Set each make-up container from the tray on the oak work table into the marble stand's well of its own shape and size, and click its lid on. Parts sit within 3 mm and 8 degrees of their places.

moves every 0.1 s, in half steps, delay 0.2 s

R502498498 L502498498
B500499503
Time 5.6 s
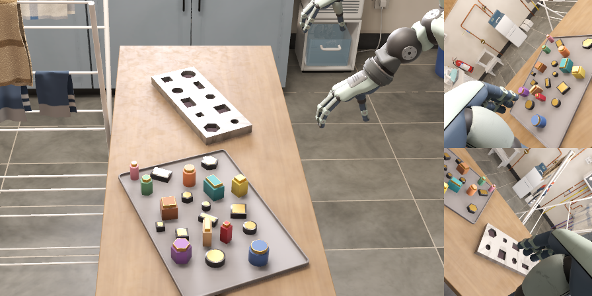C536 R574708666501600499401501489081t513490603i518589604m503590605r489590602e631646620 L572710565501600500599499510080t513510603i518411604m503411605r489410602e638648517

B499496509
L504500500 B499493519
R504500502 B498489529
B498485538
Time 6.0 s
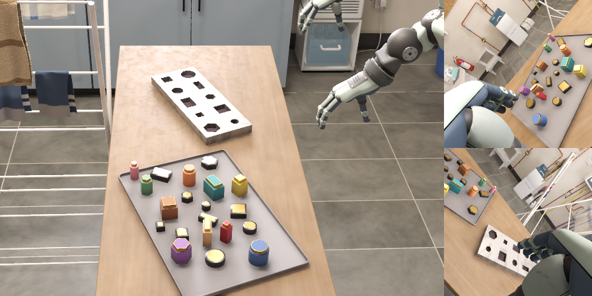C536 R572707664501600499401501487081t513490603i518589604m503590605r489590602e631646620 L573710564501600500599499512080t513510603i518411604m503411605r489410602e639648517

B498482546
B498479554
B497476561
B497474567
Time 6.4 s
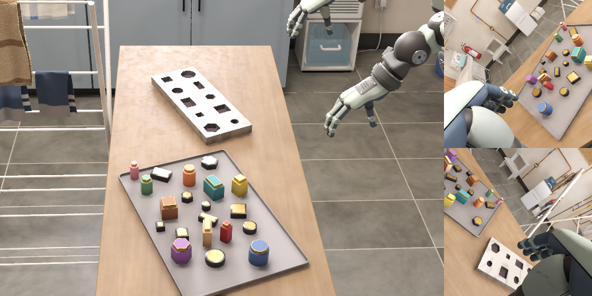C536 R564708657501600499403501476081t513490603i518589604m503590605r489590602e627646620 L576710558501600500597499524080t513510603i518411604m503411605r489410602e646648518

B497472573
B497470577
B497469580
B497469582
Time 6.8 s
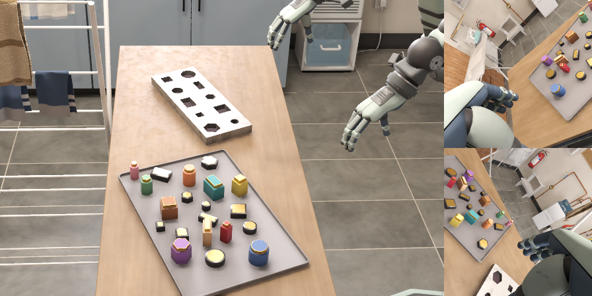C536 R550708642501600500410501456081t513490603i518589604m503590605r489590602e621646619 L583710547501600500590499543080t513510603i518411604m503411605r489410602e659648522

B497468583
B497468582
B497468581
B497470578
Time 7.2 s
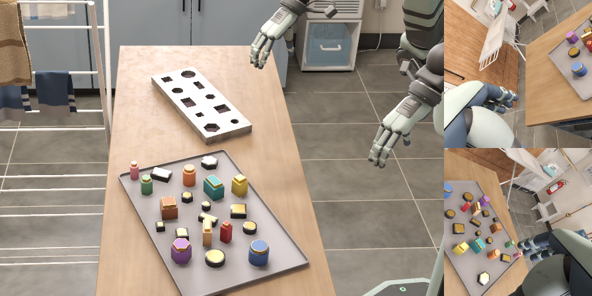C536 R539708621501600500423501436081t513490603i518589604m503590605r489590602e613646615 L594710537501600500577499564080t513510603i518411604m503411605r489410602e674648531

B497471575
B497473569
B497476564
B497479557
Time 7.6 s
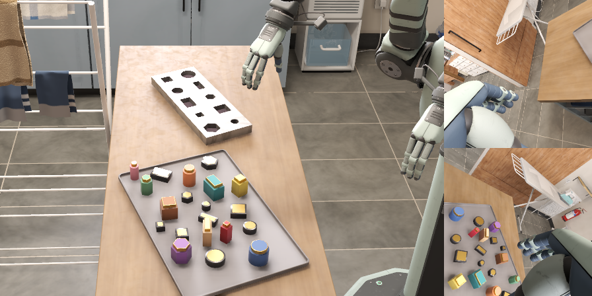C536 R534708599501600500440501420081t513490603i518589604m503590605r489590602e607646610 L606710530501600500561499579080t513510603i518411604m503411605r489410602e685648542

B497481549
B498484541
B498488532
B499491523
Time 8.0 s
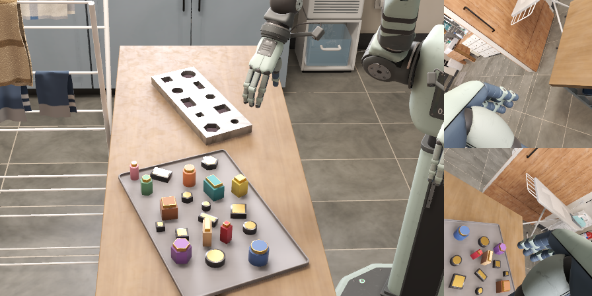C536 R533708584501600500453501412081t513490603i518589604m503590605r489590602e603646606 L616710526501600500547499588080t513510603i518411604m503411605r489410602e692648552

B499495513
hold
hold
hold
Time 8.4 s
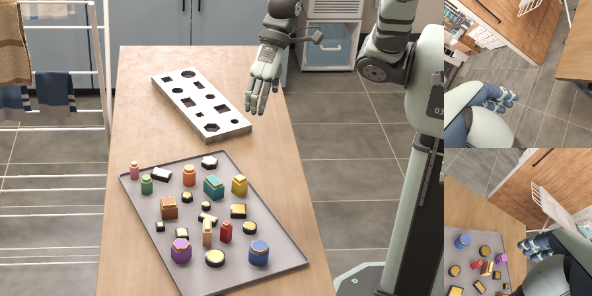C536 R533708578501600500459501409081t513490603i518589604m503590605r489590602e602646604 L619710526501600500542499591080t513510603i518411604m503411605r489410602e694648557

hold
hold
hold
E487500
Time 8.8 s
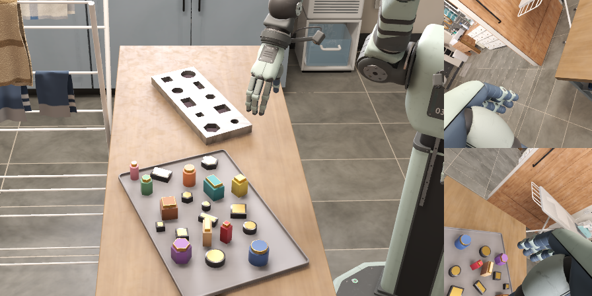C536 R533708578501600500459501409081t513490603i518589604m503590605r489590602e602646604 L619710526501600500542499591080t513510603i518411604m503411605r489410602e695648557

E462499
E428499
E395498
E371498
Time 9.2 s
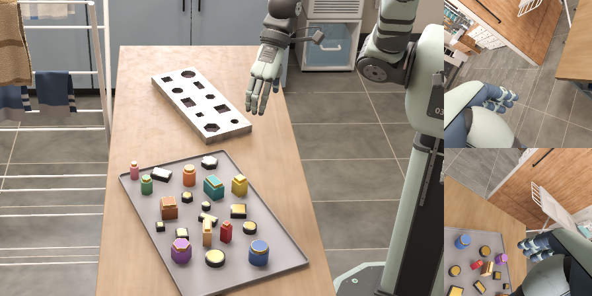C536 R533708578501600500459501409081t513490603i518589604m503590605r489590602e602646604 L619710526501600500542499591080t513510603i518411604m503411605r489410602e694648557

E360498
E365498
E383498
E414498
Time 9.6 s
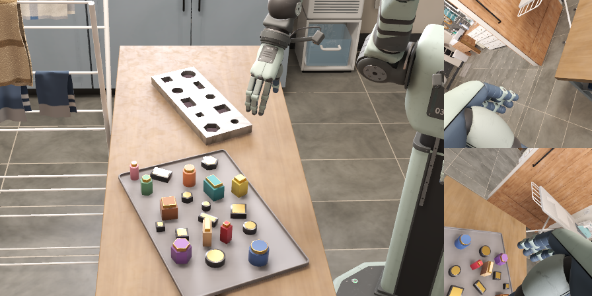C536 R533708578501600500459501409081t513490603i518589604m503590605r489590602e602646604 L619710526501600500542499591080t513510603i518411604m503411605r489410602e694648557

E450499
hold
hold
hold
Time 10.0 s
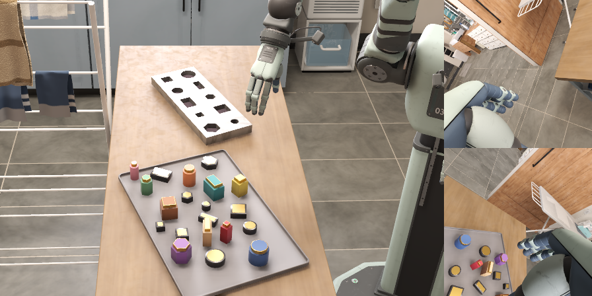C536 R533708578501600500459501409081t513490603i518589604m503590605r489590602e602646604 L619710526501600500542499591080t513510603i518411604m503411605r489410602e694648557

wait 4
Rr500497501
Ri501500500m501500500r500480499
Ri502500500r501451484
Rm502500500r502450462
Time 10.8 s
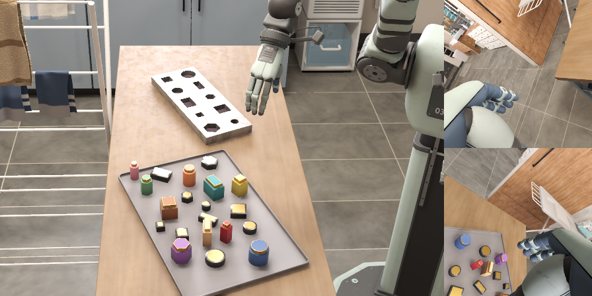C536 R533708578501600500459501409081t513490603i518589604m503590605r489588603e602646604 L619710526501600500542499591080t513510603i518411604m503411605r489410602e694648557

Rr502468458
hold
hold
Rr500500495
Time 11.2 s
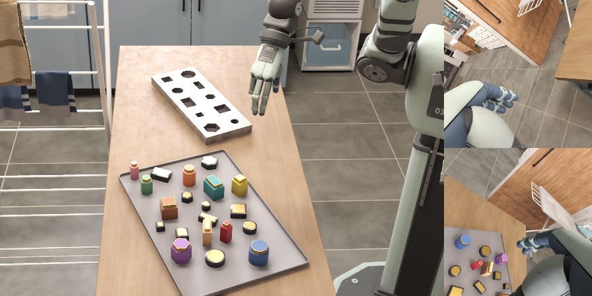C536 R533708578501600500459501409081t513490603i520589604m505590605r491534564e602646604 L619710526501600500542499591080t513510603i518411604m503411605r489410602e694648557

R502502500t500502501i500495501m500498500r500500496
R504510492t500506501i500491501m500494500
R503526478t500509501i500493501m500491500
R502546460i500495500m500489500
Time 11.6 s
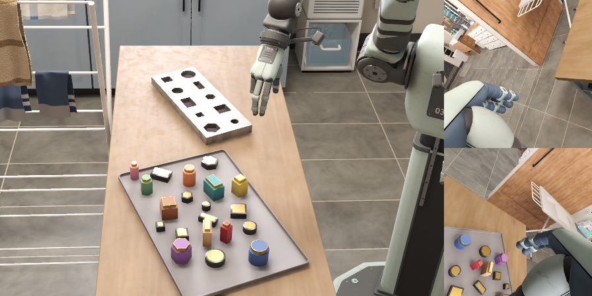C536 R533708577501600500459501409081t513490604i520586605m505589605r491533556e602646604 L619710526501600500542499591080t513510603i518411604m503411605r489410602e694648557

R503564446t500505500i500496500m500495500
R502572440t500505500i500496500m500496500
R502574438500498502500t500506501i500498500m500498500
R502574438t500501500i500501500m500499500
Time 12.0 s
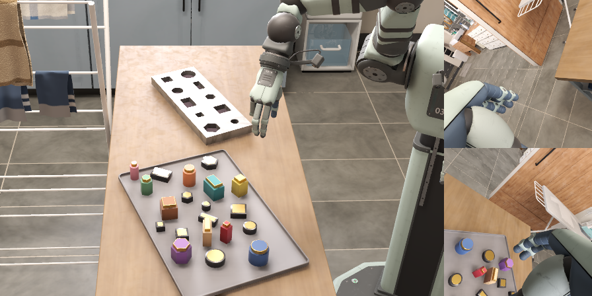C536 R533719568501600500459501409066t513499604i520578605m505578605r491533555e601650598 L619710526501600500542499591080t513510603i518411604m503411605r489410602e694648557

R502576438t500503500i500499500m500499500e482528469
R500576438t500510500i500495500m500495500r500501498e475520481
R500574438t500499500i500501500m500499500r500500499
R502576440498498502500t500497500i501500500r500500501
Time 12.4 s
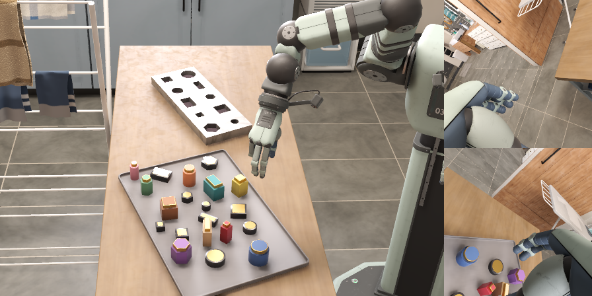C536 R533736555501600501459501409060t513504605i520577605m505577605r491533555e598657589 L619710525501600500542499591080t513510603i518411604m503411605r489410602e695648557

R503578444i500502500
R503576450
R502568460
R502556474
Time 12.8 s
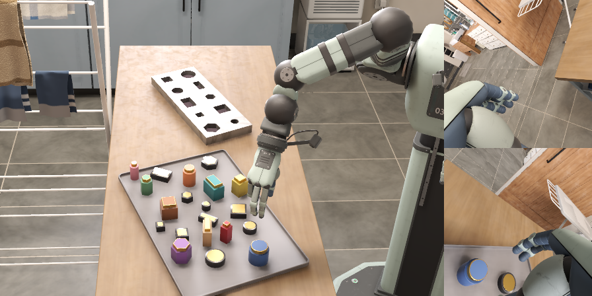C536 R533753542500600501460501408060t513503605i520576606m505576605r491534556e593665582 L619710526501600500542499591080t513510603i518411604m503411605r489410602e695648557

R503544486
R502530496
R502518500
hold
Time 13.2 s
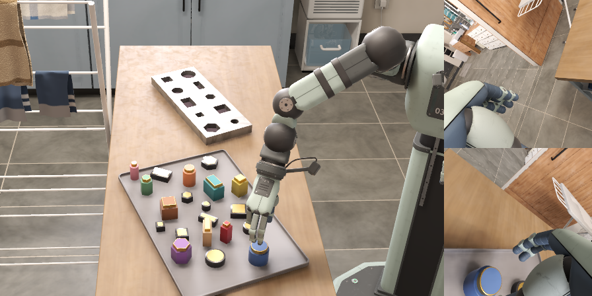C536 R533764537500600501460501408061t513503605i520576606m505576605r491534556e591673577 L619710526501600500542499591080t513510603i518411604m503411605r489410602e695648557

R502500502
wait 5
R504496502
hold
hold
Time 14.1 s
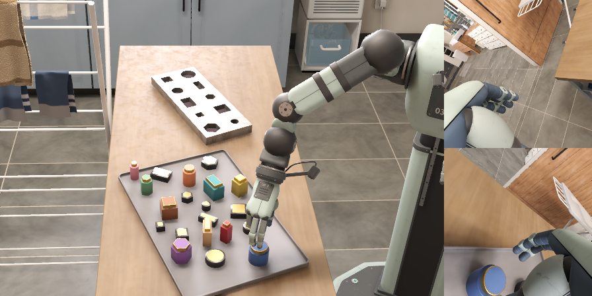C536 R533766537500600500460500408061t513503605i520576606m505576605r491534556e590675576 L619710526501600500542499591080t513510603i518411604m503411605r489410602e695648557

hold
R500504502
R498512504498498500500
R496518504
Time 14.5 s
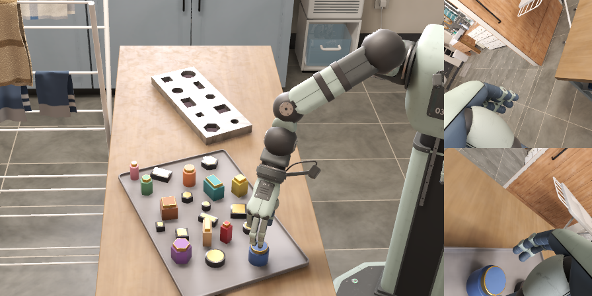C536 R533766537500600500460500408061t513503605i520576606m505576605r491534556e590674576 L619710526501600500542499591080t513510603i518411604m503411605r489410602e695648557

R496524504i500499500m500498500
R498534502t500504500i500496500m500495500
R502542500
R502538500i500496500m500495500
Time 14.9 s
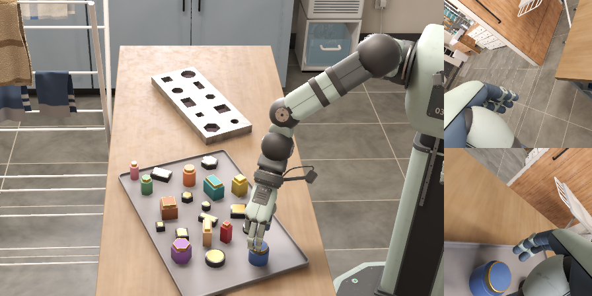C536 R532771537500600500461500408060t513503605i520576606m505575605r491534556e588677576 L619710526501600500542499591080t513510603i518411604m503411605r489410602e695648557

R502526502t500503500i500496500m500495500
R502512502t500503500i500496500m500495500
R502502502t500503500i500496500m500495500
Rt500504500i500496500m500501500
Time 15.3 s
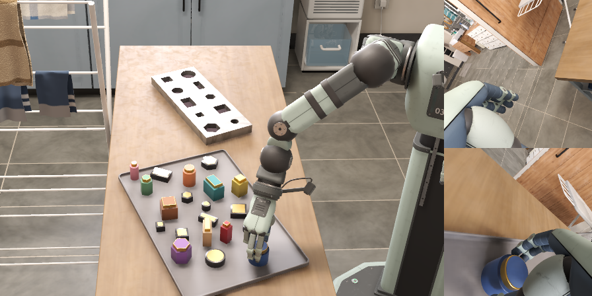C536 R532778537500600500461500408050t513507605i520570606m505569605r491534556e586682574 L619710525501600501542499591080t513510603i518411604m503411605r489410602e695648557

Rt500504500i500495500m500502500
Rt500504500i500495500
Rt500504500i501500500
Ri500498500m500498500
Rt501512498i500494499m500494499r500500498
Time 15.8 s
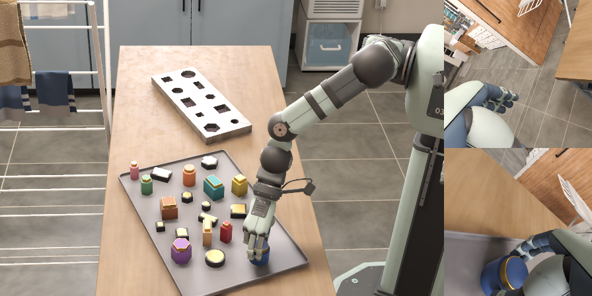C536 R532778537500600500461500408043t513511605i520565606m505568605r491534556e585682574 L619710526501600500542499591080t513510603i518411604m503411605r489410602e695648557

R502496502t501519496i499488498m500490498
R502482500t502522495i499487497m500490497r500500497
R502464500t502523495i498485497m500488497e512486503
R502434502t501515497i498489498m500492498r500500498
R501414510500502500500t501516497r500500498
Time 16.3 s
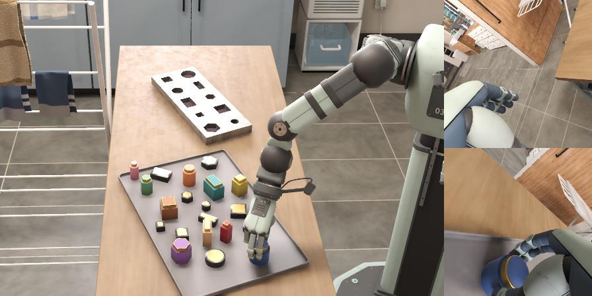C536 R532777537500600500461500408038t513514604i520565605m505565605r491534554e586681574 L619710526501600500542499591080t513510603i518411604m503411605r489410602e695648557

R490416537500512500500t501517496i499489498r500500498
R478438569500524500500t502520496i499488498m500491498r500500498
R469464592500530500500t502522495i499487498m500490498r500500498
R464482600500532500500t502523494i498486497r500501498
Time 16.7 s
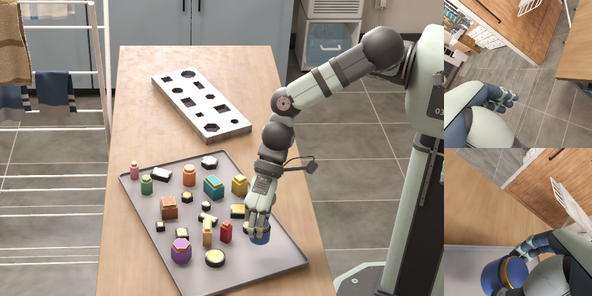C536 R531762540500600500458499409038t513514605i520564605m505565605r491534551e590672578 L619710526501600501542499591080t513510603i518411604m503411605r489410602e695648557

R464492604500532500500r500501498
R464496606500532500500e477488517
R466498606500532500500e473492518
R468498606500532500500m500490497r500501499e467492522
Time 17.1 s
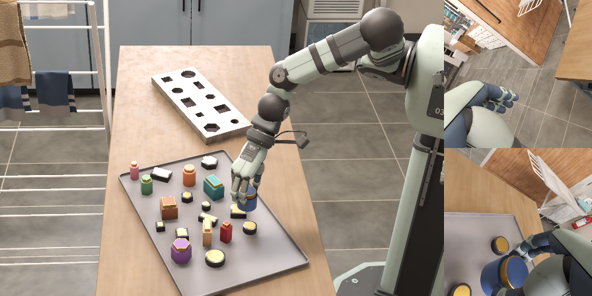C536 R524757560500600499438499422038t513514604i520564605m505565605r491534549e588665584 L619710526501600500542499591080t513510603i518411604m503411605r489410602e695648557

R470498606500530500500e465490524
R470498608500530500500
R470498608500532500500
R470498606500532500500
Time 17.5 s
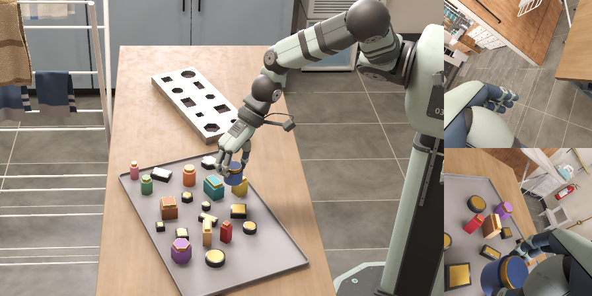C536 R517757582500600499422499438038t513514604i520564605m505564605r491535547e582663589 L619710526501600501542499591080t513510603i518411604m503411605r489410602e695648557

R472498606502532502500
R474498608502532502500
R476498608500532500500
R476498608500532500500
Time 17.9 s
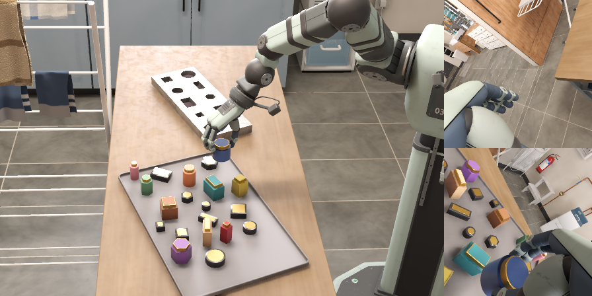C536 R510757605499600499409499458038t513514604i520564605m505564605r491536547e573661596 L619710526501600500542499591080t513510603i518411604m503411605r489410602e695648557

R476498608500530500500e458506539
R476498608500530500500
R478498607500532502500
R478496607500532502500
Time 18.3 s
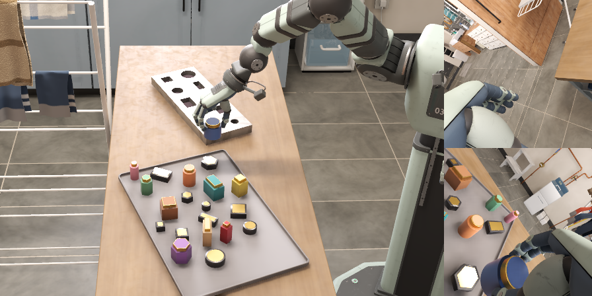C536 R504757628499600499402499480038t513514604i520564605m505564605r491536547e564661606 L619710526501600500542499591080t513510603i518411604m503411605r489410602e695648557

R481496609500532500500
R481496609500532500500
R481498609502532502500
R480498607502532502500
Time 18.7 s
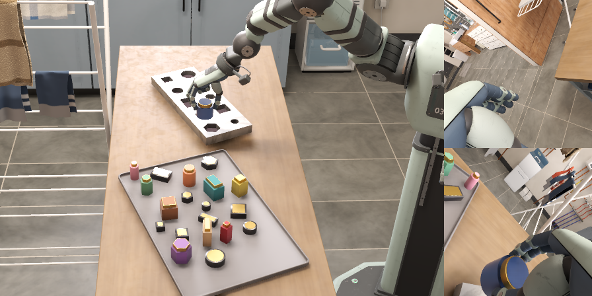C536 R499757650499600499400499503038t513514604i520564605m505564605r491536547e556662616 L619710526501600500542499591080t513510603i518411604m503411605r489410602e695648557

R482498607500532500500
R484498607500530500500
R484498609500530502500
R486496609500532502500
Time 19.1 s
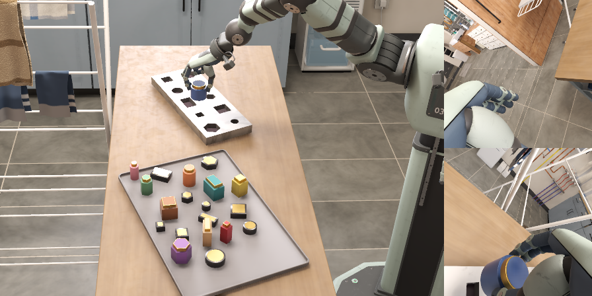C536 R494757673499600500404499527038t513514604i520564605m505564605r491536547e550665627 L619710526501600501542499591080t513510603i518411604m503411605r489410602e695648557

R486498609500532502500
R487498609500532502500
R487502609500532500500
R488508607502530500500
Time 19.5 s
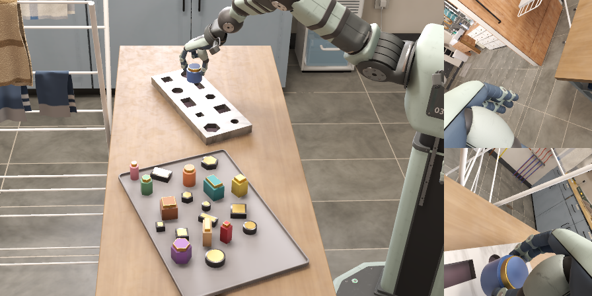C536 R490757697498600500412498548038t513514604i520564605m505564605r491536547e545670639 L619710526501600500542499591080t513510603i518411604m503411605r489410602e695648557

R492518599502528502500
R493528585500526502500e483558547
R496536560500522500500e482560531
R498538538502518500500e487546521
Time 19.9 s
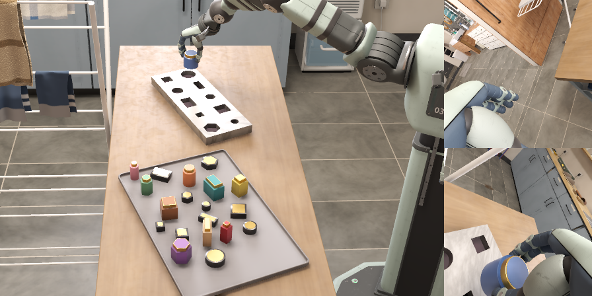C536 R487759719498600501425498566038t513514604i520564605m505564605r491536547e542679652 L619710526501600500542499591080t513510603i518411604m503411605r489410602e695648557

R499530518502512502500e493528512
R502518508500508502500
R504508502
hold
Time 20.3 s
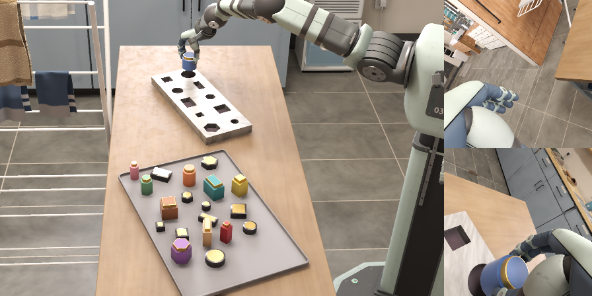C536 R486767728499600501435498576038t513514604i520564605m505564605r491536547e539688658 L619710526501600500542499591080t513510603i518411604m503411605r489410602e695648557

hold
hold
R502500500
R500504498
R500506496502500500500
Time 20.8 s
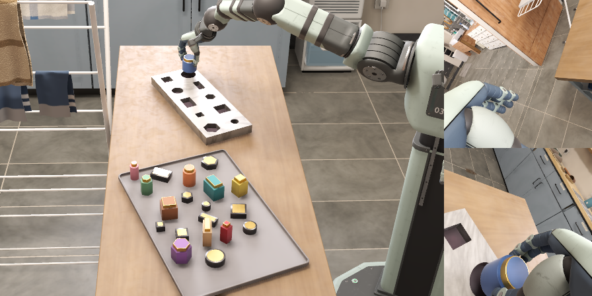C536 R486768729498600501436498577038t513514604i520564605m505564605r491536547e539689658 L619710526501600500542499591080t513510603i518411604m503411605r489410602e695648557

R500508496
R500508496500500498500
R500508496500500498500
R502508498
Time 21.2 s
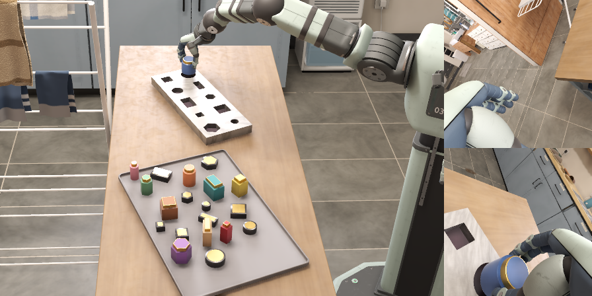C536 R486770728499600502436497577038t513514604i520564605m505564605r491536547e538689657 L619710526501600500542499591080t513510603i518411604m503411605r489410602e695648557

R502510500
R502510502
R502508502
R504508500
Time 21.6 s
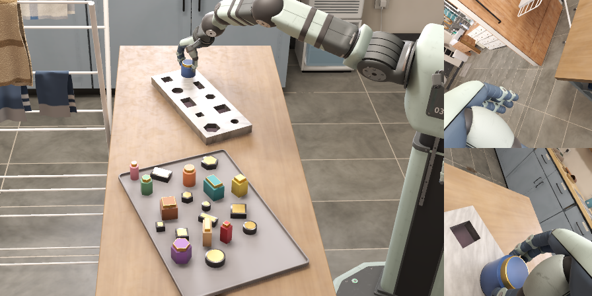C536 R485772727500600502436498577038t513514604i520564605m505564605r491536547e538691658 L619710526501600500542499591080t513510603i518411604m503411605r489410602e695648557

R504510500
R502510500
R502508502
hold
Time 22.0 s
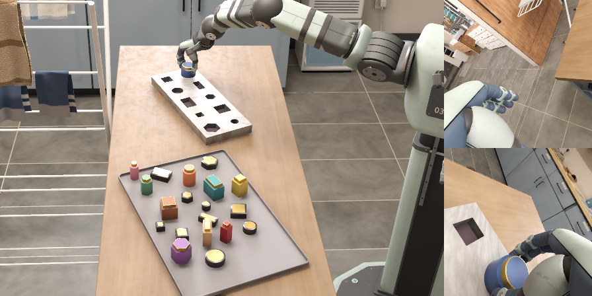C536 R485775727500600502436498577038t513514604i520564605m505564605r491536547e538692658 L619710526501600500542499591080t513510603i518411604m503411605r489410602e695648557

hold
Rt502520496i498488498m500492498
R502496500t501509499i499495499m500496499
Rt500499500i500501500m500501500
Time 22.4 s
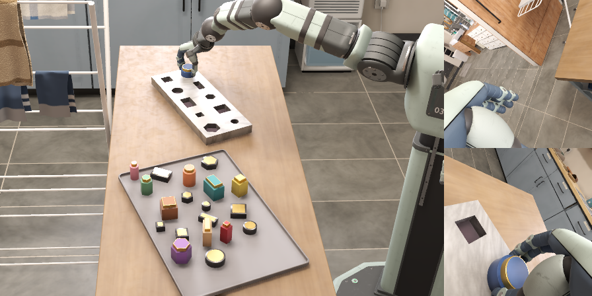C536 R485776727500600502436498577038t513514604i520564605m505564605r491536547e538693659 L619710526501600500542499591080t513510603i518411604m503411605r489410602e695648557

R502496500
R504496500i500501500m500501500
Rt500500499m500501500
Rt500498500i500502500m500502500
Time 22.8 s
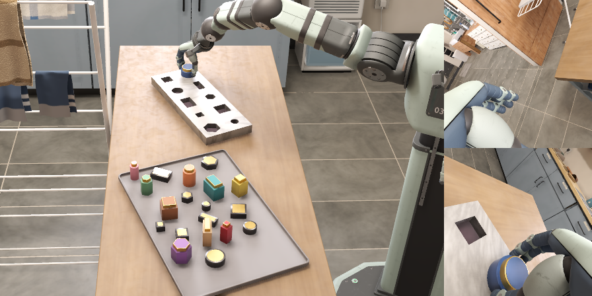C536 R485776727500600502436498577042t513511604i520565605m505566605r491536547e538692658 L619710526501600500542499591080t513510603i518411604m503411605r489410602e695648557

Rt500494500i500506500m500506500r500499502
R502498502t500494500i500507500m500507500r500499504
R502498502t500496500i500505500m500505500r500498505
Rm500501500r500499505
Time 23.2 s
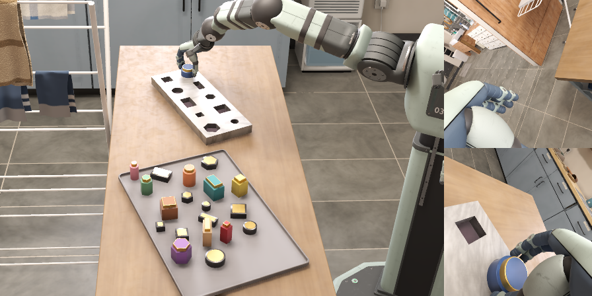C536 R485775727500600502436498577049t513508604i520569605m505570605r491535548e538692658 L619710526501600500542499591080t513510603i518411604m503411605r489410602e695648557

R504492500r500500504
R504478500r500500503
R504458492500496500500t500505500i500497500m500497500
R506440472500486500500t500506500i500495500m500495500
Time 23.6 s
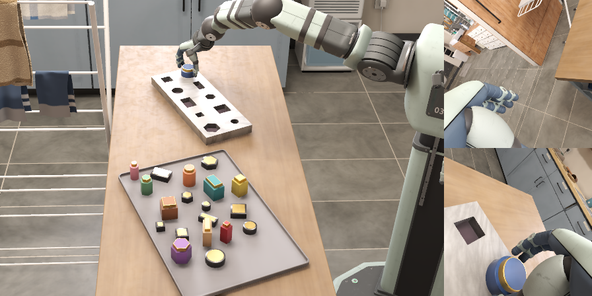C536 R485774727500600502436498577055t513505604i520573605m505572605r491534554e538692658 L619710526501600500542499591080t513510603i518411604m503411605r489410602e695648557

R513440445500478500500
R517458417500472500500t500504500i500499500m500498500
R518478399498468500500t500511499i499496499m500496499r500500499
R520490393498466500500t500501500i500499500m500499500r500500501
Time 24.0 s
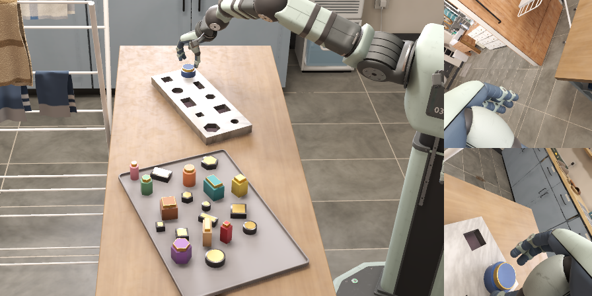C536 R487764719499600502428498569045t513510604i520568605m505568605r491534555e539684652 L619710526501600500542499591080t513510603i518411604m503411605r489410602e695648557

R520496395500468500500r500500501
R520498395500468498500
R520498395498468498500
R520498393498468500500
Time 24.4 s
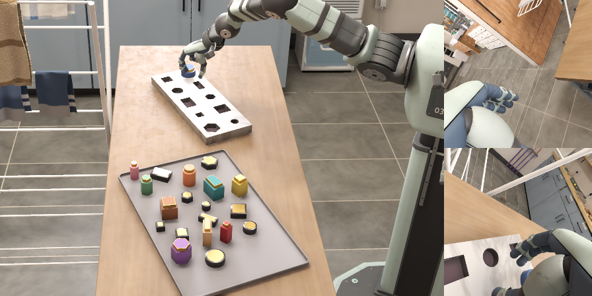C536 R490762696498600502413497550041t513513604i520567605m505567605r491534556e542675638 L619710526501600500542499591080t513510603i518411604m503411605r489410602e695648557

R520498393498468500500
R520498395500468498500
R520498395500466498500
R518498395498466500500
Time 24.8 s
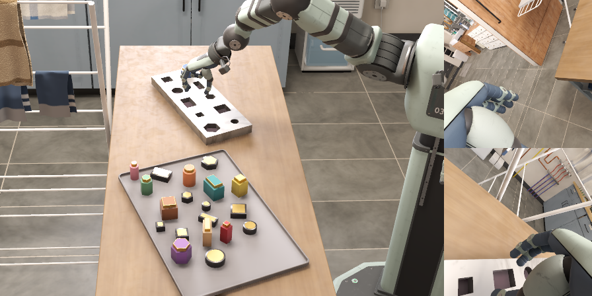C536 R494762673498600501404498528042t513512604i520567605m505567605r491534556e546670626 L619710526501600500542499591080t513510603i518411604m503411605r489410602e695648557

R518498395498468500500
R520498395500468500500
R520498395500468500500
R520498393500468498500
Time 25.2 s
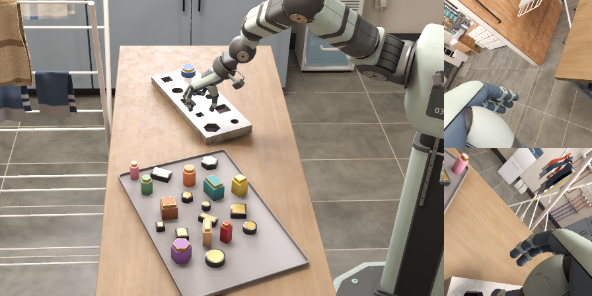C536 R498762650499600501400499504042t513512604i520567605m505567605r491534556e552666616 L619710526501600500542499591080t513510603i518411604m503411605r489410602e695648557

R520498393498468498500
R520498395498468500500
R520498395500468500500e533504454
R520500395500468500500e533508452
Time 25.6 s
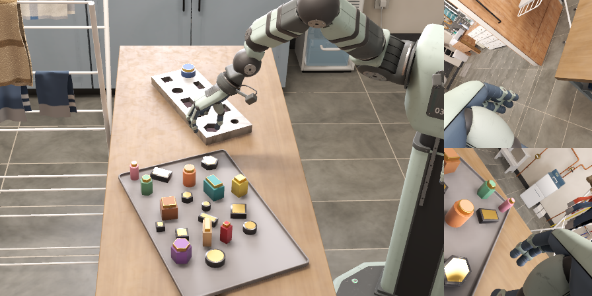C536 R501762627499600500402499480042t513512604i520567605m505567605r491534556e559664606 L619710526501600500542499591080t513510603i518411604m503411605r489410602e695648557

R520502397500468500500
R518508405500470500500
R515512419500474498500
R510518437498480498500
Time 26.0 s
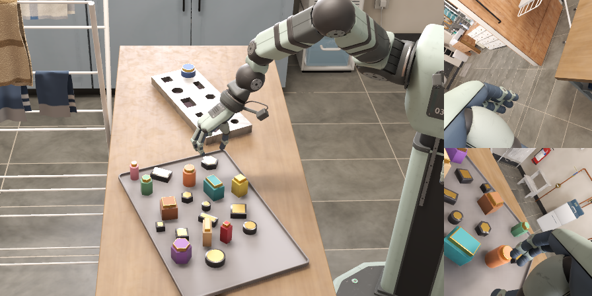C536 R505763605499600501409500458042t513512604i520567605m505567605r491534556e566665597 L619710526501600500542499591080t513510603i518411604m503411605r489410602e695648557

R507520457498484500500
R507518478500490500500
R504512492500494500500
hold
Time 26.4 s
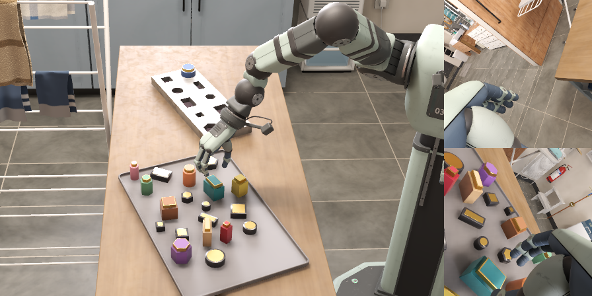C536 R507767593500600500416500445042t513512604i520567605m505567605r491534556e568668593 L619710526501600500542499591080t513510603i518411604m503411605r489410602e695648557

hold
hold
R504512500498502502500
R504530500498504502500t500502500i500498500m500499500
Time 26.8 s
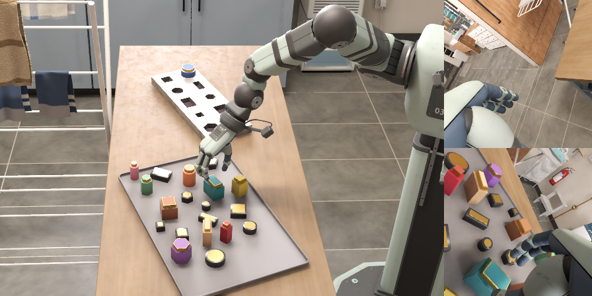C536 R507768592500600500417500444042t513512604i520567605m505567605r491534556e567669592 L619710526501600500542499591080t513510603i518411604m503411605r489410602e695648557

R502540502t500505500i500495500m500495500
R502538500i500495500
R502528500t500504500i500495500m500495500
R502516502t500503500i500495500m500495500
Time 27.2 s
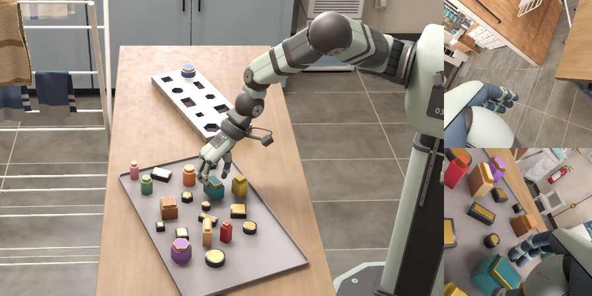C536 R507775592499600500416499445037t513515604i520564605m505564605r491534556e565673591 L619710526501600500542499591080t513510603i518411604m503411605r489410602e695648557

R502506502500500500500t500503500i500495500m500495500
Rt500503500i500495500m500501500
R504498502i500498500m500499500r500500499
Rt501511498i499495499m500495499r500500498
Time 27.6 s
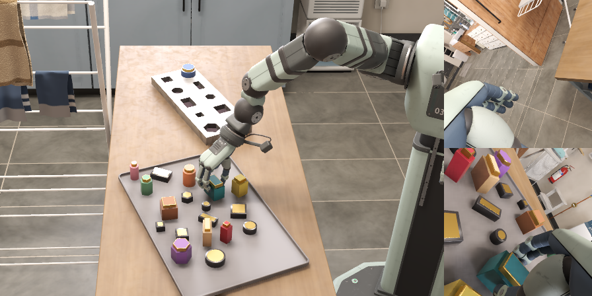C536 R507778592500600500416499445029t513518604i520559606m505559605r491534556e563676590 L619710526501600500542499591080t513510603i518411604m503411605r489410602e695648557

Rt501519495i498490497m500490497r500500497
Rt502521493i498488496m500489496
Rt502522493i499487496m500488496r500500498
Rr500500498
R502494502r500500498
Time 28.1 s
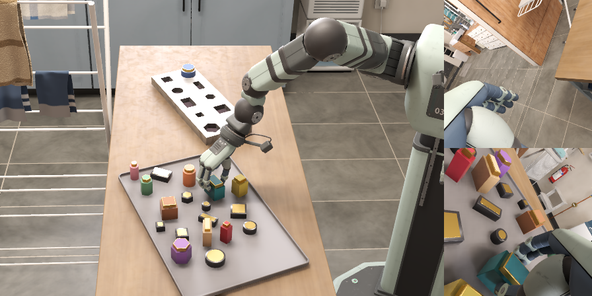C536 R507778592500600500416500445026t513520604i519558605m505558605r492534553e563676590 L619710526501600500542499591080t513510603i518411604m503411605r489410602e695648557

R502482500m499489496r500500498
R502466500
R502436502i498488497r500500498e530464504
R502414508e537452512
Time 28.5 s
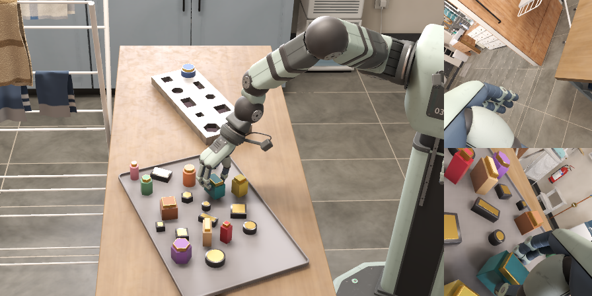C536 R507776592500600500416500445025t513520604i520558605m506558605r492534551e563675591 L619710526501600500542499591080t513510603i518411604m503411605r489410602e695648557

R498418534r500501498
R490438565500502500500
R483464591
R480482603500502500500
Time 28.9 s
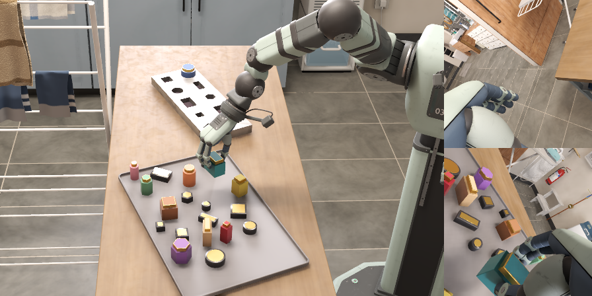C536 R506761596499600500416499445025t513520604i520558605m505558605r491534549e569666594 L619710525500600501542499591080t513510603i518411604m503411605r489410602e695648557

R480492605500502500500r500501499
R480496605500502500500
R482496605500502500500
R482496605500502500500
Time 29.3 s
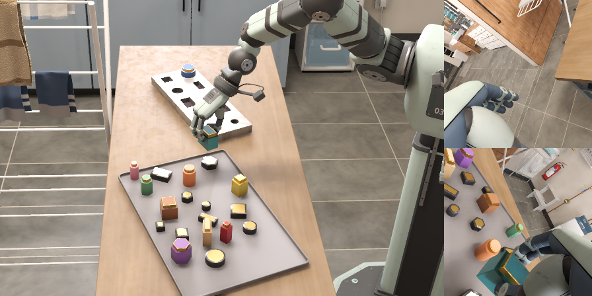C536 R502757617500600499415499447025t513520604i520558605m505558605r491535548e561661608 L619710526501600500542499591080t513510603i518411604m503411605r489410602e695648557

R482498605500502500500
R480500605500502500500
R480498605500504500500
R480498605
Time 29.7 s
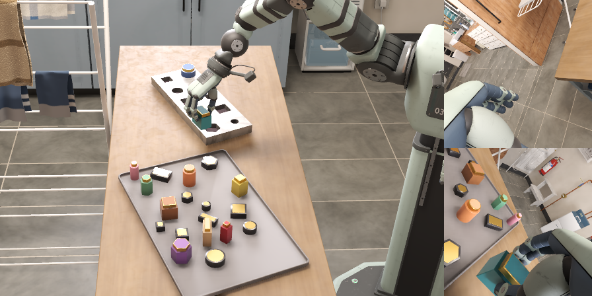C536 R497757640500600499415499448025t513520604i520558605m505558605r491536547e553662625 L619710526501600500542499591080t513510603i518411604m503411605r489410602e695648557

R482498603
R482500603500502502500e476538570
R482504605e472552564
R482510603500502502500e476556570
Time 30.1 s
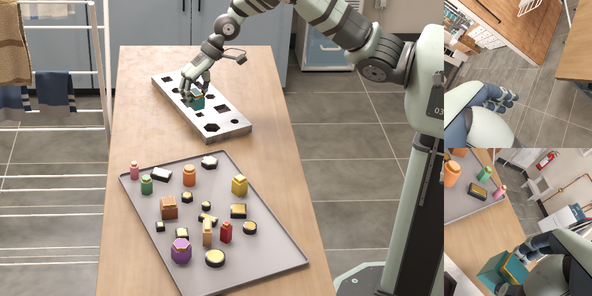C536 R492757662500600499414499449025t513520604i520558605m505558605r491536547e547667642 L619710526501600500542499591080t513510603i518411604m503411605r489410602e695648557

R483520591500502500500
R487532577500502500500
R493542547e488554539
R499544518e485548513
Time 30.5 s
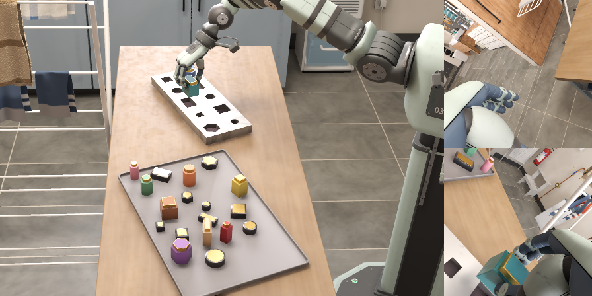C536 R488761682500600499413499451025t513520604i520558605m505558605r491536547e543678656 L619710526501600500542499591080t513510603i518411604m503411605r489410602e695648557

R502534504
R502520500
R502508502
hold
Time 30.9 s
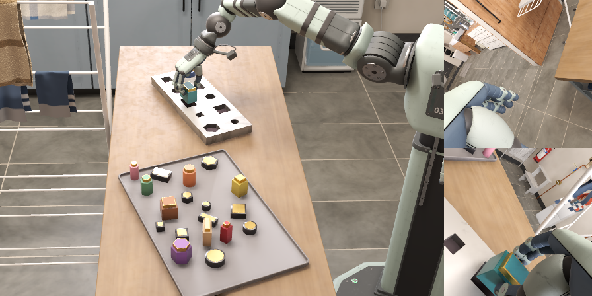C536 R487769686499600499413499451025t513520604i520558605m505558605r491536547e541687662 L619710525501600501542499591080t513510603i518411604m503411605r489410602e695648557

hold
hold
hold
R502502500500502500500
R502508502
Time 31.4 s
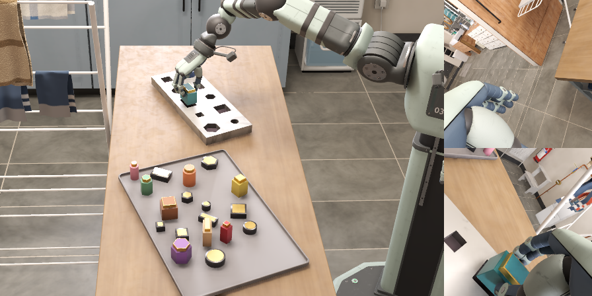C536 R487770687499600499413499451025t513520604i520558605m505558605r491536547e540688662 L619710526501600500542499591080t513510603i518411604m503411605r489410602e695648557

R502510502e494516496
R502508500e494516494
R504508500e496512496
R504510500
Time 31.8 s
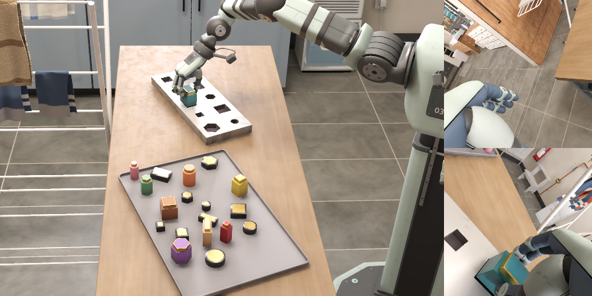C536 R487771687499600499412499452025t513520604i520558605m505558605r491536547e540690662 L619710526501600500542499591080t513510603i518411604m503411605r489410602e695648557

R502512500
R502510502
R502508502
R502508500
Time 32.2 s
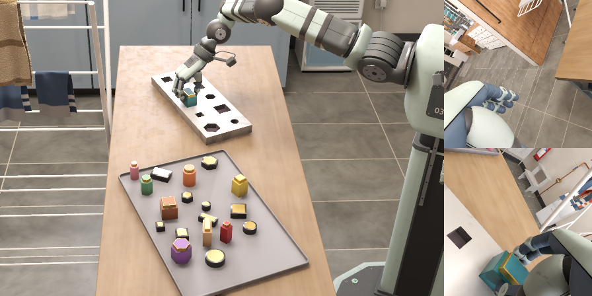C536 R487774687499600499412499452025t513520604i520558605m505558605r491536547e539692662 L619710526501600500542499591080t513510603i518411604m503411605r489410602e695648557

hold
R504500500
hold
hold
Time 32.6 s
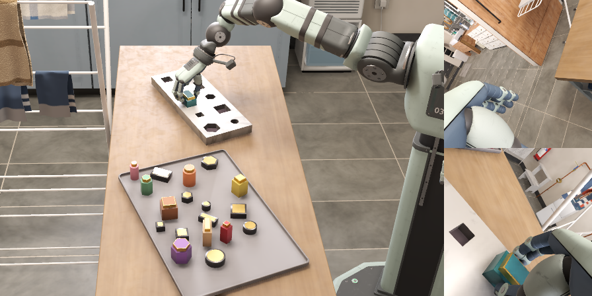C536 R487776687499600499412499452025t513520604i520558605m505558605r491536547e539693662 L619710526501600500542499591080t513510603i518411604m503411605r489410602e695648557

Rt502514497i499493499m500493498
Rt500502500i500499500m500499500
R502496502t500499500i500501500m500501500
hold
Rt500500499i500501500m500501500
Rt500499500i500501500
R504496500t500496500i500504500m500504500
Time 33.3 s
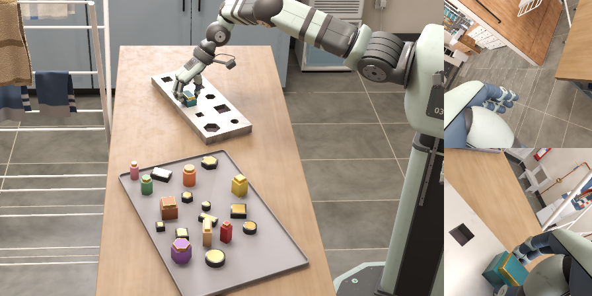C536 R487776687499600499412499452029t513517604i520559606m505560605r491536547e539693662 L619710526501600500542499591080t513510603i518411604m503411605r489410602e695648557

Rt500494500i500506500m500506500r500499503
Rt500496500r500499504
Rr500499505
R502496502r500499505
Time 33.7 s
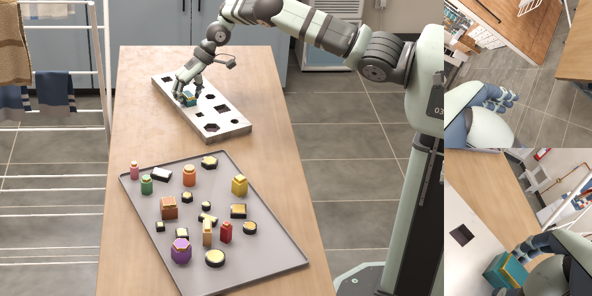C536 R487775687499600499412499452038t513513604i520564606m506564605r492535549e539692662 L619710526501600500542499591080t513510603i518411604m503411605r489410602e695648557

R502484502
R504468498
R507448480r500500501
R514436459500498500500r500500501
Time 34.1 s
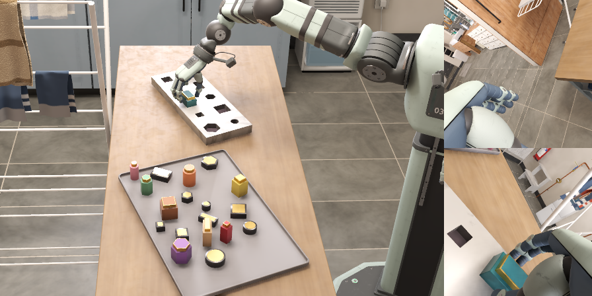C536 R487774687499600499412499452041t513512604i520566606m506566605r492534554e539692662 L619710526501600500542499591080t513510603i518411604m503411605r489410602e695648557

R520448431502494500500
R527468408500494500500
R530486398500494500500
R532494398500494500500
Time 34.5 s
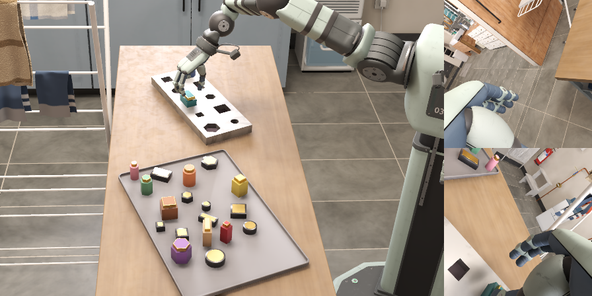C536 R490763676499600500414499450041t513512604i520566606m506566605r492534555e540682653 L619710526501600500542499591080t513510603i518411604m503411605r489410602e695648557

R534498398500494498500
R536498400500494498500
R538496400500494500500
R538496400498494500500
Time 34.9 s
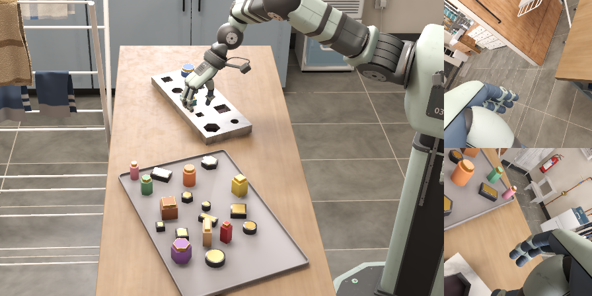C536 R496762654500600500416500446041t513512604i520566606m506566605r492534555e543674634 L619710526501600500542499591080t513510603i518411604m503411605r489410602e695648557

R540498399498494500500
R542498401500494500500
R544498403500494500500
R546498403500494500500
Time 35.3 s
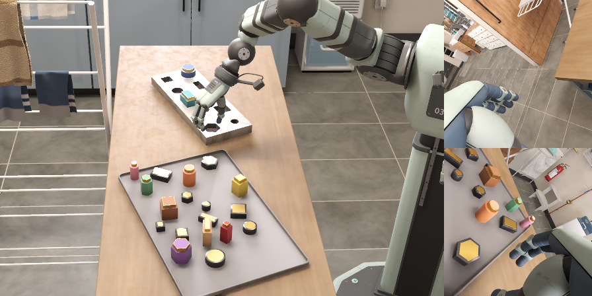C536 R504762632499600500418499443041t513512604i520566606m506566605r492534555e549669618 L619710526501600500542499591080t513510603i518411604m503411605r489410602e695648557

R548500405500494498500
R548500405500494498500
R547506411500494500500
R543510421
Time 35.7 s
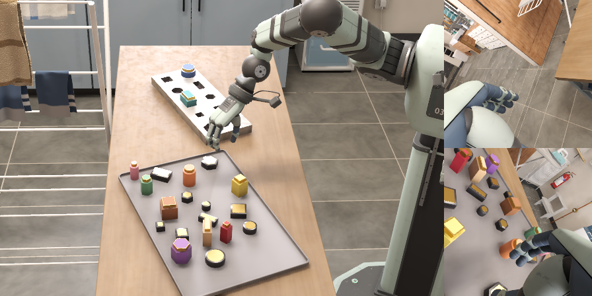C536 R514762611500600500421500439041t513512604i520566606m506566605r492534555e560667601 L619710526501600500542499591080t513510603i518411604m503411605r489410602e695648557

R536518440498496500500e541522447
R527522456498496500500
R515522477
R506516492
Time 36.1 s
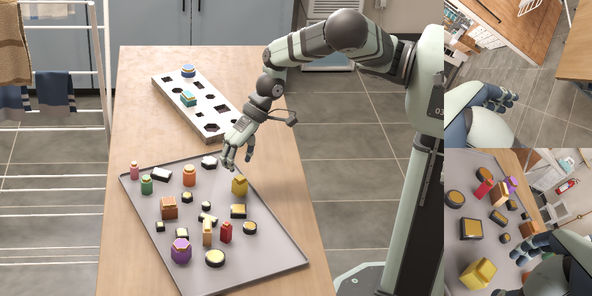C536 R522765596500600500423500437041t513512604i520566606m506566605r492534555e572669588 L619710525501600500542499591080t513510603i518411604m503411605r489410602e695648557

R502508500
hold
R504498502
hold
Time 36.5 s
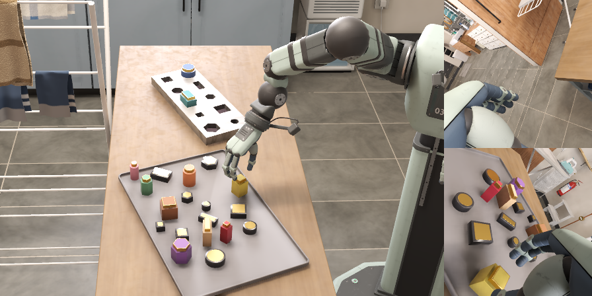C536 R523769594500600500423500436041t513512604i520566606m506566605r492534555e573672585 L619710526501600500542499591080t513510603i518411604m503411605r489410602e695648557

R502500500
R502510502500498500500
R502524504t500502500i500497500m500498500
R502532502t500505500i500494500m500495500
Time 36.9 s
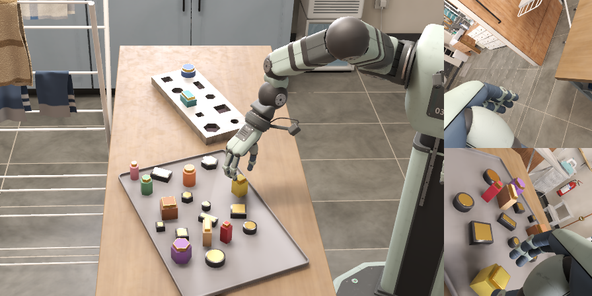C536 R523769594500600500423500436041t513512604i520566606m506566605r492534555e573672585 L619710526501600500542499591080t513510603i518411604m503411605r489410602e695648557

R502532502t500505500m500495500
R504524502t500504500i500494500m500495500
R504514502t500504500i500493500m500494500
Rt500504500i500493500m500495500
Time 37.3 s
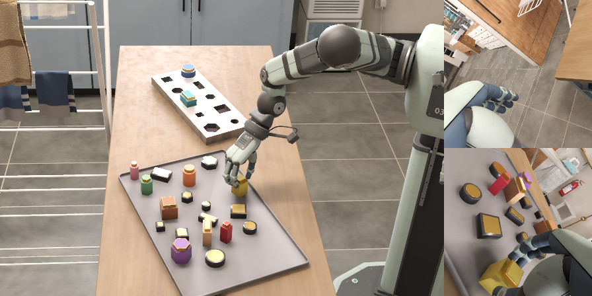C536 R523776594500600500424500436032t513516604i520560606m505561605r492534555e569677585 L619710526501600500542499591080t513510603i518411604m503411605r489410602e695648557

R502500500t500504500m500494500
Rt500504499i499496499m500498499
Rt501514497i499493497m499495497r500500498
Rt502522494i498489496m499491496
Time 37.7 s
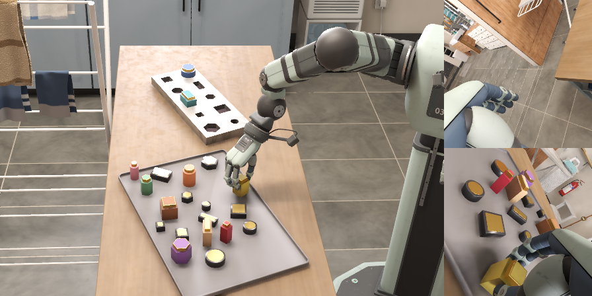C536 R523777594500600500423500436026t513517605i520556606m506557606r492534555e568678584 L619710526501600500542499591080t513510603i518411604m503411605r489410602e695648557

Rt502523493r500500497
Rt502523493i498488496m500490496
Rr500500498
R502496502r500500498
R502482502r500500498
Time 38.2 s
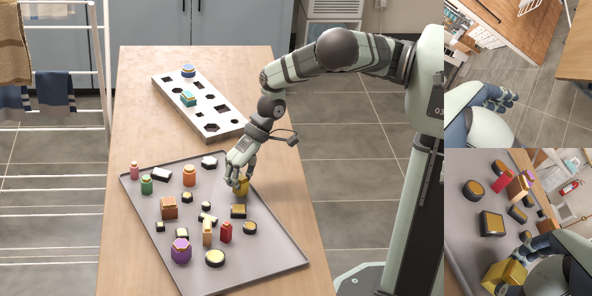C536 R523777594500600500423500436024t512519604i519555605m505556605r492534552e568678584 L619710526501600500542499591080t513510603i518411604m503411605r489410602e695648557

R502464502
R504434502r500500498
R500414508500502500500e549444507
R484420529500516500500
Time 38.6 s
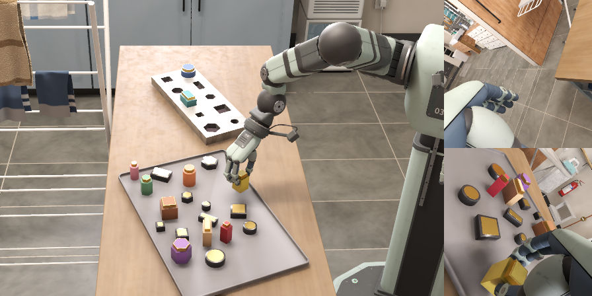C536 R523772594500600500424500436024t512519604i519555605m505556605r492534550e570676585 L619710526501600500542499591080t513510603i518411604m503411605r489410602e695648557

R463440556500530500500r500501498
R448464575500536500500
R443482584500536500500
R443492588500538500500
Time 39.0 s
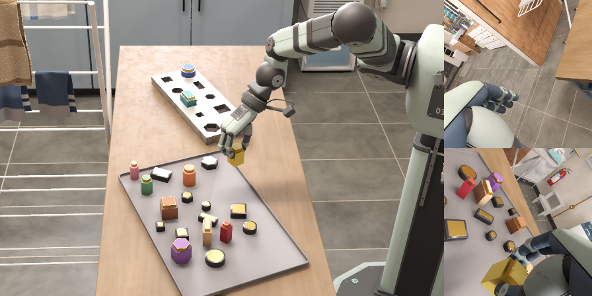C536 R518757601500600500415500447023t512519604i519555605m505556605r492534548e576666589 L619710526500600500542499591080t513510603i518411604m503411605r489410602e695648557

R447494587500538500500r500501500
R451496589500538500500e457516523
R453498591500538502500
R453498591500538502500
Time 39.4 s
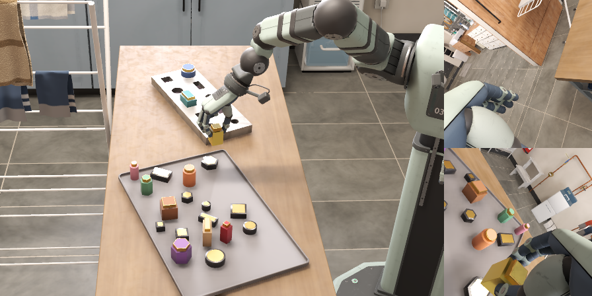C536 R505756620501600499404500473023t512519604i519555605m505556605r492535547e567666596 L619710526501600500542499591080t513510603i518411604m503411605r489410602e695648557

R453498591500538500500
R455498593500536500500
R459498593502536502500
R461498592500538502500
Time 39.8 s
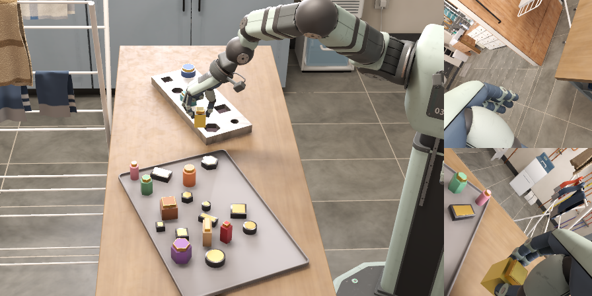C536 R495756639501600499400501500023t512519604i519555605m505556605r492536547e558669602 L619710526501600500542499591080t513510603i518411604m503411605r489410602e695648557

R464496594500538500500
R466496594500538500500e464524540
R468498596500538502500
R468498596500538502500
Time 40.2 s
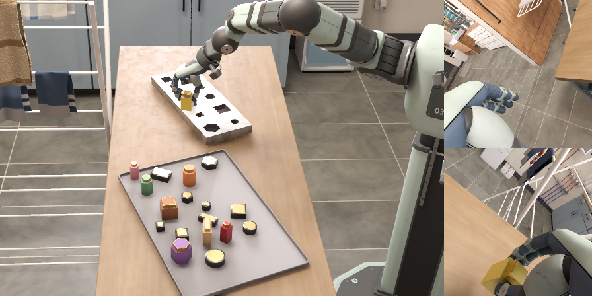C536 R486756659501600499404501527023t512519604i519555605m505556605r492536547e550672611 L619710526501600500542499591080t513510603i518411604m503411605r489410602e695648557

R470498598500536500500
R474498598500536500500
R476498600500538502500
R476498600502538502500
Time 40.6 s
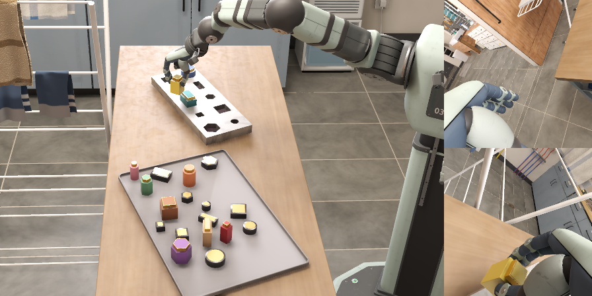C536 R479756680500600499415501553024t512519604i519555605m505556605r492536547e544676622 L619710526501600500542499591080t513510603i518411604m503411605r489410602e695648557

R478500599502538500500
R480502601500538500500
R482510599500536502500
R485522591500534502500
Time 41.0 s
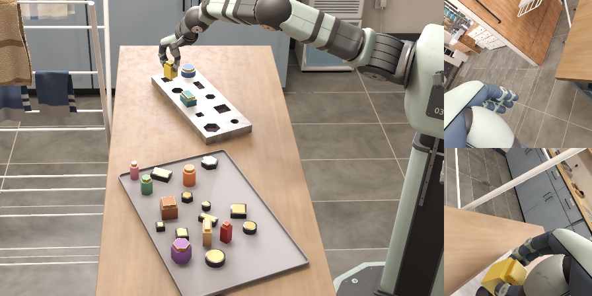C536 R473757701500600500433501574024t512519604i519555605m505556605r492536547e539682636 L619710526501600500542499591080t513510603i518411604m503411605r489410602e695648557

R490532575500530502500
R497540546500522500500
R499542518500512500500
R502534504
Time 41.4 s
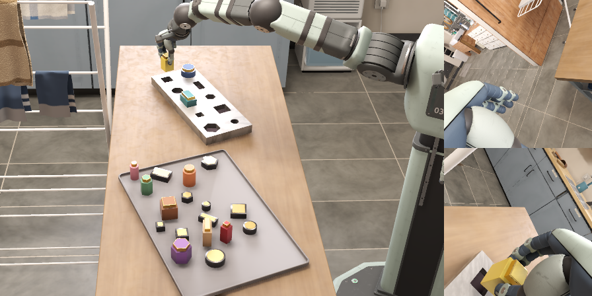C536 R470762719500600499453501588024t512519604i519555605m505556605r492536547e537692653 L619710526501600500542499591080t513510603i518411604m503411605r489410602e695648557

R504522500
hold
R504502502500500502500
hold
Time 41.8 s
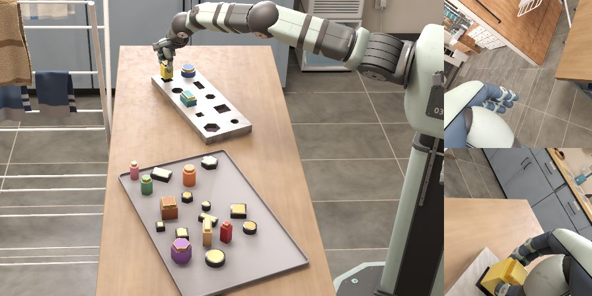C536 R469769719500600499455501590024t512519604i519555605m505556605r492536547e536697656 L619710525501600501542499591080t513510603i518411604m503411605r489410602e695648557

hold
hold
R502502498
R502506498500500498500
R502508500
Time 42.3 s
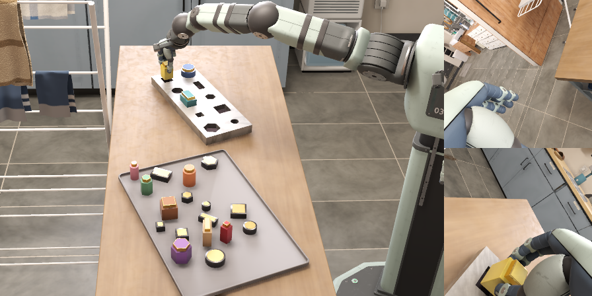C536 R469769720499600499456500590024t512519604i519555605m505556605r492536547e536697656 L619710526501600500542499591080t513510603i518411604m503411605r489410602e695648557

R504510502
R504508500
R504508500
R502508500
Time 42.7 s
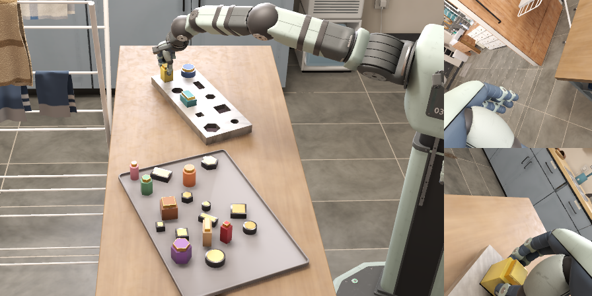C536 R469772719500600499456501590024t512519604i519555605m505556605r492536547e536699656 L619710526501600500542499591080t513510603i518411604m503411605r489410602e695648557

R502510500
R502510500
R504508502
R504504502
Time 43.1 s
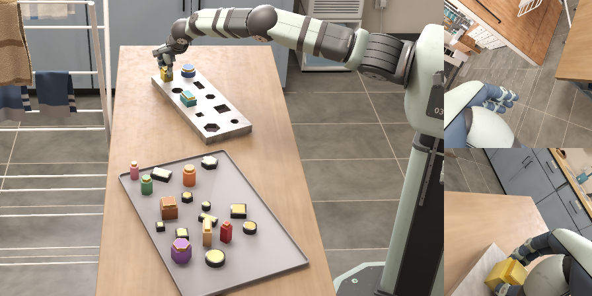C536 R469774719500600499456501590023t512519604i519555605m505556605r492536547e536700657 L619710526501600500542499591080t513510603i518411604m503411605r489410602e695648557

hold
hold
hold
hold
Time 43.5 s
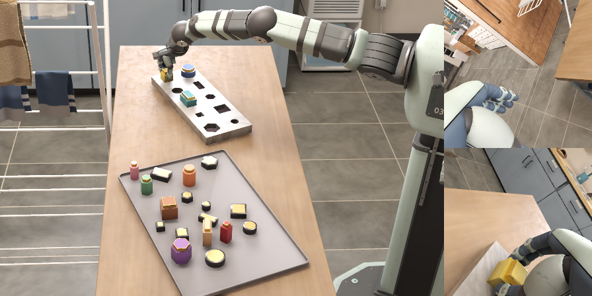C536 R469775719500600500456501590023t512519604i519555605m505556605r492536547e536701657 L619710526501600500542499591080t513510603i518411604m503411605r489410602e695648557

Rt501512498i500494499m500495499
R502496500t501500500i500499500m500499500
Rt500499500i500501500m500501500
R502496500
R504496500t500500499i500501500m500501500
Ri500501500m500501500
Rt500496500i499505500m500505500
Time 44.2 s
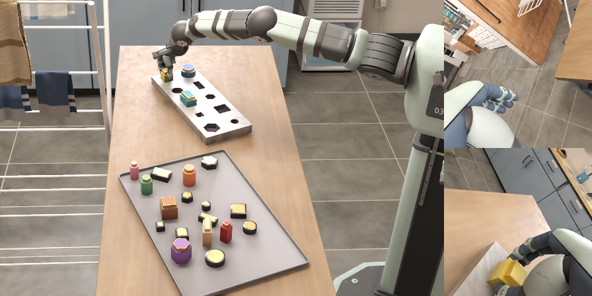C536 R469775719500600499456501590027t513517605i520557606m505557605r492536547e536701657 L619710526501600500542499591080t513510603i518411604m503411605r489410602e695648557

Rt500494500i500507500m500506500r500499504
Rt500496501
Rt500499500m500503500r500499505
R502492502t500501500r500499504
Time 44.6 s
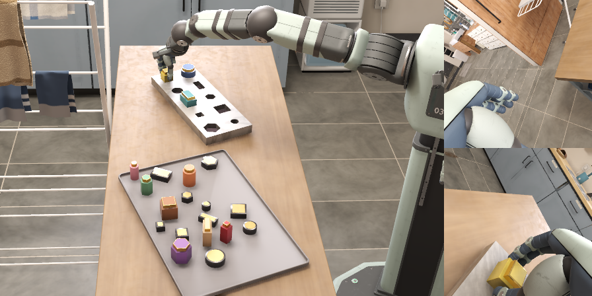C536 R469775719500600499456501590035t513514604i519561606m506562605r492535548e536701657 L619710526501600500542499591080t513510603i518411604m503411605r489410602e695648557

R504478502r500499504
R506462494500498500500t500499500i500502500m500502500
R508444471500490500500t500497500i500504500m500504500
R513438445500480500500
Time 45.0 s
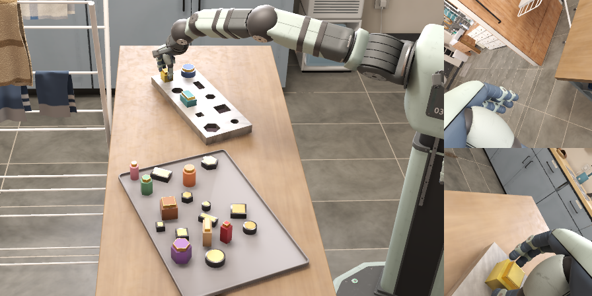C536 R469773719500600499456501590039t513513604i520564606m506565605r492534554e536700657 L619710526501600500542499591080t513510603i518411604m503411605r489410602e695648557

R519454417500474500500e503448416
R524476398500470500500e506458405
R523490388500466500500
R523496388500466500500
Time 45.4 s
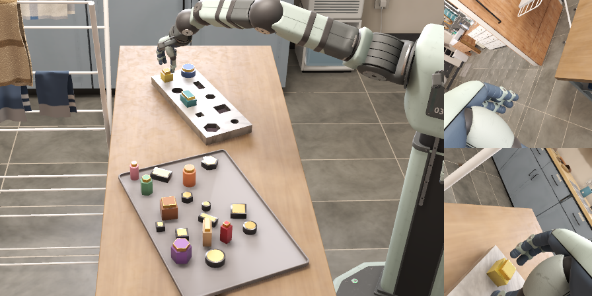C536 R471763708500600500445500583045t512511604i520568606m506568605r492534555e536689644 L619710526501600500542499591080t513510603i518411604m503411605r489410602e695648557

R523498390500468500500
R523498390500468500500
R525498390500468500500
R523498388500468500500
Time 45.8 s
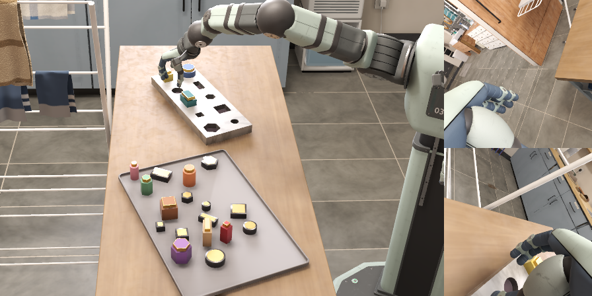C536 R476762684500600500426500568045t512510604i520568606m506568605r492534555e540681625 L619710526501600500542499591080t513510603i518411604m503411605r489410602e695648557

R523498388500468498500
R523498390500466498500
R523498390500466500500
R523498390498468500500e541494443
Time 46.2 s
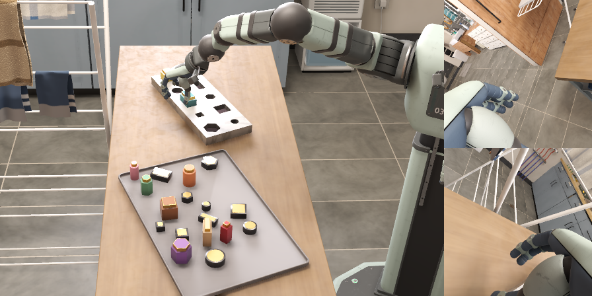C536 R481762661500600500412500548045t512510604i520568606m506568605r492534555e547677610 L619710526501600500542499591080t513510603i518411604m503411605r489410602e695648557

R523496390498468500500
R523498390500468500500
R523500388500468500500
R523502390500468500500
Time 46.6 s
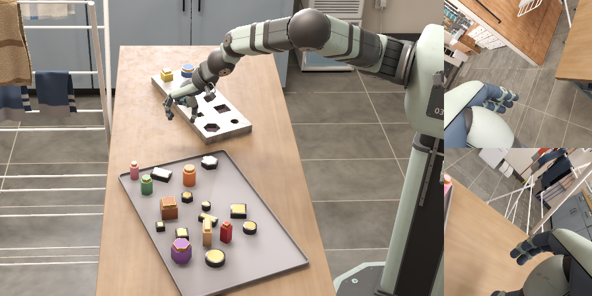C536 R485761637500600500403500525045t512510604i520568606m506568605r492534555e556675598 L619710526501600500542499591080t513510603i518411604m503411605r489410602e695648557

R522506399500470500500
R521510413500474500500
R516516431500478500500
R511522451498482500500e507520480
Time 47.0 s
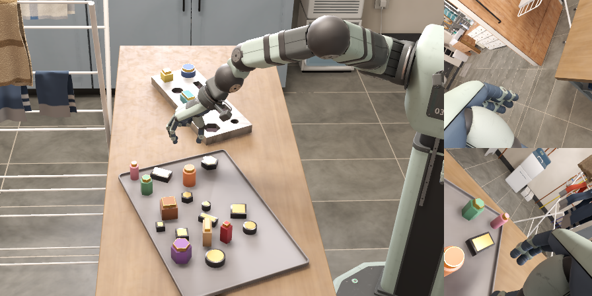C536 R489763614500600501400500502045t512510604i520568606m506568605r492534555e565675590 L619710526501600500542499591080t513510603i518411604m503411605r489410602e695648557

R506520474498488500500
R503514490500494500500
R504506498
hold
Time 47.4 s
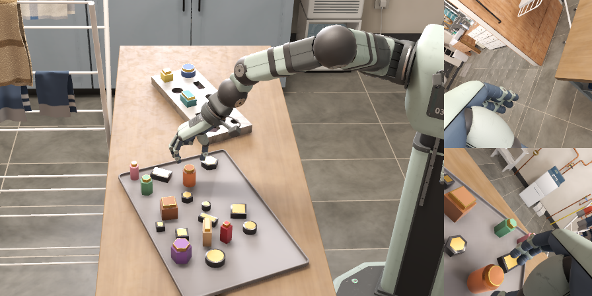C536 R492767602500600500401500489045t512510604i520568606m506568605r492534555e567678586 L619710526501600500542499591080t513510603i518411604m503411605r489410602e695648557

hold
hold
R500512502498500500500
R498528502t500503500i500498500m500498500
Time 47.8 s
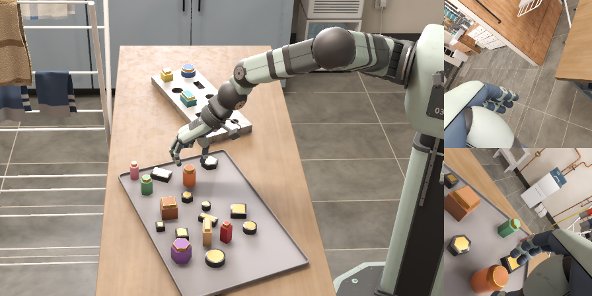C536 R492768602500600500401500488045t512510604i520568606m506568605r492534555e567679585 L619710526501600500542499591080t513510603i518411604m503411605r489410602e695648557

R500536504t500506500i500495500m500495500
R502534502
R502526500t500505500i500494500m500495500
R502514500t500504500i500494500m500495500
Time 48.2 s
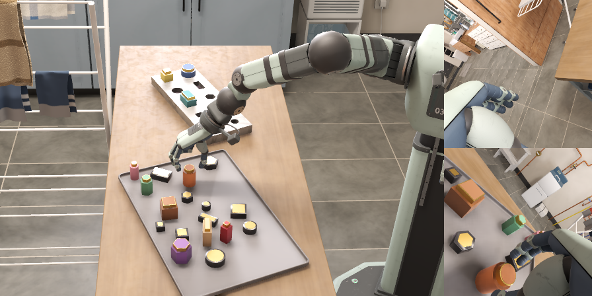C536 R491773602500600500401500488041t513513604i520566606m506566605r492534555e565682585 L619710526501600500542499591080t513510603i518411604m503411605r489410602e695648557

Ri500494500m500495500
R504500502t500503500i500493500m500495500
Rt500499500i500499499m500495500
Rt501508499i500495499m500497499
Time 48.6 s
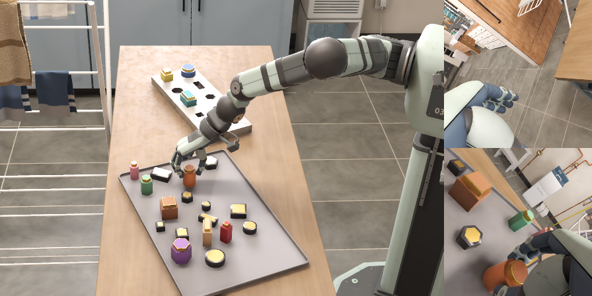C536 R491777602500600500401500488030t513518604i520559606m506560605r492534555e563684585 L619710526501600500542499591080t513510603i518411604m503411605r489410602e695648557

Rt501517496i499492497m499494497r500500498
Rt502521495i499490498m499493497
Ri499490497r500500497
Rt502520494i499489497m500491497
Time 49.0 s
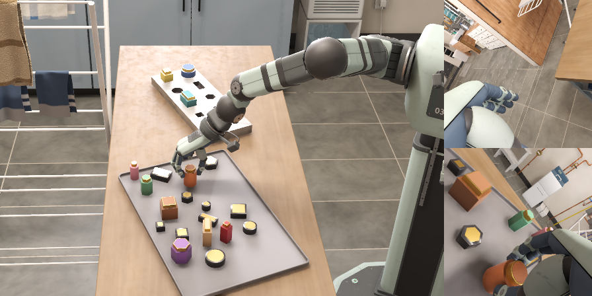C536 R491777602500600500401500488027t513518604i520557605m505558605r492534555e563684585 L619710526501600500542499591080t513510603i518411604m503411605r489410602e695648557

R502496502t502520494r500500498
R502482502t502521494i498488497r500500498
R502462502m500490497r500500498
R502434500r500500498
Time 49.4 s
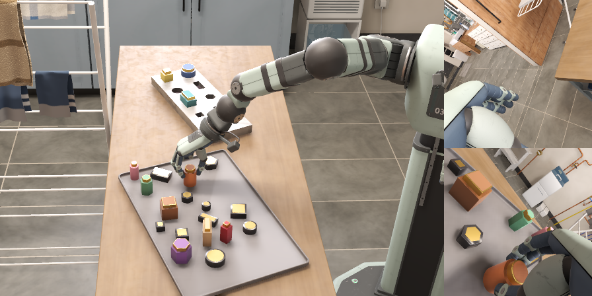C536 R491777602500600500401500488025t513519604i521557605m505558605r492534552e563684585 L619710526501600500542499591080t513510603i518411604m503411605r489410602e695648557

R502412508t502522493r500500498
R498416538500504500500r500501498e511454523
R494438574500510500500
R490466601500512500500
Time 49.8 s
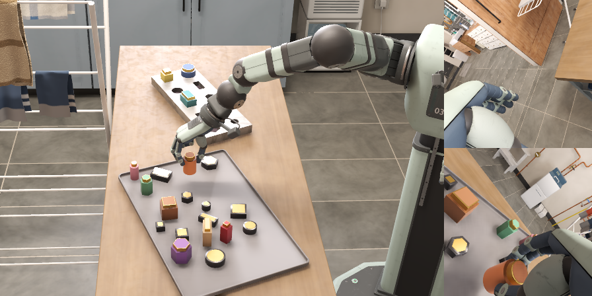C536 R491765602500600500401500488025t513519604i520557606m505558605r492534549e567676587 L619710526501600500542499591080t513510603i518411604m503411605r489410602e695648557

R487484611500512500500
R487494613500512500500i498487496m500490496r500501499
R489496611500510502500
R491496611500510502500
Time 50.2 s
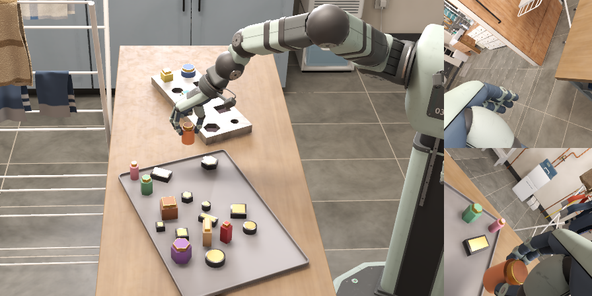C536 R489756621500600500400500496025t513520604i520557606m505558605r492535548e562670596 L619710526501600500542499591080t513510603i518411604m503411605r489410602e695648557

R489496611500512500500e456508563
R489498611500512500500e458512565
R489498613500512500500e460512571
R489498613500512502500
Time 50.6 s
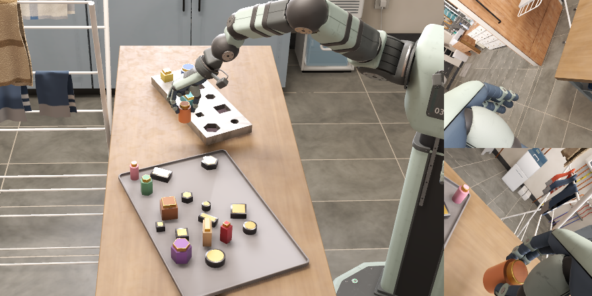C536 R486756645499600499400499504025t513519604i521557606m506558605r492535547e553669610 L619710526501600500542499591080t513510603i518411604m503411605r489410602e695648557

R489498611500512502500
R491498611500512500500
R491498611500512500500
R489502611500512502500
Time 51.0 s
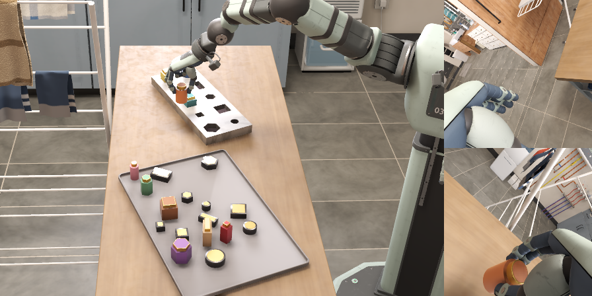C536 R483756668499600499401499513025t513519604i521557606m506558605r492535547e545672626 L619710526501600500542499591080t513510603i518411604m503411605r489410602e695648557

R488508607500512502500
R490520597500510500500
R493532581500510500500
R497544550
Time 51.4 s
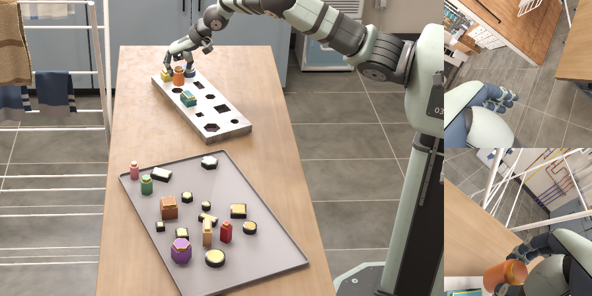C536 R480757692499600499402499521025t513519604i521557606m506558605r492535547e541677643 L619710526501600500542499591080t513510603i518411604m503411605r489410602e695648557

R501546518500504502500
R502536502
R502522500
Rt503523493r500501499
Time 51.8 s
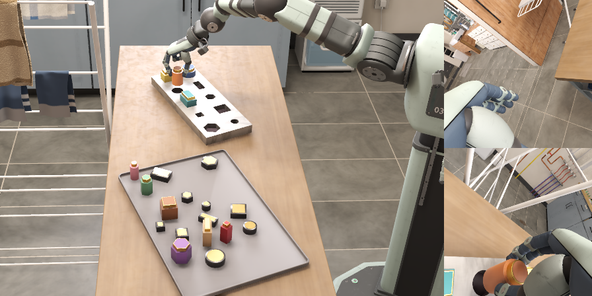C536 R478766703499600499403500526025t513519604i521557606m506558605r492535547e539685653 L619710526501600500542499591080t513510603i518411604m503411605r489410602e695648557

R502500502
hold
hold
R504498500
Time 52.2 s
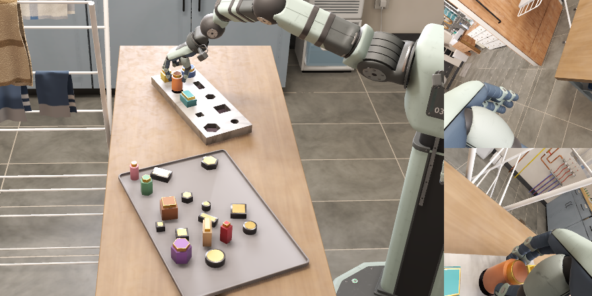C536 R478769703499600499404499526025t513519604i521557606m506558605r492536547e538686653 L619710526501600500542499591080t513510603i518411604m503411605r489410602e695648557

R504502500
R504506500500500502500
R504508500
R504510500
R504510500
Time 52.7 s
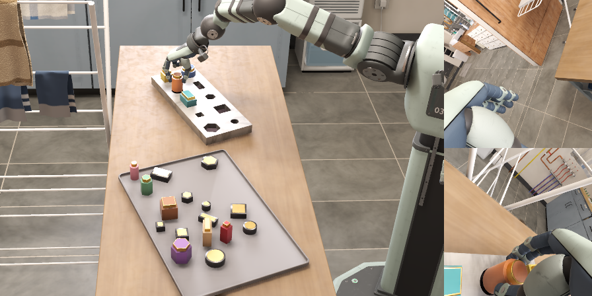C536 R478770703498600499404499526025t513519604i521557606m506558605r492536546e538687653 L619710526501600500542499591080t513510603i518411604m503411605r489410602e695648557

R504510502
R504508502
R502508500
R502508500
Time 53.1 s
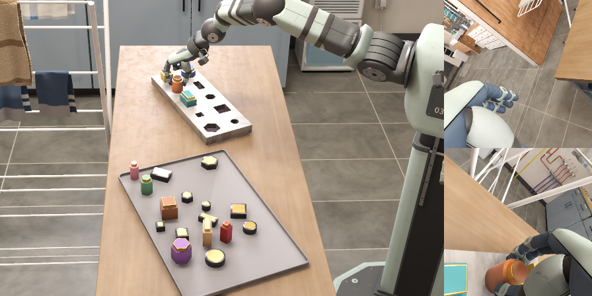C536 R478772703498600499404498526025t513519604i521557606m506558605r492536546e538688654 L619710526501600500542499591080t513510603i518411604m503411605r489410602e695648557

R502508500
R502504500
hold
hold
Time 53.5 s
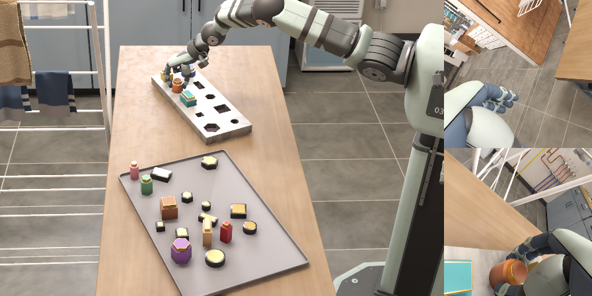C536 R478775703498600499404498526025t513519604i521557606m506558605r492536546e538689654 L619710526501600500542499591080t513510603i518411604m503411605r489410602e695648557

hold
hold
R504500500
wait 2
Rt502512497i499493498m500495498
R504498500t500499500i500499500m500499500
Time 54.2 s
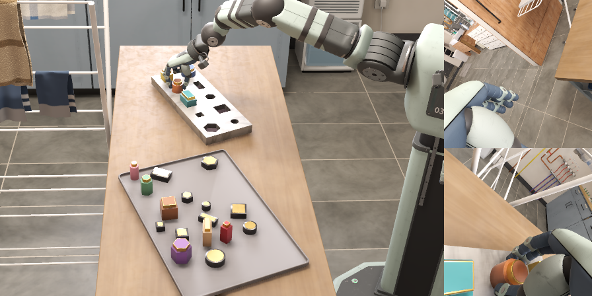C536 R478775703498600499404498526025t513519604i521557606m506558605r492536546e538689654 L619710526501600500542499591080t513510603i518411604m503411605r489410602e695648557

R504496500i500501500m500501500
hold
Rt500499500i500501500m500501500
Ri500501500m500501500
Rt500495500i500505500m500504500
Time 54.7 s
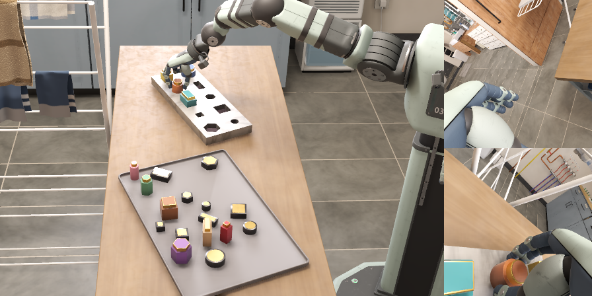C536 R479775703498600499404498526030t513517604i521559606m506560605r492536546e538689654 L619710526501600500542499591080t513510603i518411604m503411605r489410602e695648557

Rt500494500i499509500m500508500r500499504
Ri499507500r500499505
Rt500498500i499503500m500503500r500500505
R502496502r500499504
R502482502r500499504
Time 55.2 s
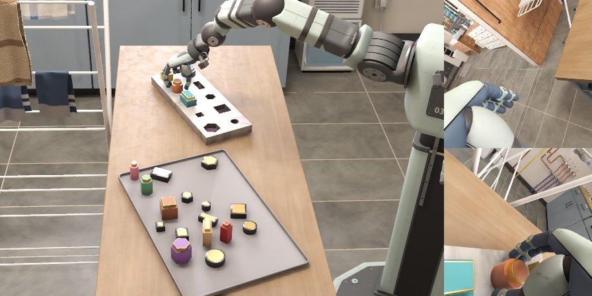C536 R479775702498600499404498526042t512512604i520567606m506567605r492535549e538689654 L619710526501600500542499591080t513510603i518411604m503411605r489410602e695648557

R502466498500498500500t500499500i500501500
R503448478500496500500t500496500i500504500m500503500r500499502
R505438454500494500500
R505448422500492500500
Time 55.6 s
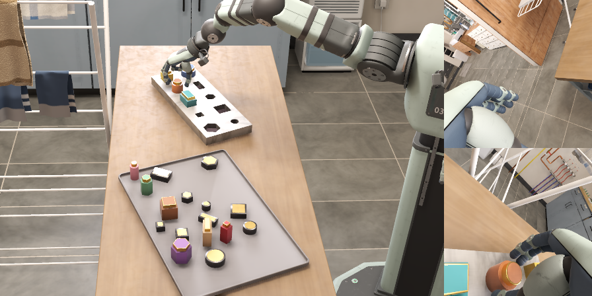C536 R478771702498600499403498526043t512512604i520567606m506567605r492535554e538687653 L619710526501600500542499591080t513510603i518411604m503411605r489410602e695648557

R504470398500490500500
R503488386500488500500
R503496386500488498500
R503498388500488498500
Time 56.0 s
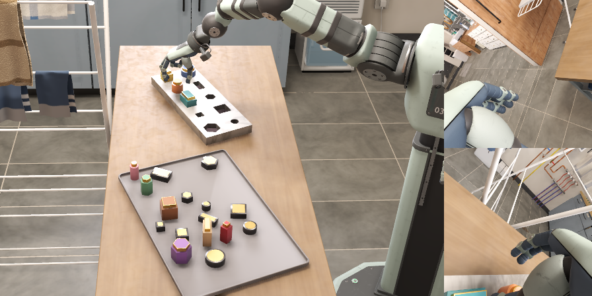C536 R479762687498600499402498521050t512508604i520571606m506570605r492534555e541678641 L619710526501600500542499591080t513510603i518411604m503411605r489410602e695648557

R503496386500488500500
R505496385500488500500
R505498385500488500500
R505498385500488500500
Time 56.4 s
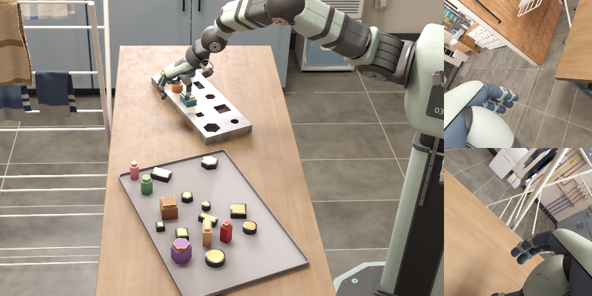C536 R479761663499600499401499512050t512508604i520571606m506570605r492534555e545673625 L619710526501600500542499591080t513510603i518411604m503411605r489410602e695648557

R503498386500488500500e530502432
R503496386500488500500e530506434
R505498385500488498500
R505496385500488500500
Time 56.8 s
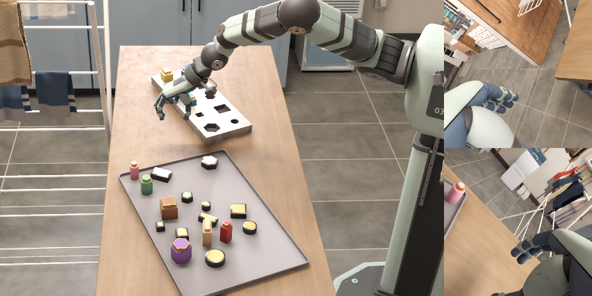C536 R479761638499600500400499503050t512508604i520571606m506570605r492534555e551672610 L619710526501600500542499591080t513510603i518411604m503411605r489410602e695648557

R503496386498488500500
R503496386500488500500
R505498385500488500500
R505500385500488500500
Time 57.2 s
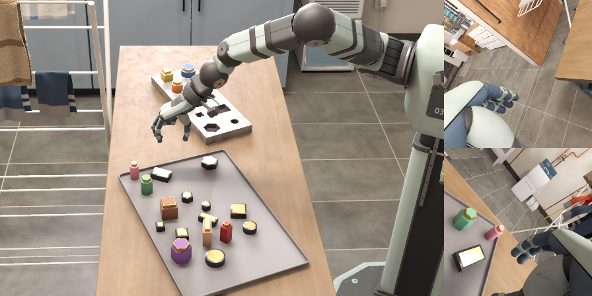C536 R480761613499600500400499494050t512508604i520571606m506570605r492534555e558672599 L619710526501600500542499591080t513510603i518411604m503411605r489410602e695648557

R503502388500488500500e522526461
R504508394500490500500
R504514404498490500500
R504524428498492500500
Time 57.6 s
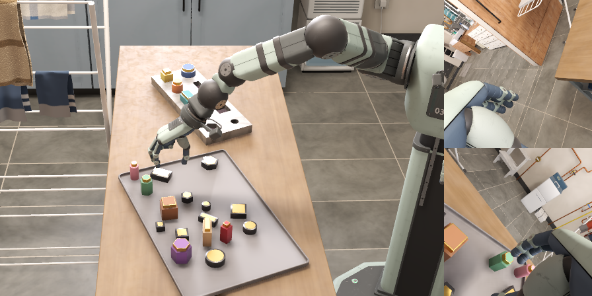C536 R480762589500600500401500485050t512508604i520571606m506570605r492534555e564676590 L619710526501600500542499591080t513510603i518411604m503411605r489410602e695648557

R503532454500494500500
R503530478
R504520494
R504510502
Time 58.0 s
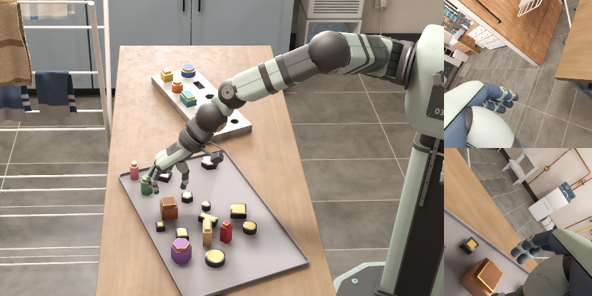C536 R480767573500600500402500480050t512508604i520571606m506570605r492534555e564682585 L619710526501600500542499591080t513510603i518411604m503411605r489410602e695648557

hold
hold
hold
hold
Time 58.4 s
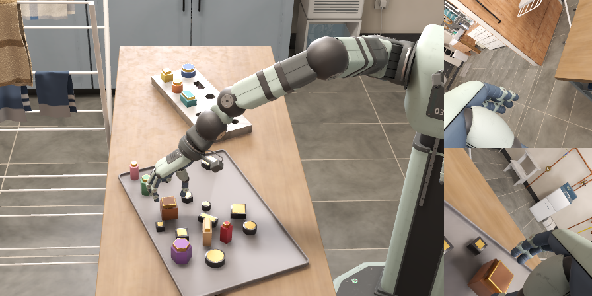C536 R481770572500600500402500479050t512508604i520571606m506570605r492534555e564684585 L619710526501600500542499591080t513510603i518411604m503411605r489410602e695648557

hold
hold
R502496502
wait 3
R502510502
R502522502498498502500t500503500m499498500
R502532502t500506500i500497499m499495500
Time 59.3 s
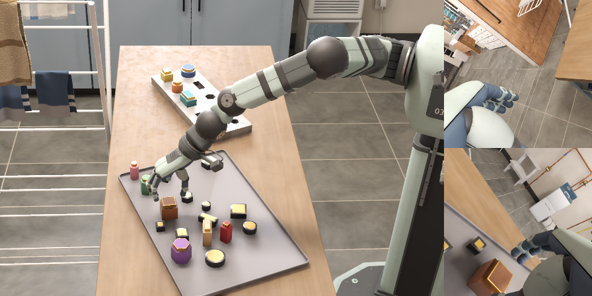C536 R480770572500600500402500479050t512508604i520571606m506570605r492534555e564684585 L619710526501600500542499591080t513510603i518411604m503411605r489410602e695648557

R502532502500500500500m500495500
R502522502t500505500i500496500m500495500
R502512502t500504500i500495500m500495500
Rt500504500i500495500m500495500
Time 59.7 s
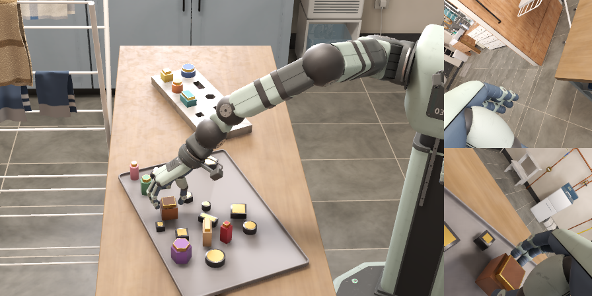C536 R480777572500600500402500479041t512513604i520568605m505566605r492534555e562688584 L619710526501600500542499591080t513510603i518411604m503411605r489410602e695648557

R504500502t500504500i500495500m500500499
Rt500499500i500495500
Rt500504499i500498500m500496499
Rt501513498i499495499m500491499r500500498
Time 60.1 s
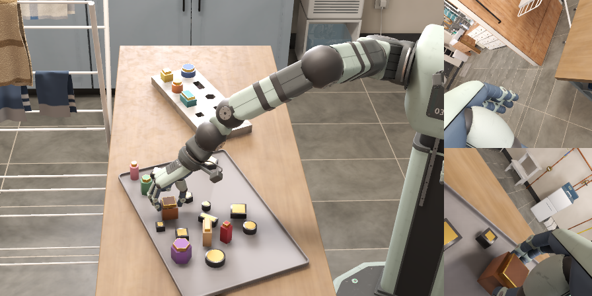C536 R480778572500600499402500479036t512515605i520563605m505564605r492534555e562689584 L619710526501600500542499591080t513510603i518411604m503411605r489410602e695648557

Rt502522495i499491498m500489498
Rt502523494i499490498m500489497r500500497
Rt502524493i499489497m499487496
R502496500r500500498
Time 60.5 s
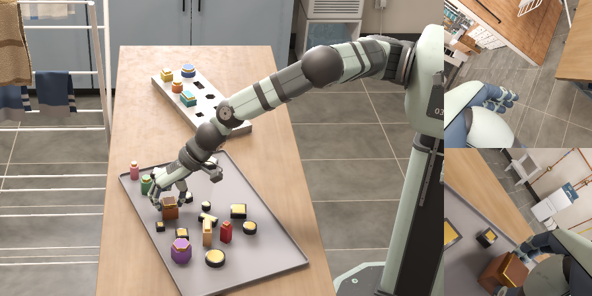C536 R480778572500600500402500479033t513517604i520562605m506562605r492534553e562689584 L619710526501600500542499591080t513510603i518411604m503411605r489410602e695648557

R502482500t502523494r500500498
R502464500r500500498
R502432502
R507410510500502500500i499489498r500500498
R514414537500514500500e528448506
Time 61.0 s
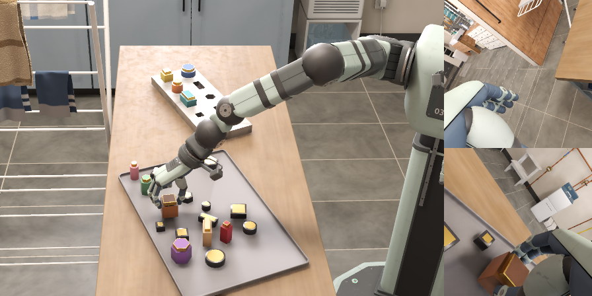C536 R480775572500600500402500479032t513517604i519562605m505562605r492534551e562687585 L619710526501600500542499591080t513510603i518411604m503411605r489410602e695648557

R522436569500526500500
R529462590500534500500r500501498
R532480602500536500500
R533492608500536500500
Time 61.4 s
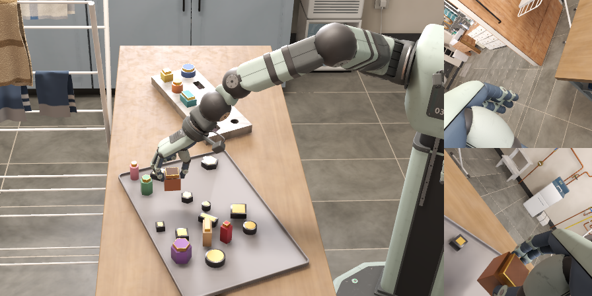C536 R482759579500600499401500488032t513517605i519562605m505562605r492534549e568675586 L619710526501600500542499591080t513510603i518411604m503411605r489410602e695648557

R533498608500534500500
R533498608500534502500r500501500e504488508
R535498608500534500500e500492508
R532496606500536500500
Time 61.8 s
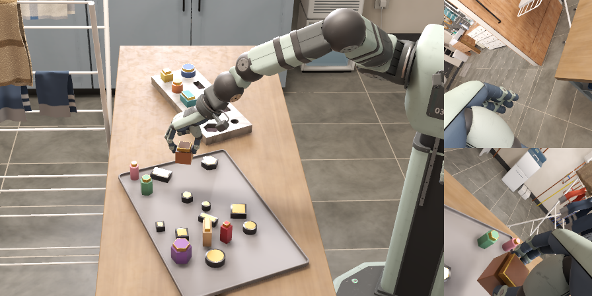C536 R489757601499600499401499514032t513517605i519562605m505562605r492535547e571669589 L619710526501600500542499591080t513510603i518411604m503411605r489410602e695648557

R533498608500536500500
R533500608500536500500
R533498608500534500500
R535498608502534500500
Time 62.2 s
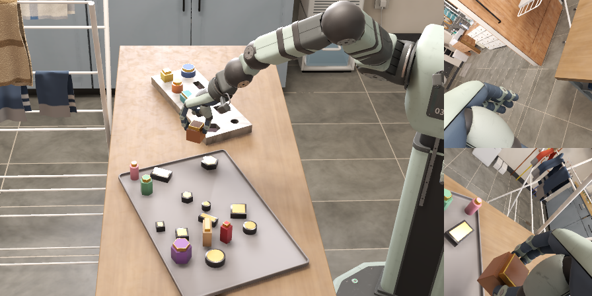C536 R495757624499600499408499539032t513517605i519562605m505562605r492536547e571666592 L619710526501600501542499591080t513510603i518411604m503411605r489410602e695648557

R534498606502534500500t501523494
R532498606500536500500
R535500608500536500500e466504532
R535504608500534500500
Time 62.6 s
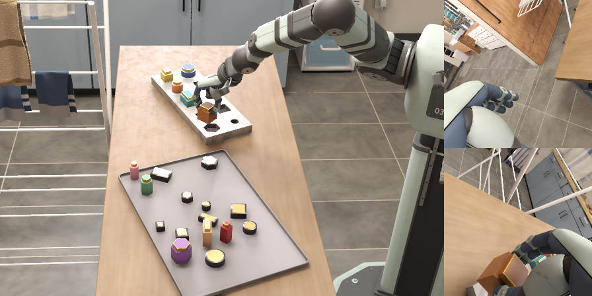C536 R502757647498600500421499561032t513517605i519562605m505562605r492536547e566664599 L619710526501600500542499591080t513510603i518411604m503411605r489410602e695648557

R532510604500534502500
R530522594502534502500
R525532579502530500500
R515542547500518500500
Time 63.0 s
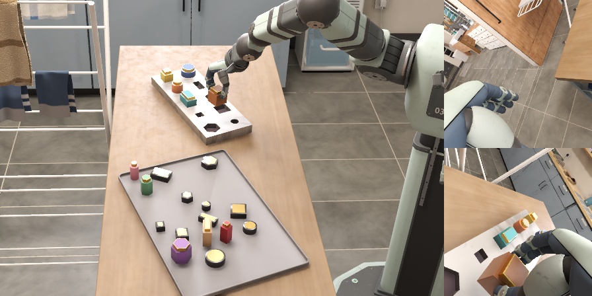C536 R509758669498600500440499580032t512517605i519562605m505562605r492536547e558665607 L619710526501600500542499591080t513510603i518411604m503411605r489410602e695648557

R507548516
R504538502
R504522500
R502508500
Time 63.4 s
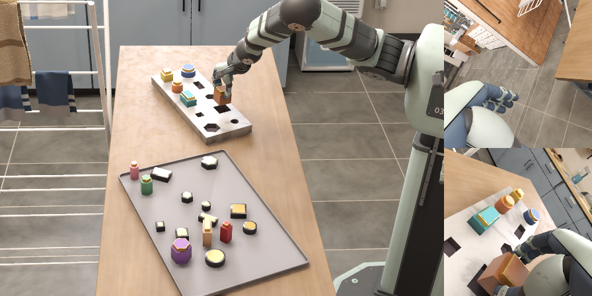C536 R512767680498600500452499587032t512517605i519562605m505562605r492536547e550671613 L619710526501600500542499591080t513510603i518411604m503411605r489410602e695648557

hold
hold
hold
Rt500523493
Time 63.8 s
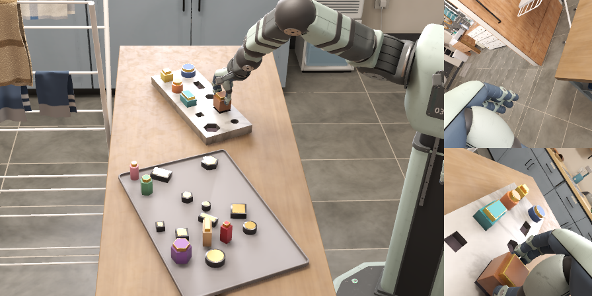C536 R512770680498600501451498587032t512517605i519562605m505562605r492536547e548673614 L619710526501600500542499591080t513510603i518411604m503411605r489410602e695648557

R502502502500500498500
R502506504502500494500
R502508502
R502508502
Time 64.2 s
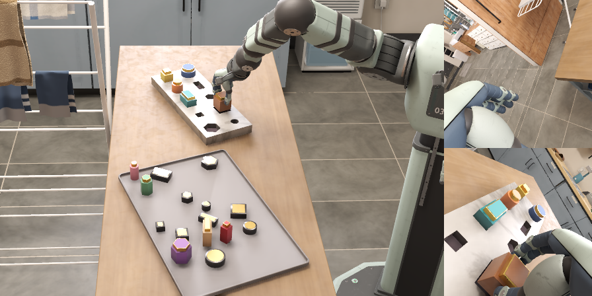C536 R512771680499600501451499587032t511517604i519562605m505562605r492536547e548673614 L619710526501600500542499591080t513510603i518411604m503411605r489410602e695648557

R504508502
R504510500
R504512500
R502512502
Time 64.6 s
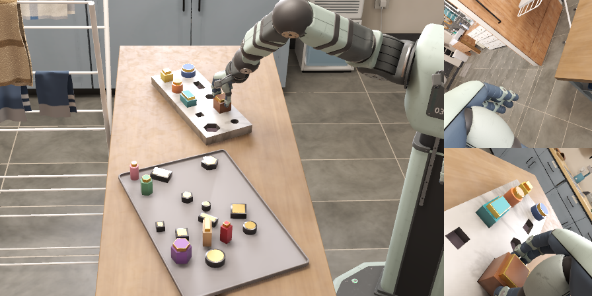C536 R511773680501600502451499587032t511517604i519562605m505562605r492536547e547675614 L619710526501600500542499591080t513510603i518411604m503411605r489410602e695648557

R502510502
R502508500
hold
Rt502523494m500487495
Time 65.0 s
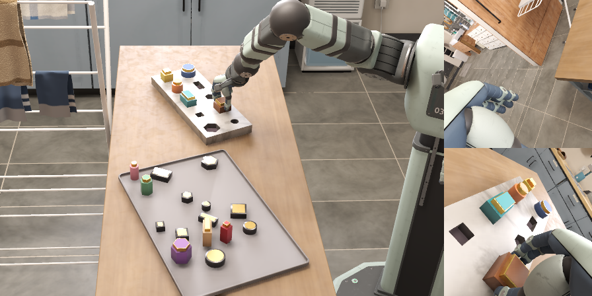C536 R512776680501600501452499587032t511517604i519562605m505562605r492536547e546677615 L619710526501600500542499591080t513510603i518411604m503411605r489410602e695648557

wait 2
Rt501512498i500495499m500493498
Rt500501500i500501500m500500501
R502496500t500499500m500501500
Ri500501500
R502496502m500501500
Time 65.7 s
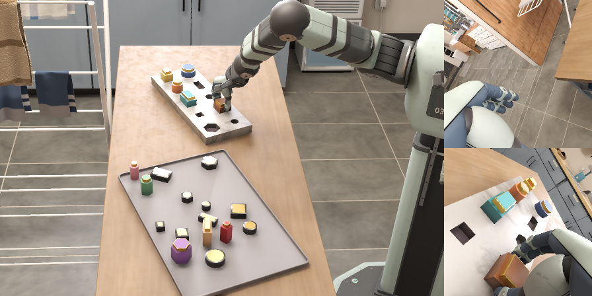C536 R512776680501600502451499587034t511516604i520562605m505562605r492536547e545677615 L619710526501600500542499591080t513510603i518411604m503411605r489410602e695648557

Rt500499500i500501500m500501500
Rt500495500i500505500m500505500
Rt501493500i500506500m500506500r500499504
Rt501495500m500504500
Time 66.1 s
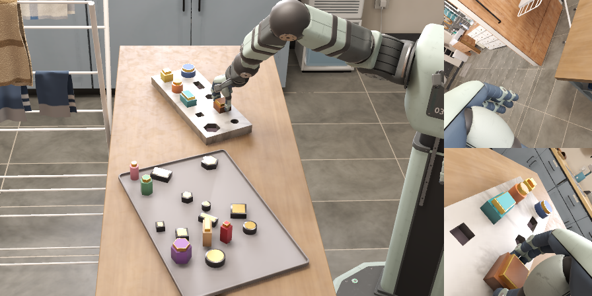C536 R511776680501600501451499587037t511514604i519564605m505564606r492536547e546677614 L619710526501600500542499591080t513510603i518411604m503411605r489410602e695648557

R504496500t501498500i500502500r500499505
R504484500t501500500r500499504
R502466498498498500500t501499500i500501500m500501500r500499504
R501446484498492500500t500498500i500502500m500502500
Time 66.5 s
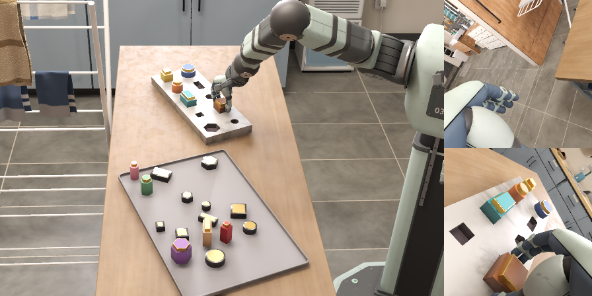C536 R512775680501600501451499587048t512509604i520569605m505569606r492535551e546677614 L619710526501600500542499591080t513510603i518411604m503411605r489410602e695648557

R498434464500484500500
R492446432500476500500t500499500
R488468407500470500500
R486486395500466500500m500501500
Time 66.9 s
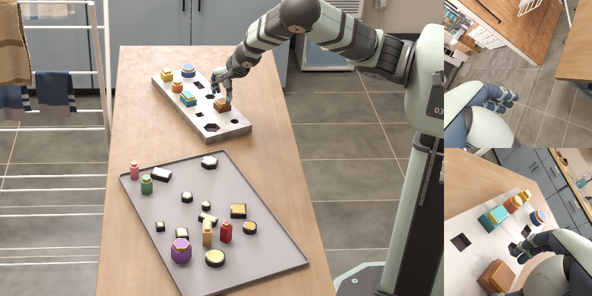C536 R511766676501600501446500584051t512507604i520571605m505571606r492534555e552669611 L619710526501600500542499591080t513510603i518411604m503411605r489410602e695648557

R486492393500466500500e545498445
R486496393500466500500e543504447
R486498393500466500500e541504455
R486498395498466500500e538504462
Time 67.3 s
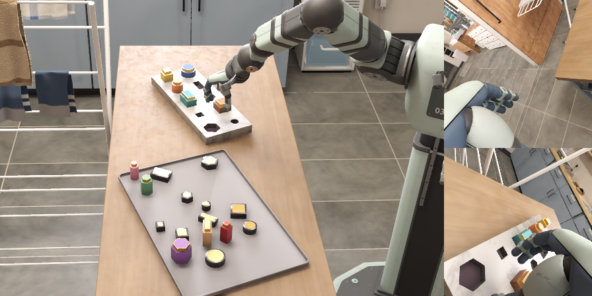C536 R508761655500600501428499569052t512507604i520571605m505572606r492534555e562666600 L619710525501600501542499591080t513510603i518411604m503411605r489410602e694648557

R488498395498466500500e536504466
R486498393500466502500
R486498393500466502500
R486496393498466500500
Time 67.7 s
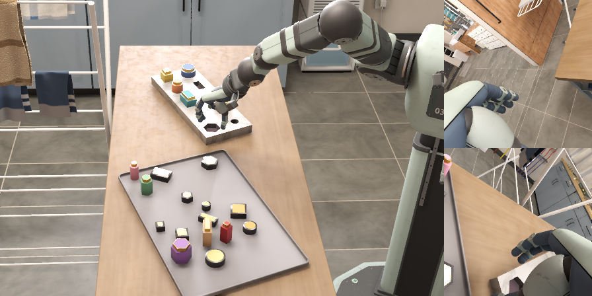C536 R504761632500600501413500549052t512507604i520571605m505572606r492534555e571667592 L619710526501600500542499591080t513510603i518411604m503411605r489410602e695648557

R486496393498466500500
R486498395500466500500
R486498393500466500500
R486498393498466500500e509518481
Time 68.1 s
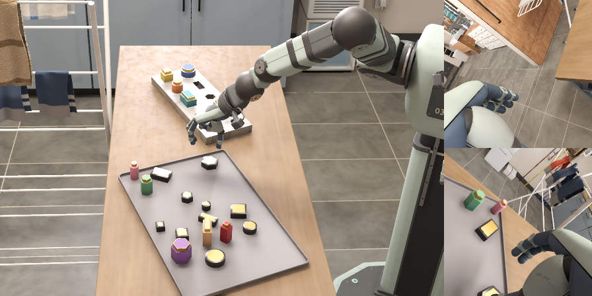C536 R501761609500600501403500526052t512507604i520571605m505572606r492534555e577668587 L619710526501600500542499591080t513510603i518411604m503411605r489410602e695648557

R488498393498466500500
R488496395500466500500
R488496395500466500500
R486498395498466502500
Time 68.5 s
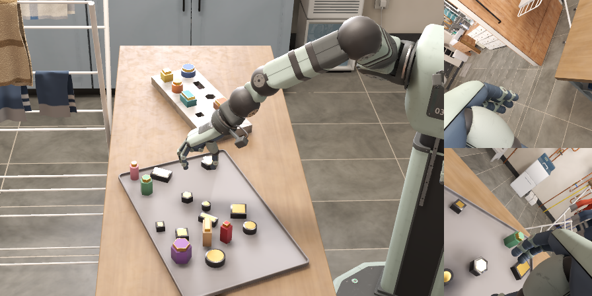C536 R497761586500600501400500501052t512507604i520571605m505572606r492534555e579671583 L619710526501600500542499591080t513510603i518411604m503411605r489410602e695648557

R486498395498466500500
R486500395500466500500
R486502395500466500500
R488510403498468500500
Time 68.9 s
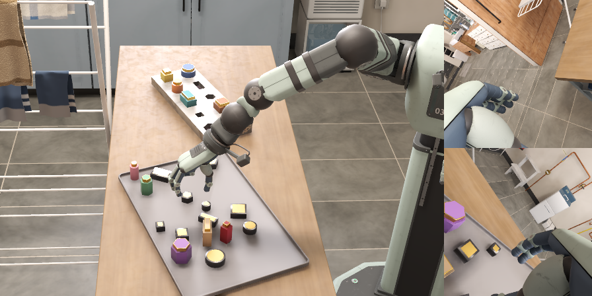C536 R494761563500600500403500476052t512507604i520571605m505572606r492534555e576675581 L619710526501600500542499591080t513510603i518411604m503411605r489410602e695648557

R489516415498470502500
R494526438498476502500
R496532462500482500500
R499528482
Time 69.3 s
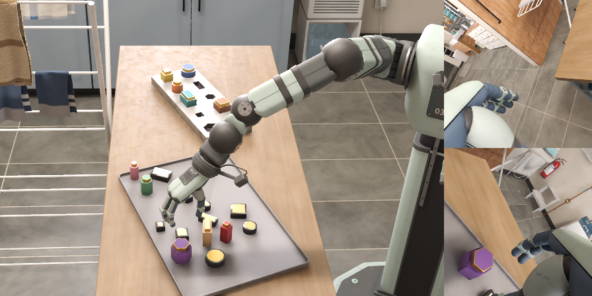C536 R490764542500600501412500453052t512507604i520571605m505572606r492534555e570684581 L619710526501600500542499591080t513510603i518411604m503411605r489410602e695648557

R502520494498496500500
R504508500
hold
hold
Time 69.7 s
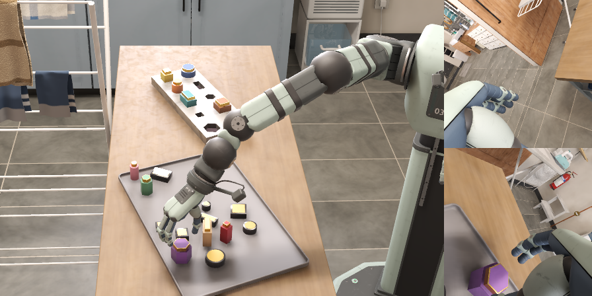C536 R489770536500600501416500446052t512507604i520571605m505572606r492534555e566690580 L619710526501600500542499591080t513510603i518411604m503411605r489410602e695648557

hold
R502510504500498500500
R502524504t500502500i500498500m500498500
R502532504500498500500t500505500i500495500m500495500
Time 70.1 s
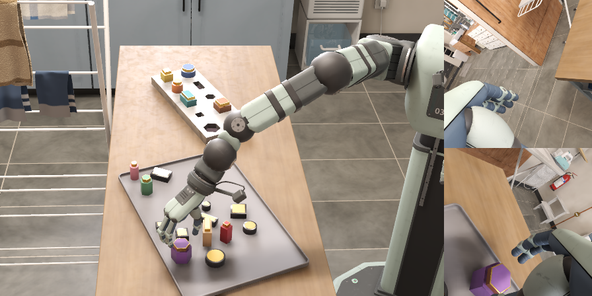C536 R489770536500600500416500446052t512507604i520571605m505572606r492534555e566690580 L619710526501600500542499591080t513510603i518411604m503411605r489410602e695648557

R502530502t500505500m500495500
R502522502t500505500i500495500m500495500
R502512502t500504500i500495500m500495500e500522494
R504504502t500504500i500495500m500495500e502516494
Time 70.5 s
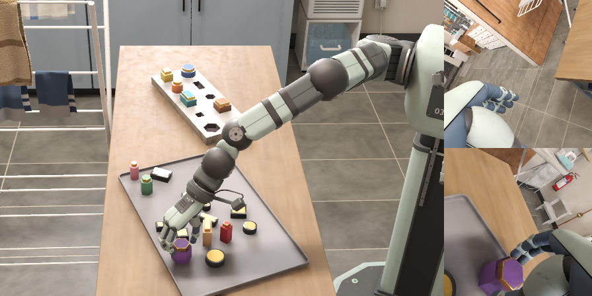C536 R489777537500600500417500445043t513511604i520567605m505567606r492534555e564694580 L619710526501600500542499591080t513510603i518411604m503411605r489410602e695648557

Rt500504500i500501500m500494500e500508498
R504498502i500499500m500498499
Rt501512498i500494499m500494498r500500498
Rt502521495i499489498m500490496
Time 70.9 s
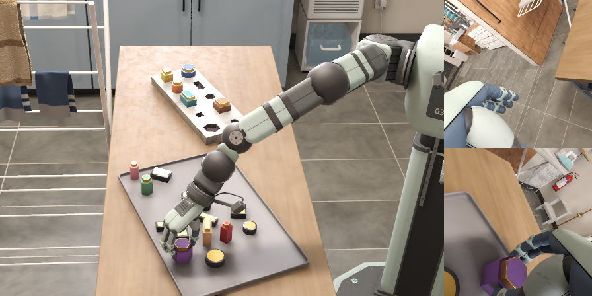C536 R489778537500600500417500445038t512514605i520565605m505563606r492534555e565696579 L619710526501600500542499591080t513510603i518411604m503411605r489410602e695648557

Rt502522494i499489498m500489496r500500497
Rt502523494i499488498m500487496
Rr500500498
R502496502r500500498
R502482502m499488497r500500498
R502464502
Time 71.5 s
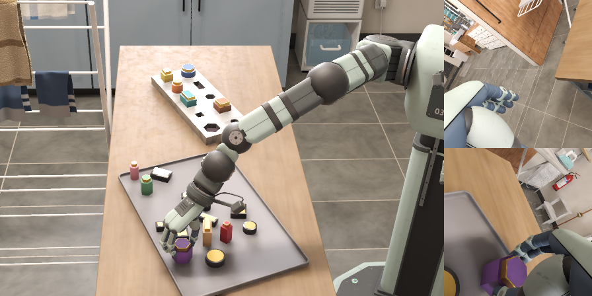C536 R489779537500600500417500445034t513516604i520563605m506563605r492534552e565696579 L619710526501600500542499591080t513510603i518411604m503411605r489410602e695648557

R504434500r500500498
R504412508500502502500
R508414536500510502500
R512434567500520500500r500501499
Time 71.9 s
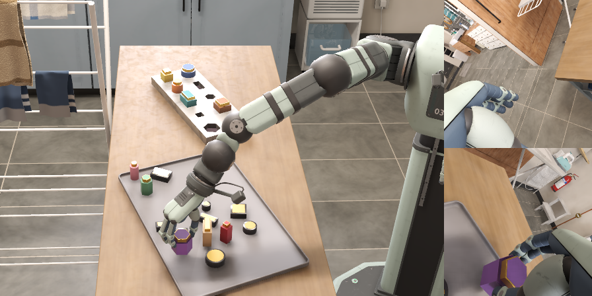C536 R489769537500600500417500445034t513515604i520563605m505563605r492534549e566692580 L619710526501600500542499591080t513510603i518411604m503411605r489410602e695648557

R515460589500526500500
R516478601500528500500
R516490607500528500500e524468505
R515496609500528500500r500501499e520474505
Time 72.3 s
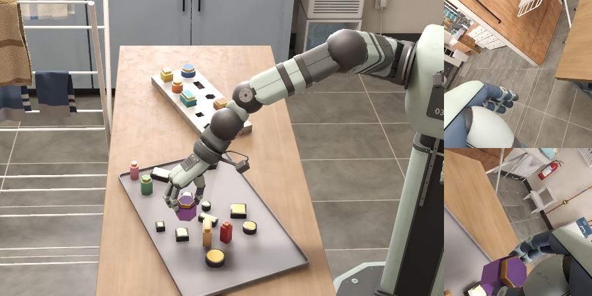C536 R491757551499600500409499458034t513515604i520563605m505562605r492535548e572678582 L619710526501600500542499591080t513510603i518411604m503411605r489410602e695648557

R516498607500528500500e512478507
R517498609500528500500e509480511
R517498609500528500500e503482512
R517498609500528500500e499484514
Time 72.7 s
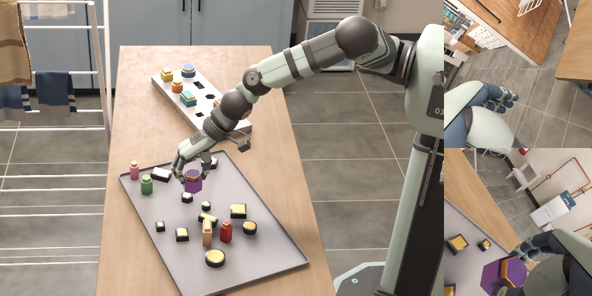C536 R494757574499600499403499478034t513515604i520563605m505562605r492535547e577671584 L619710526501600500542499591080t513510603i518411604m503411605r489410602e695648557

R516498607500528500500
R517498609500528500500
R515498609500528500500
R516498607502528500500
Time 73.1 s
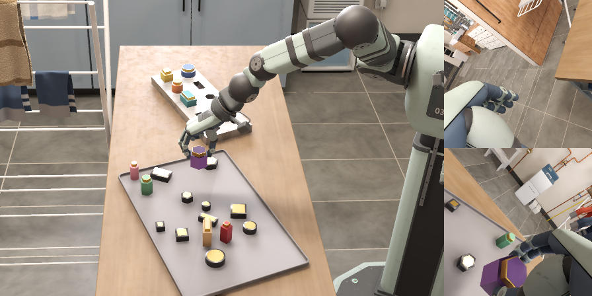C536 R497757597499600499400499498034t513515604i520563605m505562605r492536547e577667587 L619710526501600500542499591080t513510603i518411604m503411605r489410602e695648557

R516498607502528500500
R516498607500528500500e475494524
R517500609500528500500e469496526
R517502609500528500500e468496532
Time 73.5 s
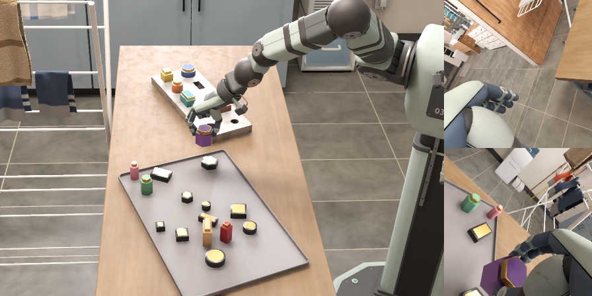C536 R500757620499600500402499519034t513515604i520563605m505562605r492536547e574664593 L619710526501600500542499591080t513510603i518411604m503411605r489410602e695648557

R517504609500528500500e464498536
R516508605500528500500
R516520593500526500500
R513534577500524500500
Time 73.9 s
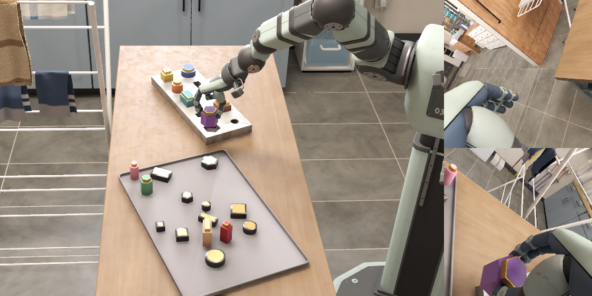C536 R503758643499600500408499539034t513515604i520563605m505562605r492536547e567663600 L619710526501600501542499591080t513510603i518411604m503411605r489410602e695648557

R509544546500516500500
R503546516
R502536502
R504522500
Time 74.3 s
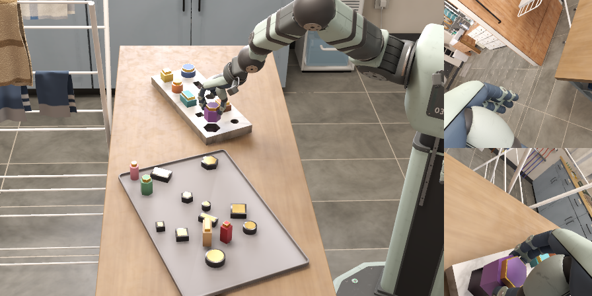C536 R505766656499600500414499551034t513515604i520563605m505562605r492536547e557666607 L619710526501600500542499591080t513510603i518411604m503411605r489410602e695648557

R504508500
hold
hold
hold
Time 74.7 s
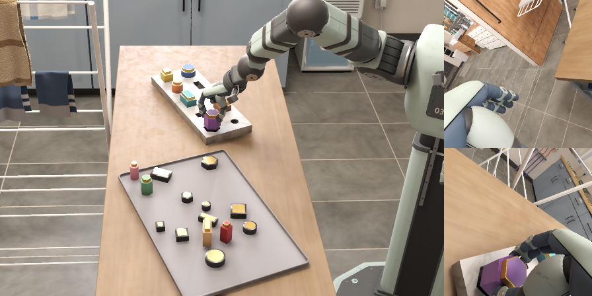C536 R505770656499600500414499551034t513515604i520563605m505562605r492536547e554670607 L619710526501600500542499591080t513510603i518411604m503411605r489410602e695648557

hold
R500502500
R500508502
R502510502
R502508500
R502508500
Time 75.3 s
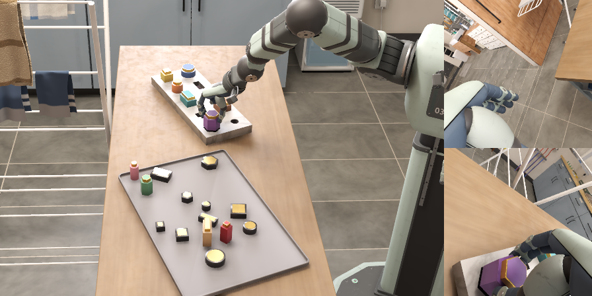C536 R505771656499600500414499551034t513515604i520563605m505562605r492536547e553671607 L619710526501600500542499591080t513510603i518411604m503411605r489410602e695648557

R504510502
R504512500
R500512502
R502510502
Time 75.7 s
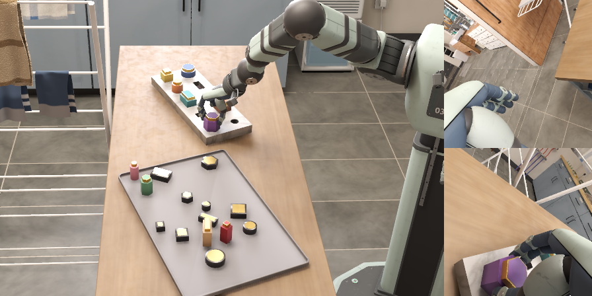C536 R505773656499600500414499551034t513515604i520562605m505562605r492536547e552673607 L619710526500600500542499591080t513510603i518411604m503411605r489410602e695648557

R504508502
R504504500
hold
hold
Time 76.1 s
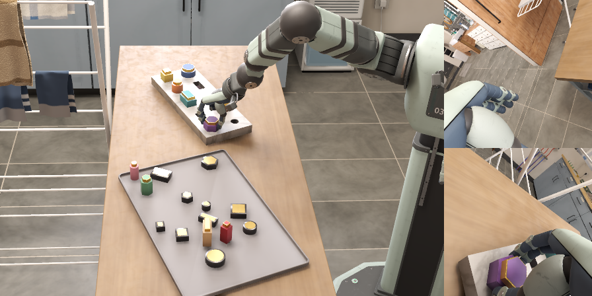C536 R505776656499600500414499551034t513515604i520563605m505562605r492536547e551675607 L619710526501600500542499591080t513510603i518411604m503411605r489410602e695648557

hold
Rt500512498i499494499m500494499
R502498500t500501500i500500501m500499500
R502496500t500499500i500501500m500501500
R502496502
Rt500499500i500501500m500501500
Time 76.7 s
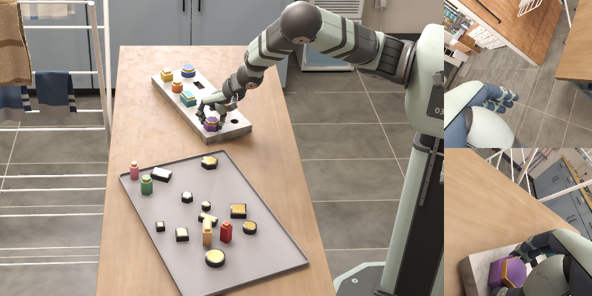C536 R505776656499600500414499551037t513514605i520564606m505563606r492536547e551675607 L619710526501600500542499591080t513510603i518411604m503411605r489410602e695648557

Ri500501500
Rt500495500i500505500m500505500
Rt500494500i500506500m500506500r500499504
Rt500496500i500504500r500498505
R502496500r500498505
R502486500r500499505
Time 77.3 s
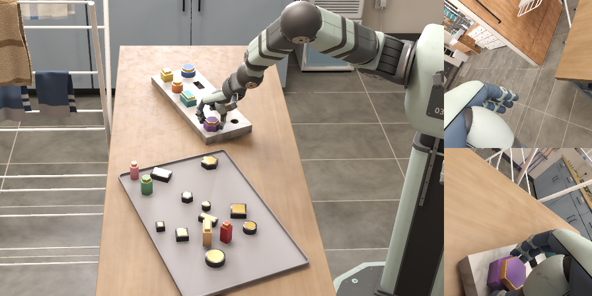C536 R505776656499600500414499551046t513509605i520568606m505568606r492535548e551674607 L619710526501600500542499591080t513510603i518411604m503411605r489410602e695648557

R502470500502498500500t500502500m500498500r500500504
R497450490502494500500t500505500i500496500m500495500
R489432477500486500500
R473440452500478500500t500504500i500496500
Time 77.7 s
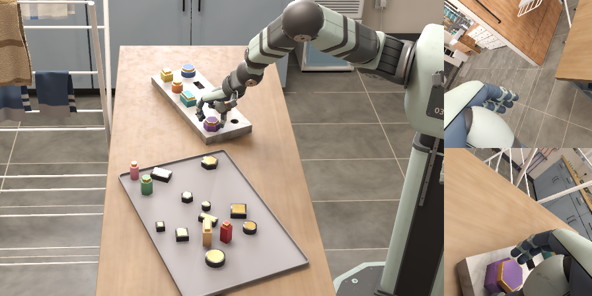C536 R504773656499600500414499551049t512508605i520570606m505570606r492533555e552672606 L619710526501600500542499591080t513510603i518411604m503411605r489410602e695648557

R458464428500472500500t500505500m500496499r500500499
R449484411500468500500t500499500m500499500r499500500e513506475
R444492409500466500500t500500499r499500500e505514478
R446496409500466500500t500499500m500501500r500500501
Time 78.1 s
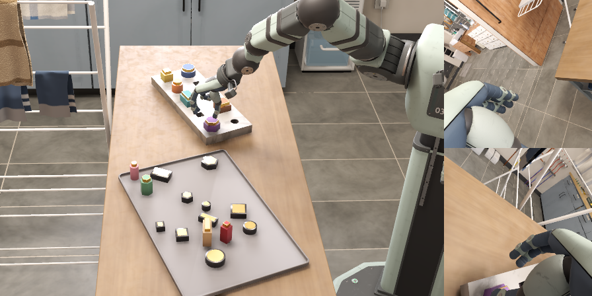C536 R499762646499600500407499538039t513513605i520566606m505565606r492534556e559666604 L619710526500600500542499591080t513510603i518411604m503411605r489410602e695648557

R446496409500468500500r501500500
R449494411500468500500
R449496411498466500500
R449500411498466500500
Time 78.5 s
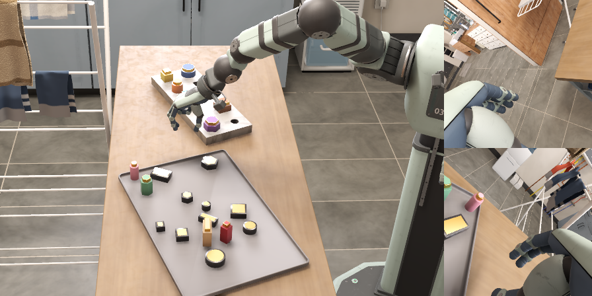C536 R486761626500600501401499514039t513513604i520565606m505565605r492534556e560669601 L619710526501600500542499591080t513510603i518411604m503411605r489410602e695648557

R447504411500468500500
R449506415500470502500
R455510423500472502500
R466518440500476500500
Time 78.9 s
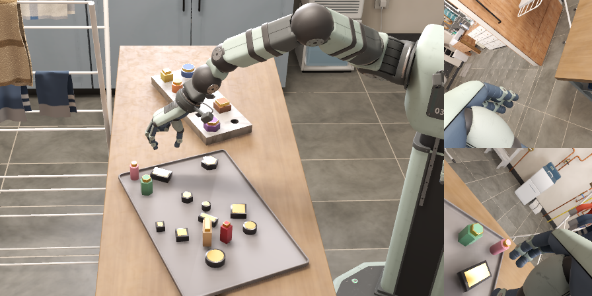C536 R475762607500600500401500490039t513513605i520565606m505565605r492534555e556674601 L619710526501600500542499591080t513510603i518411604m503411605r489410602e695648557

R477524457498480500500
R489524477498486502500
R496518492
R502508498500498500500
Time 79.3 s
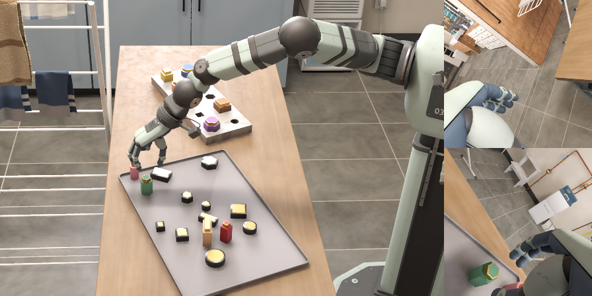C536 R466766593500600500404500472039t513513605i520565606m505565605r492534555e550682602 L619710526501600500542499591080t513510603i518411604m503411605r489410602e695648557

hold
R504498502
hold
hold
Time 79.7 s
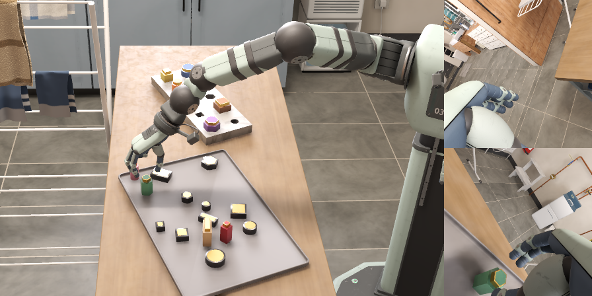C536 R466769592500600500405500469039t513513605i520565606m505565605r492534555e548684602 L619710526501600500542499591080t513510603i518411604m503411605r489410602e695648557

hold
R502512502
R500526504t500502500i500497500m500498500
R500534504498502502500t500505500i500494500m500495500
R502534502t500505500i500494500
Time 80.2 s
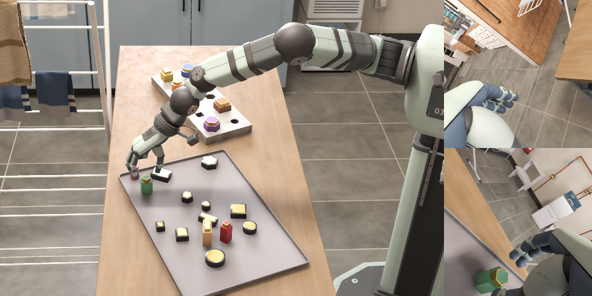C536 R466771592500600500405500469039t513513605i520565606m505565605r492534555e548685602 L619710526501600500542499591080t513510603i518411604m503411605r489410602e695648557

R504526500500500500500t500505500i500493500m500495500e494526492
R504514500t500505500i500493500m500495500
R502506500t500505500i500493500m500495500
Rt500502500i500498500m500495500
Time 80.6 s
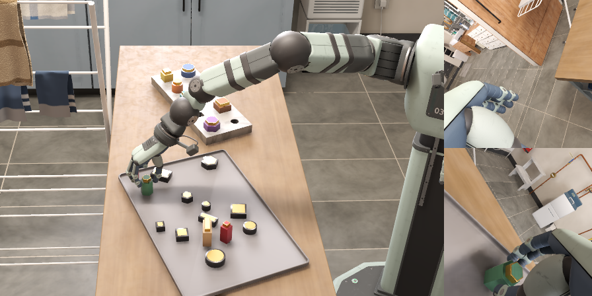C536 R465777592500600500405500469027t513519605i520558606m505559605r492534555e546690601 L619710526501600500542499591080t513510603i518411604m503411605r489410602e695648557

R504500502t501505499i500496499m500498499
Rt501515496i499492497m500495497r500500498
Rt502522493i498488496m500491496
Rt502523492i498487495m500490496r500500497
Rt503523492i498486495m500490496
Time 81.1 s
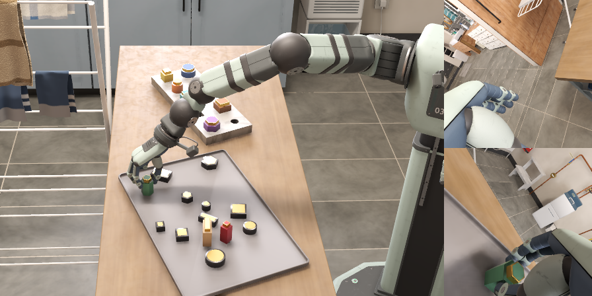C536 R465778592500600500405500469023t513520605i520555606m505556605r492534555e546691601 L619710526501600500542499591080t513510603i518411604m503411605r489410602e695648557

Rr500500498
R502496502t503518495i498488497m500492498r500500498
R502482502t502515496i498489497m500493498r500500498
R502464502r500500498
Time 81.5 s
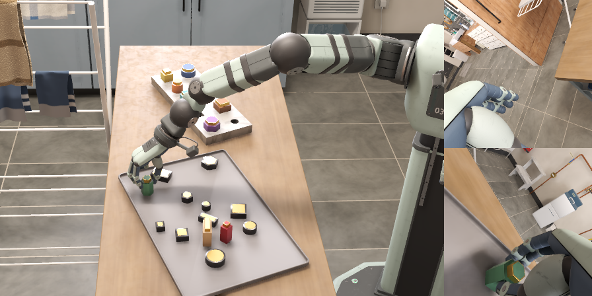C536 R465778592500600500405500469021t512522604i521555605m505556605r492534552e546691601 L619710526501600500542499591080t513510603i518411604m503411605r489410602e695648557

R504434500t503516496r500500498
R506410506500502500500
R516414535500510500500
R528436566500520500500m500494498r499501499
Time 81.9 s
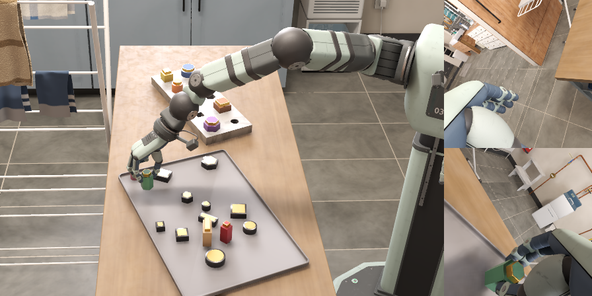C536 R465771592500600500405500469021t512521604i521555606m505555605r492534550e548686601 L619710526501600500542499591080t513510603i518411604m503411605r489410602e695648557

R535462590500526500500
R538480600500528500500e518468507
R538492604500528500500r500501499e511478509
R538496604500526500500e507482514
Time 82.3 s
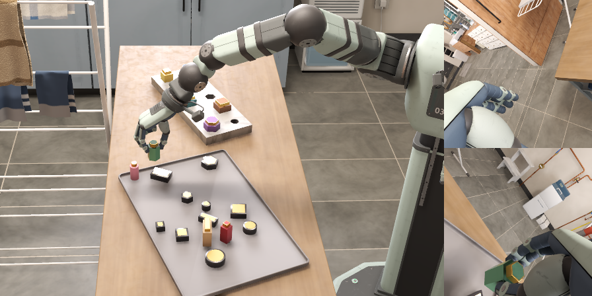C536 R470757604500600500402500481021t513521605i521555606m505555605r491534548e553673604 L619710526501600500542499591080t513510603i518411604m503411605r489410602e695648557

R540498604500526500500r500501499
R540500606500526500500t503517495r500501499
R540498606500528500500
R540498604500528500500
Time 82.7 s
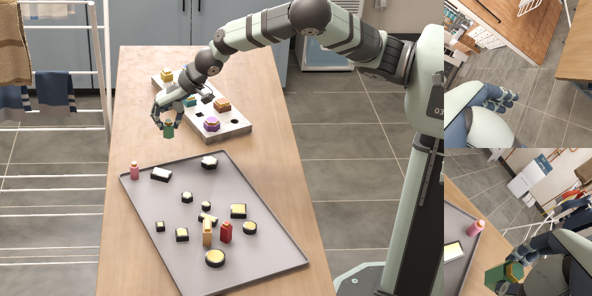C536 R478757626499600499400499501021t513521605i521555606m505555605r491536547e555669607 L619710526501600501542499591080t513510603i518411604m503411605r489410602e695648557

R540500604500526500500
R540500604500526500500
R540500604500528500500
R540498604502528500500
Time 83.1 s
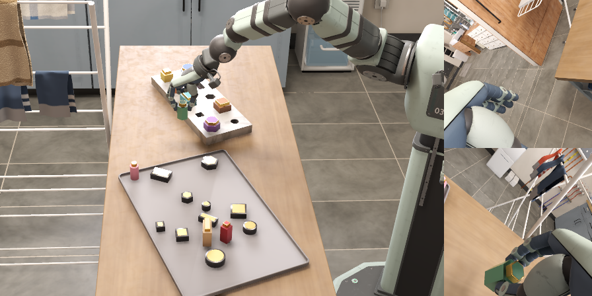C536 R486757648499600499402499521021t513521605i521555606m505555605r491536547e554665613 L619710526501600500542499591080t513510603i518411604m503411605r489410602e695648557

R540498604502526500500e484504535
R540500604500526500500e482506539
R540504604500528502500
R540510602500528502500
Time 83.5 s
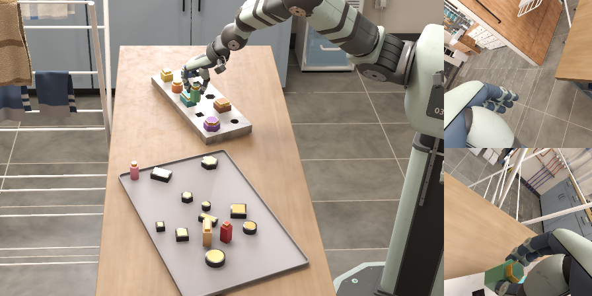C536 R494757670499600500408499540021t513521605i521555606m505555605r491536547e552665622 L619710526501600500542499591080t513510603i518411604m503411605r489410602e695648557

R536520592500524500500
R530534574500522500500
R519544543500514500500
R507546516
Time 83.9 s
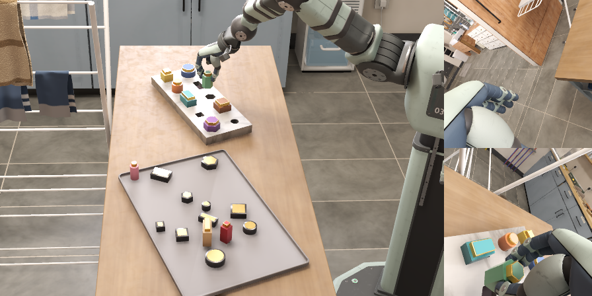C536 R501759691498600500418499557021t513521605i521555606m505555605r491536547e548667632 L619710526501600500542499591080t513510603i518411604m503411605r489410602e695648557

R502536502
R502524500
hold
hold
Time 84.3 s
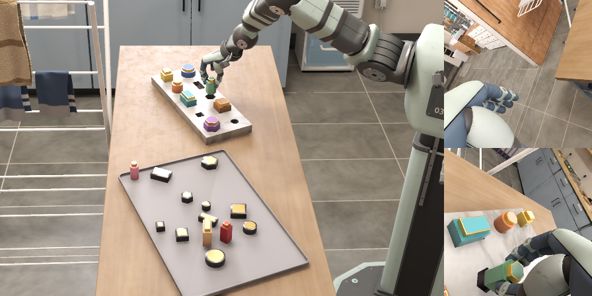C536 R503769697499600500422499562021t513521605i521555606m505555605r491536547e544673637 L619710526501600500542499591080t513510603i518411604m503411605r489410602e695648557

hold
hold
R502500500
R500502500
R500504500498502498500
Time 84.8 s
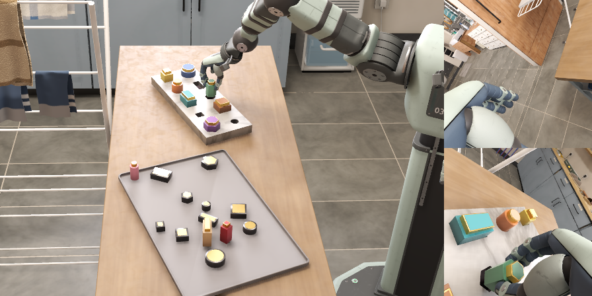C536 R503770697498600500422499562021t513521605i521555606m505555605r491536547e543673638 L619710526501600500542499591080t513510603i518411604m503411605r489410602e695648557

R500506500
R502510500
R504510502
R502510500
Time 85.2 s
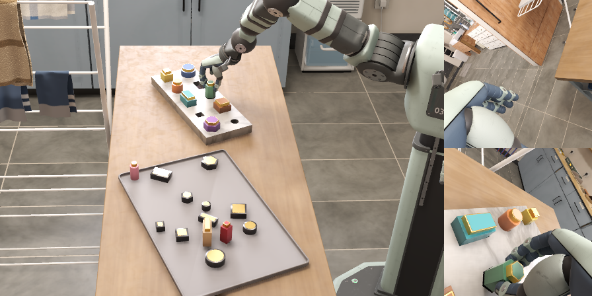C536 R503771696499600499422500563021t513521605i521555606m505555605r491536547e543674638 L619710526501600500542499591080t513510603i518411604m503411605r489410602e695648557

R502510500
R502510500
R502508502
R502508502
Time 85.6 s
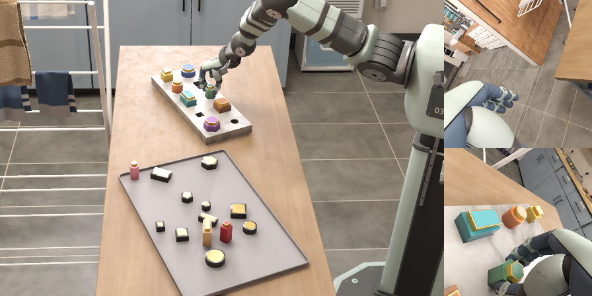C536 R503774696499600499422500563021t513521605i521555606m505555605r491536547e542675639 L619710526501600500542499591080t513510603i518411604m503411605r489410602e695648557

hold
hold
Rt502514496i498491497m500495498
Rt501505499i499497499m500498499
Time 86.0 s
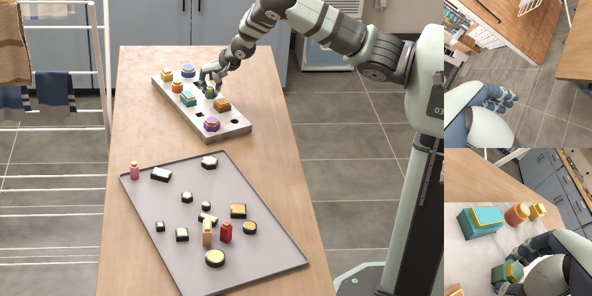C536 R503776696499600499422500563021t513521605i521555606m505555605r491536547e541676640 L619710526501600500542499591080t513510603i518411604m503411605r489410602e695648557

R504498500t500499500i500501500m500501500
R504496500
Rt500499500i500501500m500501500
Ri500501500m500501500
Rt500497500i500503500m500503500
Rt500494500i500508500m500506500r500499502
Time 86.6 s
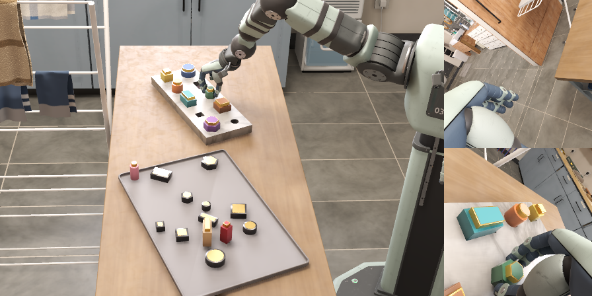C536 R503775696499600499422500563025t513519605i521556606m505557605r491536547e541676639 L619710526501600500542499591080t513510603i518411604m503411605r489410602e695648557

R502498502t500495500m500506500r500498505
Rt500498500i499504500r500498506
R502496502i499501499r500499505
R502484500t500501500r500500504
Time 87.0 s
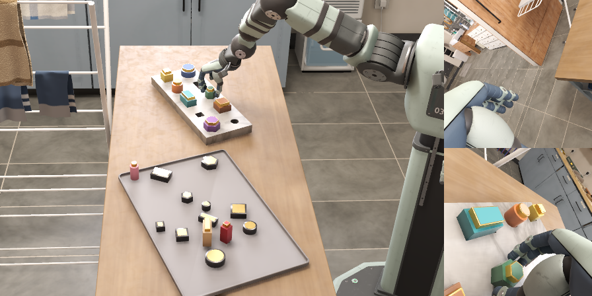C536 R503775696499600499422500563035t513515605i521563606m505562605r491535549e541676639 L619710526501600500542499591080t513510603i518411604m503411605r489410602e695648557

R502468498500498500500t500503500i500498500m500499500r500500503
R505448486500492500500t500505500i500498500
R504434466500486500500t501511498i500495499m500495499r500500499
R504444436500478500500t500502500i500499500m500499500r500500501
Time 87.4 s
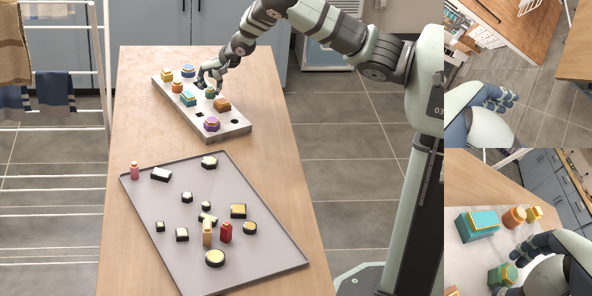C536 R503772696499600499422500562036t513515605i520564605m505564605r491534555e542675638 L619710526501600500542499591080t513510603i518411604m503411605r489410602e695648557

R504466408500470500500t500497500r500500501
R504484396500468500500r500500501
R504494394500468500500
R504498394500466500500
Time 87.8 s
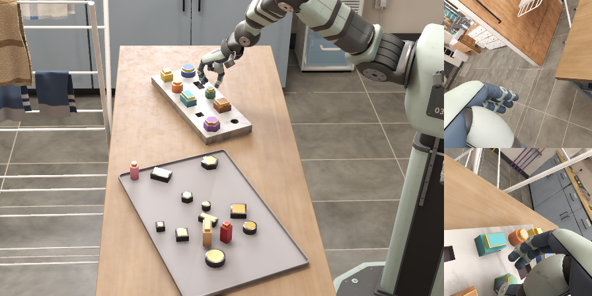C536 R503762683499600499413500549029t513520604i520561605m505561605r491534556e549666629 L619710526501600500542499591080t513510603i518411604m503411605r489410602e695648557

R506498393500466500500
R506498391500468500500
R508498391500468500500
R508498393498466500500
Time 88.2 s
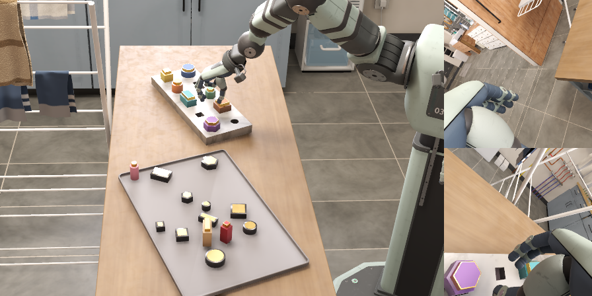C536 R504761660500600500404500527032t513517604i520562605m505562605r491534556e555663618 L619710526501600500542499591080t513510603i518411604m503411605r489410602e695648557

R508498393498466500500
R508498393500468500500
R510498393500468500500
R510498391500468500500e533506452
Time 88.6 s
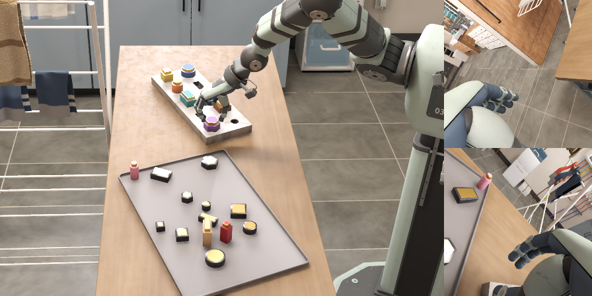C536 R505761637500600499400500503032t513517604i520562605m505562605r491534556e561661608 L619710526501600500542499591080t513510603i518411604m503411605r489410602e695648557

R510496391500468500500e533508454
R510496393500466500500e532508460
R512498393498466500500
R512498393498468500500
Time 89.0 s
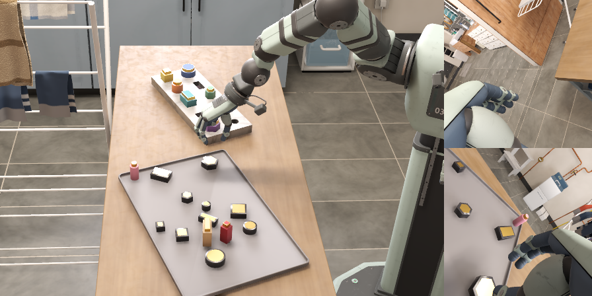C536 R506761614500600500402500479032t513517604i520562605m505562605r491534556e569662598 L619710526501600500542499591080t513510603i518411604m503411605r489410602e695648557

R514498393500468500500
R514498393500468500500
R514498393500466502500
R514498395500466502500
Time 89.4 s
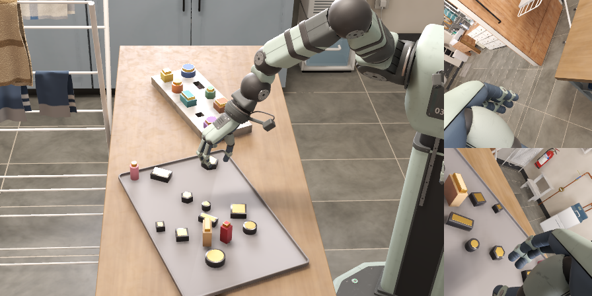C536 R508761591500600500410500456032t513517604i520562605m505562605r491534556e575664592 L619710526501600500542499591080t513510603i518411604m503411605r489410602e695648557

R516500395500468500500
R516506401498470500500e506528474
R515512411498472500500
R512518429500476500500
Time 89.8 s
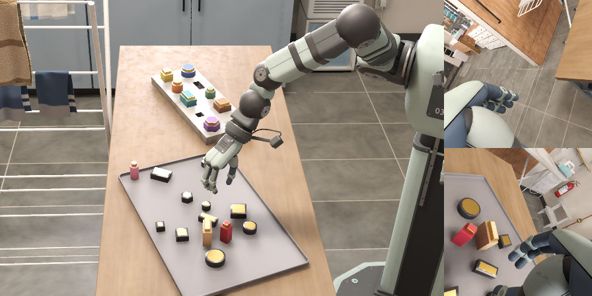C536 R511762568500600501424500436032t513517604i520562605m505562605r491534556e578667587 L619710526501600500542499591080t513510603i518411604m503411605r489410602e695648557

R509520447500482500500
R506520472498488500500
R505516488498492500500
R502508498
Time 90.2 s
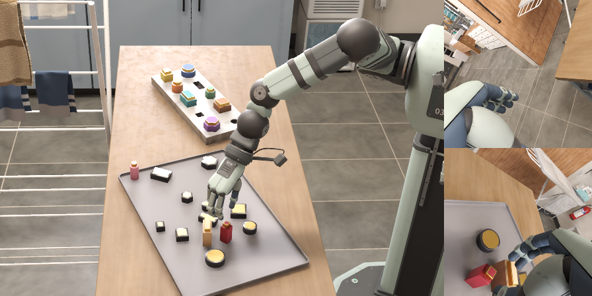C536 R513765552500600501436501423032t513517604i520562605m505562605r491534556e578672583 L619710526501600500542499591080t513510603i518411604m503411605r489410602e695648557

hold
hold
hold
R504502504
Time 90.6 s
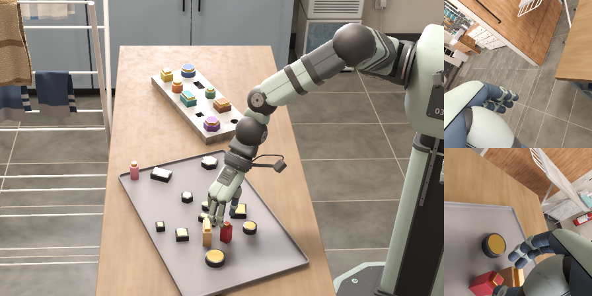C536 R513768550500600500439500421032t513517604i520562605m505562605r491534556e576674582 L619710526501600500542499591080t513510603i518411604m503411605r489410602e695648557

R506506508500500502500
R508512508
R508516506t500502500i500498500m500499500
R506524504500498500500t500505500i500495500m500495500
R504530502t500505500i500495500
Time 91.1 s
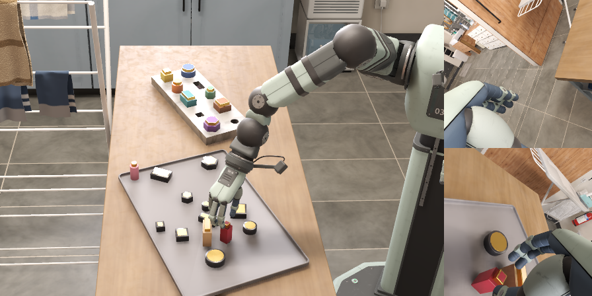C536 R514770551499600500439500421032t513517604i520562605m505562605r491534556e576675582 L619710526501600500542499591080t513510603i518411604m503411605r489410602e695648557

R502526502t500505500i500495500m500495500
R500516502t500504500i500495500m500495500
R502506502t500504500i500495500m500495500
Rt500504500i500494500m500495500
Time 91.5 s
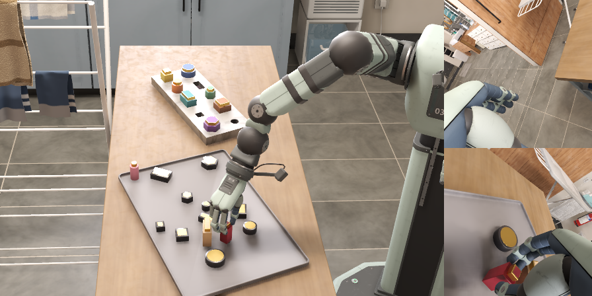C536 R514775551500600500439500420022t513522604i520556605m505557605r491534556e575678581 L619710526501600500542499591080t513510603i518411604m503411605r489410602e695648557

Rt500503499i500498499m500499499
Rt501512497i499495498m500496498r500500498
Rt502520493i498491497m499492496
Rt502522492i498489496m499490496r500500497
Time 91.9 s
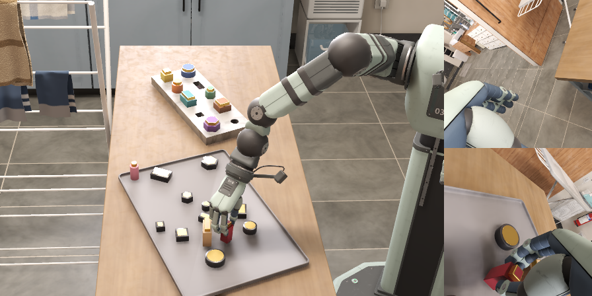C536 R514776552500600500439500420017t513523605i520553606m505553605r491534556e574679580 L619710526501600500542499591080t513510603i518411604m503411605r489410602e695648557

Rt502522492i498488496m499489496
R502498502r500500498
R502496502t502521492r500500498
R502484502r500500498
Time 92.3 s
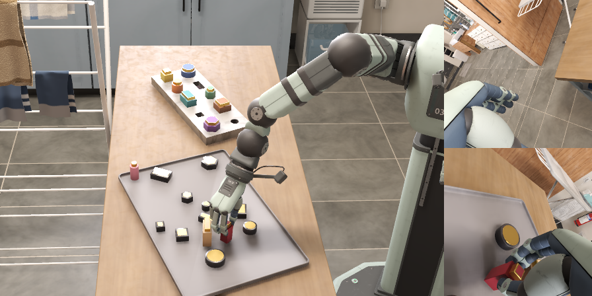C536 R514777552500600500439500420015t513526604i520553605m505553605r491534553e574679580 L619710526501600500542499591080t513510603i518411604m503411605r489410602e695648557

R502464500
R504434502r500501498
R502414508500502500500
R498418536500504500500
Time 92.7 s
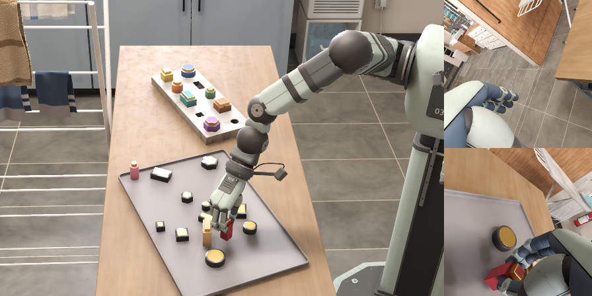C536 R514773551500600500439500420014t513525604i519553605m505553605r491534551e575677581 L619710526501600500542499591080t513510603i518411604m503411605r489410602e695648557

R492436571500508500500r500501498e508458530
R488460593500510500500
R486480603500510500500
R484492609500510498500
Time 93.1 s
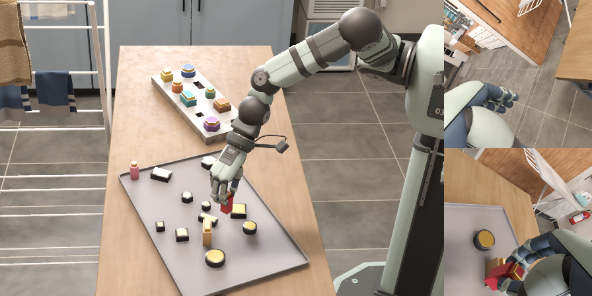C536 R513758559499600500437499422014t513525604i519553605m505553605r491535549e579666587 L619710526501600500542499591080t513510603i518411604m503411605r489410602e695648557

R485496609500510498500
R487498609500510500500
R488498609502510500500
R488498609502510500500
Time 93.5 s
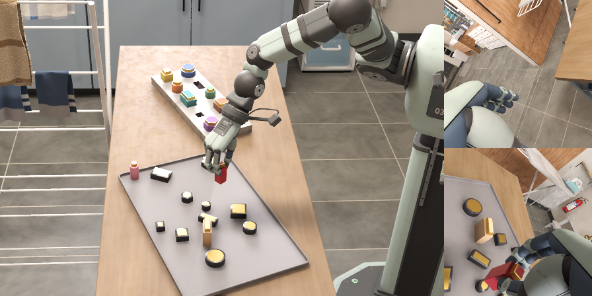C536 R509755581500600499431500427014t513525604i519553605m505553605r491536547e573661596 L619710526501600500542499591080t513510603i518411604m503411605r489410602e695648557

R486498609500510500500
R487498611500510500500e459500557
R486500609500510500500
R486500609500510500500t501521492
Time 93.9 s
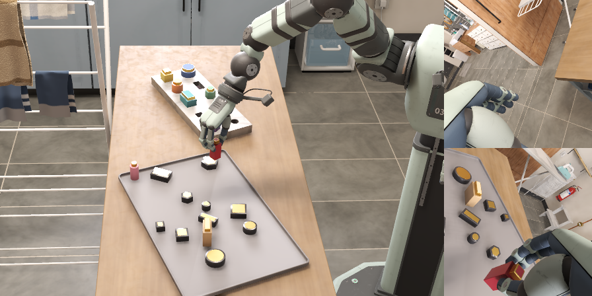C536 R506755604500600500426500433014t513525604i519553605m505553605r491536547e565658608 L619710526501600501542499591080t513510603i518411604m503411605r489410602e695648557

R486498607500510500500
R486498609500510500500
R488498609500510500500
R488498609502510500500
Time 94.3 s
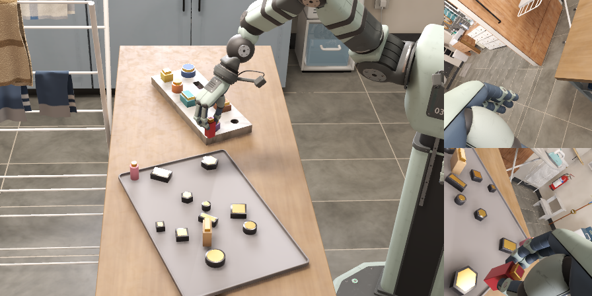C536 R503755627500600499421499438014t513526604i519553605m505553605r491536547e557659622 L619710526501600500542499591080t513510603i518411604m503411605r489410602e695648557

R486500607502510500500
R486504607500510500500e470532560
R486510605500510500500e463544554
R490522595500510500500e469546556
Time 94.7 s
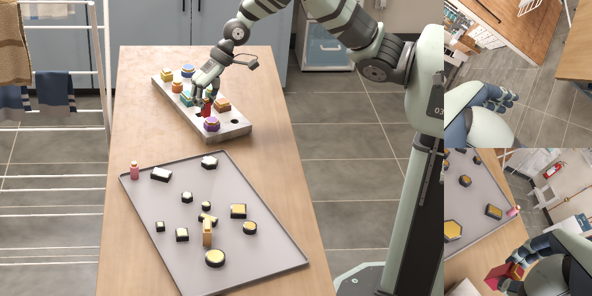C536 R499755650500600500417500444014t513526604i519553605m505553605r491536547e552661636 L619710526501600500542499591080t513510603i518411604m503411605r489410602e695648557

R491534577500508500500e471550550
R497544544e472550528
R501546516500502502500e477540513
R502536502
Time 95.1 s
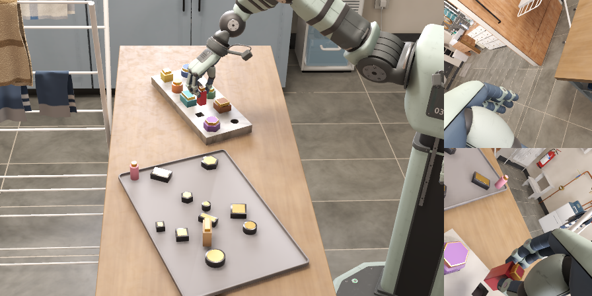C536 R496760669501600499414500450014t513526604i519553605m505553605r491536547e546671648 L619710526501600501542499591080t513510603i518411604m503411605r489410602e695648557

R502522500
R502508500
hold
R504498502
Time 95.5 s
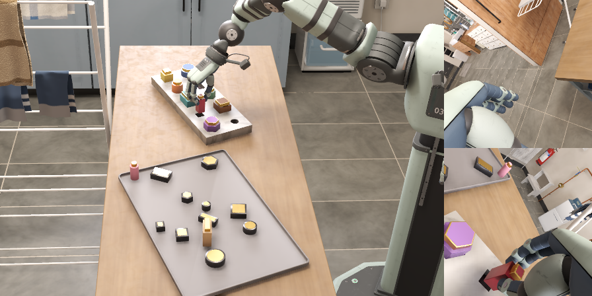C536 R496768671500600499413499451014t513526604i519553605m505553605r491536547e542677650 L619710525501600501542499591080t513510603i518411604m503411605r489410602e695648557

hold
hold
R500502500502500500500
R500506498502502500500
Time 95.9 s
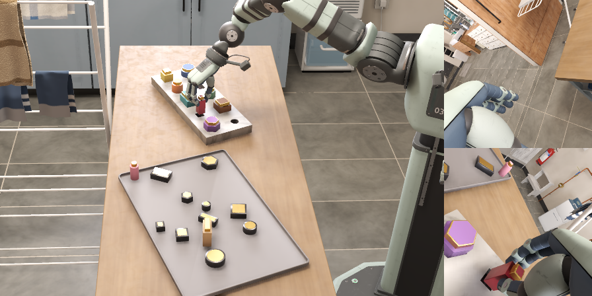C536 R496768672500600499413499451014t513526604i519553605m505553605r491536547e542677650 L619710526501600500542499591080t513510603i518411604m503411605r489410602e695648557

R500510498
R502510500
R502510502
R502508502
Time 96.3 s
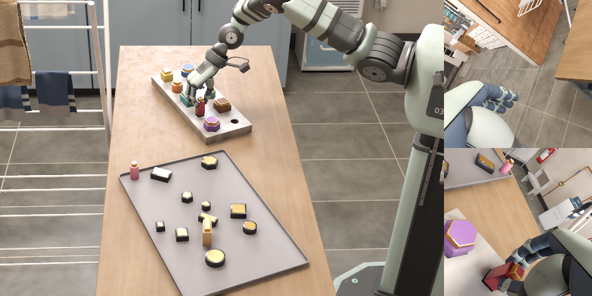C536 R496770671500600500413500451014t513526604i519553605m505553605r491536547e542677650 L619710526501600500542499591080t513510603i518411604m503411605r489410602e695648557

R502508502
R504510502
R504510500
R504510500
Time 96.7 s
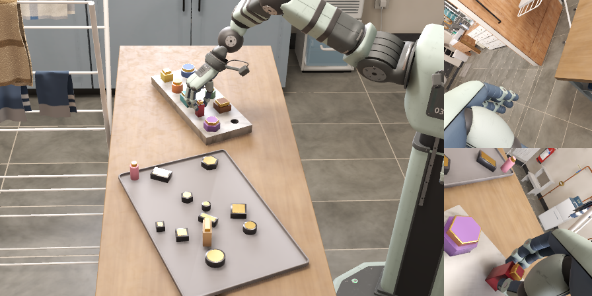C536 R496772671500600500413500451014t513526604i519553605m505553605r491536547e541679650 L619710526501600500542499591080t513510603i518411604m503411605r489410602e695648557

R502506500
R502502502
hold
hold
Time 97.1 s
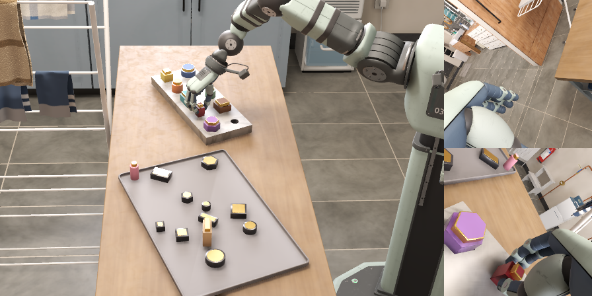C536 R496774671500600500413500451014t513526604i519553605m505553605r491536547e541680651 L619710526501600500542499591080t513510603i518411604m503411605r489410602e695648557

Rt500516495i499491497m500492496
R502498502t500505499i500497499m500497499
Rt500499500i500501500m500501500
R502496500
Ri500501500m500501500
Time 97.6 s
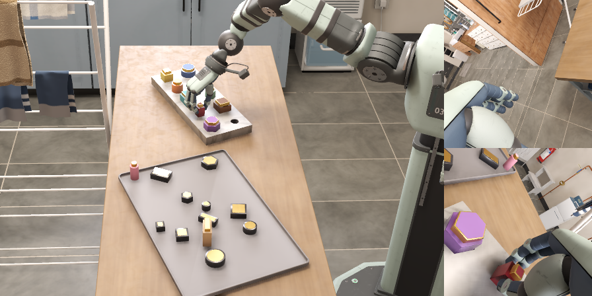C536 R496774671500600500413500451016t512524604i520553605m505553605r491536547e541680651 L619710526501600500542499591080t513510603i518411604m503411605r489410602e695648557

Rt500500499i500501500m500501500
Rt500498500i500503500m500503500
Rt500494500i500506500m500506500r500499502
Ri500505500m500505500r500499504
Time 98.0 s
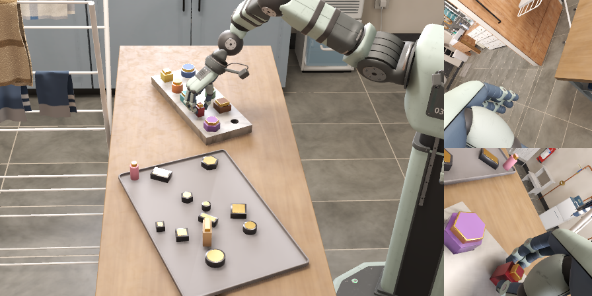C536 R496774671500600500413500451019t513523604i520555606m505555606r491536547e541680651 L619710526501600500542499591080t513510603i518411604m503411605r489410602e695648557

Rt500497500r500499504
R502492502r500499505
R502478502r500499504
R504460492500496500500t500498501i500502500m500502500
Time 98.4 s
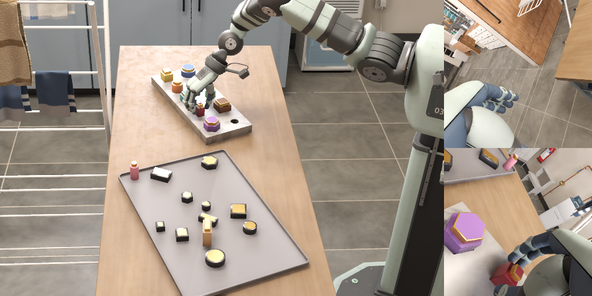C536 R496774671500600500413500451029t512518604i520560606m505560606r491535551e541680651 L619710526501600500542499591080t513510603i518411604m503411605r489410602e695648557

R506442470500490500500t500494501i500506500m500506500r500500502
R509440441500482500500t500491500i500509500m500509500
R509458411500476500500t500490500i500510500m500510500
R510478393500472500500t500492500i500508500m500508500
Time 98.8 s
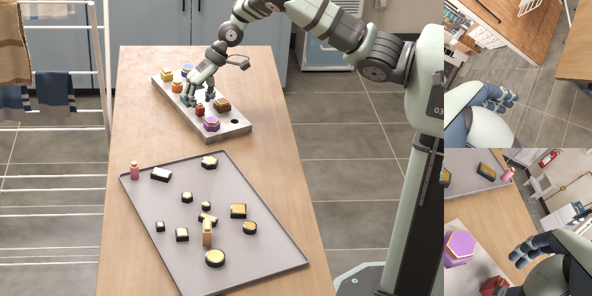C536 R496765667500600500415500447037t512515605i520564606m505564606r491534555e543675647 L619710526501600500542499591080t513510603i518411604m503411605r489410602e695648557

R509490387500472500500
R509496385500470500500
R509496385500470500500
R511496387500472500500
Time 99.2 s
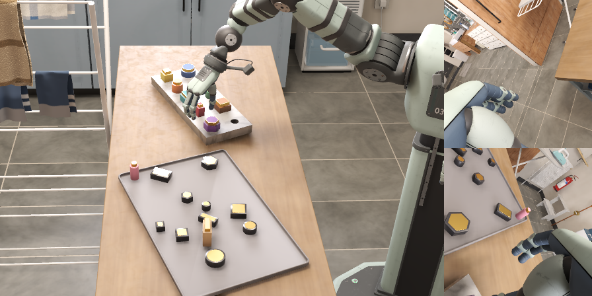C536 R497761644500600501427500431055t512506605i520573606m505573606r491534556e546669635 L619710526501600500542499591080t513510603i518411604m503411605r489410602e695648557

R511496385498472500500
R509498385498472500500
R509498387500470500500
R509498387500470500500
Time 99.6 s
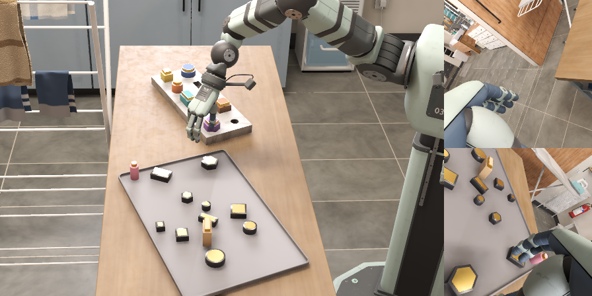C536 R499761619500600500444500417056t512505605i520573606m505574606r491534556e549667622 L619710526501600500542499591080t513510603i518411604m503411605r489410602e695648557

R509498385500472500500
R509496385498472500500
R511496385498472500500
R511498387498472500500
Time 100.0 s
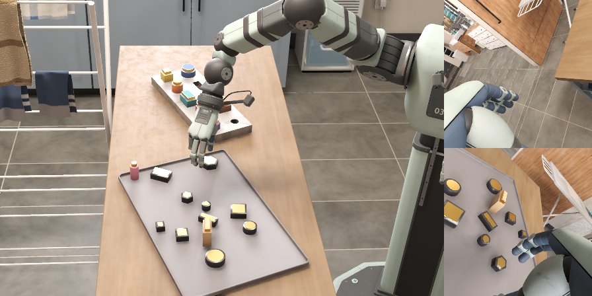C536 R501761595500600501463501407056t512505605i520573606m505574606r491534556e553668612 L619710526501600500542499591080t513510603i518411604m503411605r489410602e695648557

R511500387500472500500
R509502389500472502500
R510508397498474502500
R509514411498476500500
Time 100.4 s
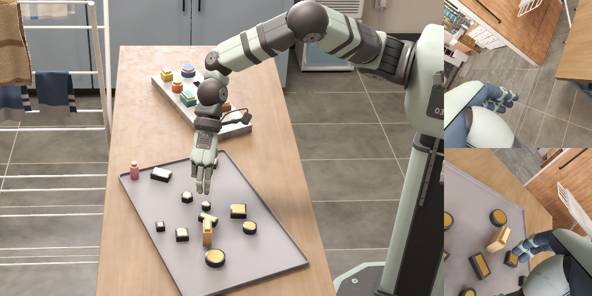C536 R502761570500600501483501401056t512505605i520573606m505574606r491534556e554672604 L619710526501600500542499591080t513510603i518411604m503411605r489410602e695648557

R506522434500482500500
R505526458500486500500
R505522478498490500500
R504514492
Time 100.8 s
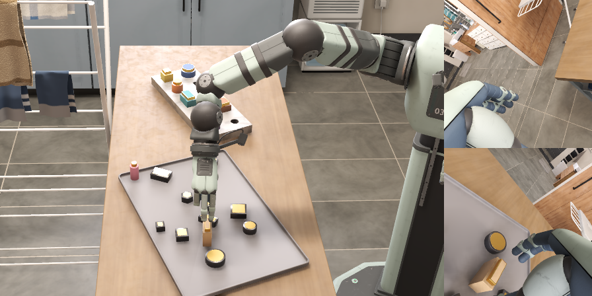C536 R503765553500600501499501400056t512505605i520573606m505574606r491534556e552681599 L619710526501600500542499591080t513510603i518411604m503411605r489410602e695648557

hold
hold
hold
R502498502
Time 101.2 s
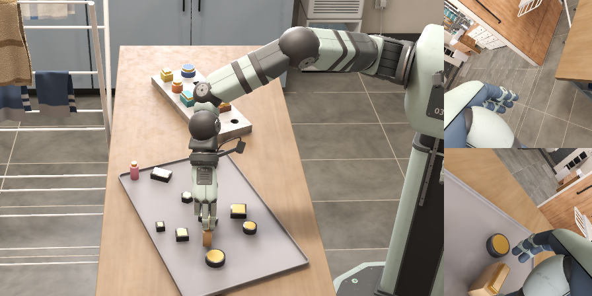C536 R503768551500600500502500400056t512505605i520573606m505574606r491534556e550685598 L619710526501600500542499591080t513510603i518411604m503411605r489410602e695648557

R502504502
R502516500500498502500
R500526500i500499500m500497500
R502534502t500502500i500496500m500495500
R502532502
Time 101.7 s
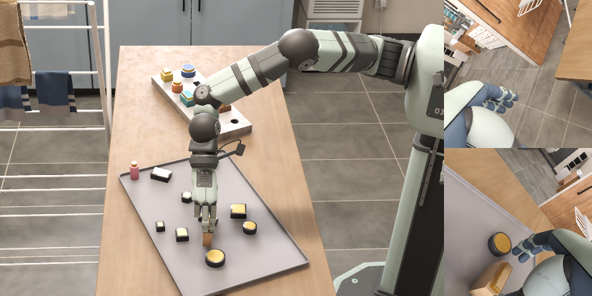C536 R503771551500600500503500400056t512505605i520573606m505574606r491534556e550686598 L619710526501600500542499591080t513510603i518411604m503411605r489410602e695648557

R502522500i500496500m500495500
R504510500t500502500i500496500m500495500
Rt500502500i500496500m500495500
Rt500502500i500495500m500499500
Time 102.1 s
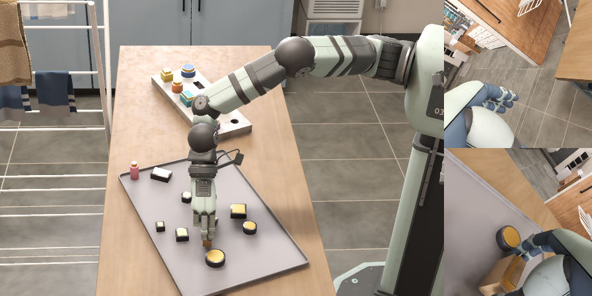C536 R503777551500600500503500400049t512507605i520569606m505568606r491534556e548691597 L619710526501600500542499591080t513510603i518411604m503411605r489410602e695648557

Rt500503500i500495500
R502498502i500494500
Rt500504500i500499500
Rt501506499i500496499m500496499
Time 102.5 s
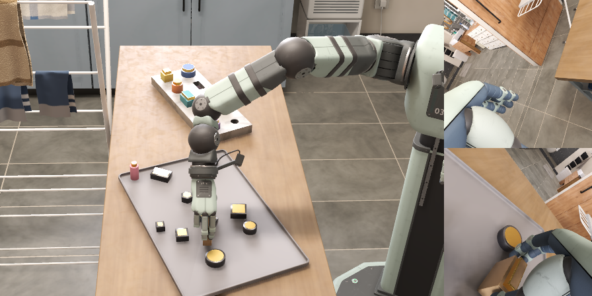C536 R503777551500600500503500400043t512509605i520564606m505566606r491534556e549691597 L619710526501600500542499591080t513510603i518411604m503411605r489410602e695648557

Rt501515498i499492498m500492498r500500498
Rt502522496i499487497m500488497
R504492502m500490497r500500497
R504478502t502524495i499486497m500488497
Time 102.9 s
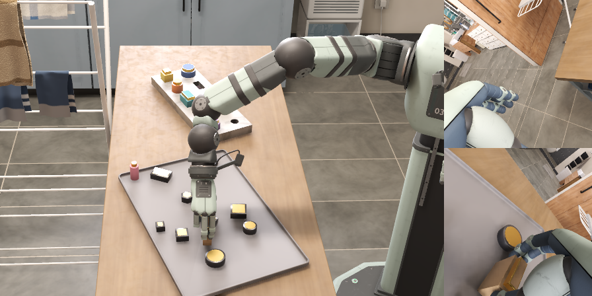C536 R503777551500600500503500400039t512511605i520563605m505563605r491534555e548691597 L619710526501600500542499591080t513510603i518411604m503411605r489410602e695648557

R504454502m500489497r500500498
R504424502r500500498
R503412510500506500500e520450505
R502424534500522500500r500500498
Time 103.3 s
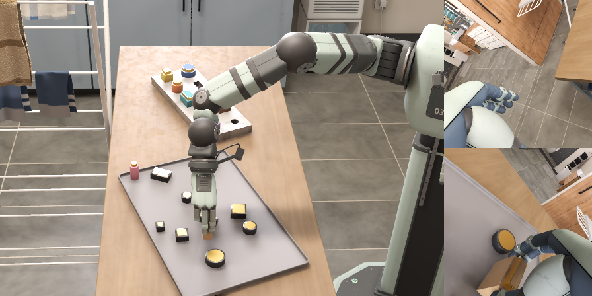C536 R503771551500600500503500400038t513511605i520562605m505562605r491534552e549688598 L619710526501600500542499591080t513510603i518411604m503411605r489410602e695648557

R501446556500534500500
R500468574500538500500r500501498
R499482582500538500500
R497488584500538500500
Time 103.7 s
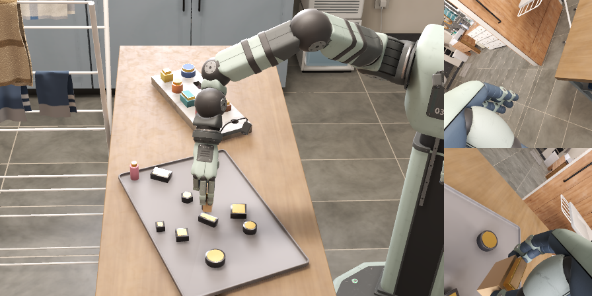C536 R503757559500600500486500401038t513511605i520562605m505562605r491534550e556675599 L619710526501600501542499591080t513510603i518411604m503411605r489410602e695648557

R497492582500538500500r500501498
R499496582500538500500
R499498584500538500500
R497498584500538500500
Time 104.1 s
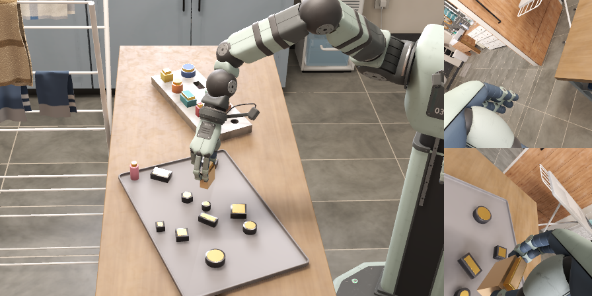C536 R502755577500600500458499409038t513511605i520562605m505562605r491535548e560666602 L619710526501600500542499591080t513510603i518411604m503411605r489410602e695648557

R497498584500538500500
R497498584502538500500
R499498582502538500500
R499498582500538500500
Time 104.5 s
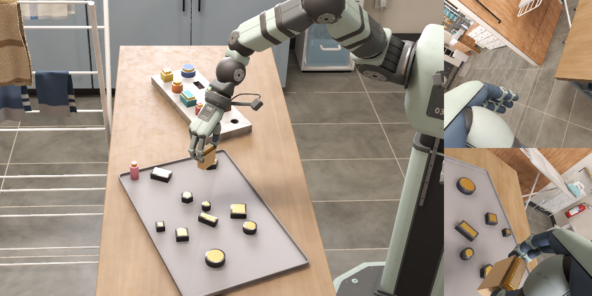C536 R501755595500600499435499424038t513511605i520562605m505562605r491536547e562662606 L619710526501600500542499591080t513510603i518411604m503411605r489410602e695648557

R499498584500538500500e499496510
R499498584500538500500e496500508
R497498582500538502500
R497498582500538502500
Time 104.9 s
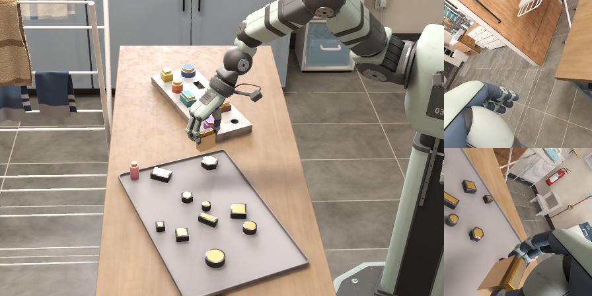C536 R500755612500600500416500446038t513511605i520562605m505562605r491536547e562660609 L619710526501600501542499591080t513510603i518411604m503411605r489410602e695648557

R499498584500538500500
R499498584500538500500
R499498584502538500500
R499498582502538500500
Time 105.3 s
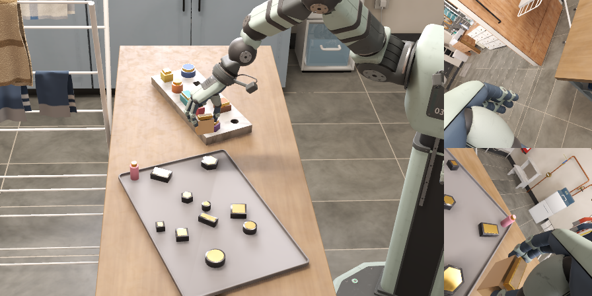C536 R499755630499600500404499471038t513511605i520562605m505562605r491536547e561659613 L619710526501600500542499591080t513510603i518411604m503411605r489410602e695648557

R499498582500538500500
R499498582500538500500
R497496584500538500500
R497498584500538502500
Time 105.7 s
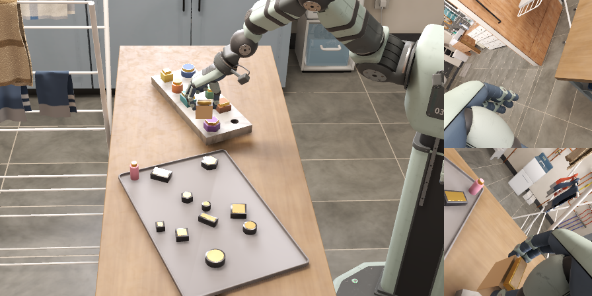C536 R498755647500600500400500499038t513511605i520562605m505562605r491536547e559659616 L619710526501600500542499591080t513510603i518411604m503411605r489410602e695648557

R499498582500538502500
R499498582500538500500
R499498582500538500500
R499498582502538500500
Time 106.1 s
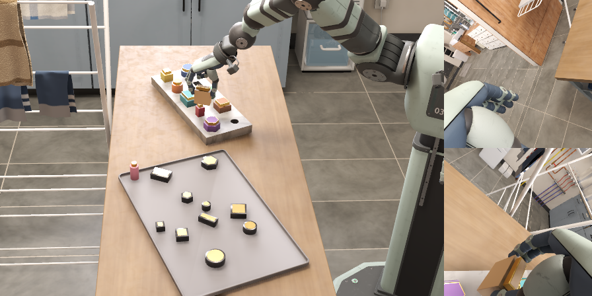C536 R497755665499600500404499527038t513511605i520562605m505562605r491536547e555661621 L619710526501600500542499591080t513510603i518411604m503411605r489410602e695648557

R499498584502538500500e477520517
R499498584500538500500e475522524
R499498584500538500500
R499500582500538502500
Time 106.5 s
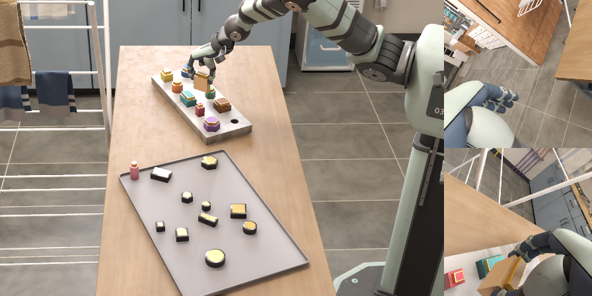C536 R496755682500600501415500553038t513511605i520562605m505562605r491536547e551664625 L619710526501600500542499591080t513510603i518411604m503411605r489410602e695648557

R499502582500538502500
R499506582500538500500
R499514576502536500500
R498526566502534500500
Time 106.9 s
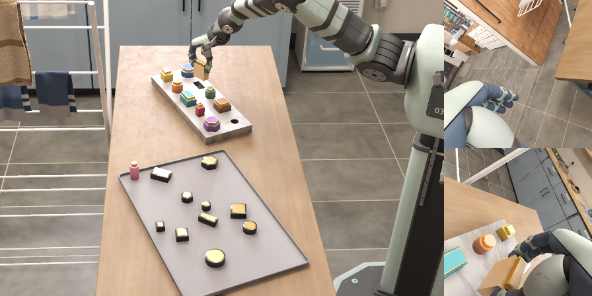C536 R495756700500600501433500575038t513511605i520562605m505562605r491536547e547668633 L619710526501600500542499591080t513510603i518411604m503411605r489410602e695648557

R499536548500528500500
R501544524500516500500
R502544506
R504532500
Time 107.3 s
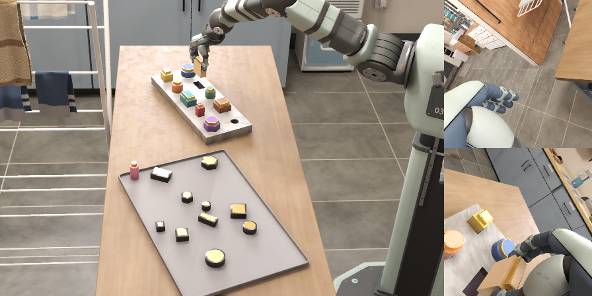C536 R494762712501600501452500588038t513511605i520562605m505562605r491536547e542675641 L619710526501600500542499591080t513510603i518411604m503411605r489410602e695648557

R504518500
R504508502500500502500
R502500502
hold
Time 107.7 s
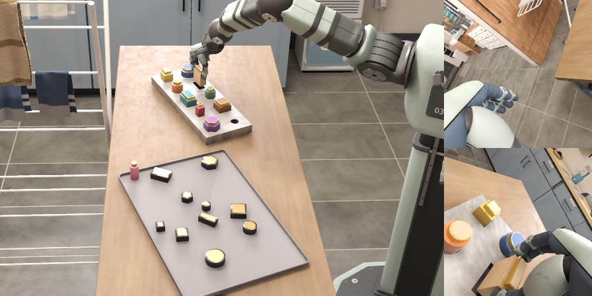C536 R495769712501600501452499588038t513511605i520562605m505562605r491536547e540679643 L619710526501600501542499591080t513510603i518411604m503411605r489410602e695648557

hold
R502500500
R500504500500500498500t503524495
R498508500498500496500
R500508500
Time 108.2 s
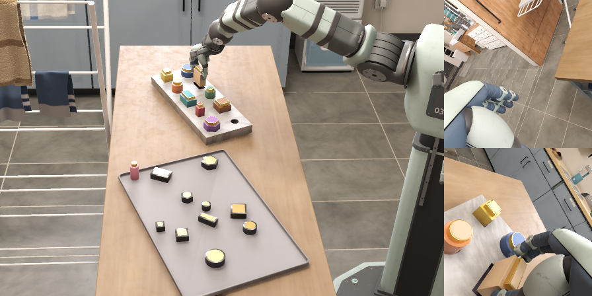C536 R494769712500600501453499588038t513511605i520562605m505562605r491536547e540680643 L619710526501600500542499591080t513510603i518411604m503411605r489410602e695648557

R502510500
R504510502
R504510502
R502508500
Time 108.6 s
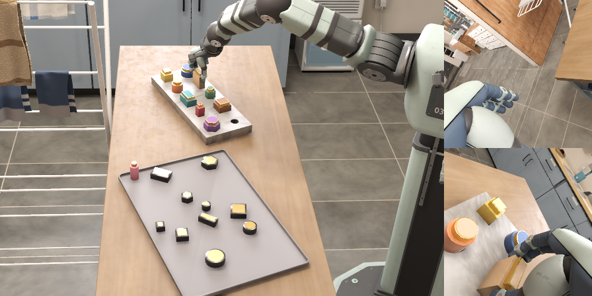C536 R494772712502600500453501588038t513511605i520562605m505562605r491536547e539681644 L619710526501600500542499591080t513510603i518411604m503411605r489410602e695648557

R502508500
R502510500
R502510502
hold
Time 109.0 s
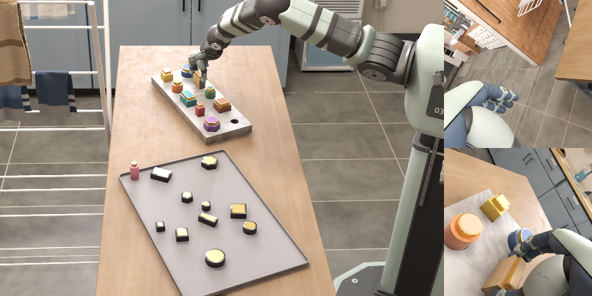C536 R494774712502600500453501588038t513511605i520562605m505562605r491536547e539682644 L619710526501600500542499591080t513510603i518411604m503411605r489410602e695648557

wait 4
R502500500
hold
hold
Rt501512499i499493499m500495499
Rt501500500i500499500m500499500
R502498500t500499500i500501500m500501500
R502496500
Rt500500499i500501500m500501500
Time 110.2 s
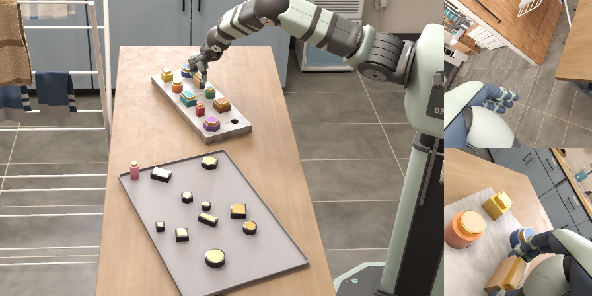C536 R494775712502600501453500588041t513509605i520563605m505563605r491536547e538683645 L619710526501600500542499591080t513510603i518411604m503411605r489410602e695648557

Rt500499500i500501500m500501500
Rt500496500i500505500m500505500
Rt500495500i500508500m500508500r500499504
Rt500497500r500498505
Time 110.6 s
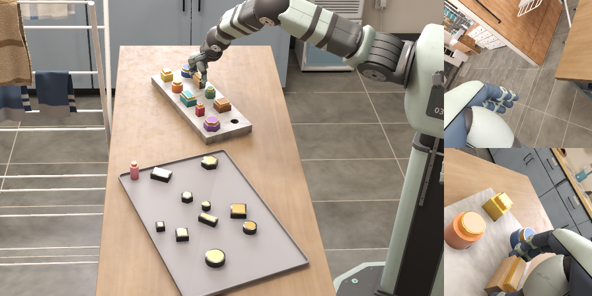C536 R494775712502600500452501588044t513508604i520564605m505565605r491536547e538683645 L619710526501600500542499591080t513510603i518411604m503411605r489410602e695648557

Rt500501500r500498506
R504490502r500499505
R504476502
R499456490500496500500t500504500i499497500m500496500
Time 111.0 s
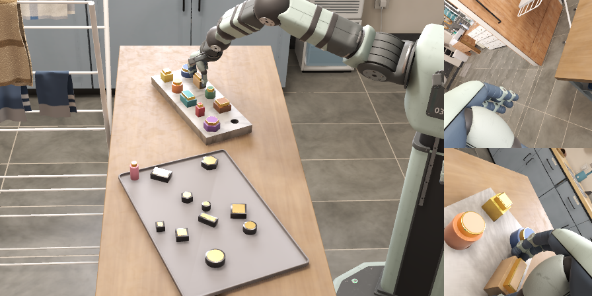C536 R494775712502600500453501588054t513505604i520572605m505572605r491534553e538683645 L619710526501600500542499591080t513510603i518411604m503411605r489410602e695648557

R492438472500488500500t499505500i499495500m500495500
R485440447500480500500t499505500i500495500m500495500
R475458419500472500500t500505500i500495500m500495500
R468478404500470500500t500504500i500495500m500495500
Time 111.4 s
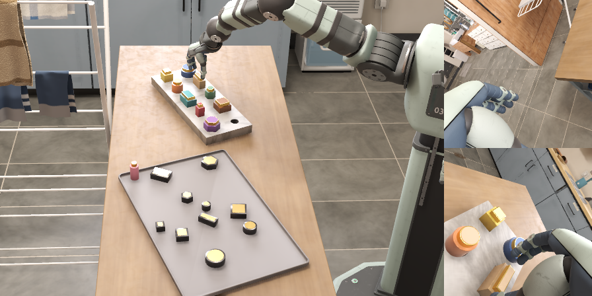C536 R493765708502600501448500585046t513510605i520568605m505568605r491534555e541678641 L619710526501600500542499591080t513510603i518411604m503411605r489410602e695648557

R466490398500468500500t500504500
R466496396498468500500t500502500i500499500m500499500
R466498398498468502500t501509499i500495499m500495499r500500499
R466498398498468502500t500501500i500499500m500499500r500500501
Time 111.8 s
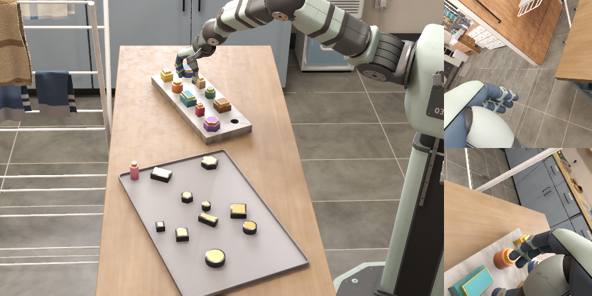C536 R486761688502600501430500571036t513514605i520563605m505563605r491534555e544673631 L619710526501600501542499591080t513510603i518411604m503411605r489410602e695648557

R468498398500468500500
R466496396500468500500r500500501
R466498398500468500500t500499500m500501500
R466496398498468502500e504512466
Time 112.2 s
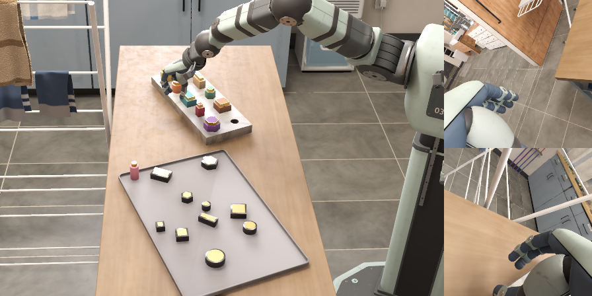C536 R478761666501600501415500553033t513517604i520562605m505562605r491533556e547671622 L619710526501600500542499591080t513510603i518411604m503411605r489410602e695648557

R468498398498468502500
R468498396498468500500
R466496398500468500500
R466498398500468500500
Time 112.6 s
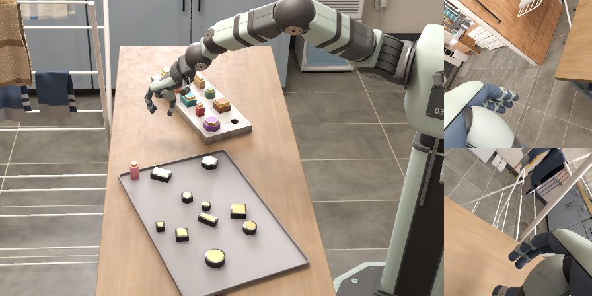C536 R470761643500600501405500531033t513516604i520562605m505562605r491533556e548673614 L619710526501600500542499591080t513510603i518411604m503411605r489410602e695648557

R466500398498468500500
R468506404498470502500
R473512411498472502500
R477518425498476500500
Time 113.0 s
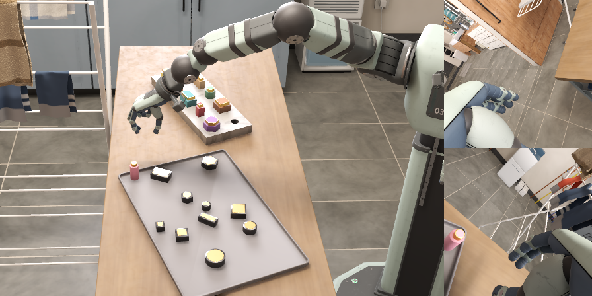C536 R462761621501600501400501508033t513516604i520562605m505562605r491533556e548677611 L619710526501600500542499591080t513510603i518411604m503411605r489410602e695648557

R483524445500480500500
R490526467500486500500
R497522484498490502500
R502512496
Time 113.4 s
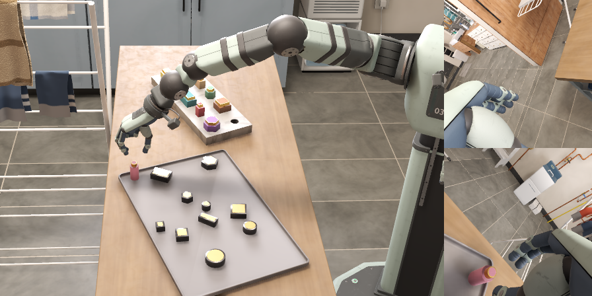C536 R457766607501600501400501491033t513516604i520562605m505562605r491533556e545684609 L619710526501600500542499591080t513510603i518411604m503411605r489410602e695648557

R504504500500498500500
hold
hold
hold
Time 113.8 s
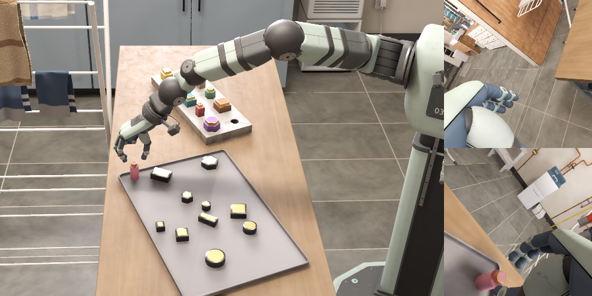C536 R457769605500600500401501488033t513516604i520562605m505562605r491533556e543687609 L619710526501600500542499591080t513510603i518411604m503411605r489410602e695648557

R502510504498500502500
R504524504t500502500i500498500m500498500
R504532504t500505500i500495500m500495500
R502530502i500495500
R502522502t500505500i500495500m500495500
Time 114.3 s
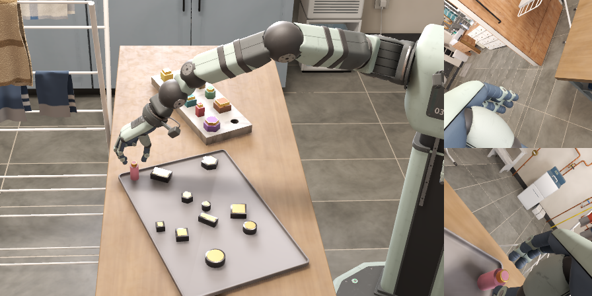C536 R457772606500600500401500488033t513516604i520562605m505562605r491533556e543688609 L619710526501600500542499591080t513510603i518411604m503411605r489410602e695648557

R502512502t500504500i500495500m500495500
R504504502t500504500i500495500m500495500
Rt500504500i500494500m500495500
R504498500t500499500i500499500m500497500
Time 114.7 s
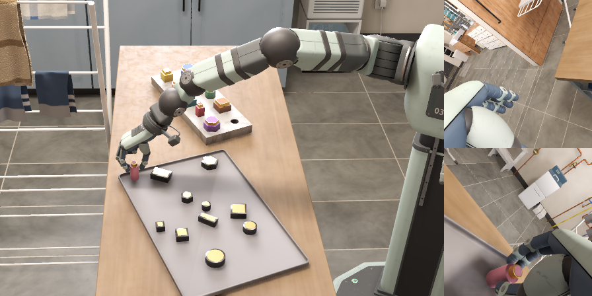C536 R457777606500600500401500488021t513522604i520555606m505556605r491533556e541692609 L619710526501600500542499591080t513510603i518411604m503411605r489410602e695648557

Rt500508498i499496499m500497499r500500499
Rt501517495i499493497m500494497r500500497
Rt502523491i498489496m499491495
Rt502521492
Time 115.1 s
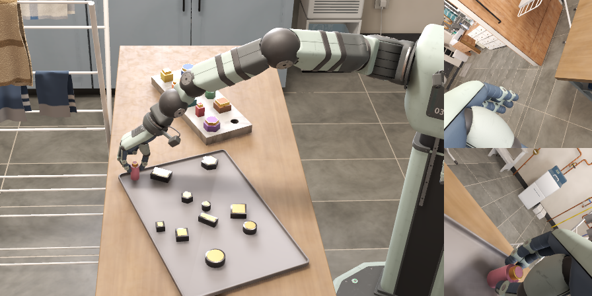C536 R457777606500600500401500488017t513523605i520553606m505553606r491534556e541692609 L619710526501600500542499591080t513510603i518411604m503411605r489410602e695648557

Rt502522492i498488496m499489495r500500498
Rr500500498
Rr500500498
R502496502r500500498
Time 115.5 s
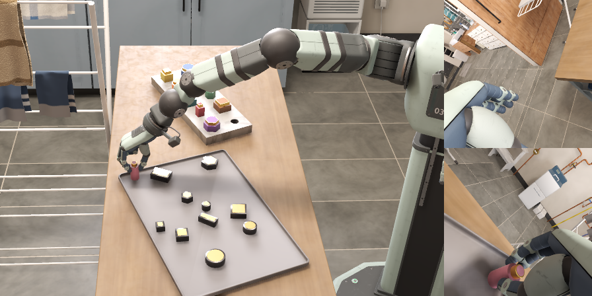C536 R457778606500600500401500488014t513526604i519552605m504552605r491534553e541692609 L619710526501600500542499591080t513510603i518411604m503411605r489410602e695648557

R504494502
Rr500501498
hold
hold
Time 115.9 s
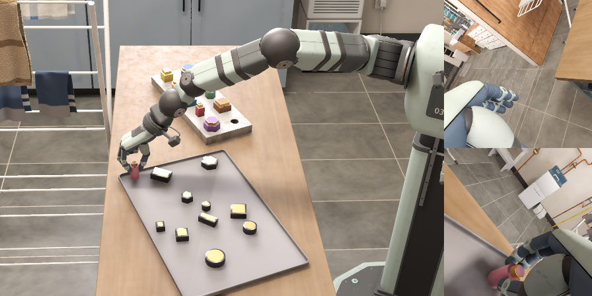C536 R457777606500600500401500488014t513525604i520552605m504552605r491534550e542692609 L619710526501600500542499591080t513510603i518411604m503411605r489410602e695648557

R502484502r500501498
R504466502
R510438507
R521418517500502500500e524446497
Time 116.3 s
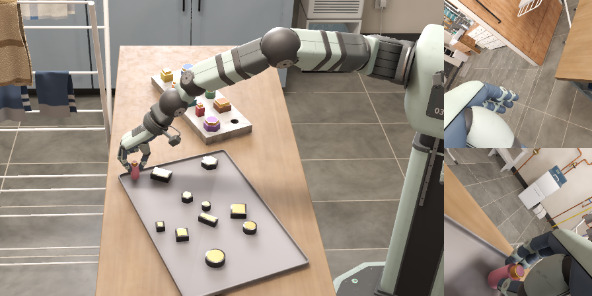C536 R457776606500600500401500488014t513525604i520552605m504552605r491535548e542691609 L619710526501600500542499591080t513510603i518411604m503411605r489410602e695648557

R540420536
R559436553
R570458566498502500500
R576474570
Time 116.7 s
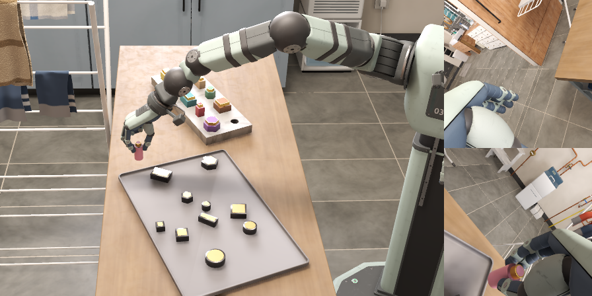C536 R461762610500600499401500489014t513525604i520552605m504552605r491535547e547679609 L619710526501600500542499591080t513510603i518411604m503411605r489410602e695648557

R578488571
R579496573
R581500573500502500500
R581498573
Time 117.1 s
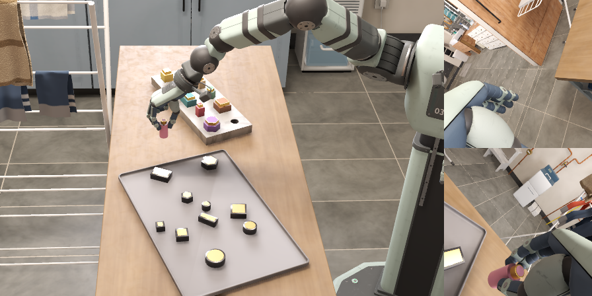C536 R476756624499600498401499490014t513525604i520552605m504552605r491535547e554667611 L619710526501600500542499591080t513510603i518411604m503411605r489410602e695648557

R580498571e509478523
R581500573
R581502573500502498500
R581502573
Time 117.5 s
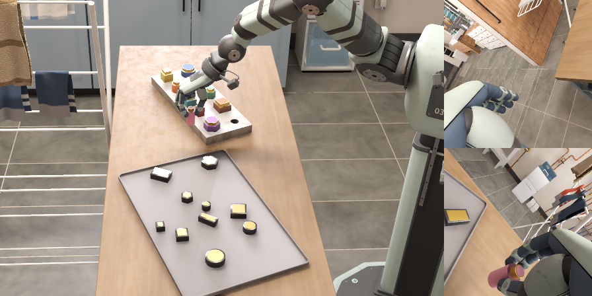C536 R493756639499600498400498490014t513525604i520552605m504552605r491535547e558661616 L619710526501600500542499591080t513510603i518411604m503411605r489410602e695648557

R581506573
R578512571498502500500e485500557
R570526562e469520550
R555540549e459538545
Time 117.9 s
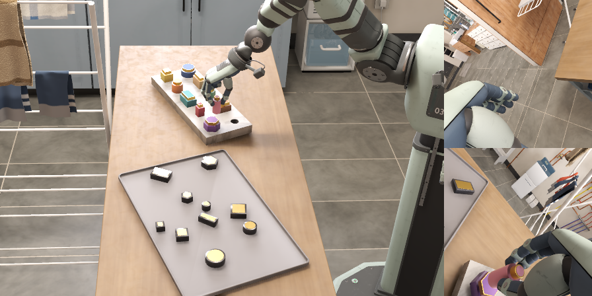C536 R509756654499600498400499491014t513525604i520552605m504552605r491535547e558657627 L619710526501600501542499591080t513510603i518411604m503411605r489410602e695648557

R532548526e456546531
R511548509e463542520
R502536502
R502522502
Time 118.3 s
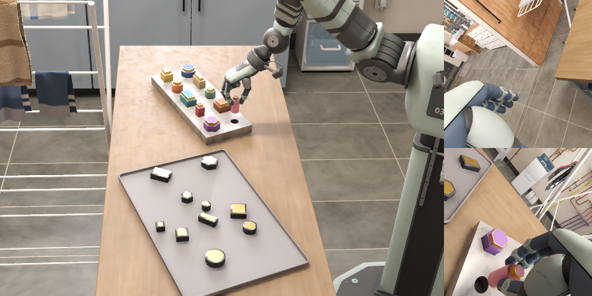C536 R520764664499600497400498492014t513525604i520552605m504552605r491535547e551663636 L619710526501600500542499591080t513510603i518411604m503411605r489410602e694648557

R504508502
hold
hold
hold
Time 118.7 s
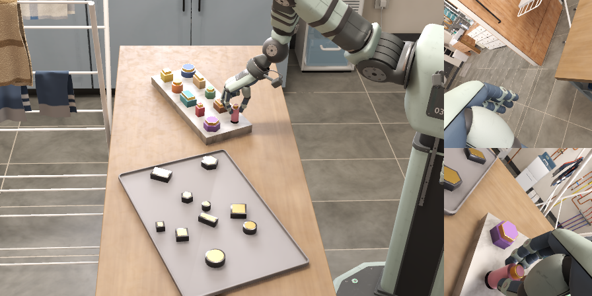C536 R520770664499600497400499492014t513525604i520552605m504552605r491535547e547667639 L619710526501600500542499591080t513510603i518411604m503411605r489410602e695648557

hold
hold
R502500500
R500502498
R500506500502500500500
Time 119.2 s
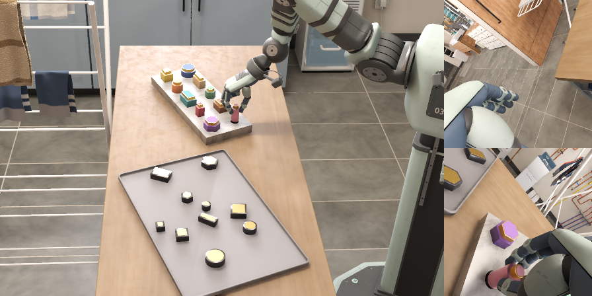C536 R520770664499600497400499492014t513525604i520552605m504552605r491535547e547667639 L619710526501600500542499591080t513510603i518411604m503411605r489410602e695648557

R502508500
R502510500
R502510502
R502510502
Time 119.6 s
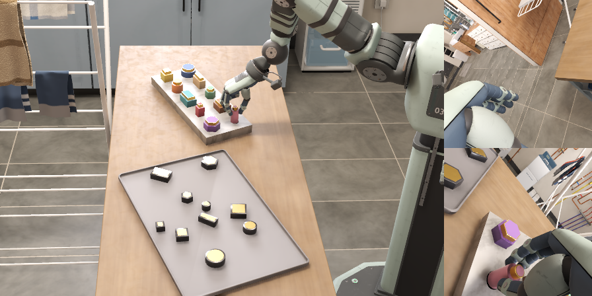C536 R520771664499600498400499492014t513525604i520552605m504552605r491535547e547668639 L619710526501600500542499591080t513510603i518411604m503411605r489410602e695648557

R502508500
R502508500
R502510502
R502508502
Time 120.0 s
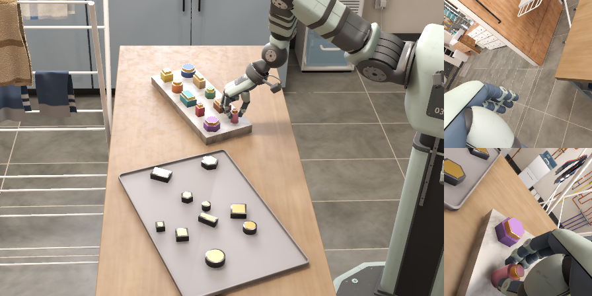C536 R520774664499600498400499492014t513525604i520552605m504552605r491535547e546670640 L619710526501600500542499591080t513510603i518411604m503411605r489410602e695648557

hold
hold
Rt500511497i499494498m500495498
Rt500499500i500499500m500499500
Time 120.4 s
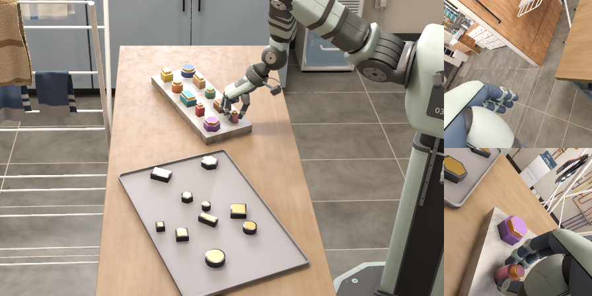C536 R520775664499600498400499492015t512524604i520552605m504552605r491535547e545671641 L619710526501600500542499591080t513510603i518411604m503411605r489410602e695648557

R502498500i500501500m500501500
hold
R504498502t500500499i500501500m500501500
Ri500501500m500501500
Rt500496500i500506500m500505500
Rt500493501i500509500m500509500r500499504
Rt500495501i500506500m501506500r500498505
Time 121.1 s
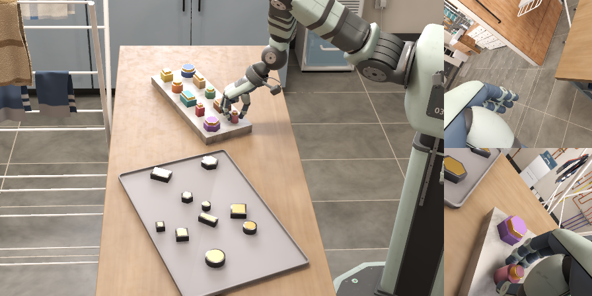C536 R520775664499600498400499492019t512523604i520554606m504554605r491535547e545671641 L619710526501600500542499591080t513510603i518411604m503411605r489410602e695648557

Rr500498505
R502494500r500500505
R502482500
R502466498i500501500m500501500
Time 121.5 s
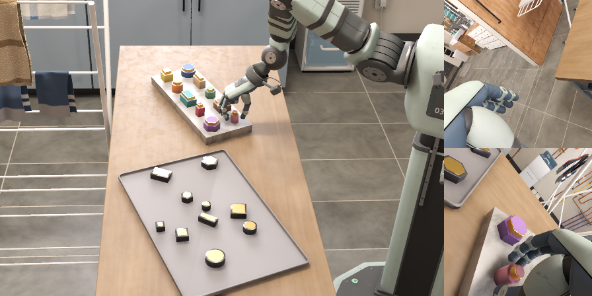C536 R520775664499600498400499492031t512517605i520561606m505561605r491533552e545671641 L619710526501600500542499591080t513510603i518411604m503411605r489410602e695648557

R493446484500496500500t500496500i500504500m500504500
R482434463500490500500t500494500i500507500m500507500
R468446434500486500500
R459470410500484500500
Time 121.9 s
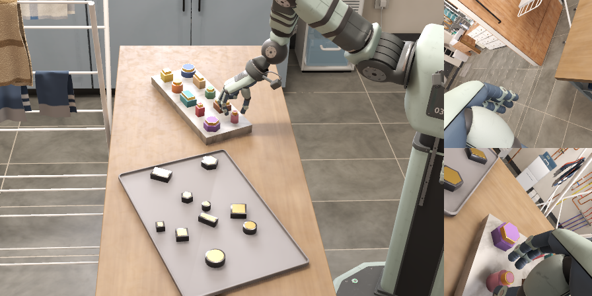C536 R519768663499600498400499491033t512516605i520562606m505562605r491534555e548666636 L619710526501600500542499591080t513510603i518411604m503411605r489410602e695648557

R456486396500482500500
R461492392500480500500
R471494392500480500500
R479496391500480502500e528512428
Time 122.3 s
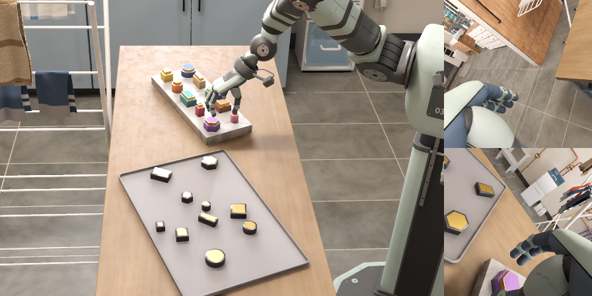C536 R511761645500600498402499480044t512511605i520568606m505568605r491534555e555662620 L619710525501600500542499591080t513510603i518411604m503411605r489410602e695648557

R487496389500480502500e532514430
R495498386500478500500e536514434
R505498387500478500500
R513498387500478500500
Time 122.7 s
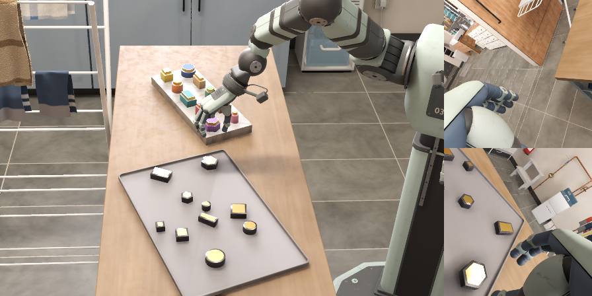C536 R505761622500600499406499466044t512511605i520568606m505568605r491534555e561664605 L619710526501600500542499591080t513510603i518411604m503411605r489410602e695648557

R523496390500480502500
R534496392500480502500
R542498395500480500500
R548502397500480500500
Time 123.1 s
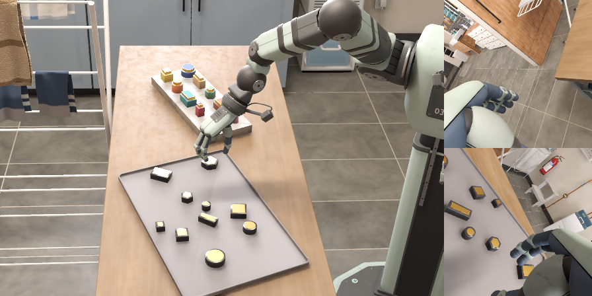C536 R507761597500600499413500451044t512511605i520568606m505568605r491534555e571665593 L619710526501600500542499591080t513510603i518411604m503411605r489410602e695648557

R554510401500480500500e559520454
R559520406500480500500
R555536421500482500500
R548546437500484500500e522528473
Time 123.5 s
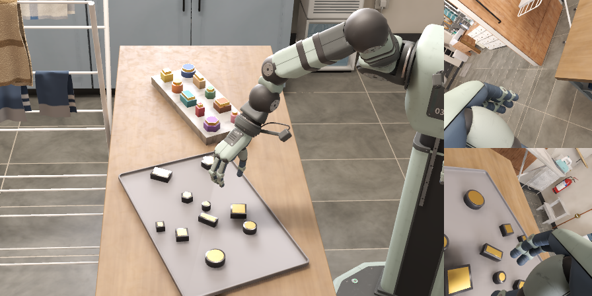C536 R517762575500600500421500439044t512511605i520568606m505568605r491534555e584668583 L619710526501600500542499591080t513510603i518411604m503411605r489410602e695648557

R536550458498486500500e499522486
R521548477498490500500e485522491
R510538491500494500500
R504522500500496502500
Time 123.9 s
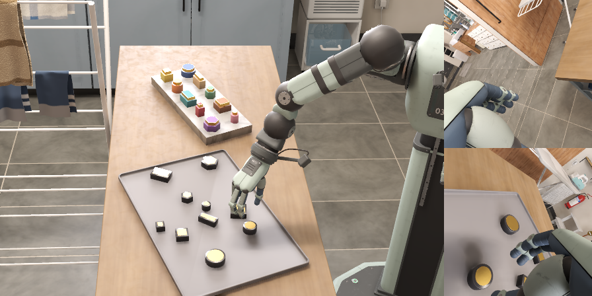C536 R527771561500600500429500430044t512511605i520568606m505568605r491534555e589673578 L619710525501600500542499591080t513510603i518411604m503411605r489410602e695648557

R502510502
R502502502500498500500
hold
hold
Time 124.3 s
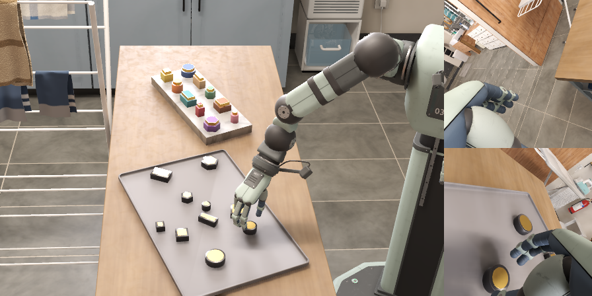C536 R528777560500600500431500427044t512511605i520568606m505568605r491534555e587677576 L619710526501600500542499591080t513510603i518411604m503411605r489410602e695648557

hold
hold
hold
R500498502
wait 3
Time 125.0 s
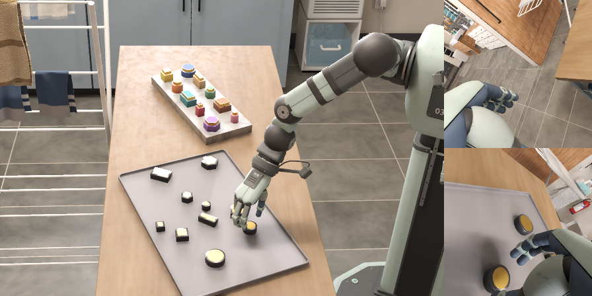C536 R528777560500600500432500427044t512511605i520568606m505568605r491534555e587677576 L619710526501600500542499591080t513510603i518411604m503411605r489410602e695648557

R504508502
R504518504t501503500i500498500m500498500
R502522504t501507500i500495500m500495500
R502522502
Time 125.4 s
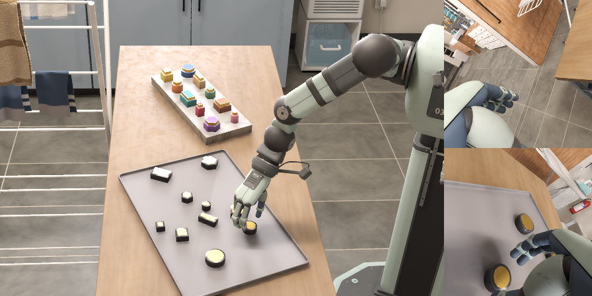C536 R528778560500600500432500427044t512511605i520568606m505568605r491534555e586677576 L619710526501600500542499591080t513510603i518411604m503411605r489410602e695648557

R502518500t500505500i500495500m500495500
R502510500t500505500i500494500m500495500
Ri500494500m500495500
Rt500502500i500497500m500495500
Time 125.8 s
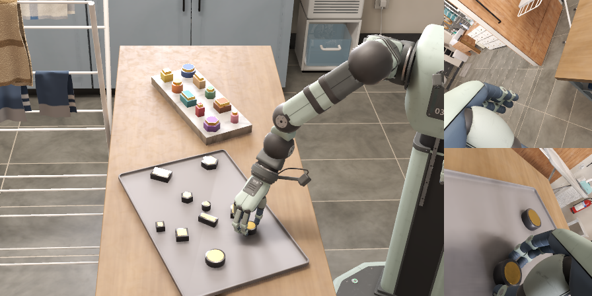C536 R528783560500600500432500427032t513518605i520562606m505562605r491534555e585680575 L619710526501600500542499591080t513510603i518411604m503411605r489410602e695648557

Rt500505499i500497499m500498499
Rt501514496i499493498m500495498r500500498
Rt502522493i499490497m500492497
Rt502523493i499489497m500491497r500500498
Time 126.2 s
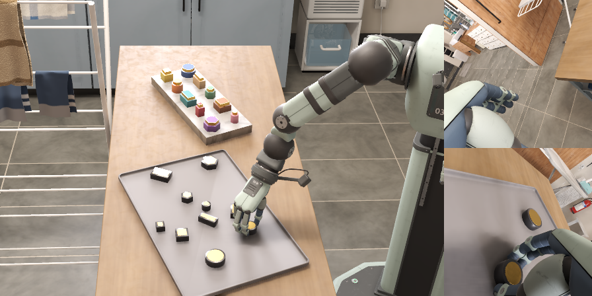C536 R528783560500600500432500427028t513519605i520559605m505560605r491534555e584681575 L619710526501600500542499591080t513510603i518411604m503411605r489410602e695648557

Rt502522493i498487497m500489497r500500498
Rr500500498
R502496502r500500498
R502482502r500500498
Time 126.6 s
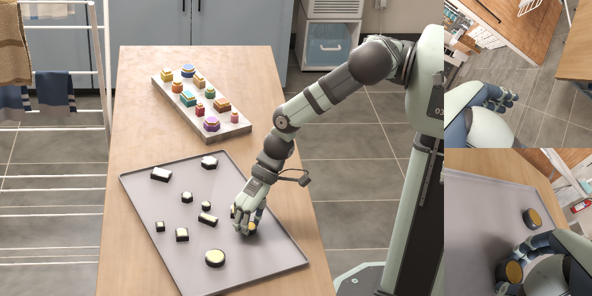C536 R528783560500600500432500427026t513521604i520559605m505559605r491534552e584681575 L619710526501600500542499591080t513510603i518411604m503411605r489410602e695648557

R500464504498502500500
R497436512498508500500r500501498
R494414526500514500500
R483416553500518500500
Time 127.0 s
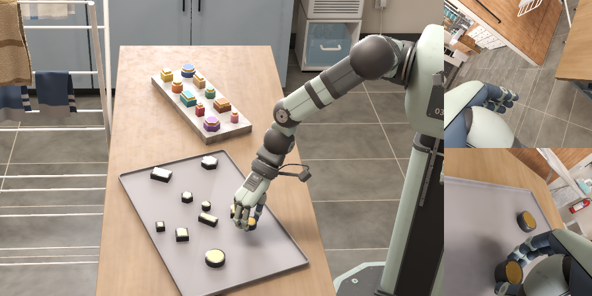C536 R528778561500600499431500428026t513521604i520559605m505559605r491534550e585678576 L619710526501600501542499591080t513510603i518411604m503411605r489410602e695648557

R471436580500522500500i499488497r500501498
R462460596500522500500e474472532
R458478603500522500500e460482532
R458490607500522500500
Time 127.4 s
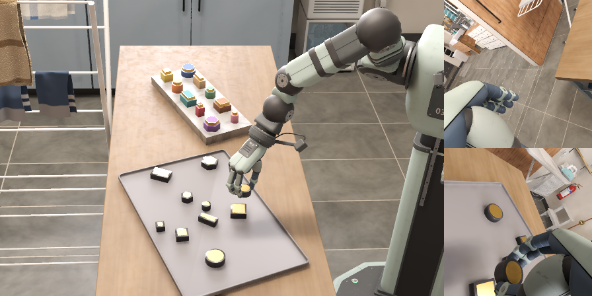C536 R523763573500600499421499438025t513521604i520559605m505559605r491536548e588666583 L619710526500600500542499591080t513510603i518411604m503411605r489410602e695648557

R460496609500522500500
R462498608502522502500
R462498608502522502500
R462498608500522500500
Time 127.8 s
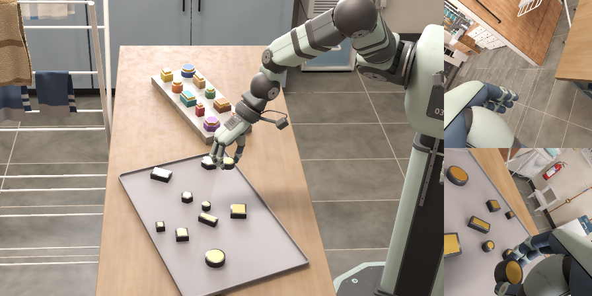C536 R514761595500600499412499452025t513521604i521559605m505559605r491536547e577662592 L619710526501600501542499591080t513510603i518411604m503411605r489410602e695648557

R464498608500522500500
R464498608500522500500
R464498608500522502500e451510551
R466498608500522502500
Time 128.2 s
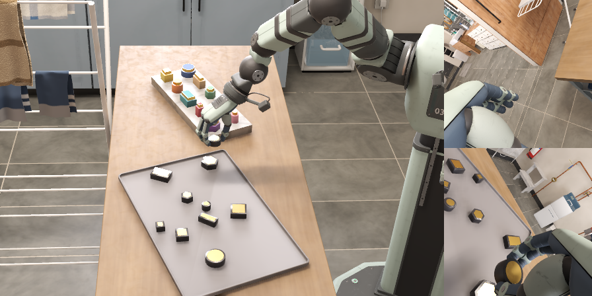C536 R505761618500600500406499467025t513521604i521559605m505559605r491536547e565661604 L619710526501600500542499591080t513510603i518411604m503411605r489410602e695648557

R466498608502522500500
R469498610500522500500
R469498610500522500500
R469498610500522502500
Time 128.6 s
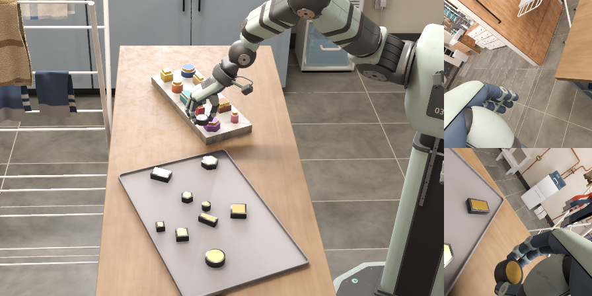C536 R497761641500600500402500482025t513521604i521559605m505559605r491536547e555663616 L619710526501600500542499591080t513510603i518411604m503411605r489410602e695648557

R468498608500522502500
R470498608500522500500
R470498608500524500500
R471498610500524502500
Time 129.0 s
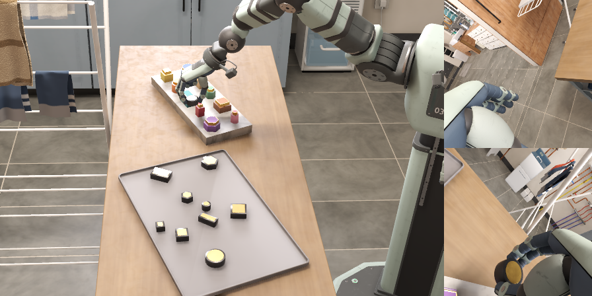C536 R490761664499600499400499498025t513521604i521559605m505559605r491536547e548667629 L619710526501600500542499591080t513510603i518411604m503411605r489410602e695648557

R470500608502522502500
R474504602502520502500
R478506594500518500500
R482510575500516500500e483544543
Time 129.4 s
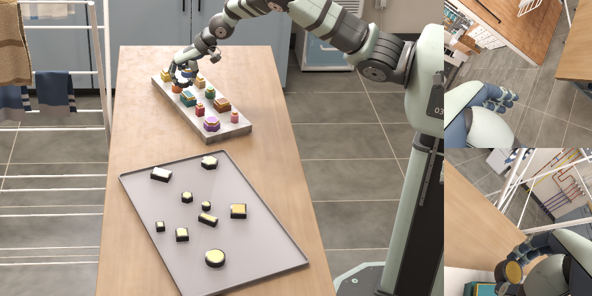C536 R483761687499600500401499515025t513521604i521559605m505559605r491536547e544673642 L619710526501600500542499591080t513510603i518411604m503411605r489410602e695648557

R487514555500512502500e483544525
R494516534502508502500e487534515
R499514516
R500506506500502502500
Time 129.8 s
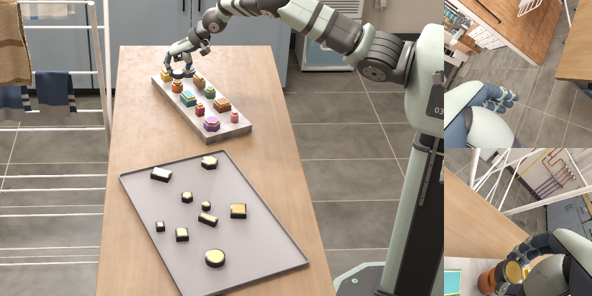C536 R479764702499600500403499525025t513521604i521559605m505559605r491536547e540681652 L619710526501600500542499591080t513510603i518411604m503411605r489410602e695648557

hold
hold
hold
hold
R504502498
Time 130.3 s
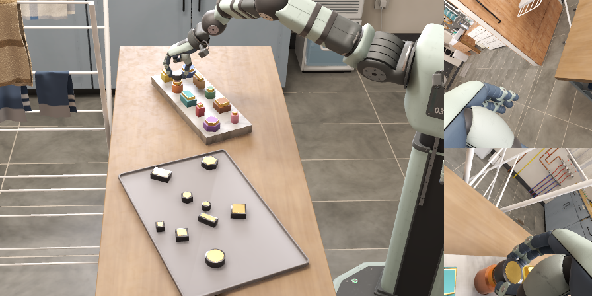C536 R479766703498600500404498527025t513521604i521559605m505559605r491536547e539684653 L619710526501600500542499591080t513510603i518411604m503411605r489410602e695648557

R504506498502500500500t503522493m499489496
R504508500
R504508500
R504508500
R502508502
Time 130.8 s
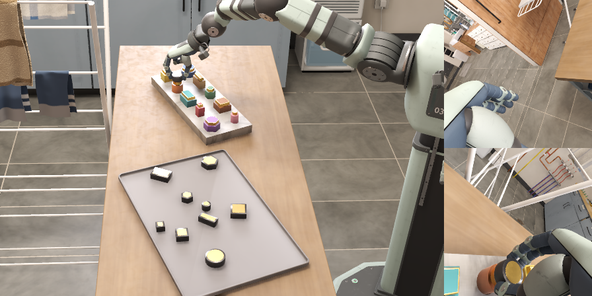C536 R479767703499600501404498527025t514521604i521559605m505559605r491536547e539684652 L619710526501600500542499591080t513510603i518411604m503411605r489410602e695648557

R502510502
R502512502
R502510502
R504508500
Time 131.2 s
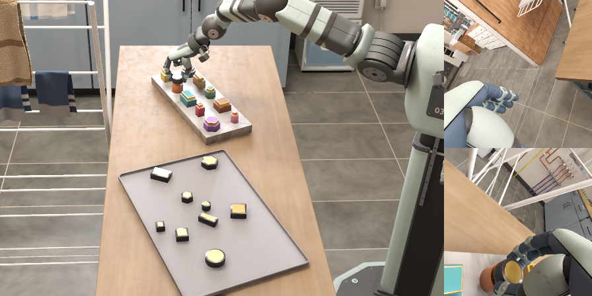C536 R479769703499600501404498527025t514521604i521559605m505558605r491536547e539685653 L619710526501600500542499591080t513510603i518411604m503411605r489410602e695648557

R504510500
R504512500
hold
R502512500
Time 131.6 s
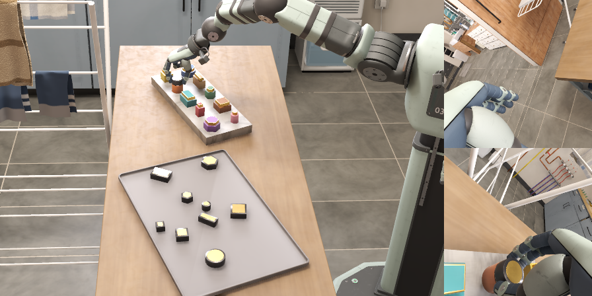C536 R479770703498600502404498526025t514521604i521559605m504558605r491536547e539686653 L619710526500600500542499591080t513510603i518411604m503411605r489410602e695648557

Rt500522493i498488496m501490496
R504510500
Rt500517496i498491498m500493498
R504508500498500498500t500506499i499497500m499497500
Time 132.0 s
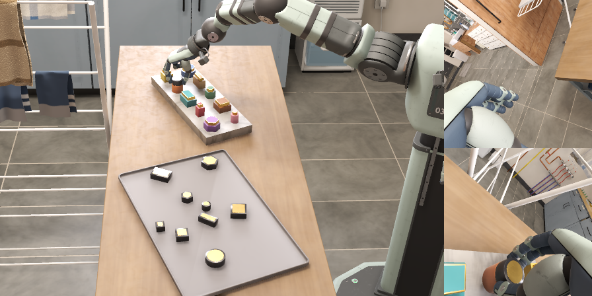C536 R479771703498600502404498526025t514521604i521558605m505558605r491536547e539686653 L619710526500600500542499591080t513510603i518411604m503411605r489410602e694648557

Rt501500500i500500501m499500500
R504506500t501499500i501500500
R504504500i501500500m500501500
Rt500499500i500501500
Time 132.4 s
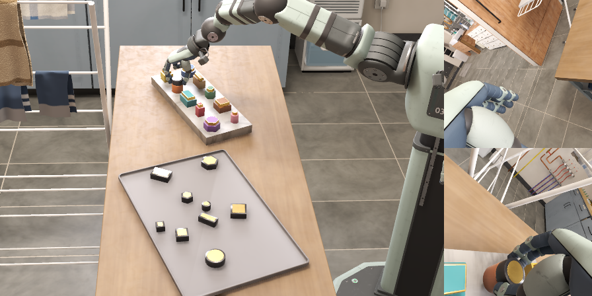C536 R479771703499600501404498526028t514519605i520560606m504560605r491536547e539686654 L619710526501600500542499591080t513510603i518411604m503411605r489410602e694648557

Rt500497500i500503500m500503500
Rt499493499i499507499m500507500r500499502
Rt499493500m501509500r500498505
Rt499496500i499504500m501505500r500498505
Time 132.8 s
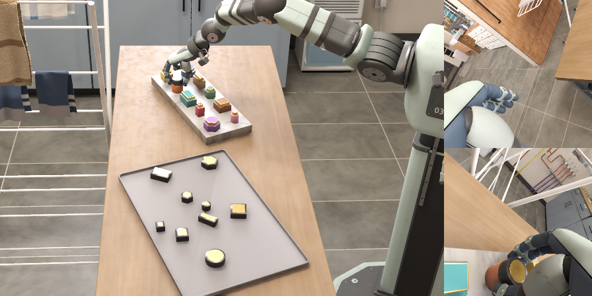C536 R479772703499600501404499527032t514517605i521562606m504562605r491536547e539686654 L619710526501600500542499591080t513510603i518411604m503411605r489410602e695648557

R502494502m501500500r500499505
R502482502r500500504
R504466496t499498500i500501500m500501500
R511450477t499495500i500504500m500505500
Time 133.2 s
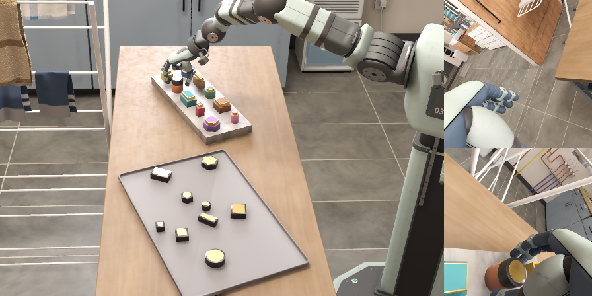C536 R479771703499600501404499526043t513512604i520567605m505567605r491534553e539686654 L619710526501600500542499591080t513510603i518411604m503411605r489410602e695648557

R519444453
R528456424t500497500i500503500
R532474404
R534488396
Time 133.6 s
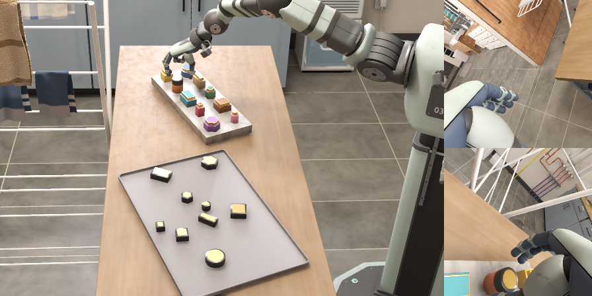C536 R481761696499600501404498527051t512508605i520571605m505571605r491534555e540679647 L619710526501600500542499591080t513510603i518411604m503411605r489410602e695648557

R534496396498498498500
R534498398
R534498398
R534498396
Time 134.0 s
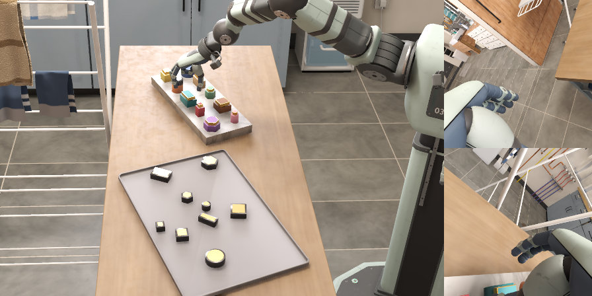C536 R488759673499600500403499526052t513507605i520571605m505572605r491534555e546671629 L619710525501600501542499591080t513510603i518411604m503411605r489410602e695648557

R536498394
R534500394
R534504396500498498500
R534512398
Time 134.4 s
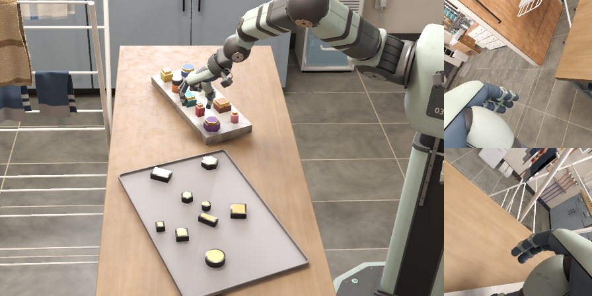C536 R495759651499600500403499526052t513507605i520571605m505572605r491534555e554667611 L619710526501600500542499591080t513510603i518411604m503411605r489410602e695648557

R532524402
R527540416498500500500e532536434
R522554435e517546445
R514556459498498500500e502546462
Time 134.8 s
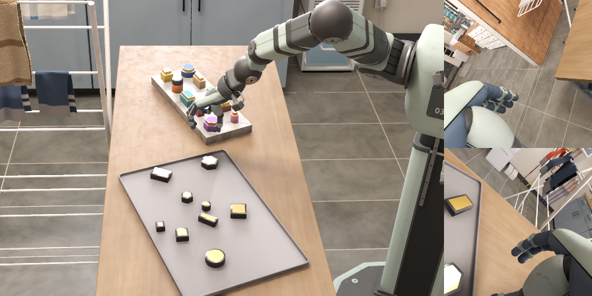C536 R501764630500600500403500525052t513507605i520571605m505572605r491534555e565668595 L619710526501600500542499591080t513510603i518411604m503411605r489410602e695648557

R507550478
R506538494
R504522500
R502508500
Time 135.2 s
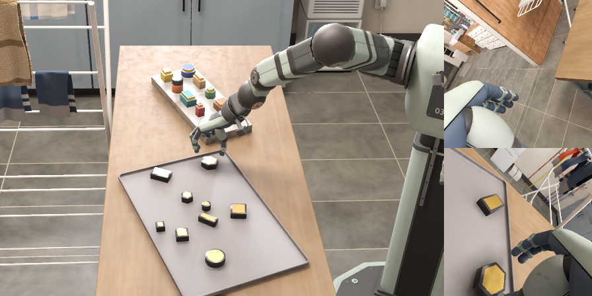C536 R504775622500600500403500524052t513507605i520571605m505572605r491534555e567677586 L619710526501600500542499591080t513510603i518411604m503411605r489410602e694648557

hold
hold
hold
R502506502500502500500
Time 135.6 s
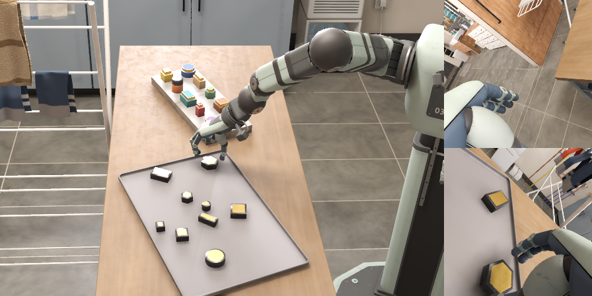C536 R504777621500600499403500524052t513507605i520571605m505572605r491534555e565680586 L619710526501600500542499591080t513510603i518411604m503411605r489410602e695648557

R504514502t500502500i500498500m500498500
R504520502t500505500i500495500m500495500
R502520502t500505500
R502514502t500505500i500495500m500495500
R502508502t500504500i500495500m500495500
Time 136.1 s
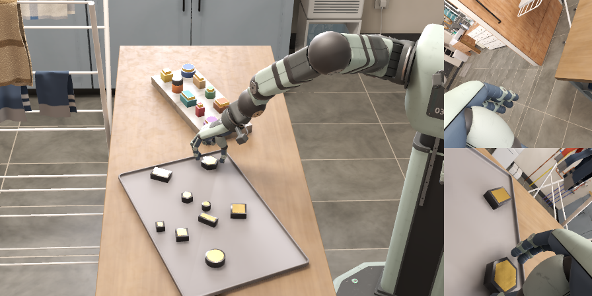C536 R504780622500600500403500525048t513509605i520569605m505570605r491534555e565682585 L619710526501600500542499591080t513510603i518411604m503411605r489410602e695648557

Rt500504500i500495500m500495500
Rt500504500i500495500m500495500
R504498500i500498500m500499500
Rt501512498i499495499m500496499r500500498
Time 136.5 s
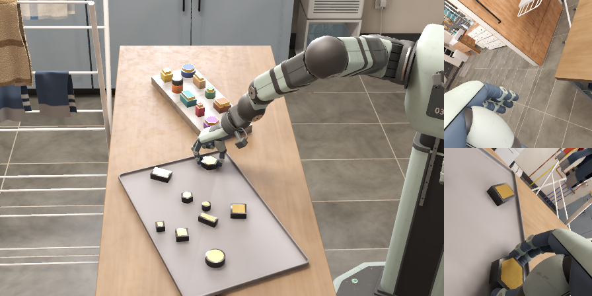C536 R504783622500600500403500525038t513513605i520563606m505564605r491534555e564684585 L619710526501600500542499591080t513510603i518411604m503411605r489410602e695648557

Rt502521495i499491498m500492497
Rt502523494i499489497m499490497r500500498
Rt502523494i499487497m499488497r500500498
Rr500500498
R502496502r500500498
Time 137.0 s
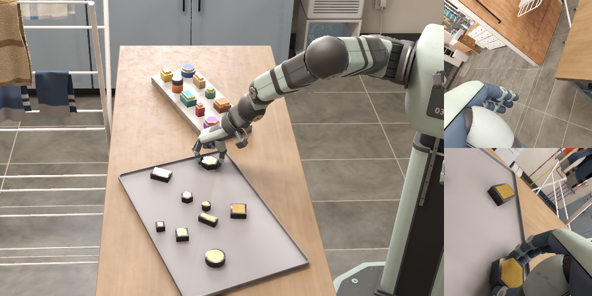C536 R504783621500600500403500525035t513516604i520563605m505563605r491534553e564684585 L619710526501600500542499591080t513510603i518411604m503411605r489410602e695648557

R502484502r500500498
R502464502500502500500
R502436508500506500500t501523494r500501498
R503414518500512502500
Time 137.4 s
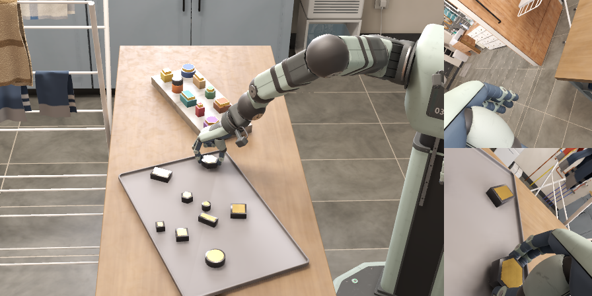C536 R504781622500600500403500525034t513515604i520563605m505563605r491534551e564683585 L619710526501600500542499591080t513510603i518411604m503411605r489410602e695648557

R505410544500516502500
R506424570500518500500r500501498
R504454592500518500500
R502480604500518500500e465488544
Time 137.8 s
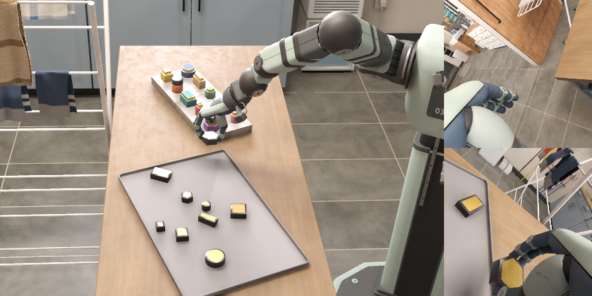C536 R504764628499600500406499534034t513515604i520562605m505563605r491535549e570671589 L619710526501600501542499591080t513510603i518411604m503411605r489410602e695648557

R502502602500518500500
R503514590500516500500
R504524566500514500500
R505532542500510500500
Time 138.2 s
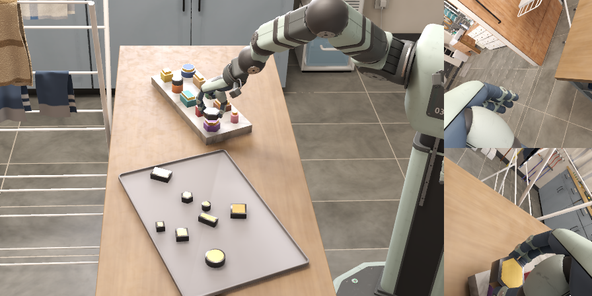C536 R504761648500600499411500546034t513515604i520562605m505563605r491536547e563666599 L619710526501600500542499591080t513510603i518411604m503411605r489410602e694648557

R503528520502506502500
R502520506
R502510500
hold
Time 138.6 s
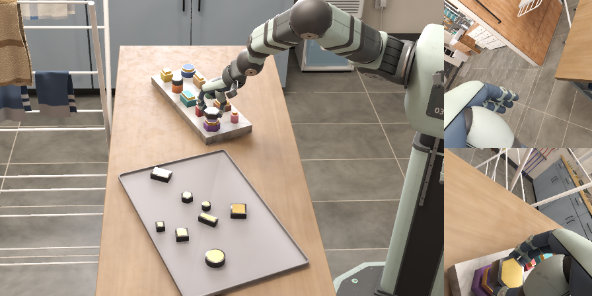C536 R504767656499600500414499552034t513515604i520562605m505563605r491536547e556670604 L619710526501600500542499591080t513510603i518411604m503411605r489410602e695648557

hold
hold
R504500502
R504504500
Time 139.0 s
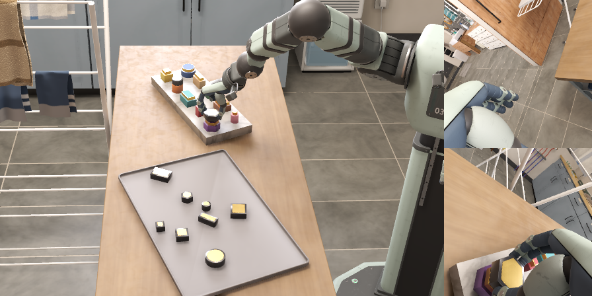C536 R504768656499600500414499552034t513515604i520562605m505563605r491536547e555671604 L619710526501600500542499591080t513510603i518411604m503411605r489410602e695648557

R504506500502500498500
R502506502
R502508502
R504508502
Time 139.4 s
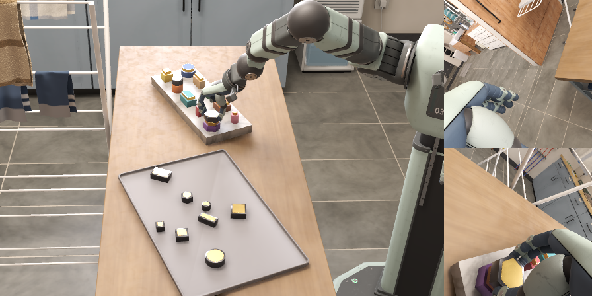C536 R505769656500600501414500552034t513515604i520562605m505563605r491536547e555672603 L619710526501600500542499591080t513510603i518411604m503411605r489410602e695648557

R502508502
R502508502
R502508500
R504508500
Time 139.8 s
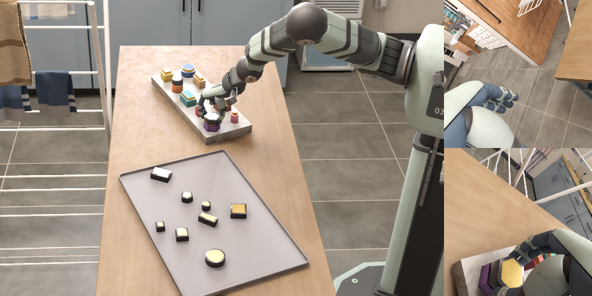C536 R505771656500600501414500552034t513515604i520562605m505563605r491536547e553674603 L619710526501600500542499591080t513510603i518411604m503411605r489410602e695648557

R504510500
R502514500
R502514500
hold
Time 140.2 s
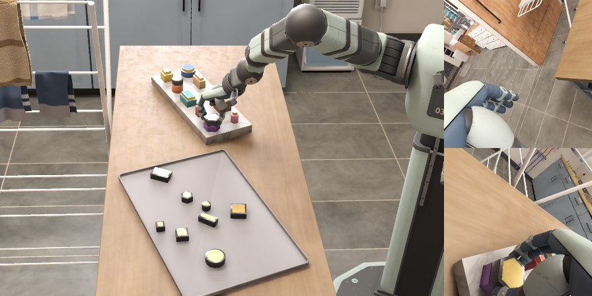C536 R505772656499600501414499552034t512516604i520562605m505562605r491536547e553675603 L619710526500600500542499591080t513510603i518411604m503411605r489410602e695648557

R502500502
hold
hold
hold
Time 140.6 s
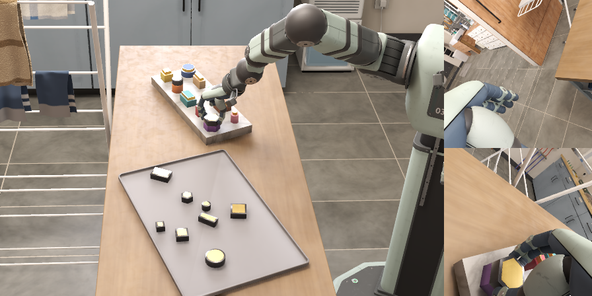C536 R504772656500600501414499552034t512515604i520562605m505562605r491536547e553675603 L619710526501600501542499591080t513510603i518411604m503411605r489410602e694648557

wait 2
R504500500t501513498i499493499m500494498
Rt500501500i500499500m500499500
R504498500t500499500i500501500m500501500
hold
Rt500499500i500501500m500501500
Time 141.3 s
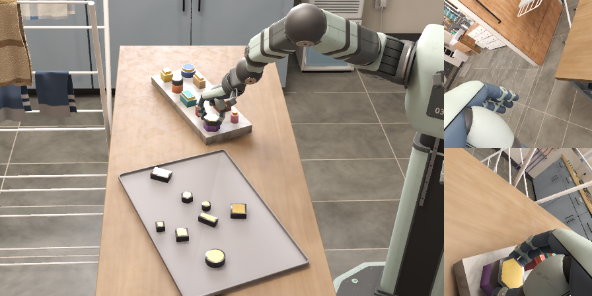C536 R504772656500600501414499552036t512514605i519563605m505563605r491536547e553674603 L619710526501600500542499591080t513510603i518411604m503411605r489410602e694648557

Ri500501500m500501500
Rt500496500i500504500m500504500
Rt500495500i500506500m500506500r500499504
hold
Rt500498500r500499505
R502494502r500499504
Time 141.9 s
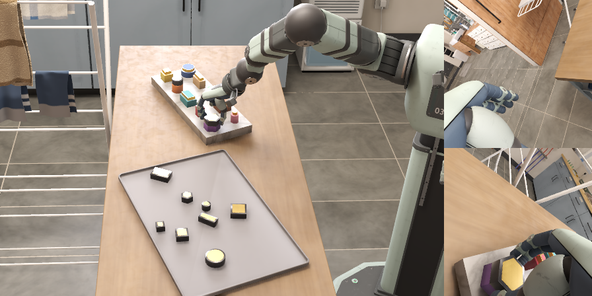C536 R505772656500600501414500552045t512510605i520568605m505568605r491535548e553674603 L619710526501600500542499591080t513510603i518411604m503411605r489410602e695648557

R502482502r500499504
R504466496500498500500
R504448474500494500500
R507444447500488502500
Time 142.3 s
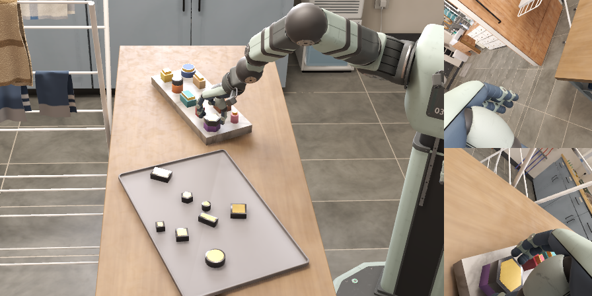C536 R505771656500600501414500552050t512508605i520570605m505570605r491534554e554673603 L619710526501600500542499591080t513510603i518411604m503411605r489410602e695648557

R509456419498486502500
R510476401498484500500
R512490393500482498500
R516496393500482500500
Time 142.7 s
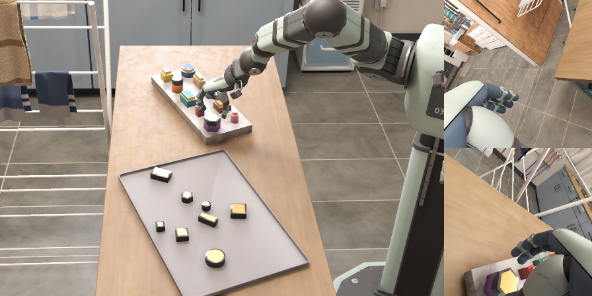C536 R505761645499600501411499545050t512508605i520570605m505570605r491534555e564666598 L619710526501600500542499591080t513510603i518411604m503411605r489410602e695648557

R520496395498482500500
R522498395498482500500e563512452
R524498394500482500500
R528498394500484500500
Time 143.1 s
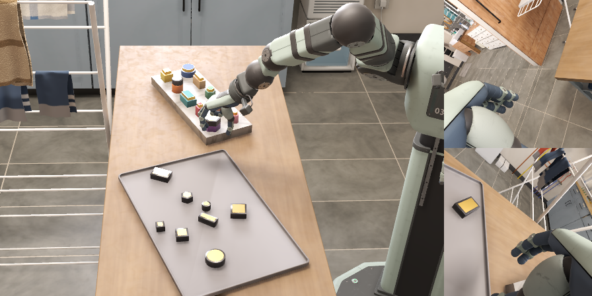C536 R508760623500600500406500533050t512508605i520570605m505570605r491534555e577666588 L619710526501600501542499591080t513510603i518411604m503411605r489410602e694648557

R530500396498484500500
R532504398498482500500e546496491
R532514400500482500500e526484506
R532524406498484500500e509486510
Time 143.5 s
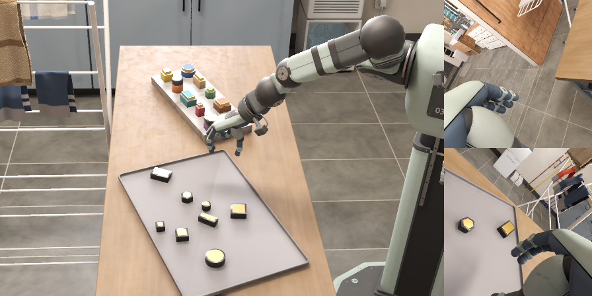C536 R513760600500600500402500522050t512508605i520570605m505570605r491534555e591669580 L619710526501600500542499591080t513510603i518411604m503411605r489410602e694648557

R529542420498484500500e486498505
R524554438500486500500e470510500
R516556461500488500500
R509550481498490500500
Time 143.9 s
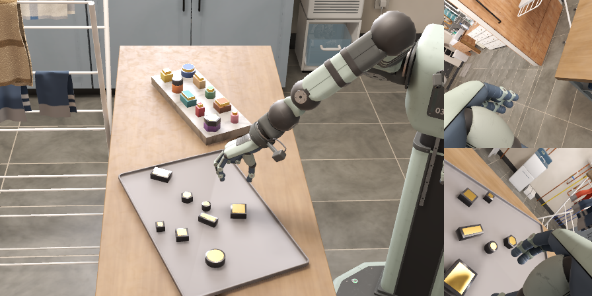C536 R520766580500600500400500509050t512508605i520570605m505570605r491534555e594667581 L619710526501600500542499591080t513510603i518411604m503411605r489410602e695648557

R506536496498494500500
R504520500500496500500
R502508502
hold
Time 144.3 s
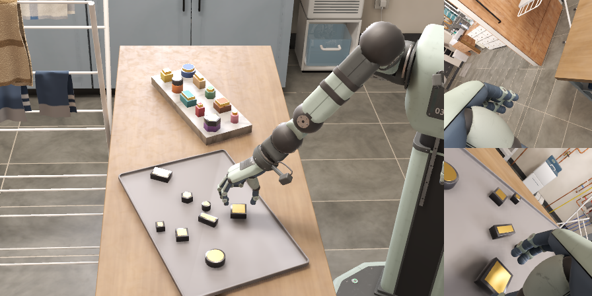C536 R522776574500600499400500502050t512508605i520570605m505570605r491534555e589672578 L619710525501600501542499591080t513510603i518411604m503411605r489410602e695648557

hold
hold
R500506502
R500514502498500500500t500502500i500498500m500498500
R500520502t500505500i500495500m500495500
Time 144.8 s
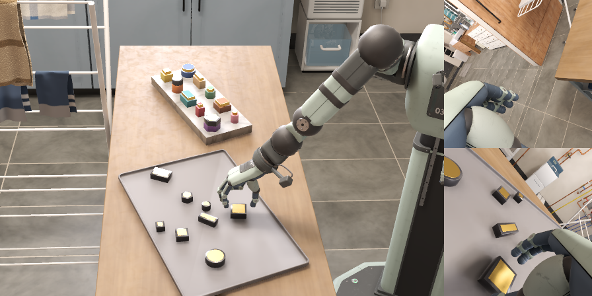C536 R522778575500600500400500501050t512508605i520570605m505570605r491534555e589673578 L619710526501600500542499591080t513510603i518411604m503411605r489410602e695648557

R502520502
R502514502t500505500i500495500m500495500
R502508502t500504500i500495500m500495500
Rt500504500i500495500m500495500
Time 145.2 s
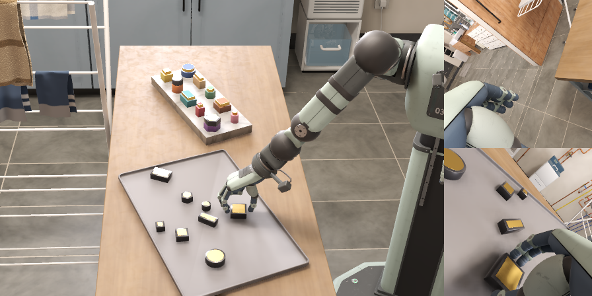C536 R522782575500600499400500501041t512512605i520566605m505566605r491534555e587675577 L619710526501600500542499591080t513510603i518411604m503411605r489410602e695648557

R502500502t500504500i500495500m500495500
Ri500498499m500498499
Rt501513498i500495499m500495498r500500498
Rt502522495i499491498m500491497
Rt502523494i499490498m500490497r500500497
Rt502524494i499488498m500488497
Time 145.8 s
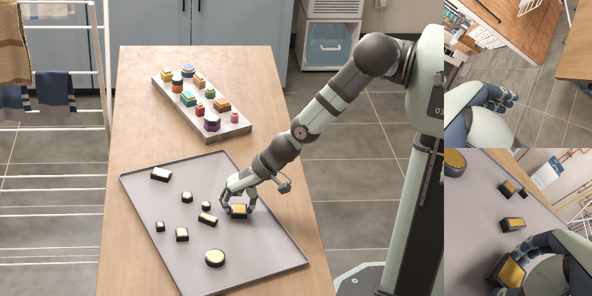C536 R522783575500600499400500501034t512515605i520562605m505562605r491534555e587677576 L619710526501600500542499591080t513510603i518411604m503411605r489410602e695648557

Rr500500498
R500496502r500500498
R502484502r500500498
R502464502500502500500
R499436510500508500500t502524493r500501498
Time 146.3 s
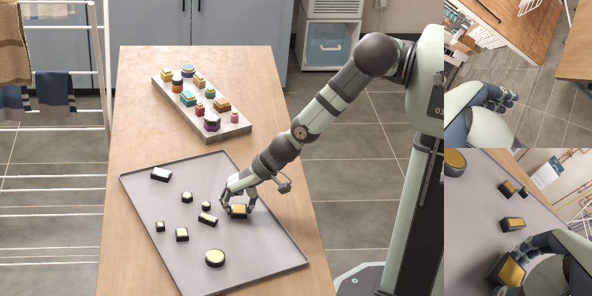C536 R522783575500600499400500501032t513516605i520561605m506561605r491534551e587676576 L619710526501600500542499591080t513510603i518411604m503411605r489410602e695648557

R495414522500518500500
R487416549500524500500
R478430575500528500500m499488496r500501498
R472454594500528500500
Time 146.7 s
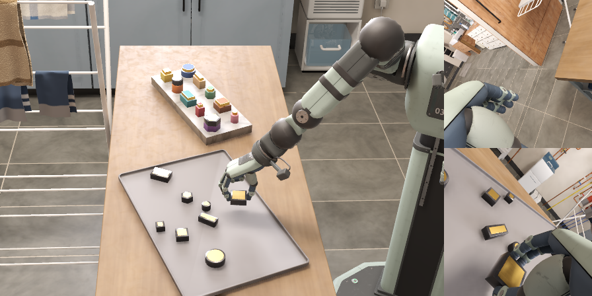C536 R521771577500600499400500507032t512516605i520561605m506561605r491535549e590667581 L619710526501600501542499591080t513510603i518411604m503411605r489410602e695648557

R470474602500528500500
R472488606500528500500
R476494608500528500500
R481498611500528500500e458498527
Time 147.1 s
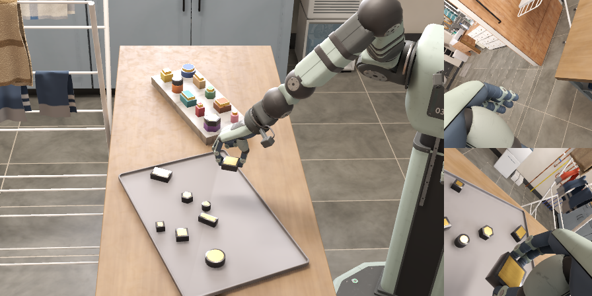C536 R515760595500600499404500528032t513516604i520561606m505561605r491535547e587659589 L619710526501600500542499591080t513510603i518411604m503411605r489410602e695648557

R485498611500528500500
R489498611500528500500
R491498611500528500500
R495500613500530500500
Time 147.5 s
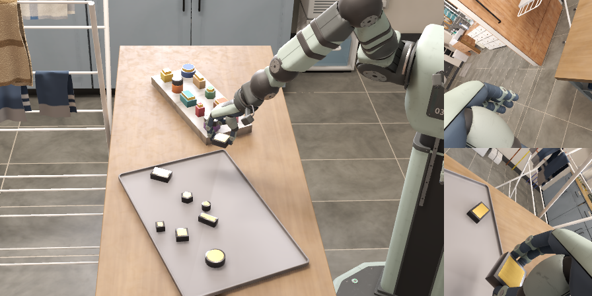C536 R510760618500600499412501547032t513516604i520561606m505561605r491535547e578658596 L619710526501600501542499591080t513510603i518411604m503411605r489410602e695648557

R499500612500530502500
R503498612502528502500
R505498610500528500500
R509500610500528500500
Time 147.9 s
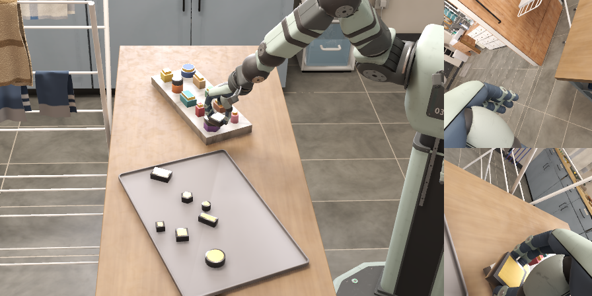C536 R508760641500600498424501565032t513516604i520561606m505561605r491535547e569657606 L619710526501600500542499591080t513510603i518411604m503411605r489410602e695648557

R513504609500528500500
R514510603500526500500
R513516591500524500500
R512522567502520502500
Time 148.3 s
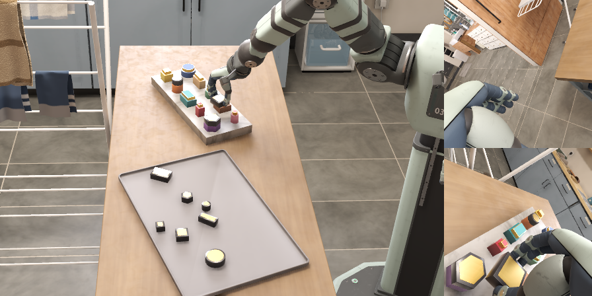C536 R510760665499600498439501579032t513516604i520561606m505561605r491535547e561658617 L619710526501600500542499591080t513510603i518411604m503411605r489410602e695648557

R511528545502514502500
R507526522500508500500t503523494i498488497r500501500
R504520508
hold
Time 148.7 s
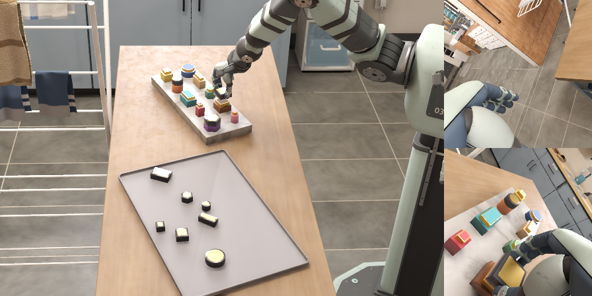C536 R512765680499600499451500587032t513516604i520561606m505561605r491535547e553662625 L619710526501600500542499591080t513510603i518411604m503411605r489410602e695648557

R502502500
hold
hold
hold
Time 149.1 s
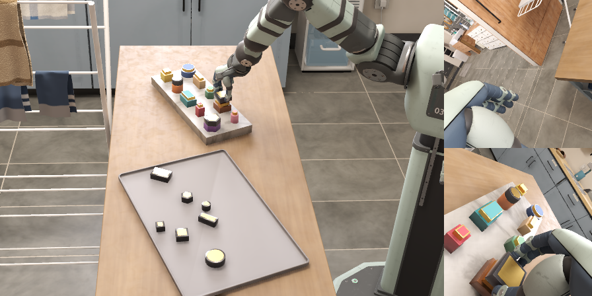C536 R512768680499600499452501588032t514516605i519561605m505561605r491536547e551664626 L619710526501600500542499591080t513510603i518411604m503411605r489410602e695648557

R502500500502494502500
R502504500504488504500
R502506500502490502500
R504508502
R502508502t501523494m500489496
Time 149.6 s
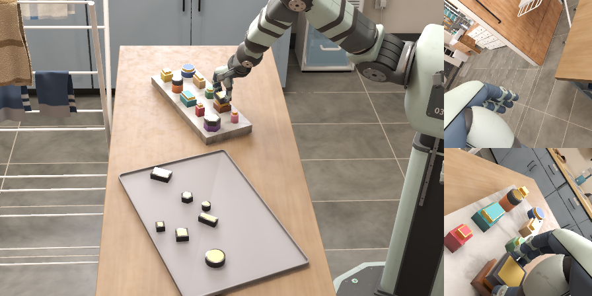C536 R512769680498600500448499586032t514516605i519561605m505561605r491536547e551664626 L619710526501600500542499591080t513510603i518411604m503411605r489410602e695648557

R502508502
R502508500
R504508500
R504508500
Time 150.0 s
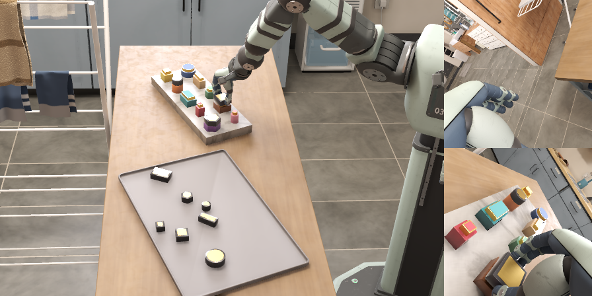C536 R512771681498600500447499585032t513516605i519561605m505561605r491536547e550666626 L619710526501600500542499591080t513510603i518411604m503411605r489410602e695648557

R504510502
R504512502
R502516500
hold
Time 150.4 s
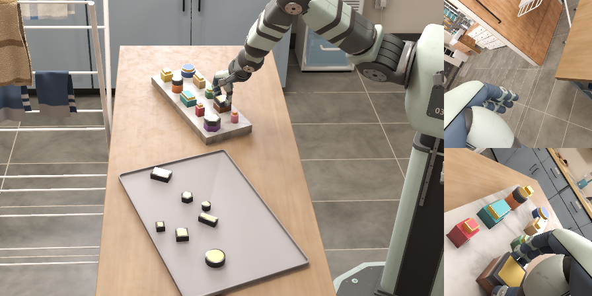C536 R512772680497600500447498585032t513516605i519561605m505561605r491536547e549667627 L619710526500600500542499591080t513510603i518411604m503411605r489410602e695648557

R502500502500500500500
hold
R502502502
Rt500524493
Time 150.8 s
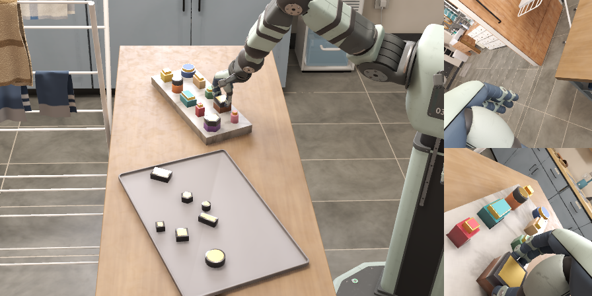C536 R512772680497600500447498585032t513516605i519561605m505561605r491536547e549667626 L619710526500600500542499591080t513510603i518411604m503411605r489410602e694648557

hold
hold
R504500500t500518496i500491498m500492498
Rt500506499i500497499m500497499
R504498502t500499500i500501500m500500499
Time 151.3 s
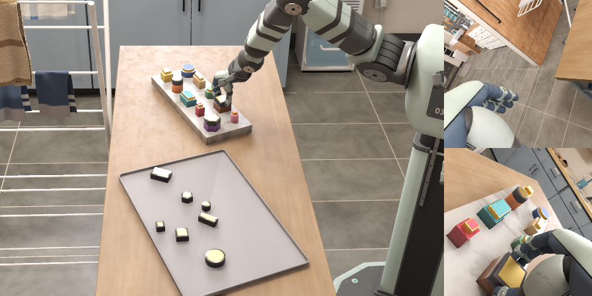C536 R512772680497600500447498585032t513516604i519561605m505561605r491536547e549667626 L619710526501600500542499591080t513510603i518411604m503411605r489410602e694648557

Rm500501500
Rt500499500
Ri500501500m500501500
R504498500498500500500t500497500i500503500m500503500
Rt500494500i500507500m500507500r500499502
R502498502t500495500r500499504
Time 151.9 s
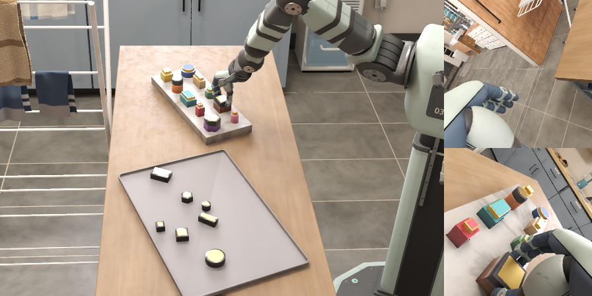C536 R512772680497600500447498585037t513513604i520563605m505563605r491536547e549667626 L619710526501600500542499591080t513510603i518411604m503411605r489410602e695648557

Rt500498500i500503500m500503500r500499504
R502496500r500499505
R502482500r500499504
R502466496500498500500t500503500i500498500m500499500r500499504
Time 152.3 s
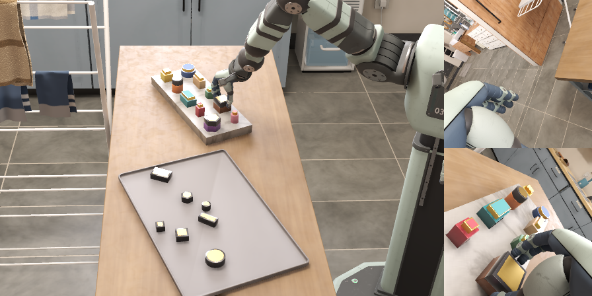C536 R512772680498600500447499585048t513509604i520569605m506569605r491535550e549666627 L619710526501600500542499591080t513510603i518411604m503411605r489410602e695648557

R498450474500490500500t500506500i500495500m500495500
R493442444502480500500i500495500
R489456415500472500500t500505500i500496500m500495500
R486476395500468500500t500505500m500498500
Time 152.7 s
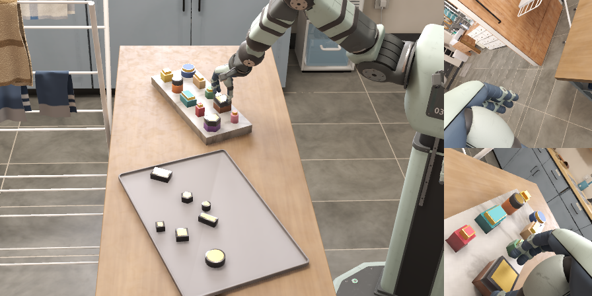C536 R511766678498600500444499583043t513511604i520567605m505568605r491534555e553662624 L619710526501600500542499591080t513510603i518411604m503411605r489410602e695648557

R485490389500468498500t499500500
R483496387500468498500t500503500i500498500m500498500
R485498387500466500500t500499500i500499500m500499500
R489496386500466500500
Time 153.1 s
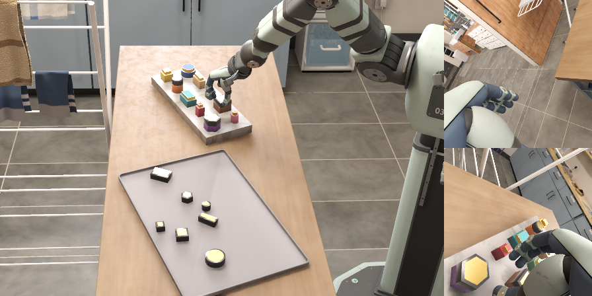C536 R508760657498600500428499569034t513517604i520563605m505563605r491534556e563657614 L619710525501600500542499591080t513510603i518411604m503411605r489410602e695648557

R491496386500468500500t500499500
R491498384498468500500
R493498386498468500500
R493498386500466500500
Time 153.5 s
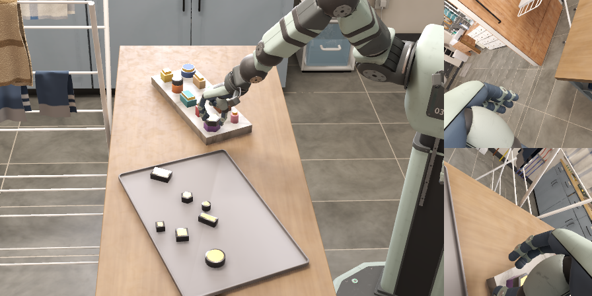C536 R505760633499600500413499549033t513516605i520562605m505562605r491534556e570657604 L619710526501600500542499591080t513510603i518411604m503411605r489410602e695648557

R495498386500466500500
R497502386500468500500
R499510386500468500500
R500522392500468500500
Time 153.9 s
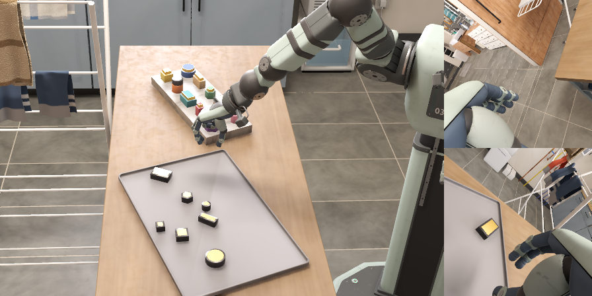C536 R503760608499600500404499527033t513516605i520562605m505562605r491534556e575659597 L619710526501600500542499591080t513510603i518411604m503411605r489410602e695648557

R500538406500470500500
R502552426498472500500
R503556452498476500500
R503552476500482502500
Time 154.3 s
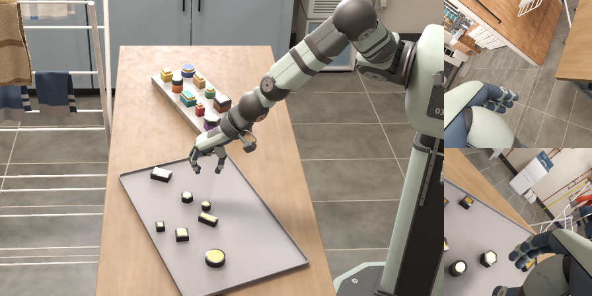C536 R502765585500600500400500504033t513516605i520562605m505562605r491534556e576665590 L619710526501600500542499591080t513510603i518411604m503411605r489410602e695648557

R502538492500488502500
R502522500500492500500
R502508500
hold
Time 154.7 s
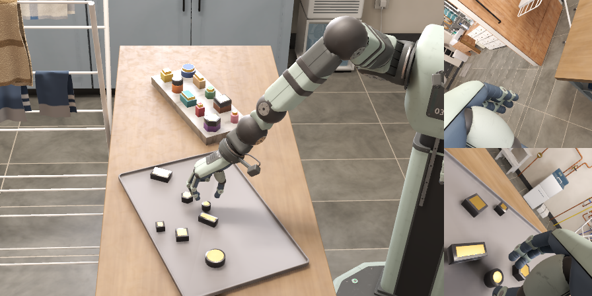C536 R502776578499600500401499490033t513516605i520562605m505562605r491534556e572673586 L619710526501600500542499591080t513510603i518411604m503411605r489410602e695648557

hold
R504498502
R502500502
R502506502
R502514502t500502500i500498500m500499500
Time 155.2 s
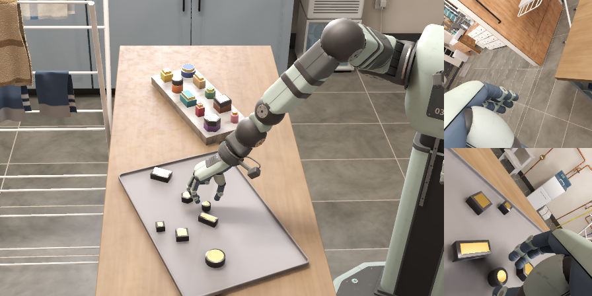C536 R503777578500600500401500488033t513516605i520562605m505562605r491534556e571674586 L619710526501600500542499591080t513510603i518411604m503411605r489410602e695648557

R502520502t500505500i500495500m500495500e495522488
R502520502t500505500
R502514500t500505500i500495500m500495500
R502508500t500505500i500495500m500495500
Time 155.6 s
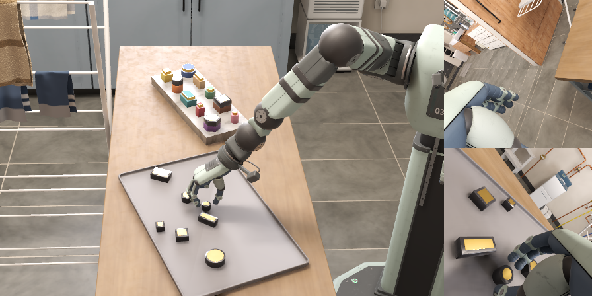C536 R502781579500600500401500488028t513519605i520559605m505559605r491534556e570676585 L619710526501600500542499591080t513510603i518411604m503411605r489410602e695648557

Rt500504500i500495500m500495500
R502500502t500504500i500495500m500495500
R502498502498500500500t500501500i500499500m499500500
Rt501509497i499496498m500497498r500500499
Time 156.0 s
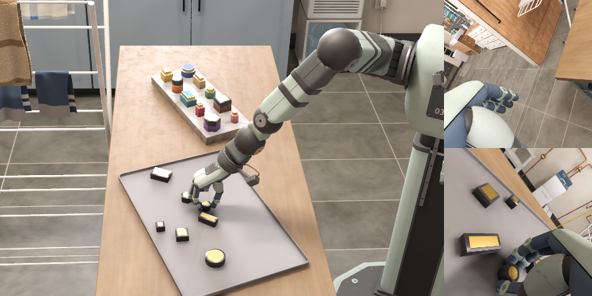C536 R502783578500600500401500488018t513523605i520554606m505554605r491534556e569678584 L619710526501600500542499591080t513510603i518411604m503411605r489410602e695648557

Rt502518494i499493497m500493497r500500497
Rt502522491i498489496m500490495
Rt502520492m499491496
Rt502520493i498488496m499490496r500500498
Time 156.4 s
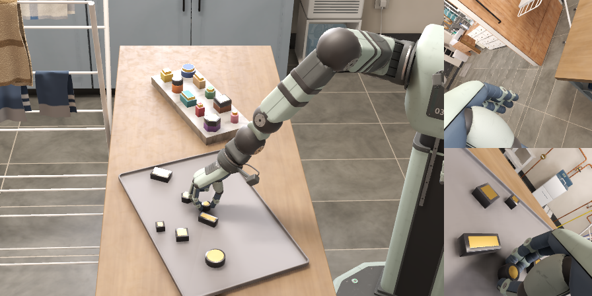C536 R502783578500600499401500488015t513526604i520553605m505553605r491534554e569678584 L619710526501600500542499591080t513510603i518411604m503411605r489410602e695648557

R504496502r500500498
R504484502r500500498
R502466502
R501438510t501520492r500500498
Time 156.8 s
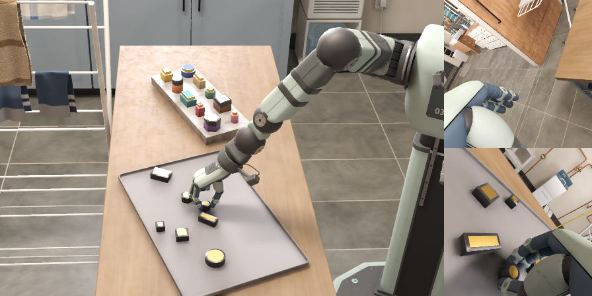C536 R502783579500600499401500488014t513526604i520553605m504552604r491534551e569678584 L619710526501600500542499591080t513510603i518411604m503411605r489410602e695648557

R497418522500498502500
R493418547500496502500
R490432571500496500500r500501498
R489452591500496498500
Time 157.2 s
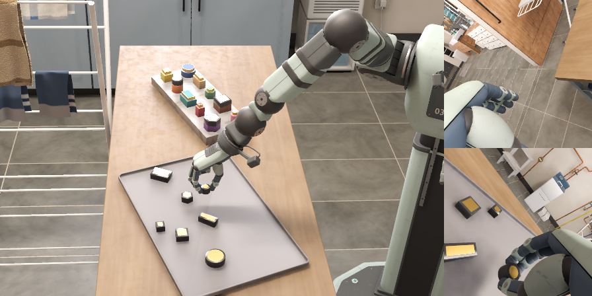C536 R502769581499600499401499487014t512526604i520553605m504552605r491534549e572669588 L619710526501600501542499591080t513510603i518411604m503411605r489410602e695648557

R490470599500496500500
R494484605500496500500
R500492606500496500500r500501499
R508496606500496500500e470488562
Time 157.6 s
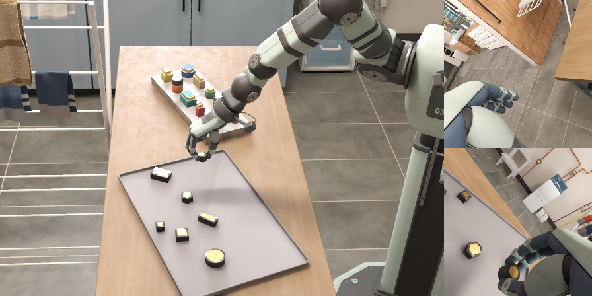C536 R499760600499600499401499484014t512526604i520553605m504552605r491535548e570660600 L619710526501600500542499591080t513510603i518411604m503411605r489410602e695648557

R514498605500496500500e472490564
R522500605500496500500e474490570
R528500604500496500500
R536500602500496500500e482498563
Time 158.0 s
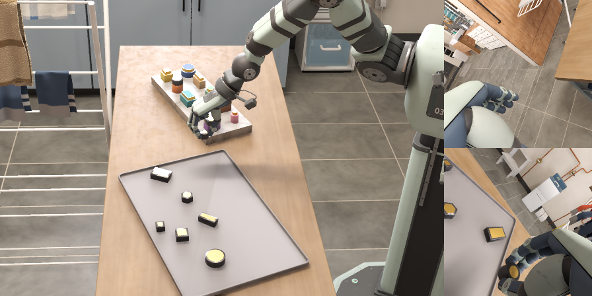C536 R501760623499600498402499481014t512526604i520553605m504552605r491536547e564656614 L619710526501600500542499591080t513510603i518411604m503411605r489410602e695648557

R542502598500494500500e476512537
R548502595e472520532
R550504591500496500500e468524538
R553508583500496500500e467526548
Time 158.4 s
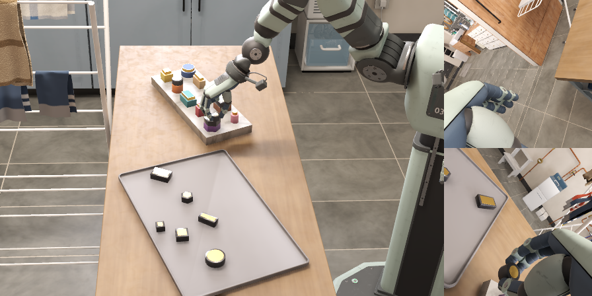C536 R508760644499600498403499478014t512526604i520553605m504552605r491536547e559656627 L619710526501600500542499591080t513510603i518411604m503411605r489410602e695648557

R551514575500496500500e463534546
R544520558500496500500e462540538
R532524540e466542530
R519520521e479530521
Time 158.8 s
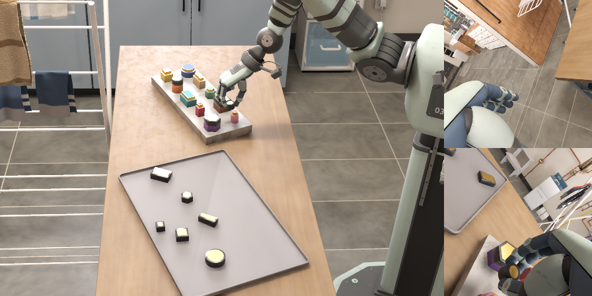C536 R518763661499600498403499475014t512526604i520553605m504552605r491536547e552661637 L619710526501600500542499591080t513510603i518411604m503411605r489410602e695648557

R509516510e489518515
Re494510508
hold
hold
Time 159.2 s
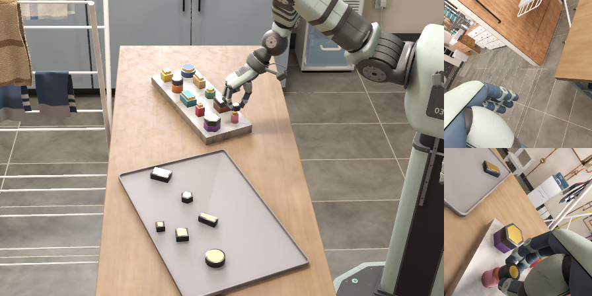C536 R521767665499600498403499475014t512526604i520553605m504552605r491536547e547667641 L619710526501600501542499591080t513510603i518411604m503411605r489410602e695648557

hold
R500502500498500504500
R498504500
R500506500498500504500
R502508500
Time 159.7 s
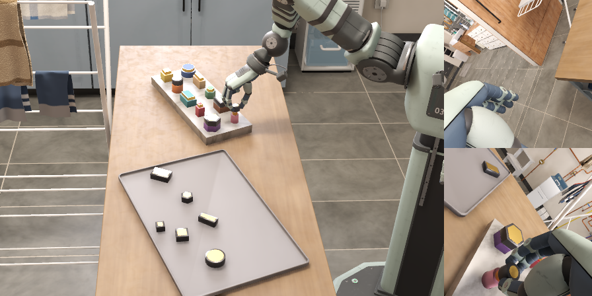C536 R521767664497600497403497475014t512526604i520553605m504552605r491536547e547668642 L619710526501600500542499591080t513510603i518411604m503411605r489410602e695648557

R504508500
R502508502
R502508502
R502508502
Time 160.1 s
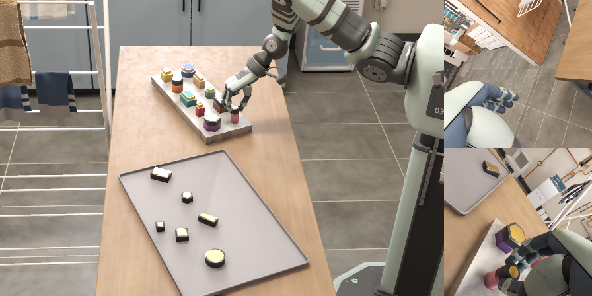C536 R520769664496600497403496475014t512526604i520553605m504552605r491536547e546669644 L619710526501600500542499591080t513510603i518411604m503411605r489410602e695648557

R504508500
R504510500
R504512502
R502514502t502519494i498487496
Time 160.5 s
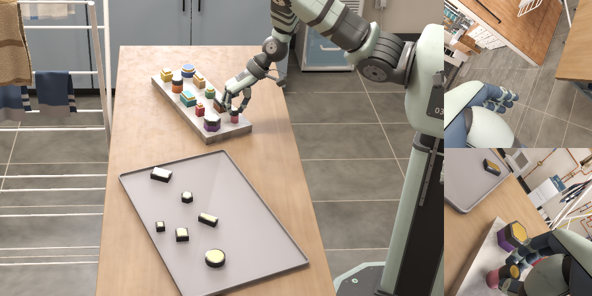C536 R520771664496600497403495475014t512526604i520553605m504552605r491536547e546670645 L619710526501600500542499591080t513510603i518411604m503411605r489410602e695648557

hold
R500500502500500500500
R504498502
hold
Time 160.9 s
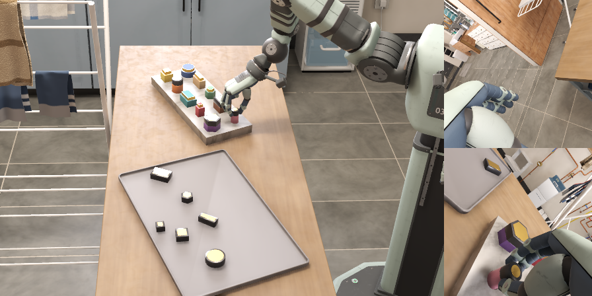C536 R520771664496600497403495475014t512526604i520552605m504552604r491536547e545671646 L619710526500600500542499591080t513510603i518411604m503411605r489410602e694648557

Rt503521492
hold
hold
R504502502500500498500t503519493i498489496m500492497
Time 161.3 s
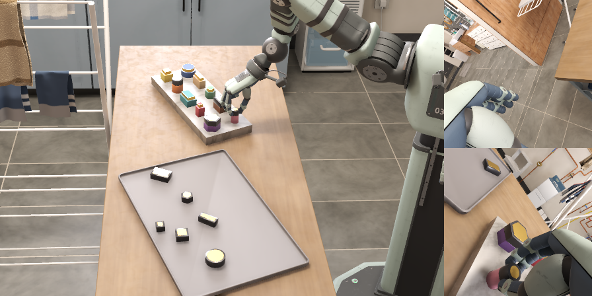C536 R520771664495600497403495475014t512526604i520552605m504552604r491536547e545671646 L619710526501600500542499591080t513510603i518411604m503411605r489410602e694648557

R504500502t501509497i499494498m500496498
Rt500499500i500499500m500499500
R504498502i500501500m500501500
hold
Rt500500499i500501500m500501500
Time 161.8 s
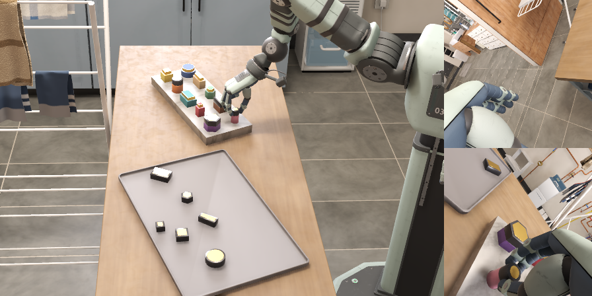C536 R520771664496600497403495475015t512525604i520553605m504552604r491536547e545670645 L619710526501600500542499591080t513510603i518411604m503411605r489410602e695648557

Rt500499500i500501500m500502500
Rt500495500i500506500m500506500r500500501
Rt501493501i500508500m501509500r500499504
Rt501495500i500506499m501506500r500498505
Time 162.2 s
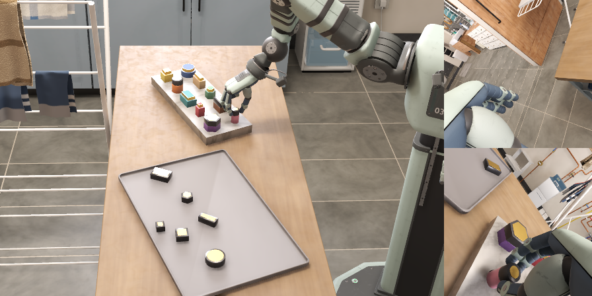C536 R520771664496600497403496475019t512523604i520555606m504554605r491536547e545670645 L619710526501600500542499591080t513510603i518411604m503411605r489410602e695648557

Ri500502500m501502500r500498506
R502490500
R502474500r500500503
R493460488t500496500i500503500m500504500r500500502
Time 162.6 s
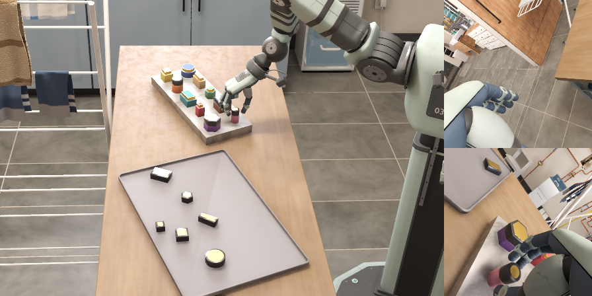C536 R520771664496600497403496475031t512517604i520561605m505562605r491534552e545670645 L619710526501600500542499591080t513510603i518411604m503411605r489410602e695648557

R476450467500502500500i500504500
R458454442
R445470423502504498500
R443484411
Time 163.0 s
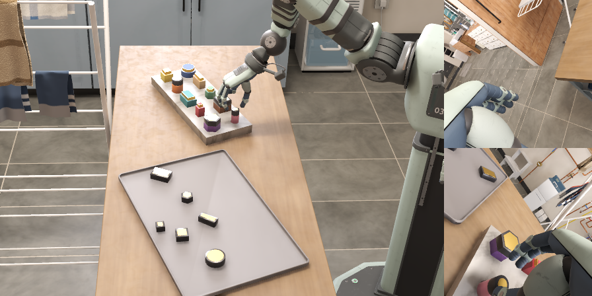C536 R518764661496600497403496475036t512515604i520564605m505564605r491534555e549665638 L619710526501600500542499591080t513510603i518411604m503411605r489410602e695648557

R444492407500504500500
R450494405500504500500
R456496402500504500500
R462496398500504500500e533524412
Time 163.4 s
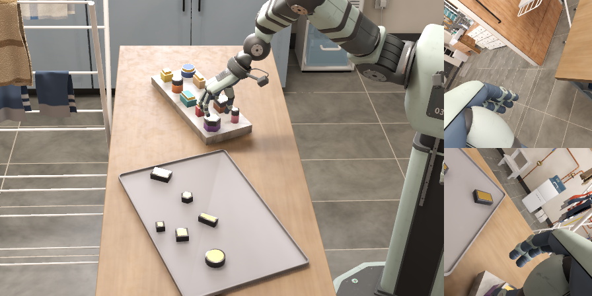C536 R506760643498600498403497477039t512514604i520565605m505565605r491534555e554663618 L619710525501600501542499591080t513510603i518411604m503411605r489410602e695648557

R466496396500506500500
R470498396
R474500395500504500500
R480506397500504500500
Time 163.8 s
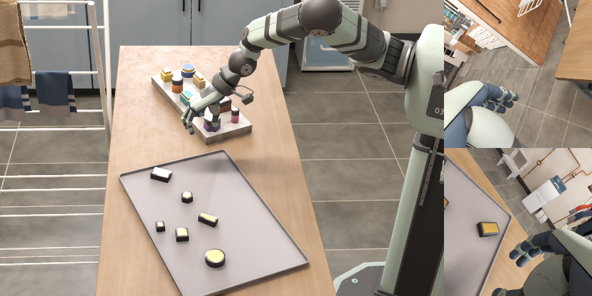C536 R497760622499600499402498480039t512514604i520565605m505565605r491534555e561668600 L619710526501600500542499591080t513510603i518411604m503411605r489410602e695648557

R486516397500504500500
R492532406500504500500e523544451
R497548420500504500500
R499556442500504500500
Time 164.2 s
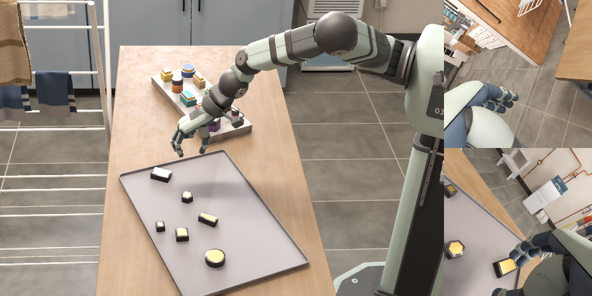C536 R492762600499600499401499483039t512514604i520565605m505565605r491534555e568673588 L619710526501600500542499591080t513510603i518411604m503411605r489410602e695648557

R500554468
R501544488
R504528496
R504514500500502500500
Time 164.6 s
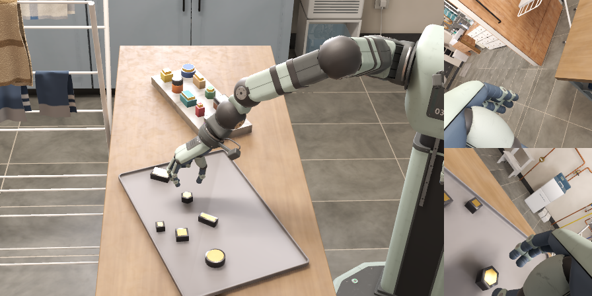C536 R491773587500600500401500486039t512514604i520565605m505565605r491534555e569682581 L619710525501600501542499591080t513510603i518411604m503411605r489410602e695648557

hold
hold
hold
hold
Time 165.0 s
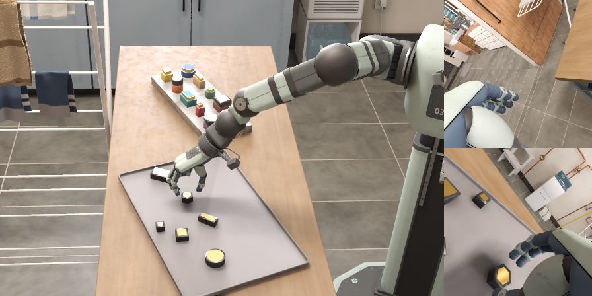C536 R491778586500600500401500487039t512514604i520565605m505565605r491534555e569685581 L619710526501600500542499591080t513510603i518411604m503411605r489410602e695648557

R498506504500498500500
R498514504t500502501i500498500m500499501
R500520502t500505501i500495500m500496501
R500518502t500505500i500495500m500495500
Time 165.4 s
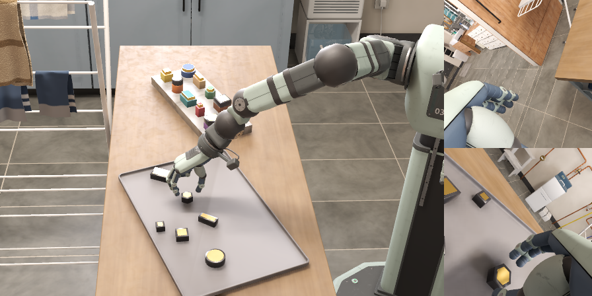C536 R490779586500600500401500486039t512514604i520565605m505565605r491534555e568686581 L619710526501600500542499591080t513510603i518411604m503411605r489410602e695648557

R502514502t500506500i500495500m500494500
R504508500t500505500i500495500m500494500
Rt500504500i500494500m500495500
Ri500494500m500494500
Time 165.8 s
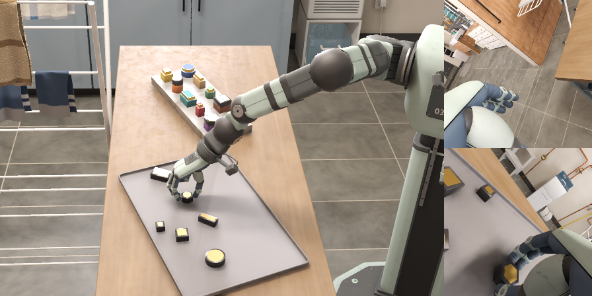C536 R490783586500600500401500486027t512519605i520559605m505559605r491534555e566689581 L619710526501600500542499591080t513510603i518411604m503411605r489410602e695648557

R502498502t501508498i499496499m500496498
Rt502518495i499494498m500493497r500500498
Rt503525491i498491496m500491495
Ri499490497r500500497
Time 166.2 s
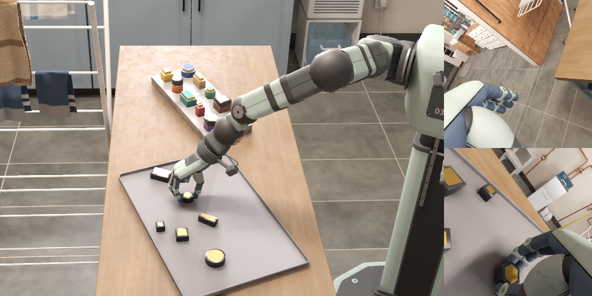C536 R490783586500600500401500486023t512520605i520556606m505556606r491534555e566689581 L619710526501600500542499591080t513510603i518411604m503411605r489410602e695648557

Rt502523492i499488497m499488496
Rm499488496r500500498
R502494500i498487496r500500498
R502482500
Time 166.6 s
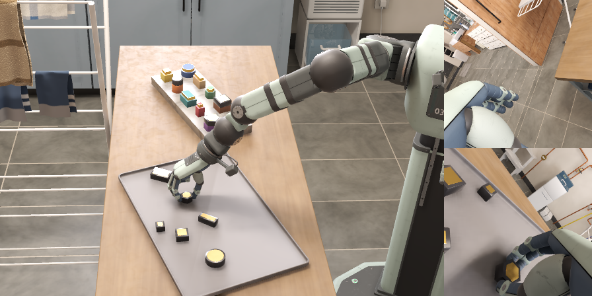C536 R490783586500600500401500486021t513523604i521557606m505557605r491534552e566689581 L619710526501600500542499591080t513510603i518411604m503411605r489410602e695648557

R504464502t501516496i498491498m500491497r500500498
R505436512500506500500r500501498e520462503
R506414526500512500500r500501498e525448509
R509414554498514500500t502517495r500501498e519444517
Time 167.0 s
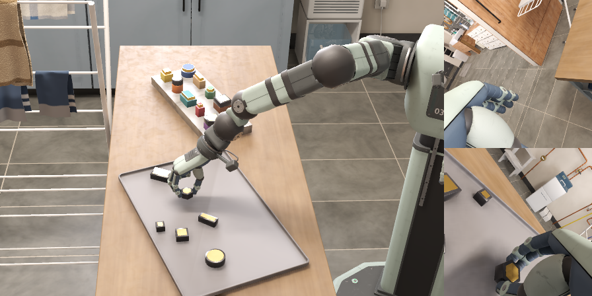C536 R490778586500600500401500486022t512522604i520556606m505557605r491534550e567687581 L619710526501600500542499591080t513510603i518411604m503411605r489410602e695648557

R513430581498516500500e510450525
R514454599500518500500e498460528
R514474607500518500500
R515488611500518500500t502518494i499491497r500501499
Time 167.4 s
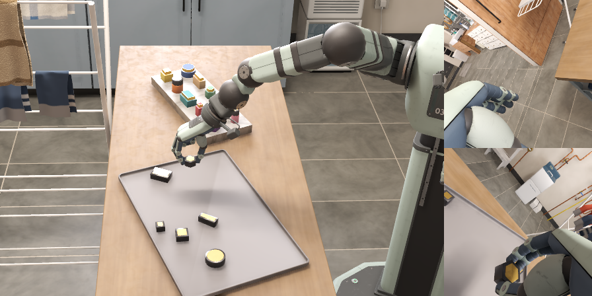C536 R492762599499600499400499498022t512522605i520556606m506556605r491535548e571675584 L619710526501600501542499591080t513510603i518411604m503411605r489410602e695648557

R517496613500518500500t502519494
R517498613500518500500
R517498613500520502500t502520494m499490496
R517500613500520502500e463498544
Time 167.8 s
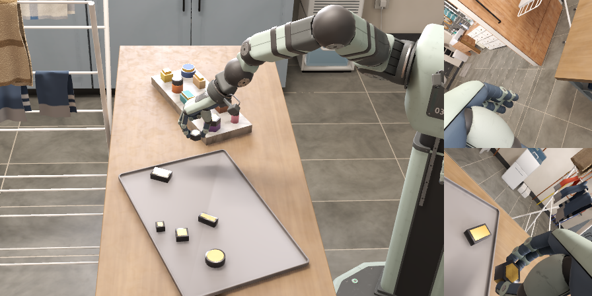C536 R495760623499600499401499511022t512522604i520556605m506557605r491536547e567669592 L619710526501600500542499591080t513510603i518411604m503411605r489410602e694648557

R517500613500518500500e461500548
R515500613500518500500
R515498613500518500500t502517495i499492498m500492497
R517498613500518500500
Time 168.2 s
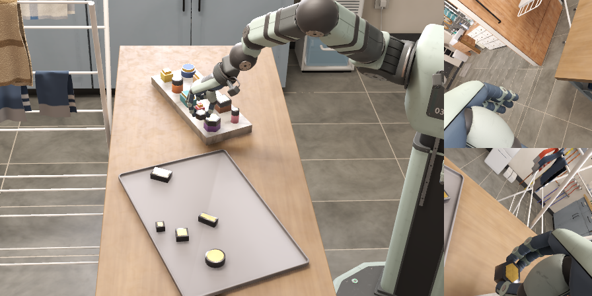C536 R498760646499600499403499524021t512522605i520556605m505556605r491536547e559668603 L619710526501600501542499591080t513510603i518411604m503411605r489410602e695648557

R519498613500518500500
R517500611502518502500
R517504609502518502500
R516508603500516500500
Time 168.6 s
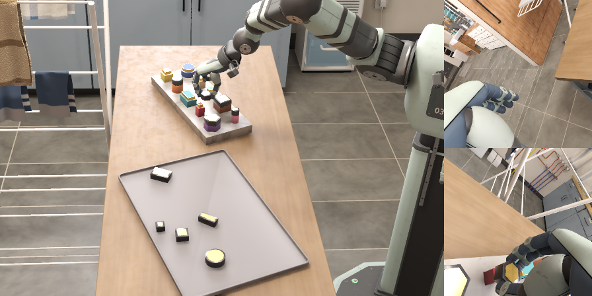C536 R501760670498600499407499537022t512522605i520556605m505556605r491536547e551667617 L619710526501600500542499591080t513510603i518411604m503411605r489410602e695648557

R514512593500516500500
R510520574500514502500
R509526552500510502500
R506524528
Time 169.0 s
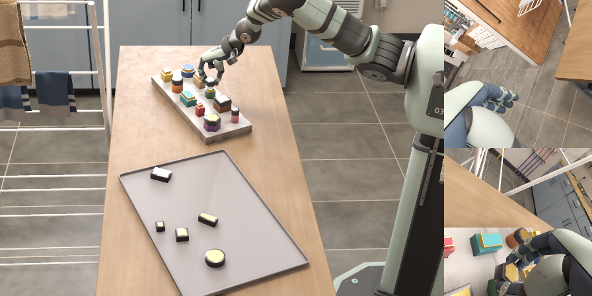C536 R503762691498600499412499548022t512522605i520556605m505556605r491536547e545671632 L619710526501600500542499591080t513510603i518411604m503411605r489410602e695648557

R503518510
R502508500500502500500
R504502500
hold
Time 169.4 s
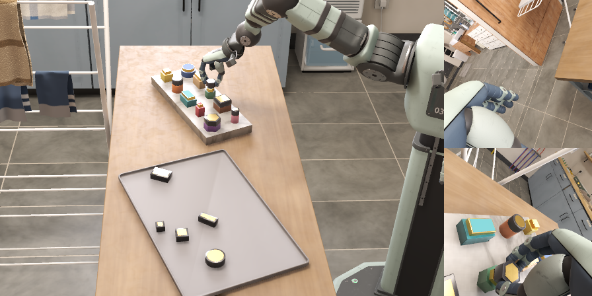C536 R503767696497600499414498551022t512522605i520556605m505556605r491536547e542674638 L619710526501600500542499591080t513510603i518411604m503411605r489410602e695648557

hold
hold
R500500502500504500500
R498500502500506500500
R500502500
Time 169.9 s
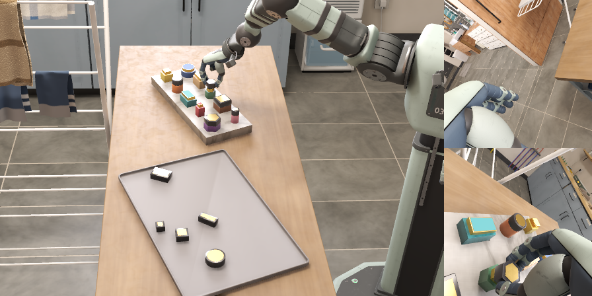C536 R504768696498600499415498552022t512522605i520556605m505556605r491536547e542675638 L619710526501600500542499591080t513510603i518411604m503411605r489410602e695648557

R502506500500502500500
R502510502
R502508502
R504508502
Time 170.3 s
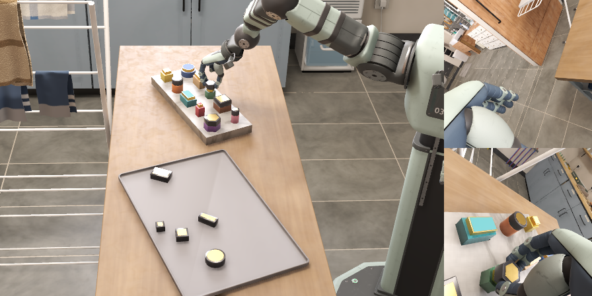C536 R503769696498600499416499554022t512522605i520556605m505556605r491536547e542675637 L619710526501600500542499591080t513510603i518411604m503411605r489410602e695648557

R504508500
R502508500
R502508500
R504512502t502519494i498490497m500491497
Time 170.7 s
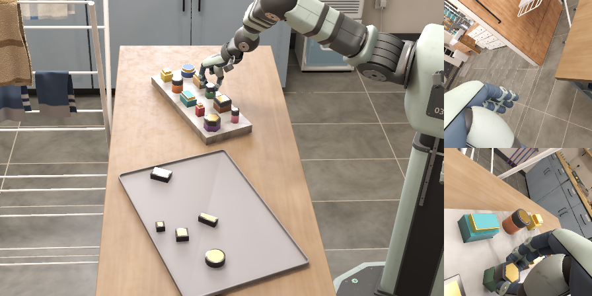C536 R503771696498600499416499554022t512522604i520556605m505556605r491536547e541676638 L619710526501600500542499591080t513510603i518411604m503411605r489410602e695648557

R502514502498500498500t502521493i498489497m500490497
R502514500t503523492i498488496m500489496
hold
R502500502500500500500
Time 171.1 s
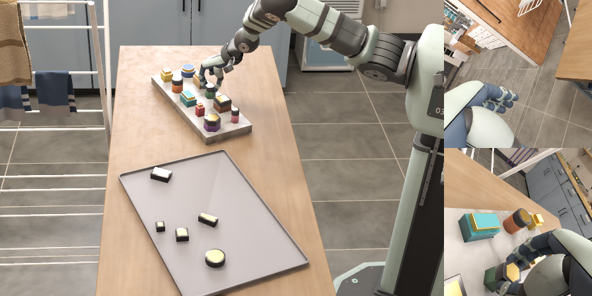C536 R503771696498600499416499554021t512522604i520556605m505556605r491536547e541677639 L619710525500600501542499591080t513510603i518411604m503411605r489410602e694648557

hold
hold
hold
hold
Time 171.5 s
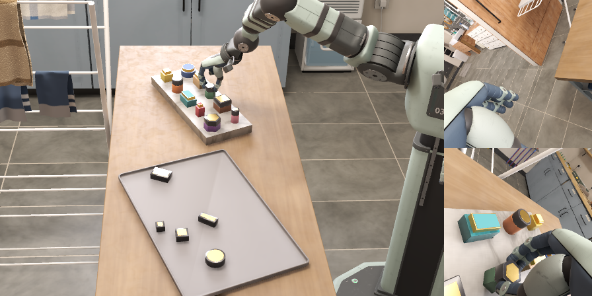C536 R503771696498600499416499554021t513522604i520556605m506556605r491536547e541677638 L619710526501600500542499591080t513510603i518411604m503411605r489410602e694648557

hold
R504500500t502517495i499492498m499493498
Rt500505499i500498499m500498499
Rt500499500i500501500m501500500
R504498502498500500500m501500500
Rt500499500m500501500
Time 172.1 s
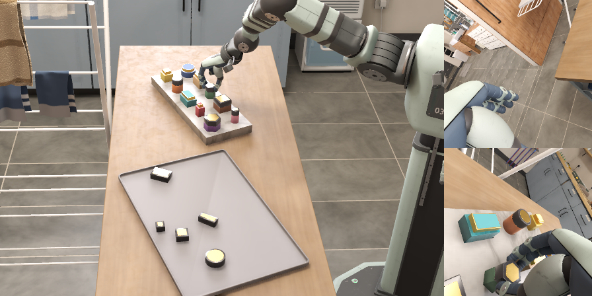C536 R503771696498600499416499554023t512521605i520557605m505557605r491536547e541677638 L619710526501600500542499591080t513510603i518411604m503411605r489410602e695648557

Ri500501500
Rt500497500i500503500m500503500
Rt500494500i500507500m500506500r500499503
Ri500505500r500499504
Rt500497500m499503500r500500505
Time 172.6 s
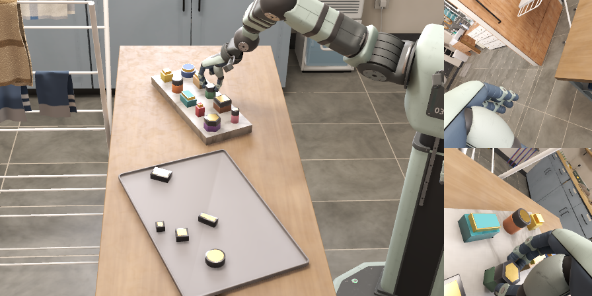C536 R503771696498600499416499554027t512519605i520559605m506559605r491536547e541677639 L619710526501600500542499591080t513510603i518411604m503411605r489410602e695648557

R502496500r500499505
R504484500r500499504
R504470498i500501500m500501500r500499503
R503456476t500496500i500504500m500504500
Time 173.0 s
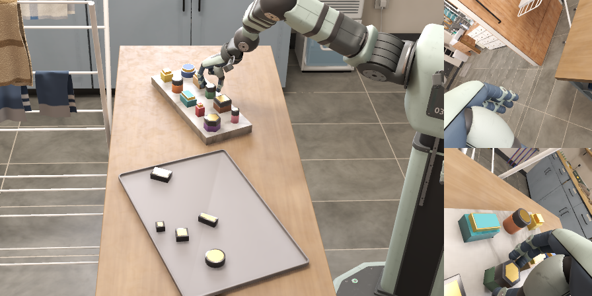C536 R503771696498600498416499554037t512514605i520564605m505564605r491535552e541676638 L619710526501600500542499591080t513510603i518411604m503411605r489410602e695648557

R503446448t500493500i500508500m500508500r500500501
R503456420t500491500i500509500m500509500
R504474402
R502490394500498498500
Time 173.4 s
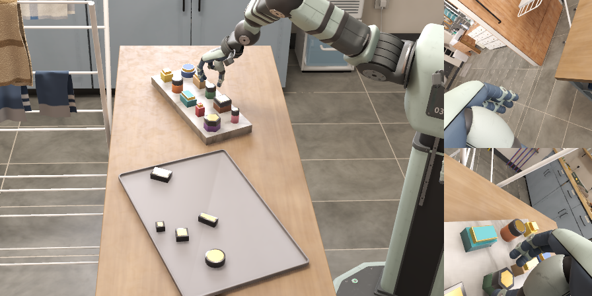C536 R503763691498600498416499554044t512511605i520567605m505568606r492534555e545671632 L619710526501600500542499591080t513510603i518411604m503411605r489410602e695648557

R502496392
R502498394500498500500
R504496394
R504496394
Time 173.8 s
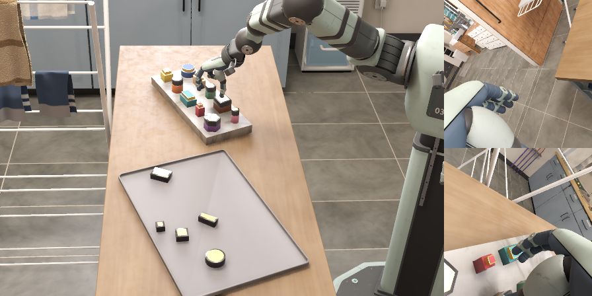C536 R503760669499600499415500553056t512505605i520573605m505574605r491534555e553667613 L619710525501600500542499591080t513510603i518411604m503411605r489410602e695648557

R504498392
R502498392500498500500e558518426
R502498392e560520432
R504498392e559518444
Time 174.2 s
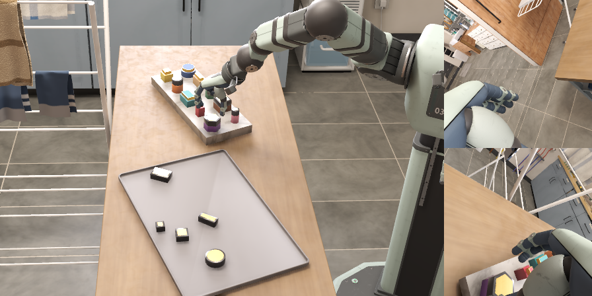C536 R504760646498600499415499553056t512505605i520574605m505574605r491534555e564668596 L619710526501600500542499591080t513510603i518411604m503411605r489410602e695648557

R504498394e557516454
R504498394500498500500e552516461
R504498394e548516467
R504496394e540516474
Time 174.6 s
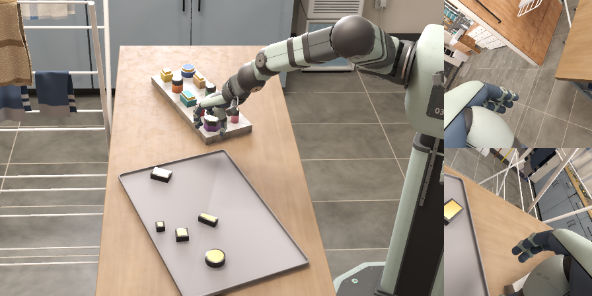C536 R504760623499600499415499552056t512505605i520574605m505574605r491534555e577672583 L619710526501600500542499591080t513510603i518411604m503411605r489410602e695648557

R504498392e535516478
R502498392500498500500e527518480
R502502394e519520483
R504512396498498498500e509526483
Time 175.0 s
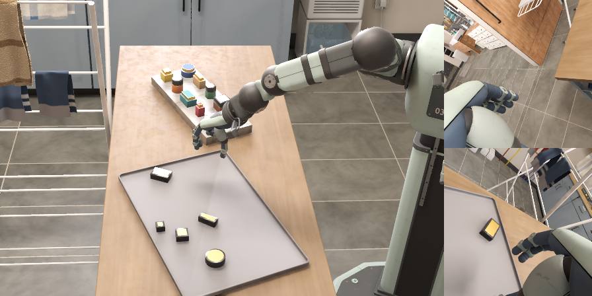C536 R504760600499600500414499552056t512505605i520574605m505574605r491534555e587675577 L619710526501600500542499591080t513510603i518411604m503411605r489410602e695648557

R504524398
R503540414500498500500
R502552432
R501556456
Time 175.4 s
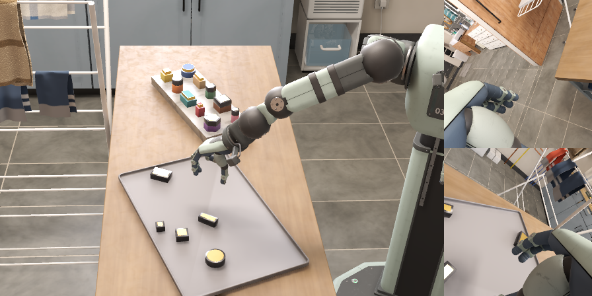C536 R504763577500600500414500551056t512505605i520574605m505574605r491534555e589680574 L619710526501600500542499591080t513510603i518411604m503411605r489410602e695648557

R503552478
R502538492
R502522498
R502508502
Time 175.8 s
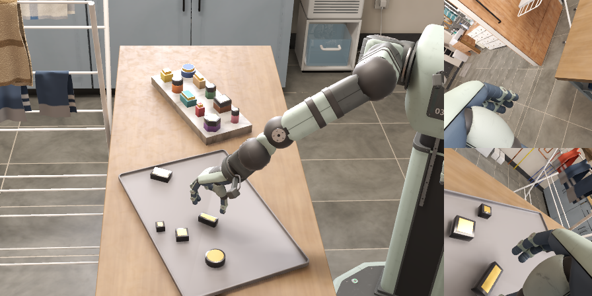C536 R504774566500600500414499550056t512505605i520574605m505574605r491534555e587688571 L619710525501600501542499591080t513510603i518411604m503411605r489410602e695648557

hold
R502498502
hold
R502500502
R500506504500498500500
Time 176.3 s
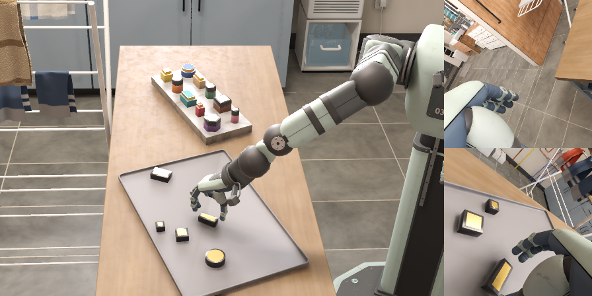C536 R504777566499600500413499550056t512505605i520574605m505574605r491534555e586690571 L619710526501600500542499591080t513510603i518411604m503411605r489410602e695648557

R498514504t500501500i500498500m500499500
R498520504t500504500i500495500m500495500
R500520502498500498500i500495500
R502516500t500504500i500495500m500495500
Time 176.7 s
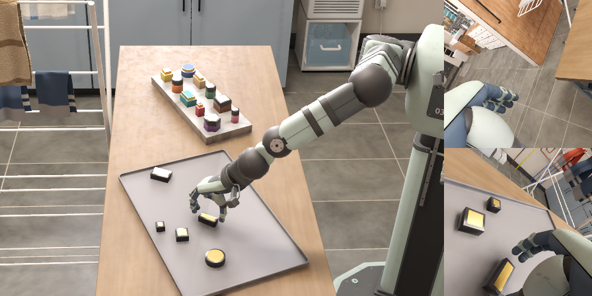C536 R503780566500600500413500549055t512505605i520573605m505573605r491534555e585691570 L619710526501600500542499591080t513510603i518411604m503411605r489410602e695648557

R504510502500500500500t500504500i500495500m500495500
Rt500504500i500495500m500495500
Rt500504500i500495500m500495500
Rt500499500i500499500m500494500
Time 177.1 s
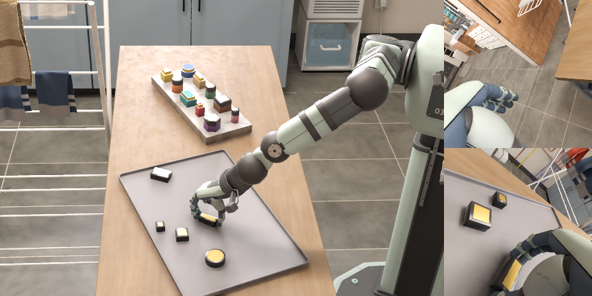C536 R503783566500600500413500549044t512510605i520566605m505567606r491534555e584694570 L619710526501600500542499591080t513510603i518411604m503411605r489410602e695648557

Rt500503500i500499500m500498500
Rt501513498i499495499m500495498r500500499
Rt502523496i499490498m500492497r500500497
Rt502524495i499489498m500490497
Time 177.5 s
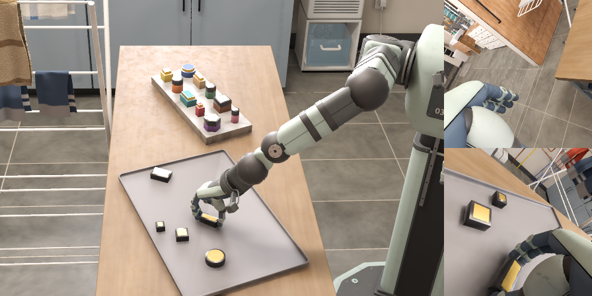C536 R503783567500600500413500549042t512510605i520564605m505564606r491534555e584694570 L619710526501600500542499591080t513510603i518411604m503411605r489410602e695648557

Rt502524495i499487498m500488497
Rr500500498
R502484502t501524495r500500498
R502466502r500500498
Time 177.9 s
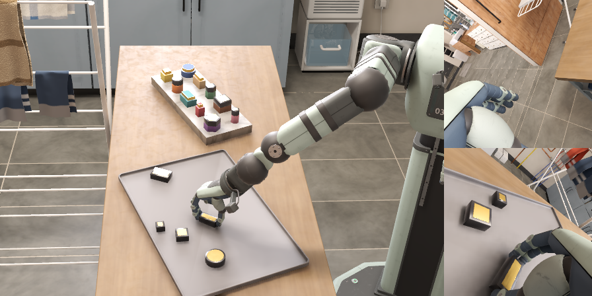C536 R503783567500600500413500549039t513512604i520563605m506563605r492534552e584694570 L619710526501600500542499591080t513510603i518411604m503411605r489410602e695648557

R501438510500502500500
R501416522500506500500r500501498
R501414548498510500500e515450515
R499428576500512500500
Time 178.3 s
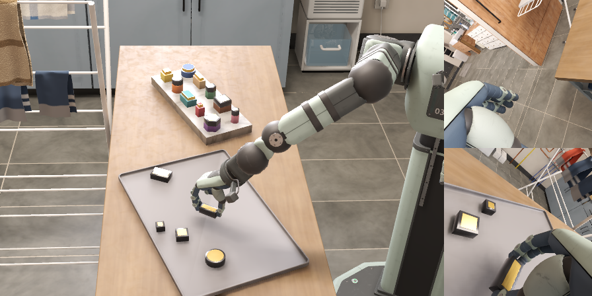C536 R503774568500600500414500550038t512512605i520563605m506563605r492534550e585689571 L619710526501600501542499591080t513510603i518411604m503411605r489410602e695648557

R496450596500512500500t503525494r500501498
R494470607500510500500
R493486611500510500500
R495494613500512500500
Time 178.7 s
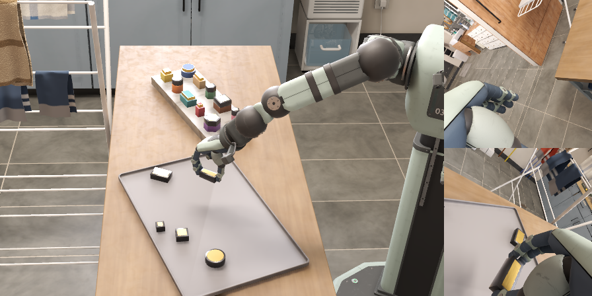C536 R503761584500600499418501557038t512512604i520563605m506563605r491535548e588679575 L619710526501600500542499591080t513510603i518411604m503411605r489410602e695648557

R495498613500512500500
R495500613500512500500e463496516
R495498613500510502500
R497498612500510502500
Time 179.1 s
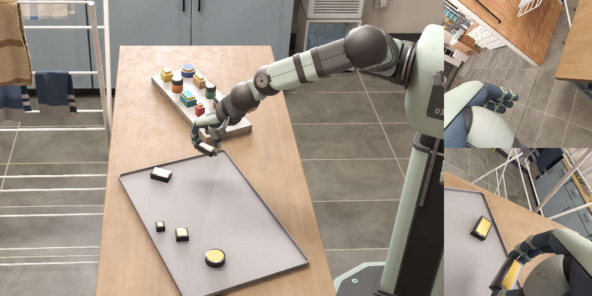C536 R501760608500600499423501564038t513512604i520563606m506563606r491536547e582674580 L619710526501600500542499591080t513510603i518411604m503411605r489410602e695648557

R497498612500512500500
R497498612500512500500
R497500612502510500500
R495500613502510500500
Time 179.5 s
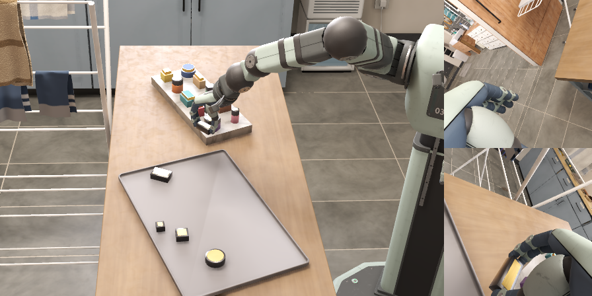C536 R500760631500600498429501570038t513512604i520563606m506563606r491536547e572673586 L619710526501600500542499591080t513510603i518411604m503411605r489410602e695648557

R495498613500512502500
R497498612500512502500e445504559
R497498612500510500500e448508561
R497498610500510500500e450508567
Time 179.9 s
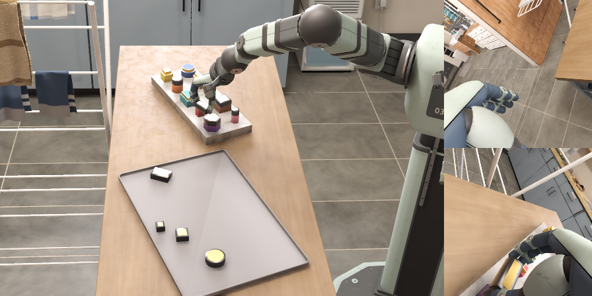C536 R498760655499600499434501576038t513512604i520563606m506563606r491536547e560672597 L619710526501600500542499591080t513510603i518411604m503411605r489410602e695648557

R497498610500512502500e454510571
R497498612500512502500e458512575
R497500612500512500500e461516578
R497502610500510500500e465520580
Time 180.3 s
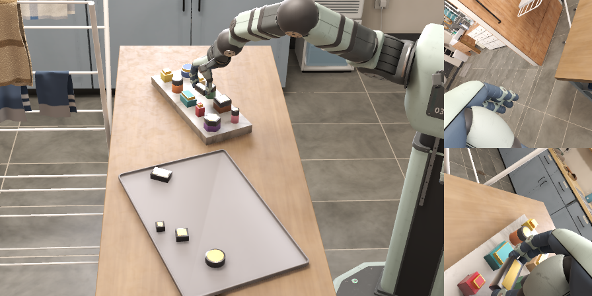C536 R497760679499600499441501581038t513512604i520563606m506563606r491536547e549673611 L619710526501600500542499591080t513510603i518411604m503411605r489410602e695648557

R496506604500510502500
R498510594500510502500
R499514576500508500500
R501518556500506500500
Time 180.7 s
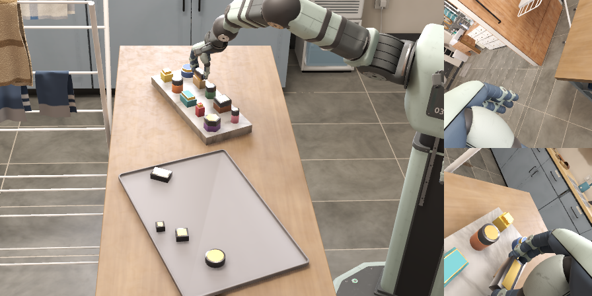C536 R495761701499600498447501585038t513512604i520563606m506563606r491536547e542677628 L619710526501600500542499591080t513510603i518411604m503411605r489410602e695648557

R502520534
R501516516500502502500
R500508504
hold
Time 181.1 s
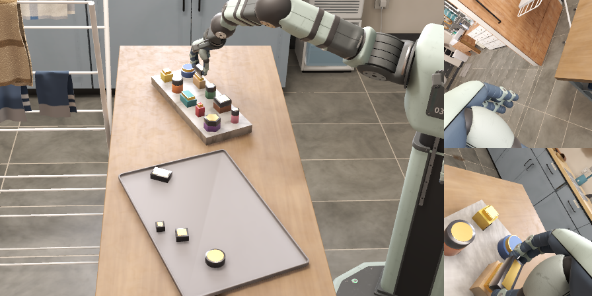C536 R495766712499600498450501587038t513512604i520563606m506563606r491536547e539681639 L619710526501600500542499591080t513510603i518411604m503411605r489410602e695648557

hold
hold
R502502500502502502500
R502504500502504502500
R502506500502504502500
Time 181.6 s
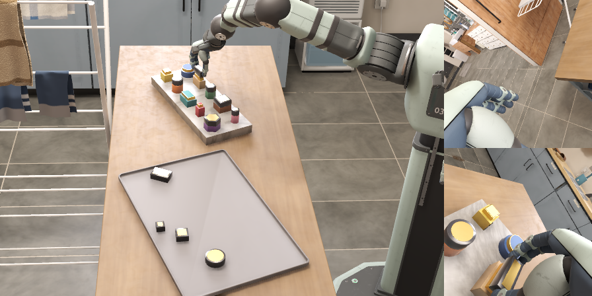C536 R495766712498600498451501587038t513512604i520563606m506563606r491536547e539682640 L619710526501600500542499591080t513510603i518411604m503411605r489410602e695648557

R502508500
R502508502
R502508502
R502508502
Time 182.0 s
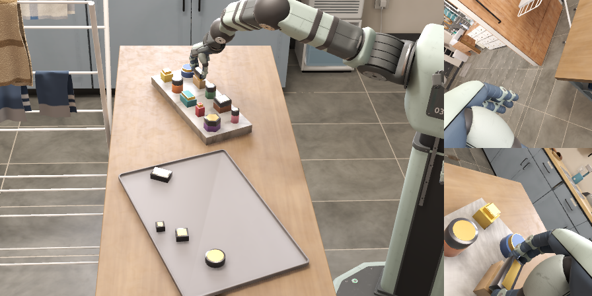C536 R494768712497600500453499588038t513512604i520563606m506563606r491536547e538683639 L619710526501600500542499591080t513510603i518411604m503411605r489410602e695648557

R504508500
R504508500
R504508500
R502512500
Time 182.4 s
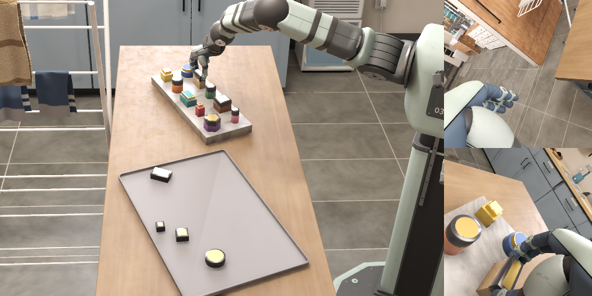C536 R494770712497600500453499588038t513512604i520563606m506563606r491536547e538684639 L619710526501600500542499591080t513510603i518411604m503411605r489410602e695648557

R502516500
hold
hold
hold
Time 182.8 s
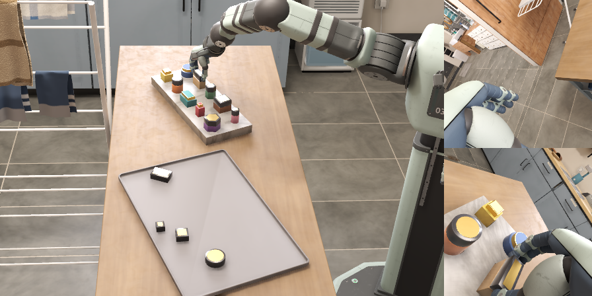C536 R494770712497600500453498588038t513512604i520563606m506563605r491536547e538685640 L619710525500600501542499591080t513510603i518411604m503411605r489410602e695648557

Rt501514498i499493499m499493498
Rt500501500i500499500m500499500
R504510500t500499500i500501500m500501500
R504508500i500501500
Ri500501500m500501500
Rt501500500i500501500m500501500
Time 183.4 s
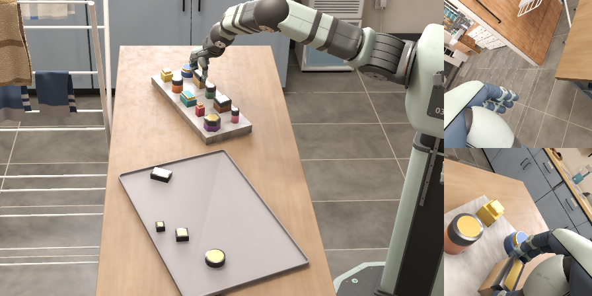C536 R494771712497600500453499588041t512510604i520564606m506564605r491536547e537685640 L619710526501600500542499591080t513510603i518411604m503411605r489410602e694648557

Rt500496500i500505500m500505500
Rt500494500i500508500m500509500r500499504
Rt500496500m500507500
Rt500499500i500503500m500503500r500499505
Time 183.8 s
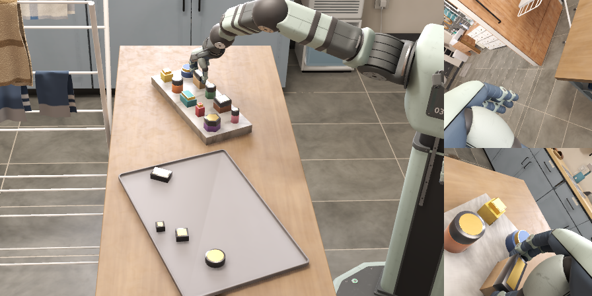C536 R494772712497600500453499588045t513509604i520566606m506566605r491536547e537685640 L619710526501600500542499591080t513510603i518411604m503411605r489410602e695648557

R502494502r500499505
R504480502t500501500
R504464494500496500500t500499500i500502500m500501500
R506448470500490500500r500500501
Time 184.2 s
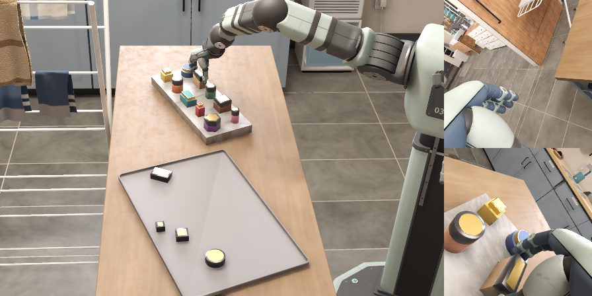C536 R494772712497600500453499588054t513506604i520573606m506573605r492534553e538685640 L619710526501600500542499591080t513510603i518411604m503411605r489410602e695648557

R507444444500482500500
R509458417500476500500
R510476399500472500500
R510490393500472498500
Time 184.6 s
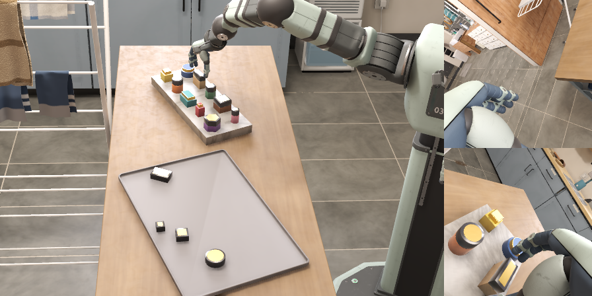C536 R495762706497600499447499584056t512505604i520574606m506573605r492534555e540678633 L619710526501600500542499591080t513510603i518411604m503411605r489410602e695648557

R510496393500472498500
R512498393500472500500
R512498391500470500500e534492434
R512498391500470500500e538494434
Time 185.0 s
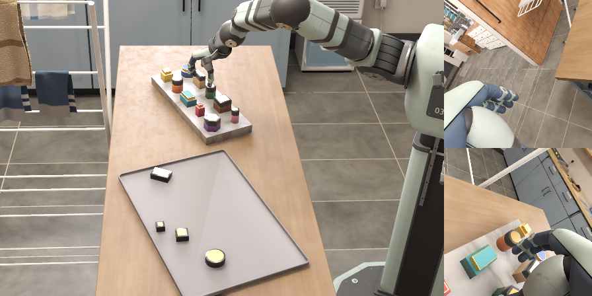C536 R496759684498600499430499572056t512505604i520574606m506574605r492534555e547672619 L619710525501600501542499591080t513510603i518411604m503411605r489410602e695648557

R512500391500472500500e540494439
R512498393498472498500e543494443
R510498393498472498500e545496445
R510498391500472500500
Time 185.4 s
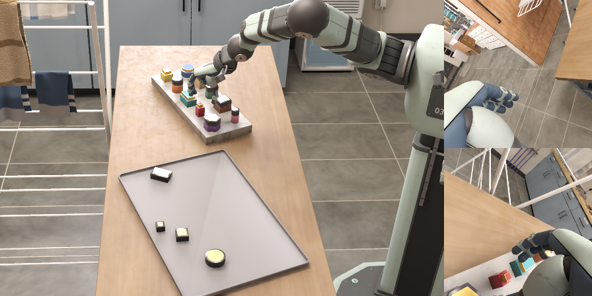C536 R498759660498600500417498555056t512505604i520574606m506574605r492534555e555670604 L619710526501600500542499591080t513510603i518411604m503411605r489410602e695648557

R510498391500472500500
R512498393500472500500
R512498393500472500500
R512498391500472500500
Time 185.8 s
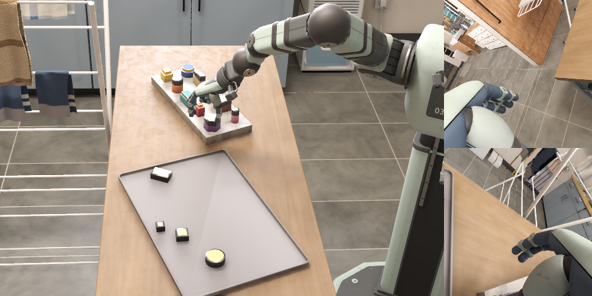C536 R500759637499600499407499537056t512505604i520574606m506574605r492534555e566670593 L619710526501600500542499591080t513510603i518411604m503411605r489410602e695648557

R510498391500470500500
R510498393500470500500e544512465
R510498391500472500500
R512498391500472500500
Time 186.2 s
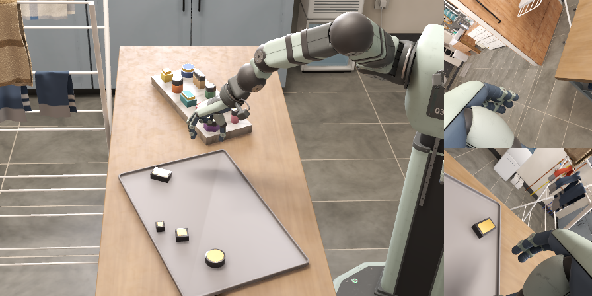C536 R502760614499600500401499516056t512505604i520574606m506574605r492534555e576670585 L619710526501600500542499591080t513510603i518411604m503411605r489410602e695648557

R512496391498472500500
R512496393498472500500
R512498393500472500500
R512498391500472500500
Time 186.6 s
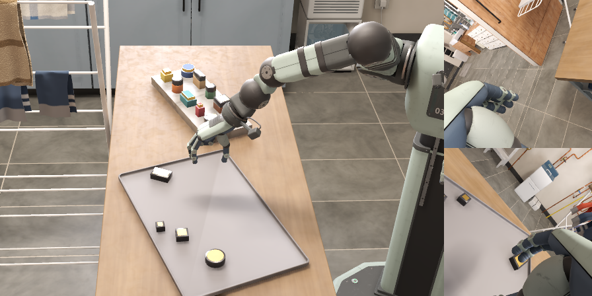C536 R504759590499600499400499495056t512505604i520574606m506574605r492534555e584672580 L619710526501600500542499591080t513510603i518411604m503411605r489410602e694648557

R510498391500472500500e513522483
R510498393500470500500
R512504395500470500500
R512514395500472500500
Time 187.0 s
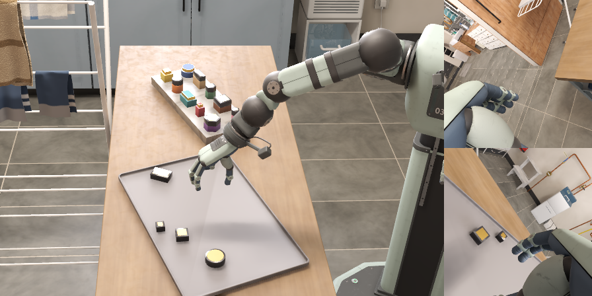C536 R505759567500600500403500475056t512505604i520574606m506574605r492534555e589675576 L619710526501600500542499591080t513510603i518411604m503411605r489410602e695648557

R510526401500472500500
R507542415498474500500
R506554438498478502500
R504556464500482502500
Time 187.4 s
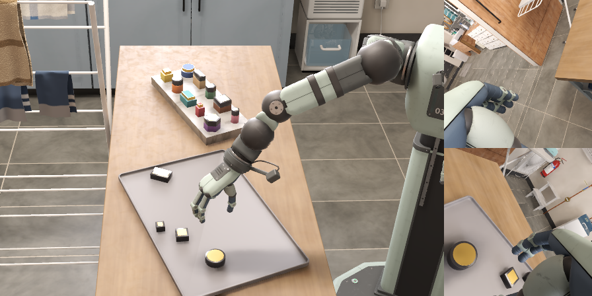C536 R507763545500600501411501455056t512505604i520574606m506574605r492534555e588681574 L619710526501600500542499591080t513510603i518411604m503411605r489410602e695648557

R503548482500484500500
R504532494498490500500
R504518500498494500500
R502508502
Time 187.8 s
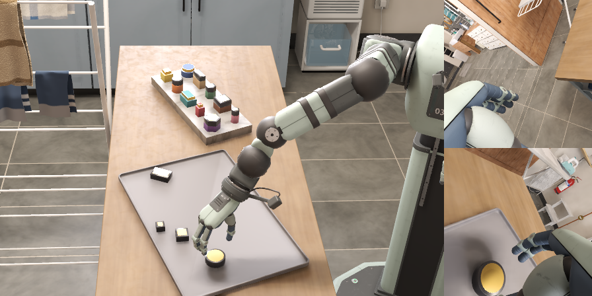C536 R508774535500600501418500442056t512505604i520574606m506574605r492534555e583689572 L619710525501600501542499591080t513510603i518411604m503411605r489410602e695648557

hold
R502498502
hold
R502500502
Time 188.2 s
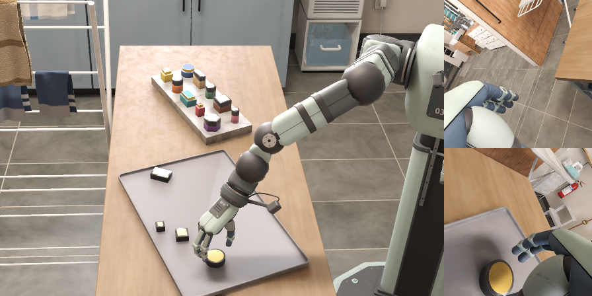C536 R508777535500600500420500440056t512505604i520574606m506574605r492534555e582691572 L619710526501600500542499591080t513510603i518411604m503411605r489410602e695648557

R502508502
R500516502t500503500i500499500m500497500e500522494
R500520502t500506500i500496500m500495500e498524494
R502520502m500495500
R502516502t500505500i500496500m500495500
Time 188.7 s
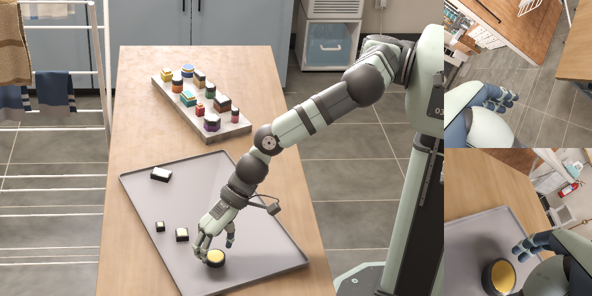C536 R508779535500600500420500440056t512505604i520574606m506573605r492534555e582693571 L619710526501600500542499591080t513510603i518411604m503411605r489410602e695648557

R502508502500500502500t500505500i500496500m500495500
R502502502i500496500m500495500
Rt500500501i500495500m500497500
Rt500499500i500495500m500500499
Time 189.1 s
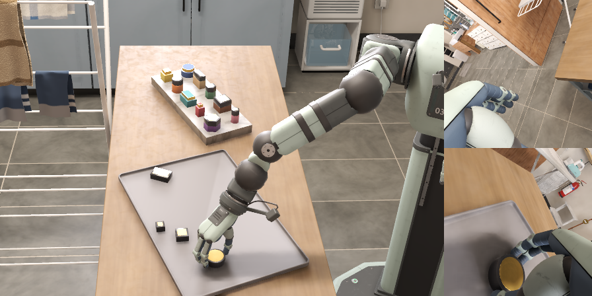C536 R508783535500600500420500440044t513512604i520569606m506567606r492534555e581696571 L619710526501600500542499591080t513510603i518411604m503411605r489410602e695648557

Ri500494500
Ri500499500m500499500
Rt501510499i499496499m500494499r500500499
Rt501520497i499492498m499490498r500500497
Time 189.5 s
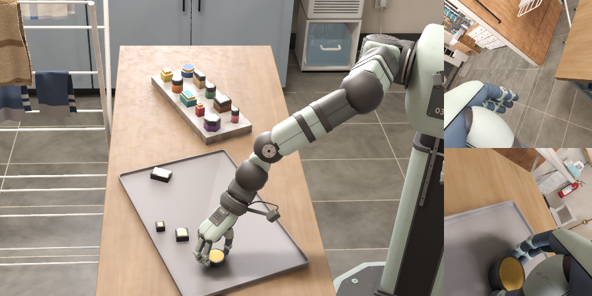C536 R508783535499600500420500440042t512511605i520564606m506566605r492534555e581696571 L619710526501600500542499591080t513510603i518411604m503411605r489410602e695648557

Rt502524495i499489498m499489497
R502492502
R502478502t501517497i499491499m500491498r500500498
R502458504500502500500t501516497r500500498
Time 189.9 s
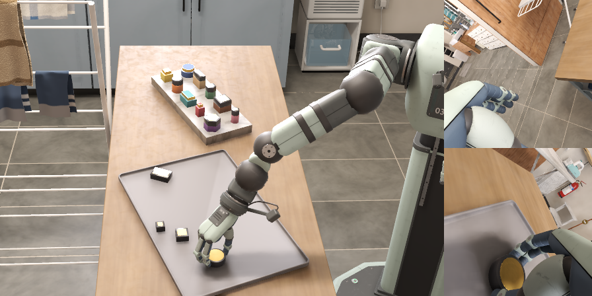C536 R508783535500600500420500440038t513513604i520563605m505564605r492534553e581696571 L619710526501600500542499591080t513510603i518411604m503411605r489410602e695648557

R503430512500508500500r500500498
R500412528500512500500r500500498
R497416558500516500500
R493434585500520500500r500501498
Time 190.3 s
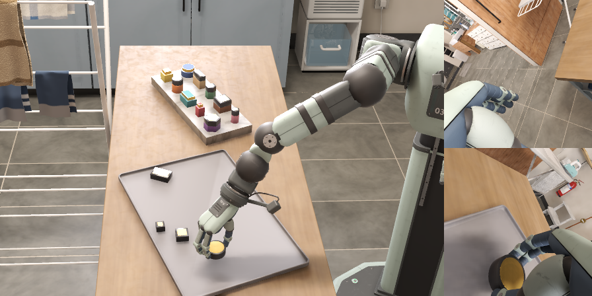C536 R507775536500600500418500442038t513513604i520563606m505564605r492534551e583690571 L619710526501600500542499591080t513510603i518411604m503411605r489410602e695648557

R490456601500520500500
R488476609500520500500e499474514
R489490613500520500500e491484513
R489496613500520500500r500501499e483486515
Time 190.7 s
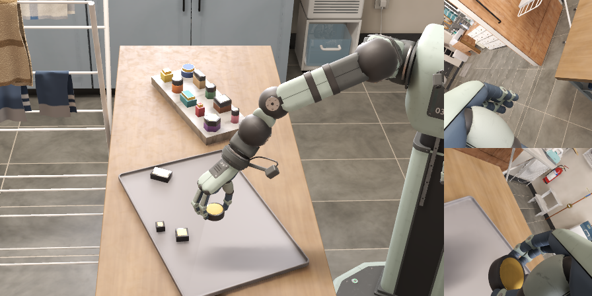C536 R506761552499600500411499454038t513513604i520563606m505564605r492535548e587678575 L619710526501600500542499591080t513510603i518411604m503411605r489410602e695648557

R489498613500520500500e475484520
R489500615500520500500e469488520
R489500615502520500500
R489498615502520500500
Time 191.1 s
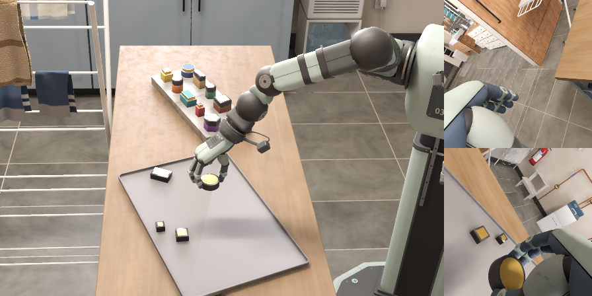C536 R503760575499600499406499467038t513513604i520563606m505564605r492536547e584674579 L619710526501600501542499591080t513510603i518411604m503411605r489410602e695648557

R489498613500518500500
R491498613500518500500
R491498613500520500500
R491498615500520500500e450498539
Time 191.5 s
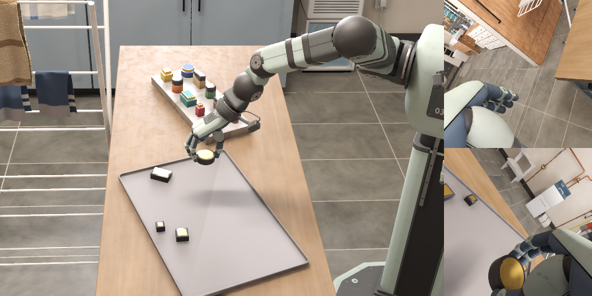C536 R500760599499600500402499481038t513513604i520563606m505564605r492536547e575671585 L619710526501600500542499591080t513510603i518411604m503411605r489410602e695648557

R491498615500520500500e450500543
R489500613502520500500
R489498613502520500500
R491498613500520502500
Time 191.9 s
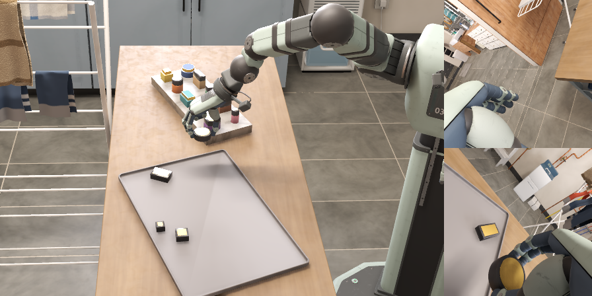C536 R498760623499600500400499496038t513513604i520563606m505564605r492536547e565669595 L619710526501600500542499591080t513510603i518411604m503411605r489410602e695648557

R491498613500520502500
R491498613500520500500
R491498613500520500500
R491498613500520500500t500517497
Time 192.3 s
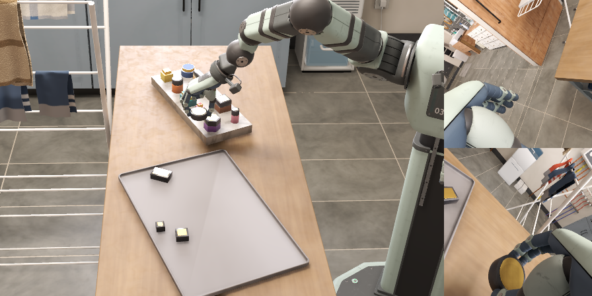C536 R495760647499600500401499510038t513513604i520563606m505564605r492536547e555669608 L619710526501600500542499591080t513510603i518411604m503411605r489410602e695648557

R491498613500520500500
R491498613500520502500e468522566
R491498613502520502500
R491498613502520500500
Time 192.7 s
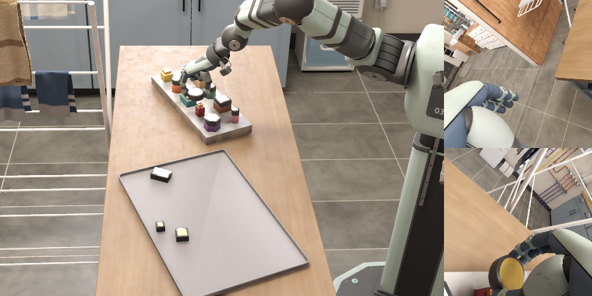C536 R492760671500600500403500525038t512513604i520563606m505564605r492536547e547671623 L619710526501600500542499591080t513510603i518411604m503411605r489410602e695648557

R491498613500520500500
R491498613500520502500
R491500613500520502500
R491504611500520502500
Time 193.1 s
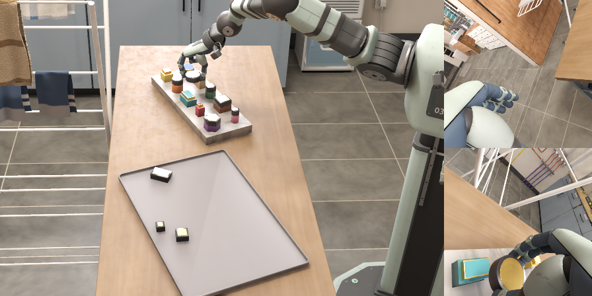C536 R490760695500600500408500539038t512513604i520563606m505564605r492536547e542676638 L619710526501600501542499591080t513510603i518411604m503411605r489410602e695648557

R492510603500518502500i498491498
R493516587502516500500
R496524562502512500500t502518497e493552543
R498530540500510502500t501517497e492548527
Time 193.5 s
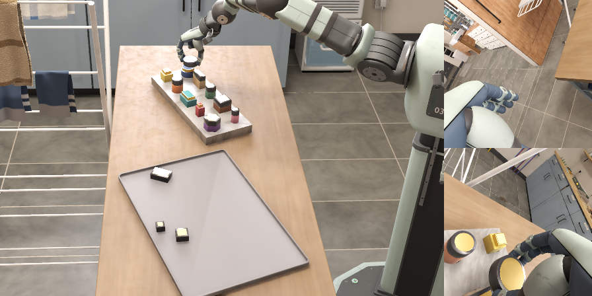C536 R487761718499600500414499551038t512513604i520563606m505564605r492536547e540684654 L619710526501600500542499591080t513510603i518411604m503411605r489410602e695648557

R501526520
R500516506
R502506500
hold
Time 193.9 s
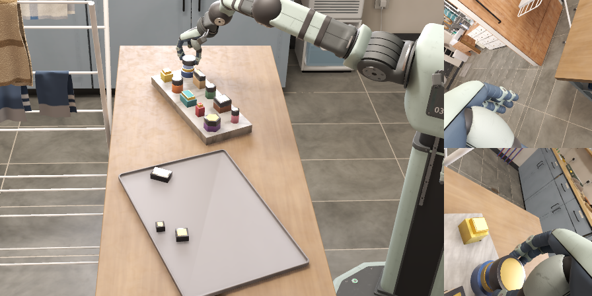C536 R486767728499600500418499558038t512513604i519563605m505564605r492536547e538692661 L619710526501600500542499591080t513510603i518411604m503411605r489410602e695648557

hold
hold
R502500502
R500504500502500500500
R498506498
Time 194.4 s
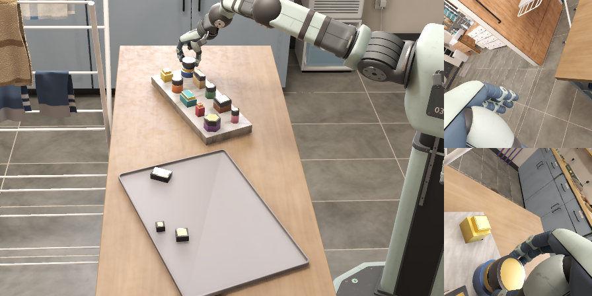C536 R486768728499600501418499558038t512513604i519563605m505564605r492536547e538693661 L619710526501600500542499591080t513510603i518411604m503411605r489410602e695648557

R498506498502500500500
R502508500
R504508500
R502510500
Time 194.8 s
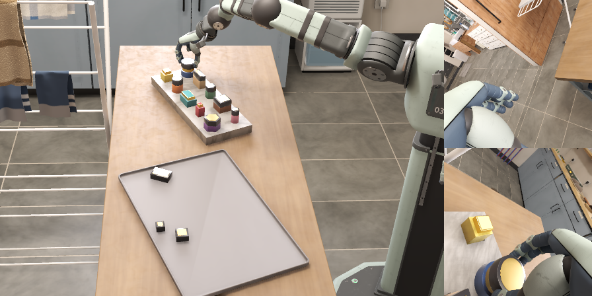C536 R485769728499600502418498558038t512513604i519563605m505564605r492536547e538693661 L619710526501600500542499591080t513510603i518411604m503411605r489410602e695648557

R502508502
R502508502
R502508500
R504510500t502518497m500491497
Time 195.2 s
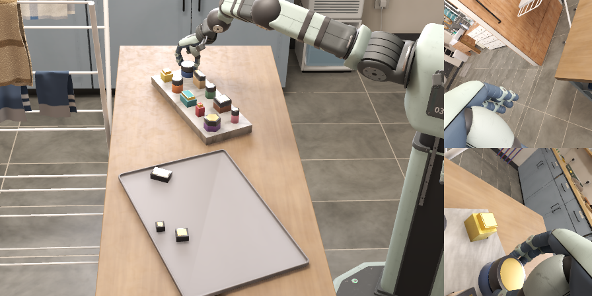C536 R485772728499600502418498557038t512513604i519563605m505564605r492536547e538694661 L619710526501600500542499591080t513510603i518411604m503411605r489410602e695648557

R504514500t502521496i499490498m500490497
R502516500t502523496i499489498m500489497
Rt502524495i499488498m500488497
hold
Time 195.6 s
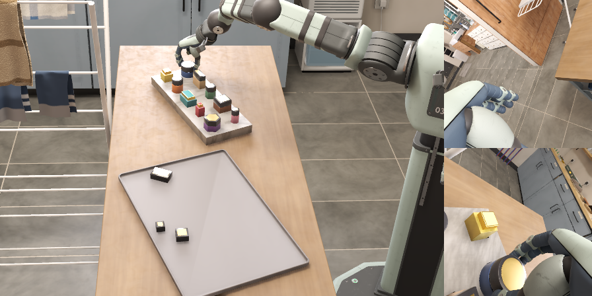C536 R485772728499600503418497557038t512512604i519563605m505563605r492536547e538695661 L619710525500600501542499591080t513510603i518411604m503411605r489410602e695648557

R504514502i499489498
hold
Rt502517497i499492498m500492498
R504512502t500505500i500498500m500498500
R504510500t500499500i500501500m500501500
hold
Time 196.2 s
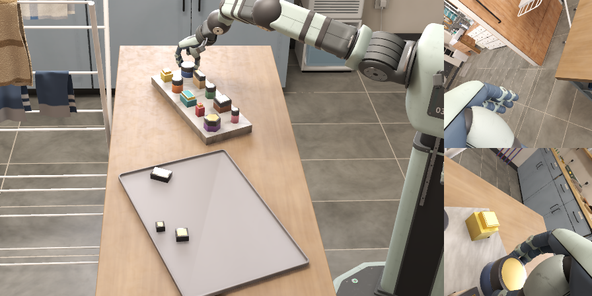C536 R485773728499600503418497557038t512512604i520562605m505563605r492536547e538695661 L619710525500600501542499591080t513510603i518411604m503411605r489410602e694648557

R504504502i500501500m500501500
R504498502t500499500i500501500
Rt500497500i500504500m500503500
Rt500494500i500508500m500507500r500499503
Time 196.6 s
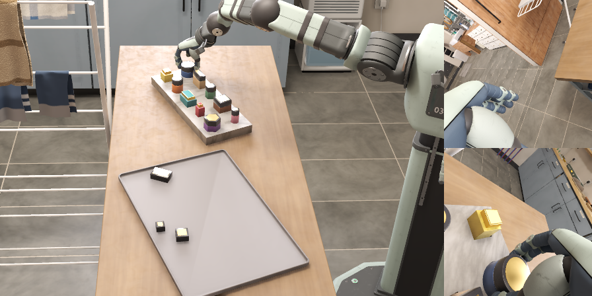C536 R485774728499600502418498557042t512510604i520564605m505565605r492536547e538695661 L619710526501600500542499591080t513510603i518411604m503411605r489410602e694648557

Rt501495500m500507500r500498505
Rt501498500r500498505
R502496500r500499505
R504482500
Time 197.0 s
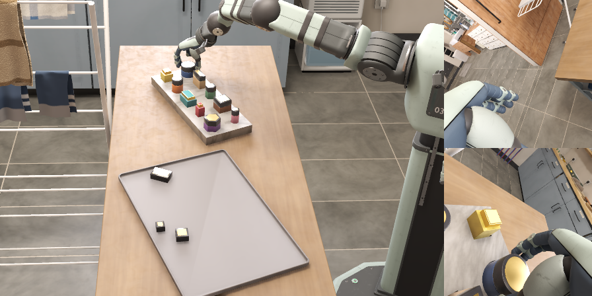C536 R485774728499600502418498557054t512505604i520572605m505572605r492534551e538695661 L619710526501600500542499591080t513510603i518411604m503411605r489410602e695648557

R504462496t500499500i500502500m500502500
R501440480500498500500t500498500i500503500m500503500r500500501
R500432460i500503500
R496446428500496500500
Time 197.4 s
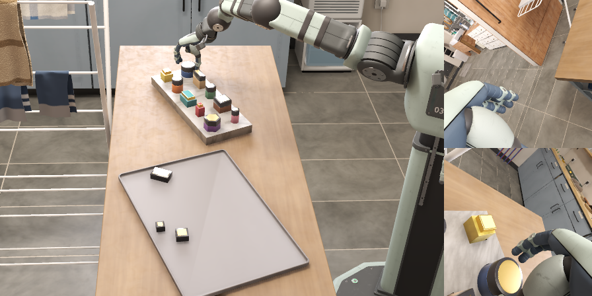C536 R485769727499600502418498557056t512505604i520573605m505574605r492534555e538693660 L619710526501600500542499591080t513510603i518411604m503411605r489410602e695648557

R492470400498494500500
R489488388498492500500
R491496388
R491498390500494498500
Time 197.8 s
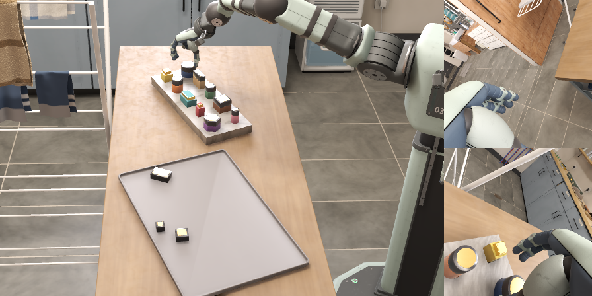C536 R483759710499600502416498554059t512504604i520575605m505575605r492534555e539683647 L619710526501600500542499591080t513510603i518411604m503411605r489410602e695648557

R491496390500492498500
R491496388498494500500
R491498388498494500500
R491498388500494500500
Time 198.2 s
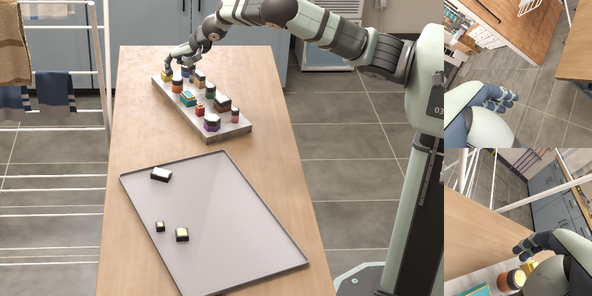C536 R481759686499600502414498550059t512504604i520575605m505575605r492534555e541678630 L619710526501600500542499591080t513510603i518411604m503411605r489410602e695648557

R491498390500494500500
R491498390498494500500e526504432
R491498388498494498500
R491498388500494498500
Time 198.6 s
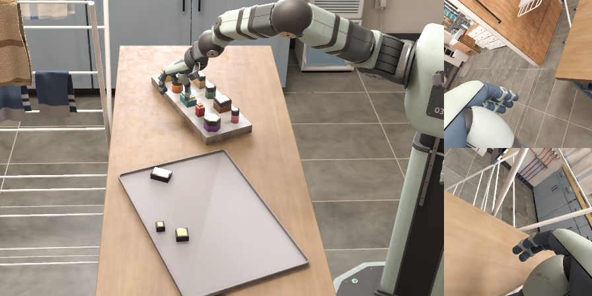C536 R479759662499600501412499547059t512504604i520575605m505575605r492534555e547675615 L619710526501600500542499591080t513510603i518411604m503411605r489410602e695648557

R491496388500494500500
R491498390498494500500
R491502390498494500500
R492512392498494500500
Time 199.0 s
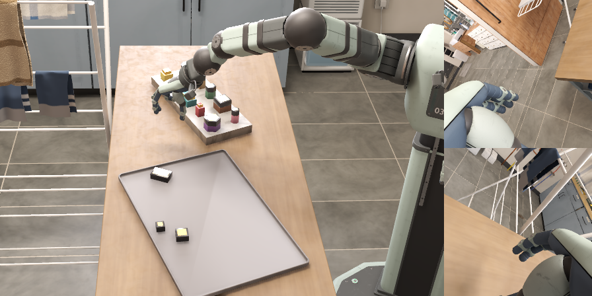C536 R476759638500600501410500543059t512504604i520575605m505575605r492534555e553676602 L619710526501600500542499591080t513510603i518411604m503411605r489410602e695648557

R492524396500494500500e516532459
R493542412500494500500e506544464
R496556432498494500500
R497558458498494500500
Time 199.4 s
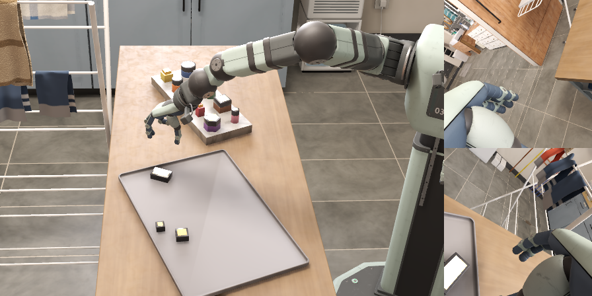C536 R474764615500600501408500539059t512504604i520575605m505575605r492534555e558679593 L619710526501600500542499591080t513510603i518411604m503411605r489410602e695648557

R501550480
R502534494
R502520500
hold
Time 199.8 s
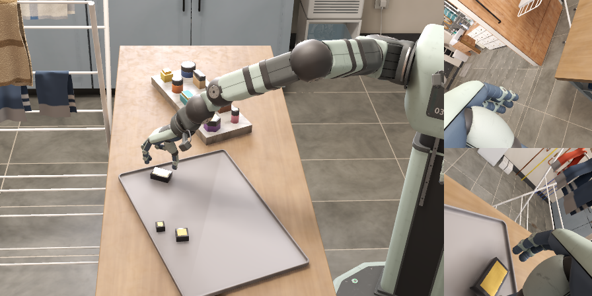C536 R473775607501600500407501536059t512504604i520575605m505575605r492534555e556688589 L619710526501600500542499591080t513510603i518411604m503411605r489410602e695648557

R504500500
hold
hold
R502506502500498502500
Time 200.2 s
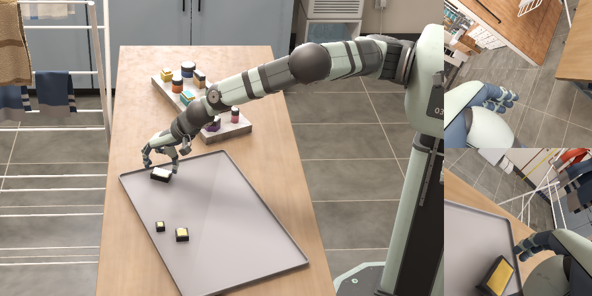C536 R473777607500600500407500536059t512504604i520575605m505575605r492534555e556690589 L619710526501600500542499591080t513510603i518411604m503411605r489410602e695648557

R502514502500496502500t500502500i500498500m500498500
R502520502t500506500i500495500m500495500
R502520502i500495500
R502516502t500505500i500495500m500495500
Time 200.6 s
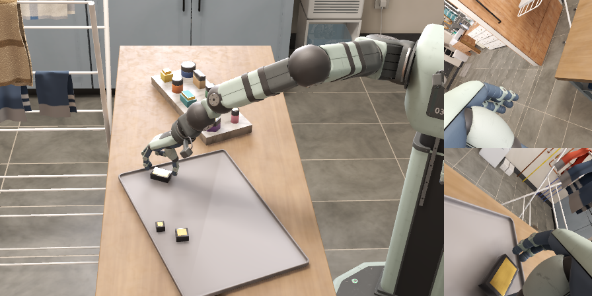C536 R473780607500600500406500534057t512504604i520574605m505574605r492534555e556691589 L619710526501600500542499591080t513510603i518411604m503411605r489410602e695648557

R502508500t500505500i500495500m500495500
Ri500495500m500495500
Rt500499500i500499500m500495500
Rt501507500i500497500m500497500
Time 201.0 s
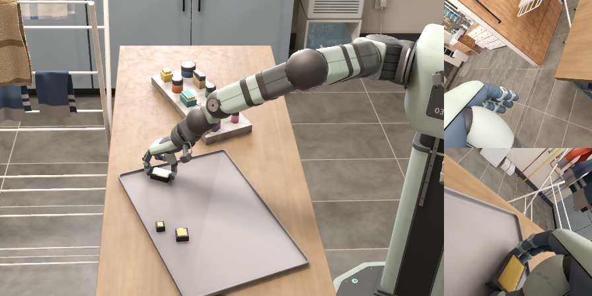C536 R473783607500600500406500534045t512510604i520568605m505568605r492534555e555694589 L619710526501600500542499591080t513510603i518411604m503411605r489410602e695648557

Rt501517498i499493499m500494499r500500498
Rt502525495i499489498m500491497
Rr500500497
Rt502524495i499487498m500489497
Rr500500498
R502496502r500500498
R502484502
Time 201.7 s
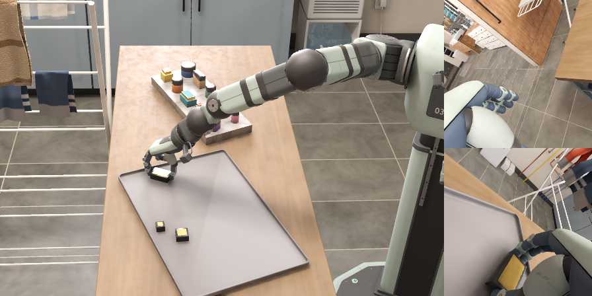C536 R473783607500600500406500534042t513512604i520567605m505567605r492534552e555694589 L619710526501600500542499591080t513510603i518411604m503411605r489410602e695648557

R504466504500502500500m499488498r500500498
R507436510500508500500
R507416520500514500500
R511414545500518500500t501524495r500501498e517450511
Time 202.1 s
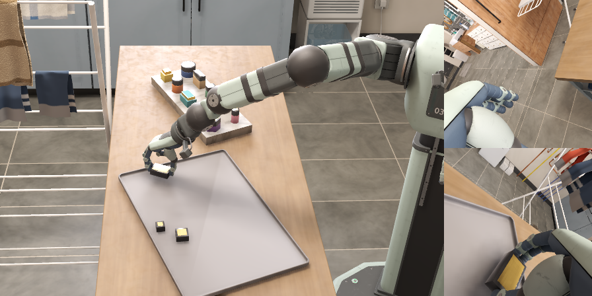C536 R473778608500600500407500536042t513512605i520567605m505567605r492534550e555691589 L619710526501600500542499591080t513510603i518411604m503411605r489410602e695648557

R516430571500522500500e509458515
R517452591500524502500e499468522
R518470601498524500500e492476527
R520486607500522500500r500501499
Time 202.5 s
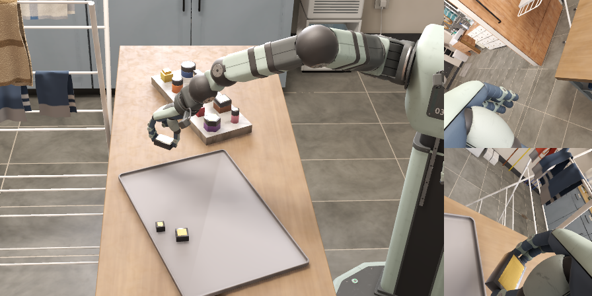C536 R475762619499600500413500548042t512512605i520567605m505567605r492534548e559681591 L619710526501600500542499591080t513510603i518411604m503411605r489410602e695648557

R520492607500522500500
R522496605500524500500
R522498607500524500500
R522500607502524502500
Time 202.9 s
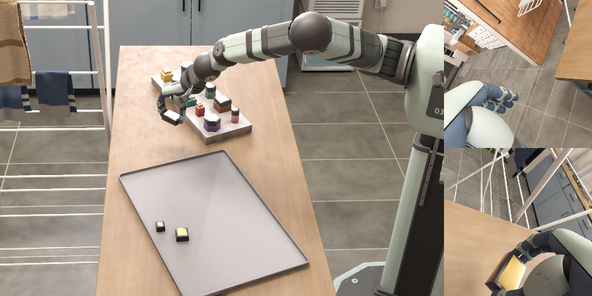C536 R479760641499600499422500563042t512512605i520567605m505567605r492535547e556676598 L619710526501600500542499591080t513510603i518411604m503411605r489410602e695648557

R520500607502522502500
R520500607500522500500
R520502605500524500500e469510550
R520508597500522502500e471516546
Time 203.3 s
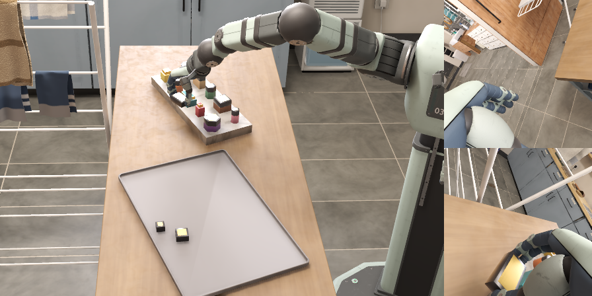C536 R483760664499600500434499575042t512512605i520567605m505567605r492535547e550675607 L619710526501600500542499591080t513510603i518411604m503411605r489410602e695648557

R519514587500520502500e473518544
R516522567500516500500
R511526545500512500500
R505524524
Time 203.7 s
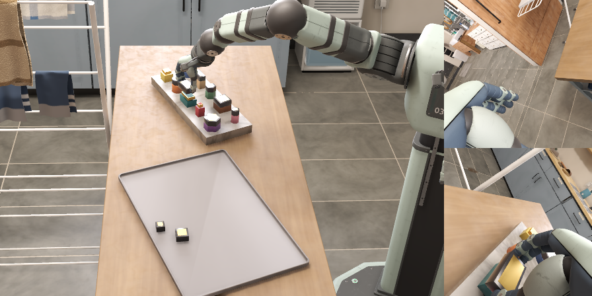C536 R487763683498600500446499584042t512512605i520567605m505567605r492535547e544678617 L619710526501600500542499591080t513510603i518411604m503411605r489410602e695648557

R504518508
hold
hold
R502498500
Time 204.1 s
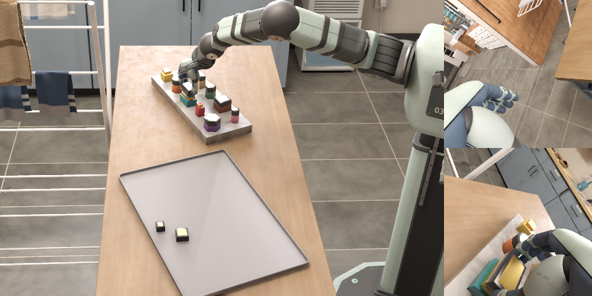C536 R488768688498600500450499586042t512512605i520567605m505567605r492535547e541681621 L619710526501600500542499591080t513510603i518411604m503411605r489410602e695648557

hold
R502500502500502500500
R500502502502502498500
R498506500504502494500
R500508500
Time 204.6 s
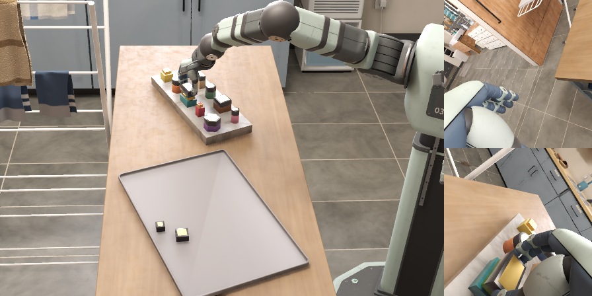C536 R488768687498600500450499587042t512512605i520567605m505567605r492535547e541681621 L619710526501600500542499591080t513510603i518411604m503411605r489410602e695648557

R502510500
R502508500
R502506502
R504508502
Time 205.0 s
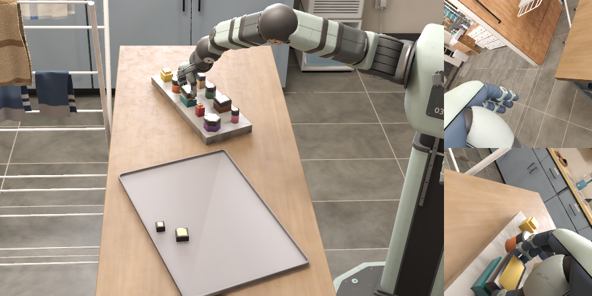C536 R487770687501600502451499587042t512512605i520567605m505567605r492535547e540683621 L619710526501600500542499591080t513510603i518411604m503411605r489410602e695648557

R504508502
R502508500
R502512500
R502514500
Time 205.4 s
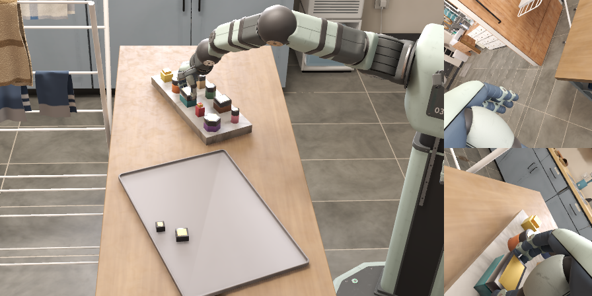C536 R487771688501600502451499587042t512512605i520567605m505567605r492535547e540684622 L619710526501600500542499591080t513510603i518411604m503411605r489410602e695648557

R502518500
hold
R500500502
R502500502
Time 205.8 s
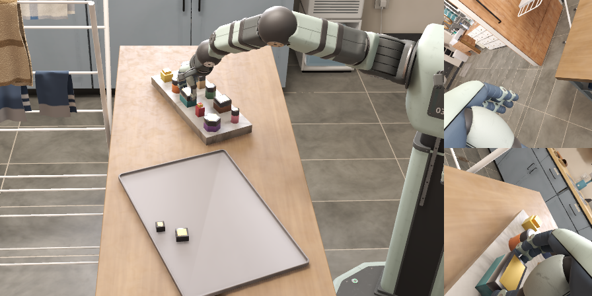C536 R487772687501600503451498587042t512512604i520567605m505567605r492535547e539685622 L620710525500600501542499591080t513510603i518411604m503411605r489410602e694648557

R502502502500500500500
Rt501524495i500489499m500489497r500501500
hold
hold
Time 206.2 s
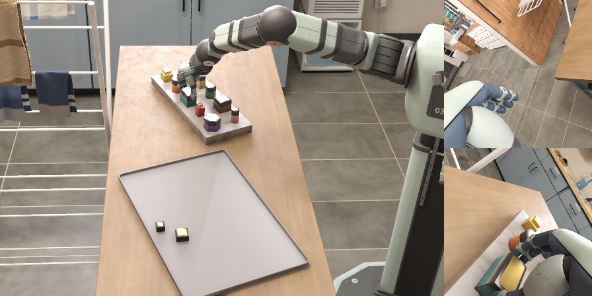C536 R487772688501600502451499587042t512511605i519566605m505566605r492535547e540684622 L619710526501600500542499591080t513510603i518411604m503411605r489410602e694648557

R504502500t500517497i499492499m500492498
R504500500t500505500i500498500m500498500
Rt500499500i500501500m499500500
R504498500m500501500
Ri500501500
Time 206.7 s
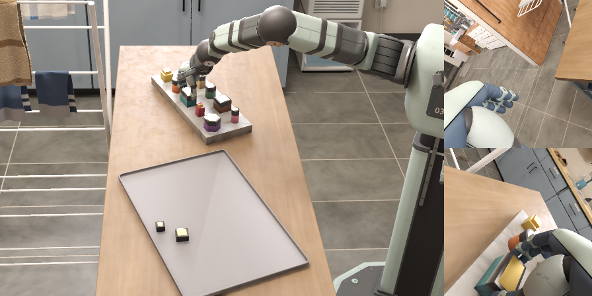C536 R487772688501600502451498587044t512510605i520567605m505567605r492536547e540684622 L619710526501600500542499591080t513510603i518411604m503411605r489410602e695648557

Rt500499500i500501500m500501500
R502498500t500497500i500503500m500503500
Rt500493500i500507500m500507500r500498503
Rt500495500i500506500m500506500r500498505
Ri500503500m500503500r500498506
R502492502t501500500r500499505
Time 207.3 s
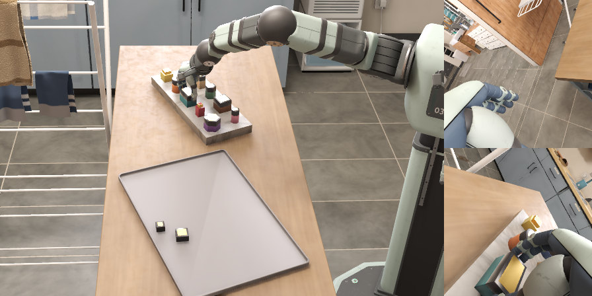C536 R487772687501600502451499587055t512505605i520573605m505573605r492535548e540684621 L619710526501600500542499591080t513510603i518411604m503411605r489410602e695648557

R502478502i500499500r500500504
R503464490498498500500t500503500i500498500m500497500
R506450462500490500500t500505500i500495500m500495500
R504450432500480500500m500495500r500500501
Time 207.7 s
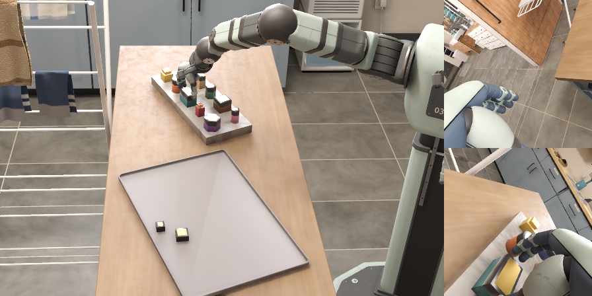C536 R487769687501600502451499587058t513504605i520574605m505575605r492534554e540683621 L619710526501600500542499591080t513510603i518411604m503411605r489410602e695648557

R504464408500476500500t500504500i500495500m500495500
R504480396500474500500t500504500i500495500m500496500
R503492390500474500500t500502500i500499500m500499500
R503496390498474500500t500509499i499496500m500496499r500500499
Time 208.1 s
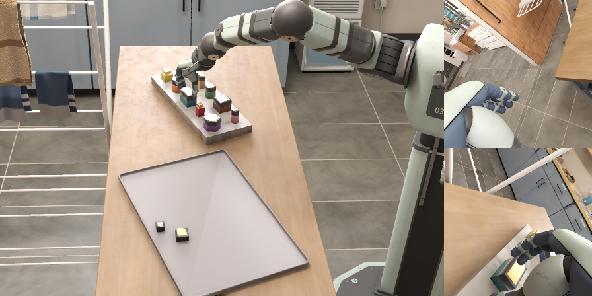C536 R487761671501600502439499579047t513509605i520569605m505568605r492534556e547676612 L619710526501600500542499591080t513510603i518411604m503411605r489410602e695648557

R506498391498474500500t500501500i500499500m500499500r500499500e541498443
R506498391498474500500t500504500i500496500m500497500r500500499
R505498389500474500500t500498500i500501500m500501500r500500501
R503498388500474500500i500501500
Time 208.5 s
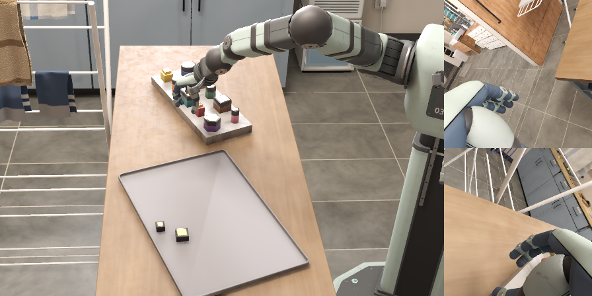C536 R488760648500600502425499566039t513514604i520566605m505566605r492534555e556674600 L619710526501600500542499591080t513510603i518411604m503411605r489410602e695648557

R503498390498474500500
R503498390498474500500
R503498390498474500500r500500499
R503498390500474500500e534512466
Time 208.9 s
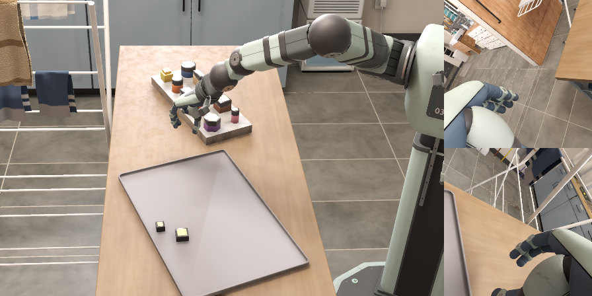C536 R488760624500600501413499550041t513513604i520566605m505566605r492534556e565674591 L619710526501600500542499591080t513510603i518411604m503411605r489410602e695648557

R505496389500474500500e532514468
R505498389498474500500e528514472
R505498389498474500500
R504498392498474500500
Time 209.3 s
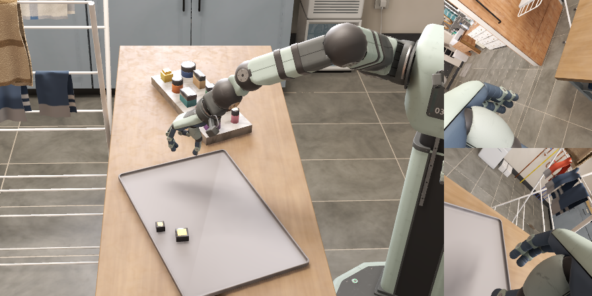C536 R488760600500600501405500533041t513513604i520566605m505566605r492534555e572675584 L619710526501600500542499591080t513510603i518411604m503411605r489410602e695648557

R504498392498474500500
R504504392500474500500
R506514391500474500500
R506528399498474500500
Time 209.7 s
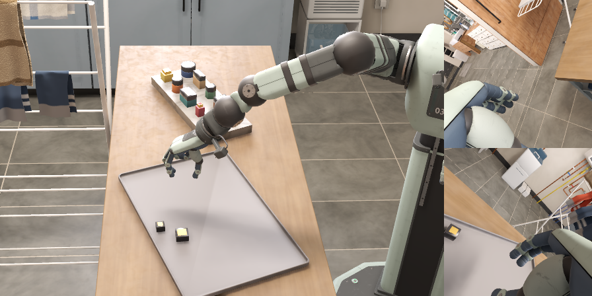C536 R488760577500600500401500514041t513513604i520566605m505566605r492534555e576678580 L619710526501600500542499591080t513510603i518411604m503411605r489410602e695648557

R503542416498476502500
R502554438498480502500
R502556464498482500500
R503548482500486500500
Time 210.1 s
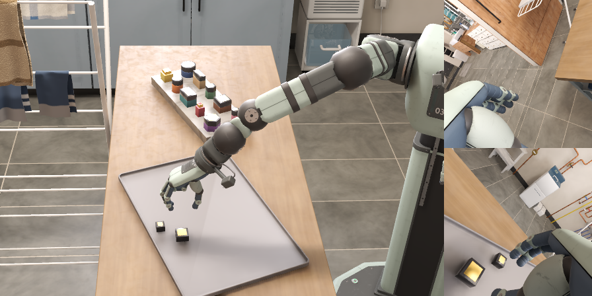C536 R489768556500600500400500496041t513513604i520566605m505566605r492534555e575685577 L619710526501600500542499591080t513510603i518411604m503411605r489410602e695648557

R504532494500492500500
R504518500498496500500
hold
hold
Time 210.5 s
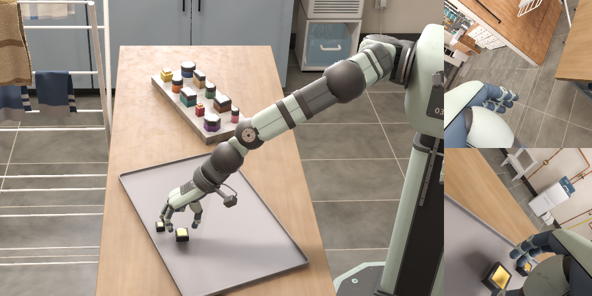C536 R489777552500600500401500487041t513513604i520566605m505566605r492534555e572692576 L619710526501600500542499591080t513510603i518411604m503411605r489410602e695648557

hold
R502506502500498500500
R500514504502496502500t500502500i500498500m500499500e498520496
R500518504t500505500i500495500m500495500e500524494
R502516500500498500500i500495500
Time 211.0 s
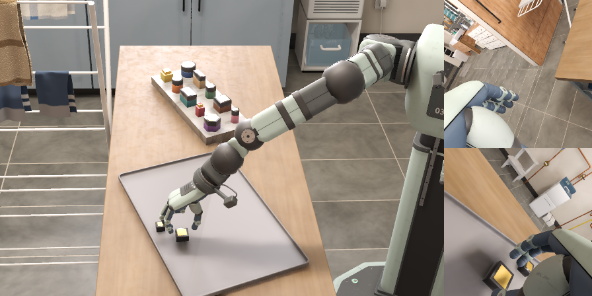C536 R489778553500600499401500486041t513513604i520566605m505566605r492534555e572693576 L619710526501600500542499591080t513510603i518411604m503411605r489410602e695648557

R502512500t500504500i500495500m500496500
R502508502t500504500i500495500m500496500
Ri500495500m500496500
Rt500504500i500494500m500496500
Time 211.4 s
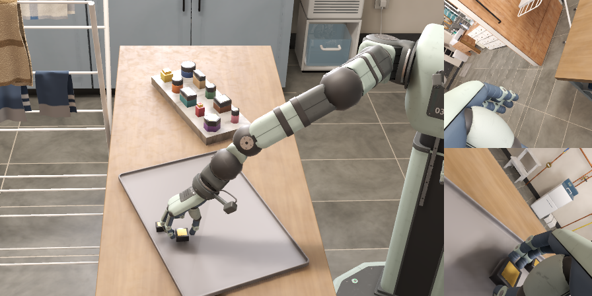C536 R489782553500600500401500485031t513517604i520561605m505562605r492534555e571697575 L619710526501600500542499591080t513510603i518411604m503411605r489410602e695648557

Rt500499500i500499500m500496500
Rt500501500i500498499m501500500
Rt501510498i499494498m500497499r500500499
Rt502519495i499491497m500494497r500500497
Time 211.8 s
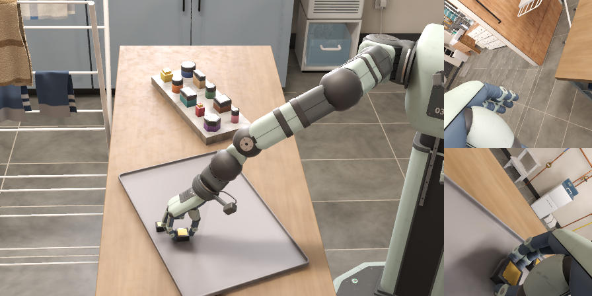C536 R488783553500600500401500485027t513518605i520557606m505558605r492534555e571697575 L619710526501600500542499591080t513510603i518411604m503411605r489410602e695648557

Rt502524493i498488497m500490497
Rt502522493m500491497
R502496500t502522493m499490497r500500498
R504482500i499487496m499490496r500500498
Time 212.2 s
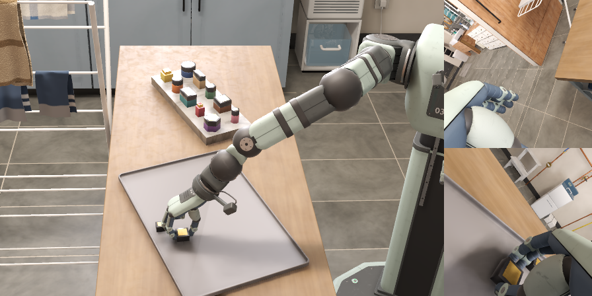C536 R489783553500600500401500485024t513520604i520557605m505557605r492534553e571697575 L619710526501600500542499591080t513510603i518411604m503411605r489410602e695648557

R502464504r500500498
R503436512500508500500
R501414524500514500500r500500498
R499414550500518500500
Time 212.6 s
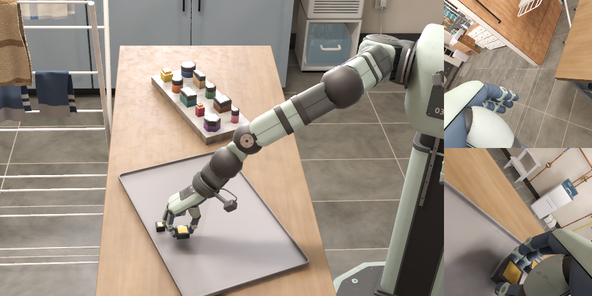C536 R488780553500600500401500485023t513521604i520556605m505557605r492534551e572695575 L619710526501600500542499591080t513510603i518411604m503411605r489410602e695648557

R495430576500520500500
R490454597500522500500r500501499
R488472607500522500500e495476516
R489488611500522500500
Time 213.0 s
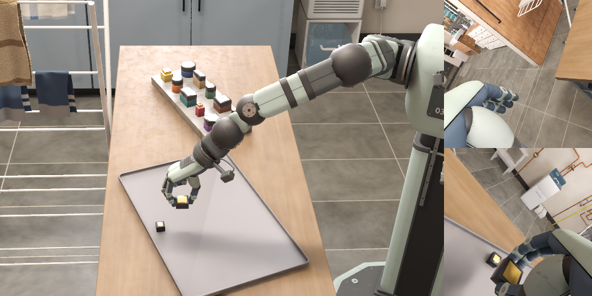C536 R488763563500600500400500497023t513521604i521556605m505557605r492534549e575682578 L619710526501600500542499591080t513510603i518411604m503411605r489410602e695648557

R490494609500522500500
R490498609500522500500r500501499
R491498611500522500500
R491498613502522500500
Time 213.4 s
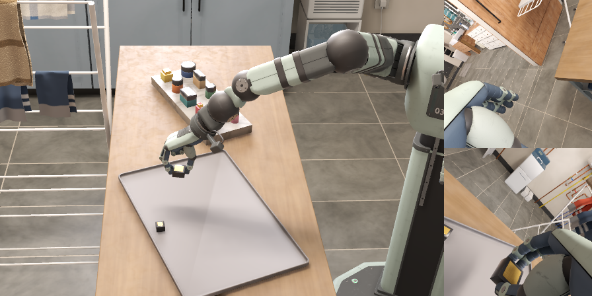C536 R485760585500600500401500513023t513521604i521556605m505557605r492535548e572677582 L619710526501600501542499591080t513510603i518411604m503411605r489410602e695648557

R491498611500522500500
R491498611500522500500e464502528
R491498611500522502500
R490498609500522502500
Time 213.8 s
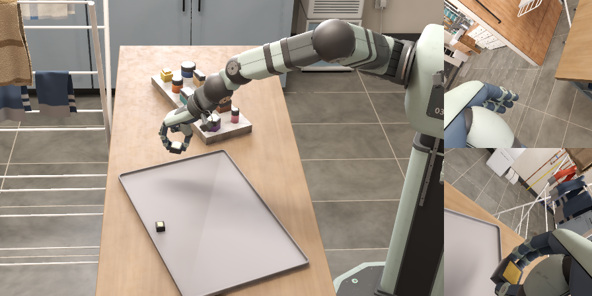C536 R482760609500600500404500529023t513521604i521556605m505557605r492536547e566675589 L619710526501600500542499591080t513510603i518411604m503411605r489410602e695648557

R491500611500522500500
R491498611500522500500
R491498611500522500500
R491498611500522500500
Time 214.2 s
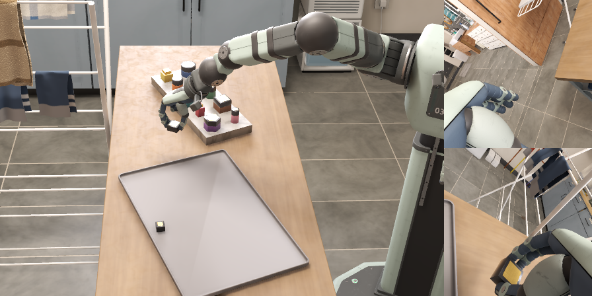C536 R480760632499600500410500544023t513521604i521556605m505557605r492536547e557675597 L619710526501600501542499591080t513510603i518411604m503411605r489410602e695648557

R491498611500522500500
R490498609502522502500e463516554
R491498611502522502500e463520556
R491498611500522500500e466520562
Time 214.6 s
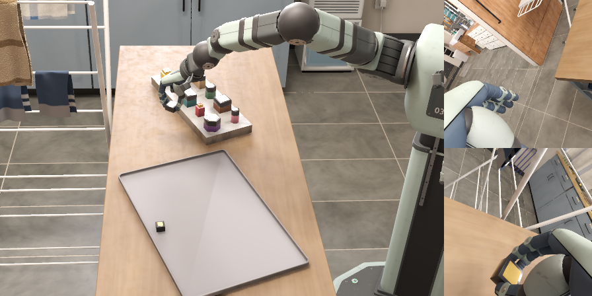C536 R477760656500600499419500558023t513521604i521556605m505557605r492536547e549676609 L619710526501600500542499591080t513510603i518411604m503411605r489410602e695648557

R491498611500522500500
R493498611500522502500
R493498611500522502500t503522493
R490500609500522502500
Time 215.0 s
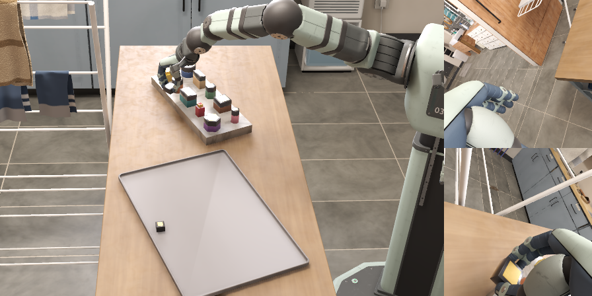C536 R474760679500600500429500571023t513521604i521556605m505557605r492536547e542679622 L619710526501600501542499591080t513510603i518411604m503411605r489410602e695648557

R490502609500522500500
R492506601500520500500
R493512591500518502500
R496518572502516502500
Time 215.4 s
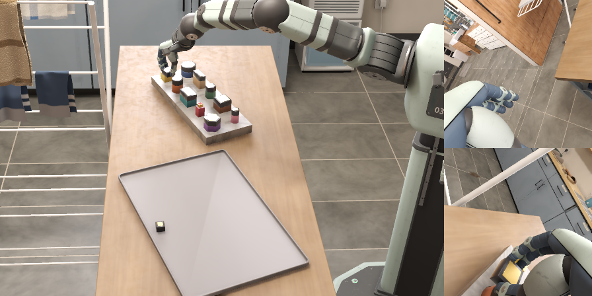C536 R472761702499600500442500581023t513520604i521556605m505557605r492536547e537685640 L619710526501600500542499591080t513510603i518411604m503411605r489410602e695648557

R497522552500512502500
R500520528500508502500
R503516512
hold
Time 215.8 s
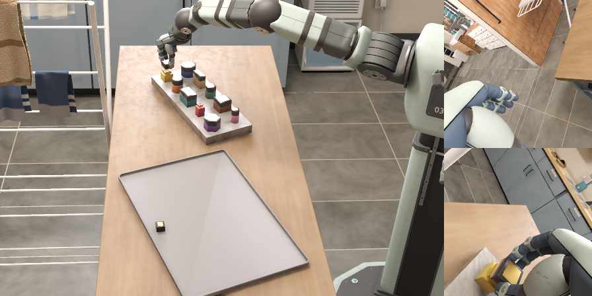C536 R470765718499600500452500588023t513520604i521556605m505557605r492536547e536693653 L619710526501600500542499591080t513510603i518411604m503411605r489410602e695648557

hold
R502498500500500500500
hold
hold
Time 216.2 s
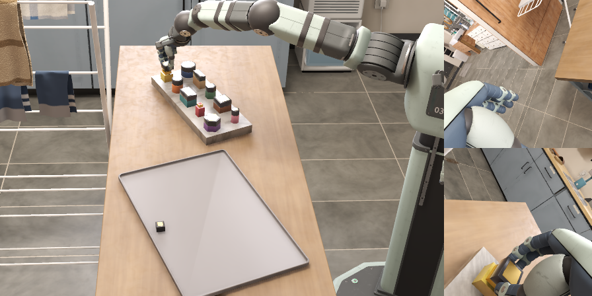C536 R470767719499600500453499588023t513520604i521556605m505557605r492536547e536695655 L619710526501600501542499591080t513510603i518411604m503411605r489410602e695648557

hold
R502500500500502500500
R502502498
R502504498
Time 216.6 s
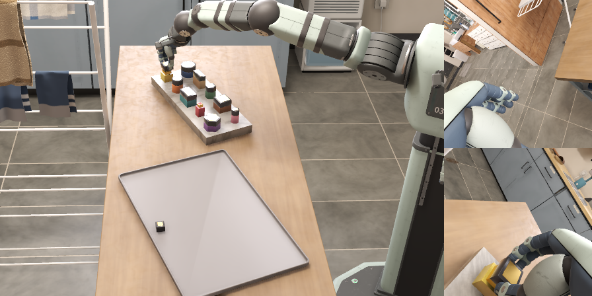C536 R470767719499600500453499588023t513520604i521556605m505557605r492536547e536695655 L619710526501600500542499591080t513510603i518411604m503411605r489410602e695648557

R502506500
R504508502
R504508502
R504508500
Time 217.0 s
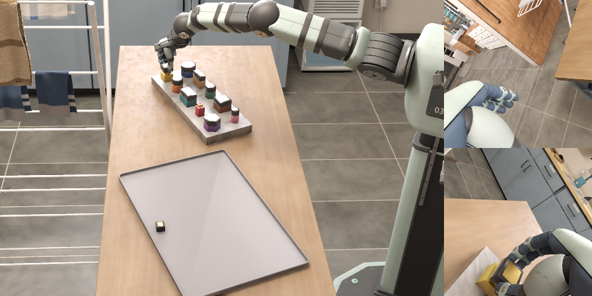C536 R470769719499600500454499589023t513520604i521556605m505557605r492536547e536696655 L619710526501600500542499591080t513510603i518411604m503411605r489410602e695648557

R502506500
R502506502
R504510502
R504512502
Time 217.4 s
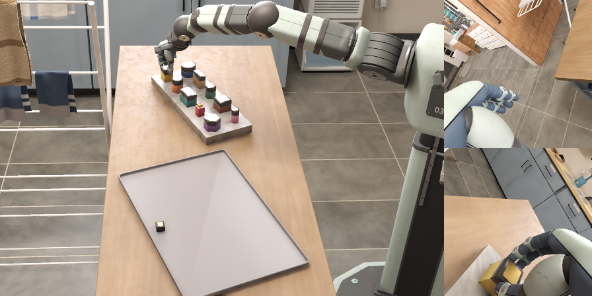C536 R470770719499600500454499589023t513520604i520556605m505557605r492536547e536697655 L619710526501600500542499591080t513510603i518411604m503411605r489410602e695648557

R504516502
hold
hold
hold
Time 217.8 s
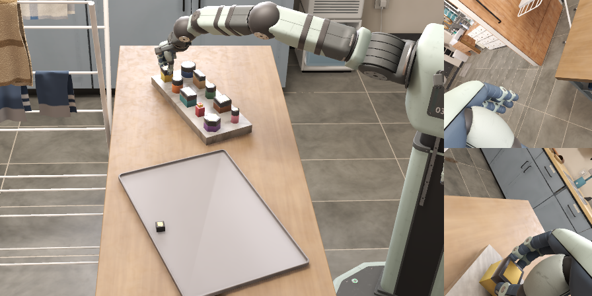C536 R470771719498600501454498589023t513520604i520556605m505557604r492536547e536698655 L619710526500600501542499591080t513510603i518411604m503411605r489410602e695648557

Rt502512498i499494499m500496499
R504510502t500501500i500500501m500499500
Rt500499500i500501500m500501500
R504508502
Rt500499500i500501499m500501500
Rm500501500
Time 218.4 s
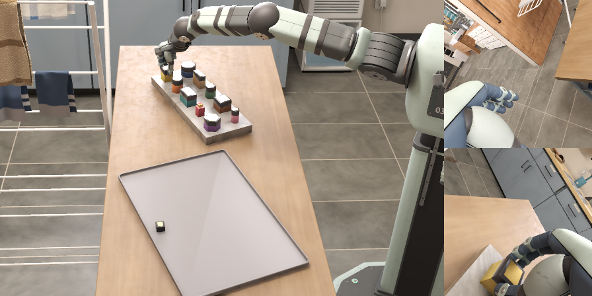C536 R470772719499600500454499589026t513519605i521557606m505558605r492536547e536698656 L619710526501600500542499591080t513510603i518411604m503411605r489410602e694648557

Rt500496500i500505500m500505500
Rt500495499i500506500m500506500r500499504
Rt500496500r500498505
Rt500499500i499503500r500498506
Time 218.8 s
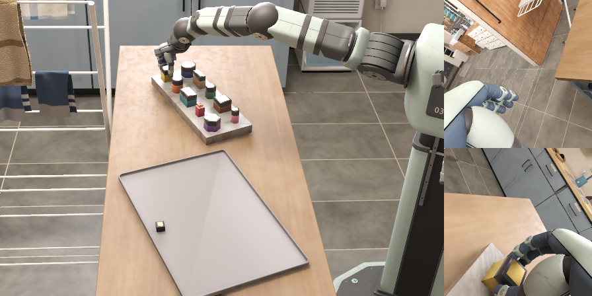C536 R470772719499600500454499589030t513517605i521559605m505560605r492536547e536698655 L619710526501600500542499591080t513510603i518411604m503411605r489410602e695648557

R502490500r500499504
R504474500r500500503
R505456486500496500500t500504500i500496500m500497501r500500502
R504442462500490500500t500505500i500495500m500496501
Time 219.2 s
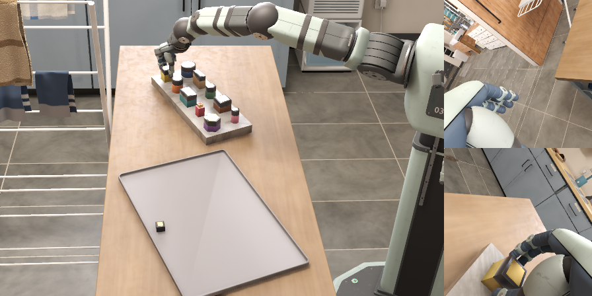C536 R470772719499600500454499589038t512514604i520564605m505564605r492533553e536698655 L619710526501600500542499591080t513510603i518411604m503411605r489410602e695648557

R504444434500484500500m500496500
R506462407500480500500t500506499
R508482391500478500500t500501500e507466413
R507494387500476500500t500503500i500498500m500498500e511474415
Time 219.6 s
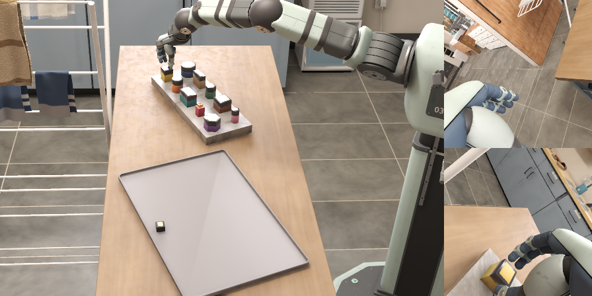C536 R470762712499600500448499586030t513518604i520560605m505561605r492533555e537689648 L619710526501600500542499591080t513510603i518411604m503411605r489410602e695648557

R507498387498476500500t501509498i500494499m500494499r500501498e515480421
R507498389498476500500t500499500i500501500m500500501r500501500
R507496389500476498500i500502500m500502500r500500501
R507496389500476498500
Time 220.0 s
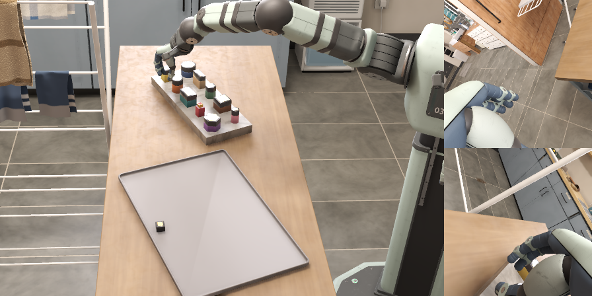C536 R471760688498600500434499575023t513522604i520557605m505558605r492534555e539682629 L619710525501600501542499591080t513510603i518411604m503411605r489410602e695648557

R507498387500478500500m500501500
R507498387500478500500
R507498387500476500500
R507496389498476500500
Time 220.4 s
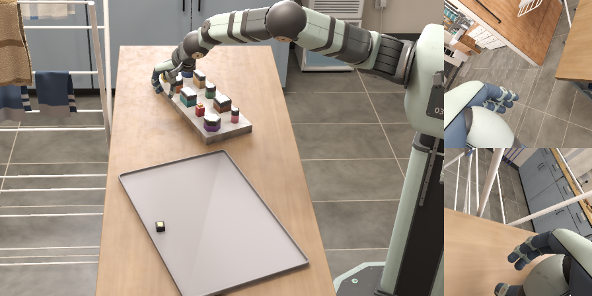C536 R472760664499600500422499563027t512520604i520559605m505560605r492534556e545678614 L619710526501600500542499591080t513510603i518411604m503411605r489410602e695648557

R507496389498476500500
R507498387500476500500e531504448
R507498387500476500500e531510448
R505498387500478500500
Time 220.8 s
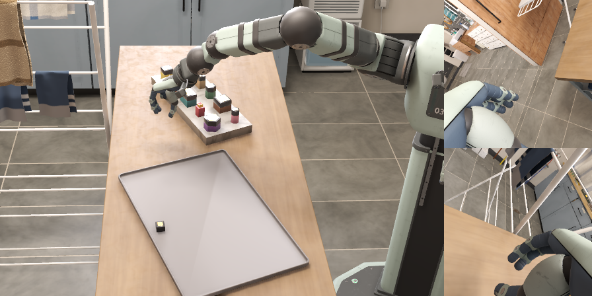C536 R473759640499600499413499548028t512519604i520559605m505560605r492534556e552676603 L619710526501600500542499591080t513510603i518411604m503411605r489410602e695648557

R505496389500478500500
R507496387500476500500
R509496387500476500500
R507498389500476500500
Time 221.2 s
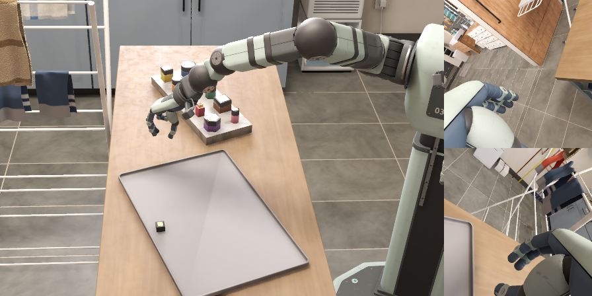C536 R474759615499600500406499533028t512519604i520559605m505560605r492534556e559678593 L619710525501600501542499591080t513510603i518411604m503411605r489410602e695648557

R507498389500476500500
R507498387500476500500
R507506389500478500500
R508516391498478500500
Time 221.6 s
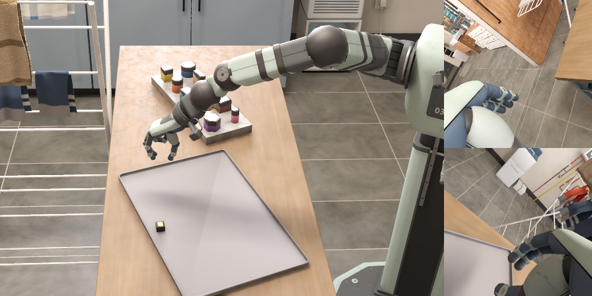C536 R475759591500600500401500516028t512519604i520559605m505560605r492534556e564679587 L619710526501600500542499591080t513510603i518411604m503411605r489410602e695648557

R506530401498478500500e495546480
R505546418500478500500
R507556442500480500500
R504556468498484500500
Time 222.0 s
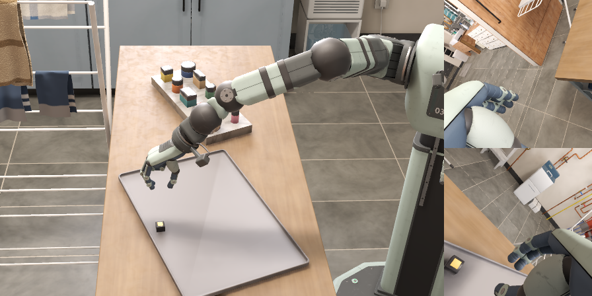C536 R476763568500600500400500499028t512519604i520559605m505560605r492534556e565686583 L619710526501600500542499591080t513510603i518411604m503411605r489410602e695648557

R503544486498490500500
R504530496500494500500
R504514500
hold
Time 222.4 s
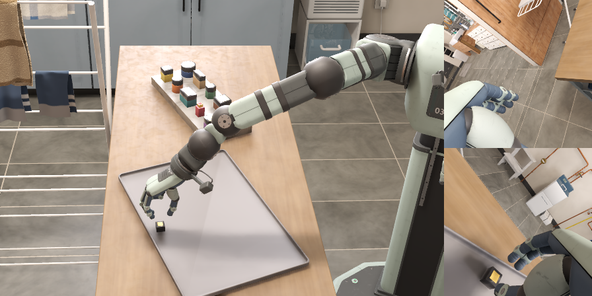C536 R476775559501600500401501487028t512519604i520559605m505560605r492534556e562695582 L619710526501600500542499591080t513510603i518411604m503411605r489410602e695648557

R502498500
hold
hold
R502500504500494502500
R502502504498490502500
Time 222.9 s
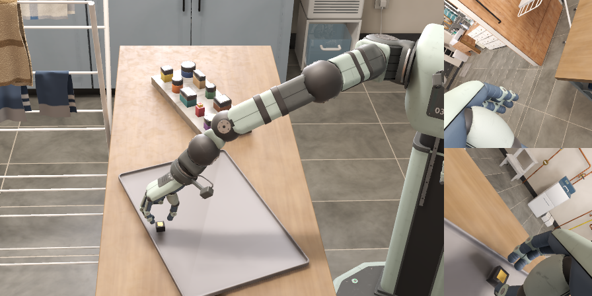C536 R476777559500600500401500486028t512519604i520559605m505560605r492534556e562696581 L619710526501600500542499591080t513510603i518411604m503411605r489410602e695648557

R502506502498490500500
R502510504500492500500t500501500i500499500m500498500
R502516502t500505500i500496500m500495500
R502520502m500495500
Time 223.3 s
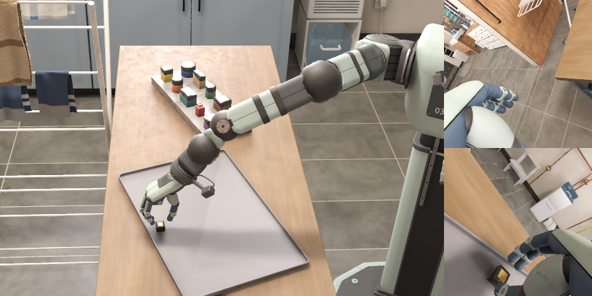C536 R476778559500600499402500481028t512519604i520559605m505560605r492534556e561697582 L619710526501600500542499591080t513510603i518411604m503411605r489410602e695648557

R502516502i500496500m500495500
R504510502t500503500i500496500m500495500
R504504500t500501500i500496500m500495500
Rt500499500i500501500m500499500
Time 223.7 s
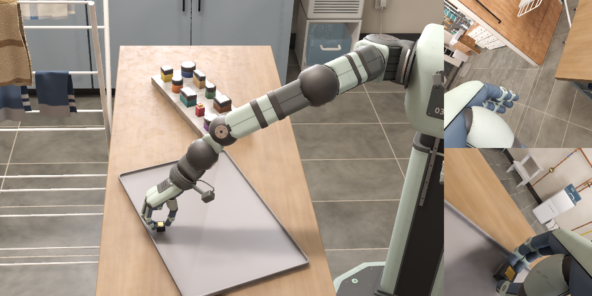C536 R476782560500600500402500479019t513523604i520556605m505555605r492534556e560699582 L619710526501600500542499591080t513510603i518411604m503411605r489410602e695648557

Rt501509498i500497499m500496498r500500499
Rt502518495i499493498m500493496r500500497
Rt502522492i499490497m499490495
hold
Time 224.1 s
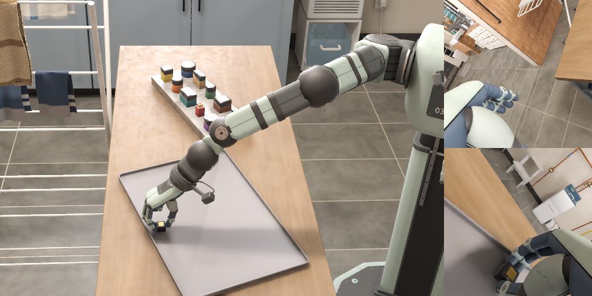C536 R476783559500600500402500479017t513523604i520554605m505553606r492534556e560700582 L619710526501600500542499591080t513510603i518411604m503411605r489410602e695648557

Rt502521492i498490497m499489496r500500498
Rr500500498
R502496502r500500498
R502484502
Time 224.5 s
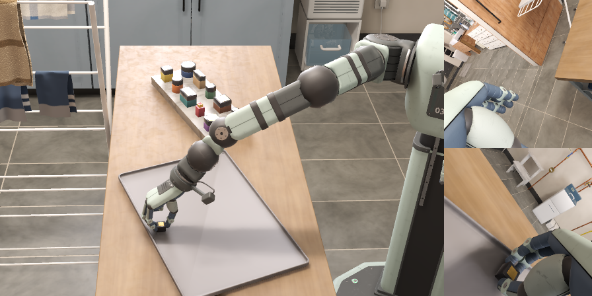C536 R476783559500600500402500479015t513526604i520553605m504552605r492534553e560700582 L619710526501600500542499591080t513510603i518411604m503411605r489410602e695648557

R502464504500498500500i499489496m500489495r500500498
R505432514500496502500
R508412530500494502500
R513412555500492500500r500501498e515438511
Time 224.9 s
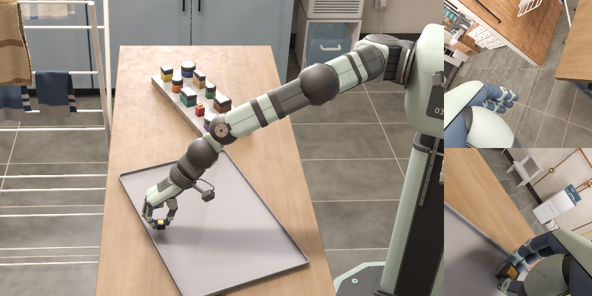C536 R476780560500600500402500478015t513526604i519554605m504552605r492534550e561697582 L619710526501600501542499591080t513510603i518411604m503411605r489410602e695648557

R517430581500490500500
R520454601500490500500
R521474609500492500500
R521488613500492500500t501521492r500501499
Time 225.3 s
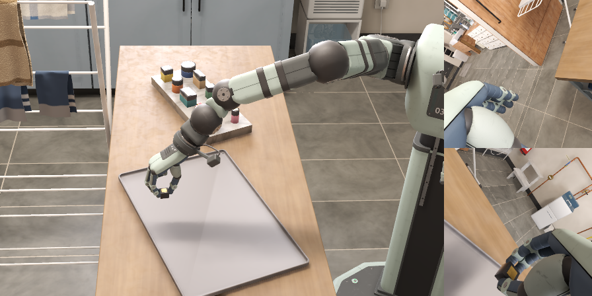C536 R478763570499600500404499473014t513526604i519553605m504552605r492535548e564684584 L619710526501600500542499591080t513510603i518411604m503411605r489410602e695648557

R521494613500490500500
R521498615500490498500e470484542
R521498615500492500500
R523500613500492500500
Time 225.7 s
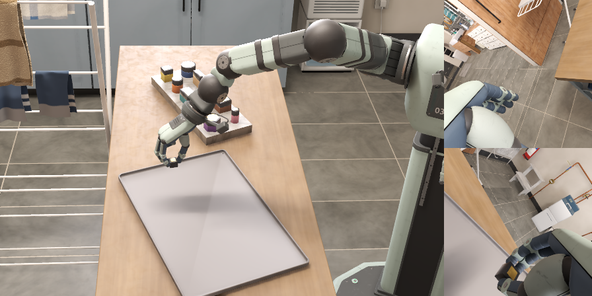C536 R482760593499600499406499466014t512526604i519553605m504552605r492536547e562676591 L619710526501600500542499591080t513510603i518411604m503411605r489410602e695648557

R523498613500490500500
R523498615502490500500
R523500615500490500500
R523500613500492498500
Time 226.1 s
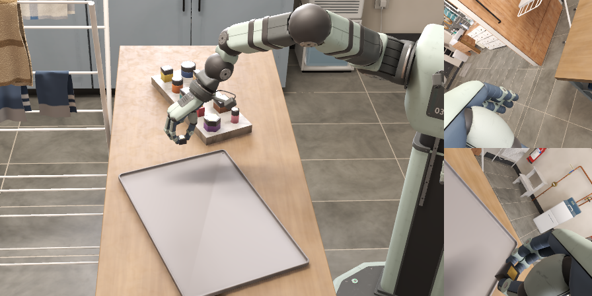C536 R486760617499600499408498460014t512526604i519553605m504552605r492536547e554673603 L619710526501600501542499591080t513510603i518411604m503411605r489410602e695648557

R523500613500492498500e463510582
R523500613500490500500
R521502613500490500500e476508598
R520504605500492500500e486506601
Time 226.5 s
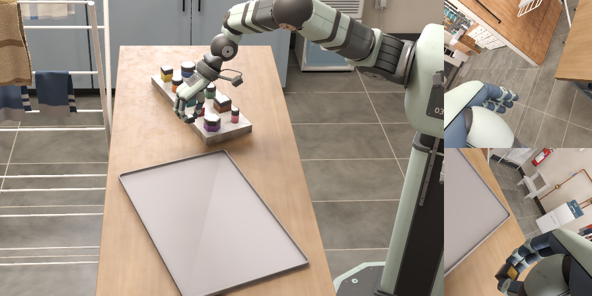C536 R490760641499600499411499455014t512526604i519553605m504552605r492536547e546673621 L619710526501600500542499591080t513510603i518411604m503411605r489410602e695648557

R520510595500492500500e489514589
R517516577e494516574
R511518557500496500500e500512562
R508518534e498512540
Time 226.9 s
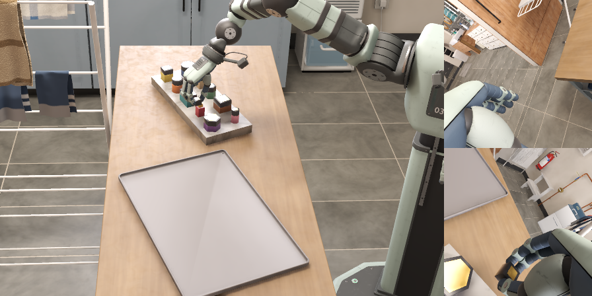C536 R494761663499600498414498449014t512526604i519553605m504552605r492536547e542675641 L619710526501600500542499591080t513510603i518411604m503411605r489410602e695648557

R505516516502498502500
hold
R504500500500500500500
R504498500
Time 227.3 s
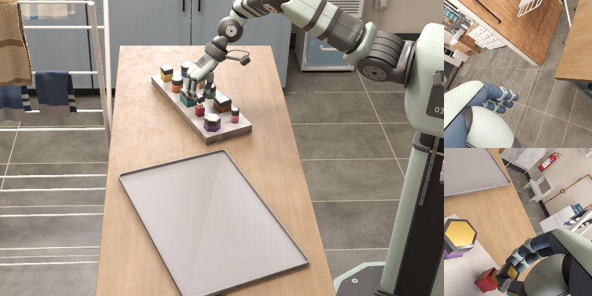C536 R495765672499600499415498447014t512526604i519553605m504552605r492536547e542677650 L619710526501600500542499591080t513510603i518411604m503411605r489410602e695648557

hold
hold
R502500500500500502500
R504502500
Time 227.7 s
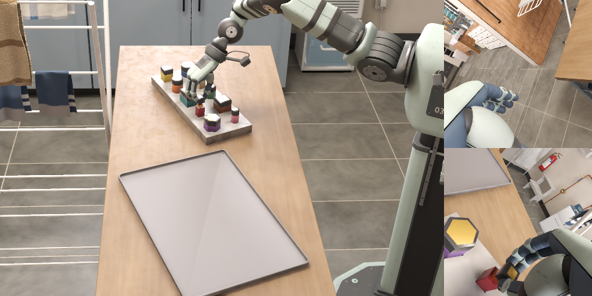C536 R496766672499600499415499447014t512526604i519553605m504552605r492536547e542678650 L619710526501600500542499591080t513510603i518411604m503411605r489410602e695648557

R504506500
R504508500
R502508500
R502508500
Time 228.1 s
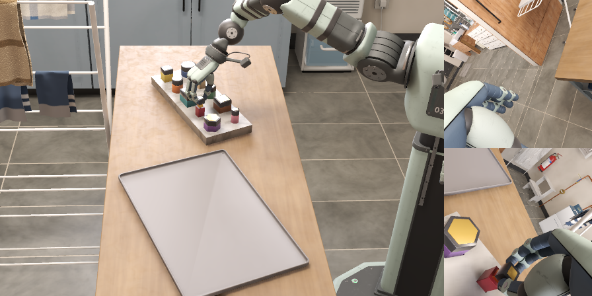C536 R496767672498600499415498447014t512526604i519553605m504552605r492536547e541678650 L619710526501600500542499591080t513510603i518411604m503411605r489410602e695648557

R502508502
R502508502
R502506500
R504508502
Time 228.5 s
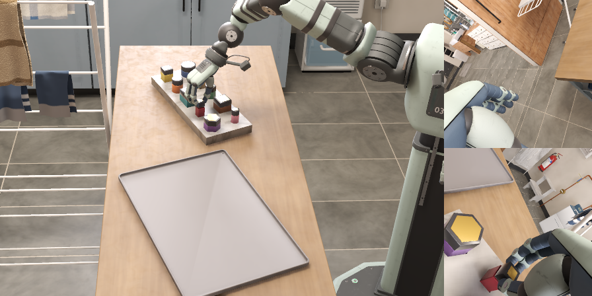C536 R496769672498600499416498447014t512526604i519553605m504552605r492536547e541679651 L619710526501600500542499591080t513510603i518411604m503411605r489410602e695648557

R504512502
R502516502
hold
R500500502500500500500
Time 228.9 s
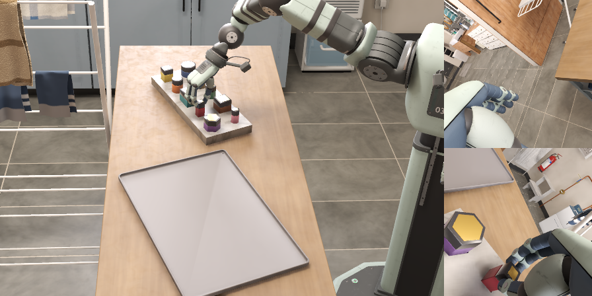C536 R496769671498600499416497446014t512525604i519553605m504552605r492536547e541680651 L619710526500600500542499591080t513510603i518411604m503411605r489410602e695648557

R502500502
hold
hold
hold
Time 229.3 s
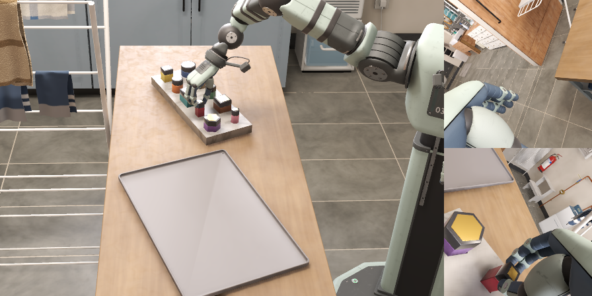C536 R495770671498600499416497446014t512525604i519552605m504552605r492536547e541680651 L619710526501600500542499591080t513510603i518411604m503411605r489410602e694648557

hold
R504502502t501518494i499492498m500491496
R504500502t500508498i500497499m500496499
R504498502t500499500i500500499m499500500
Ri500501500m500501500
hold
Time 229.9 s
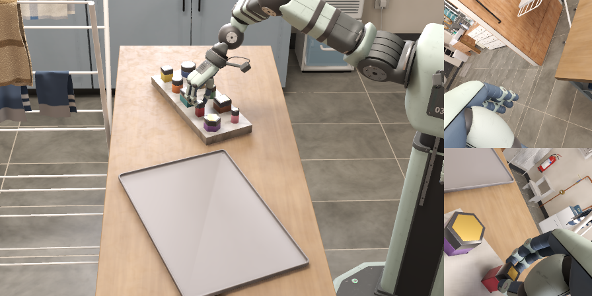C536 R496769671497600499416497446015t512525604i519553605m505552605r492536547e541680651 L619710526501600500542499591080t513510603i518411604m503411605r489410602e695648557

Rt500499500i500501500m500501500
Rt500498500i500502500m500502500
R502498502t500495500i500506500m500507500r500499502
Rm501506500r500499504
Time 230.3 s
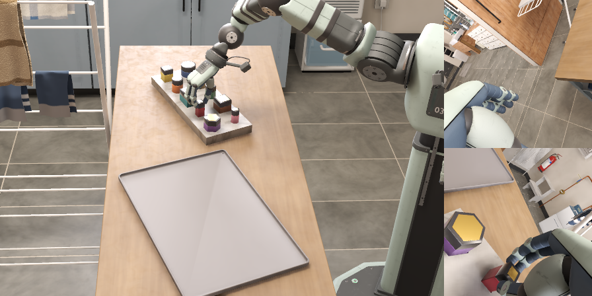C536 R496769671498600499416497446019t512523604i519555605m504554605r492536547e541679651 L619710526501600500542499591080t513510603i518411604m503411605r489410602e695648557

Rt501497500i500503500r500499504
R504496502r500499505
R504482502r500499505
R504470500500504500500t500498500i500502500m500502499
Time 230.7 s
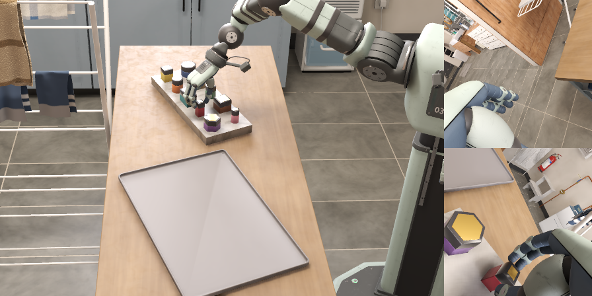C536 R496769671498600499416497446029t512519604i519560605m505560605r492535550e541679651 L619710526501600500542499591080t513510603i518411604m503411605r489410602e695648557

R506464498498514500500t500495500i500505500m500505499
R512466499500526500500t500492500i500509500m500508500
R518468499500534500500t500489500i500510500m500510500
R522470497500536500500t500489500i500511500m500511500
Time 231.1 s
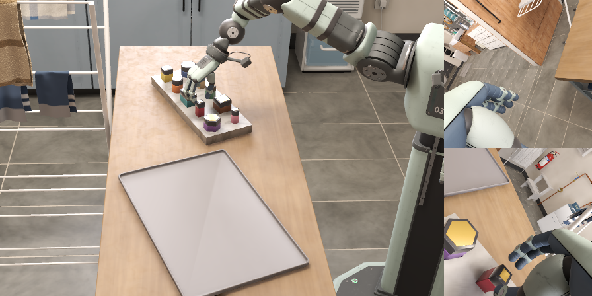C536 R496765671498600499413497450033t512517604i519562605m505562605r492534555e542676648 L619710526501600500542499591080t513510603i518411604m503411605r489410602e695648557

R526472496500536498500
R530474496500536498500
R530476494500536500500
R532476494500536500500
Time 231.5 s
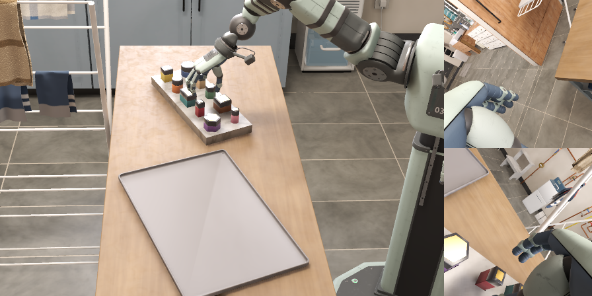C536 R500758671498600499403498474057t512505604i519574605m505574605r492534555e546669639 L619710526501600500542499591080t513510603i518411604m503411605r489410602e695648557

R532478494500536500500
R532480494500536500500
R532480494500534500500
R534480494498536498500
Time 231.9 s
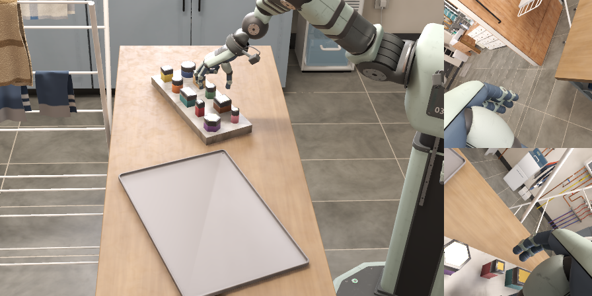C536 R506754669498600500400498501060t512503604i519576605m505576605r492534555e550664627 L619710526501600500542499591080t513510603i518411604m503411605r489410602e695648557

R534480496498536498500
R534482496500536500500
R534482494500536500500
R534480494500536500500
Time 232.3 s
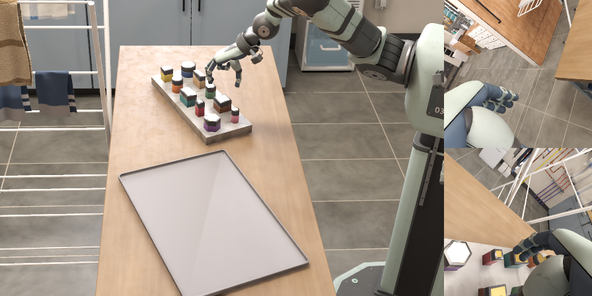C536 R513750668499600499404499527060t512503604i519576605m505576605r492534555e556662615 L619710526501600500542499591080t513510603i518411604m503411605r489410602e695648557

R534480494500536498500e528518436
R534482496500536498500e528522438
R532482496500534500500e529520446
R530484496500530500500
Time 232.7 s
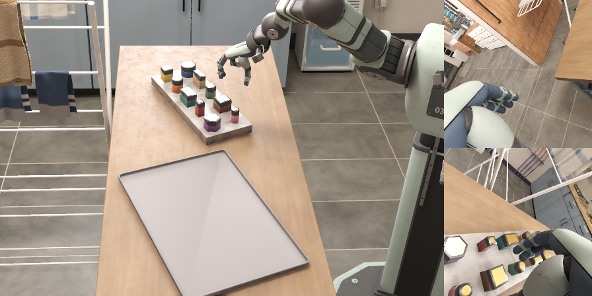C536 R519746666499600500414499551060t512503604i519576605m505576605r492534555e562664602 L619710526501600500542499591080t513510603i518411604m503411605r489410602e694648557

R524486497500524500500
R520490497500520500500
R514492499498514500500
R508494500500508498500
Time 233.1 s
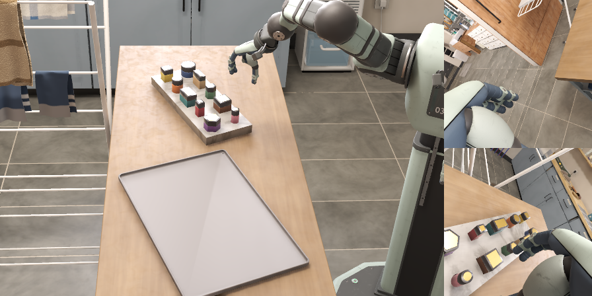C536 R525743665499600500428499569060t512503604i519576605m505576605r492534555e568668593 L619710526501600500542499591080t513510603i518411604m503411605r489410602e694648557

R506498502
R504498502500500500500
hold
R502498500
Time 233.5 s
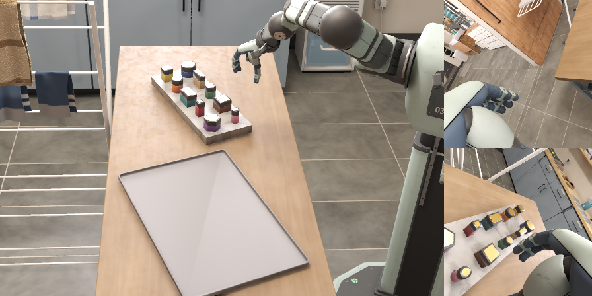C536 R527742665500600500433500574060t512503604i519576605m505576605r492534555e570669590 L619710526501600500542499591080t513510603i518411604m503411605r489410602e694648557

hold
hold
hold
hold
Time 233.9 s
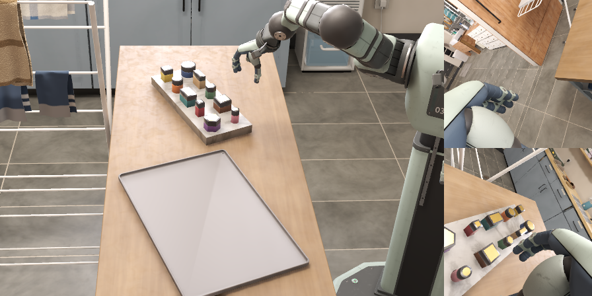C536 R527742665500600500433500574060t512503604i519576605m505576605r492534555e570668590 L619710526501600500542499591080t513510603i518411604m503411605r489410602e694648557

hold
hold
hold
hold
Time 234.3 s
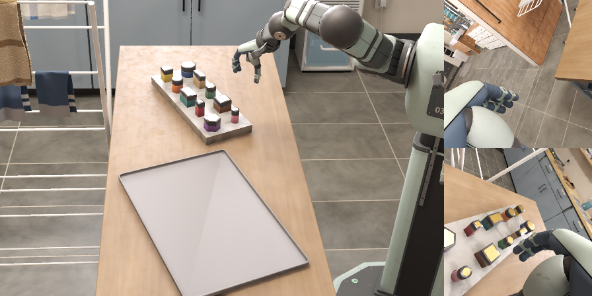C536 R527742665500600500433500574060t512503604i519576605m505576605r492534555e570668590 L619710526501600500542499591080t513510603i518411604m503411605r489410602e694648557

done
